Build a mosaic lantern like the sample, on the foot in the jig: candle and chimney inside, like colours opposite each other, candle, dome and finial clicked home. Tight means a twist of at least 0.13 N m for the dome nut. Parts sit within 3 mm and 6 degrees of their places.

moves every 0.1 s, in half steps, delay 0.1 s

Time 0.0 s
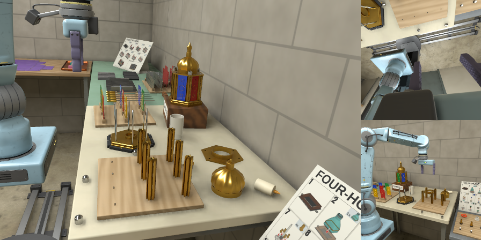C520 R442522403500600499527499404072e374464447

hold
B500496500
B500485500
B500470500
B500457500
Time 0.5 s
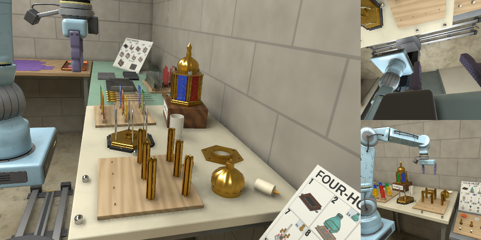C520 R443522399500600499527499404072e374464445

B500448500
B500444500
B500445501
B500451501
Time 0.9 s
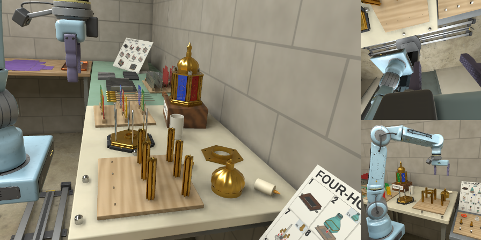C520 R449522377500600499527499404072e380464425

B500460500
B500473500
B500488500
hold
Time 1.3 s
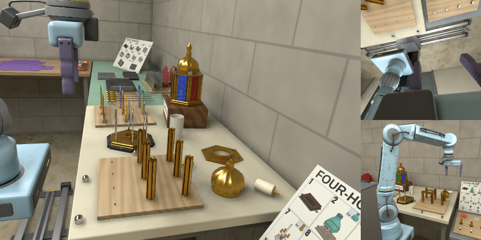C520 R453522362500600499527499404072e385464407

hold
hold
hold
hold
R531516514502508496474
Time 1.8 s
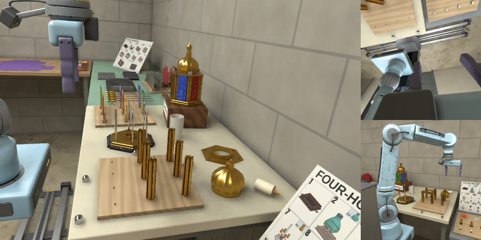C520 R453522362500600499527499404072e385464407

R564534527501516492500
R589550537501520490500
R597556541503522486500
R604560544503524486500
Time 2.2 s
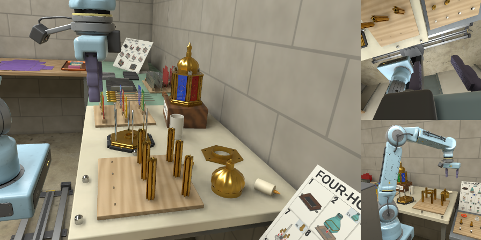C520 R463527366504600500519499402056e391465405

R604562544501524486500
R606562544501524484500
R605560542499526484500
R603560540499526484500
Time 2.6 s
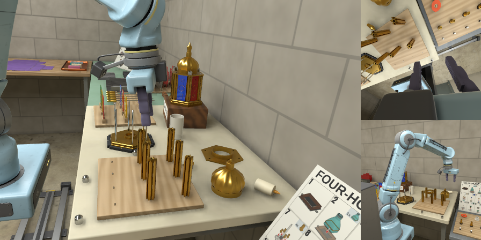C520 R485540375515599500502499400046e406469403

R603560542499524484500
R603560540497524484500
R603560540497524484500
R603562542497524486500
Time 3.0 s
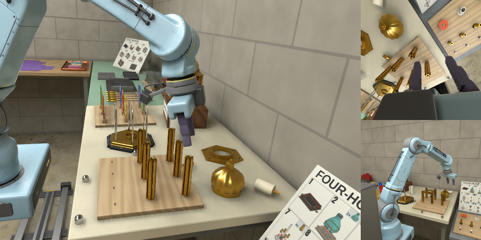C520 R511555386526596494481499402046e423477406

R605562540495526486500
R607562542495526484500
R605560540495524484500
R603560538493524486500
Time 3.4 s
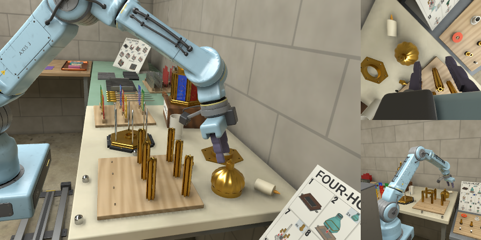C520 R533568395534593486463500407046e441491414

R605562538493526486500
R597556537493524486500
R587550532491520489500
R576546528493518490500
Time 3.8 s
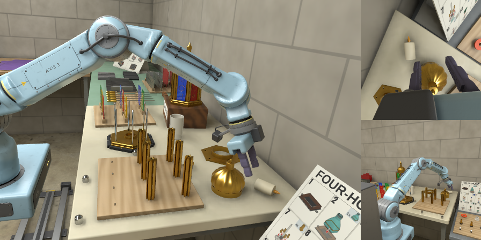C520 R555581403539589475447500415046e458512425

R562540521495514490500
R539524513495508492500
R516510505
hold
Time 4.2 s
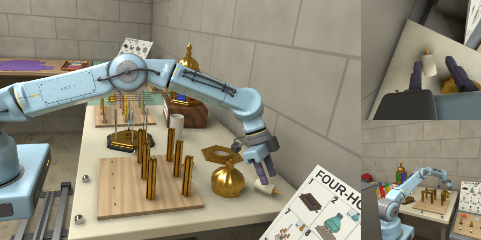C520 R568589408542585468439500421046e467532429

hold
hold
hold
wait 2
R502516498500502500500
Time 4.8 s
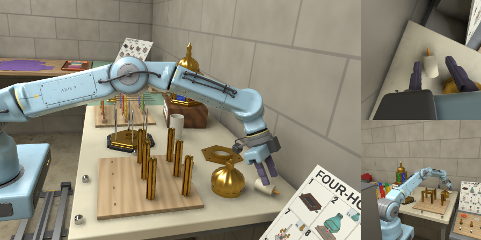C520 R569589408542585467439500421046e467533429

R506532496500504500500
R508538493500504502500
R506530494
R504522496500502500500
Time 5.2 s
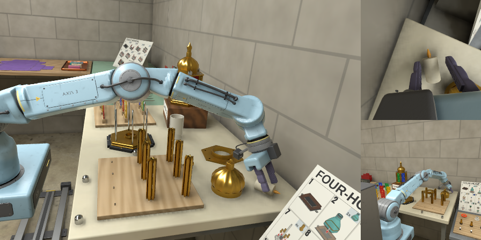C520 R570594408541585466437500422046e469538428

R502512496
R500508496
R500506496500500500460
R500504498500500500460
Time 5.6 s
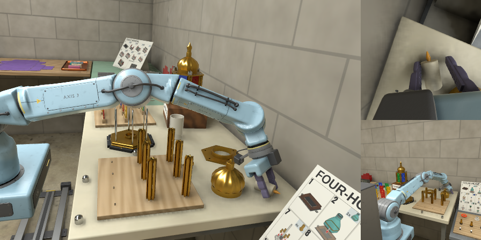C520 R570598407541585466436500423046e469540428

R498502498500500500460
R498500500500500500464
R500500500
hold
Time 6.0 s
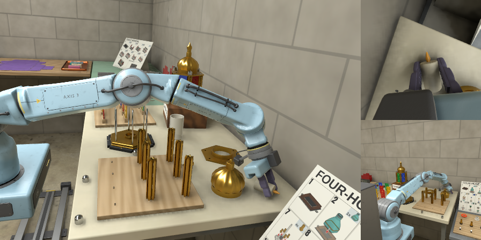C520 R570598406541585466436500423031e469540428

hold
hold
hold
R498462502
R492426505500496500500
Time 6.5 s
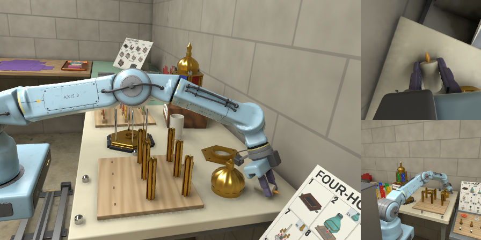C520 R570598406540585466436500423030e469540428

R479412514500484500500
R468428523500468500500
R462446529502446500500
R460460531502424500500
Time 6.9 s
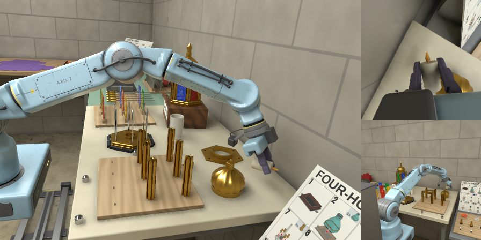C520 R565581410546585474451500413030e463523429

R458474531502414500500
R455478536502414500500
R449480536502414500500
R445486538502416500500
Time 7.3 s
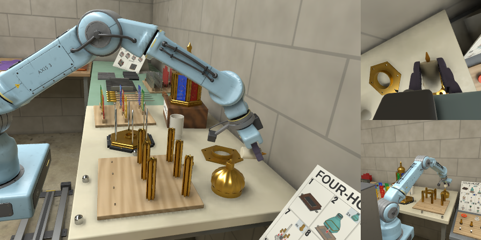C520 R557576416553585502504500400030e454504414

R441490537502416500500
R441494537502412500500
R444498532502410500500
R448506528502410500500
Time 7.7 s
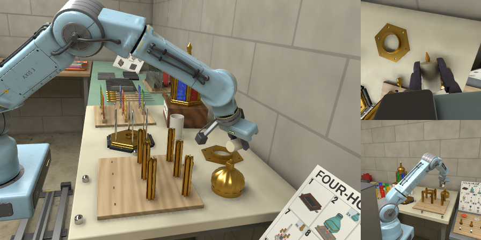C520 R543574425538585536569499428030e448501394

R448514526504408500500
R451520520504408502500
R455536517502422502500
R453570522500456502500
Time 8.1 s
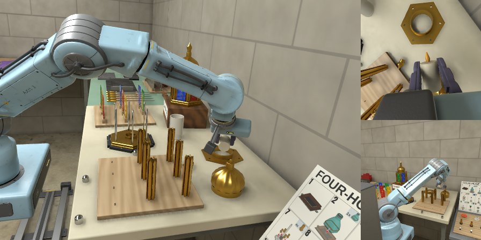C520 R532577431507585552599500488030e452510383

R459590521500484502500e510534477
R475584510e510534479
R492560501
R498536500
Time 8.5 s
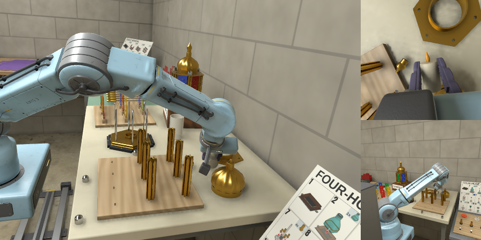C520 R525593434499585553600501501030e455518380

R500518500
R500510500
R500506500
hold
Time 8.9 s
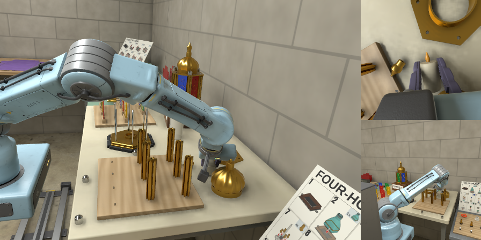C520 R525598434499585553600501501030e456521379

hold
R500500498500500498514
R500502500
hold
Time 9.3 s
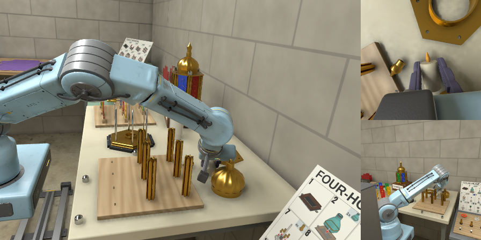C520 R525599434500585553600500501035e456521379

hold
hold
hold
hold
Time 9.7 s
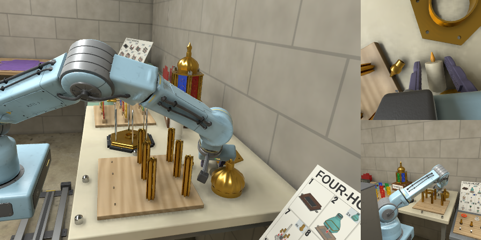C520 R525599434500585553600500501044e456521379

R496500498
R492500499496500500500
R492502499468500500500
R494506498440500501500
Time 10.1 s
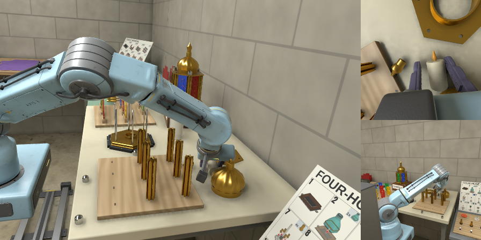C520 R524599433500587549600500501044e456520379

R498502500426498500500
R499502492424498500500
R501500492422500500500
R501500492422500498500
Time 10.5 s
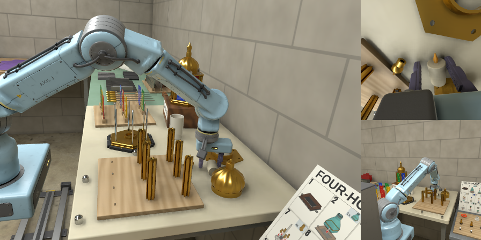C520 R523600433499600498600501501044e456510405

R502496494422498498500
R500496494420498498500
R500496494420498500500
R502496494426498500500
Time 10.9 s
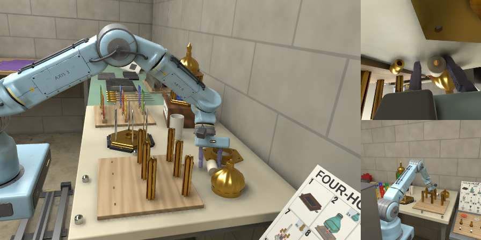C520 R523599431500583444600500501044e457513433

R506496500454500499500
R510498501482500499460
R508500497494498500460
R502502500498498500460
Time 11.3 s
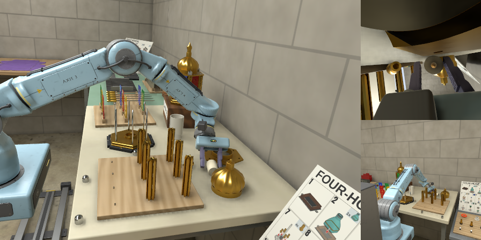C520 R524598431500565424600500501037e458522449

R500500502500500500468
hold
R500502500
hold
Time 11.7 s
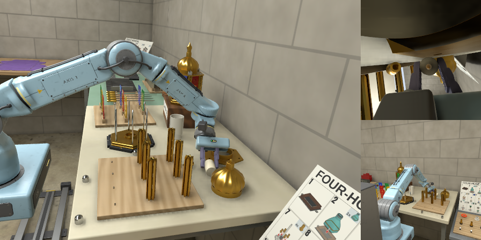C520 R525598431501564423600500501031e458523449

hold
R500476498504500500500
R502456496512500499500
R500464496530500500500
R500488502546500501500e498452424
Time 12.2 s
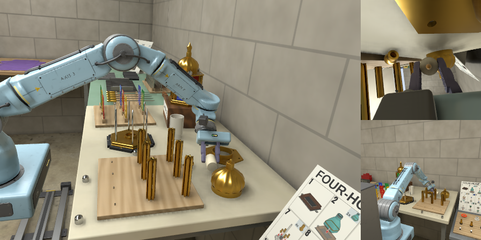C520 R525592431501569428600500501031e456519447

R500496504554502500500e497456412
R500496504556502502500
R500494506558500502500
R500494504558500500500
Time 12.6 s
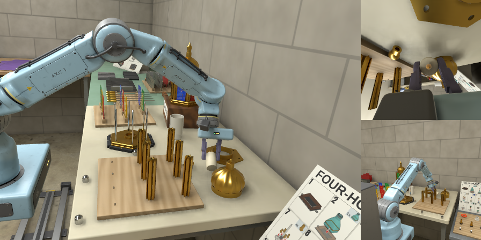C520 R525591431500592460600501501030e456510430

R500494504558502500500
R500494504558502500500
R500492504558500502500
R500492504556500502500
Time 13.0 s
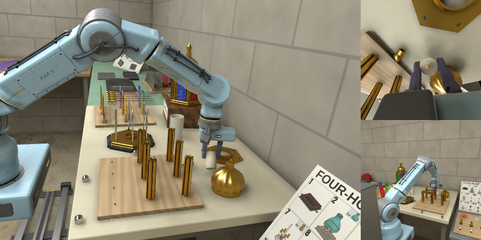C520 R525590432500600502600500501030e454506411

R500494504558502502500
R500494504558502500500
R500494504556500500500
R500494504552500502500
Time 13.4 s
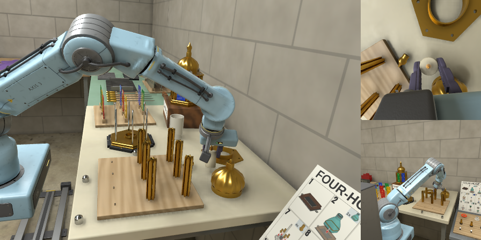C520 R525589433500591542600500501030e453510390

R500504500540500501500
R500512496524500500500
R500516500512500501500
R500514500
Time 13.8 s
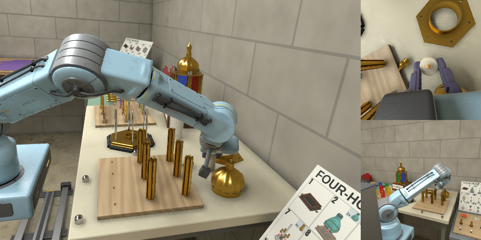C520 R525590433499577563600500501030e454519377

R500512500
R500508500
hold
hold
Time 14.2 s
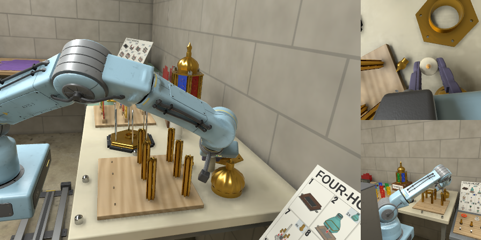C520 R525592433499577564600501501030e454521375

hold
R500500500500500500514
hold
hold
hold
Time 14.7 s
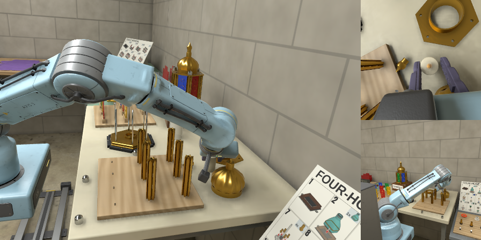C520 R525592433499577564600501501042e454521376

hold
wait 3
R496500500
R490500499496500500500
R492502499474500500500
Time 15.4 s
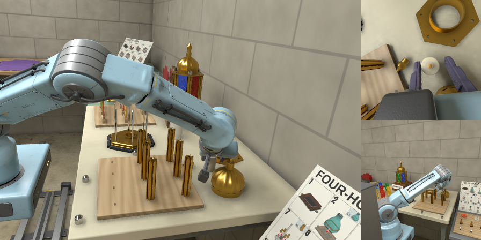C520 R524592433499577564600501501044e454521375

R496504498450500500500
R498502500440500499500
R500500494438500499500
R500500494438500499500
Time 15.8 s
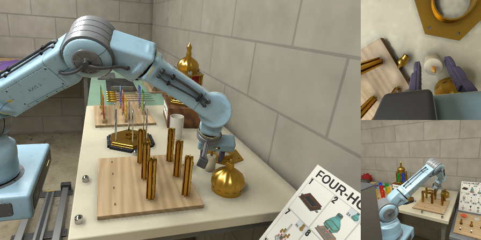C520 R523593432499594533600500501044e454511389

R502500496442498498500
R508498497462498499500
R512498499486500499460
R508502497496500500460
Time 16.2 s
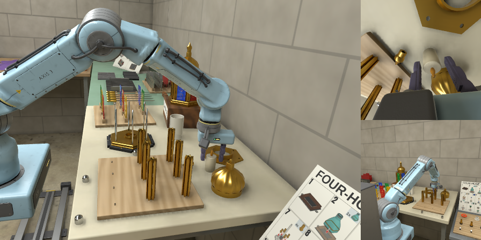C520 R524592432500600501600500501044e454506409

R502500500498500500460
hold
hold
hold
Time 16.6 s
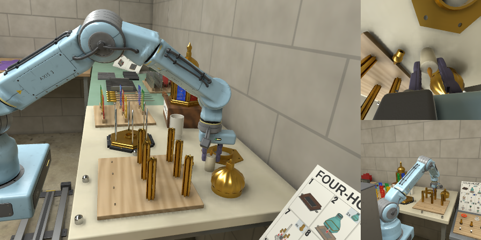C520 R525592431500600500600500501030e454506410

R500500500
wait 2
R496464502
R488428507
R469404518500498500500
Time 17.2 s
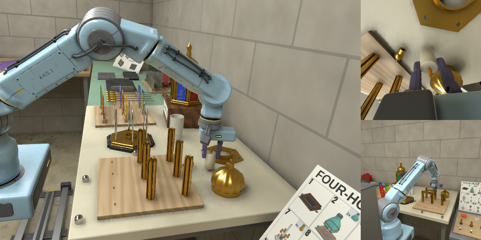C520 R524587432500600500600500501030e454505410

R448408532500494500500
R427418546500492500500
R412432555500490500500
R406448559500490502500
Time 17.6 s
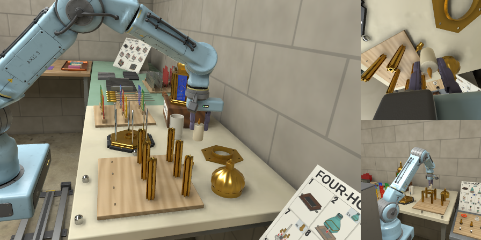C520 R511569440501600500600499505030e442491412

R404456559500490502500e433448513
R400460562500490502500e431450513
R400462562500490502500e429454517
R400462562500490500500e429460519
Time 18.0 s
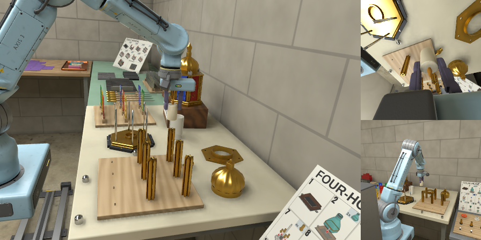C520 R490559453500600500599500513030e426479416

R398466562500490500500
R398482560498490502500
R400504562498488502500
R416542553500490500500
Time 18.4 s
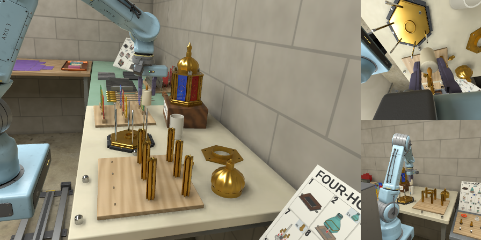C520 R468554466500600499598500521030e411471420

R437574539
R464578523
R487560509
R496532500
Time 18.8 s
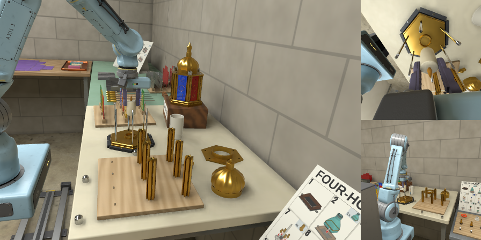C520 R457568474500600499597500524030e410471424

R500512500
hold
hold
hold
hold
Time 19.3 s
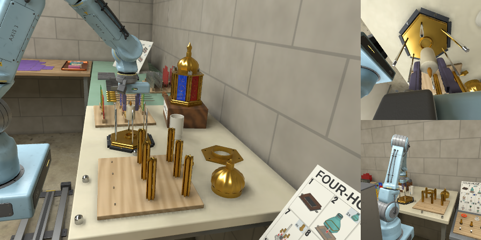C520 R457571474500600500597500524030e412472425

hold
R502526494500494500500
R501554490500490500500
R501564492
R500558498
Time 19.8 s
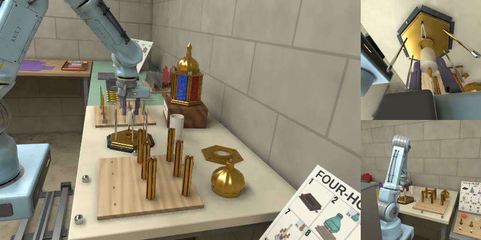C520 R457577473500600499596500528030e416473425

R500544500
R500532500
R498522500
R498522498
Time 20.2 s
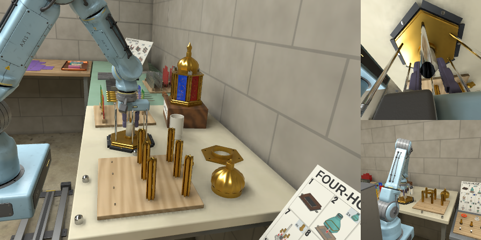C520 R457586473500600500596500528030e422477428

R498514498
hold
hold
R498504498
R498498498
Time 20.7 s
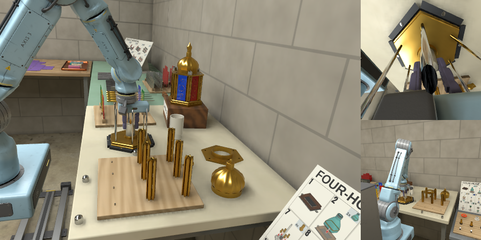C520 R457588473501600500596499528030e423477428

R498496498
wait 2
R498498498498500502510
R498500498498500502509
hold
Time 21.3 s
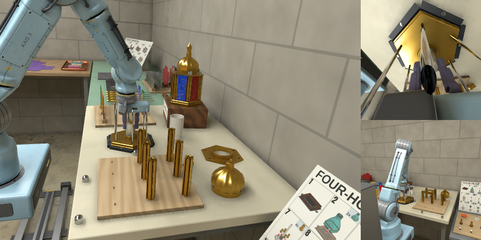C520 R457588473501600500596499528031e422477428

hold
hold
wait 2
R498496500
R498486498
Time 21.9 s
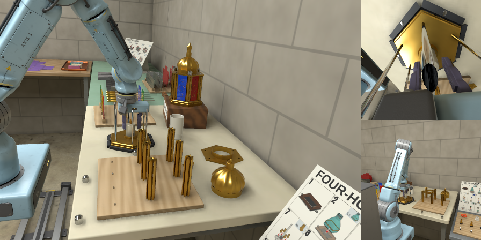C520 R457588472500600499596500528040e423478428

R498456498
R500432500
R500444502
R502466502
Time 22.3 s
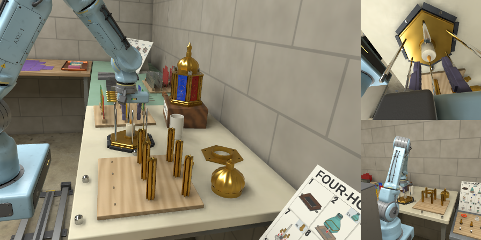C520 R456579472500600499596500528040e417474426

R513448507
R525418512500500500527
R556422528
R588444546
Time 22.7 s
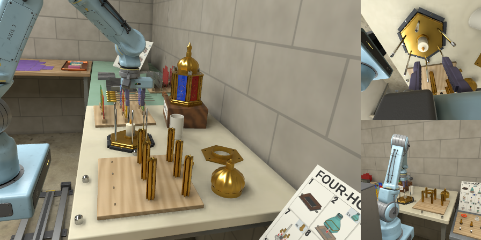C520 R460564474500600499596500528044e412471424

R604480554500502502500
R607508556
R602536554
R590558545
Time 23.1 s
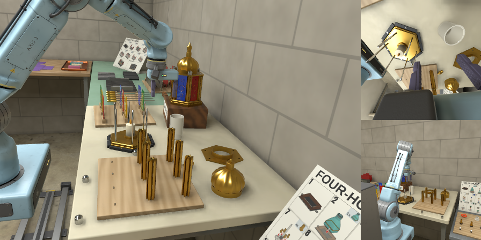C520 R483560486499600500596501527067e427480430

R558566530502502498500
R527560514
R506536506
hold
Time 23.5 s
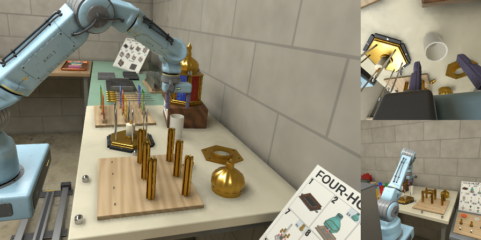C520 R493572491500600500596500527067e439492437

R498502500500500500500
hold
hold
hold
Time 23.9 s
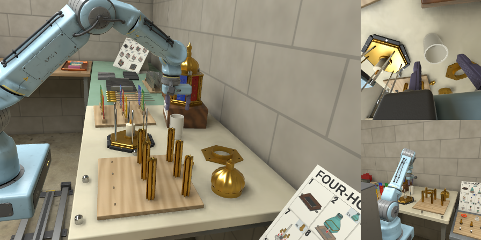C520 R493573491500600500596500527067e440493437

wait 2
R502522498
R506542498
R510546497498500498500
R508536499498500498483
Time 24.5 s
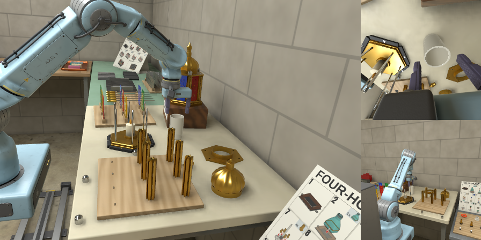C520 R494578491500600500596500527067e442494437

R504522500e514512497
R504508500
R502500500
hold
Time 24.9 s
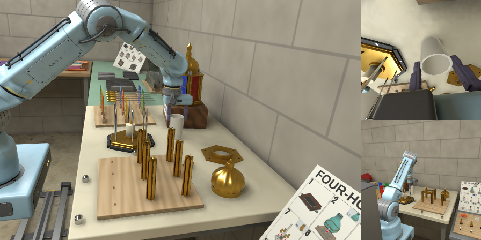C520 R495583491500600499596500527054e444497438

hold
R500500500502500500494
hold
hold
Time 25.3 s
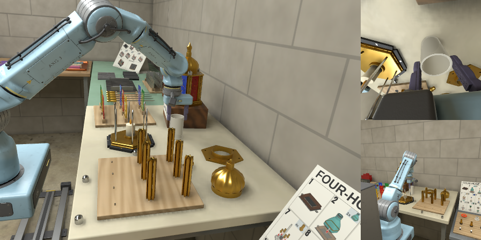C520 R495583491500600499596500527054e444497438

hold
hold
hold
R500500502
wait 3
R498466500
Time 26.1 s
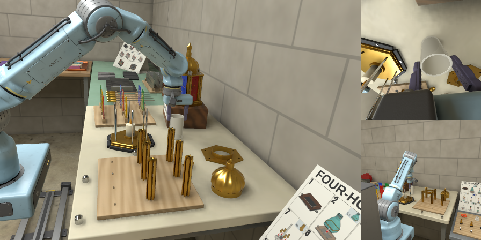C520 R495583491500600500596500527054e444497438

R496430498
R488402495
R479394492
R467390484
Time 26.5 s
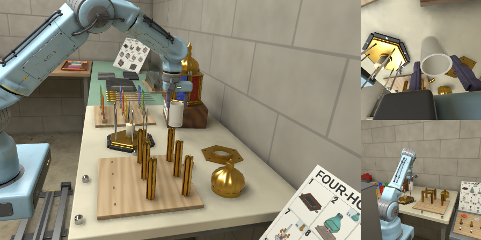C520 R493568490500600500596500527054e440492436

R452396478
R435410469498500500500
R421424464
R409442459
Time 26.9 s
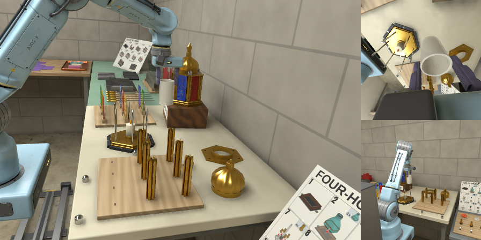C520 R481546485501600500596499527054e426480431

R404466455
R404504455
R413542458
R438576471
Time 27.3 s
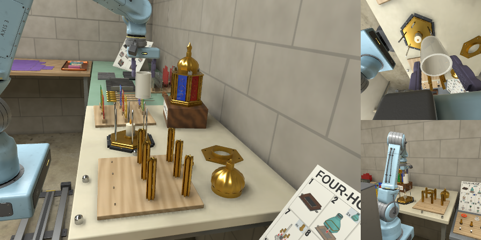C520 R461543476501600499596499527054e405469424

R465594483
R483586491
R494558496
R498528500
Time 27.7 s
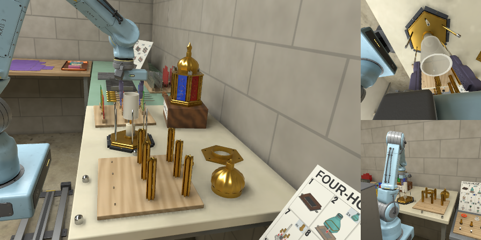C520 R454561472500600499596500527054e403468423

R500510500
hold
hold
hold
hold
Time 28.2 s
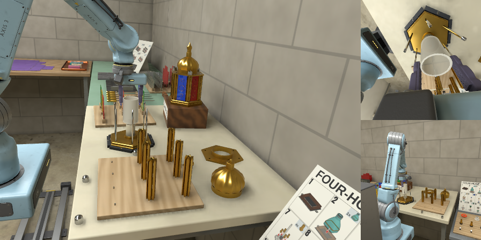C520 R454563472500600499596500527054e405469424

hold
R500518498
R500538498
R500546498
R498542500
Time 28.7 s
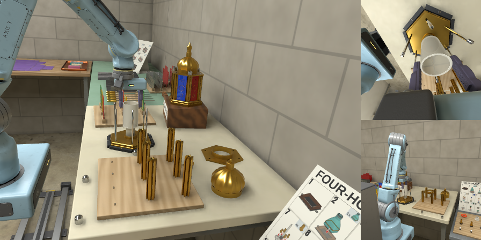C520 R454567472500600499596500527054e407469424

R498534500
R500528500
R500524498
R500520500
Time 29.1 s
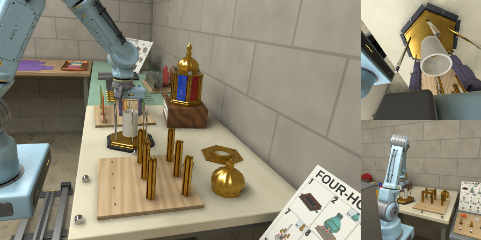C520 R454576472500600499596500527054e412472426

R498512500
R498504500500500500500
hold
hold
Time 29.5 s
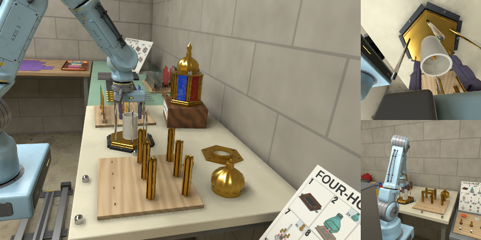C520 R454578472501600500596499527054e414472427

R500500500500500502510
R500498500500500502509
hold
R500500500500500500500
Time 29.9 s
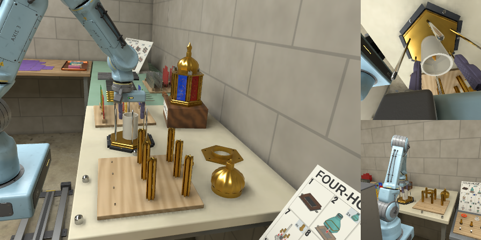C520 R454578472501600500596500527063e414472427

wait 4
R498496500
R498486500
R498460500
R504436494500502500470
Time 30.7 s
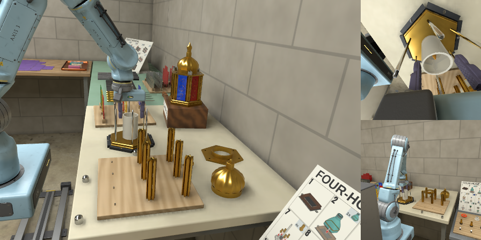C520 R453577472501600499596500526063e413472426

R519432458500516500500
R538444421500532500500
R549472400500540500500
R548500398500540502500
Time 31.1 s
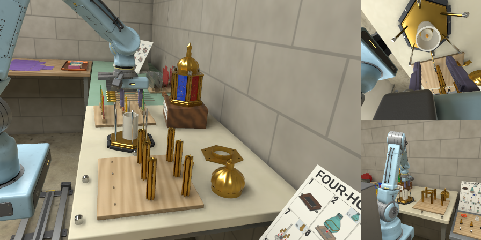C520 R458563463501600500599499514040e403468421

R548512396500540502500
R548514398500540500500
R538512419500532500500
R526510446500520500500
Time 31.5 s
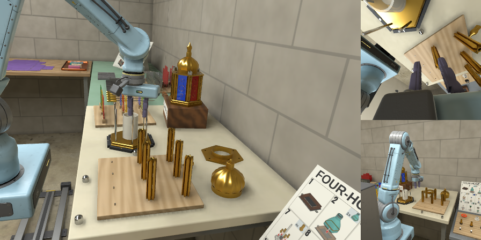C520 R468565440500600500599500484033e405468415

R512506473500510500500
hold
R500500498
R500500500
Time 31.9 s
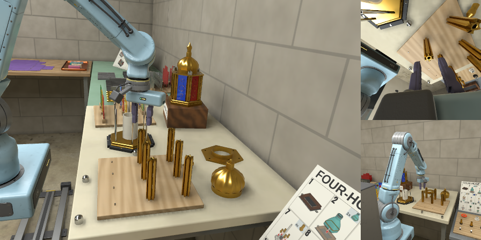C520 R471566433500600500597501474033e407469413

hold
hold
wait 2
R502522498500500498500
R504542498
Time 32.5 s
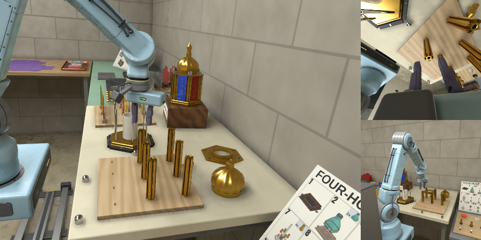C520 R472566433500600500597500474033e407469413

R506546496
R506538496498500498467e527514492
R506522498
hold
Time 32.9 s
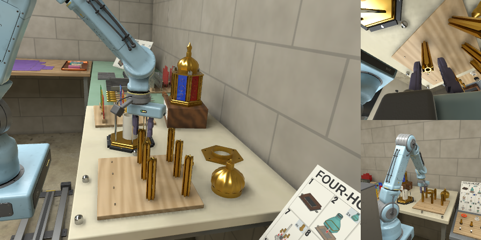C520 R473576432501600499597499474028e413471412

hold
R500500500
hold
hold
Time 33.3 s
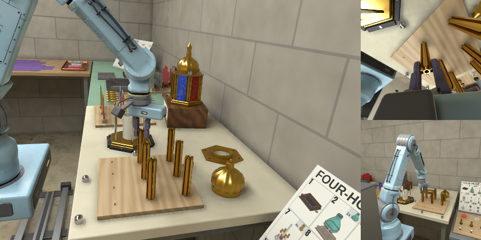C520 R473576432501600499597499474020e414472412

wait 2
R500466500
R498432506
R488412527
R480410552
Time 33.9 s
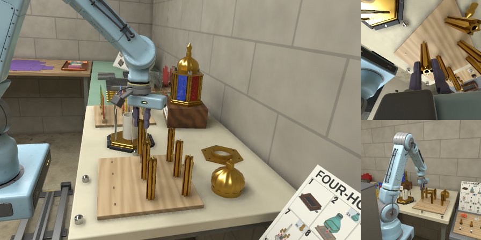C520 R473566433502600499597498474020e409470412

R473412570
R470420579
R470424580
R470432575
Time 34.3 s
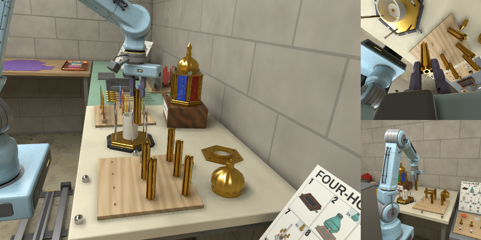C520 R467548448502600499597498474020e398466417

R474456560
R483484543500498502500
R494498521
R498500506
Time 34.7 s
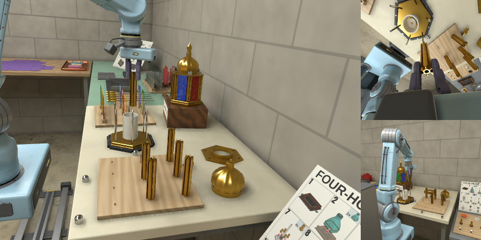C520 R462540460501600499597499475020e394465420

hold
R500500500
hold
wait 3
R500512498
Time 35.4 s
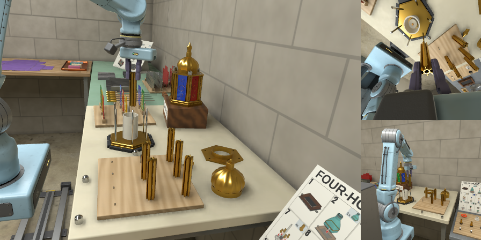C520 R462540460501600499597499475020e395465420

R498526498
R498530498
R500528500
R500540500
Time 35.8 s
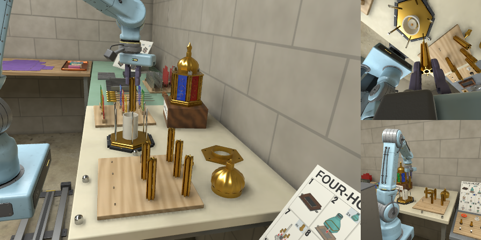C520 R462545460501600500597499475020e396466420

R500556500
R500570498
R498576498
R498576500
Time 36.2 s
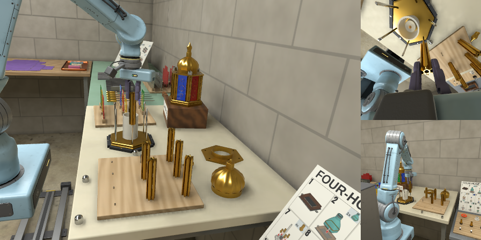C520 R462558460501600500597499475020e401467420

R498572500
R498560498
R498540498
R498520498
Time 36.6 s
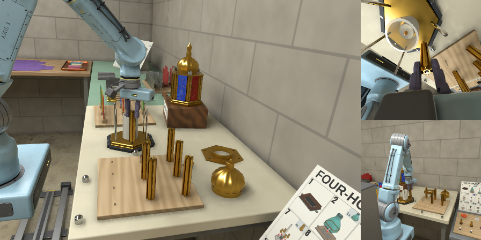C520 R462572460501600500597499475020e410470422

hold
hold
R498500500500500500510
R498498500500500500509
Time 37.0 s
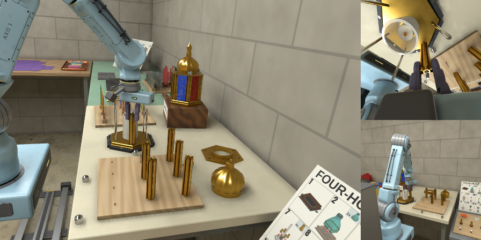C520 R462574460501600500597499475020e411471422

hold
hold
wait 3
R500496500
R498488500
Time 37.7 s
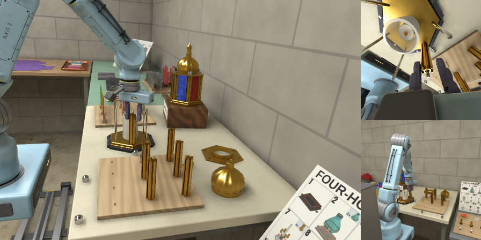C520 R462574460501600500597499475029e411471422

R498464500
R506442496500500500504
R534444477
R565462457
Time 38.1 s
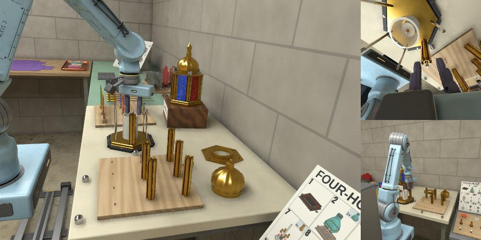C520 R462566459501600500597499475030e406469421

R584488443500502502500
R588508441
R590518441
R584518443
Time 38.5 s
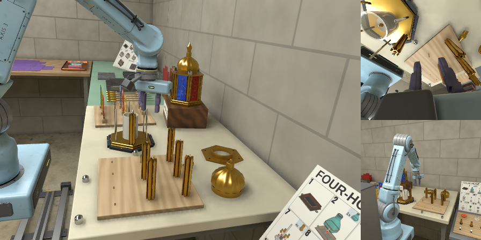C520 R476562450500600500597499474033e414472417

R563514455
R546512468502502500500
R523508484
R508504495500500500500
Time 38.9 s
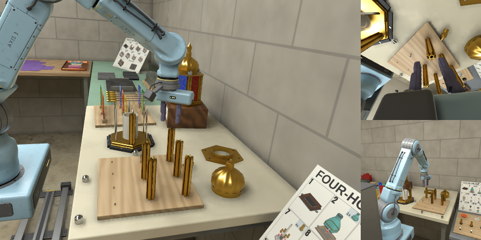C520 R492565439500600500597500474033e424478413

hold
hold
hold
hold
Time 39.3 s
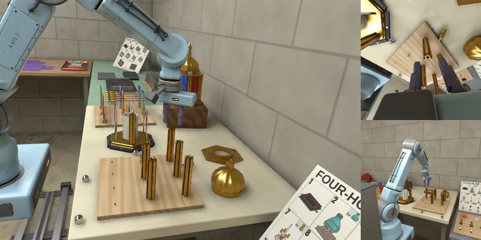C520 R494566438500600500596500474033e425478413

hold
R500520500500500498500e510506493
R502542498
R506546498
R506536498500500500467
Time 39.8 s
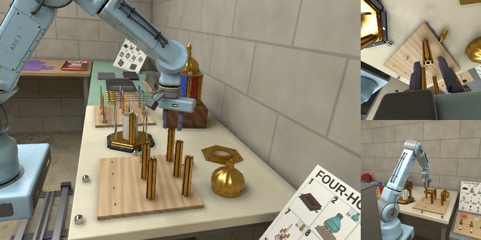C520 R494572437501600500596499474033e427479412

R504522498
hold
R502500500
hold
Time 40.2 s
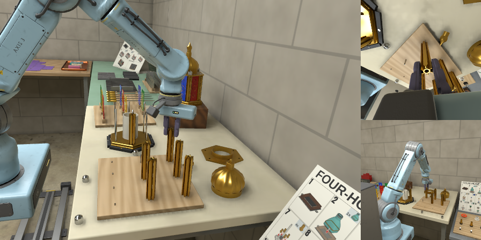C520 R495576437501600500597499474021e430481412

hold
hold
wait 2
R500462500
R496422506
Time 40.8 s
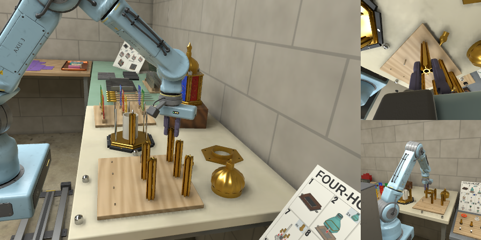C520 R495576437501600500597499474020e430482412

R474408534
R455414568
R442422585498498500500
R441428589
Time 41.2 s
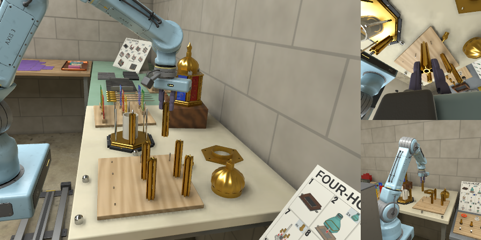C520 R488556447501600500597499474020e420475415

R441430589
R442436585
R453462568
R468488549
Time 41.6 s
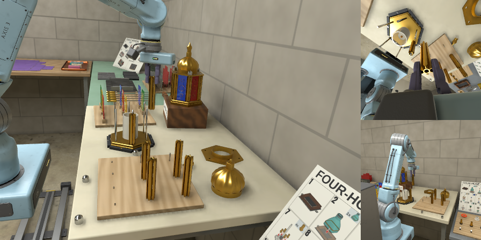C520 R477543464501600499597499474020e410470422

R482500527
hold
hold
hold
hold
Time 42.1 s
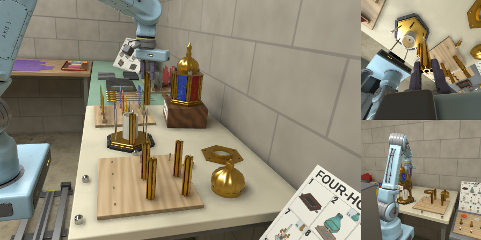C520 R472541471501600500597499474020e408470424

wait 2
R500514498
R500530498
R500536498
R500538500
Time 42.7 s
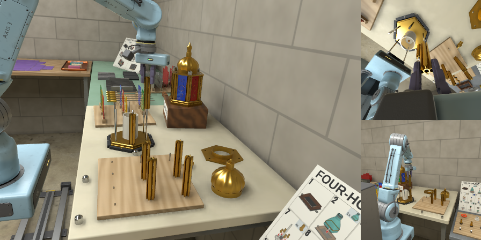C520 R472546470501600500597499474020e409470424

R500556500
R500578500
R500588500
R500586498
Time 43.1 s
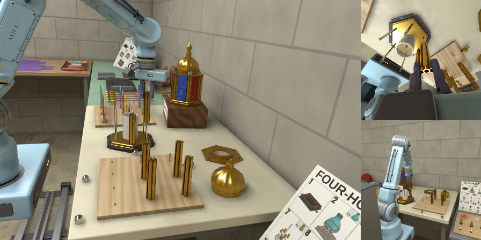C520 R472560470501600499597499475020e414472425

R500572498
R500552500
R498526500
hold
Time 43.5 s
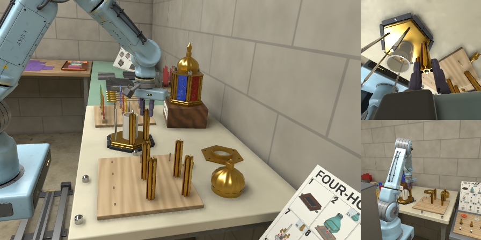C520 R472573470501600500597499475020e421476427

hold
R500502500
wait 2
R500502500500502500510
R500500500500502500509
R500500500500500500500
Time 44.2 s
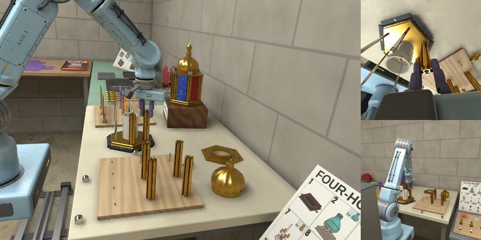C520 R472574470501600500597499474020e421476427

hold
hold
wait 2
R498496500
R498488500
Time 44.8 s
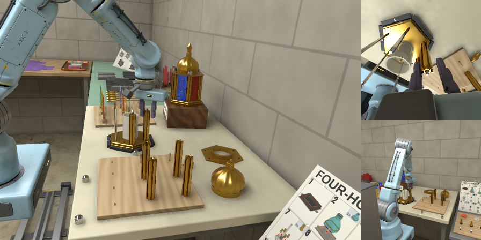C520 R472574470501600500597499474029e421476427

R498462500
R499440490500500500504
R506452443
R512482393
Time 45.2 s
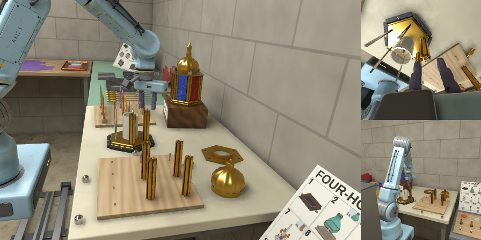C520 R472565468501600500597498474033e417474426

R512500373
R511502375
R511504381
R513506381500500502500e493498454
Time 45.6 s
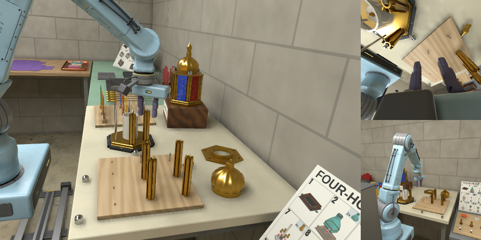C520 R475564441501600500597499474033e411470416

R513504381
R511506385
R509506409
R505506437
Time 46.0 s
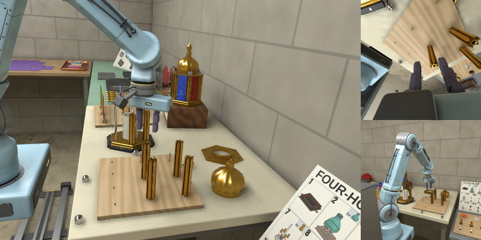C520 R477565416500600500597500474033e409470407

R503504466
hold
hold
hold
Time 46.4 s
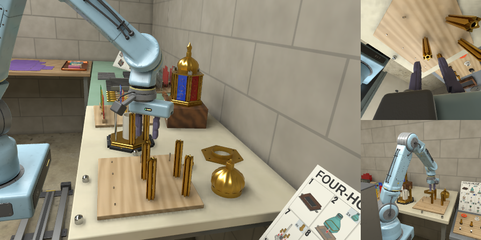C520 R478566410500600500597500474033e410471404

hold
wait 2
R502520500
R502542500502500498500
R506546498
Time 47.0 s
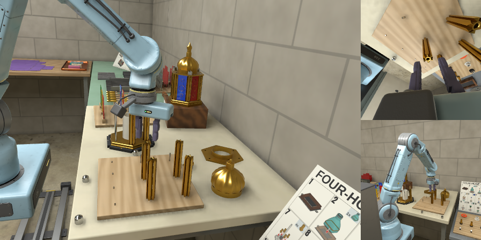C520 R478569410500600500597500474033e410471404

R506536498500500498467
R504522500
R502508500
hold
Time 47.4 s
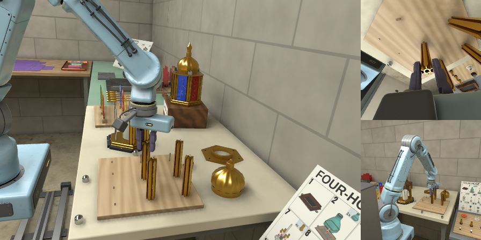C520 R479576410501600500597499474021e415473402

R502500500
hold
hold
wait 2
R500466500
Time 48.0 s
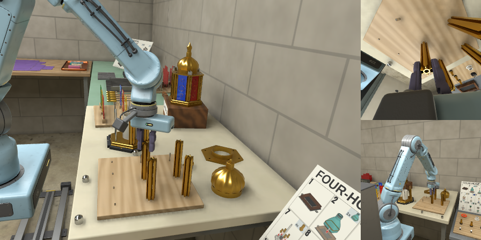C520 R479576410501600500597499474020e415473402

R496432506
R480422534
R463430565
R450440584
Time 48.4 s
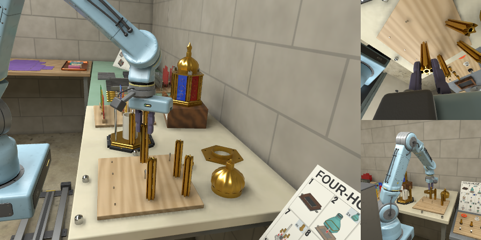C520 R477564413502600500597498474020e408470405

R447450590
R445456594500500502500
R445456594
R445454594
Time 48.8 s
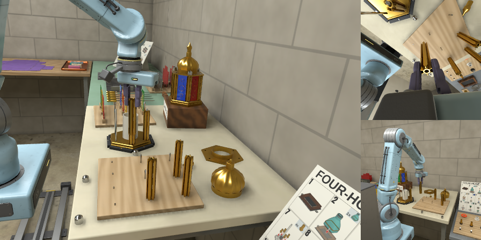C520 R464552435501600500597499474020e395465414

R445454594
R447456592
R448462586500498500500
R461482567
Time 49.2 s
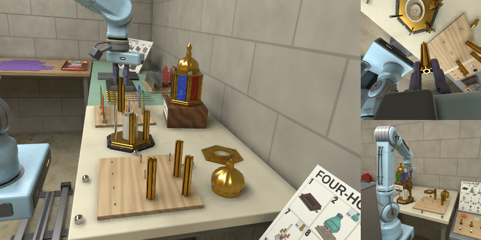C520 R452542455501600500597499474020e385463419

R473502546
R488508523
hold
hold
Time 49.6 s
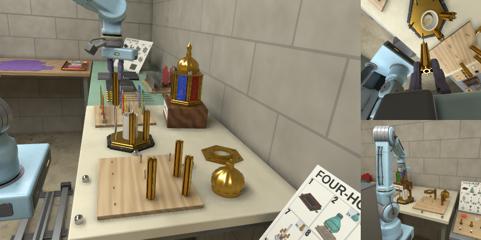C520 R447541464501600500597499475020e383463420

hold
hold
hold
R502500498
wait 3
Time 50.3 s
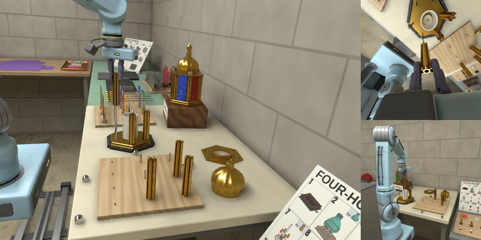C520 R448541463501600500597499475020e383463420

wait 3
R498514502
R496528502500502500500
R498534502
R498538500
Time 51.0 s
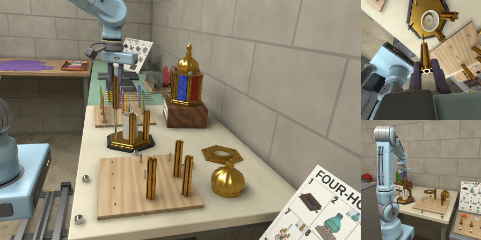C520 R447545464501600500597499474020e384463420

R500558500
R500578498
R500590498
R498586498e564516501
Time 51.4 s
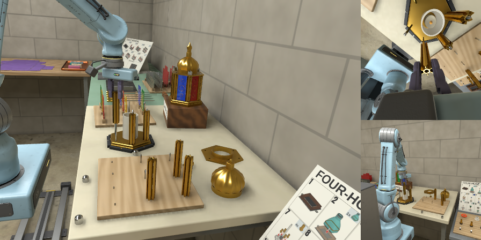C520 R447557464501600500597499474020e391465421

R498570500
R498550500
R498524500
R498508498
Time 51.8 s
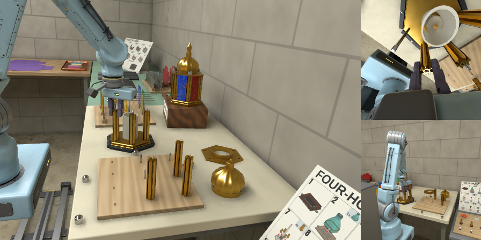C520 R447573464501600500597499474020e403468421

hold
hold
R498500500498500500510
R498498500498500500509
R500498500500500500500
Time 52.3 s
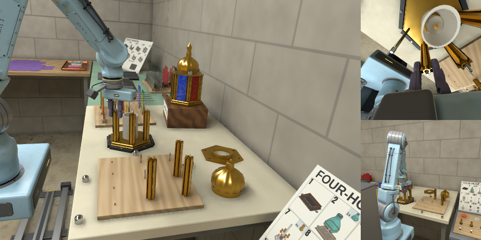C520 R447574464501600500597499474022e404468422

hold
hold
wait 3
R498496500
R498486500
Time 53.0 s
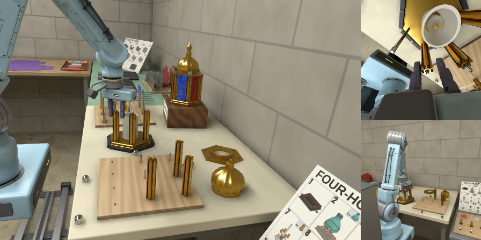C520 R447574464501600500597499474029e404468421

R498462500
R506442494500500500504
R541450463
R579476430500500502500
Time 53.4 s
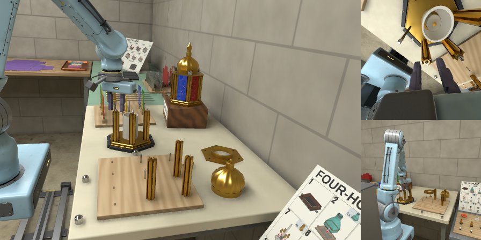C520 R447566463502600500597498474032e397466420

R594494417
R592498417
R588500419500498500500
R590500419
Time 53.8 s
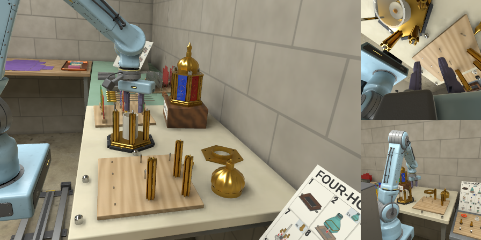C520 R463563449501600500597499474033e404468415

R588500421500500500500
R590500419
R590502419500500500500
R581504428
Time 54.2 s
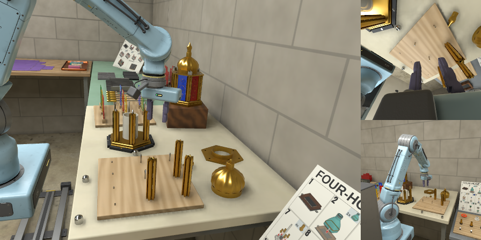C520 R485562429500600500597500475033e416473408

R562514443
R537524465
R517518485
hold
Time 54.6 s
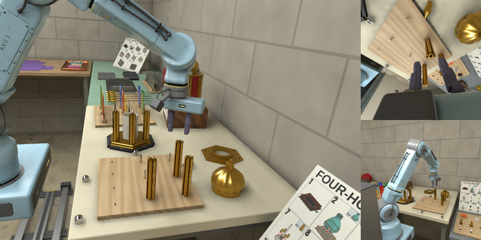C520 R498565416500600500597500475033e426480402

R500500500
hold
hold
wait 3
R500520500
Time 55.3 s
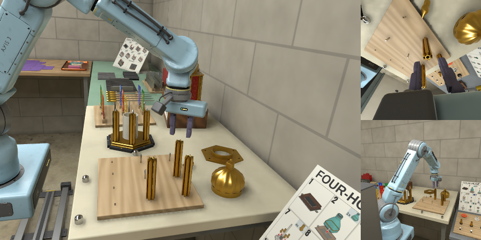C520 R499566416500600500597500475033e427480402

R502542500
R504546500
R506536500500500498467
R504522500
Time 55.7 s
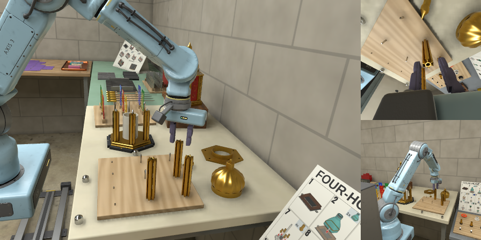C520 R500573416500600500597500475033e430482401

R504508500
hold
R500500500
hold
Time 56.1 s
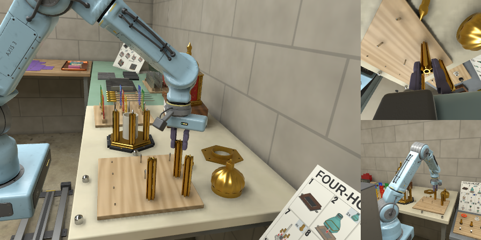C520 R501576416501600500597499475021e431483401

hold
hold
hold
R500464500
R498428506
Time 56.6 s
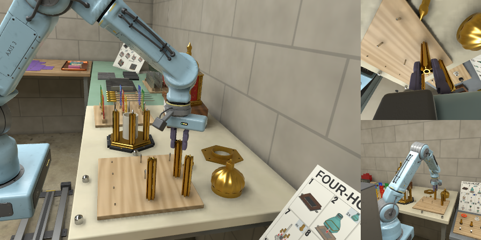C520 R500575415501600500597499475020e431483401

R481418540e461472515
R466430575
R457442594
R453450600
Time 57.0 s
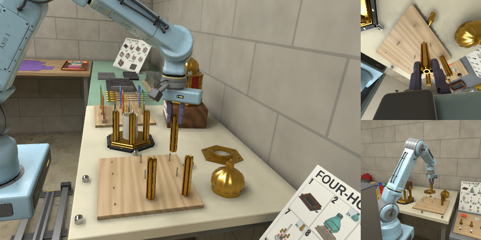C520 R495559427501600500597499475020e423478405

R452454602
R452454602
R452454602
R454454602
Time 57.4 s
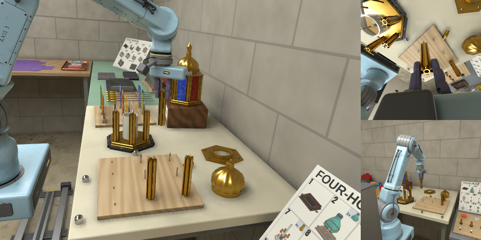C520 R485548449501600500597499475020e416473414

R454454602
R454454602
R452458604
R455470596
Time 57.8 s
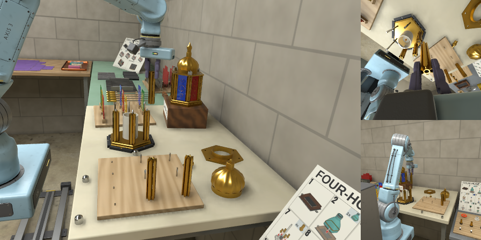C520 R476539469501600500597499475020e411471422

R465500573
R479526542
R493522517
hold
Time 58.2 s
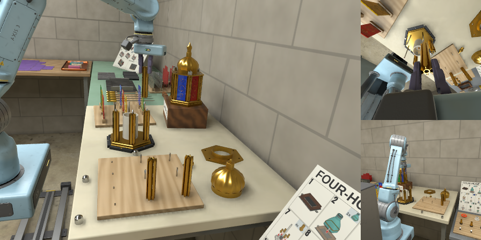C520 R468539485501600500597499475020e411472428

R500500500
hold
hold
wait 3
R500514498
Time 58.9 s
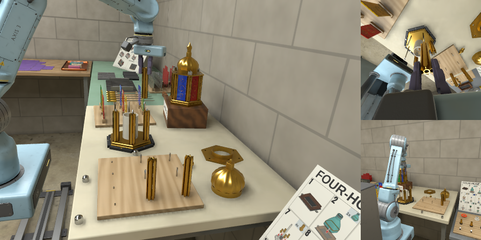C520 R468540485501600500597499475020e412472428

R498528498
R500530498
R500528500
R500540500
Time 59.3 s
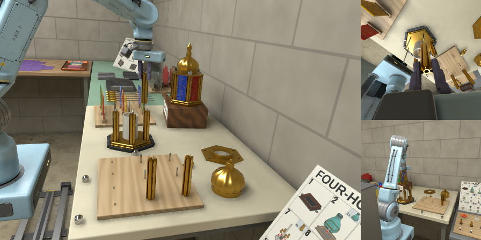C520 R468545485501600500597499475020e413472428

R500554500
R500568498
R498576498e534518503
R498578498
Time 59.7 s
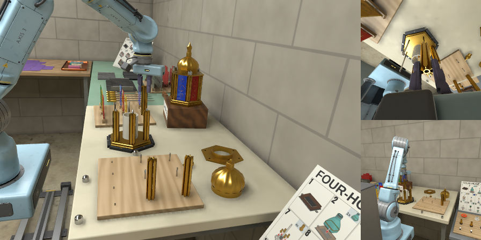C520 R468556485501600500597499475020e416474429

R498574498
R498560498498500502500
R498542498
R498520498
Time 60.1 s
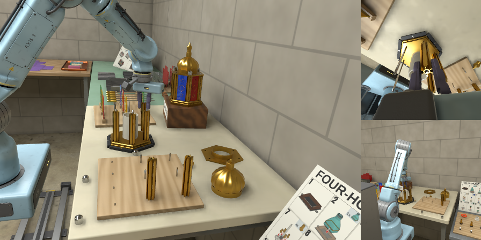C520 R468572485501600500597499475020e423478431

R498506498
hold
hold
R498500498500500500510
R498498498500500500509
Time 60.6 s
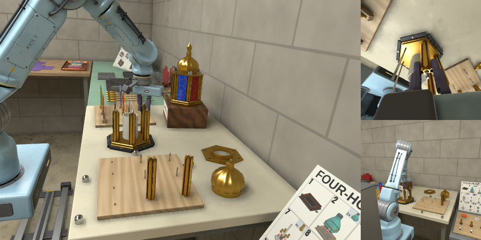C520 R468574485501600500597499475020e425479431

hold
hold
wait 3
R498496500
R496488500
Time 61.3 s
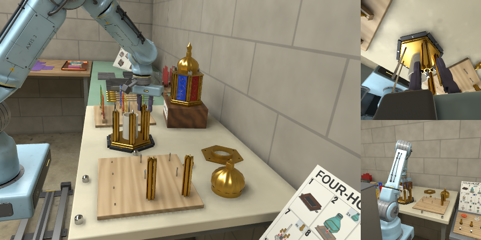C520 R468574485501600500597499475029e424479431

R498462500
R501442492500500500504
R510454445
R518478396
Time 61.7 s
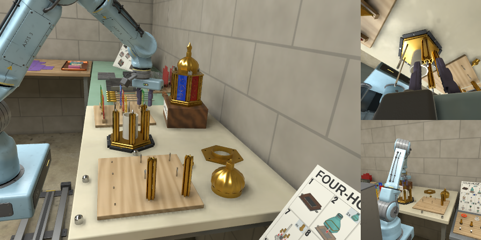C520 R468566484501600500597499475031e421476430

R521494378
R519500380
R519504384
R519504382
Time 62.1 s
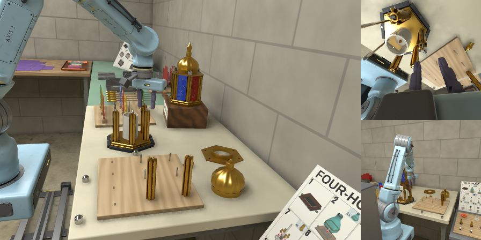C520 R472563460501600500597499475033e414472419

R521504382
R519504382500500502500
R521504384
R521502382
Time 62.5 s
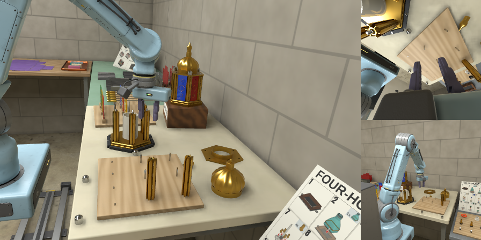C520 R475564438501600500597499475033e411471410

R519502384
R519504382
R519504386
R520504390e508512451
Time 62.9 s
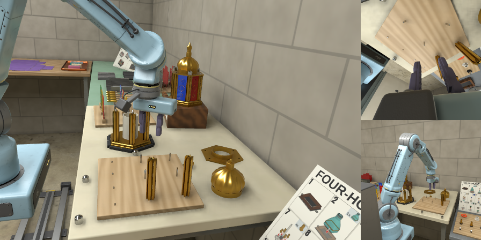C520 R480565409500600500597500475033e411472401

R515504413
R511506437
R504504470
R501500490
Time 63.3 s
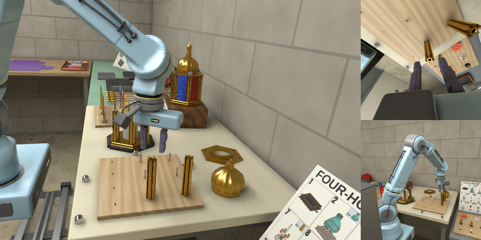C520 R483566389500600500597500475033e413474392

hold
R500500500
hold
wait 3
R500522502
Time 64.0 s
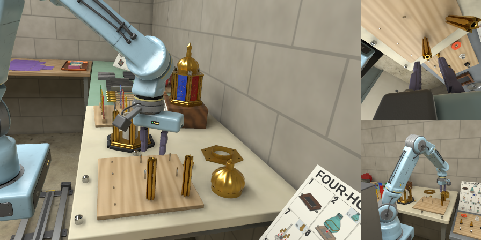C520 R483566388500600500597500475033e413474392

R500542502500502498500
R504546500
R506536498500502500467
R506522500
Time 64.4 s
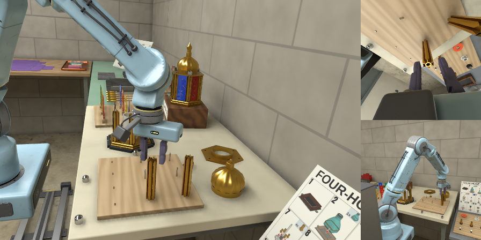C520 R484573388500600500597499474033e416476391

R504508500
R500500500500500498500
hold
R500500500
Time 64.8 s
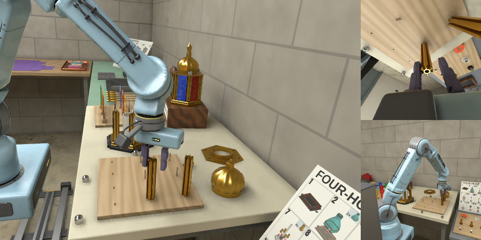C520 R485576388501600500596499474033e418477390

hold
hold
hold
R500462500
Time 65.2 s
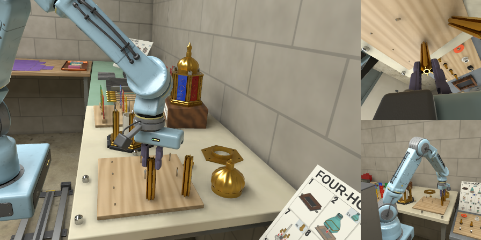C520 R485576388501600500596499474020e418477390

R496422506
R481410540
R467424573
R455444598
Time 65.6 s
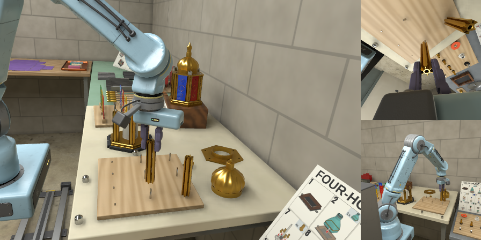C520 R483563391501600500596499474020e411473395

R448460610
R446470614
R447470616500498502500
R448470614
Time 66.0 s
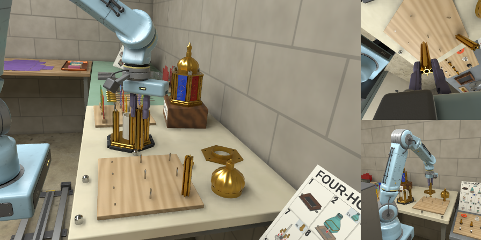C520 R474554411501600500596499474020e399467407

R448470614
R448470612
R446470614
R447470616
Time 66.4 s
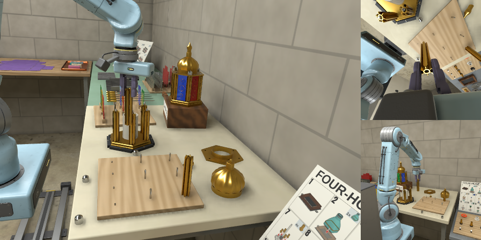C520 R461546439501600500597499474020e389464415

R448470612500500500500
R450470612
R450474608
R460492587
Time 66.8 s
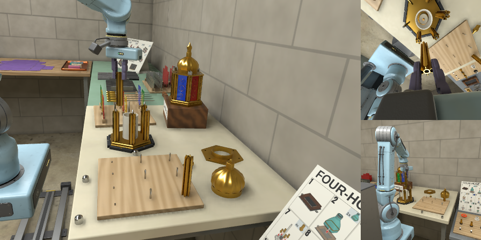C520 R450540464501600500597499474020e386464420

R474510556
R488512529
hold
hold
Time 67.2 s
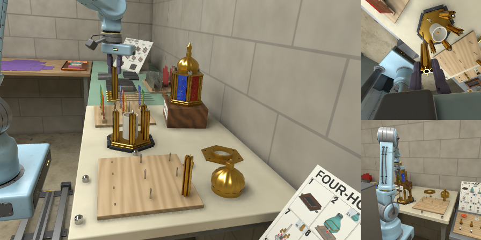C520 R443540478501600500597499474020e389464422

hold
hold
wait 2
R500512500
R498526500e518504495
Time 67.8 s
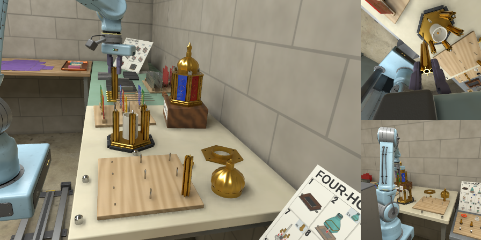C520 R443540478501600500597499474020e389464422

R500530500e518504495
R500528498
R498540500
R500556500
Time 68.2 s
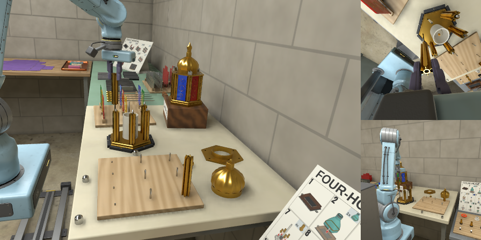C520 R443546478501600500597499474020e393465421

R500570500
R498574498
R498576498
R498574498
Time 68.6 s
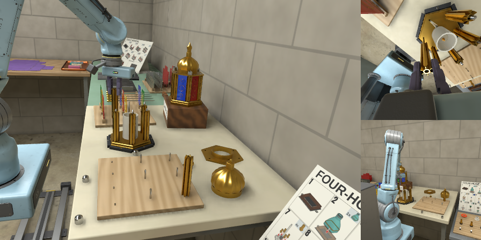C520 R443560478501600500597499475020e401467423

R498560498
R498538498
R498520498
hold
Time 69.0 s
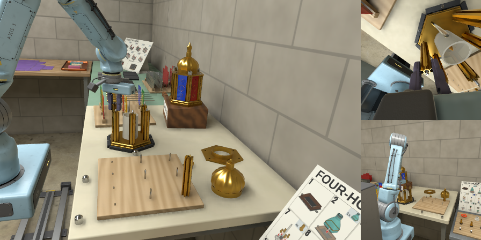C520 R443573478501600500597499475020e409470425

hold
R498500498498500500510
R498498498498500500509
hold
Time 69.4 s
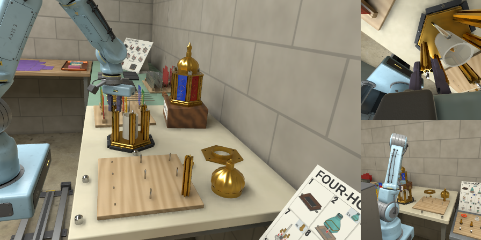C520 R443574478501600500597499475020e410471425

hold
hold
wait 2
R498496500
R498486500
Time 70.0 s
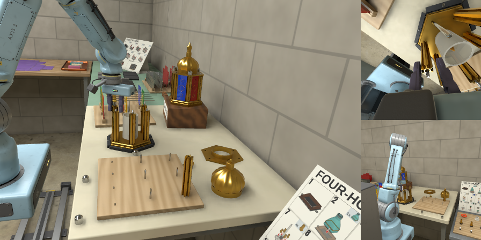C520 R443574478501600499597499475029e409471425

R498458502
R506432494500500500504
R533438455
R562464417502500502500
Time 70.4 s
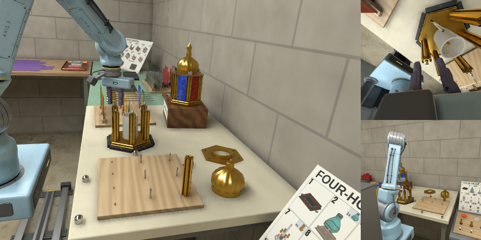C520 R443565478501600499597499475032e403468423

R577488398
R579502398
R578508398e531510460
R576508396
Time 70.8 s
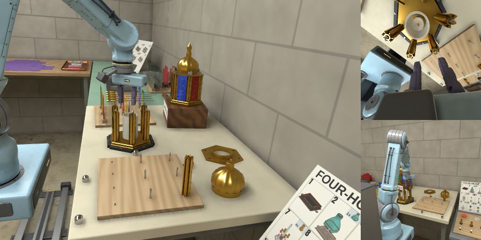C520 R456560461501600500597500475033e402467416

R575508398
R576508398
R577508400
R575508400
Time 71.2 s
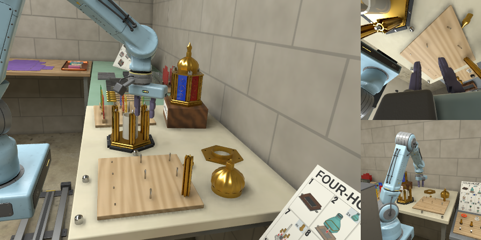C520 R473562438500600500597500475033e410471407

R577508398
R577508398
R577508400
R573508402
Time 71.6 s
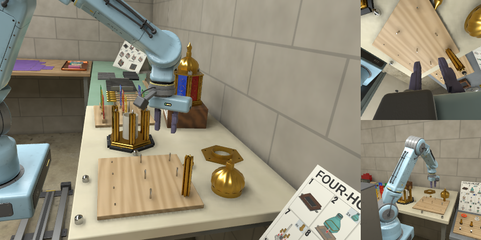C520 R491564413500600500597500475033e420477397

R556508422500502500500e539538457
R542508443
R524506470
hold
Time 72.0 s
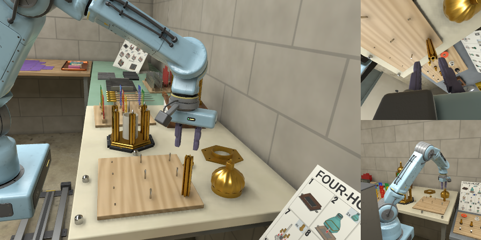C520 R504566395500600500597500474033e428485388

hold
hold
hold
hold
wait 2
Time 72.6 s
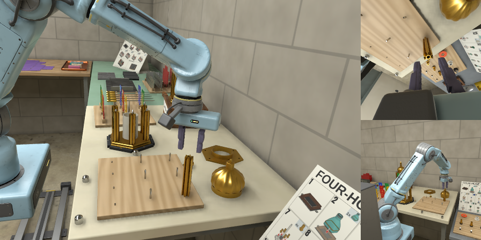C520 R505566394500600500597500474033e429485388

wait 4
R500522500
R502542500
R506548500500498498500
R508538499500498498467
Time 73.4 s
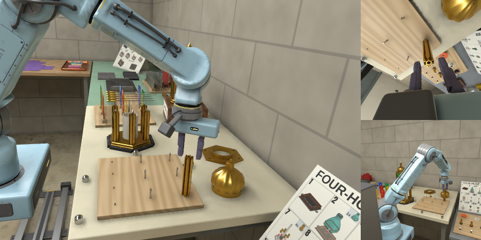C520 R505572394500600500597500474033e431487387

R506522498
hold
hold
hold
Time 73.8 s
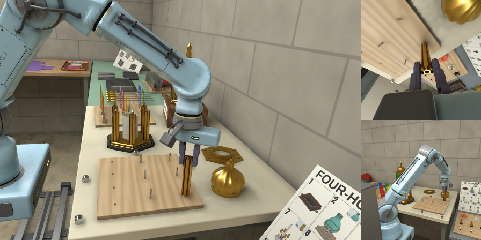C520 R506576394501600500597499475021e433489386

hold
hold
R502462500
R496426506
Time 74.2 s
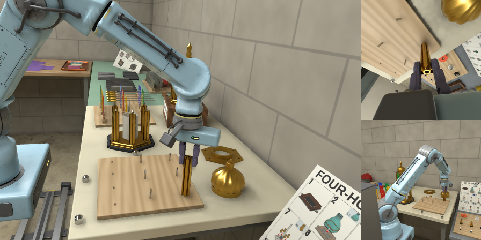C520 R506575394501600500597499475020e433489386

R475422542
R456440580
R446454602
R440462607
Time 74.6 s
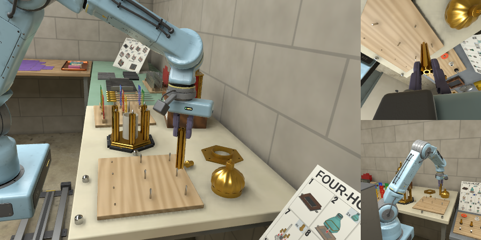C520 R500560405501600500597499475020e425481392

R440466605
R442466603
R440466607
R442468605e465480537
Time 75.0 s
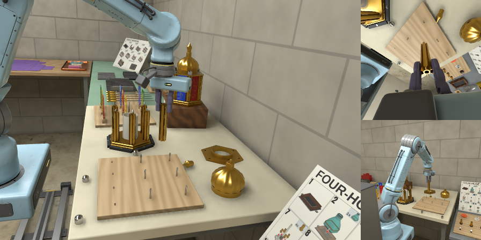C520 R487553429501600500597499475020e415473404

R442466605
R442466605
R440466607
R440466607
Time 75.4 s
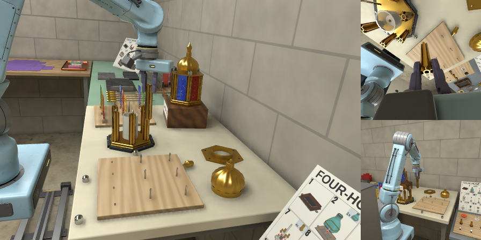C520 R474545452501600500597499475020e407469412

R440466605
R442468605
R442472605
R443482599
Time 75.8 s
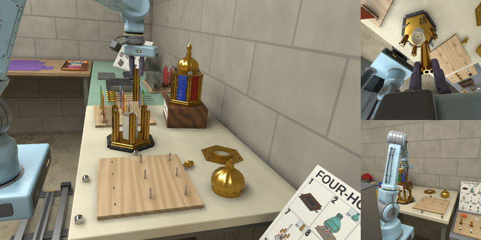C520 R461538475501600500597499475020e403468420

R457508573
R475530544
R491526517
hold
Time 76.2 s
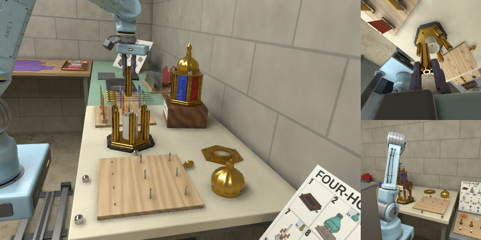C520 R453540488501600500597499475020e405469425

R500500500
hold
hold
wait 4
R502514500498498500500
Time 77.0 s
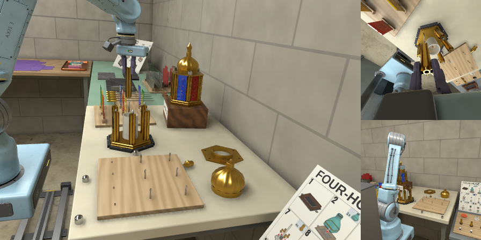C520 R453541489501600500597499475020e406469426

R504530500
R502536500e520508498
R500538498
R500556498
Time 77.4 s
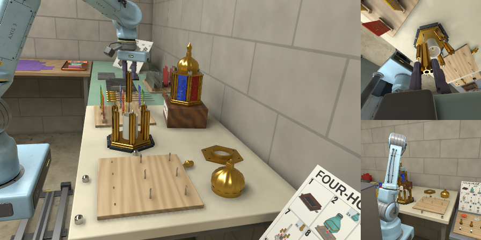C520 R454546489501600500597499475020e408470426

R500578500
R500588498
R498590498
R498572498
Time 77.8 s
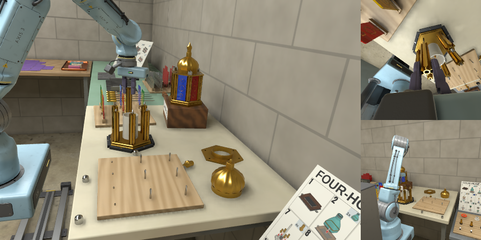C520 R454562489501600500597499476020e415473428

R498552498
R498526498
hold
R498500498
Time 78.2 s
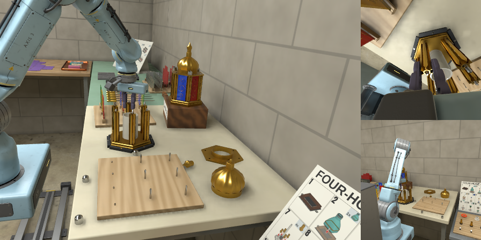C520 R454574489501600500597499476020e421477430

hold
R498500498500502500510
R498498498500502500509
hold
hold
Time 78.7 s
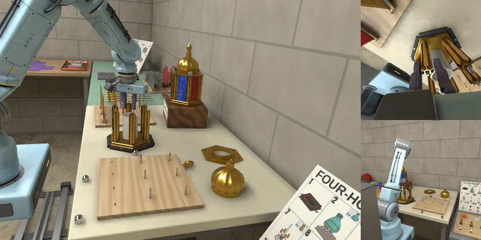C520 R454574489501600500597499475029e421477430

hold
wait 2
R498496500
R498486500
R498460500
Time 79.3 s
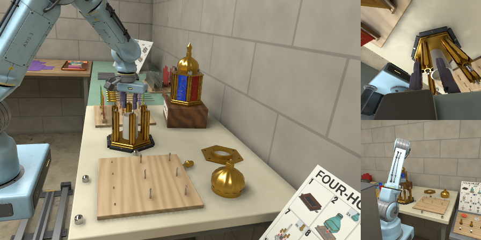C520 R453573489501600500597499475029e420477430

R491440509500494500487
R449456544500472502500
R408488581500448502500
R395508592500442500500e505510546
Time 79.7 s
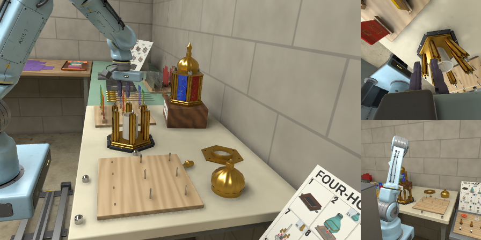C520 R446564496500600500599500489016e415474430

R400510584500448502500
R421510566500458502500
R443510548500470500500
R472506524500484500500
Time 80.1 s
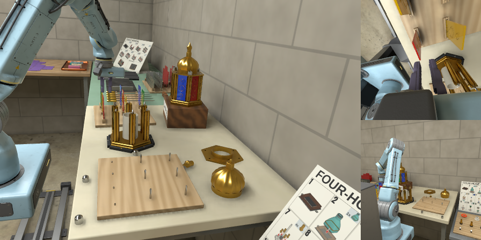C520 R428566511500600500597500523016e416476440

hold
hold
R500500500
hold
hold
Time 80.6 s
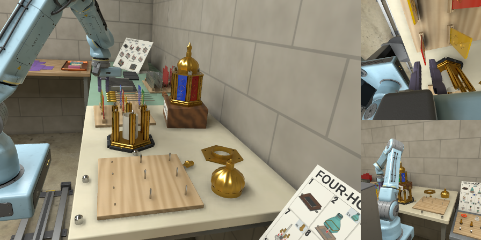C520 R424567514500600500596500529016e416477443

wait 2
R500520498
R502538496502498500500
R504542496
R506534498500498498484
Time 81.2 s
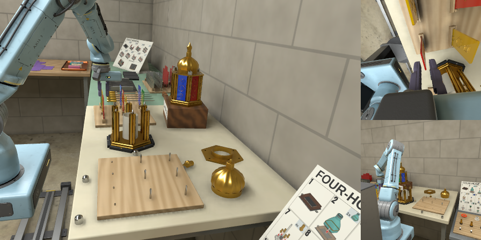C520 R424571514500600500595500530016e418478444

R504520500
R502508502
hold
R500500500
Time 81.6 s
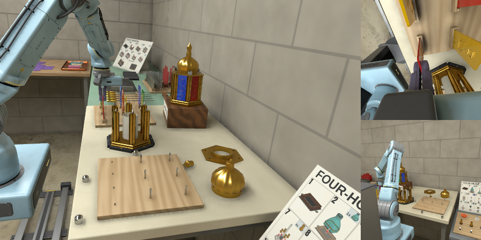C520 R425576514501600500595499531002e420480446

hold
hold
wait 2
R500464500
R504430494500506502500
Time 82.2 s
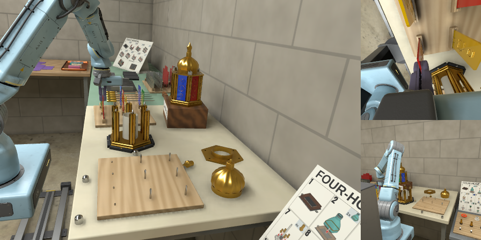C520 R425576514501600500595499531002e420480446

R529416464500536500500
R559422433500570500500
R570426418500584500500
R568430419500584500500
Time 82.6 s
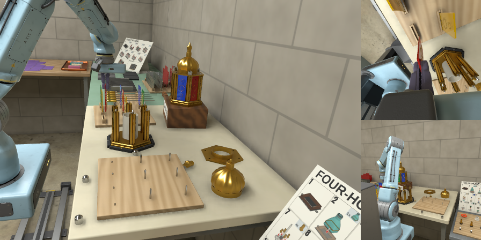C520 R430562509501600500599499512002e411473436

R568432421500582500500
R564436423500580500500
R552452440498562500500
R535470459498542500500
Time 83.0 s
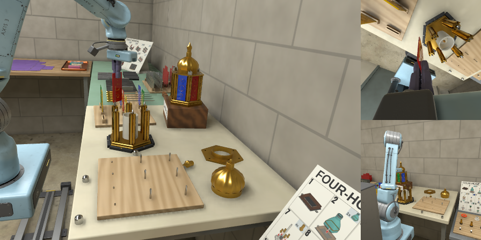C520 R446544488501600501583499445002e400467426

R519486481500522500500
R506496494
hold
hold
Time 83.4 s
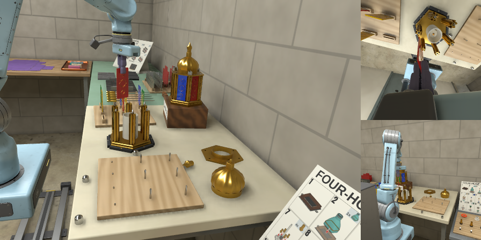C520 R451540483501600500571499429002e398466425

hold
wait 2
R498520498
R496538498
R498540498
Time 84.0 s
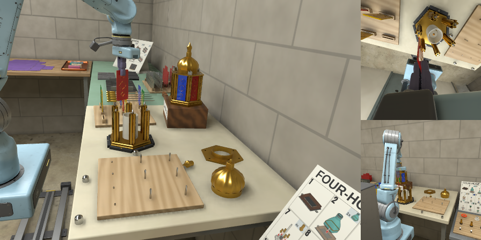C520 R450543483501600500571499430002e398467425

R498528498
R500514500
R500504500
hold
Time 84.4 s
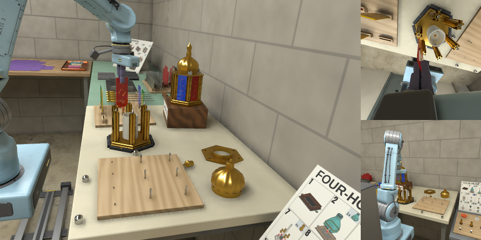C520 R450548483501600500571499430002e400467425

hold
R500530500e520508498
R500560500
R502574500
R498576500
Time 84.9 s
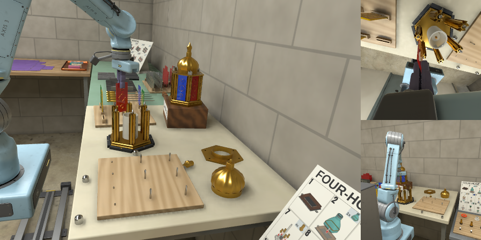C520 R450555482501600500571499430002e404469425

R500568500
R500552500
R498528500
hold
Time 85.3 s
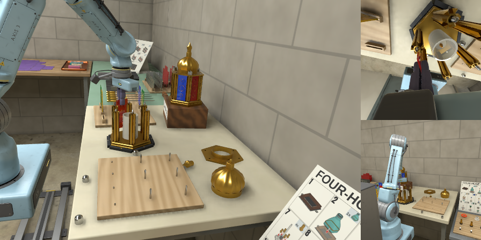C520 R450570483501600500571500430002e412472428

R500500500
R500500500
hold
hold
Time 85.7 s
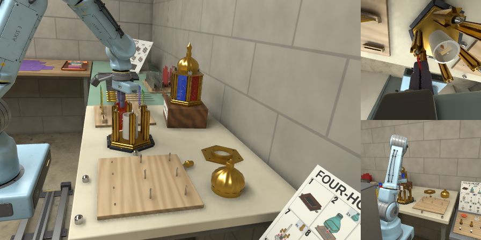C520 R450571483501600500571499430002e412472428

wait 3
R502512500
R502524500
R502518500
R500504500
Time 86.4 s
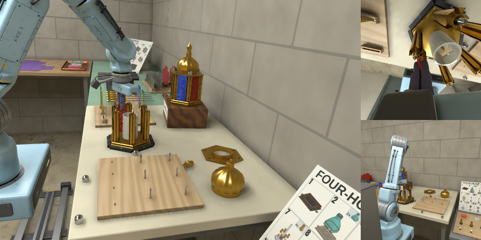C520 R451573483501600500571499430002e414473429

hold
hold
R500502500500500500510
R500500500500500500507
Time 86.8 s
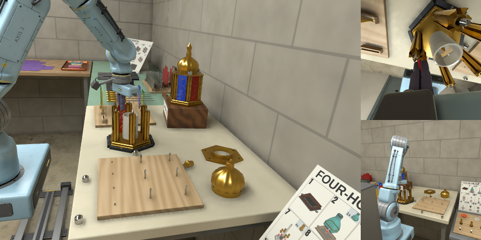C520 R451574483501600500571499430003e414473429

hold
hold
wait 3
R500496500
R498486502
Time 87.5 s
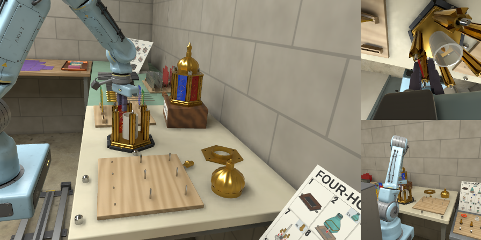C520 R451574483501600500571499430013e414473429

R498462502
R499442510500494500503
R488456555500470500500
R478482604500444502500
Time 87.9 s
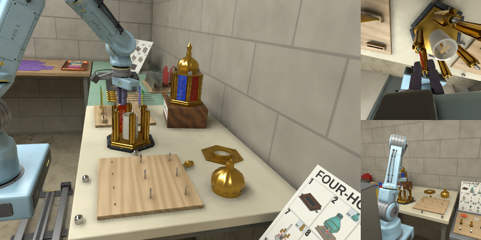C520 R450566484501600500572499431015e410471428

R471502625498434502500
R473506620500434500500
R473508620502436500500
R473508620500436502500e546554577
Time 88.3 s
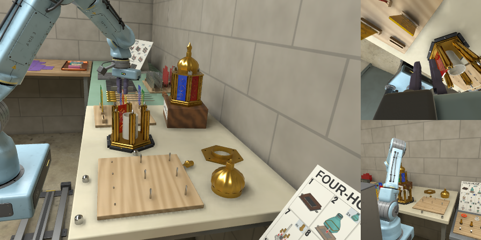C520 R445564508501600500595499469016e418477439

R473508616500438502500
R476508610502442500500
R481508588502454500500
R486508559500468500500
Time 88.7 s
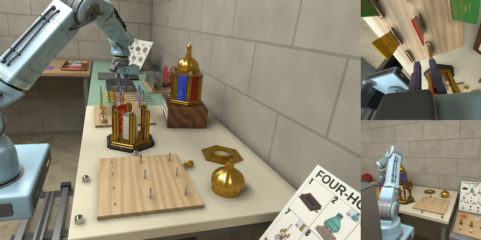C520 R439566533500600500599500516016e426489457

R494506529500482500500
R497502510
hold
hold
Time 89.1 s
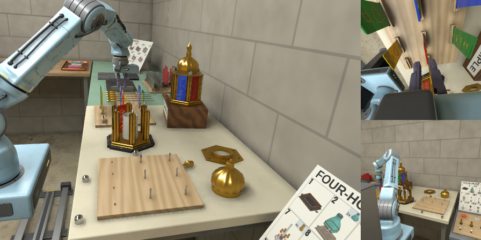C520 R437567541500600499595501532016e426494464

hold
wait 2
R506522504
R510542505502502498500
R510546505
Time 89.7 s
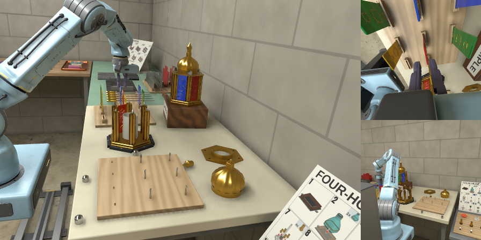C520 R437567541500600500595500531016e427495464

R508536503500500500484
R506522502
R504510502
R500500500
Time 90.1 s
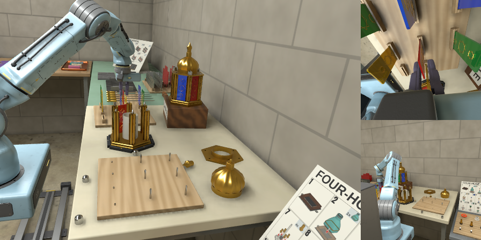C520 R440576543500600500595500531009e429498466

hold
hold
hold
hold
hold
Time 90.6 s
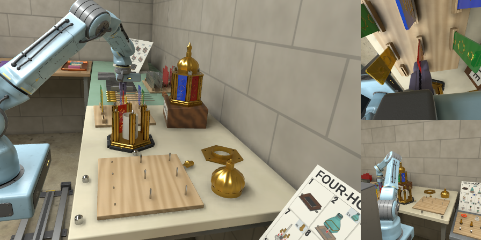C520 R440576543500600500595500531002e429498466

R500464500
R500424498
R503396490e480464475
R510388477e479462467
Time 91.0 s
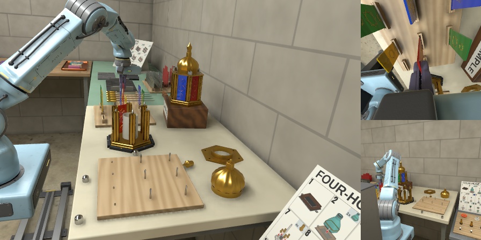C520 R440566542500600500595500531002e427495465

R519390458500504500500e477456456
R522400440500510500500e476454444
R532422419500532500500e477450432
R539444403500552500500e474450424
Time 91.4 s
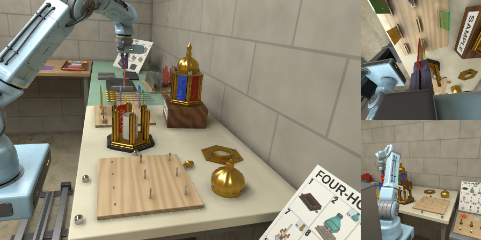C520 R443545534501600500596499527002e422486455

R540466393498556500500
R543484384498556500500
R544498386500550500500
R545506384500548500500
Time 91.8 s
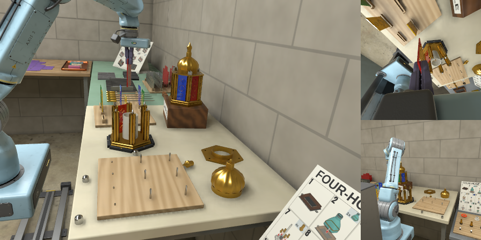C520 R453536508501600500598499482002e416476438

R544508386500548500500
R545510384498548500500
R544510386500544500500
R542510391500544500500
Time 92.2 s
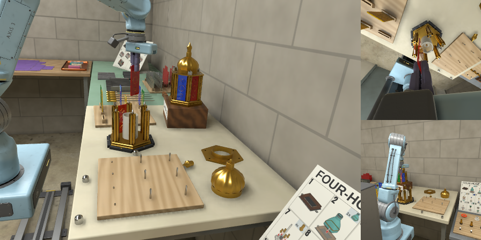C520 R463538482501600500586499449002e408470426

R534510413500536500500
R524508440498524500500
R512506469498512500500
hold
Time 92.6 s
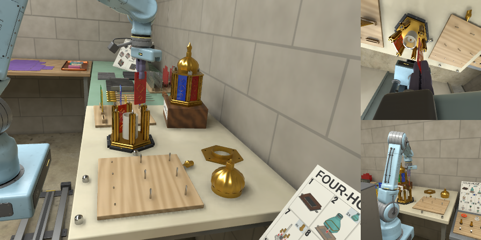C520 R469540465501600500572500430002e404468420

hold
hold
hold
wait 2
R500520498
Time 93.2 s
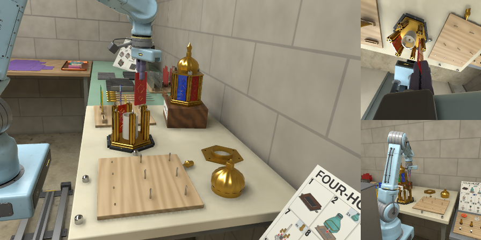C520 R469540465501600500571499430002e404468420

R498538496500502500500
R498542496
R498530498
R500516500
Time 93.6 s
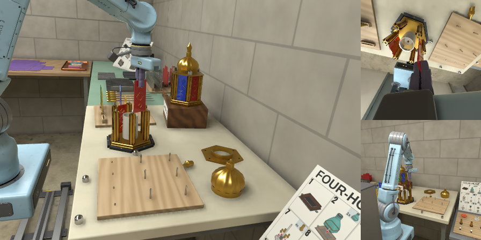C520 R469547464501600500571499429002e406469420

hold
hold
R500528500
R500560500e528512496
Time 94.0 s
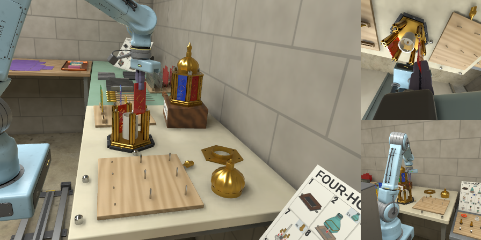C520 R469549465501600500571499429002e406469420

R500576500
R500576498
R498566500
R500552500
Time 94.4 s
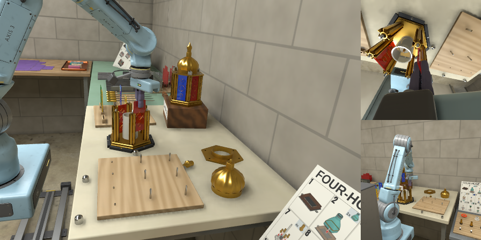C520 R469564464501600500571500429002e414472420

R500530500
hold
hold
hold
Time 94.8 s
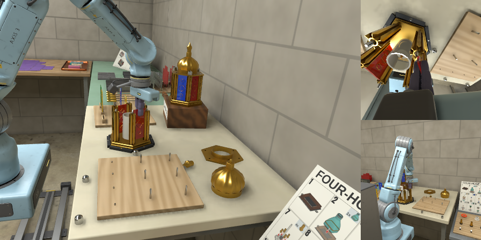C520 R469571464501600500571499429002e417474421

hold
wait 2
R500512500
R500524500
R500518500
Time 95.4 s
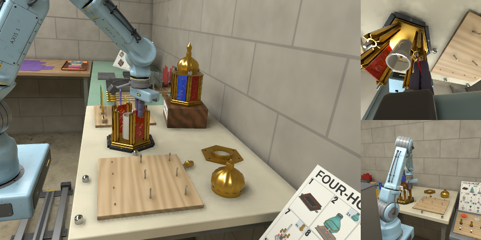C520 R469573465501600500571499429002e418474421

hold
R500500500
hold
hold
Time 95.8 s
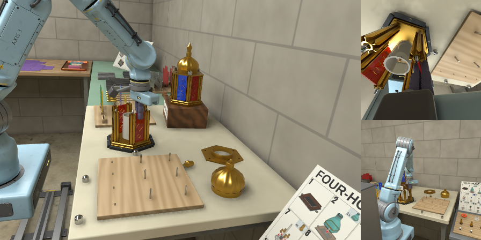C520 R469574465501600500571499429002e419475422

hold
hold
R500502500
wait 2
R500500500500500500510
R500500500500500500507
hold
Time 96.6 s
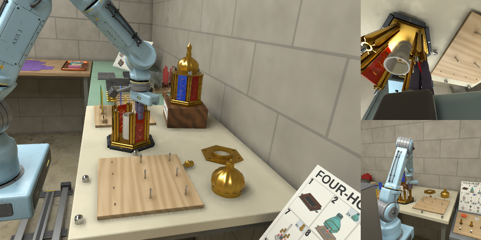C520 R469574465501600500571499429006e419475422

hold
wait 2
R498496500
R498486500
R498458500
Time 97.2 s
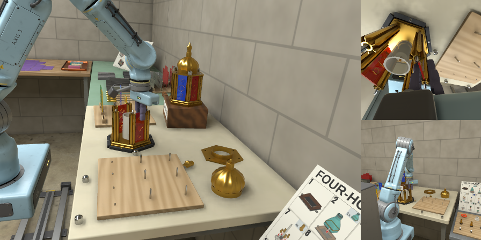C520 R469574465501600500571499429013e419475422

R499434510500496500503
R494440551500480500500
R491460597500464500500
R487482619500456502500
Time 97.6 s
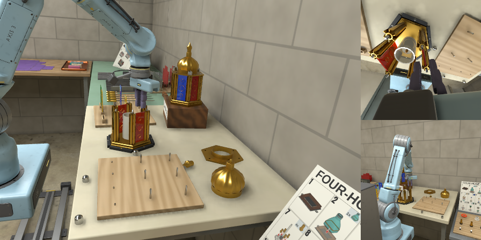C520 R468563469501600500575499434016e414472422

R485496621500454502500
R487504623500454500500
R487506625502454500500
R487506621502456500500e543546567
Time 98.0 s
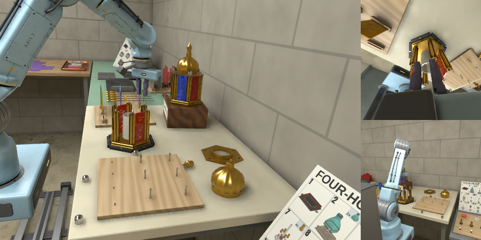C520 R466561496500600500593500463016e422478434

R485506621500454500500e540552573
R487506619500456500500
R487504621502454500500
R487506621502456500500
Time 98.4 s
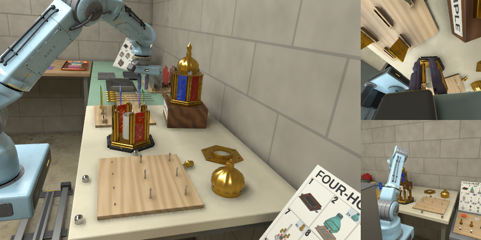C520 R463562522500600500600500496016e431490450

R487510615500460500500
R490520585500468500500
R494526553502478500500
R500518524502490500500
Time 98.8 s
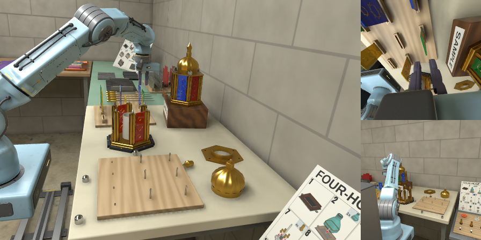C520 R460563544500600500597500524016e432504470

hold
hold
hold
hold
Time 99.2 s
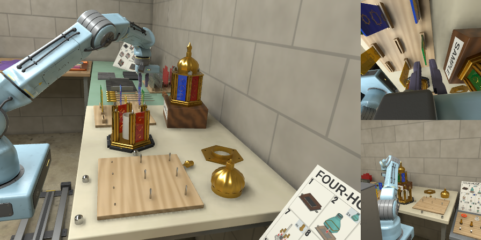C520 R460567549500600500595500531016e432506473

hold
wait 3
R502522500
R502542502500500498500
R506546502
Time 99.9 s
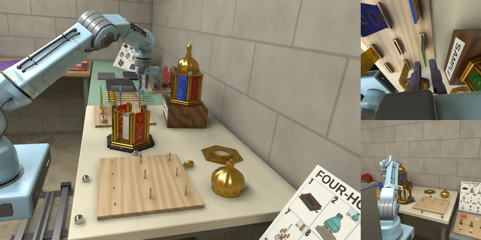C520 R460570549500600500595500531016e432507473

R506538502500500498484
R506522502
R502508502
hold
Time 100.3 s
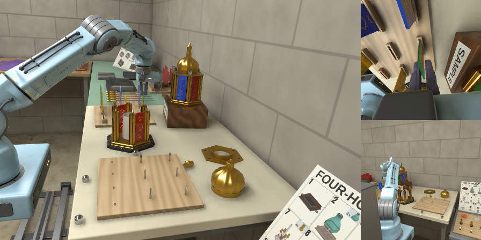C520 R461576549501600500595499531003e434510474

hold
hold
R500500500
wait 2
R500466500
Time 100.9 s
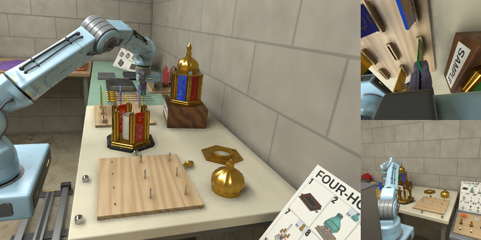C520 R461576549501600500595499531002e434510474

R501434492
R507426455e497454456
R516438415e506436421
R518442394500502502500
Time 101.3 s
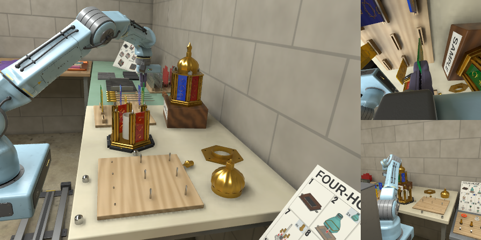C520 R462564543502600500595499531002e432504470

R514446393
R516452396498502500500
R518450392
R516448392500502500500
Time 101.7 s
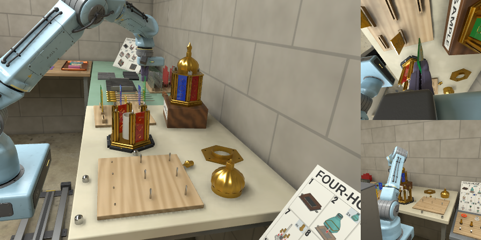C520 R466553520501600500596499529002e431490450

R516450394
R516452396500502502500
R518452396
R518456394500502500500e461468437
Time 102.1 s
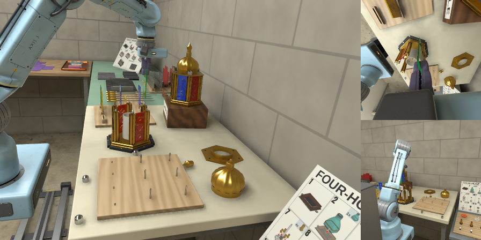C520 R469542497501600501596499528002e423479433

R515468401e464474443
R510496425498502500500
R507522457
R505524484
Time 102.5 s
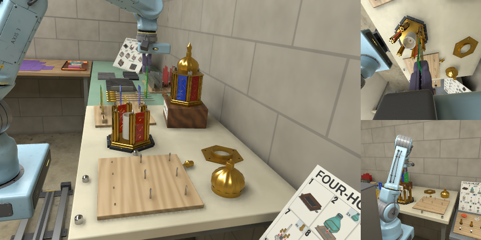C520 R472538478501600500596499527002e416473421

hold
hold
hold
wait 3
R500520500
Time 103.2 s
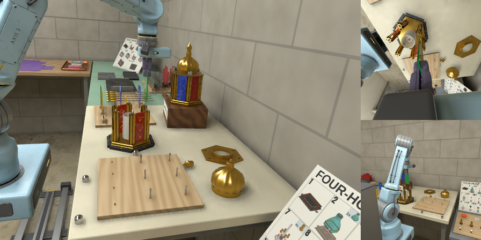C520 R473540477501600500596499527002e416473420

R500538498
R500540498
R500532498
R498540500
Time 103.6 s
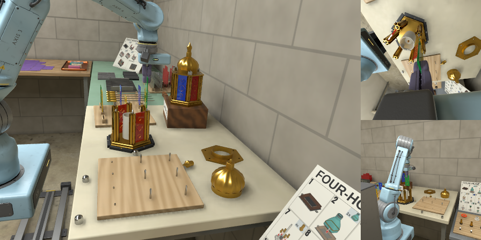C520 R473546477501600500596499527002e418474420

R500554500
R500570500
R500580500
R500576500
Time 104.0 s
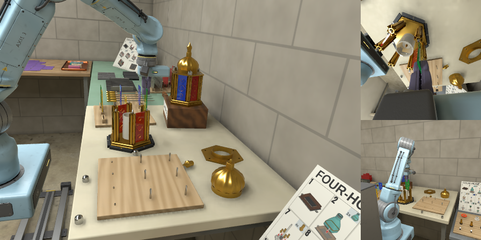C520 R473558477501600500596499527002e422476421

R500562500
R500534500
hold
hold
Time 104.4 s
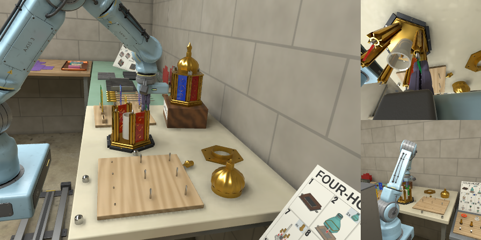C520 R473571477501600500596499527002e428480422

hold
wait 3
R500512500
R500522500
R500518500
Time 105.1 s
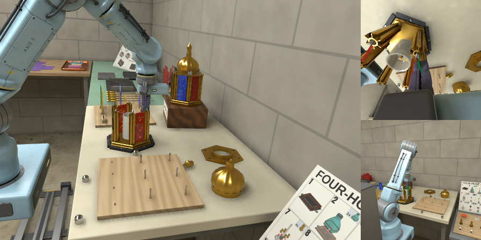C520 R473572477501600500596499527002e428480422

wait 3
R500502500
hold
hold
R500502500500502500510
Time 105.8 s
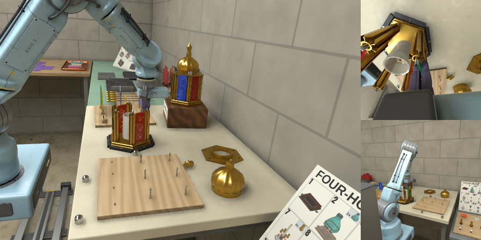C520 R473575477501600500596499527002e429481423

R500500500500502500507
hold
hold
hold
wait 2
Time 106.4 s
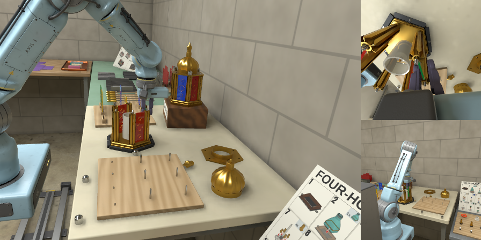C520 R473575477501600500597499526013e429481423

R500496500
R498488500
R498460500
R496436506500498500503
R479440542
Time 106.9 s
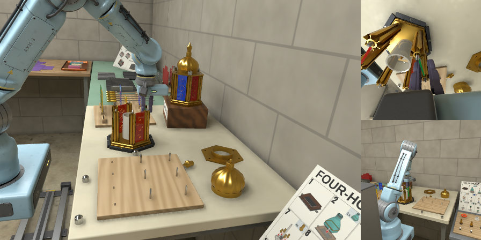C520 R472572477501600500597499526013e427479422

R462460583
R452484606500498500500e506510550
R450500608
R450508608500498502500
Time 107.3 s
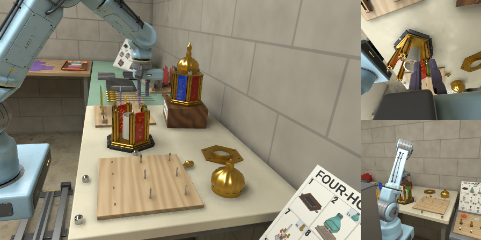C520 R465561492501600500596499527016e424478429

R448508608500496502500
R450508606
R452508606500498500500
R450508608500498500500
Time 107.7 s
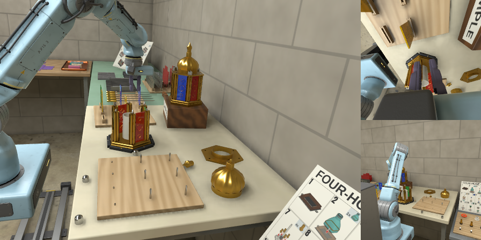C520 R455563515500600500596500529016e426484444

R450508608500498500500
R450508608
R450508608502496500500
R452508604e484554585
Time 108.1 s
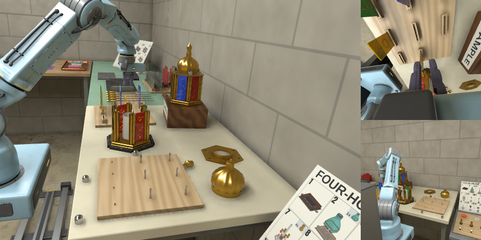C520 R444564539500600500595500530016e425492463

R453508600500498500500e480558586
R462510581
R472508558
R486504529502498500500
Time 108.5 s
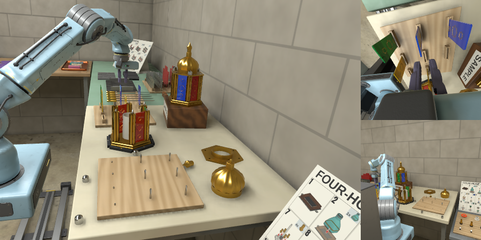C520 R434566560500600500595500532016e421504481

R497502510
hold
hold
hold
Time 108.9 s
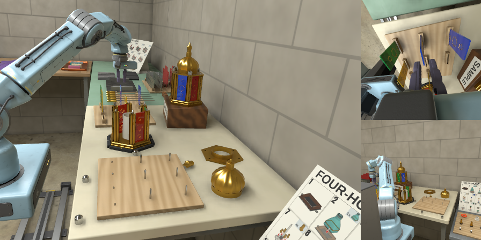C520 R432567564500600500594500533016e419506484

hold
hold
R500520498500502500500
R500540498498504498500
R502546500
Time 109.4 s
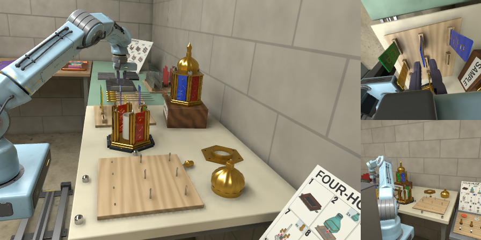C520 R432569564500600500595500532016e419507484

R504538502500502500484
R504520500
R502508500
hold
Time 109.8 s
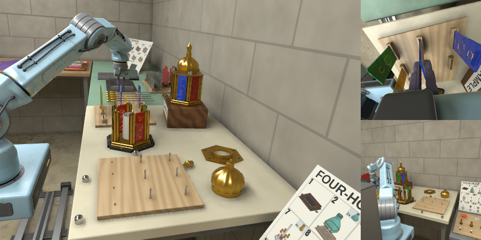C520 R433576564501600500595500531003e421509485

hold
hold
hold
hold
R500466498
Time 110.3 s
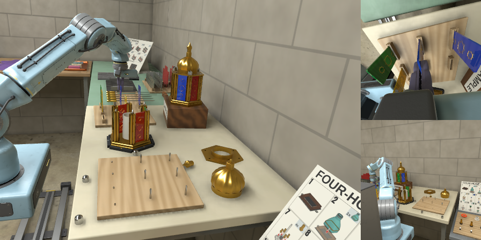C520 R433576564501600500595499531002e421509485

R502432496
R507406481500498498500
R515402463500494500500
R525412436500478500500
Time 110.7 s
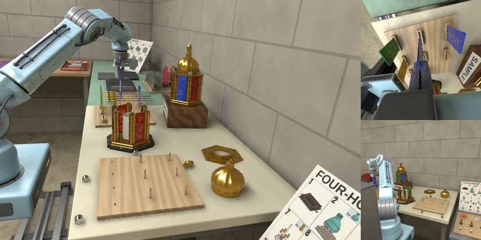C520 R434561561501600500595499532002e418504482

R534430415500462500500
R539454403498458500500e521446410
R542468397498458500500
R542476395500460502500
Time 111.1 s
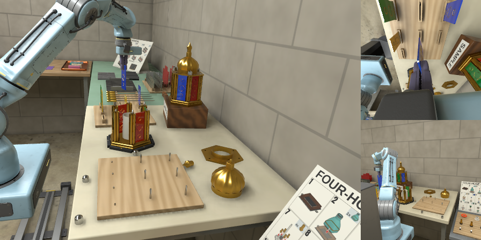C520 R441547542501600500583499556002e421491466

R542476391500460502500
R542478391500462500500
R542480395500462500500
R542478393500460500500
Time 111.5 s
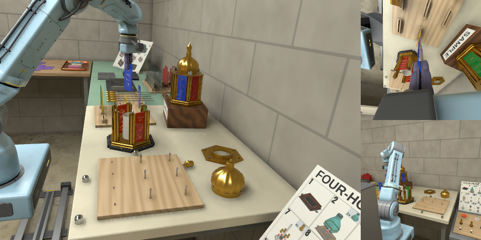C520 R450543519501600500563499578002e422481445

R542478393498460500500
R542480395498462500500
R539484401500464500500e485482433
R530500423500472500500
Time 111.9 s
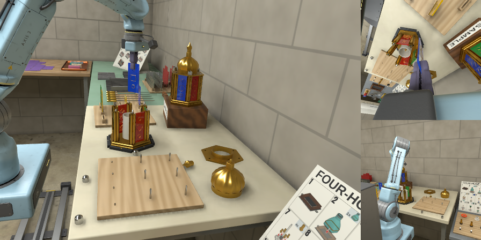C520 R460538495501600500538500593002e418475429

R520514450500480500500
R510514479
hold
hold
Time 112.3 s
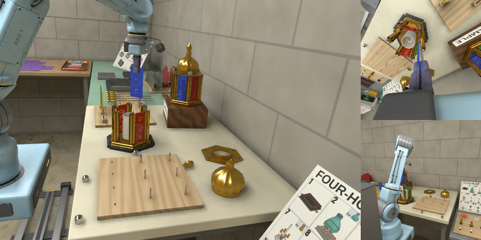C520 R463540486501600500526500597002e416473421

hold
hold
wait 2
R502520500
R502540500500498500500
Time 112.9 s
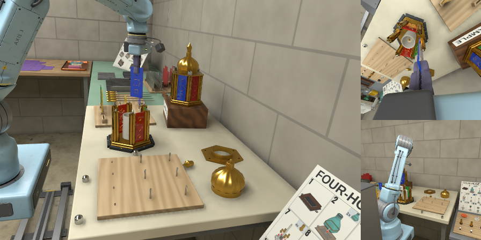C520 R463540486502600500526500597002e417473421

R502542500
R500532500
R500538500
R500552500
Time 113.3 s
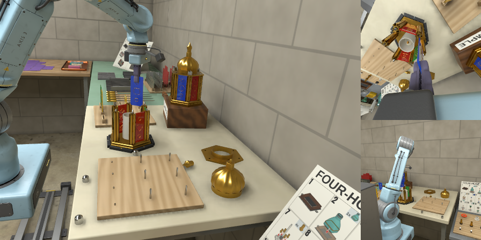C520 R464549486501600500525500597002e419475421

R500570500
R500582498
R502580500
R500564500500500500500
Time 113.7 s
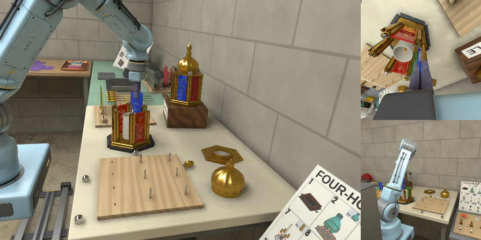C520 R464562486501600500525500597002e425478422

R498536500
hold
hold
hold
hold
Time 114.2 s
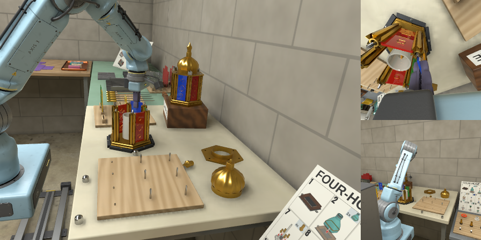C520 R464571486501600500525500597002e429481423

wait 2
R502512500
R502522502
R500518502
hold
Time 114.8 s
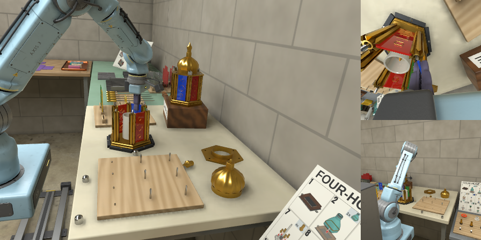C520 R464574486501600500525500597002e430482424

hold
hold
R500500500500500500510
R500500500500500500507
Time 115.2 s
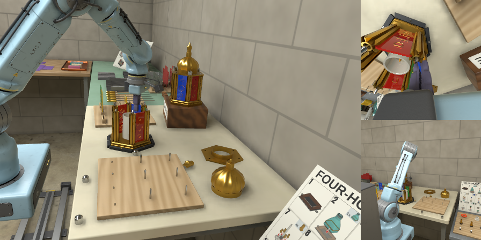C520 R464574486501600500525500597002e431482424

hold
hold
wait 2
R500496498
R500486498
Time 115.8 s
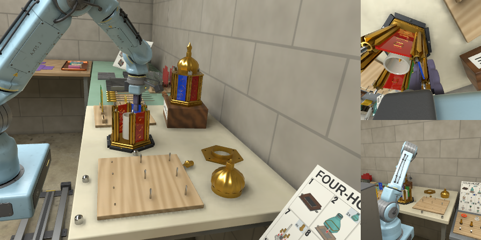C520 R464574486501600500525500597013e431482424

R500460498
R494440506500504500503
R463454547500520500500
R432482587500536500500
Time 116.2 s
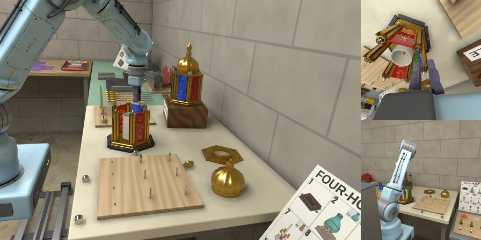C520 R463565487502600500528500596016e427479423

R418498605498542502500
R421502598498540502500e493510571
R425504596500540500500e493514569
R425504596500540500500
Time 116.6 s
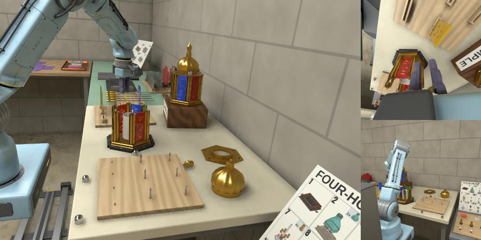C520 R448564507500600499552500585016e423479437

R425504596500540500500
R425504596500540500500
R423504598500540500500
R425504596500540500500
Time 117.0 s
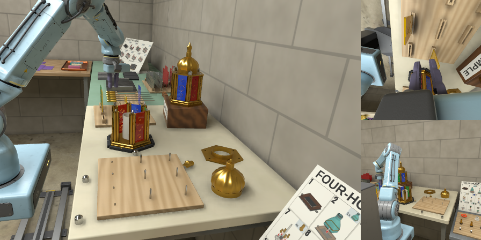C520 R429565531500600499578500562016e420483454

R425504596500540500500
R429504590500536500500
R443506572500530500500
R460506553502522500500
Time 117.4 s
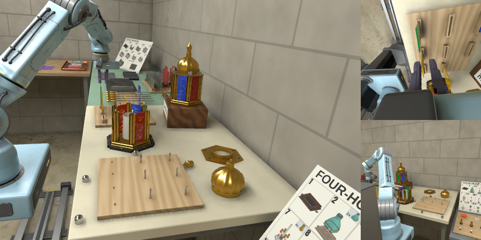C520 R415566549500600499592501540016e413490471

R480504526502510500500
hold
hold
R502498500500500500500
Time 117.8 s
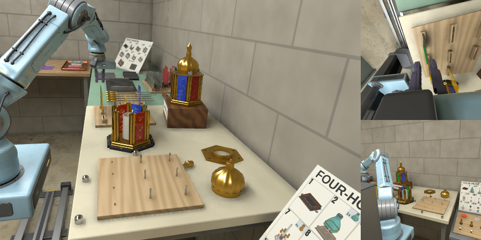C520 R409567556500600500595500531016e409493478

hold
R500500500
hold
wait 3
R504522504500500498500
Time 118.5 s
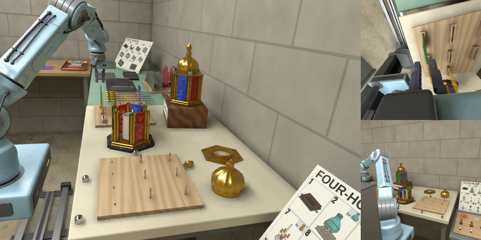C520 R409567556500600500595500531016e409493478

R506542506
R508546505
R508538503500500500484
R506522502
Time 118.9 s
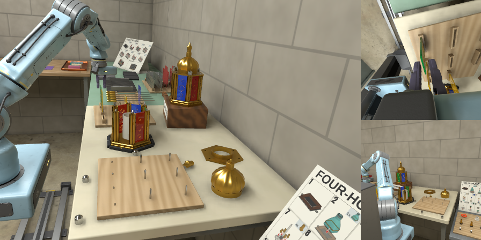C520 R411574557501600500595500531016e411496480

R504510502
hold
hold
hold
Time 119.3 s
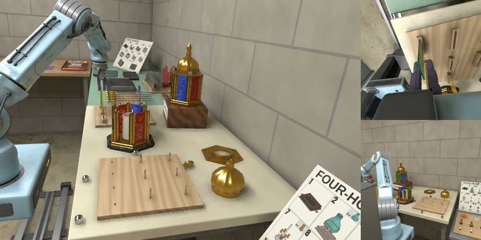C520 R412577557501600500595500531005e411498481

hold
hold
hold
R500464500
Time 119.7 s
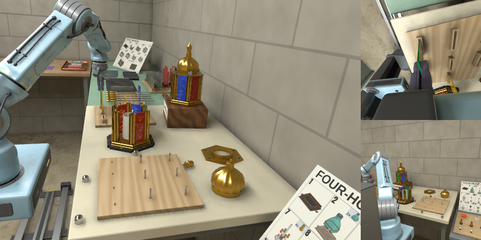C520 R412577557501600500595499531002e411498481

R500426498e493478483
R503398490
R510390479
R515390461
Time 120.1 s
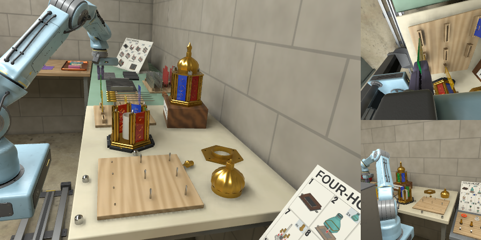C520 R412563556501600500595499531002e410493477

R522402442
R534420423498502500500
R541440407
R544464396500502500500
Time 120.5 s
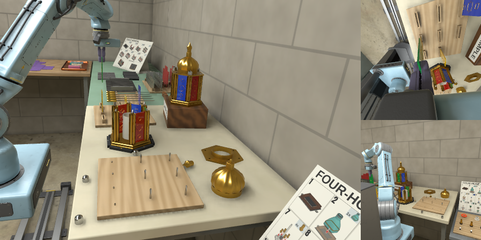C520 R418540542501600500595499530002e407482464

R544480390500502500500
R546494388
R546504390498502500500
R548508390
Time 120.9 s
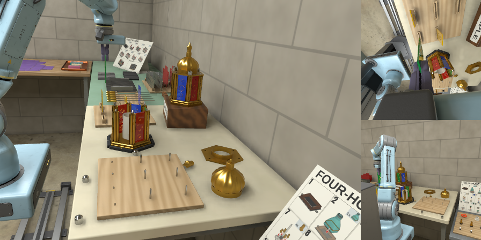C520 R428536518501600500596499529002e403472444

R548508388500502498500
R548508388
R546508390500502500500
R546510390
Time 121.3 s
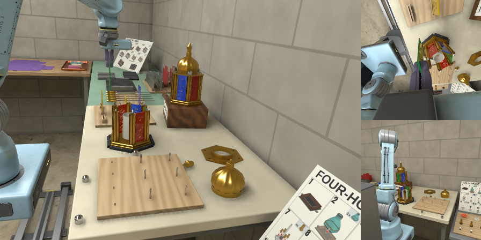C520 R438538493501600500596499528002e394466430

R542510397500502500500
R536508415
R525508438
R512504471
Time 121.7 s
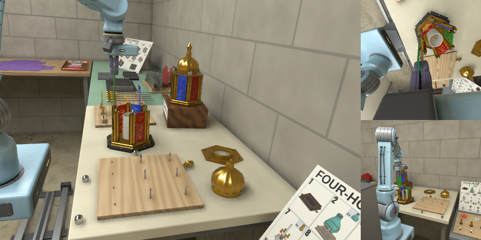C520 R446540473501600500596499526002e387464423

hold
R502500500
hold
hold
hold
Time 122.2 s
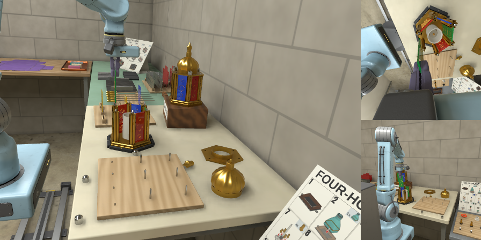C520 R447541470501600500596499527002e387464422

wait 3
R498520500
R498538498
R500540498
R500532500
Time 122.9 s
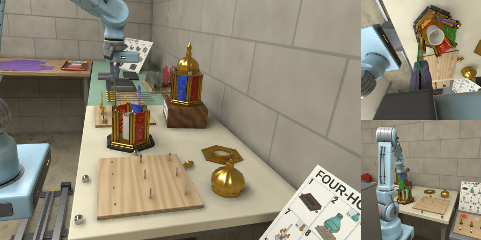C520 R447546470501600499596499527002e388464422

R500540500
R500554500
R500568500
R500580500
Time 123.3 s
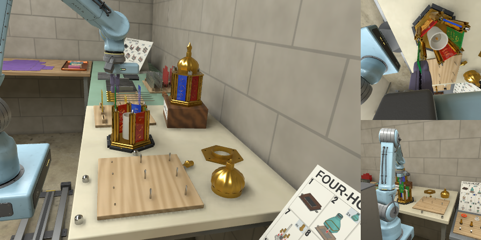C520 R447556470501600500596499527002e392465423

R500576500
R500562500
R500532500
R500510500
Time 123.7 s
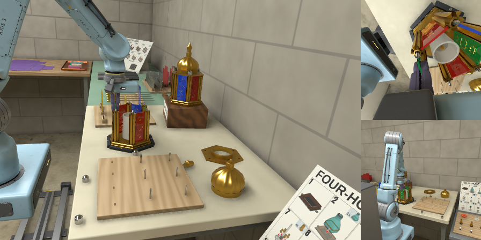C520 R447571470501600499596499527002e402468426

hold
hold
hold
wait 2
R500512500
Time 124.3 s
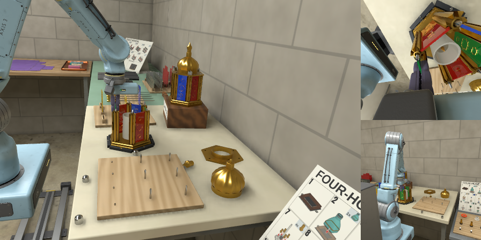C520 R448572470501600500596499527002e403468426

R500522500
R502518500
hold
hold
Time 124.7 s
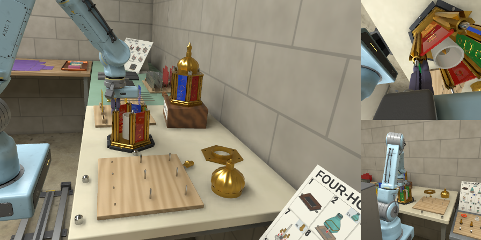C520 R448575470501600500596499527002e405469427

R500500500500500500510
R500500500500500500507
hold
hold
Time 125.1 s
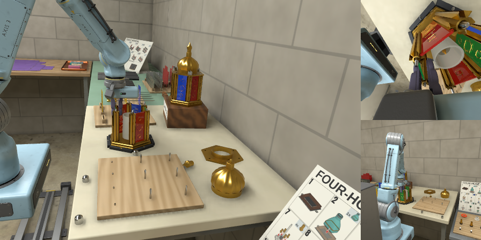C520 R448575470501600500596499527013e405469427

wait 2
R498498500
R498488500
R498458500
R501434508500500500503
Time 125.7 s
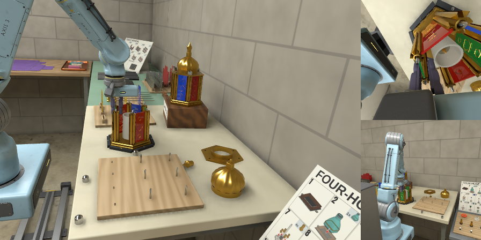C520 R447572470501600499596499527013e404469427

R502438550502500500500
R505462598506500502500
R507486622506500504500e557524538
R507500624506500504500
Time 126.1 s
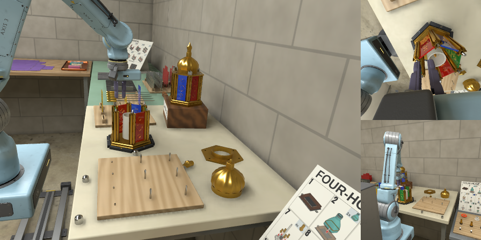C520 R448561484501600502596499527014e402468428

R507508622508500503500
R505508624508500501500
R507508624508500501500
R507508622508500503500
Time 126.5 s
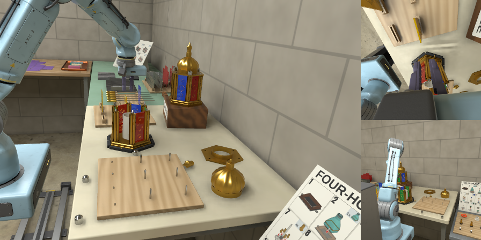C520 R449562508499600507596499526016e415476440

R507508622508500503500
R507508624508500501500
R508510626508500501500
R507508622508502501500
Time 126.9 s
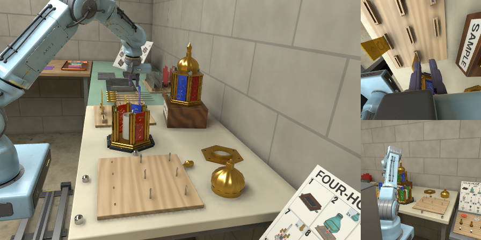C520 R451564539497599513596500527016e423488457

R507508616508502501500
R506506610508500501500
R507508592506500502500
R505510570504500502500
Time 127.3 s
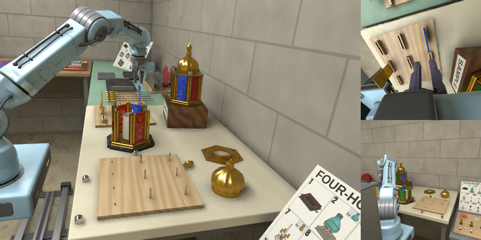C520 R452565561495598518597500526016e426504477

R503506540
R501502516502500500500
hold
hold
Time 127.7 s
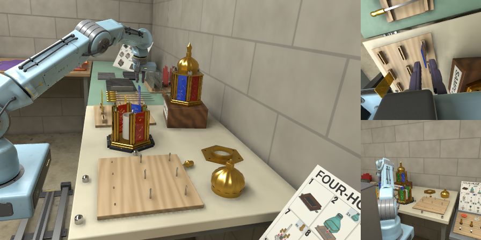C520 R453566571494598519597500526016e425514486

hold
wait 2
R502520498500496498500
R502540498500494498500
R504544502500494500500
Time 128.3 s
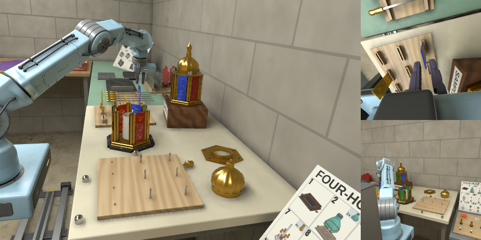C520 R453569571495598519596499528016e425514485

R506536502502494500484
R506522502
R504508500500500500500
hold
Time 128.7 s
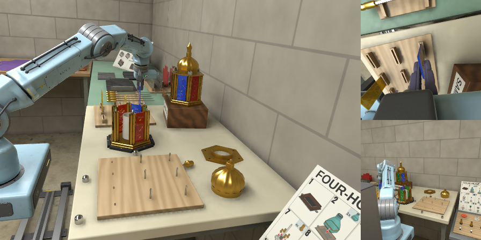C520 R454576571494598520595499531003e427516485

R500500500
hold
hold
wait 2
R500462500
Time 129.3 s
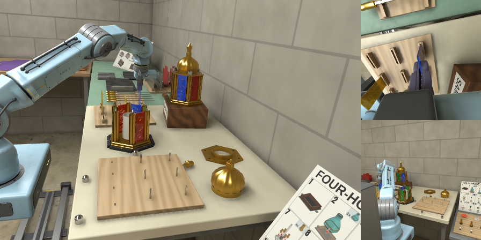C520 R454576571495598520595499531002e427516486

R500424494500504500500
R501406462500520498500
R503414430500540500500
R503434408500552500500
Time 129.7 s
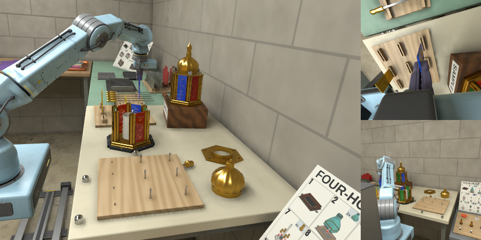C520 R455560565497598520598498520002e424509482

R502458400498556500500
R504470391498562502500
R505470381500566502500
R505472375500570500500
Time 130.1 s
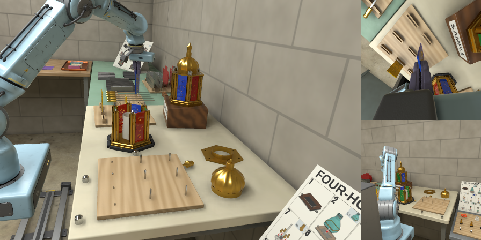C520 R455552546505598521598499482002e418488463

R504470371498572500500
R505472375498570500500
R505472375498570500500
R502470371498572500500
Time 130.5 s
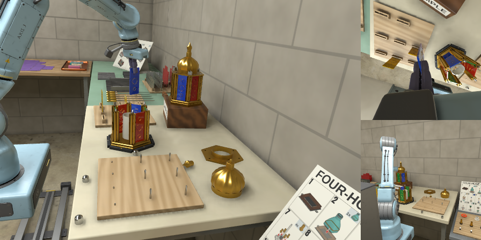C520 R456545519514598516575500434002e405473445

R505472375498570500500
R504472371500570500500
R502470373500570500500
R503474375498570500500
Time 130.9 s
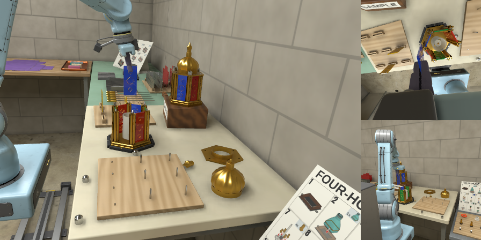C520 R457538487521598506524501403002e391466431

R505482375498572500500
R502502400498558500500
R501526438498534500500
R502530472498514500500
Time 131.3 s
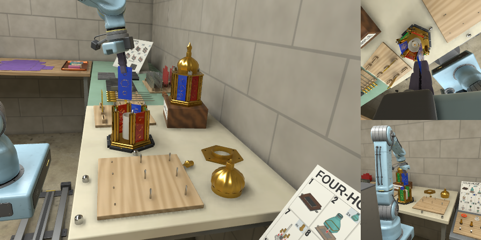C520 R457537463522597496478501402002e381463422

R501516492
R502502498500502500500
hold
hold
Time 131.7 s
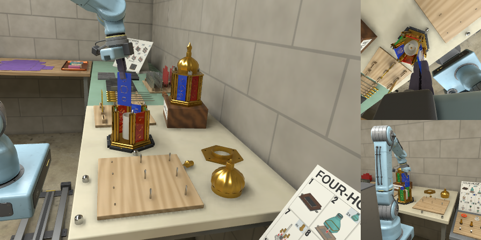C520 R457540461521598495474500403002e382463422

hold
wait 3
R498520502500498500500
R498538504
R498538504
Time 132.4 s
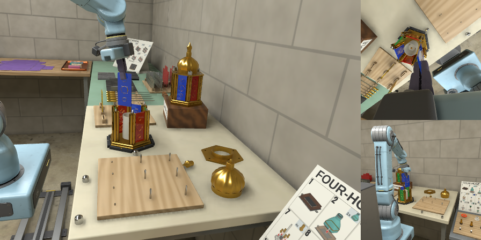C520 R457542461522598495475500403002e382463422

R498532500
R500540500
R502554500
R500572500
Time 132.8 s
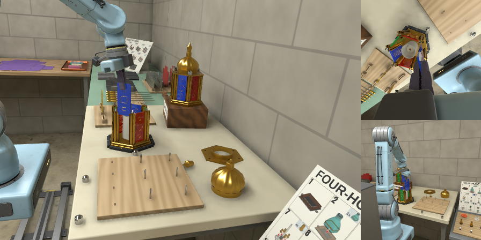C520 R457549462522598495475500403002e385464424

R500580500
R500574500
R500560500
R500532500
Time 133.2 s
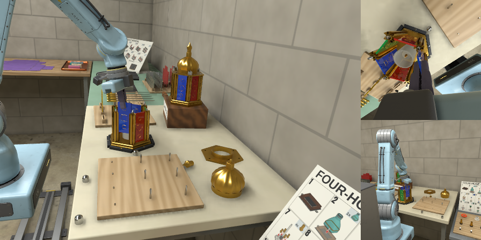C520 R457565462521598495475500403002e393466429

R500510500
hold
hold
hold
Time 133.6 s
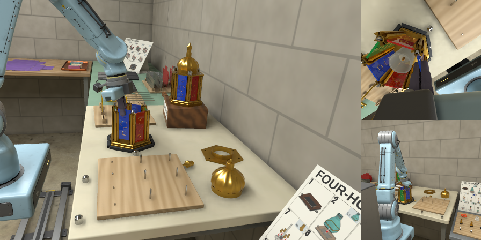C520 R457571462522598495475500403002e396467431

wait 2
R500512500
R500522498
R500518498
hold
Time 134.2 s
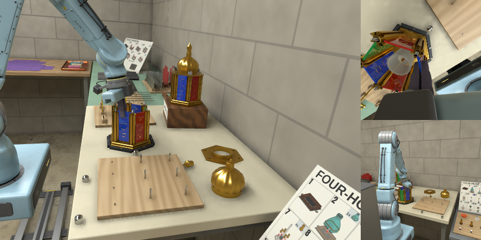C520 R457572462521598495475500403002e397467432

hold
hold
R500500500500500500510
R500500500500500500507
hold
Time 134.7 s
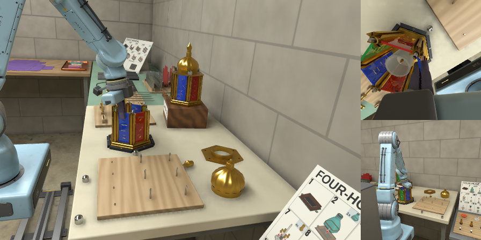C520 R457574462521598495475500403005e397467432

hold
hold
hold
R500496502
R502486502
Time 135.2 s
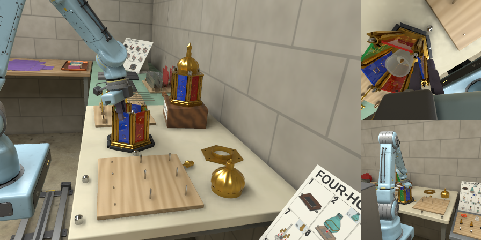C520 R457574462521598495475500403013e397467432

R502456502
R508430499500500500505
R546436497500504504500
R592466491501510508500
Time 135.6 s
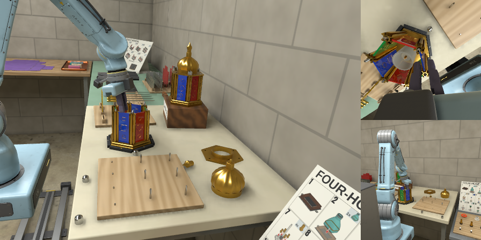C520 R458565462522597495475501403014e393466429

R618506489503512510500
R617536487505510510500e608542520
R617550487503510508500e613552515
R615552487503510508500
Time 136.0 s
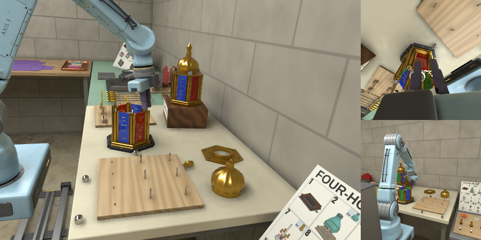C520 R480564460515599495468500405018e409471432

R616552489505510508500
R617554487505512508500
R617552487503512508500
R615552487503510508500
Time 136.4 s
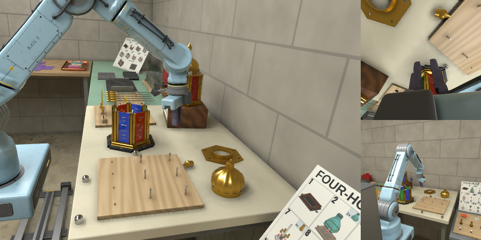C520 R502573457509600496462500408018e433486435

R608550490504510506500
R597544489504510504500
R585538490504508504500
R572536493502506504500
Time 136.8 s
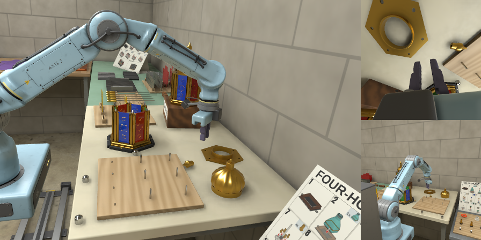C520 R528584454502600499454500411018e452507435

R546526497502504502500
R520512498
hold
R500498500500500500500
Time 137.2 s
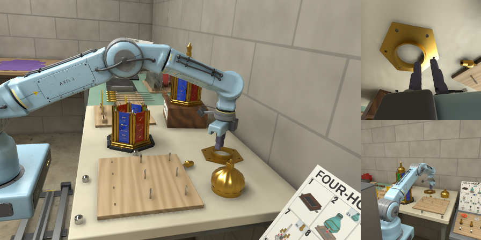C520 R539590453500600500451500413018e461521435

hold
hold
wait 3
R500516498500500498500
R500532496500498498500
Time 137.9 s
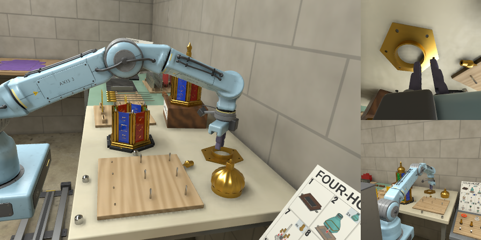C520 R539590453500600500451500413018e461521435

R498536494
R498528494
R498520496
R498514498
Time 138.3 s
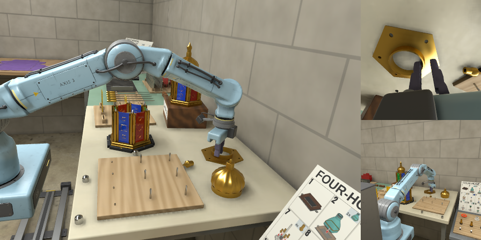C520 R538596452501600500452500412018e462522435

R498510498
R498506498500500498482
R500504498
R500502498500500500500
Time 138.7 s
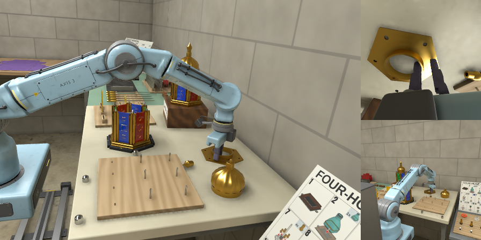C520 R538599451501600500452501412016e462522435

hold
hold
R498468500
R492432503
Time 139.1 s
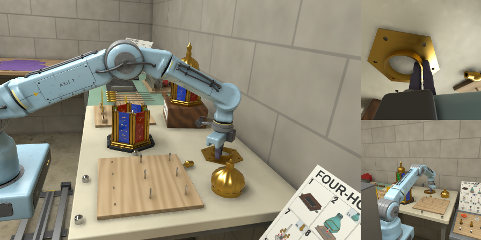C520 R538599451501600500452501413004e462522434

R480400506
R464394507
R445398510500498500500
R425410514500496500500
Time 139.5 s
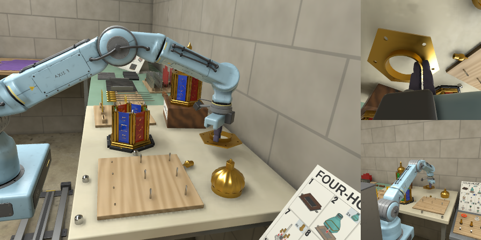C520 R535584452501600500452500412004e456511434

R409430517500494500500
R399446520502494500500
R391460520502494500500
R385472523500494500500e415428488
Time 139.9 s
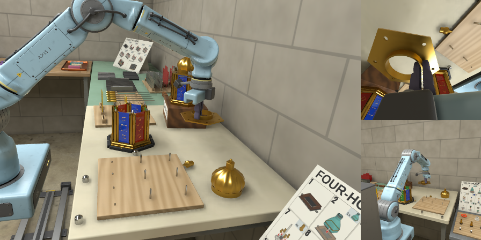C520 R515565455502600500455501411004e439491434

R383478523
R385482521500496502500
R385484521500494502500
R385484521500494500500
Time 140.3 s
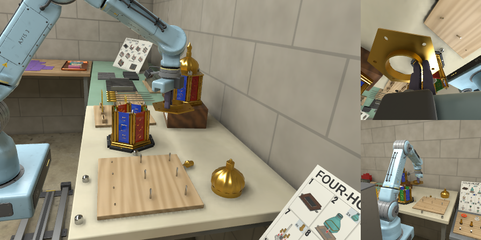C520 R490561460502600500458501409004e420477432

R387484521500494500500
R393484518
R413490515500496500500
R439494511
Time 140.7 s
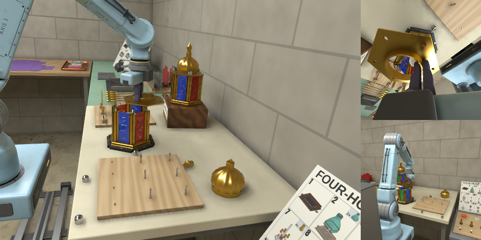C520 R466558465502600500461501408004e402468429

R470498506
R490498503
hold
hold
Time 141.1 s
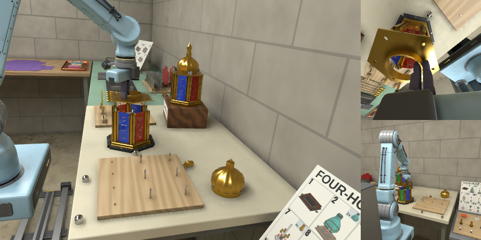C520 R457557466502600500463501407004e396466428

hold
hold
hold
R500516500
R500532500502502500500
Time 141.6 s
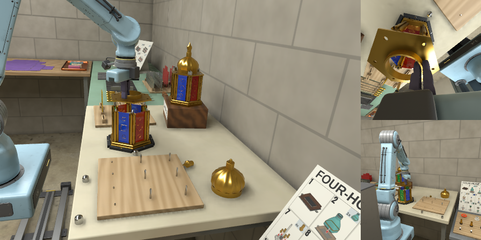C520 R457557466502600500463500407004e396466428

R500532500
R500518500500502500500
R500514500
R500514500
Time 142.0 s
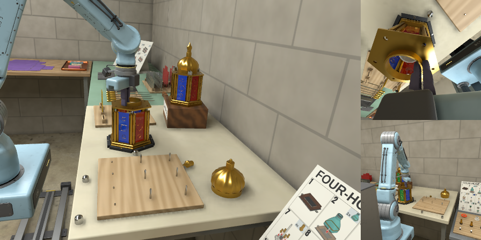C520 R457564466501600500462501408004e399467430

R500514500
R500510500
R500506500
hold
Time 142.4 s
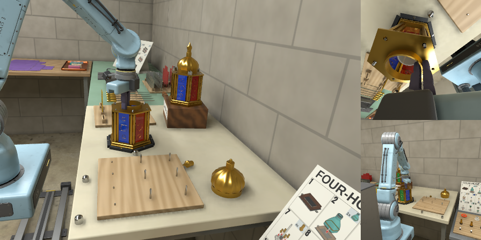C520 R457567466501600500462501408004e401468431

hold
R500502500500500500510
R500500500500500500509
hold
hold
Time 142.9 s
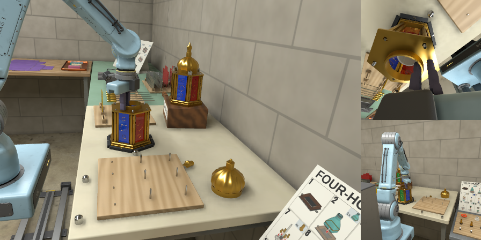C520 R458567466501600500462501408016e401468431

hold
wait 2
R500496502
R500490502
R500472502
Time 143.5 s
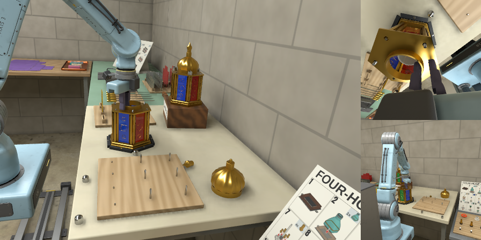C520 R458566466501600500462501408015e401468431

R500460500500496500515
R504468494500474496500
R507486487499452492500
R511496483499442490500
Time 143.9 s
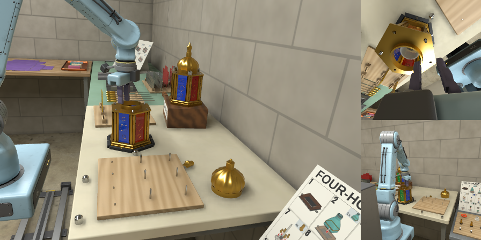C520 R458559466503600500474501403030e397467429

R509496483499440490500
R510496479501432488500
R514496475503424488500
R514496475503424488500
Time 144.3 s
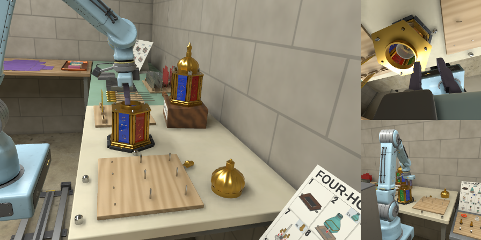C520 R460559461511599504523501403030e395466426

R512498477505430488500
R509498481507434489500
R507500485507434491500
R505500490508436493500
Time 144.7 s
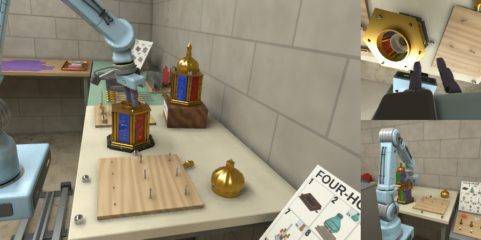C520 R463558457514598514569501428030e393465422

R504500494510436493500
R504502494512436495500
R501502492512436495500
R501504492512434497500
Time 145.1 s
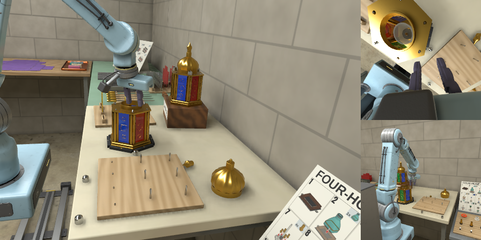C520 R463559455508596527595501468030e394465419

R500504494512430499500
R501510492512432499500
R504536480510446499500
R510568469506464502500
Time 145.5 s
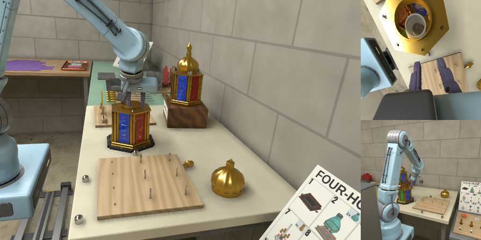C520 R464561453494593535598500518030e401467416

R512598471504480502500
R508610479
R503598490
R500570496
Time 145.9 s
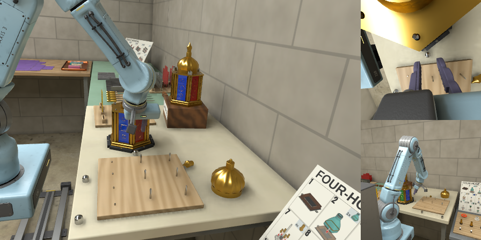C520 R466582447488592536595501531030e418474411

R498536498
R500510500
R500500500
hold
hold
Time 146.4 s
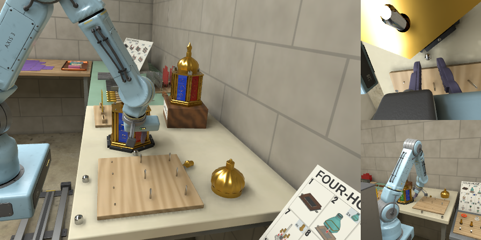C520 R466589447488592536595500530030e425478410

R500500500
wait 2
R502518500500500498500
R502538500500500496500
R502542502
R502534506
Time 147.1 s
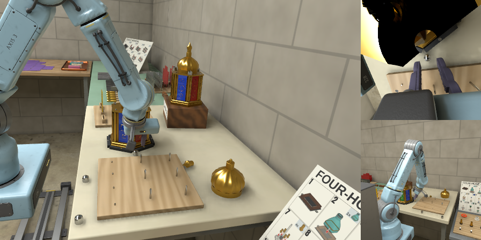C520 R466593447490593536595499530030e428480409

R502524506
R504514504
R502508502
R502506502500500500470
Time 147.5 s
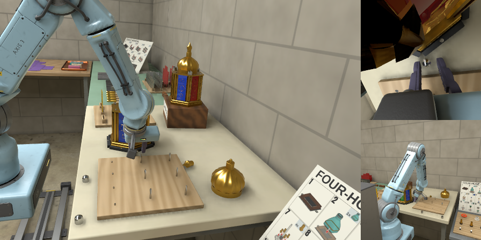C520 R467599448490593536595499530030e432483409

R502504502
hold
hold
hold
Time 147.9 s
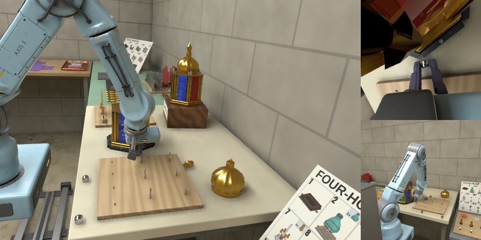C520 R467600449490593536595499530017e433484409

hold
hold
R500462500
R500422502
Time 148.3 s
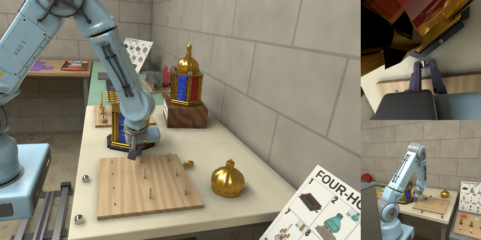C520 R467600449490593536595499530016e433484409

R496392504
R497384510
R492380523
R484388533
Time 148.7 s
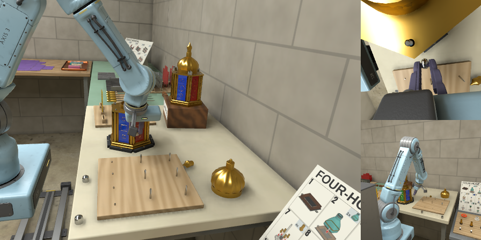C520 R467578450490593536595498530016e417474411

R481420542
R481454544
R488480531
hold
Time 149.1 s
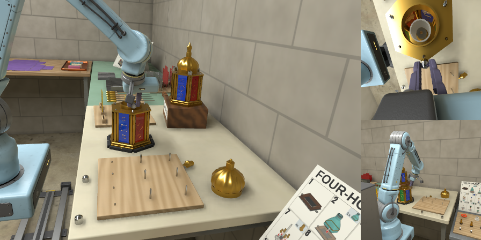C520 R463561457490593536595498530016e404468415

R500500500
hold
hold
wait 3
R500516502496500500500
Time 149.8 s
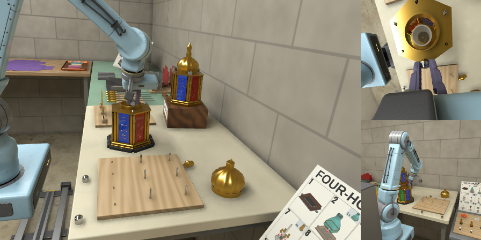C520 R462559459490593536595499530016e404468416

R498530502494500500500
R500526502
R500516500498500498500
R500514500
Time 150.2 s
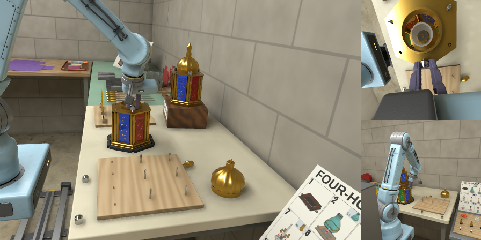C520 R462564460490594534595500530016e406469416

R500518500
R500518498
hold
hold
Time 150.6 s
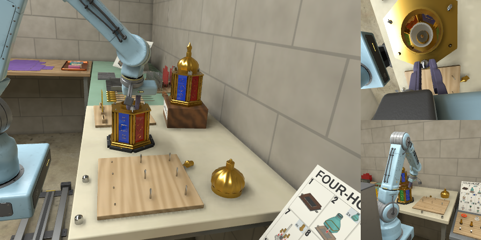C520 R462565460491594534595499530016e407469416

hold
R500494502
R500478502
R500470500
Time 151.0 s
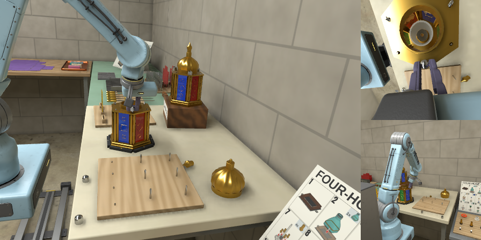C520 R462565459490594533595499530016e407469416

R500472500
R500482500
hold
R500500500
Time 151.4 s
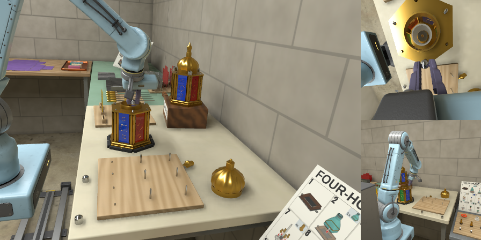C520 R462560459490594533595499530016e404468416

hold
hold
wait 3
R500516504519500507500
R502530506535500511500
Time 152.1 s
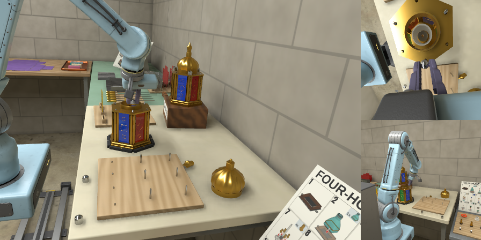C520 R462559459490594533595499530016e404468416

R504528502529500510500
R500518500512500505500
R498514500504500502500
R500518500
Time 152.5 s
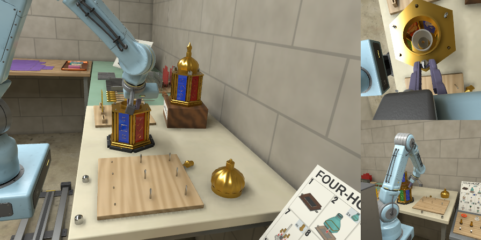C520 R462564460484586549595500531016e411470412

hold
hold
R500516498
hold
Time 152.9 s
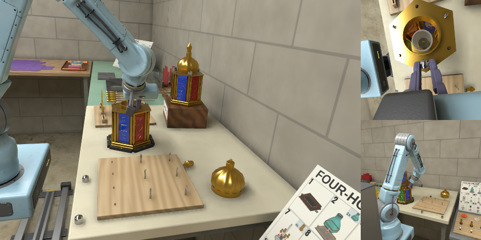C520 R462565460484585551595499531016e411471412

R500512498
R500498498
R500484498
R500470498
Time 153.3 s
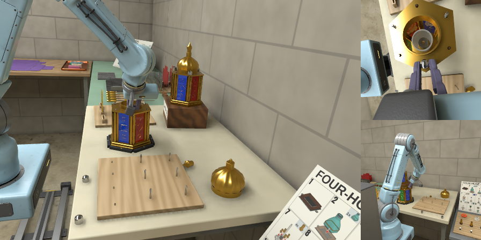C520 R462564460484585550595500531016e411471412

R500468500
R500480500
hold
hold
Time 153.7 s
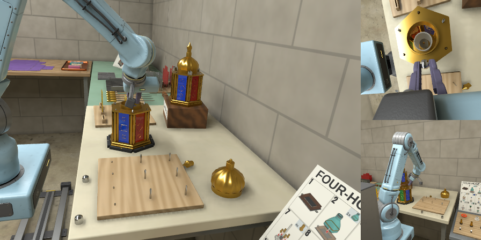C520 R462559460484585550595500531016e407469412

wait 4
R500518500506500502500
R500536500510500503500
R500534498510502503500
R498520498
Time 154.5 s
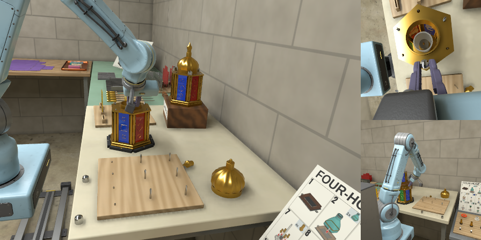C520 R462562460483584552595500531016e411471411

R498514500
R500518500
hold
hold
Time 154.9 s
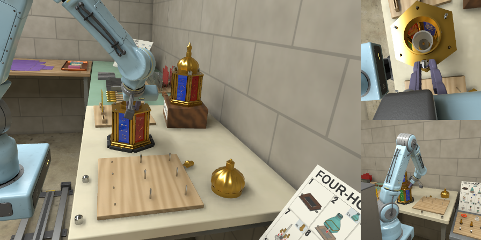C520 R462565460484581556595499530016e412471410

R500516500498500502500
hold
R500512500
R500492504
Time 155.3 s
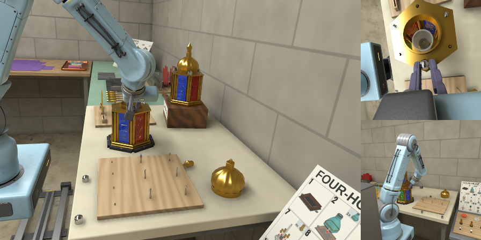C520 R462566459483581556595499530016e413472409

R500476504
R500464502
R500466500
R500480500
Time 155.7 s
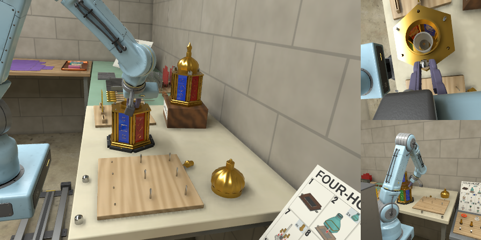C520 R462562460483582555595500530016e410470410

hold
hold
hold
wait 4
R500502500512500505500
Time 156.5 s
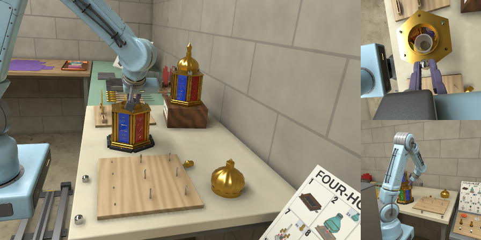C520 R462559460483582555595500530016e409470411

R500504500527500508500
R502508498533500510500
R500508498533500510500
R500510498533500510500e542524467
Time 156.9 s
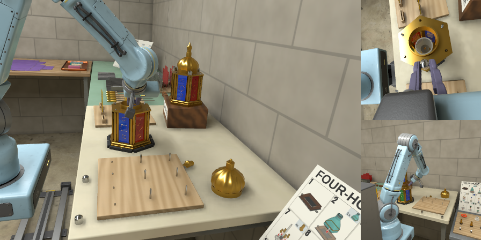C520 R462560460480573565595500530016e413472406

R500510498533500510500e542526467
R500510500523500508500
R500508498512500505500
R500504500506500502500
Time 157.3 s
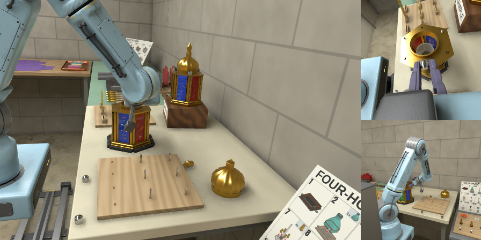C520 R462563460474553581595500531016e421477399

hold
hold
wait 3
R500504500
R500508500
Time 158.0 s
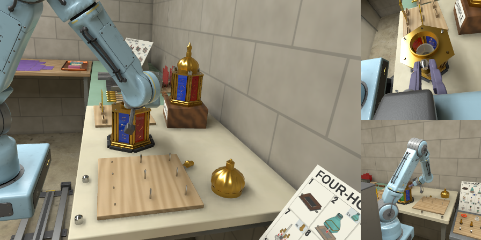C520 R462563460474551582595499531016e423478398

R500508498
R500508498
R500508500
R500506500
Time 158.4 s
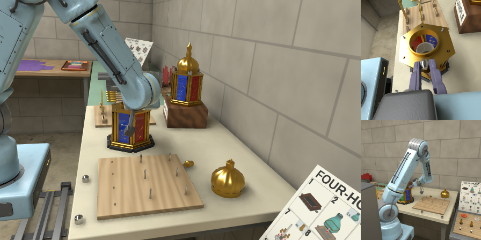C520 R462565459474551582595499531016e424479397

R500502500
hold
hold
R500502500
R500506500
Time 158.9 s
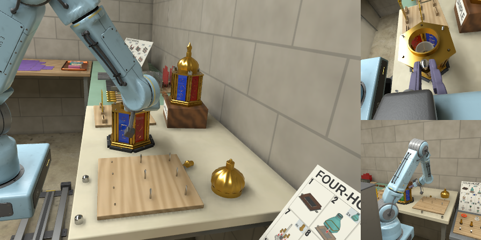C520 R462565459474551582595499531016e424479397

hold
hold
R500500500498500500510
R500500500500500500506
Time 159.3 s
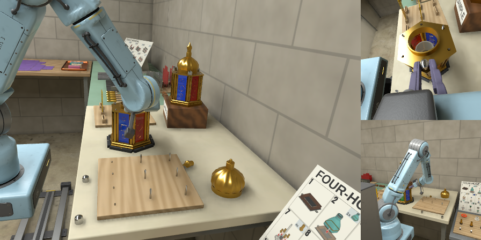C520 R462566459474551582595499531016e425480397

R500502500500500500500
hold
R500500500494500498500
R498500498471500492500
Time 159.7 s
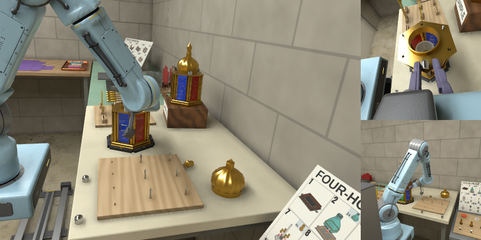C520 R462566459474551582595499531022e425479397

R498500498447500484500
R498500498436500479500
R500500496434500479500
R500498496434500479500
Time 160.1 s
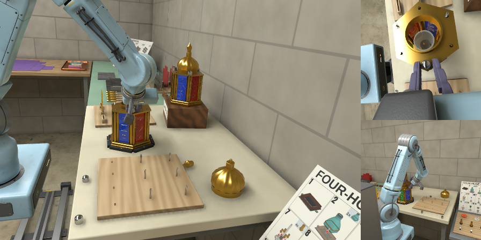C520 R462566459482581556595500531022e414472409

R500496498432498479500
R500496498434498479500
R502496498438496479500
R504492498460462481500
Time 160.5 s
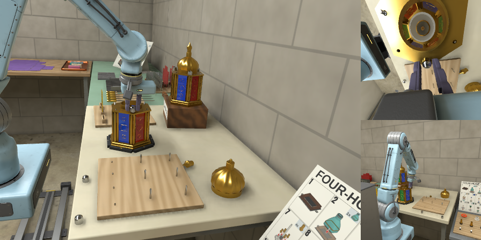C520 R462565458494598517595500531022e405468421

R506490498485422491500
R505494492496404498500
R506498494500398502500
R506500496500398502500
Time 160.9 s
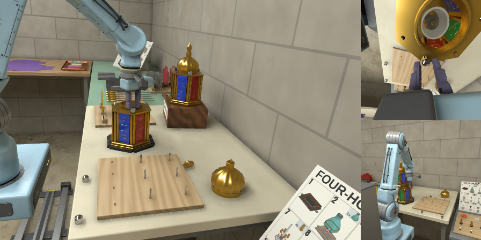C520 R463563457501600499563500577022e403468423

R508500495500402500500
R506502498500426500500
R504504500500454502500
R504504502500468502500
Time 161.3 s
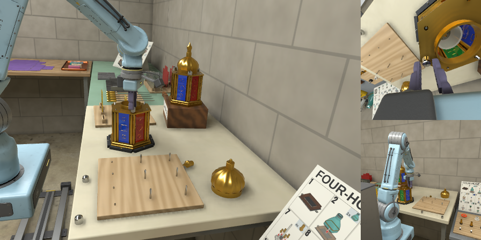C520 R464564456501600499506501600022e405468421

R504504500500470500500
R502504500500470500500
R502504500500472500500e511504489
R502504502500476500500e516506479
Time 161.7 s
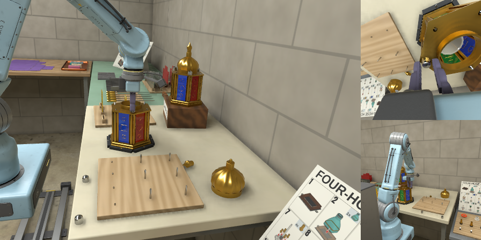C520 R465565457501600499482501598022e407469420

R500504502500486500500
R500504502500496500478
R500504502
R500504502
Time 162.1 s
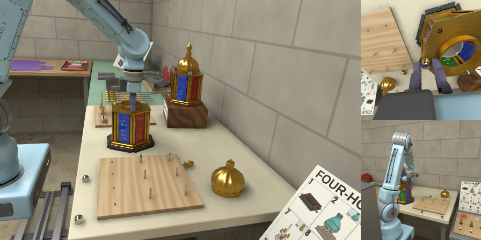C520 R465565457501600499474502597019e409470417

hold
hold
hold
hold
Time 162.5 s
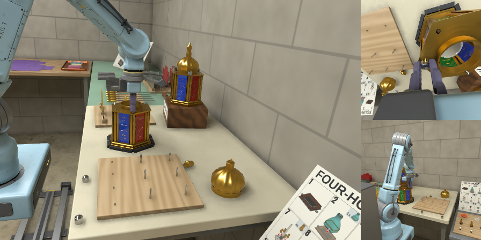C520 R465566457501600499474501597016e410470417

R496504498500546500500
R494506498500590500500
R492506499500606500500
R492506501500604500500
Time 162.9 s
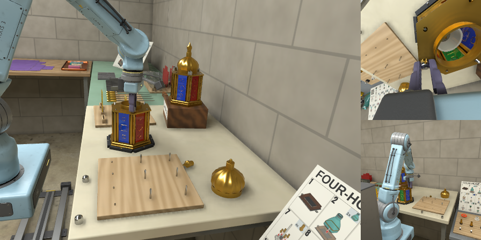C520 R464566457501600499506501600016e408469419

R494506500498604500500
R494506502498602500500
R494506502498602498500
R496506504498602498500
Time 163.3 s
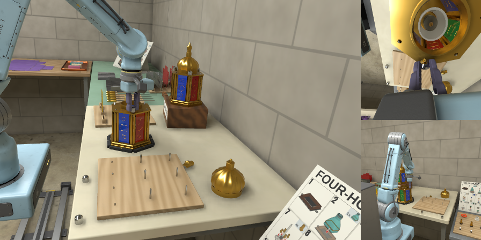C520 R463566458501600500574500567016e406469422

R496506504500606500500
R498506504500604500500
R498506506498606500500
R500506504498604500500
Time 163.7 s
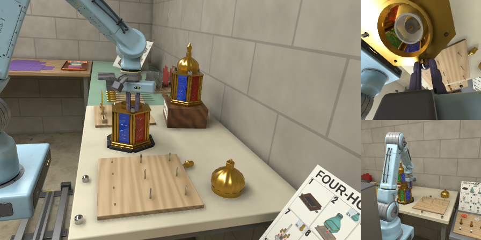C520 R462566460501600499599499488016e404468425

R502506504500604500500
R502506504500604500500
R504506504500608500500
R504506502500608500500
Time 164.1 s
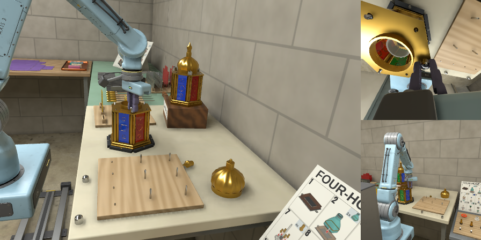C520 R463566461501600499562499422016e404469428

R506506502500610500500
R506506500500608500500
R506506498500608500500
R506506498500608500500
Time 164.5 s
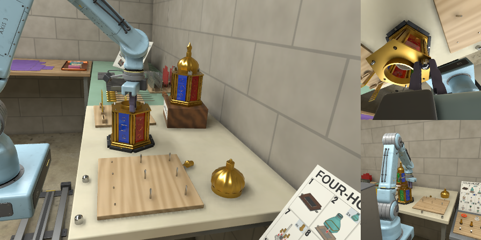C520 R465566461501600499486499401016e404469432

R506508496500608500500
R506508496500608500500
R504508494500608500500
R504508494500608500500
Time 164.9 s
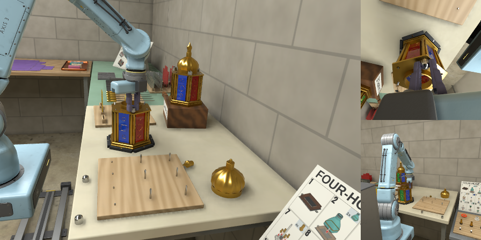C520 R466566460501600499419500441016e403470435

R501508492500610498500
R499508492500606498500
R499508492500606498500
R497508492500608500500
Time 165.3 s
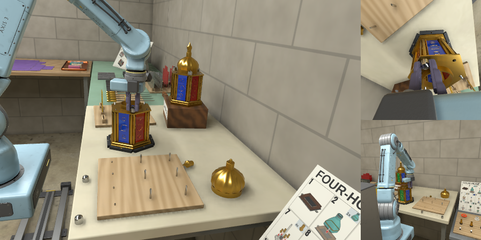C520 R466566459501600499400501508016e402470437

R497508492500604500500
R498508496500568498500
hold
hold
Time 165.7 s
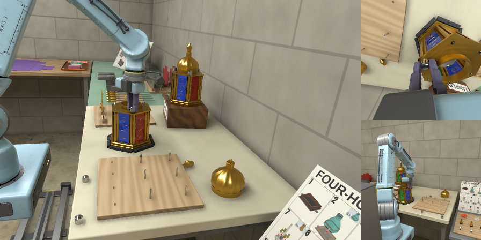C520 R466566458501600499429501570016e400470440

hold
R500500500500500500500
hold
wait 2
R500500500500500500510
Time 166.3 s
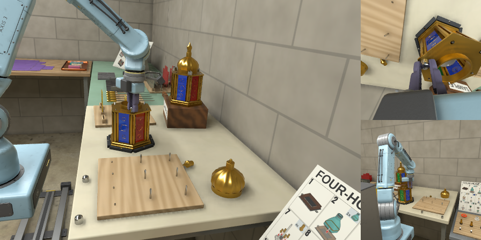C520 R466566458501600499429501570016e400470440

R500500500500500500506
hold
hold
R502498502500488500500
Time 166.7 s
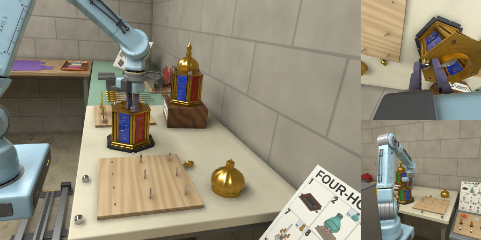C520 R466566458501600499429501570022e400470440

R504494504500448500500
R506488506500412500500
R504490506500398502500
R503498508498394502500
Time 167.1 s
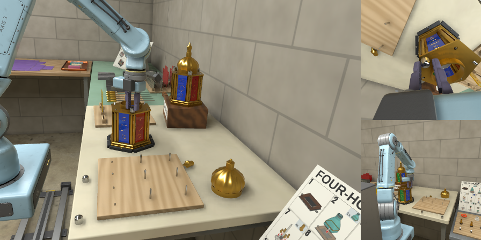C520 R467564458501600499409501540022e400469438

R501502510500392500500
R497500510500394500500
R495500508500396502500
R494500506500394502500
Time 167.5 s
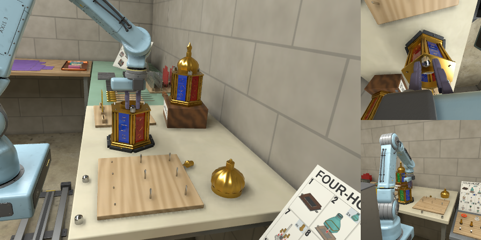C520 R467564460501600499408501462022e402469436

R494500504500394502500
R492500505500394500500
R492500505500394500500
R490500501500394500500
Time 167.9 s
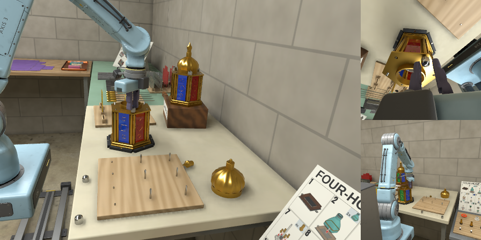C520 R465564462501600499463499407022e403469433

R490500499500394502500
R492500499500396502500
R492500497500398500500
R492500495500398500500
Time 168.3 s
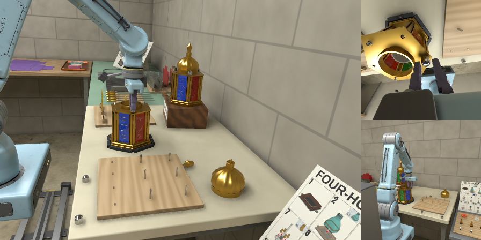C520 R463564462500600499541499409022e403469430

R493500492500400500500
R497500492500398500500
R497498492500398500500
R499500492500396502500
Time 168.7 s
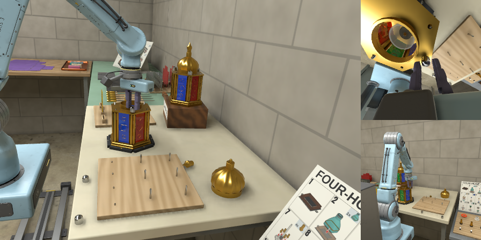C520 R462564460501600499593499462022e403468427

R501500490500400502500
R501500490500400500500
R501500492500400500500
R506500494500400502500
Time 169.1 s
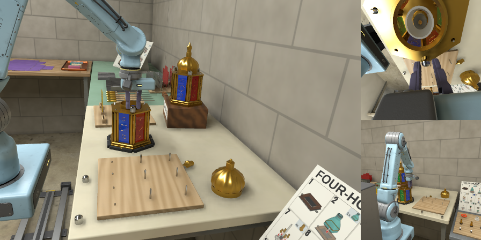C520 R462564458501600499592500539022e403468424

R508500493500398502500
R508500493500398502500
R508500495500404502500
R508504499502422502500
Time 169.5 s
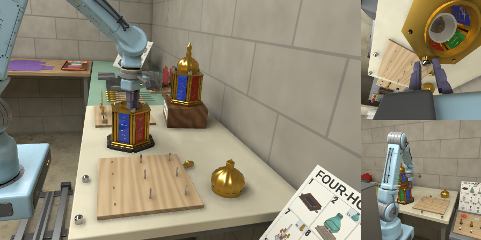C520 R463564457501600499549501587022e405468421

R506506500502438500500
R506506500500446500500
R504506500500448500500
R502506502500468500500e513504487
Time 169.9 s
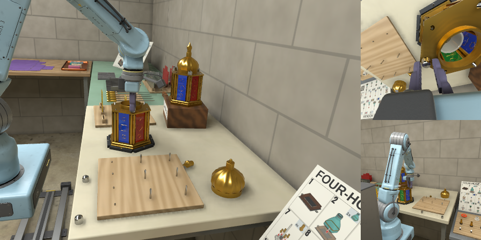C520 R465565457501600499489501599022e408469419

R500506502500488500478
R500504502
hold
R500500500
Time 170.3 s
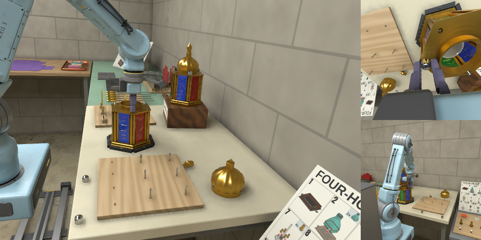C520 R465566457501600499474501597018e410470418

hold
hold
hold
R500500500
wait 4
R500502498
hold
hold
R498502498500544500500
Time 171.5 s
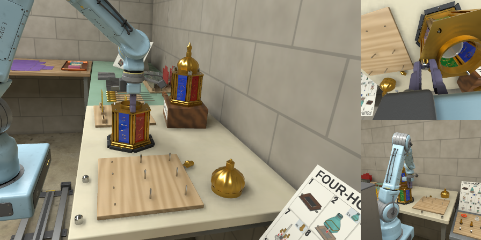C520 R465566457501600499474501597016e410470418

R494500498500590500500
R494500498500606500500
R494502500498604498500
R494502500498602498500
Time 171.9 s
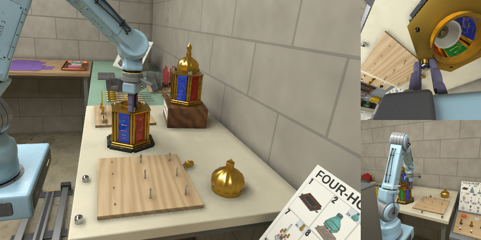C520 R464566457500600500526500597016e408469420

R494502502500602500500
R494502502500602500500
R496502504498604500500
R496502504498604500500
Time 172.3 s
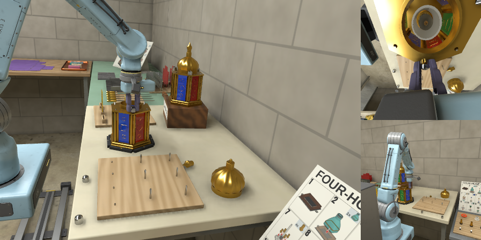C520 R463566458501600500586500552016e405469423

R498502506498602498500
R500502506498602498500
R500502506500602500500
R502502504500600500500
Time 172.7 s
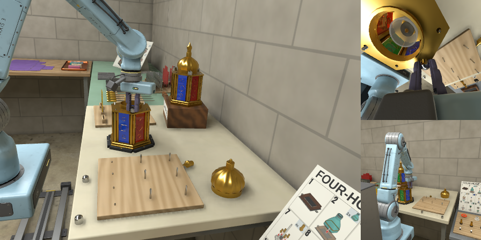C520 R463566460501600499594499467016e404469426

R504502504500602500500
R506502504500606498500
R506502502500608498500
R508502501498608500500
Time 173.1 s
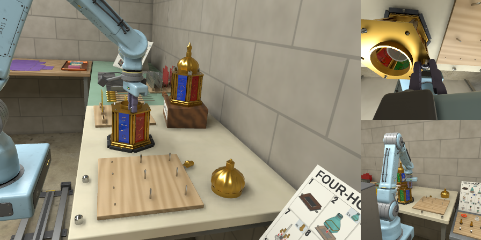C520 R463566461501600499544499410016e404469429

R508502499498606500500
R508502497500606498500
R508502495500606498500
R508502495500606500500
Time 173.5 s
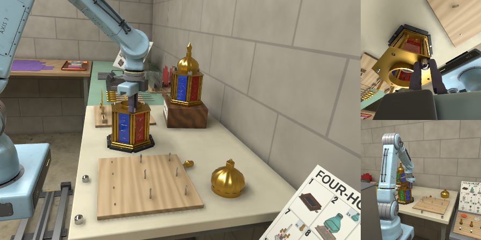C520 R465566461501600499475499403016e404469433

R506502494500606500500
R505502492500606500500
R503502492500606500500
R503502490500604498500
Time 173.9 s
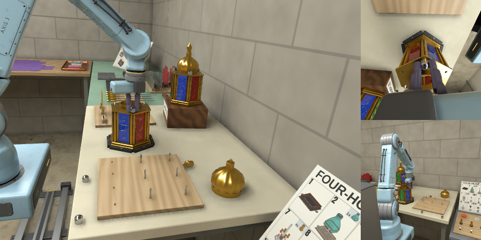C520 R466566460501600499408500460016e403470436

R501502490498606498500
R499502490498608498500
R497502490500608498500
R497502490500602498500
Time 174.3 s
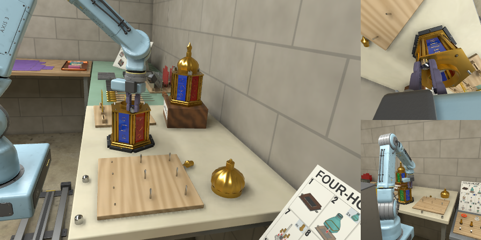C520 R466566459501600499404501529016e401470439

R497502492500566500500
R500502496500524500500
hold
hold
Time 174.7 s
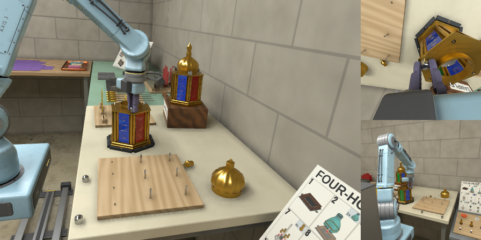C520 R466566458501600499430501572016e400470440

R500500500500500500500
hold
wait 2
R500500500500498500510
R500500500500500500506
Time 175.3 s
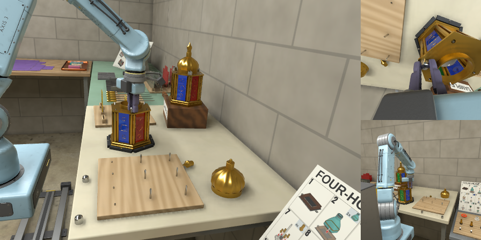C520 R466566458501600499430501572016e400470441

hold
hold
R500500500500498500500
R502494502500466500500
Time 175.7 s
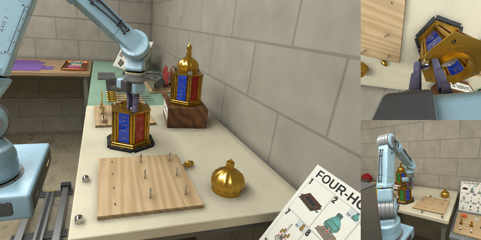C520 R466566458501600499430501572022e400470441

R506488504500422500500
R506488504500400500500
R504494506500394502500
R501498508500394502500
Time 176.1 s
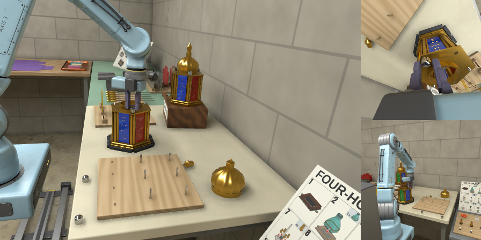C520 R467564458501600499405501532022e401469438

R499500510500392502500
R497500508500392500500
R497500508500394500500
R494500506500394500500
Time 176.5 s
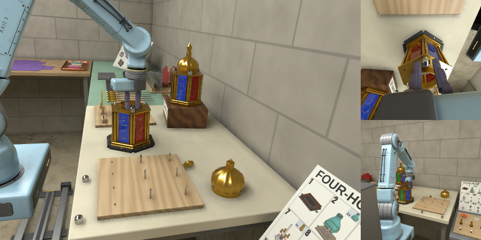C520 R467564460501600499416500445022e402469435

R492500507500394502500
R490500503500394502500
R490500501500392500500
R490500501500394500500
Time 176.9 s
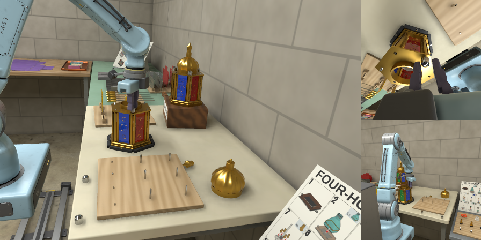C520 R465564461500600499472499404022e403469433

R492500499500394500500
R492500497500398500500
R492500495500400500500
R494500494500398502500
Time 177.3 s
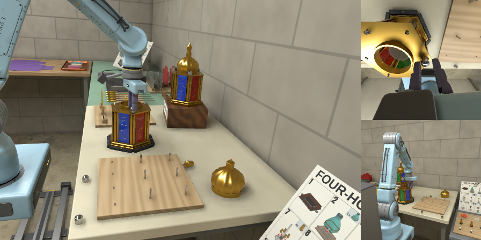C520 R463564461501600499557499418022e403468430

R496498494500398502500
R497500492500398500500
R497500490500398500500
R499500492500398500500
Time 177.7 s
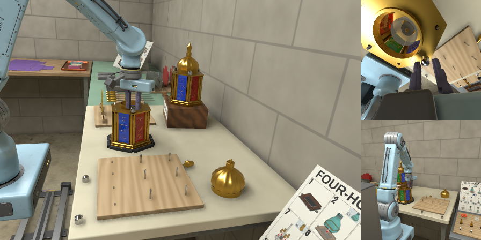C520 R462564459501600499598499481022e403468427

R501500492500400500500
R501500492500398502500
R503500492500398502500
R506500494500398500500
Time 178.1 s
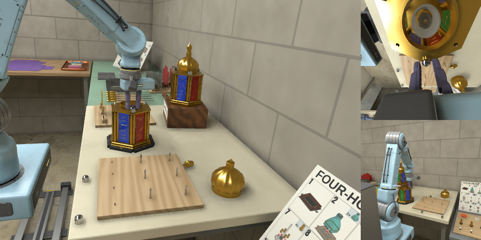C520 R462564458501600499583500555022e404468424

R508500495500400500500
R508500495500398502500
R508502497500412502500
R506504500500434502500
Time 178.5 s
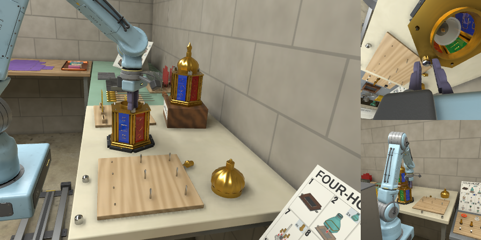C520 R464564456501600499523501597022e405468421

R506506500500446502500
R504506500500450500500
R504504500502454500500e513504485
R502504502500472500500
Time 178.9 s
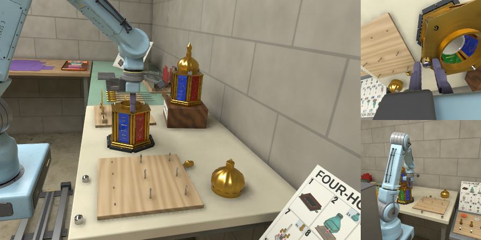C520 R465565457501600499482502598022e408469419

R502506502500492500478
hold
R498502502
hold
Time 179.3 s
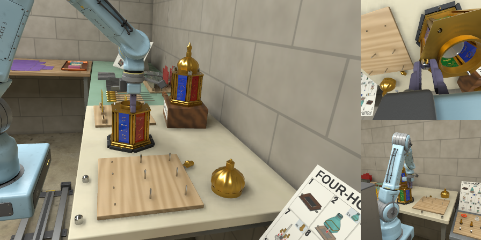C520 R465566457501600499474501597018e410470418

hold
hold
hold
R498500496500546500500
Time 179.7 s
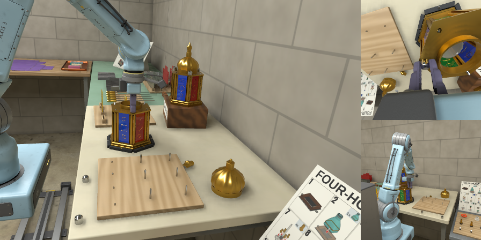C520 R465566457501600499474501597016e410470418

R494500496500590500500
R494500498498604500500
R492500499498606500500
R494500500498602498500
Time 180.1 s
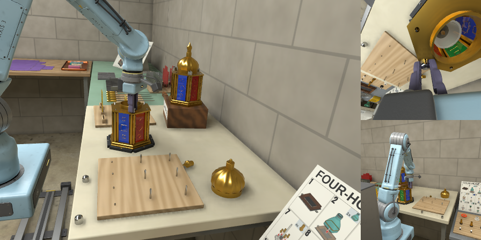C520 R464566457500600499526501596016e408469420

R494502502498602498500
R494502502500604498500
R496502504500604498500
R498502504498604500500
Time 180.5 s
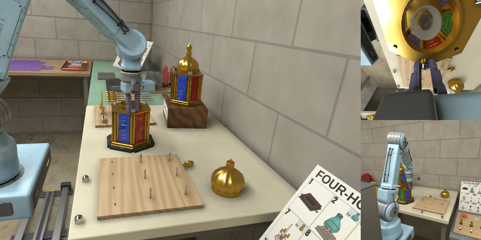C520 R463566458501600499586499551016e405468423

R498502504498604500500
R500502504500604500500
R502502504500602500500
R502502504498604500500
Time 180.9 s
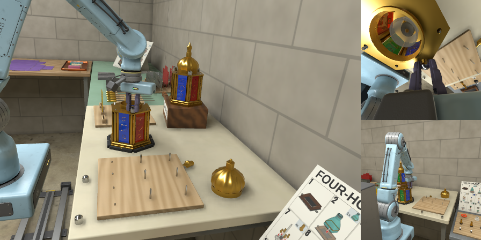C520 R463566460501600500595499468016e404468426

R504502504498604500500
R506502502498606498500
R506502502498604498500
R506502500500606500500
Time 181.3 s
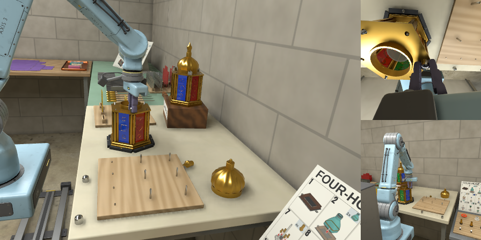C520 R463566461501600499552499415016e404469430

R508502499500606500500
R508502497500606500500
R508502495498606498500
R508502493498606498500
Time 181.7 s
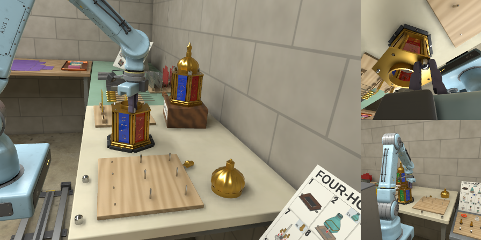C520 R465566461501600499465500406016e404469433

R506502494500606500500
R505502492500606500500
R503502492500606498500
R503502490500606498500
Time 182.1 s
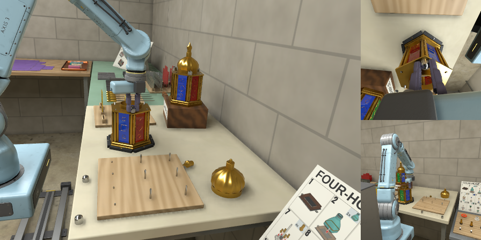C520 R466566460501600499413500451016e403470436

R501502490500608500500
R499502490500606500500
R499502490500606498500
R497502490498600498500
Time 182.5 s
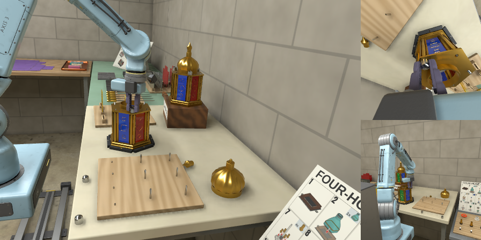C520 R466566459500600499404501529016e401470439

R498502494498566498500
R500502496
R502502496500504500500
hold
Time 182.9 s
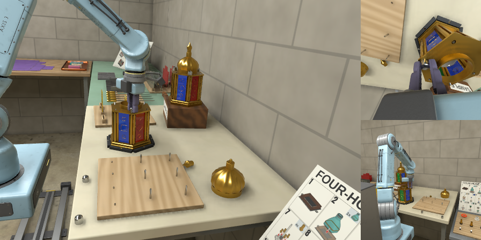C520 R466566458501600499430501571016e400470441

hold
R500500500500500500500
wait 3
R500500500500500500510
R500500500500500500506
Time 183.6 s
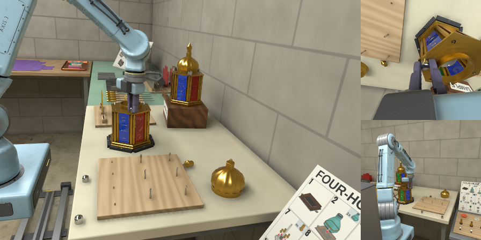C520 R466566458500600499431501572016e400470441

hold
R500500500
R500500500500498500500
R502496502500466500500
R506488502500424500500
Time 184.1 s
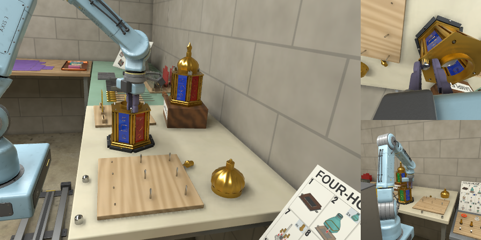C520 R466566458500600499430501572022e400470441

R506488504500400500500
R505494508500394502500
R503498510500394502500
R499500510500394500500
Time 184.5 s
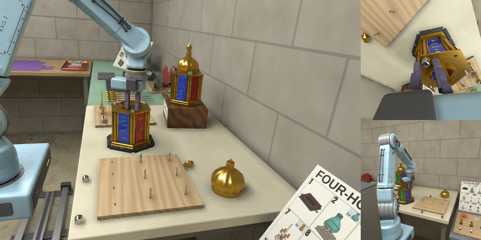C520 R467564459501600499401501512022e401469438

R497500508500392500500
R495500508500394502500
R494500506500396502500
R492500505500394500500
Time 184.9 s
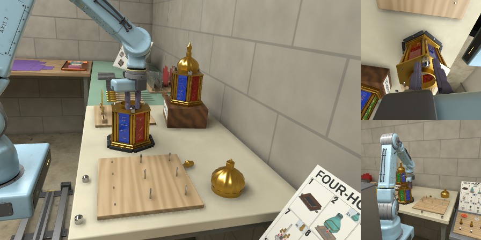C520 R466564461501600499423500437022e403469435

R492500505500392500500
R490500503500394502500
R490500501500394502500
R492500499500394500500
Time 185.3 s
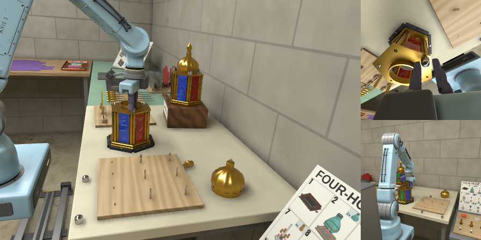C520 R465564462501600499482499402022e403469432

R492500497500396500500
R492500495500398500500
R493500492500400500500
R495500492500398500500
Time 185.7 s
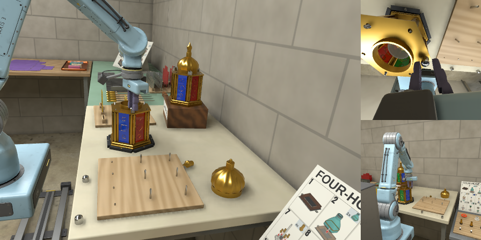C520 R463564461501600499565499424022e403468429

R495500492500398502500
R497500492500400502500
R499500492500400500500
R501500492500398500500
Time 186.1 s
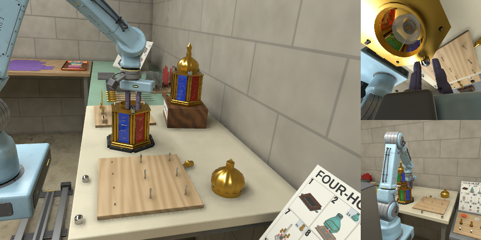C520 R462564459500600499600499490022e403468426

R503498492500396502500
R505500492500398502500
R505500492500398500500
R506500494500400500500
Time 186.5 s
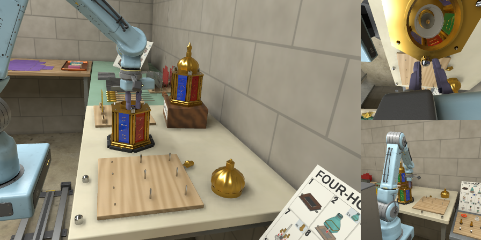C520 R463564457501600499578500563022e404468423

R508500495500400502500
R508502497500412502500
R506504500502430502500
R506506502502440502500
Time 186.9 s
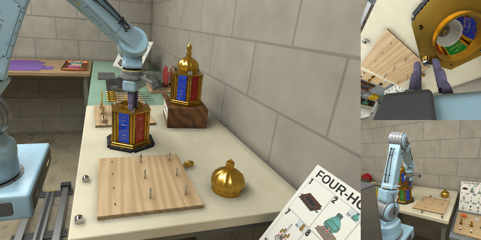C520 R464564456501600498517501599022e406469420

R506506500500444500500
R504506502500460500500e513504487
R500506502500482500478
R500506502
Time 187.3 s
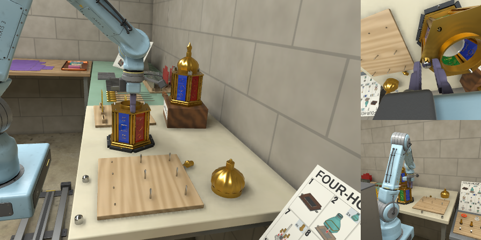C520 R465566457501600499476501597022e409470418

hold
hold
R500502498500508500500
R498502498500546500500
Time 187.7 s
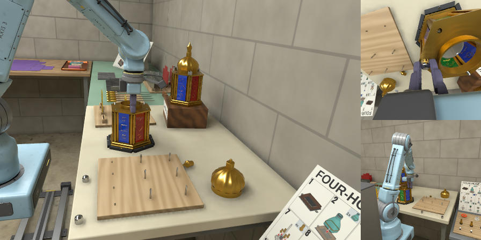C520 R465566457501600499474501597017e410470418

R494502498500586500500
R494502498498604500500
R494502500498604500500
R496502500498588498500
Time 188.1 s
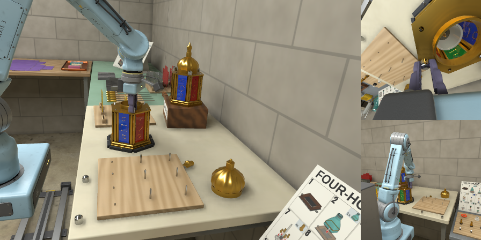C520 R464566457501600499517501599017e408469420

R496502500500562498500
R498502500500542498500
R498502498498536500500
R498502500498534500500
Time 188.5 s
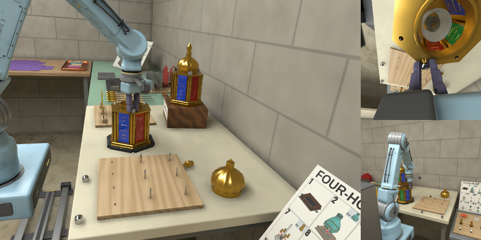C520 R463566458501600499567500574016e406469422

R498502500500534500500
R498502500500536500500
R498502500500552500500
R498502502500578500500
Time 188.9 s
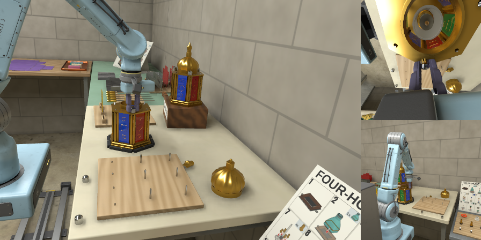C520 R463566458501600499586500551016e405468423

R498502504498598500500
R498502506498602500500
R500502506500598500500
R502502504500574500500
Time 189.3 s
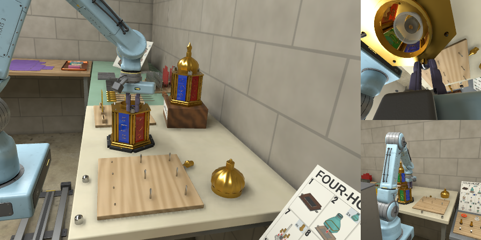C520 R462566459501600499599499487016e404468426

R502502502498550500500
R502502500498536500500
R502502500500534500500
R502502500500534498500
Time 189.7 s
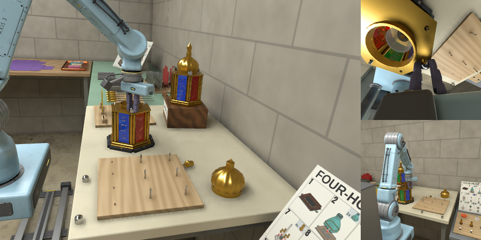C520 R463566460500600499584499446016e404469428

R502502500500534498500
R502502500500544500500
R504504502500570500500
R506504502500590500500
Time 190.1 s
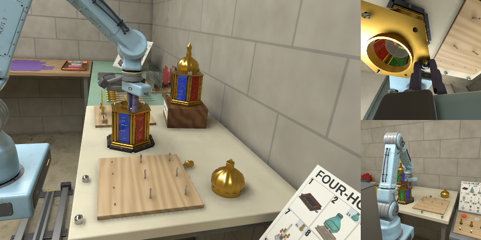C520 R463566461501600499566499425016e404469429

R506504500498574500500
R504504500498550500500
R504504498500538500500
R504504498500534500500
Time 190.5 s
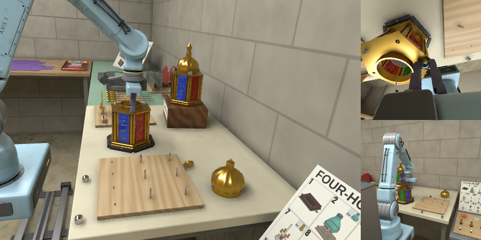C520 R464566461501600499522499402016e404469431

R504504498500536500500
R504504498500536500500
R504504498500548498500
R506504498498576498500
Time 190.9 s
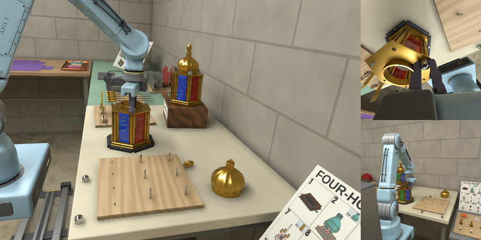C520 R464566461500600499491499400016e404469432

R508504495498598500500
R508504493500606500500
R507504491500606498500
R505504492500606498500
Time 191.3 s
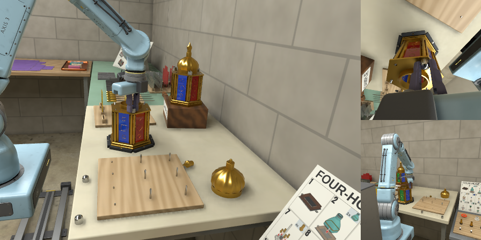C520 R466566461501600499431500428016e403470435

R505504490500606498500
R503504490500606500500
R501504490500606498500
R499504490500608498500
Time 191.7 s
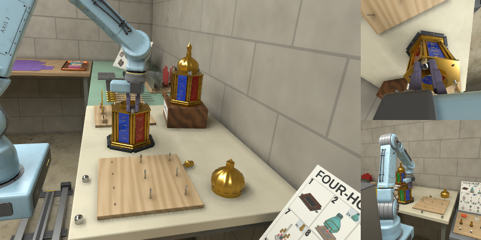C520 R466566460501600499401501489016e402470438

R497504490500608498500
R497504492498586500500
R500504494498546500500
hold
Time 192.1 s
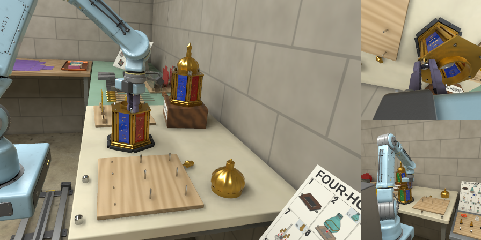C520 R466566458500600499427501568016e400470441

hold
R500500500500500500500
hold
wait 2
R500500500500500500510
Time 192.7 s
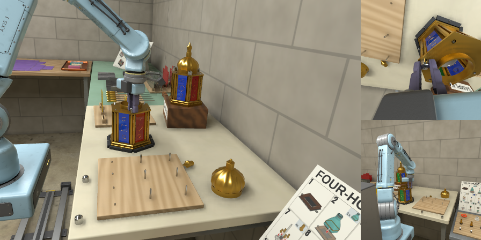C520 R466566458500600499431501572016e400470442

R500500500500500500506
hold
hold
R500500500500498500500
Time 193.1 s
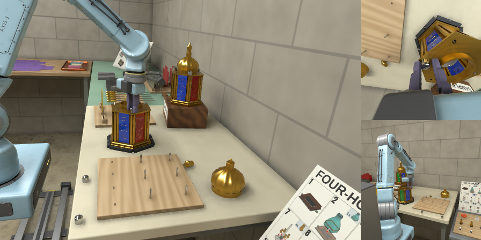C520 R466566458500600499431501572021e400470441

R502496502500466500500
R506490502500424500500
R506488504500400500500
R504494506500394500500
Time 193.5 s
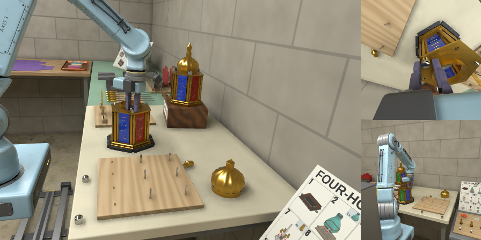C520 R467565458501600499409501541022e401470440

R501498510500394502500
R499500510500394502500
R499500508500394502500
R496500506500394502500
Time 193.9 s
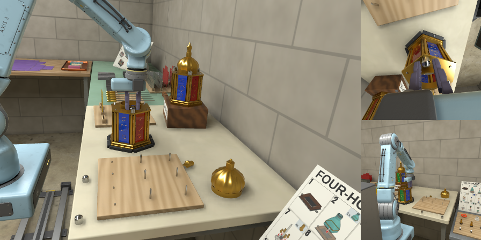C520 R467565460501600499407500463022e402469437

R494500506500394500500
R490500507500394500500
R490500505500394502500
R492500503500392502500
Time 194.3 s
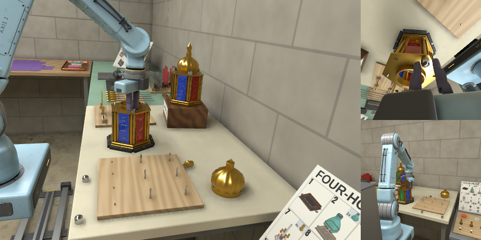C520 R465565461501600499462499407022e403469434

R492500501500394500500
R490500499500396500500
R490500497500398502500
R492500495500400502500
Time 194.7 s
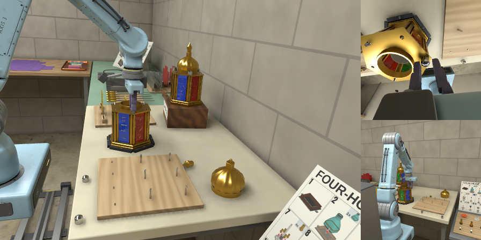C520 R463565461501600499540499408022e403469431

R493500492500398500500
R495500492500396500500
R497504492500398500500
R497510492500398502500
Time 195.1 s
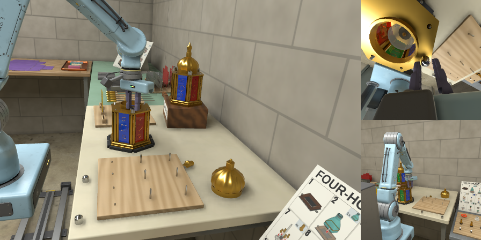C520 R462565460501600499593499463022e403468428

R500510494500426502500
R502508496500468500478
R502504498
R502502500
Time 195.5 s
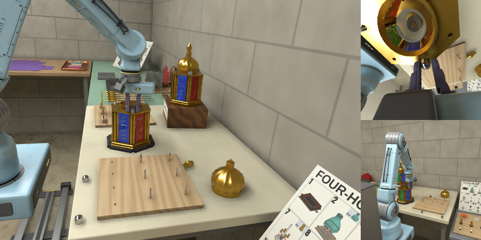C520 R462567459501600499600499505018e404468426

R500502500
hold
hold
R500502504500542500500
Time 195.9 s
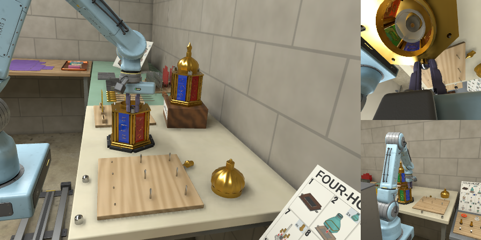C520 R462567459501600499600499505016e405468426

R500502506500586500500
R503502508500602498500
R505502508500604498500
R506502506500604498500
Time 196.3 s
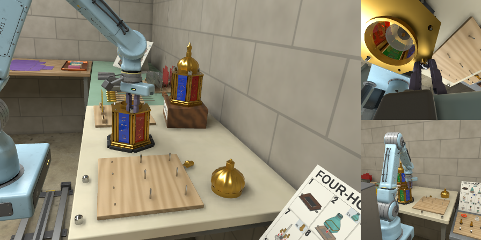C520 R463567460501600499585499448016e404469428

R508502505500604498500
R508502503500608498500
R510502501500608498500
R510502499500606498500
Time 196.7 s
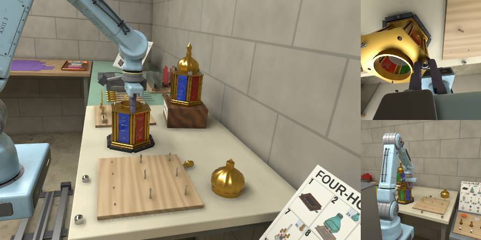C520 R463567461500600499532499405016e404469431

R512502497500608498500
R512502495500610498500
R510502493498608498500
R509502491498608498500
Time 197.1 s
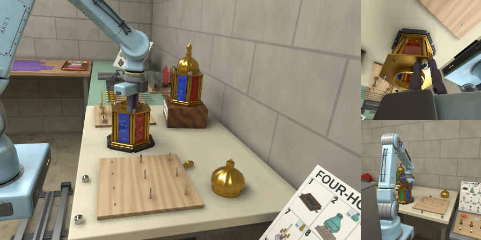C520 R465567461501600499454500411016e403469435

R507502489500608498500
R507502489500610498500
R505502488500612498500
R503502488500612500500
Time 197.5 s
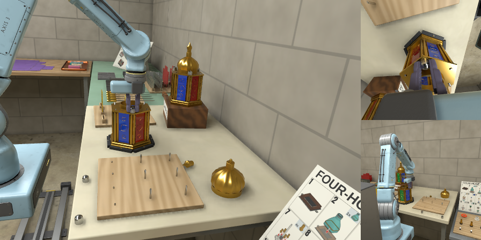C520 R466567460501600499401501483016e402470438

R501502488500614500500
R499502488498614498500
R500500502500472500500
hold
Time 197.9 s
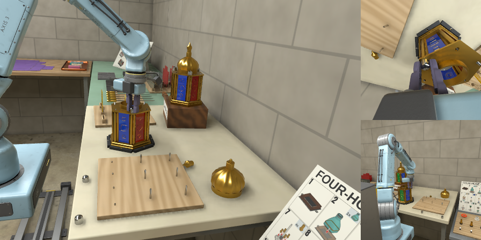C520 R466567458500600499416501554017e401470441

hold
hold
R500500500500498500500
R500500500500506500500
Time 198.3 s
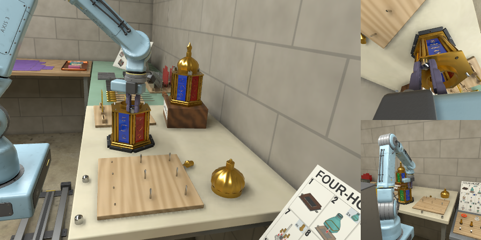C520 R466567459500600500403500523016e402470440

R500500498500528500500
R500500496500544500500
R500500496500530500500
hold
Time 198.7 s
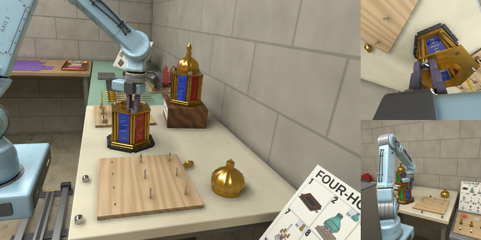C520 R466567458500600500409500541016e401470440

hold
R502500500500502500510
R502500500500502500506
hold
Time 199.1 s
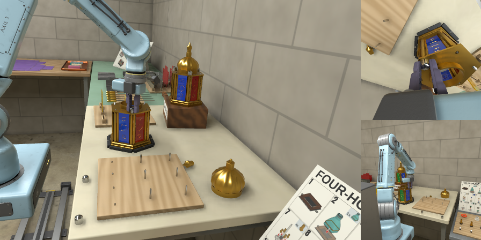C520 R466567458500600500409500542017e401470440

hold
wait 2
R500496500
R502490498
R502480498
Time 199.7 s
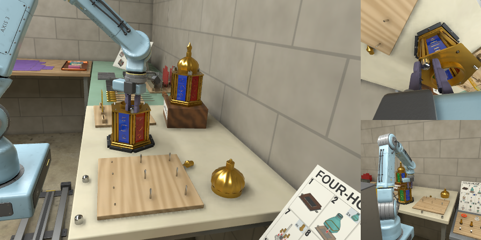C520 R466567458500600500410500543022e401470440

R500474498500500498508
R493478484498498500500
R485490465500496500500
R475518436500494500500
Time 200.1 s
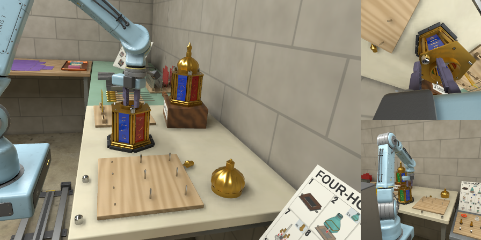C520 R466562457501600499409501542030e399469438

R465542410500490500500
R460554401500490500500
R458556399500490502500
R461554403500490502500
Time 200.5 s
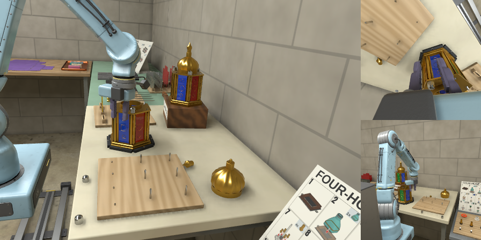C520 R459569439501600499407501537030e396467431

R461556403500490500500
R459556403500490500500
R463552409500490502500
R470544426500492502500
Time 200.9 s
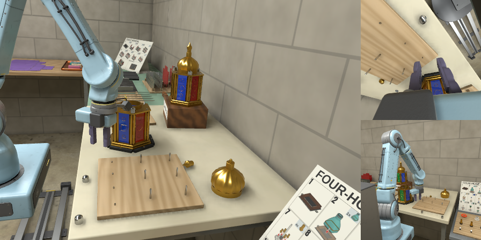C520 R450582418500600500404500529030e400467425

R478532448500494500500
R488516473
hold
hold
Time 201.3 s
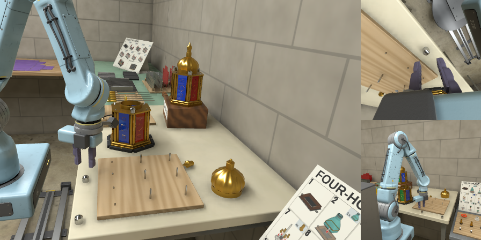C520 R445589405500600500403500524030e406468421

hold
hold
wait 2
R498520500
R498538500
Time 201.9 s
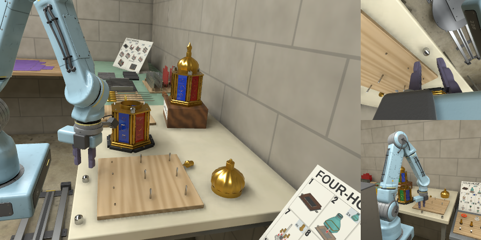C520 R445589405500600500403500525030e406468421

R500542498498500498500
R498534498
R496524500
R496514500
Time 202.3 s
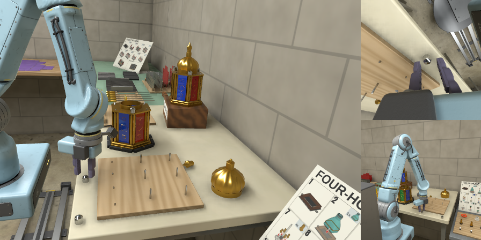C520 R445596405501600499403501524030e414472421

R496508502
R498506500500500500470
hold
R498502500
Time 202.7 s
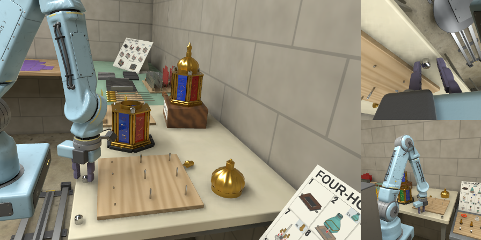C520 R444600405501600499403501524030e417473420

hold
hold
hold
hold
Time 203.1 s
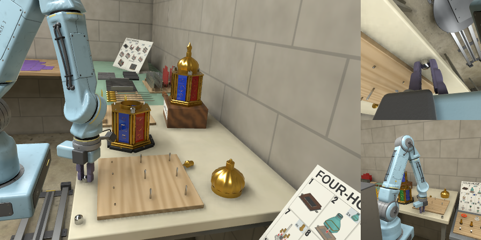C520 R444600405501600499403501524017e417473420

R500464504
R501428512
R500406528500496500500
R503408538500486500500
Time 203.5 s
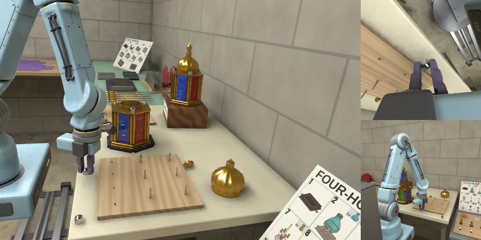C520 R444592407501600499403501524017e408469422

R503432536500458500500
R502464526500428500500
R504476524500414500500
R500476524502412500500
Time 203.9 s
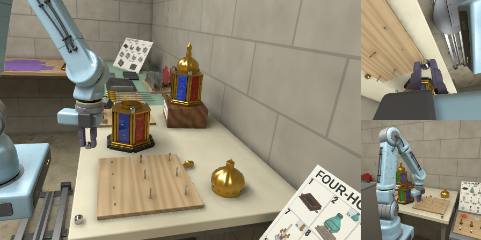C520 R444578414501600499400501494017e392464421

R500480526502412500500
R502482528500412500500
R502482530500414500500
R502482532500412500500
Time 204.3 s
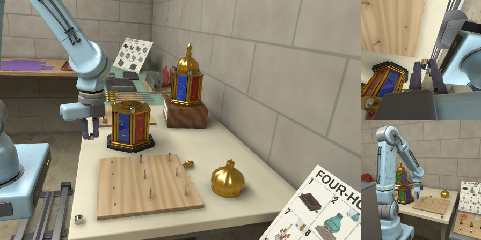C520 R444573419501600500426501433017e387463419

R500484532500410500500
R501484534502412500500
R501486536502414500500
R501488538500412500500
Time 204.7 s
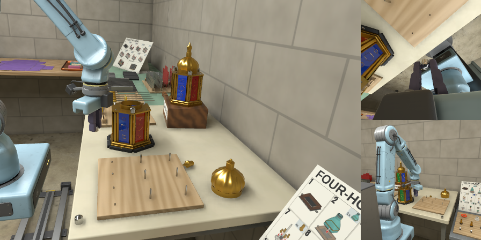C520 R445569427500600501483501401017e385463419

R501488540500412500500
R503490540502412500500
R501490538502414500500
R501490538500410500500
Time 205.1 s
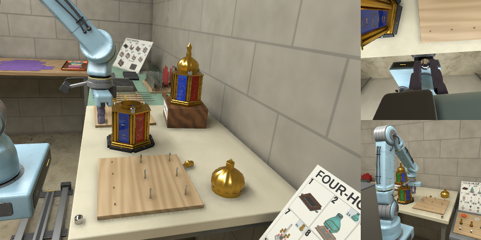C520 R445567434500600501540501408017e385463420

R501490538500412500500
R501490540502412500500
R501490540502412500500
R501490538500412500500
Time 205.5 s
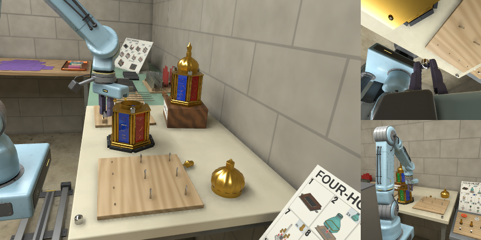C520 R445564444499600500592501460017e385463422

R503490538500412500500
R503492536502412500500
R501492538502412500500
R501490538500412500500
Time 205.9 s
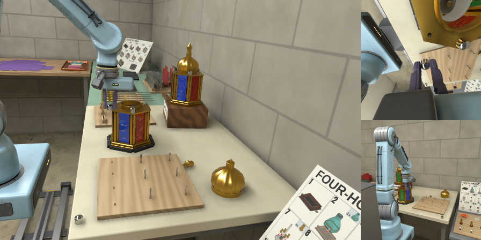C520 R446562452499600500597501526017e387464424

R501490538500412500500
R503490538502412500500
R503490540502412500500
R501490540500412500500
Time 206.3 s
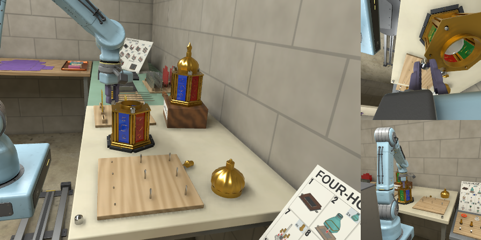C520 R446560461500600499559501580017e388464426

R501492540500414500500
R501492538502418502500
R502494528502442502500
R501498514500470500500
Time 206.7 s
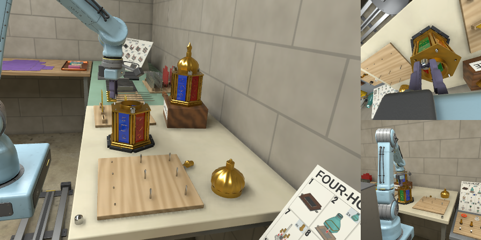C520 R446558469500600499498501600017e391465428

R500500506500484500500
R500500506500486500500
R500500504500486500500
R500500504500484500500
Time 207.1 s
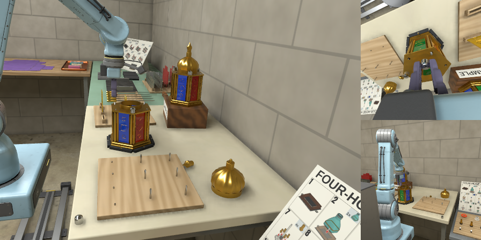C520 R447558472500600499481501598017e392465429

R500502506500484500500e510502493
R500502506500486500500e517502485
R500500504500486500500e521502480
R500500504500486500500e523502480
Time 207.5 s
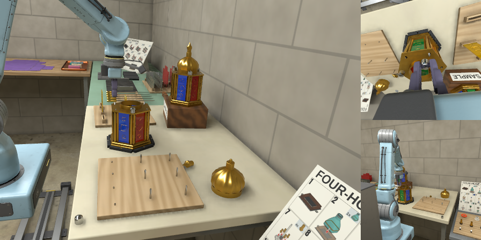C520 R447558473501600499469501595017e394466427

R500500506500484500500e524504478
R501506508500480500500e532508475
R501512512502474500500e542510475
R501512510502480500500e533508483
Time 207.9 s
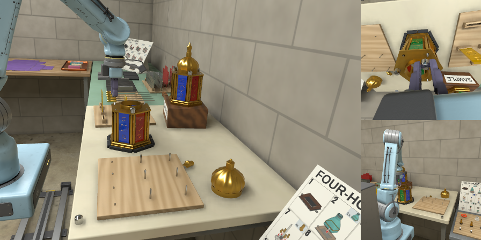C520 R447559474501600499457502590017e399466422

hold
hold
hold
hold
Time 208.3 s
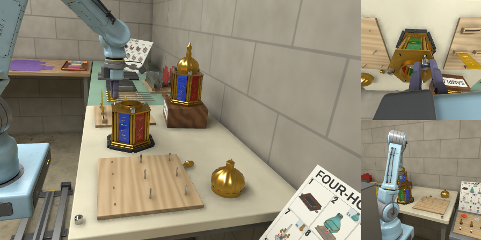C520 R447560475501600499450501586017e403467420

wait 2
R500512500
R498524502
R498524502
R500516500
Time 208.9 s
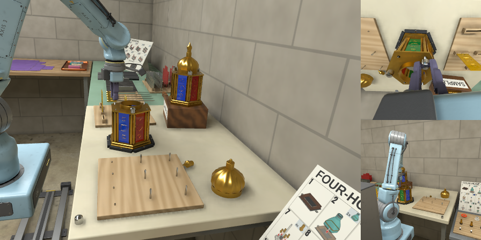C520 R447563476501600499450501586017e405468421

R500510500
R500510500
hold
R498506498
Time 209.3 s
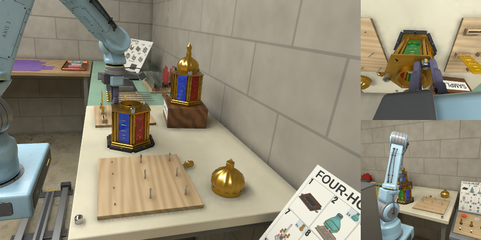C520 R447565476501600500450501586017e407469421

hold
hold
R496506498498544502500
R492506499498590502500
R492506499500606500500
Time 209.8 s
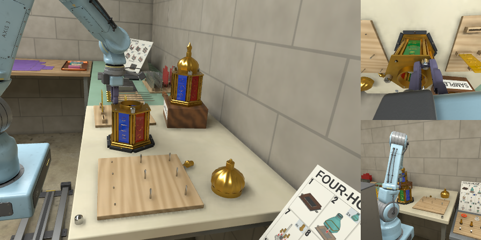C520 R447565476501600500453501588017e406469422

R492506501500604500500
R492506503498602500500
R492506503498604500500
R492506505498606500500
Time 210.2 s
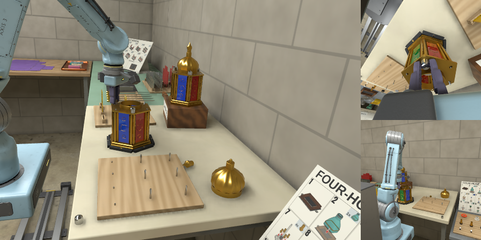C520 R445565476501600500536500593017e402467425

R494506504498604500500
R496506506498602500500
R496506506498602500500
R498506506500602500500
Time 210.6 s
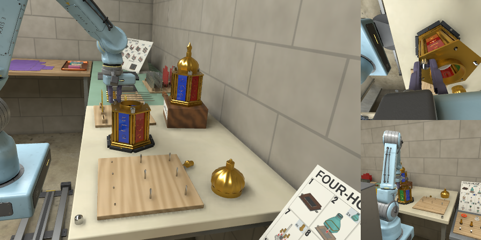C520 R444565477501600500591500541017e400467428

R500506506500604500500
R500506506498606500500
R502506506498604500500
R504506506498602500500
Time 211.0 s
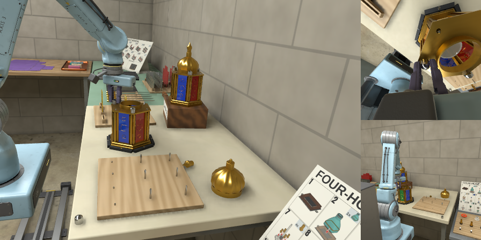C520 R444565479501600500594499466017e399467430

R504506504500604500500
R506506504500606500500
R506506502500608500500
R508506499500608500500
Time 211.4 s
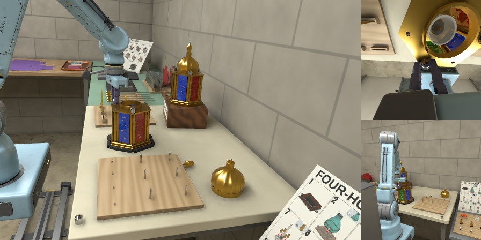C520 R445565480501600500552499415017e398467433

R508506499500608500500
R506508498500610500500
R506508496500608500500
R506508494500608500500
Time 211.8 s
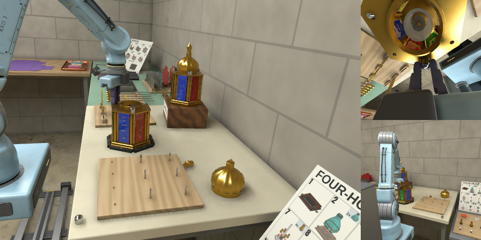C520 R447565480501600500465500406017e397467435

R504508494500608500500
R503508492500608500500
R501508492500608500500
R499508492500606500500
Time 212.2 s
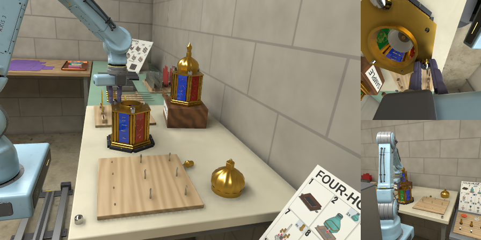C520 R448565478501600499408500461017e396467437

R497508492500606500500
R497508492500604498500
R498508494500572498500
R498508498500530500500
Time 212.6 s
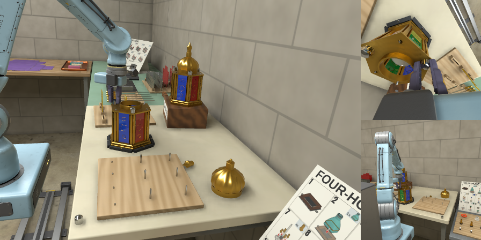C520 R448566477501600500407501538017e394467438

hold
hold
R500500500
hold
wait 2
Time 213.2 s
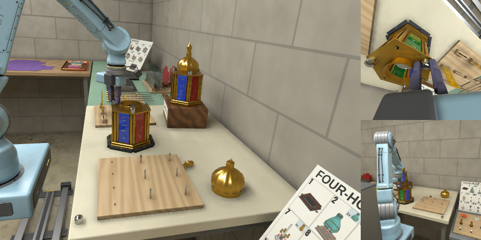C520 R448566476501600500413501549017e393467438

R500500500500500500510
R500500500500500500505
hold
hold
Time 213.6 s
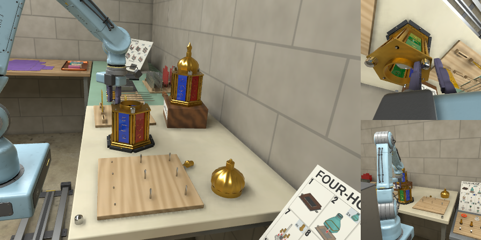C520 R448566476501600500413501549025e393467438

R500500502500494500500
R502496504500458500500
R505490508500420502500
R503490510500400502500
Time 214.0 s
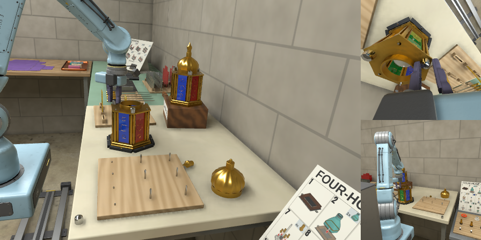C520 R448565477501600500404501529022e394467438

R501496510500396500500
R499500508500394500500
R497500508500394500500
R495500508500394500500
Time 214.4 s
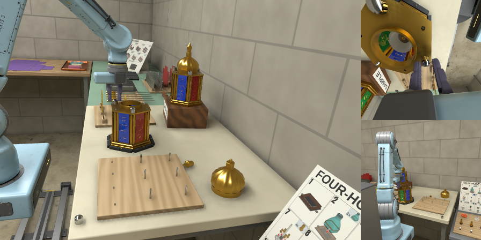C520 R448564479501600500408500461022e395467436

R492500507500396500500
R492502505500394502500
R492500503500394502500
R492500501500394500500
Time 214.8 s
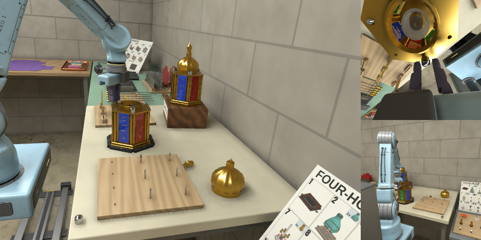C520 R446564480500600500474500404022e396467435

R490500499500398500500
R490500499500396500500
R492500497500398500500
R494500494500398500500
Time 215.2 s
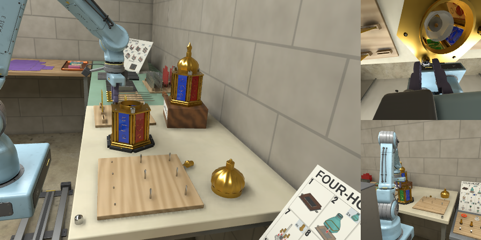C520 R445564480501600500550499413022e397467433

R495500492500400500500
R495500492500400502500
R497500492500398502500
R499500490500398500500
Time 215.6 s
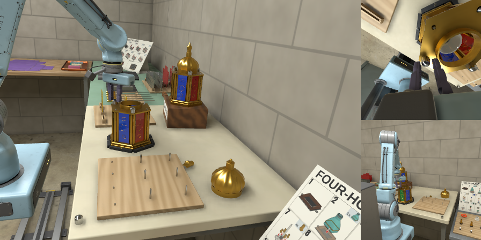C520 R443564478500600499596500472022e397467431

R499500490500402500500
R501500492500402500500
R504500494500402502500
R503500492500402502500
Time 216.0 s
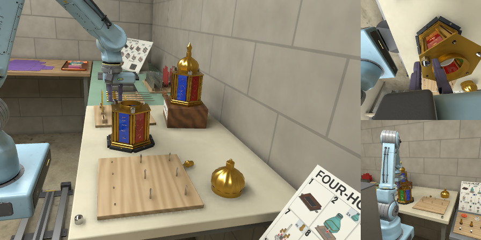C520 R444564477501600499589500545022e397466428

R506500494502402502500
R508500495502398500500
R510500497500398500500
R510500497500398500500
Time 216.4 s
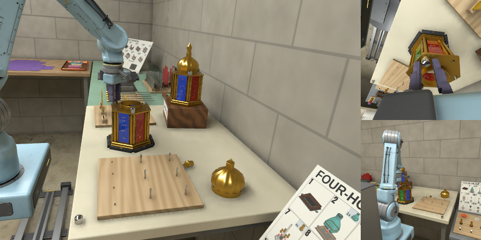C520 R445564475501600499535500594022e399467426

R510504499500396502500
R508508501500396502500
R506510504500416502500
R502508502500458500500
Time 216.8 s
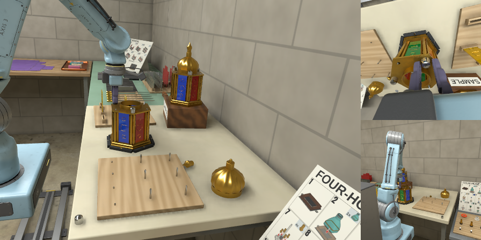C520 R447565475501600499460501591022e403468424

R500506502500488500478
R498504502
hold
hold
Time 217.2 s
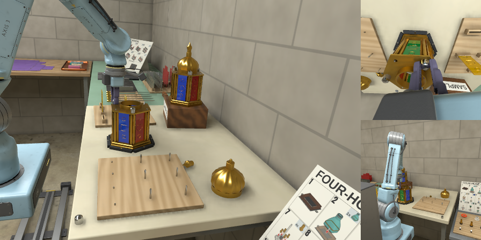C520 R447566476501600499449501586017e405468424

hold
hold
R498500498500544500500
R494500498500590500500
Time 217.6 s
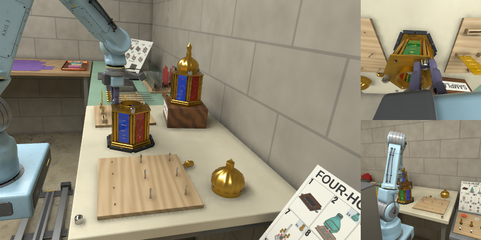C520 R447566476501600499453501589016e405468424

R492500499500604498500
R492500499500602498500
R492500501500600500500
R494500502500602500500
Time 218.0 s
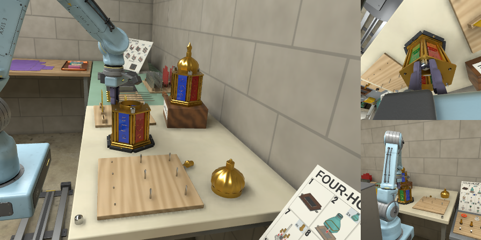C520 R445566476501600500528500596016e402467426

R494500502498602498500
R494502504498602498500
R494502504500602500500
R496502506500600500500
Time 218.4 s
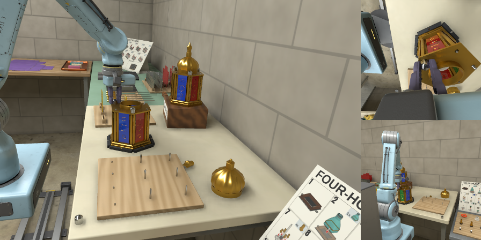C520 R444566477501600500587500549016e399467429

R498502506498602500500
R498502506498604500500
R500502506498604500500
R502502506500602500500
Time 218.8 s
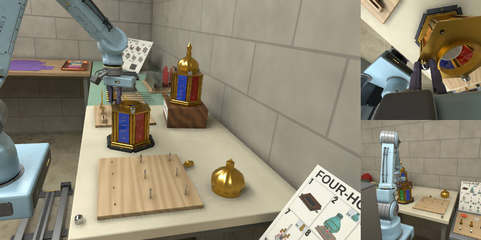C520 R444566478501600500599499484016e398467431

R502502506500602498500
R504502504498602500500
R504502504498604500500
R506502504498604500500
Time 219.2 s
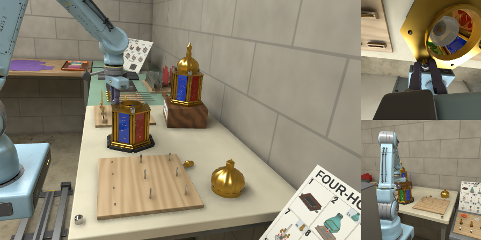C520 R445566479501600500551499414016e397467433

R506502502500606500500
R506502500500606500500
R506502500500606500500
R506502498500606500500
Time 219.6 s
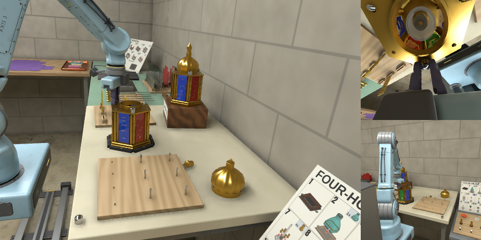C520 R446566480501600500473500404016e397467436

R506502496500606498500
R504502496498606498500
R504502494500606500500
R502502494500608500500
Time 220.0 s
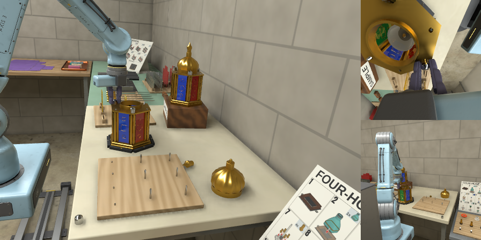C520 R448566479501600499412500453016e395468438

R502502494500606500500
R499502492500606498500
R499502492500604498500
R500502496500570500500
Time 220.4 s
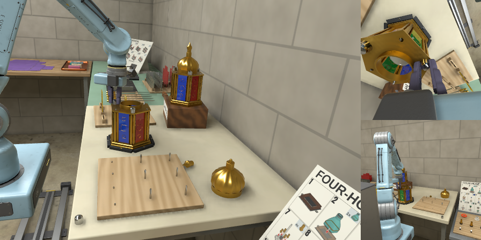C520 R448566477501600499405501530016e394468439

R500502498500528500500
hold
hold
R500502500500500500510
R500502500500500500506
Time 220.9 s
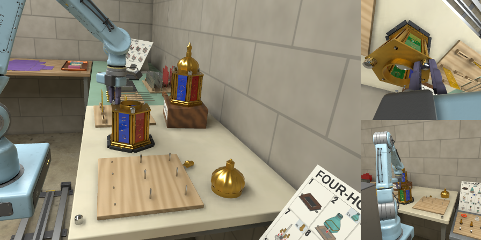C520 R448566477500600499414501550016e393467440

hold
hold
R502498502500482500500
R504490504500444500500
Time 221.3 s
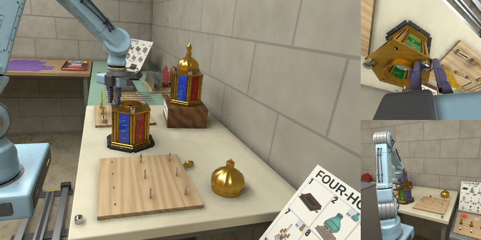C520 R448566477500600499414501550022e393468440

R504484506500412500500
R503490508500398500500
R501498510500396502500
R499500510500394502500
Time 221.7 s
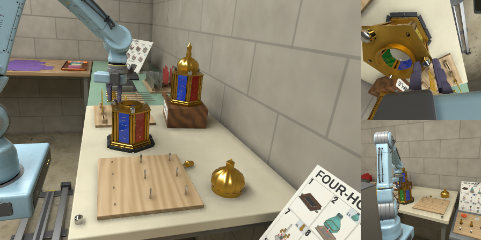C520 R448564478501600499400501495022e394467438

R497500508500392500500
R492500507500392500500
R492500505500392502500
R492500503500394502500
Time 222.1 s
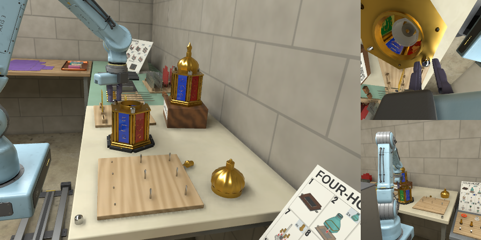C520 R447564480501600499435500424022e395467437

R492500503500394500500
R490500503500396500500
R490500499500396502500
R492500497500396502500
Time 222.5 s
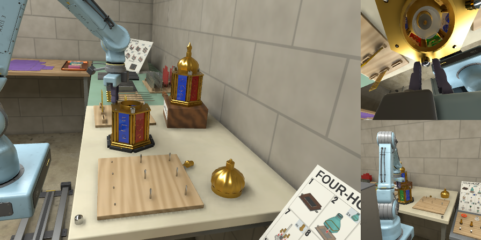C520 R446564480501600499508499400022e396467435

R494500494500400500500
R494500494500400500500
R493500492500398500500
R497500492502398500500
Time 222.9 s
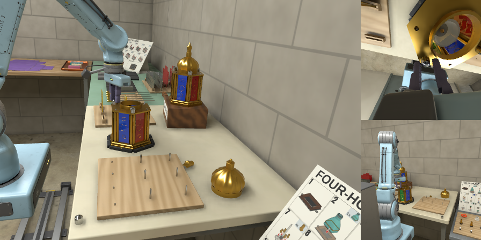C520 R444564479501600499576499435022e396467433

R499500492500400502500
R499500492500400502500
R502500494500402500500
R503500492500404500500
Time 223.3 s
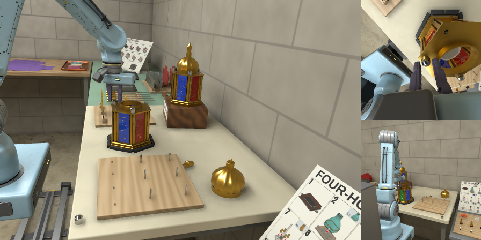C520 R443564478500600499600500506022e397466430

R503500492500404502500
R504500494502402502500
R506500494502402500500
R508500495500398500500
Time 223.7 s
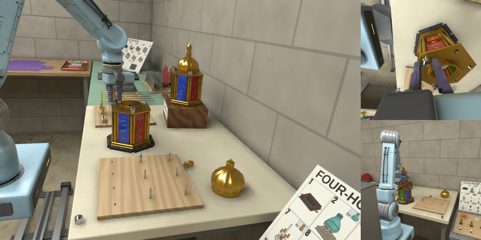C520 R444564476500600499571500571022e398466428

R510500497500398502500
R510500499500398502500
R508502499500410500500
R506506502500422500500
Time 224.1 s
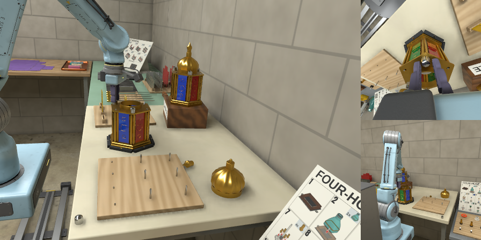C520 R446564475501600499502501600022e400467426

R506508502500432502500
R504508502500448502500e521506488
R500506502500476500500
R500504502500494500478
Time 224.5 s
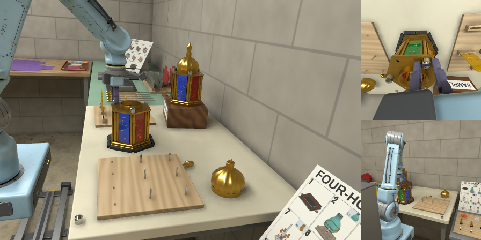C520 R447566476500600499452501588022e404468425

R498504502
hold
hold
hold
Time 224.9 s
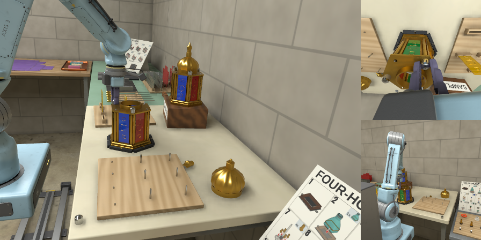C520 R447566476501600499450501586017e405468424

hold
R496502498500546500500
R494502498500590500500
R492502499500602498500
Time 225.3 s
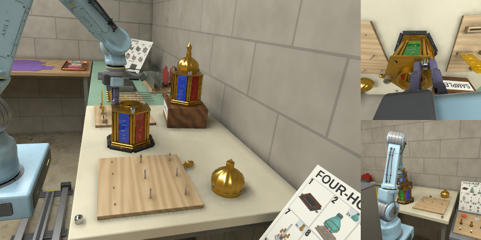C520 R447566476500600499462501593017e404468425

R492502501500604498500
R492502501500604500500
R492502503498604500500
R494504504498602500500
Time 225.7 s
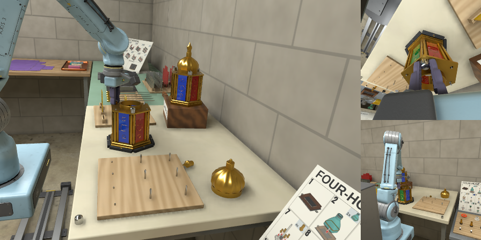C520 R445566476501600500537500593017e401467427

R494504504498604500500
R494504506500604498500
R496504506500604498500
R498504506498602500500
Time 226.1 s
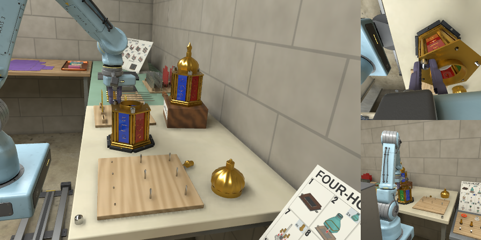C520 R444566477501600500591499541017e398467429

R500504506498602500500
R500504506500602500500
R502504506500604500500
R504504506500604500500
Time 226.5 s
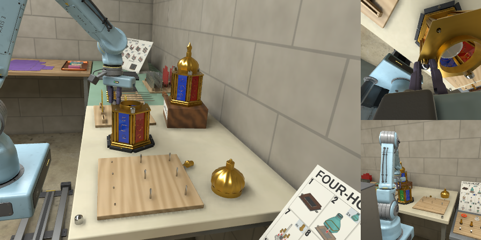C520 R444566478501600500594499466017e397467432

R504504506500604500500
R506504504500606500500
R506504504500606500500
R508504501498606500500
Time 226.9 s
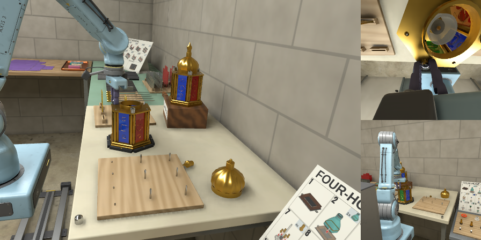C520 R445566480501600500542499409017e397467434

R508504499498608500500
R508504497500608500500
R506504498500606500500
R506504496500608500500
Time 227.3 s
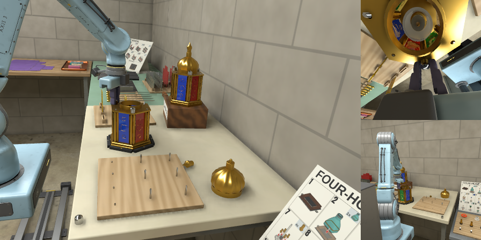C520 R447566480501600499464500407016e396468437

R506504494500608500500
R504504494500608498500
R503504492498606498500
R501504492500606500500
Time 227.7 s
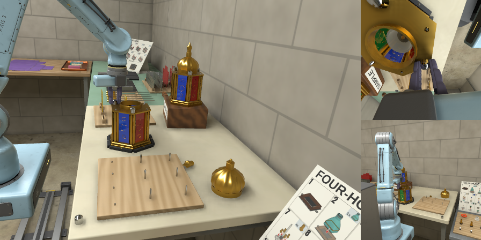C520 R448566478501600500408501461016e395468439

R499504492500606500500
R497504492500604500500
R498504494500570500500
R500504498500528498500
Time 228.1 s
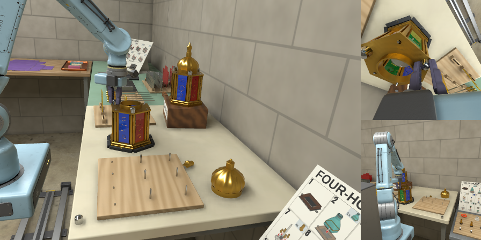C520 R448566477500600499408500539016e393468440

hold
hold
R500500500500500500500
hold
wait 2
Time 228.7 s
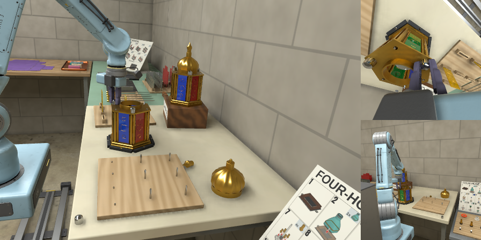C520 R448566477501600500414501550016e392468440

R500500500500500500510
R500500500500500500506
hold
hold
hold
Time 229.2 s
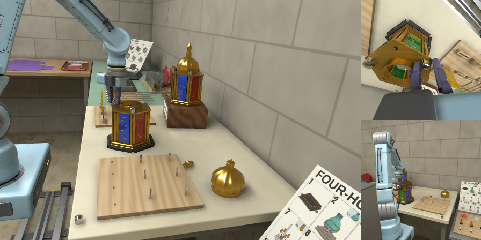C520 R448566477501600500414501550022e392468440

R502496502500472500500
R504490504500432500500
R504488506500406502500
R501494508500396502500
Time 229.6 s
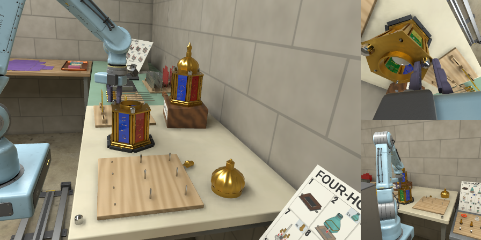C520 R448565477501600500402501519022e393467439

R499500510500394500500
R497500508500396500500
R497500508500394500500
R494500506500392500500
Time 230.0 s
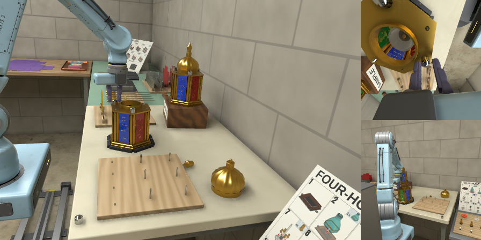C520 R448565479501600500412500452022e394467438

R492500507500394502500
R492500505500394502500
R492500503500394500500
R490500499500394500500
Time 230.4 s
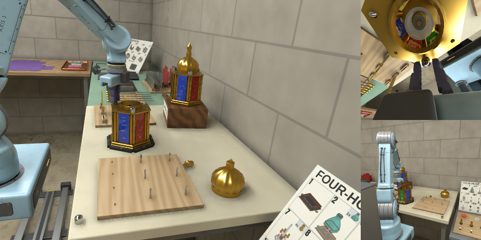C520 R447565480500600500474500403022e396467436

R490500497500396500500
R492500497500398500500
R492500495500398500500
R494500494500398500500
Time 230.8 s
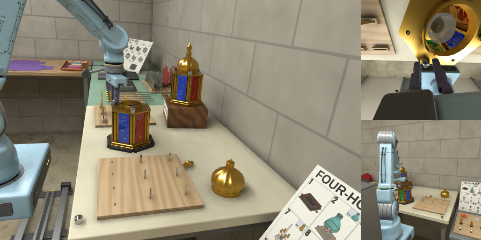C520 R444565480501600499559499419022e396467434

R496500494500400502500
R500500494500398500500
R499500492500398500500
R499500490500400500500
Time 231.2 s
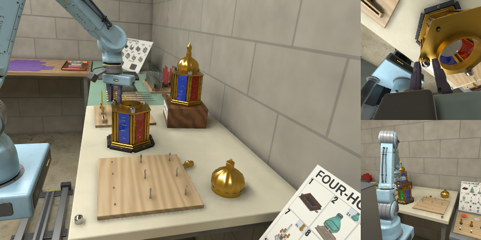C520 R443565478501600499599499483022e396467432

R503502492500404502500
R503500492500404502500
R506500494502402502500
R506500494502402500500
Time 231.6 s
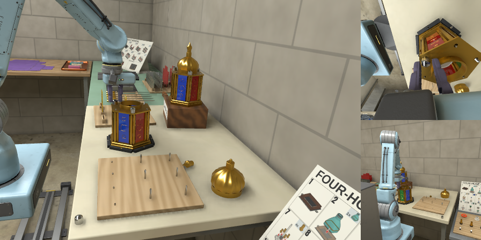C520 R444565476501600499589500546022e397467429

R506500494500400500500
R506500496500398500500
R510500497500398502500
R510500499500406502500
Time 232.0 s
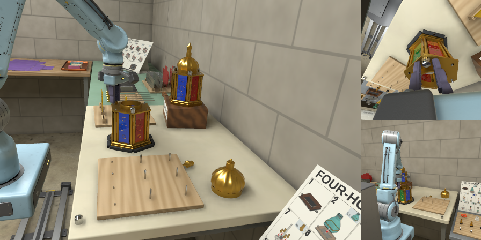C520 R445565475501600499524500597022e399467427

R506502502500424500500
R504504502500444500500
R504506500500452502500
R504506500500454502500
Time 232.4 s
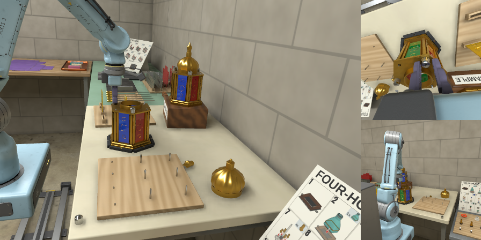C520 R447565475501600499471501596022e401467426

R502506502500460500500e515504491
hold
R500504502500494500478
R498504502
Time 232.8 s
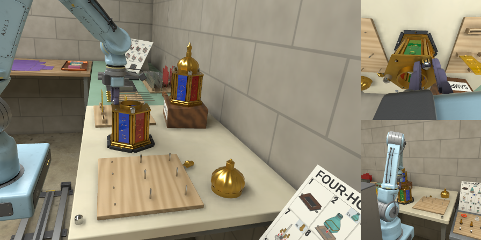C520 R447566475501600499450501587022e404468425

R500504502
hold
hold
R500502500
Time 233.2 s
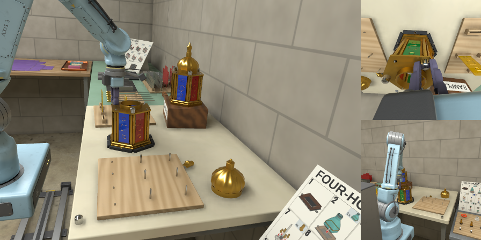C520 R447566476501600499449501586017e405468425

hold
hold
R498502498500546500500
R494502498500590500500
R494502498500606500500
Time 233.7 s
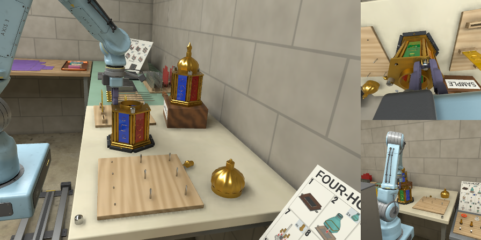C520 R447566476501600499461501592017e404468425

R494502500500604498500
R494502500500588498500
R496502500500560500500
R498502500500542500500
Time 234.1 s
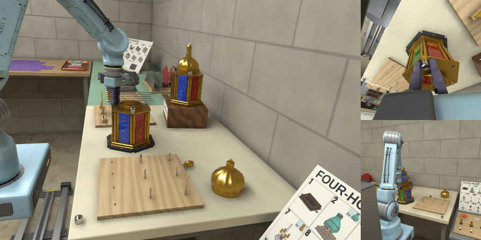C520 R445567476501600500538500593017e401467427

R498502500498536500500
R498502500498534500500
R498502500500534500500
R498502500500534500500
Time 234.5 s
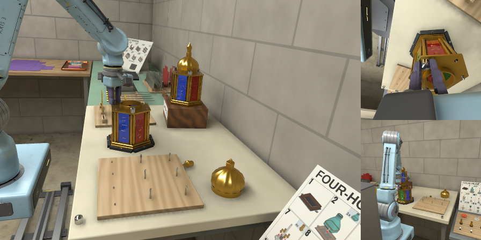C520 R445567476500600500561500579017e400467428

R498502502498552500500
R496502504498580498500
R498502504498596498500
R498502506500600500500
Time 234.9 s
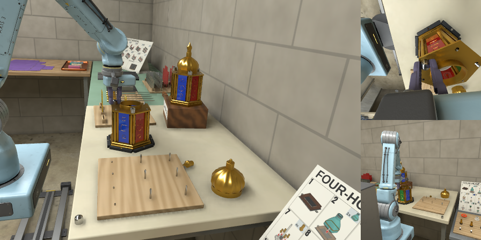C520 R444567477501600499591499542017e399467429

R500502506500602500500
R500502506500604500500
R502504506498604500500
R502504506498604500500
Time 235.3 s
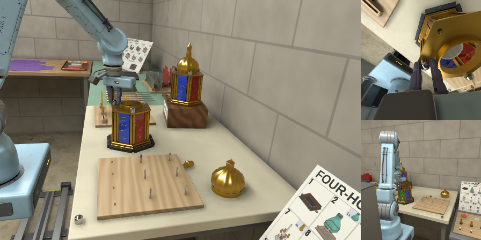C520 R444567478500600500594500467017e398467432

R504504504498602498500
R504504504500604498500
R506504502500608500500
R506504502500608500500
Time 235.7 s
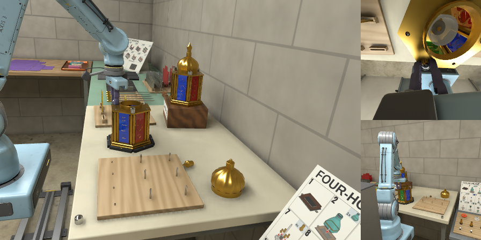C520 R445567480501600500553499415017e397467434

R506504500498606500500
R506504500500602500500
R504504498500578500500
R502504498500550500500
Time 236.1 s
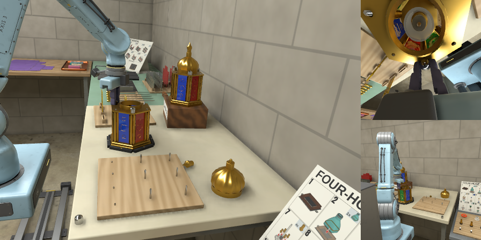C520 R446567480501600500477500403017e396468437

R502504498500538500500
R502504498500536500500
R502504498500536500500
R502504498500536500500
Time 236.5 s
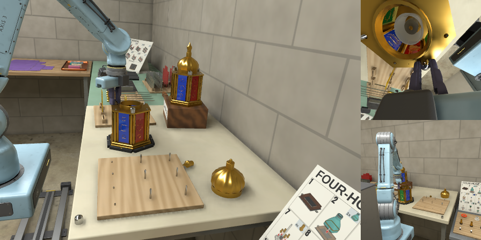C520 R447567479501600500444500417017e396468437

R502504498500550500500
R504504496500578500500
R504504494500598500500
R502504494500604500500
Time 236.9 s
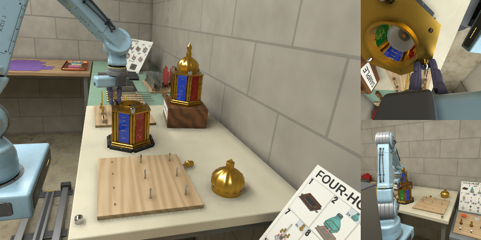C520 R448567479501600500412500453017e395468438

R501504492500606500500
R499504492500608500500
R497504492500606500500
R498504496498572500500
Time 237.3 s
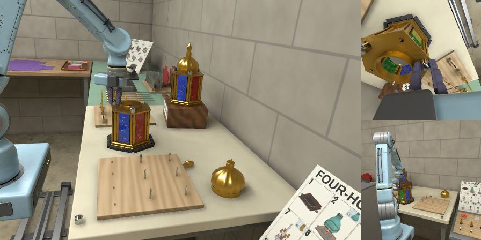C520 R448567477500600500402500520017e393468440

R500504498498528500500
R500504500500506500500
hold
R500500500
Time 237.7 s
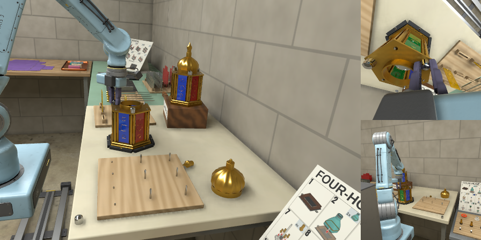C520 R448567477500600499414500550017e393468441

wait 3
R500500500500500500510
R500500500500500500505
hold
hold
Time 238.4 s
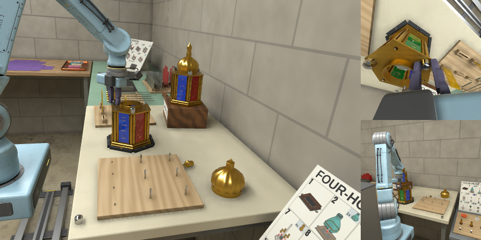C520 R448567477500600499414500550024e393468440

hold
R502496502500472500500
R504490506500432500500
R505488508500406500500
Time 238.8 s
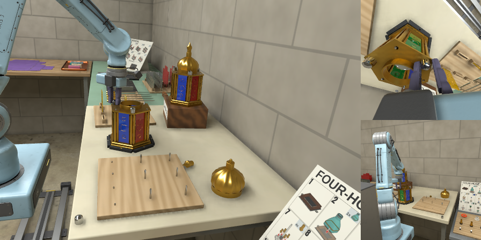C520 R448566477500600499410501543022e393468440

R503494508500398500500
R499500508500394502500
R497500508500392502500
R497500508500392500500
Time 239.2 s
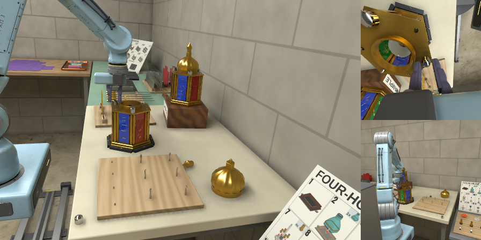C520 R448565478501600499404500471022e394468439

R494500506500392500500
R492500507500394502500
R490500505500394502500
R490500503500394500500
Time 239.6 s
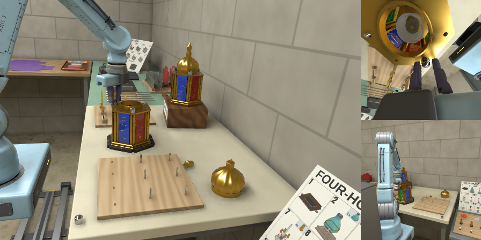C520 R447565480500600499455500410022e395468437

R492500499500396500500
R492500497500398502500
R492500497500398502500
R492500497500400500500
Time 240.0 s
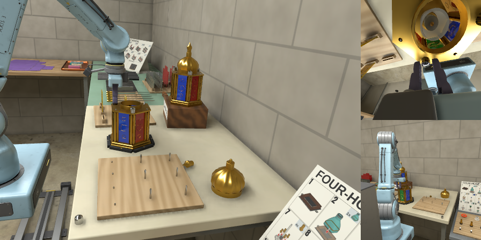C520 R445565480500600499533499406022e396467435

R494500494500398500500
R495500492502398500500
R499500492502398500500
R499502490500398500500
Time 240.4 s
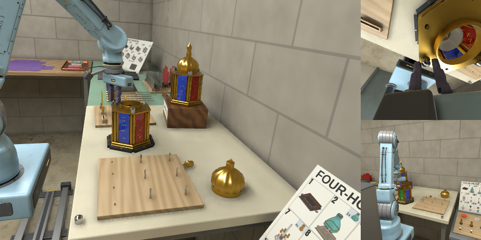C520 R443565479501600499589499455021e396467432

R499508492500398500500
R502510494500414500500
R504508496500454500500
R504506500500486500479
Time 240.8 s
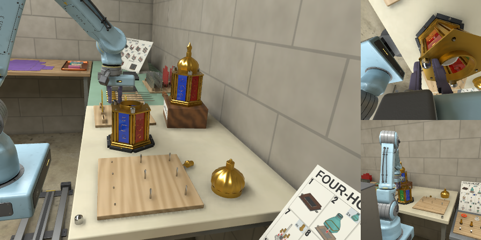C520 R443566477501600499597499525022e397467430

hold
R502502500
hold
hold
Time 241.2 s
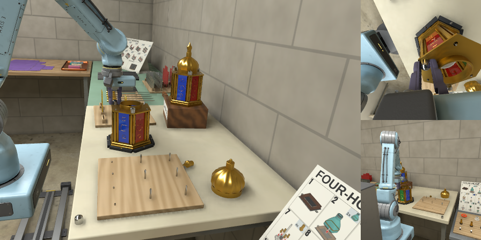C520 R444567477501600499595499532017e398467431

hold
hold
R500502502500542500500
R500500506500586500500
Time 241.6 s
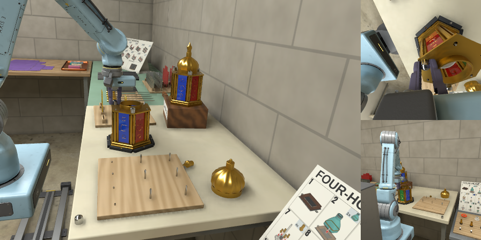C520 R444567477501600499596499528017e398467431

R500500506500602500500
R502500506500602500500
R504500506500602498500
R504500506500602498500
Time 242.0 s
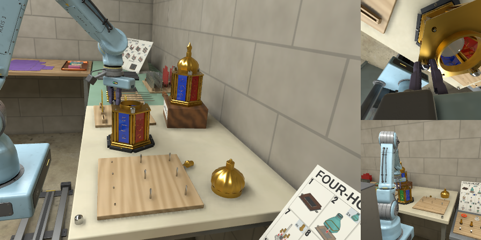C520 R444567478500600500593500463017e397467433

R506500504500600500500
R506500504498602500500
R508500501498608500500
R508500501500608498500
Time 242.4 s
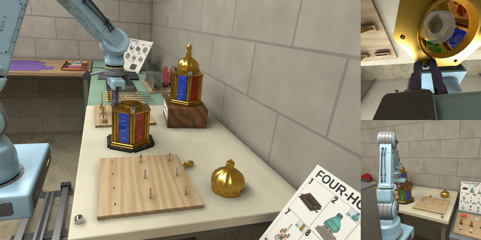C520 R445567480500600500541499409017e397467435

R508500499498606498500
R508500497498606500500
R508500495500606500500
R506500496500606500500
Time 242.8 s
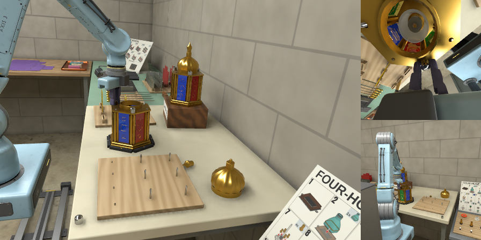C520 R447567479501600499452500412017e396468438

R504500494500606500500
R504500496500598500500
R500500502500476500500
R498500504500438500500
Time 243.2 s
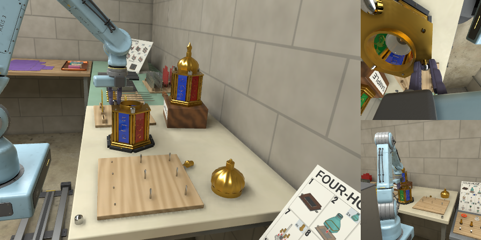C520 R448567478500600500409500459016e395468439

hold
hold
hold
R502500500500524500500
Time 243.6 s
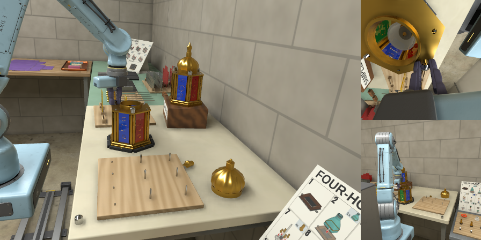C520 R447567479500600500422500437016e395468439

R502500498500546500500
R502500498500534500500
R502500500500512500500
hold
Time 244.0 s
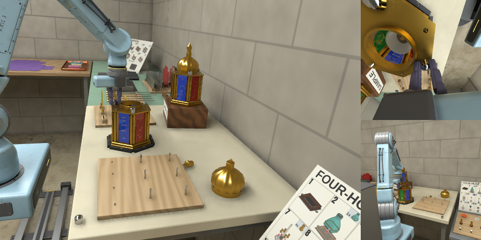C520 R448567478500600500411500455016e395468439

hold
R500500500500502498510
R500500500500502498506
hold
R500500500
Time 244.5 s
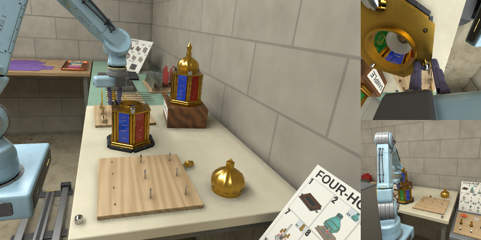C520 R448567478501600500410501456020e395468439

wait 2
R502496502
R502488502
R502464500
R501446490500498502508
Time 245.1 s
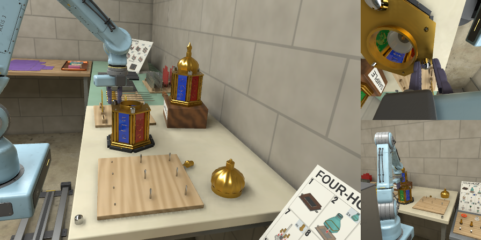C520 R448566479501600500410501456022e394468439

R502466442500486502500
R506500389500474500500
R506522371500472500500
R503532381500472500500
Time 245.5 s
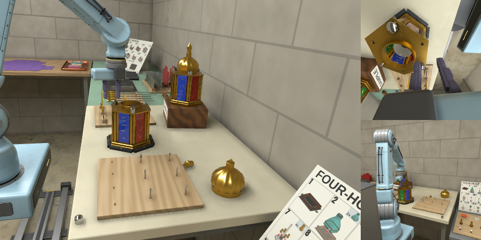C520 R449559466501600500415500447030e390465430

R503536387500474500500
R503536385500474500500
R505536385500474500500
R505536385500474500500
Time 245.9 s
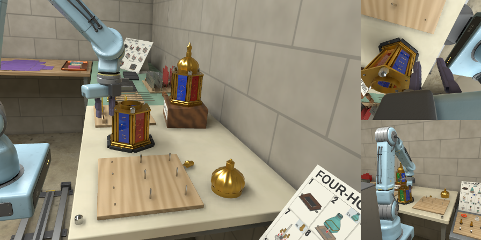C520 R450567441501600500428501431030e389464423

R505536385500474500500
R505536385500474500500
R506534387498474500500
R503536383498474500500
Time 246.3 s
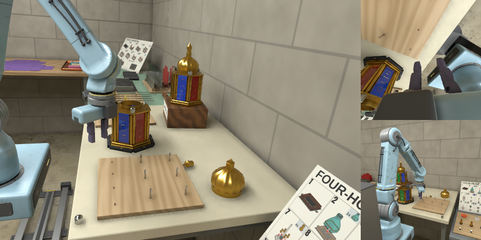C520 R451575416500600501443501418030e394465419

R505536385500474500500
R505536385500474500500
R506534387500474500500
R506534393498474498500
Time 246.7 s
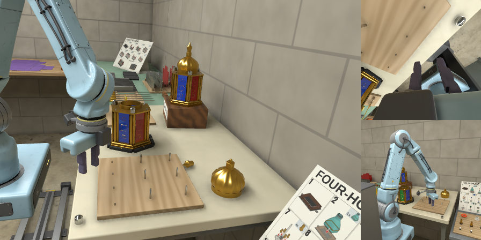C520 R451582390500600501460501408030e405468412

R505530411498480498500
R503522440500486500500
R502512470
R501504490
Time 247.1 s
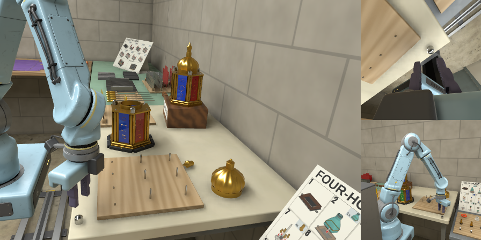C520 R452589371500600501475501403030e414472402

hold
hold
hold
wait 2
R500518498
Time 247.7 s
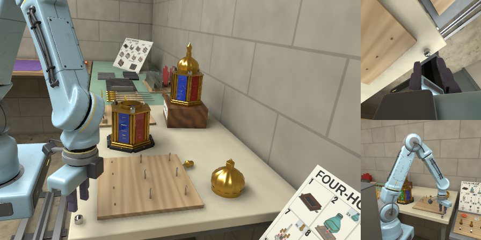C520 R452589370500600500475500403030e415473401

R498538496498500498500
R500542496
R498534496
R498524496
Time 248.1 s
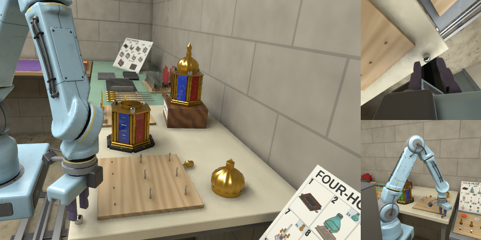C520 R452595369501600500475500403030e419475399

R500516496
R500508498
R500506498500500500470
R498504498
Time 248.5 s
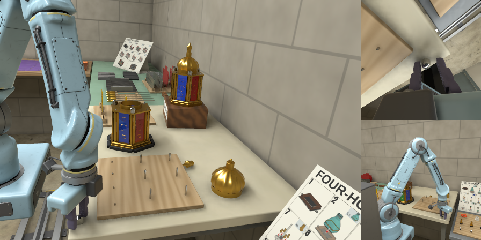C520 R452599369501600499476500403030e422478396

hold
hold
hold
hold
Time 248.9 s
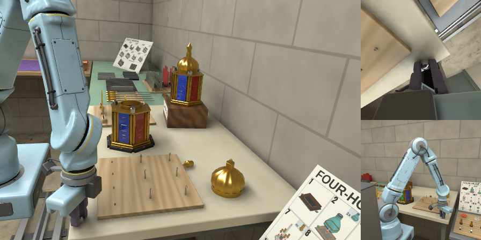C520 R451600368501600500475500403017e422478396

hold
R503470510500492500500
R506442526500478500500
R508436554500450500500
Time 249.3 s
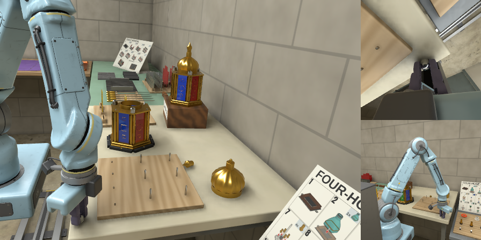C520 R452598369501600500478500403017e420476397

R512446575500424500500
R515456589500412500500
R515462593502412500500
R517464595502410500500
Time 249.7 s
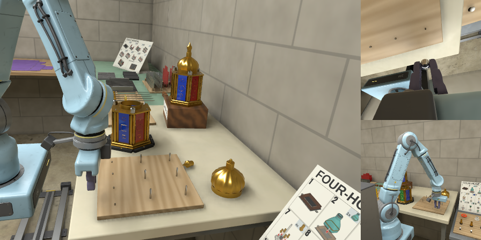C520 R454585384501600499527499404017e409470406

R515464593500412500500
R517466593500412500500
R517464593502410502500
R515464593502412502500
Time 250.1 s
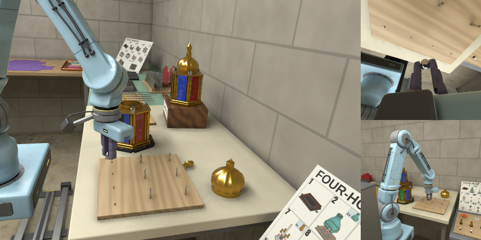C520 R458577405501600500582499443017e402467411

R515466591502412500500
R515466593502410500500
R517464593500410500500
R517464593500412500500
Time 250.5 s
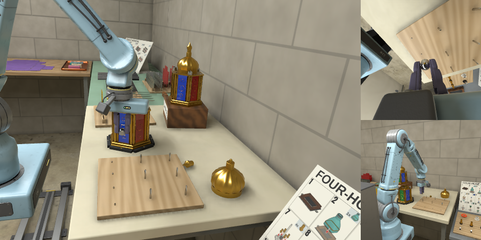C520 R461569425500600500600500508017e400466415

R517464593502412500500
R515466591502412500500
R515466593500412500500
R517464595500412500500
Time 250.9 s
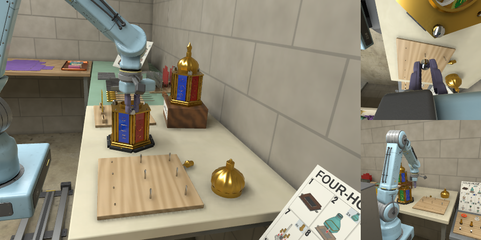C520 R465562446500600500573500569017e402467419

R517466593500412500500
R517468595500410500500
R515472591502412502500
R511486567502432502500
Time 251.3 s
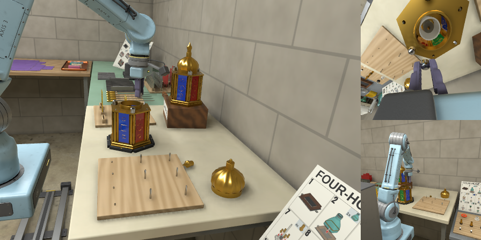C520 R469554467501600499514501599017e409470423

R507502540500454500500
R506508530500464498500
R506510528500466500500e534516495
R504518526502474500500e543520487
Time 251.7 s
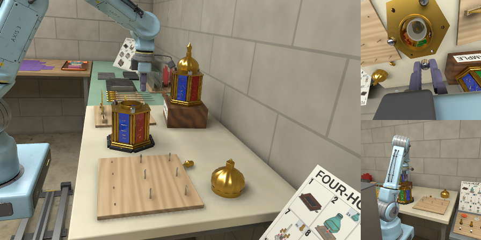C520 R471553478501600499473501596017e415473426

R505538520e540522493
R501540512500498500500
R500522506
hold
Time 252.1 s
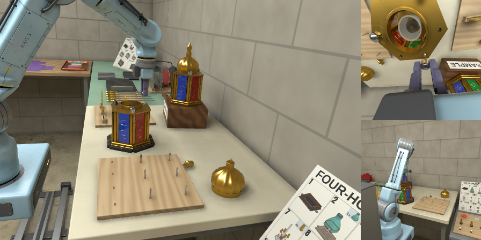C520 R471560482501600499461501592017e423477425

hold
R500500500
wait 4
R500514500
R500526498
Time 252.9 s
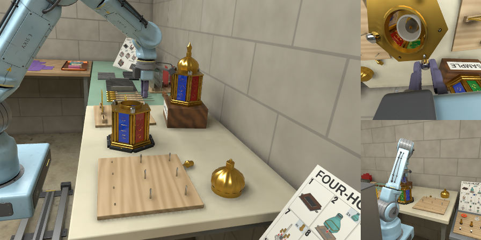C520 R471560483501600499461501592017e423477425

R500524498
R498516500
R500512500
R500512500
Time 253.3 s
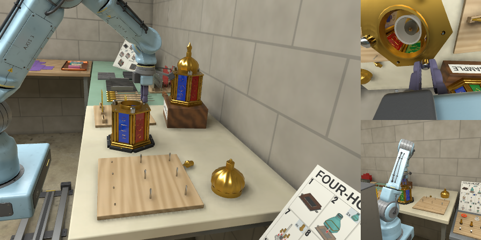C520 R471565482501600499461501592017e425478425

hold
hold
R496506498500544500500
R492506499500590498500
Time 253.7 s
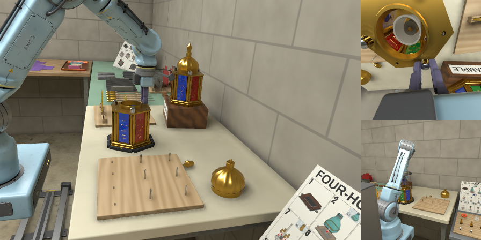C520 R471566482501600500462501592017e426479425

R492506501500604498500
R492506503500606500500
R492506503500606502500
R492506505500608500500
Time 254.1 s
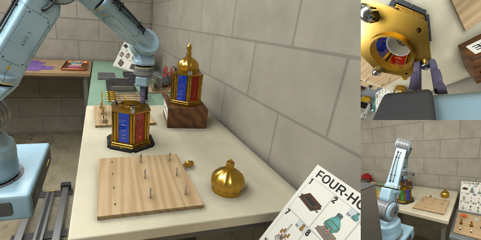C520 R470566483502600500532499595016e421476429

R494506504498608500500
R494506506498608500500
R496506506500606500500
R498506506500608502500
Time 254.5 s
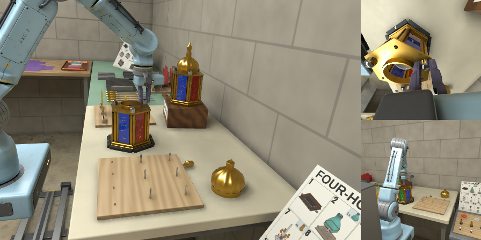C520 R469566484502600500586499551016e417475434

R498506506500610502500
R500506506500606500500
R502506506500608500500
R504506506500612502500
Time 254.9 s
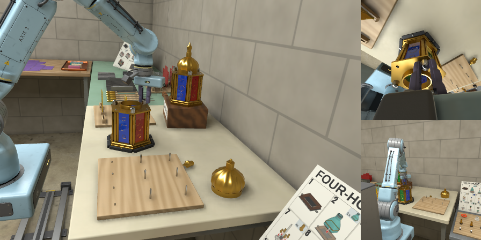C520 R469566486502600500593498464016e415475439

R504506504500612502500
R506506502500614500500
R506506502500614500500
R506506500500614500500
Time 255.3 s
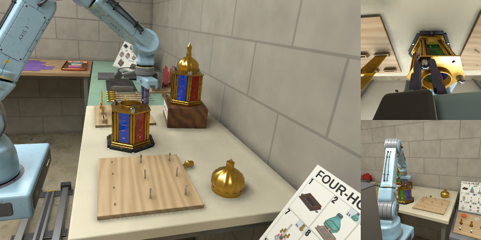C520 R471566486502600500536499407016e412476444

R506506498500612502500
R506506496502612500500
R506506496500612500500
R504506494500612500500
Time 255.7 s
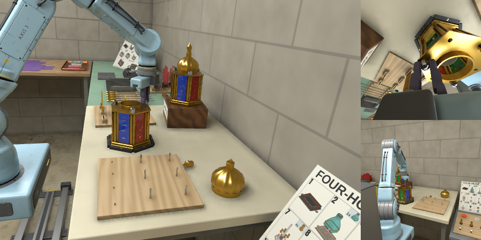C520 R472566486502600500464500407016e410476449

R504506494500614500500
R501506492502612500500
R501506492502614500500
R499508492500614500500
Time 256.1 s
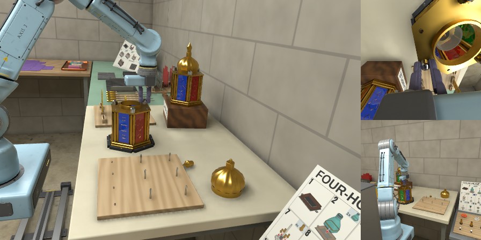C520 R473566485501600499406501465016e407477453

R497508492500614500500
R497508492500604500500
R498506496500560500500
R500506498500522498500
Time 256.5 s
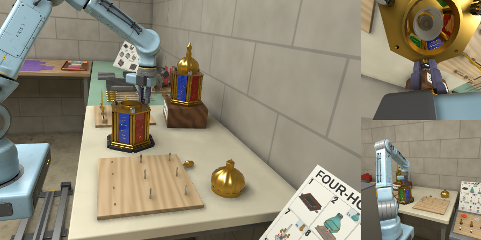C520 R472566483501600500415501553016e404478458

hold
hold
R500500500500500500500
hold
hold
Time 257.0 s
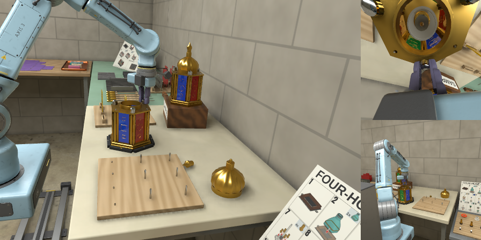C520 R472566483501600500421501561016e403478458

hold
R500500500500500500510
R500500500500500500506
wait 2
R500500502500492500500
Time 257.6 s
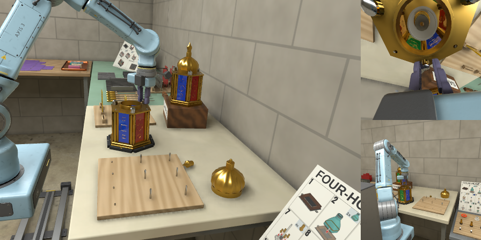C520 R472566483501600500421501561022e403478458

R504494504498452500500
R507488508498412500500
R505490508500394500500
R503496508500390502500
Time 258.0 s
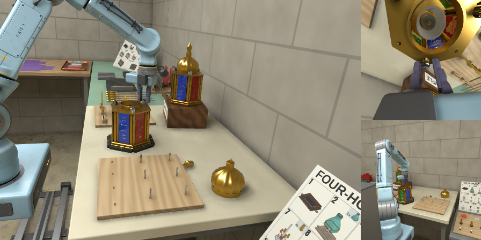C520 R473564484502600499405502530022e405477456

R501500510500388502500
R497500510500388500500
R493500509500388500500
R492500507498388500500
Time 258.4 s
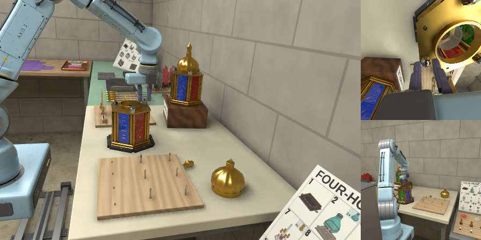C520 R473564486501600500414501449022e408476451

R492500505498388500500
R490500503500390500500
R490500501500388500500
R490500499500390500500
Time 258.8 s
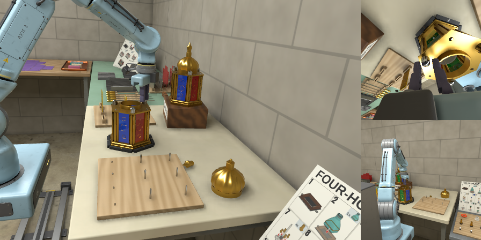C520 R471564487501600499471500404022e410476447

R490500499498390500500
R492500495498392500500
R494500494500392502500
R493500492500394502500
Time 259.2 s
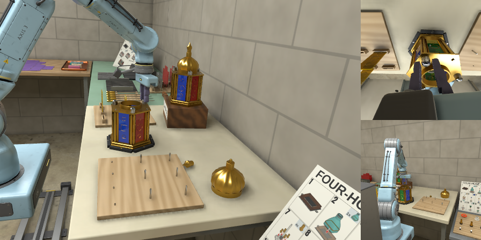C520 R469564486502600499560498420022e412475442

R495500492500394500500
R497500492500394500500
R499500490500396500500
R501500490500394500500
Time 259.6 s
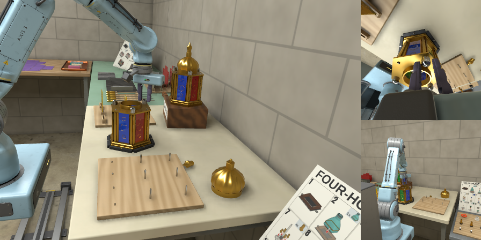C520 R468564485501600499599499488022e414474437

R503498490500392500500
R505500492500394500500
R506500494500394500500
R508500495500394500500
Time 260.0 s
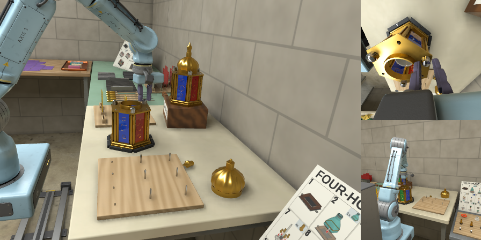C520 R469564483501600499583499555022e417475432

R508500497500394502500
R510502497500392502500
R510506499500392500500
R508510501500400500500
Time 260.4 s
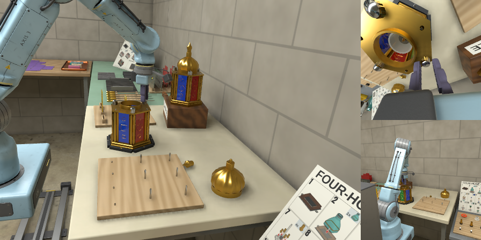C520 R470564482501600500518500598022e421476428

R504510502500440500500
R500508502500480500478
hold
hold
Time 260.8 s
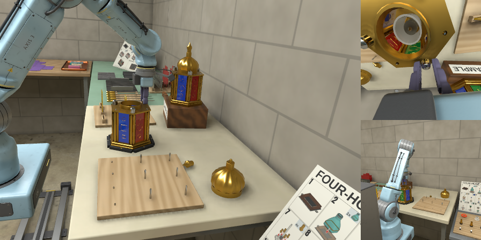C520 R472566482502600500461501592019e425478426

R500502500
hold
hold
R498502500500544500500
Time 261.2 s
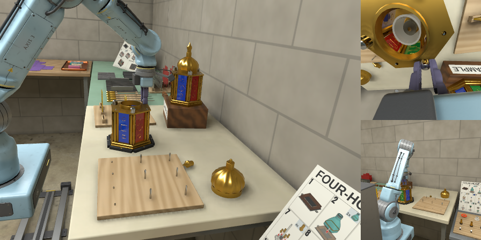C520 R472566482502600500462501592017e425478426

R494502498500590500500
R494502500500606500500
R494502500500608500500
R494504502500606500500
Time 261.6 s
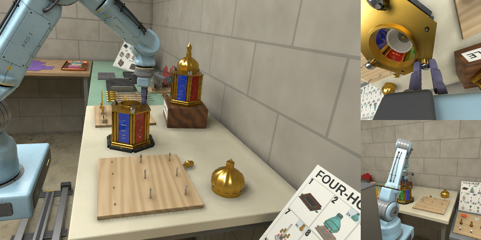C520 R470566482501600500514500599017e422477429

R494504502500606500500
R494504504500606500500
R496504504500604500500
R496504504498606500500
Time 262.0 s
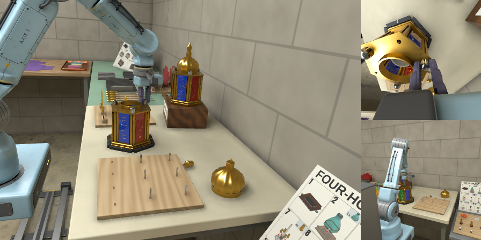C520 R469566484501600500581499559017e418475433

R498504504498606500500
R498504506500608500500
R500504506500608500500
R500504506500608500500
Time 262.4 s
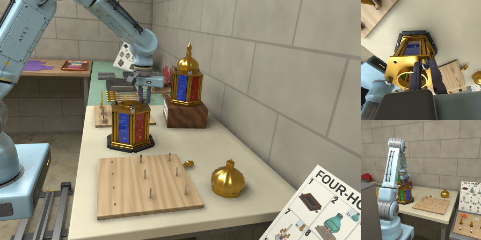C520 R469566485502600500598498483016e415475438

R502504506500610500500
R504504504500608502500
R504504504500610502500
R506504502500612502500
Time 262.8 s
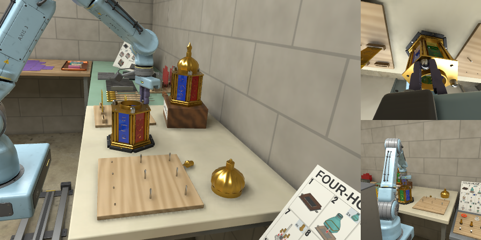C520 R470566486502600500555499416016e412475443

R506504500500610500500
R506504500500612500500
R506504498500610502500
R506504496500610502500
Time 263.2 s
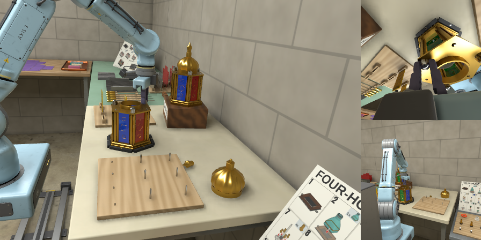C520 R471566486502600500483500401016e410476448

R506504494500612500500
R504504494500612500500
R503504492500612500500
R501506492500614500500
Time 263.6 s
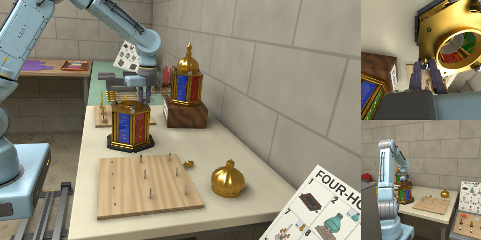C520 R473566486501600499415501447016e408477453

R499506492500618500500
R497506492500616498500
R497506492500598498500
R500506496500554500500
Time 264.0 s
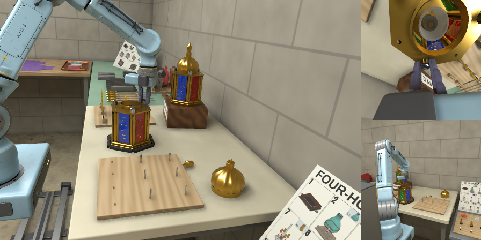C520 R473566484501600499405501531016e404478458

R500504498500516500500
hold
hold
R500500500500500500500
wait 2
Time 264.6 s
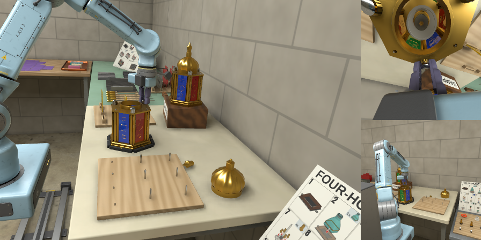C520 R472566483501600500421501562016e403478460

hold
R500500500500500500510
R500500500500500500506
hold
hold
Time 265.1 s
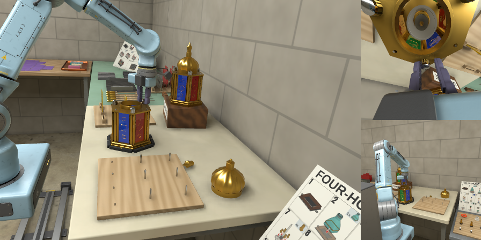C520 R472566483501600500421501562026e403478459

R500498500500488500500
R504494504500446500500
R506490506500406500500
R505492508500392500500
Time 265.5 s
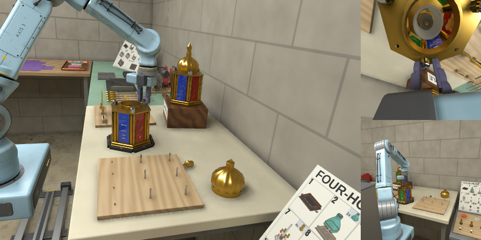C520 R473565483501600500412501547022e404478458

R501496508500390500500
R499498510498388500500
R497500508498388500500
R494502506500386500500
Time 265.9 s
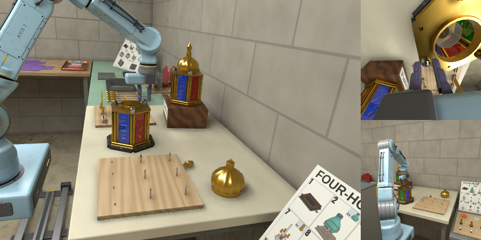C520 R473564486502600499410501456022e407477453

R494500504500390502500
R492500505498390502500
R490500503500390500500
R490500501500388500500
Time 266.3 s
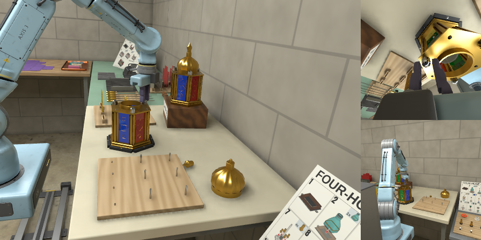C520 R472564487501600499472500404022e410476448

R490500499500388500500
R490502499500390500500
R492500495500392500500
R493500492500392500500
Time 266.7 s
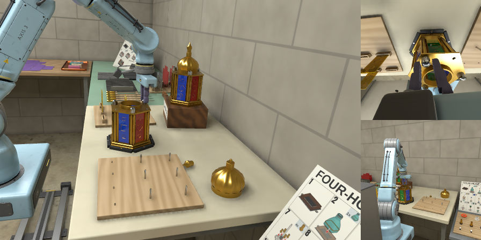C520 R469564487501600500553499415022e412475443

R493500492500394500500
R495498492500394500500
R497500492500392500500
R499500490500394500500
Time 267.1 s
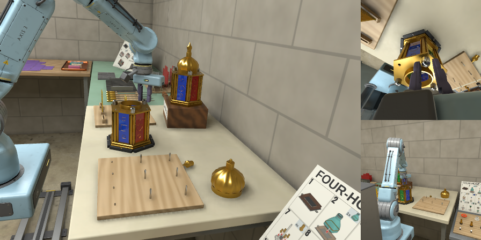C520 R468564485501600500598499480022e414475438

R501500490500394500500
R503500492500394500500
R506500494500394500500
R506500494500392500500
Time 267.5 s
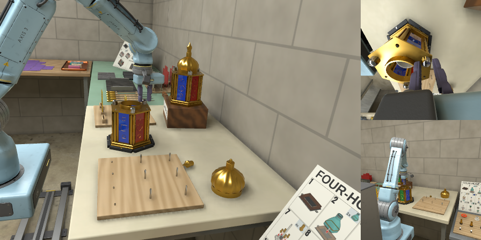C520 R469564483501600500582499557022e416475434

R508500493500396500500
R508500495500394500500
R510502497500392500500
R510506499498392500500
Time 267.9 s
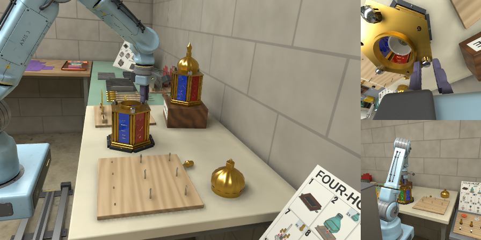C520 R470564482502600500517500599022e420476429

R508510501498402500500
R504508504500446502500
R500506502500484502478
R500504502
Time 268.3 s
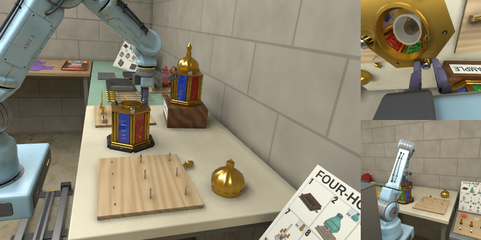C520 R472566482501600500462501592022e425478426

R498502502
hold
hold
hold
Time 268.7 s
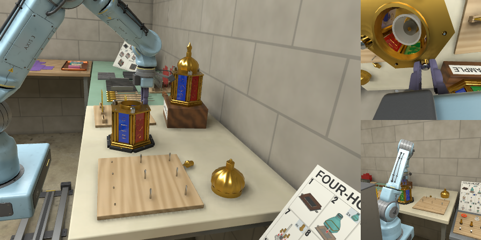C520 R472566482501600499461501592017e425479426

hold
R496502498500546500500
R494500498500590500500
R492502501500606500500
R492502501500608498500
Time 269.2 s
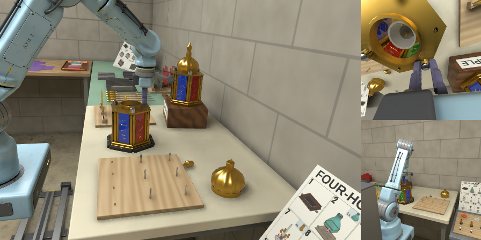C520 R471566482501600499484501599017e423478428

R492502503500606498500
R494502502500606500500
R494502504500606500500
R496502504500606500500
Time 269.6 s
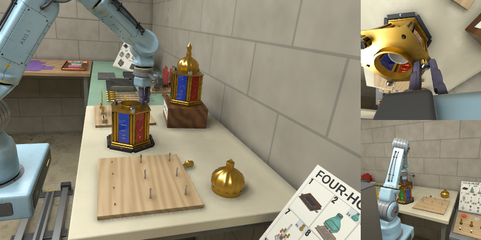C520 R469566483501600500568499573017e419476432

R496502506500608500500
R498502506500608500500
R500502506500604500500
R500502506500606500500
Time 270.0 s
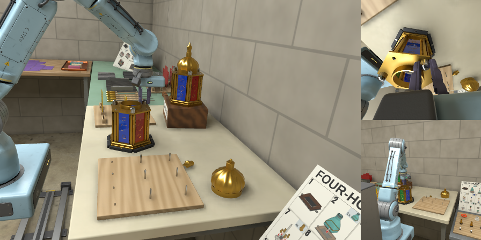C520 R469566485501600500600499502017e416475437

R502502506500608500500
R504502504498608500500
R504502504498612500500
R506502502500610500500
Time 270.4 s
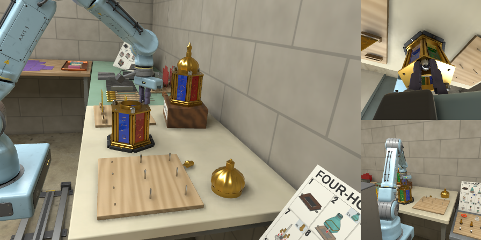C520 R470566486501600500570499429017e413475442

R506502502500612500500
R506502500500612500500
R506504498500612500500
R506504498500612500500
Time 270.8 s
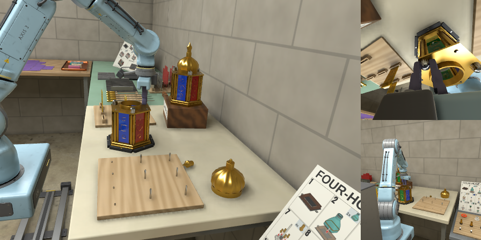C520 R471566487502600500505500400017e411476447

R506504496500612502500
R506504494500612500500
R504504494500612500500
R501504492500612500500
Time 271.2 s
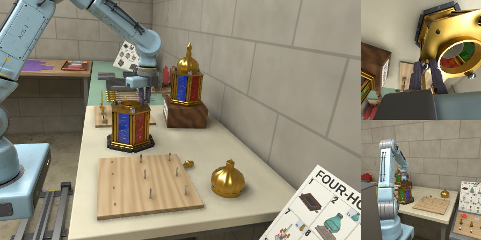C520 R473566486501600499421501438017e409477452

R501504492502614500500
R499504492502616500500
R497504492500618500500
R498504494500600500500
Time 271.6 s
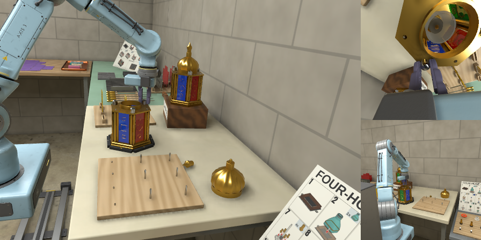C520 R473566484501600500402501520017e406478457

R500504496500554498500
hold
hold
R500500500500500500500
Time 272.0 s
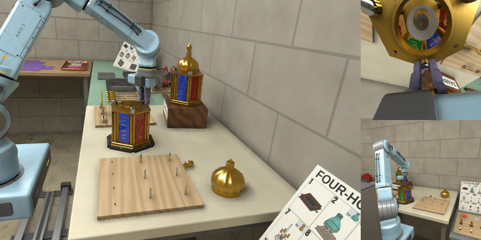C520 R472566483501600500421501562017e403478460

hold
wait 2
R500500500500500500510
R500500500500500500506
hold
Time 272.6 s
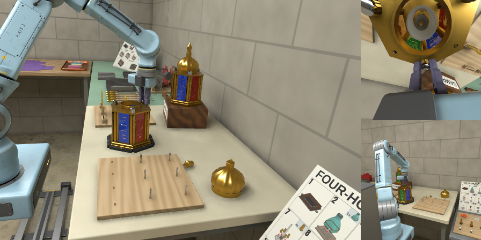C520 R472566483501600500422501562019e403478460

hold
R500500500500498500500
R502496502500468500500
R504490506498424500500
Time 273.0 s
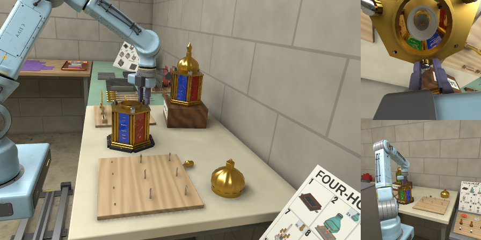C520 R472566483501600500419501559023e403478460

R505488508498396500500
R503494508500386500500
R501498508500386502500
R499500510498386502500
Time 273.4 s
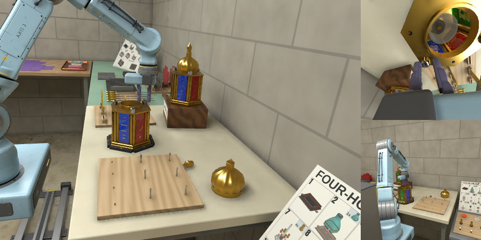C520 R473565485502600500401502485022e406477455

R496500506498388500500
R494500504500390500500
R492502503500390500500
R490502503500388500500
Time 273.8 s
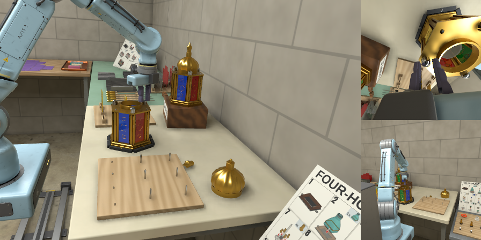C520 R472564487501600500437501423022e409476450

R490500501498388500500
R490500497498390500500
R490500499500390502500
R492500497500392502500
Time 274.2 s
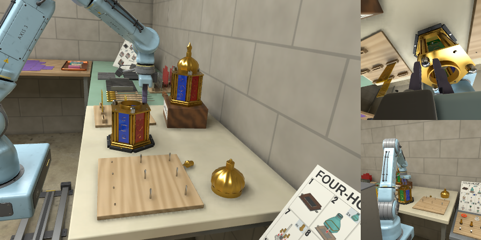C520 R470564487501600500527499404023e411475445

R492500495500394500500
R491500493500392500500
R495500492500394500500
R497500492500396500500
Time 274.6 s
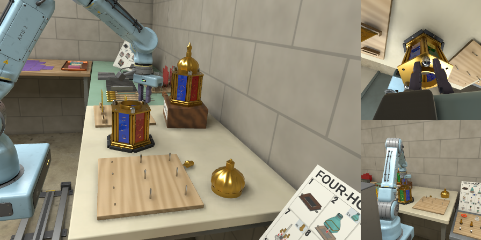C520 R469565486501600500588499453023e413475440

R497500490500394500500
R501500490500392500500
R503500492500394500500
R503500492500392500500
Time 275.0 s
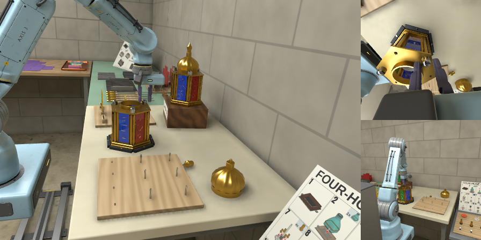C520 R468565484501600499598499521023e415475436

R505498492500394500500
R508500493500394500500
R508500495500394500500
R510500497500394502500
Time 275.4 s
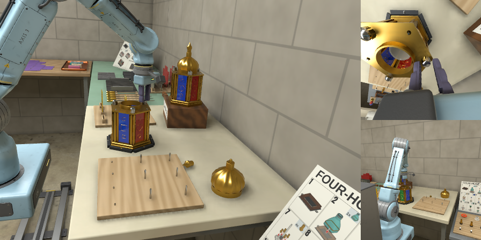C520 R470564482502600500543500590023e418475431

R510504499500394502500
R510510501500394500500
R506512502500426500500
R502508502500472500477
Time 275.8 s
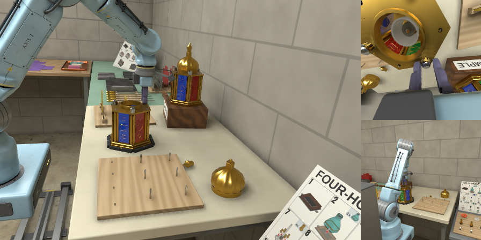C520 R472566482501600500467501594023e424478427

R498504502
R498502502500500500500
hold
hold
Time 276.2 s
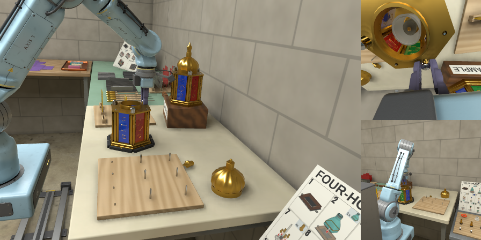C520 R472567482501600500462501592017e425479426

hold
hold
R496502500500546500500
R494502498500590500500
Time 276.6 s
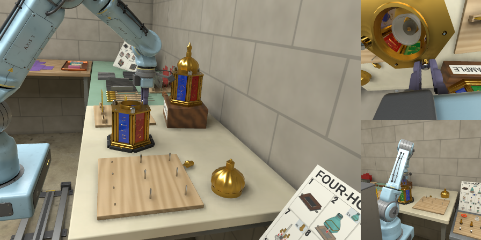C520 R472567482501600500466501594017e425479426

R492502501500604500500
R492502501500606500500
R492502503500608500500
R494502504500606500500
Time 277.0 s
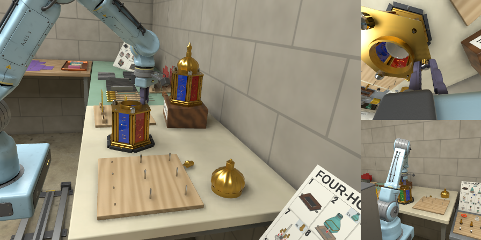C520 R470566483501600500543500590017e421476430

R494502504500608500500
R496502506500608500500
R496502506500606500500
R498502506500606500500
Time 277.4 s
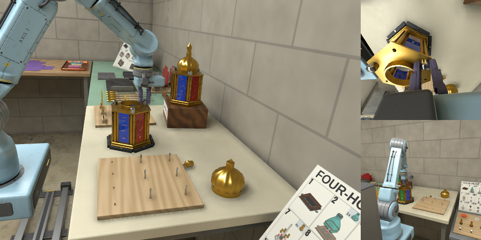C520 R469566484501600500595499532017e417475435

R500504506500608500500
R500504506498606500500
R502504506498608500500
R504504506500608500500
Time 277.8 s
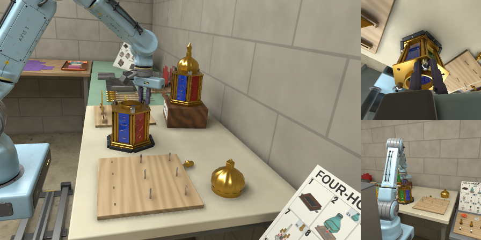C520 R469566485501600500593499463017e414475440

R504504504500612500500
R506504504500612500500
R506504502500612500500
R506504500500594500500
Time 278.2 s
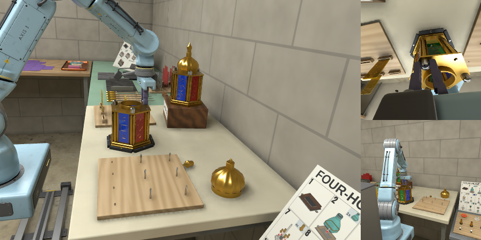C520 R470566487502600500525499403017e412476445

R504504500500562500500
R502504498500542500500
R502504498500538500500
R502504498500536500500
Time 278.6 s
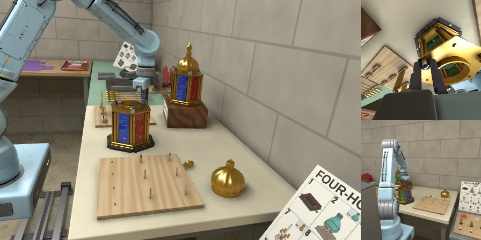C520 R471566487502600500479500402017e411476448

R502504498500536500500
R502504498500548500500
R504504496500578500500
R504504496500600500500
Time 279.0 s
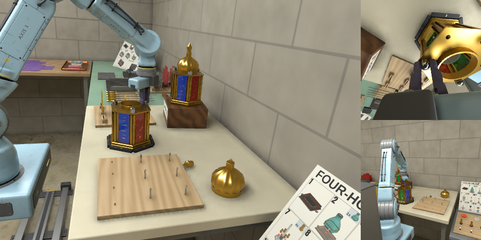C520 R472566486502600499446500416017e410476450

R504504494502612500500
R503504492502614500500
R501504492500618500500
R499504492500618500500
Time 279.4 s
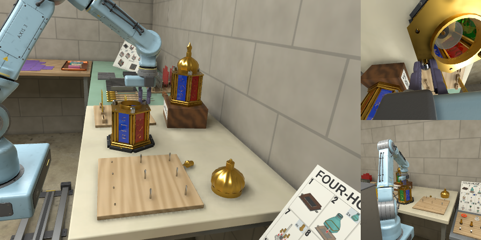C520 R473566485501600500401501485017e407477454

R497504492500616500500
R497504492500602500500
R498504496500558498500
hold
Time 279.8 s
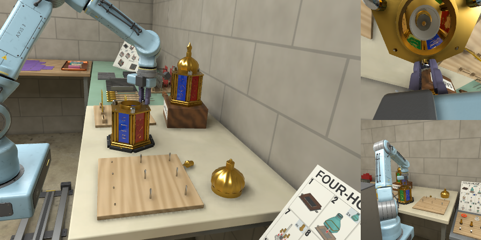C520 R472566483501600500420501559017e404478460

R500504500500502500500
hold
hold
R500500500500500500500
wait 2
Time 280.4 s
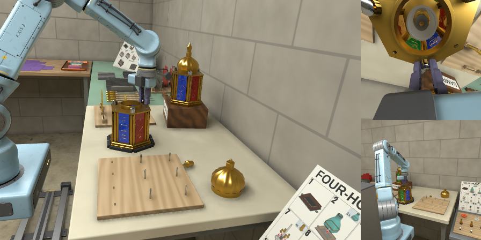C520 R472566483501600500422501562017e403478460

hold
R500500500500500500510
R500500500500500500505
hold
hold
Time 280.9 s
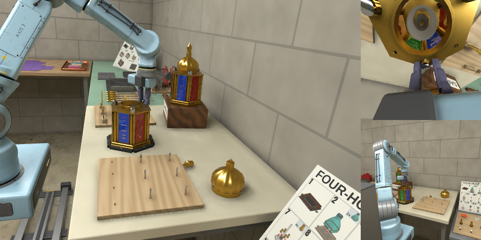C520 R472566483501600500422501562022e403478460

R500500502500490500500
R502494504500452500500
R506488506500414500500
R505490508500394500500
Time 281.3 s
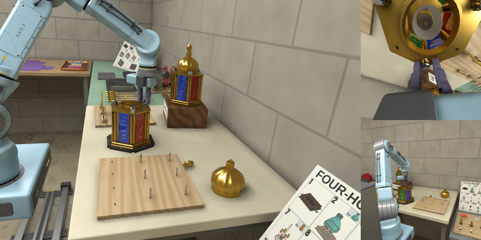C520 R473566484502600500409501542022e404478459

R503496508498386500500
R499500510498386500500
R497500510500386502500
R494500506500388502500
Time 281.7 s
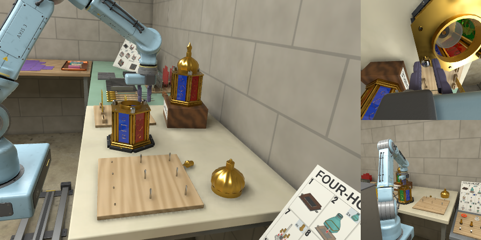C520 R473565486502600500409501458021e407477454

R494500502500390500500
R492500503498390500500
R490500503498390500500
R490500501500388500500
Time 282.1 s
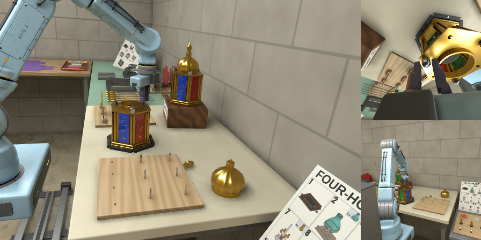C520 R472565487501600500469500405021e410476449

R490500499500388500500
R490500497498388500500
R490500495498390500500
R492500495500392500500
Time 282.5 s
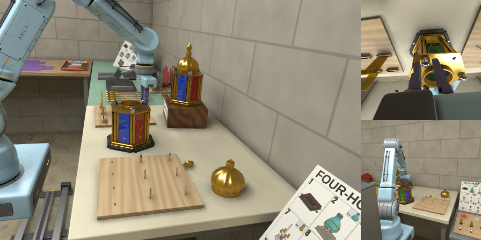C520 R470565487501600499551499414022e412475444

R496500494500396500500
R497500492500396500500
R497504490500394502500
R497510490500396500500
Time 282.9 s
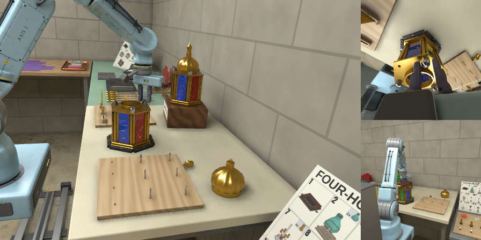C520 R469565485501600500597499477022e414475439

R500510494500430500500
R502506498500472500478
R504504500
hold
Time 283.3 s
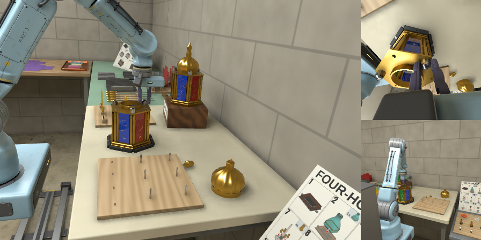C520 R469567484501600500598499519019e416475436

R500504500
hold
hold
R500504504500546500500
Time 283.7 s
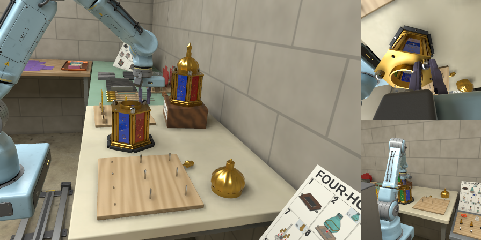C520 R469567484502600500598498519017e416475436

R500504506500590500500
R501504508500606500500
R503504508500610500500
R504504506500610500500
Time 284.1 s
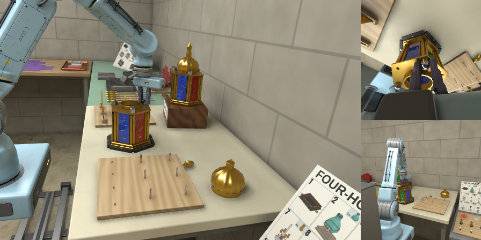C520 R469567485501600500591499458017e414475439

R506504506500612500500
R508504503500614500500
R508504501500612500500
R508504501500614500500
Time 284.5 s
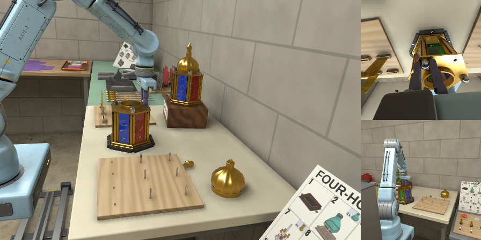C520 R470567486501600500530499405017e412476444

R508504499500614500500
R508504497500614500500
R508504495500616498500
R508504493500614498500
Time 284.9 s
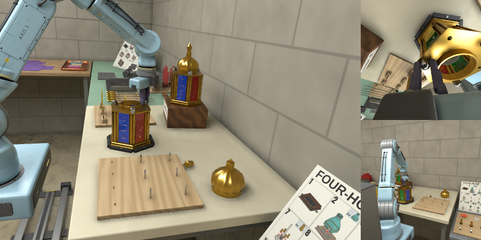C520 R472567486501600499449500414017e410477449

R505504492502618500500
R505504492502620500500
R503504490500620500500
R498500502500460500500
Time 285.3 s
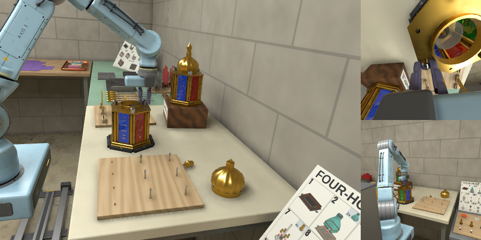C520 R473567485501600500401501484017e407477454

hold
hold
hold
hold
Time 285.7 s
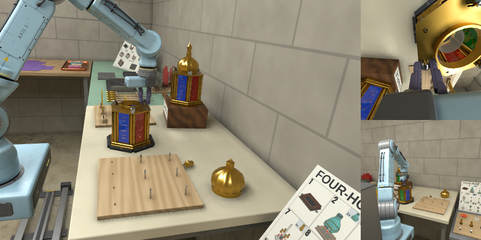C520 R473567485501600500410501456017e408477453

R500500500500526500500
R500500498500546500500
R500500498500534498500
hold
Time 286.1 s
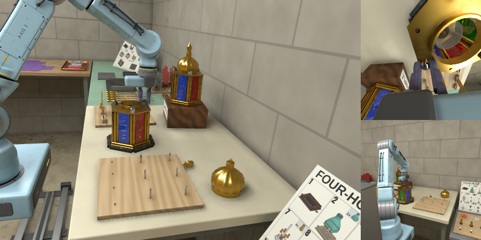C520 R473567485501600500403501475016e407477454

R500500500500502500500
hold
R500500500500504500500
R502500498500526500500
R502500496500544500500
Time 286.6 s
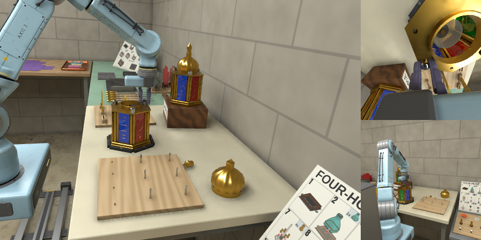C520 R473567485502600500402501478016e407477455

R500500498500532500500
R500500498500514500500
hold
hold
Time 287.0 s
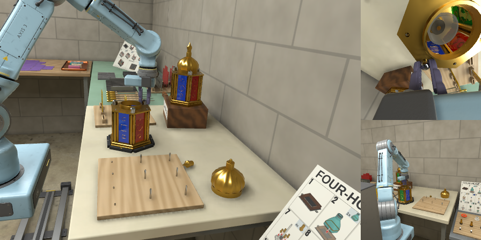C520 R473567485501600499400501500016e406478456

R500500498500526500500
R500500496500546500500
R500500498500534500500
hold
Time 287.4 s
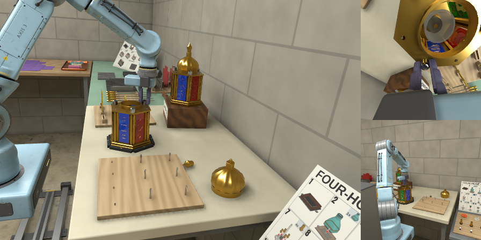C520 R473567484501600499401501517016e406478457

hold
R500500500500502500510
R500502500500502500506
hold
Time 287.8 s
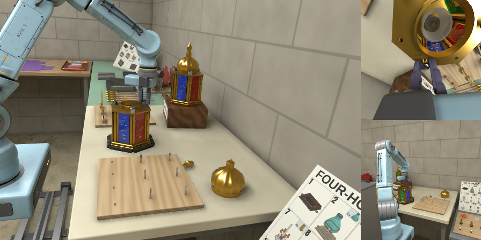C520 R473567484501600499402501522016e405478457

hold
hold
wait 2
R502496500
R502490500
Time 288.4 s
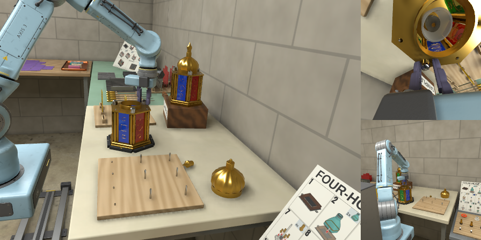C520 R473567484501600499403501523022e405478457

R502480498
R504472498500498500512
R511470489500492500500
R524476474500486500500
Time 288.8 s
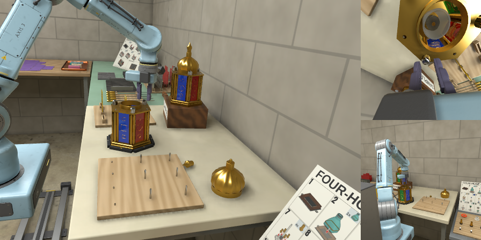C520 R473563484501600499402501522025e405477456

R548490448502474500500
R571504426502464500500
R580512414500458500500
R580512414500456500500
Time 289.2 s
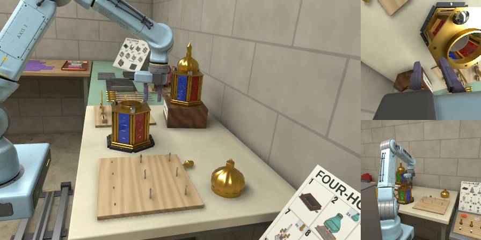C520 R485561471501600500400501500034e411478451

R580512414500456500500
R580514414500456500500
R578514414500456500500
R580512414502456500500
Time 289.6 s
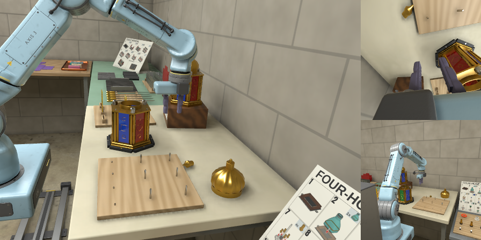C520 R501563454501600500404501470034e425483444

R582512414502456500500
R580514414500456498500
R580514412500454498500
R580514414500456500500
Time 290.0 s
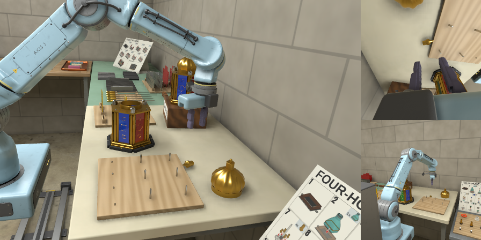C520 R520566433500600500422500437034e440491433

R582514414500458500500
R574518420500460498500
R555524438500470498500
R533530463500480500500
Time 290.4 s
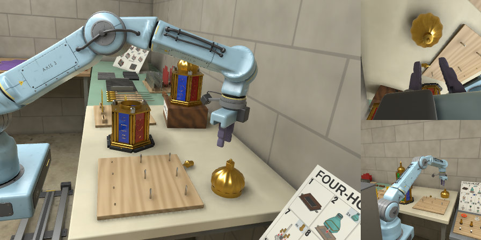C520 R536570414500600500445500416034e455506421

R517520487
R504506498500498498500
R500500502
hold
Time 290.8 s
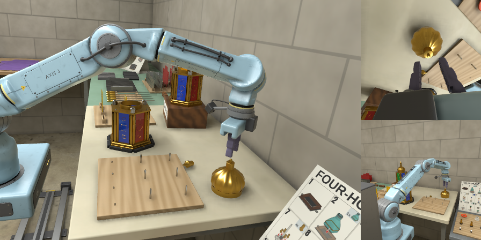C520 R540573411500600500451500413034e459513418

hold
hold
hold
hold
R498518498
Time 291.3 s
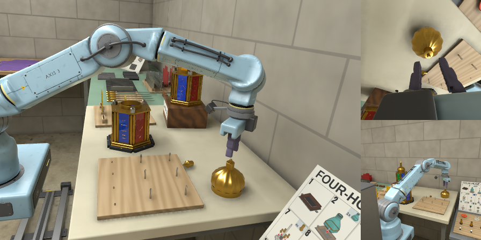C520 R540573411500600500450500413034e459512418

R498536494
R498540494500500498500
R498532496
R498522496
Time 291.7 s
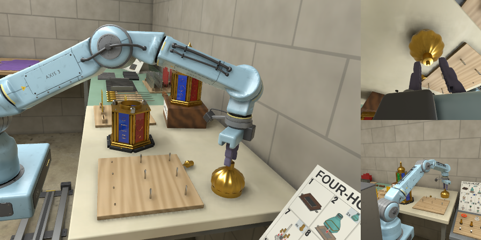C520 R539580411501600500451500413034e459513417

R500516496
R500508496
R498506498500500500466
hold
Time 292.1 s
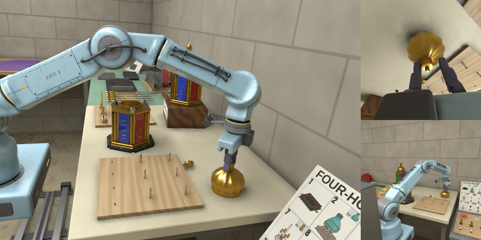C520 R539583410501600500451500413034e459513417

R500502498
hold
hold
hold
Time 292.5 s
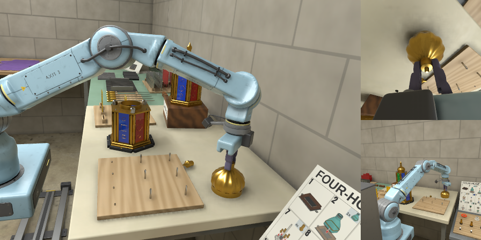C520 R539583410501600500451501413021e459513417

hold
R494466504
R485432513
R462414533
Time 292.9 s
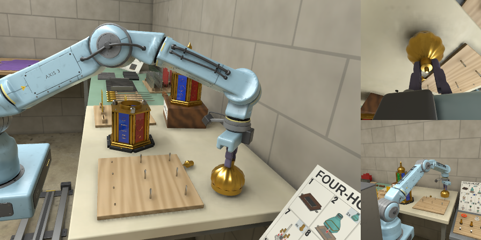C520 R539581410501600500450500413021e459512417

R440422553
R425434568
R417448572
R415456575
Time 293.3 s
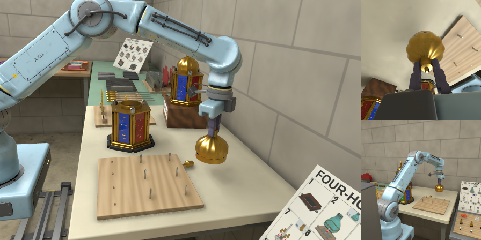C520 R525563422502600500450501413021e447496423

R411456575
R409458575
R411460575
R414458577
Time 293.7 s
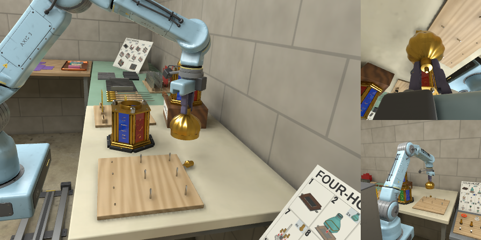C520 R508556436502600500450501413021e429482430

R414458577498498502500
R413458575
R413458575
R412458577
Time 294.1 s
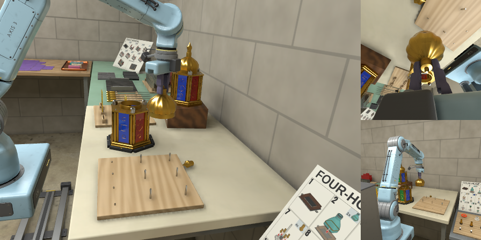C520 R487545454501600500451500413021e413473433

R413462575500500500500
R415466575
R419476570
R440502551
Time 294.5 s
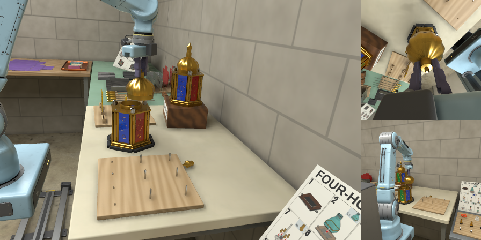C520 R468538471502600500451501413021e399468433

R466526529
R487524513
hold
hold
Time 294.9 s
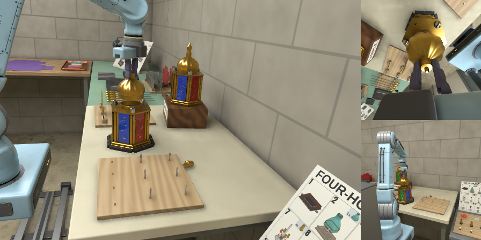C520 R462541477501600500451501413021e395467434

R500498498
hold
hold
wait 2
R500516500
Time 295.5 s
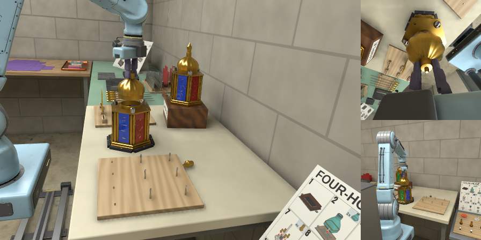C520 R461541477501600500451501413021e395467434

R498532500498500498500
R498532500
R498522500
R500518500
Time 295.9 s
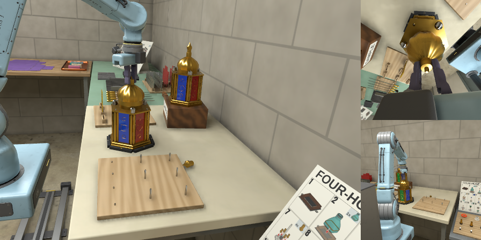C520 R461547477502600499451500413021e396467435

R500520500
R500520500
R500518500
R500520500
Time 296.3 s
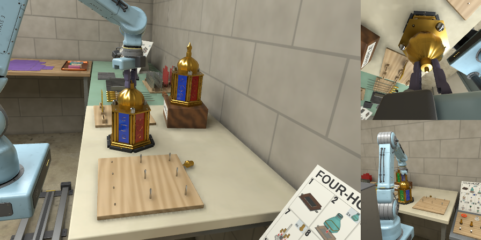C520 R461550476502600499451501413021e397468436

hold
hold
R498506502
R498498502
R498494502
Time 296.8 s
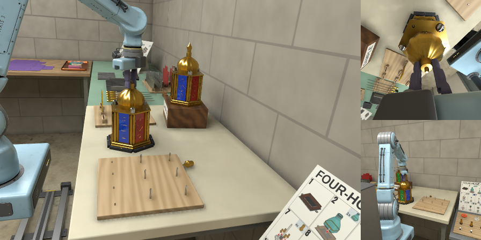C520 R461550476502600499451500413021e397468436

hold
hold
R498498502500502500510
R498500502500502500509
hold
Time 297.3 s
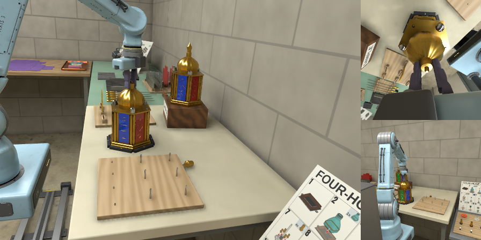C520 R461550477503600499451500413026e397468436

hold
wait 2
R502496500
R502488502
R500464502
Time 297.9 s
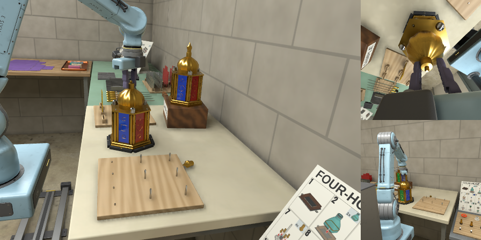C520 R461550477502600499450500413030e397468436

R504446498502504502497
R528474474507530510500
R554516448513560515500
R568544439517574519500
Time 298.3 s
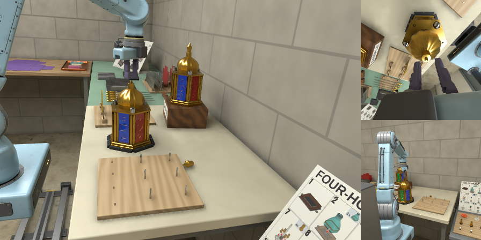C520 R464542475500600501442501418027e397467434

R567552437519576517500
R570556439521576512500
R568556439523574508500
R570554439525574506500
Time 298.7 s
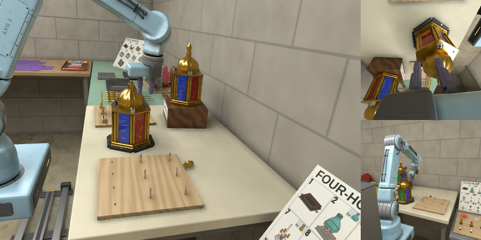C520 R478553461493598518408500462027e409471434

R572554440526574502500
R574554438526574498500
R573554436524574494500
R575558436523576490500
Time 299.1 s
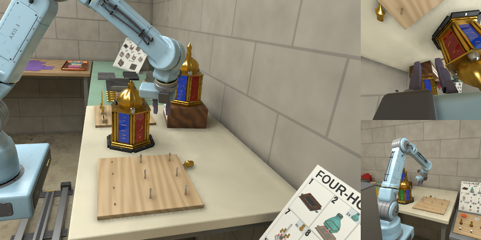C520 R492563450504593536400500510027e420476430

R572562438523572488500
R560570447517560489500
R545576458511548489500
R526570476505530492500
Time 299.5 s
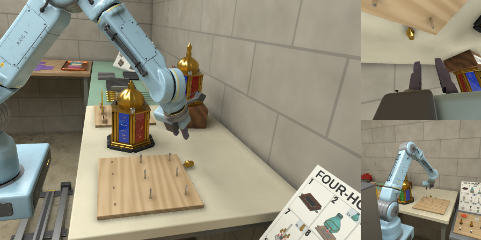C520 R509578435534585542423499564027e431482425

R511558487502512496500
R504532498
R500512500
hold
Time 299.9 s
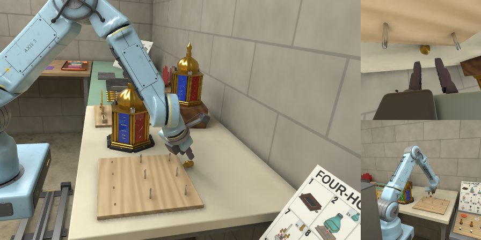C520 R513590431542582538433500574027e438488423

R500500502
hold
hold
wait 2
R502514504
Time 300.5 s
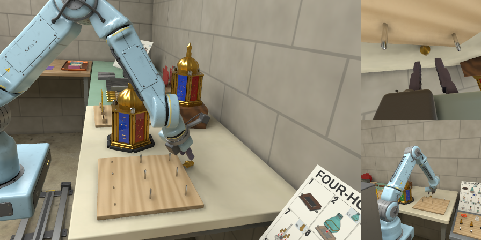C520 R513590431542582539432500574027e438488423

R506530506
R508534505
R506526506
R502518506
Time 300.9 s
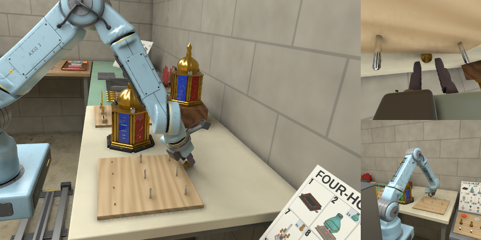C520 R514596432542582539432500574027e441491423

R502512504
R500508502
R500506502500500500473
R500504502
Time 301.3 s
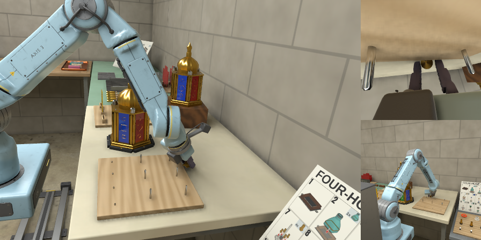C520 R515599433542582539432500574026e443493423

R500502502
hold
hold
R498464504
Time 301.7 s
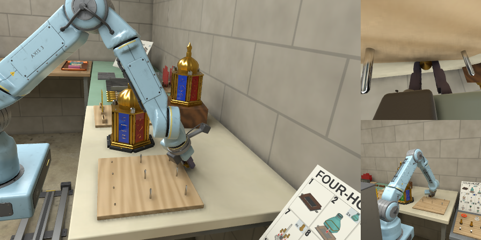C520 R515599433542582539432500574021e444493423

R493428509500498502500
R479420516493488509500e449460540
R472432522483480515500e453472566
R464438531477476520500e455478572
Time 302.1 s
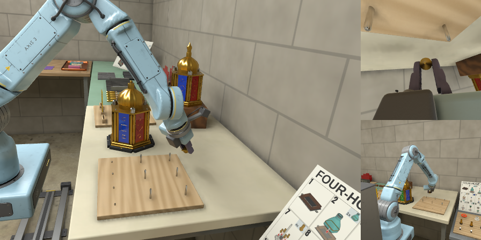C520 R512585435536585538428500570021e436487427

R454440534472470522500e453480564
R447444538468466523500e452482556
R439444545462462523500
R434440549456458523500
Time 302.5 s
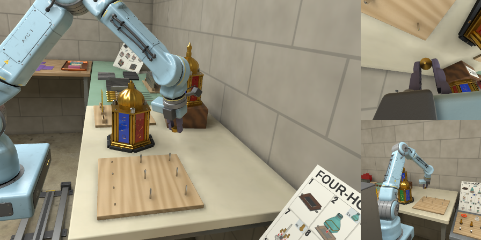C520 R503574442518595527416500554021e426482441

R430438549450456522500
R430434549447454518500
R434434551445454512500
R436434551444454508500
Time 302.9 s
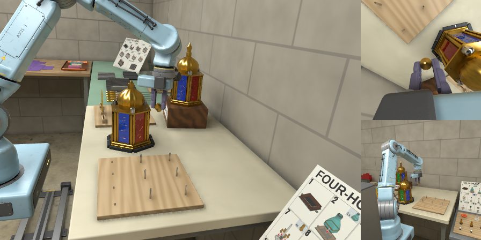C520 R486559454499599489402501520021e413478451

R436432551446454502500
R438430551446454498500
R440430553445456494500
R442432557447456490500
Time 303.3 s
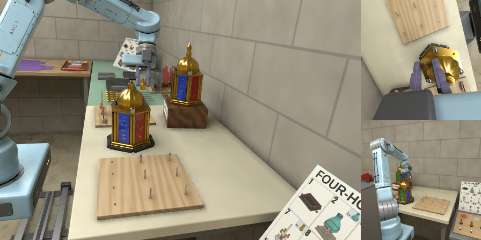C520 R474545464506590456401502489021e398476459

R449452548455462489500
R466482531469474490500
R485500515483486493500
hold
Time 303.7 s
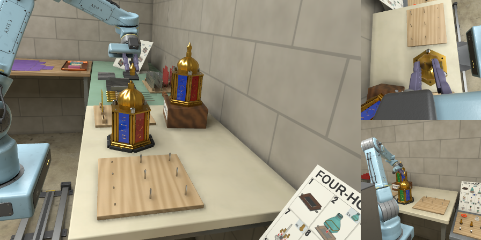C520 R463536474528570434408501462021e386475463

R498500502498498500500
hold
hold
hold
hold
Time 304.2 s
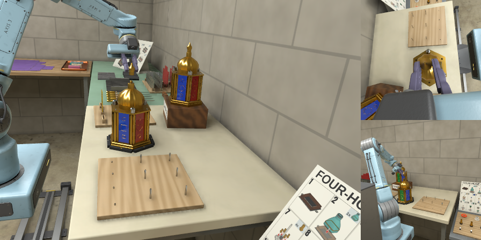C520 R463536474530568433408501460021e384476464

hold
R498514500498500500500
R498528502498500498500
R498528502498500498500
R500520500
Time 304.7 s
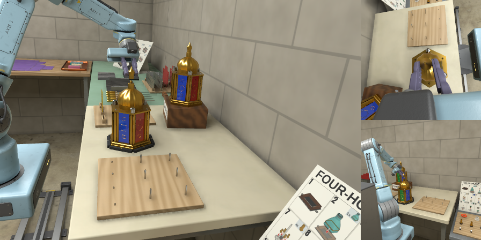C520 R463540475530567432408501460021e385476465

R500510500
hold
hold
R500506500
R500512500
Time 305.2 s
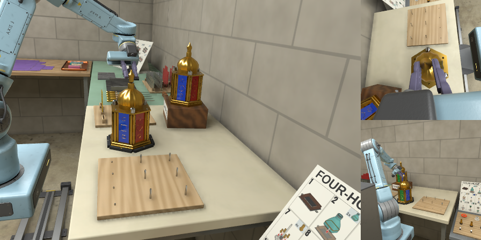C520 R463541475530567432408501460021e385477467

R500516500
R500514500
R500516500
hold
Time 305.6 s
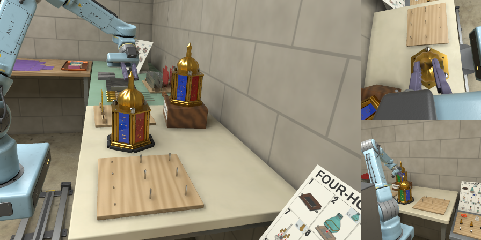C520 R463543475530567432408501460021e385478467

hold
R500506498
R500498498
hold
hold
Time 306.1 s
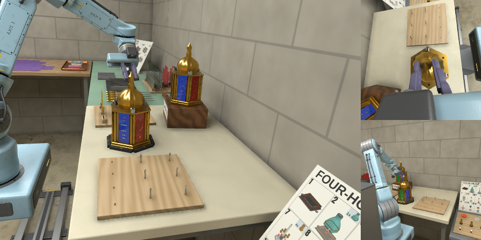C520 R463543475530567432408501460021e385478467

R500496500
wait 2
R500498498500500500510
R500500498500500500509
R500502500
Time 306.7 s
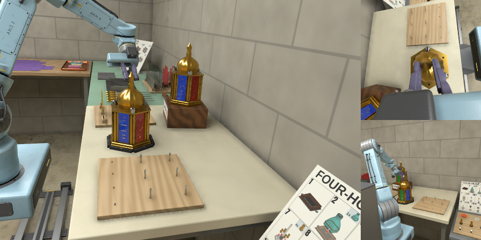C520 R463543475530567432408501460024e385477467

hold
hold
hold
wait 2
R500496500
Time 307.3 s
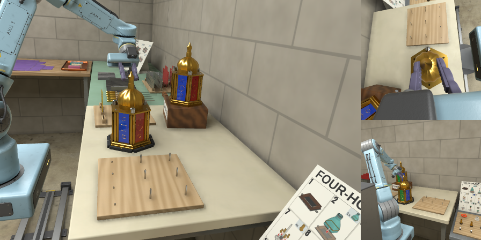C520 R463543475530567432408501460030e385477467

R500488504500500500540
R495460514500500500540
R490432527500500500540
R485406535
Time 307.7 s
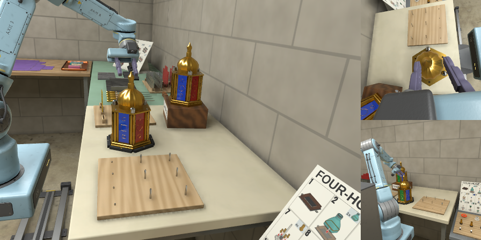C520 R462537477530567432408501460049e385477466

R485396537
R486412531
R492436523
R497468512
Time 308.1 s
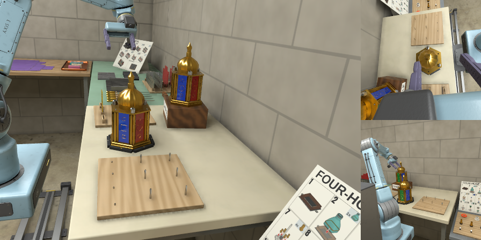C520 R459517484530568433408501460072e382476465

R498488504
hold
hold
hold
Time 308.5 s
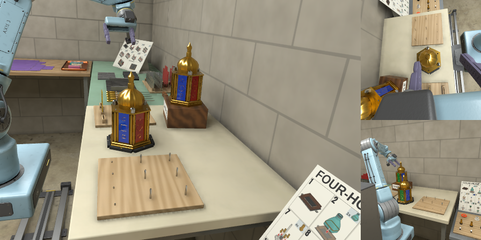C520 R459514485530567432408501460072e382476466

hold
hold
hold
hold
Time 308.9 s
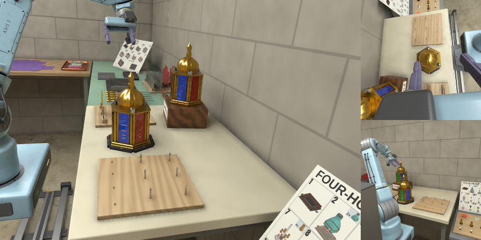C520 R459514485530567432408501460072e382476466

hold
hold
hold
hold
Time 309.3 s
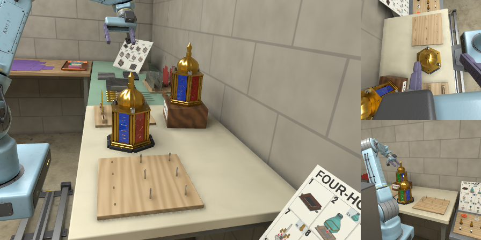C520 R459514485530567432408501460072e382476466

done
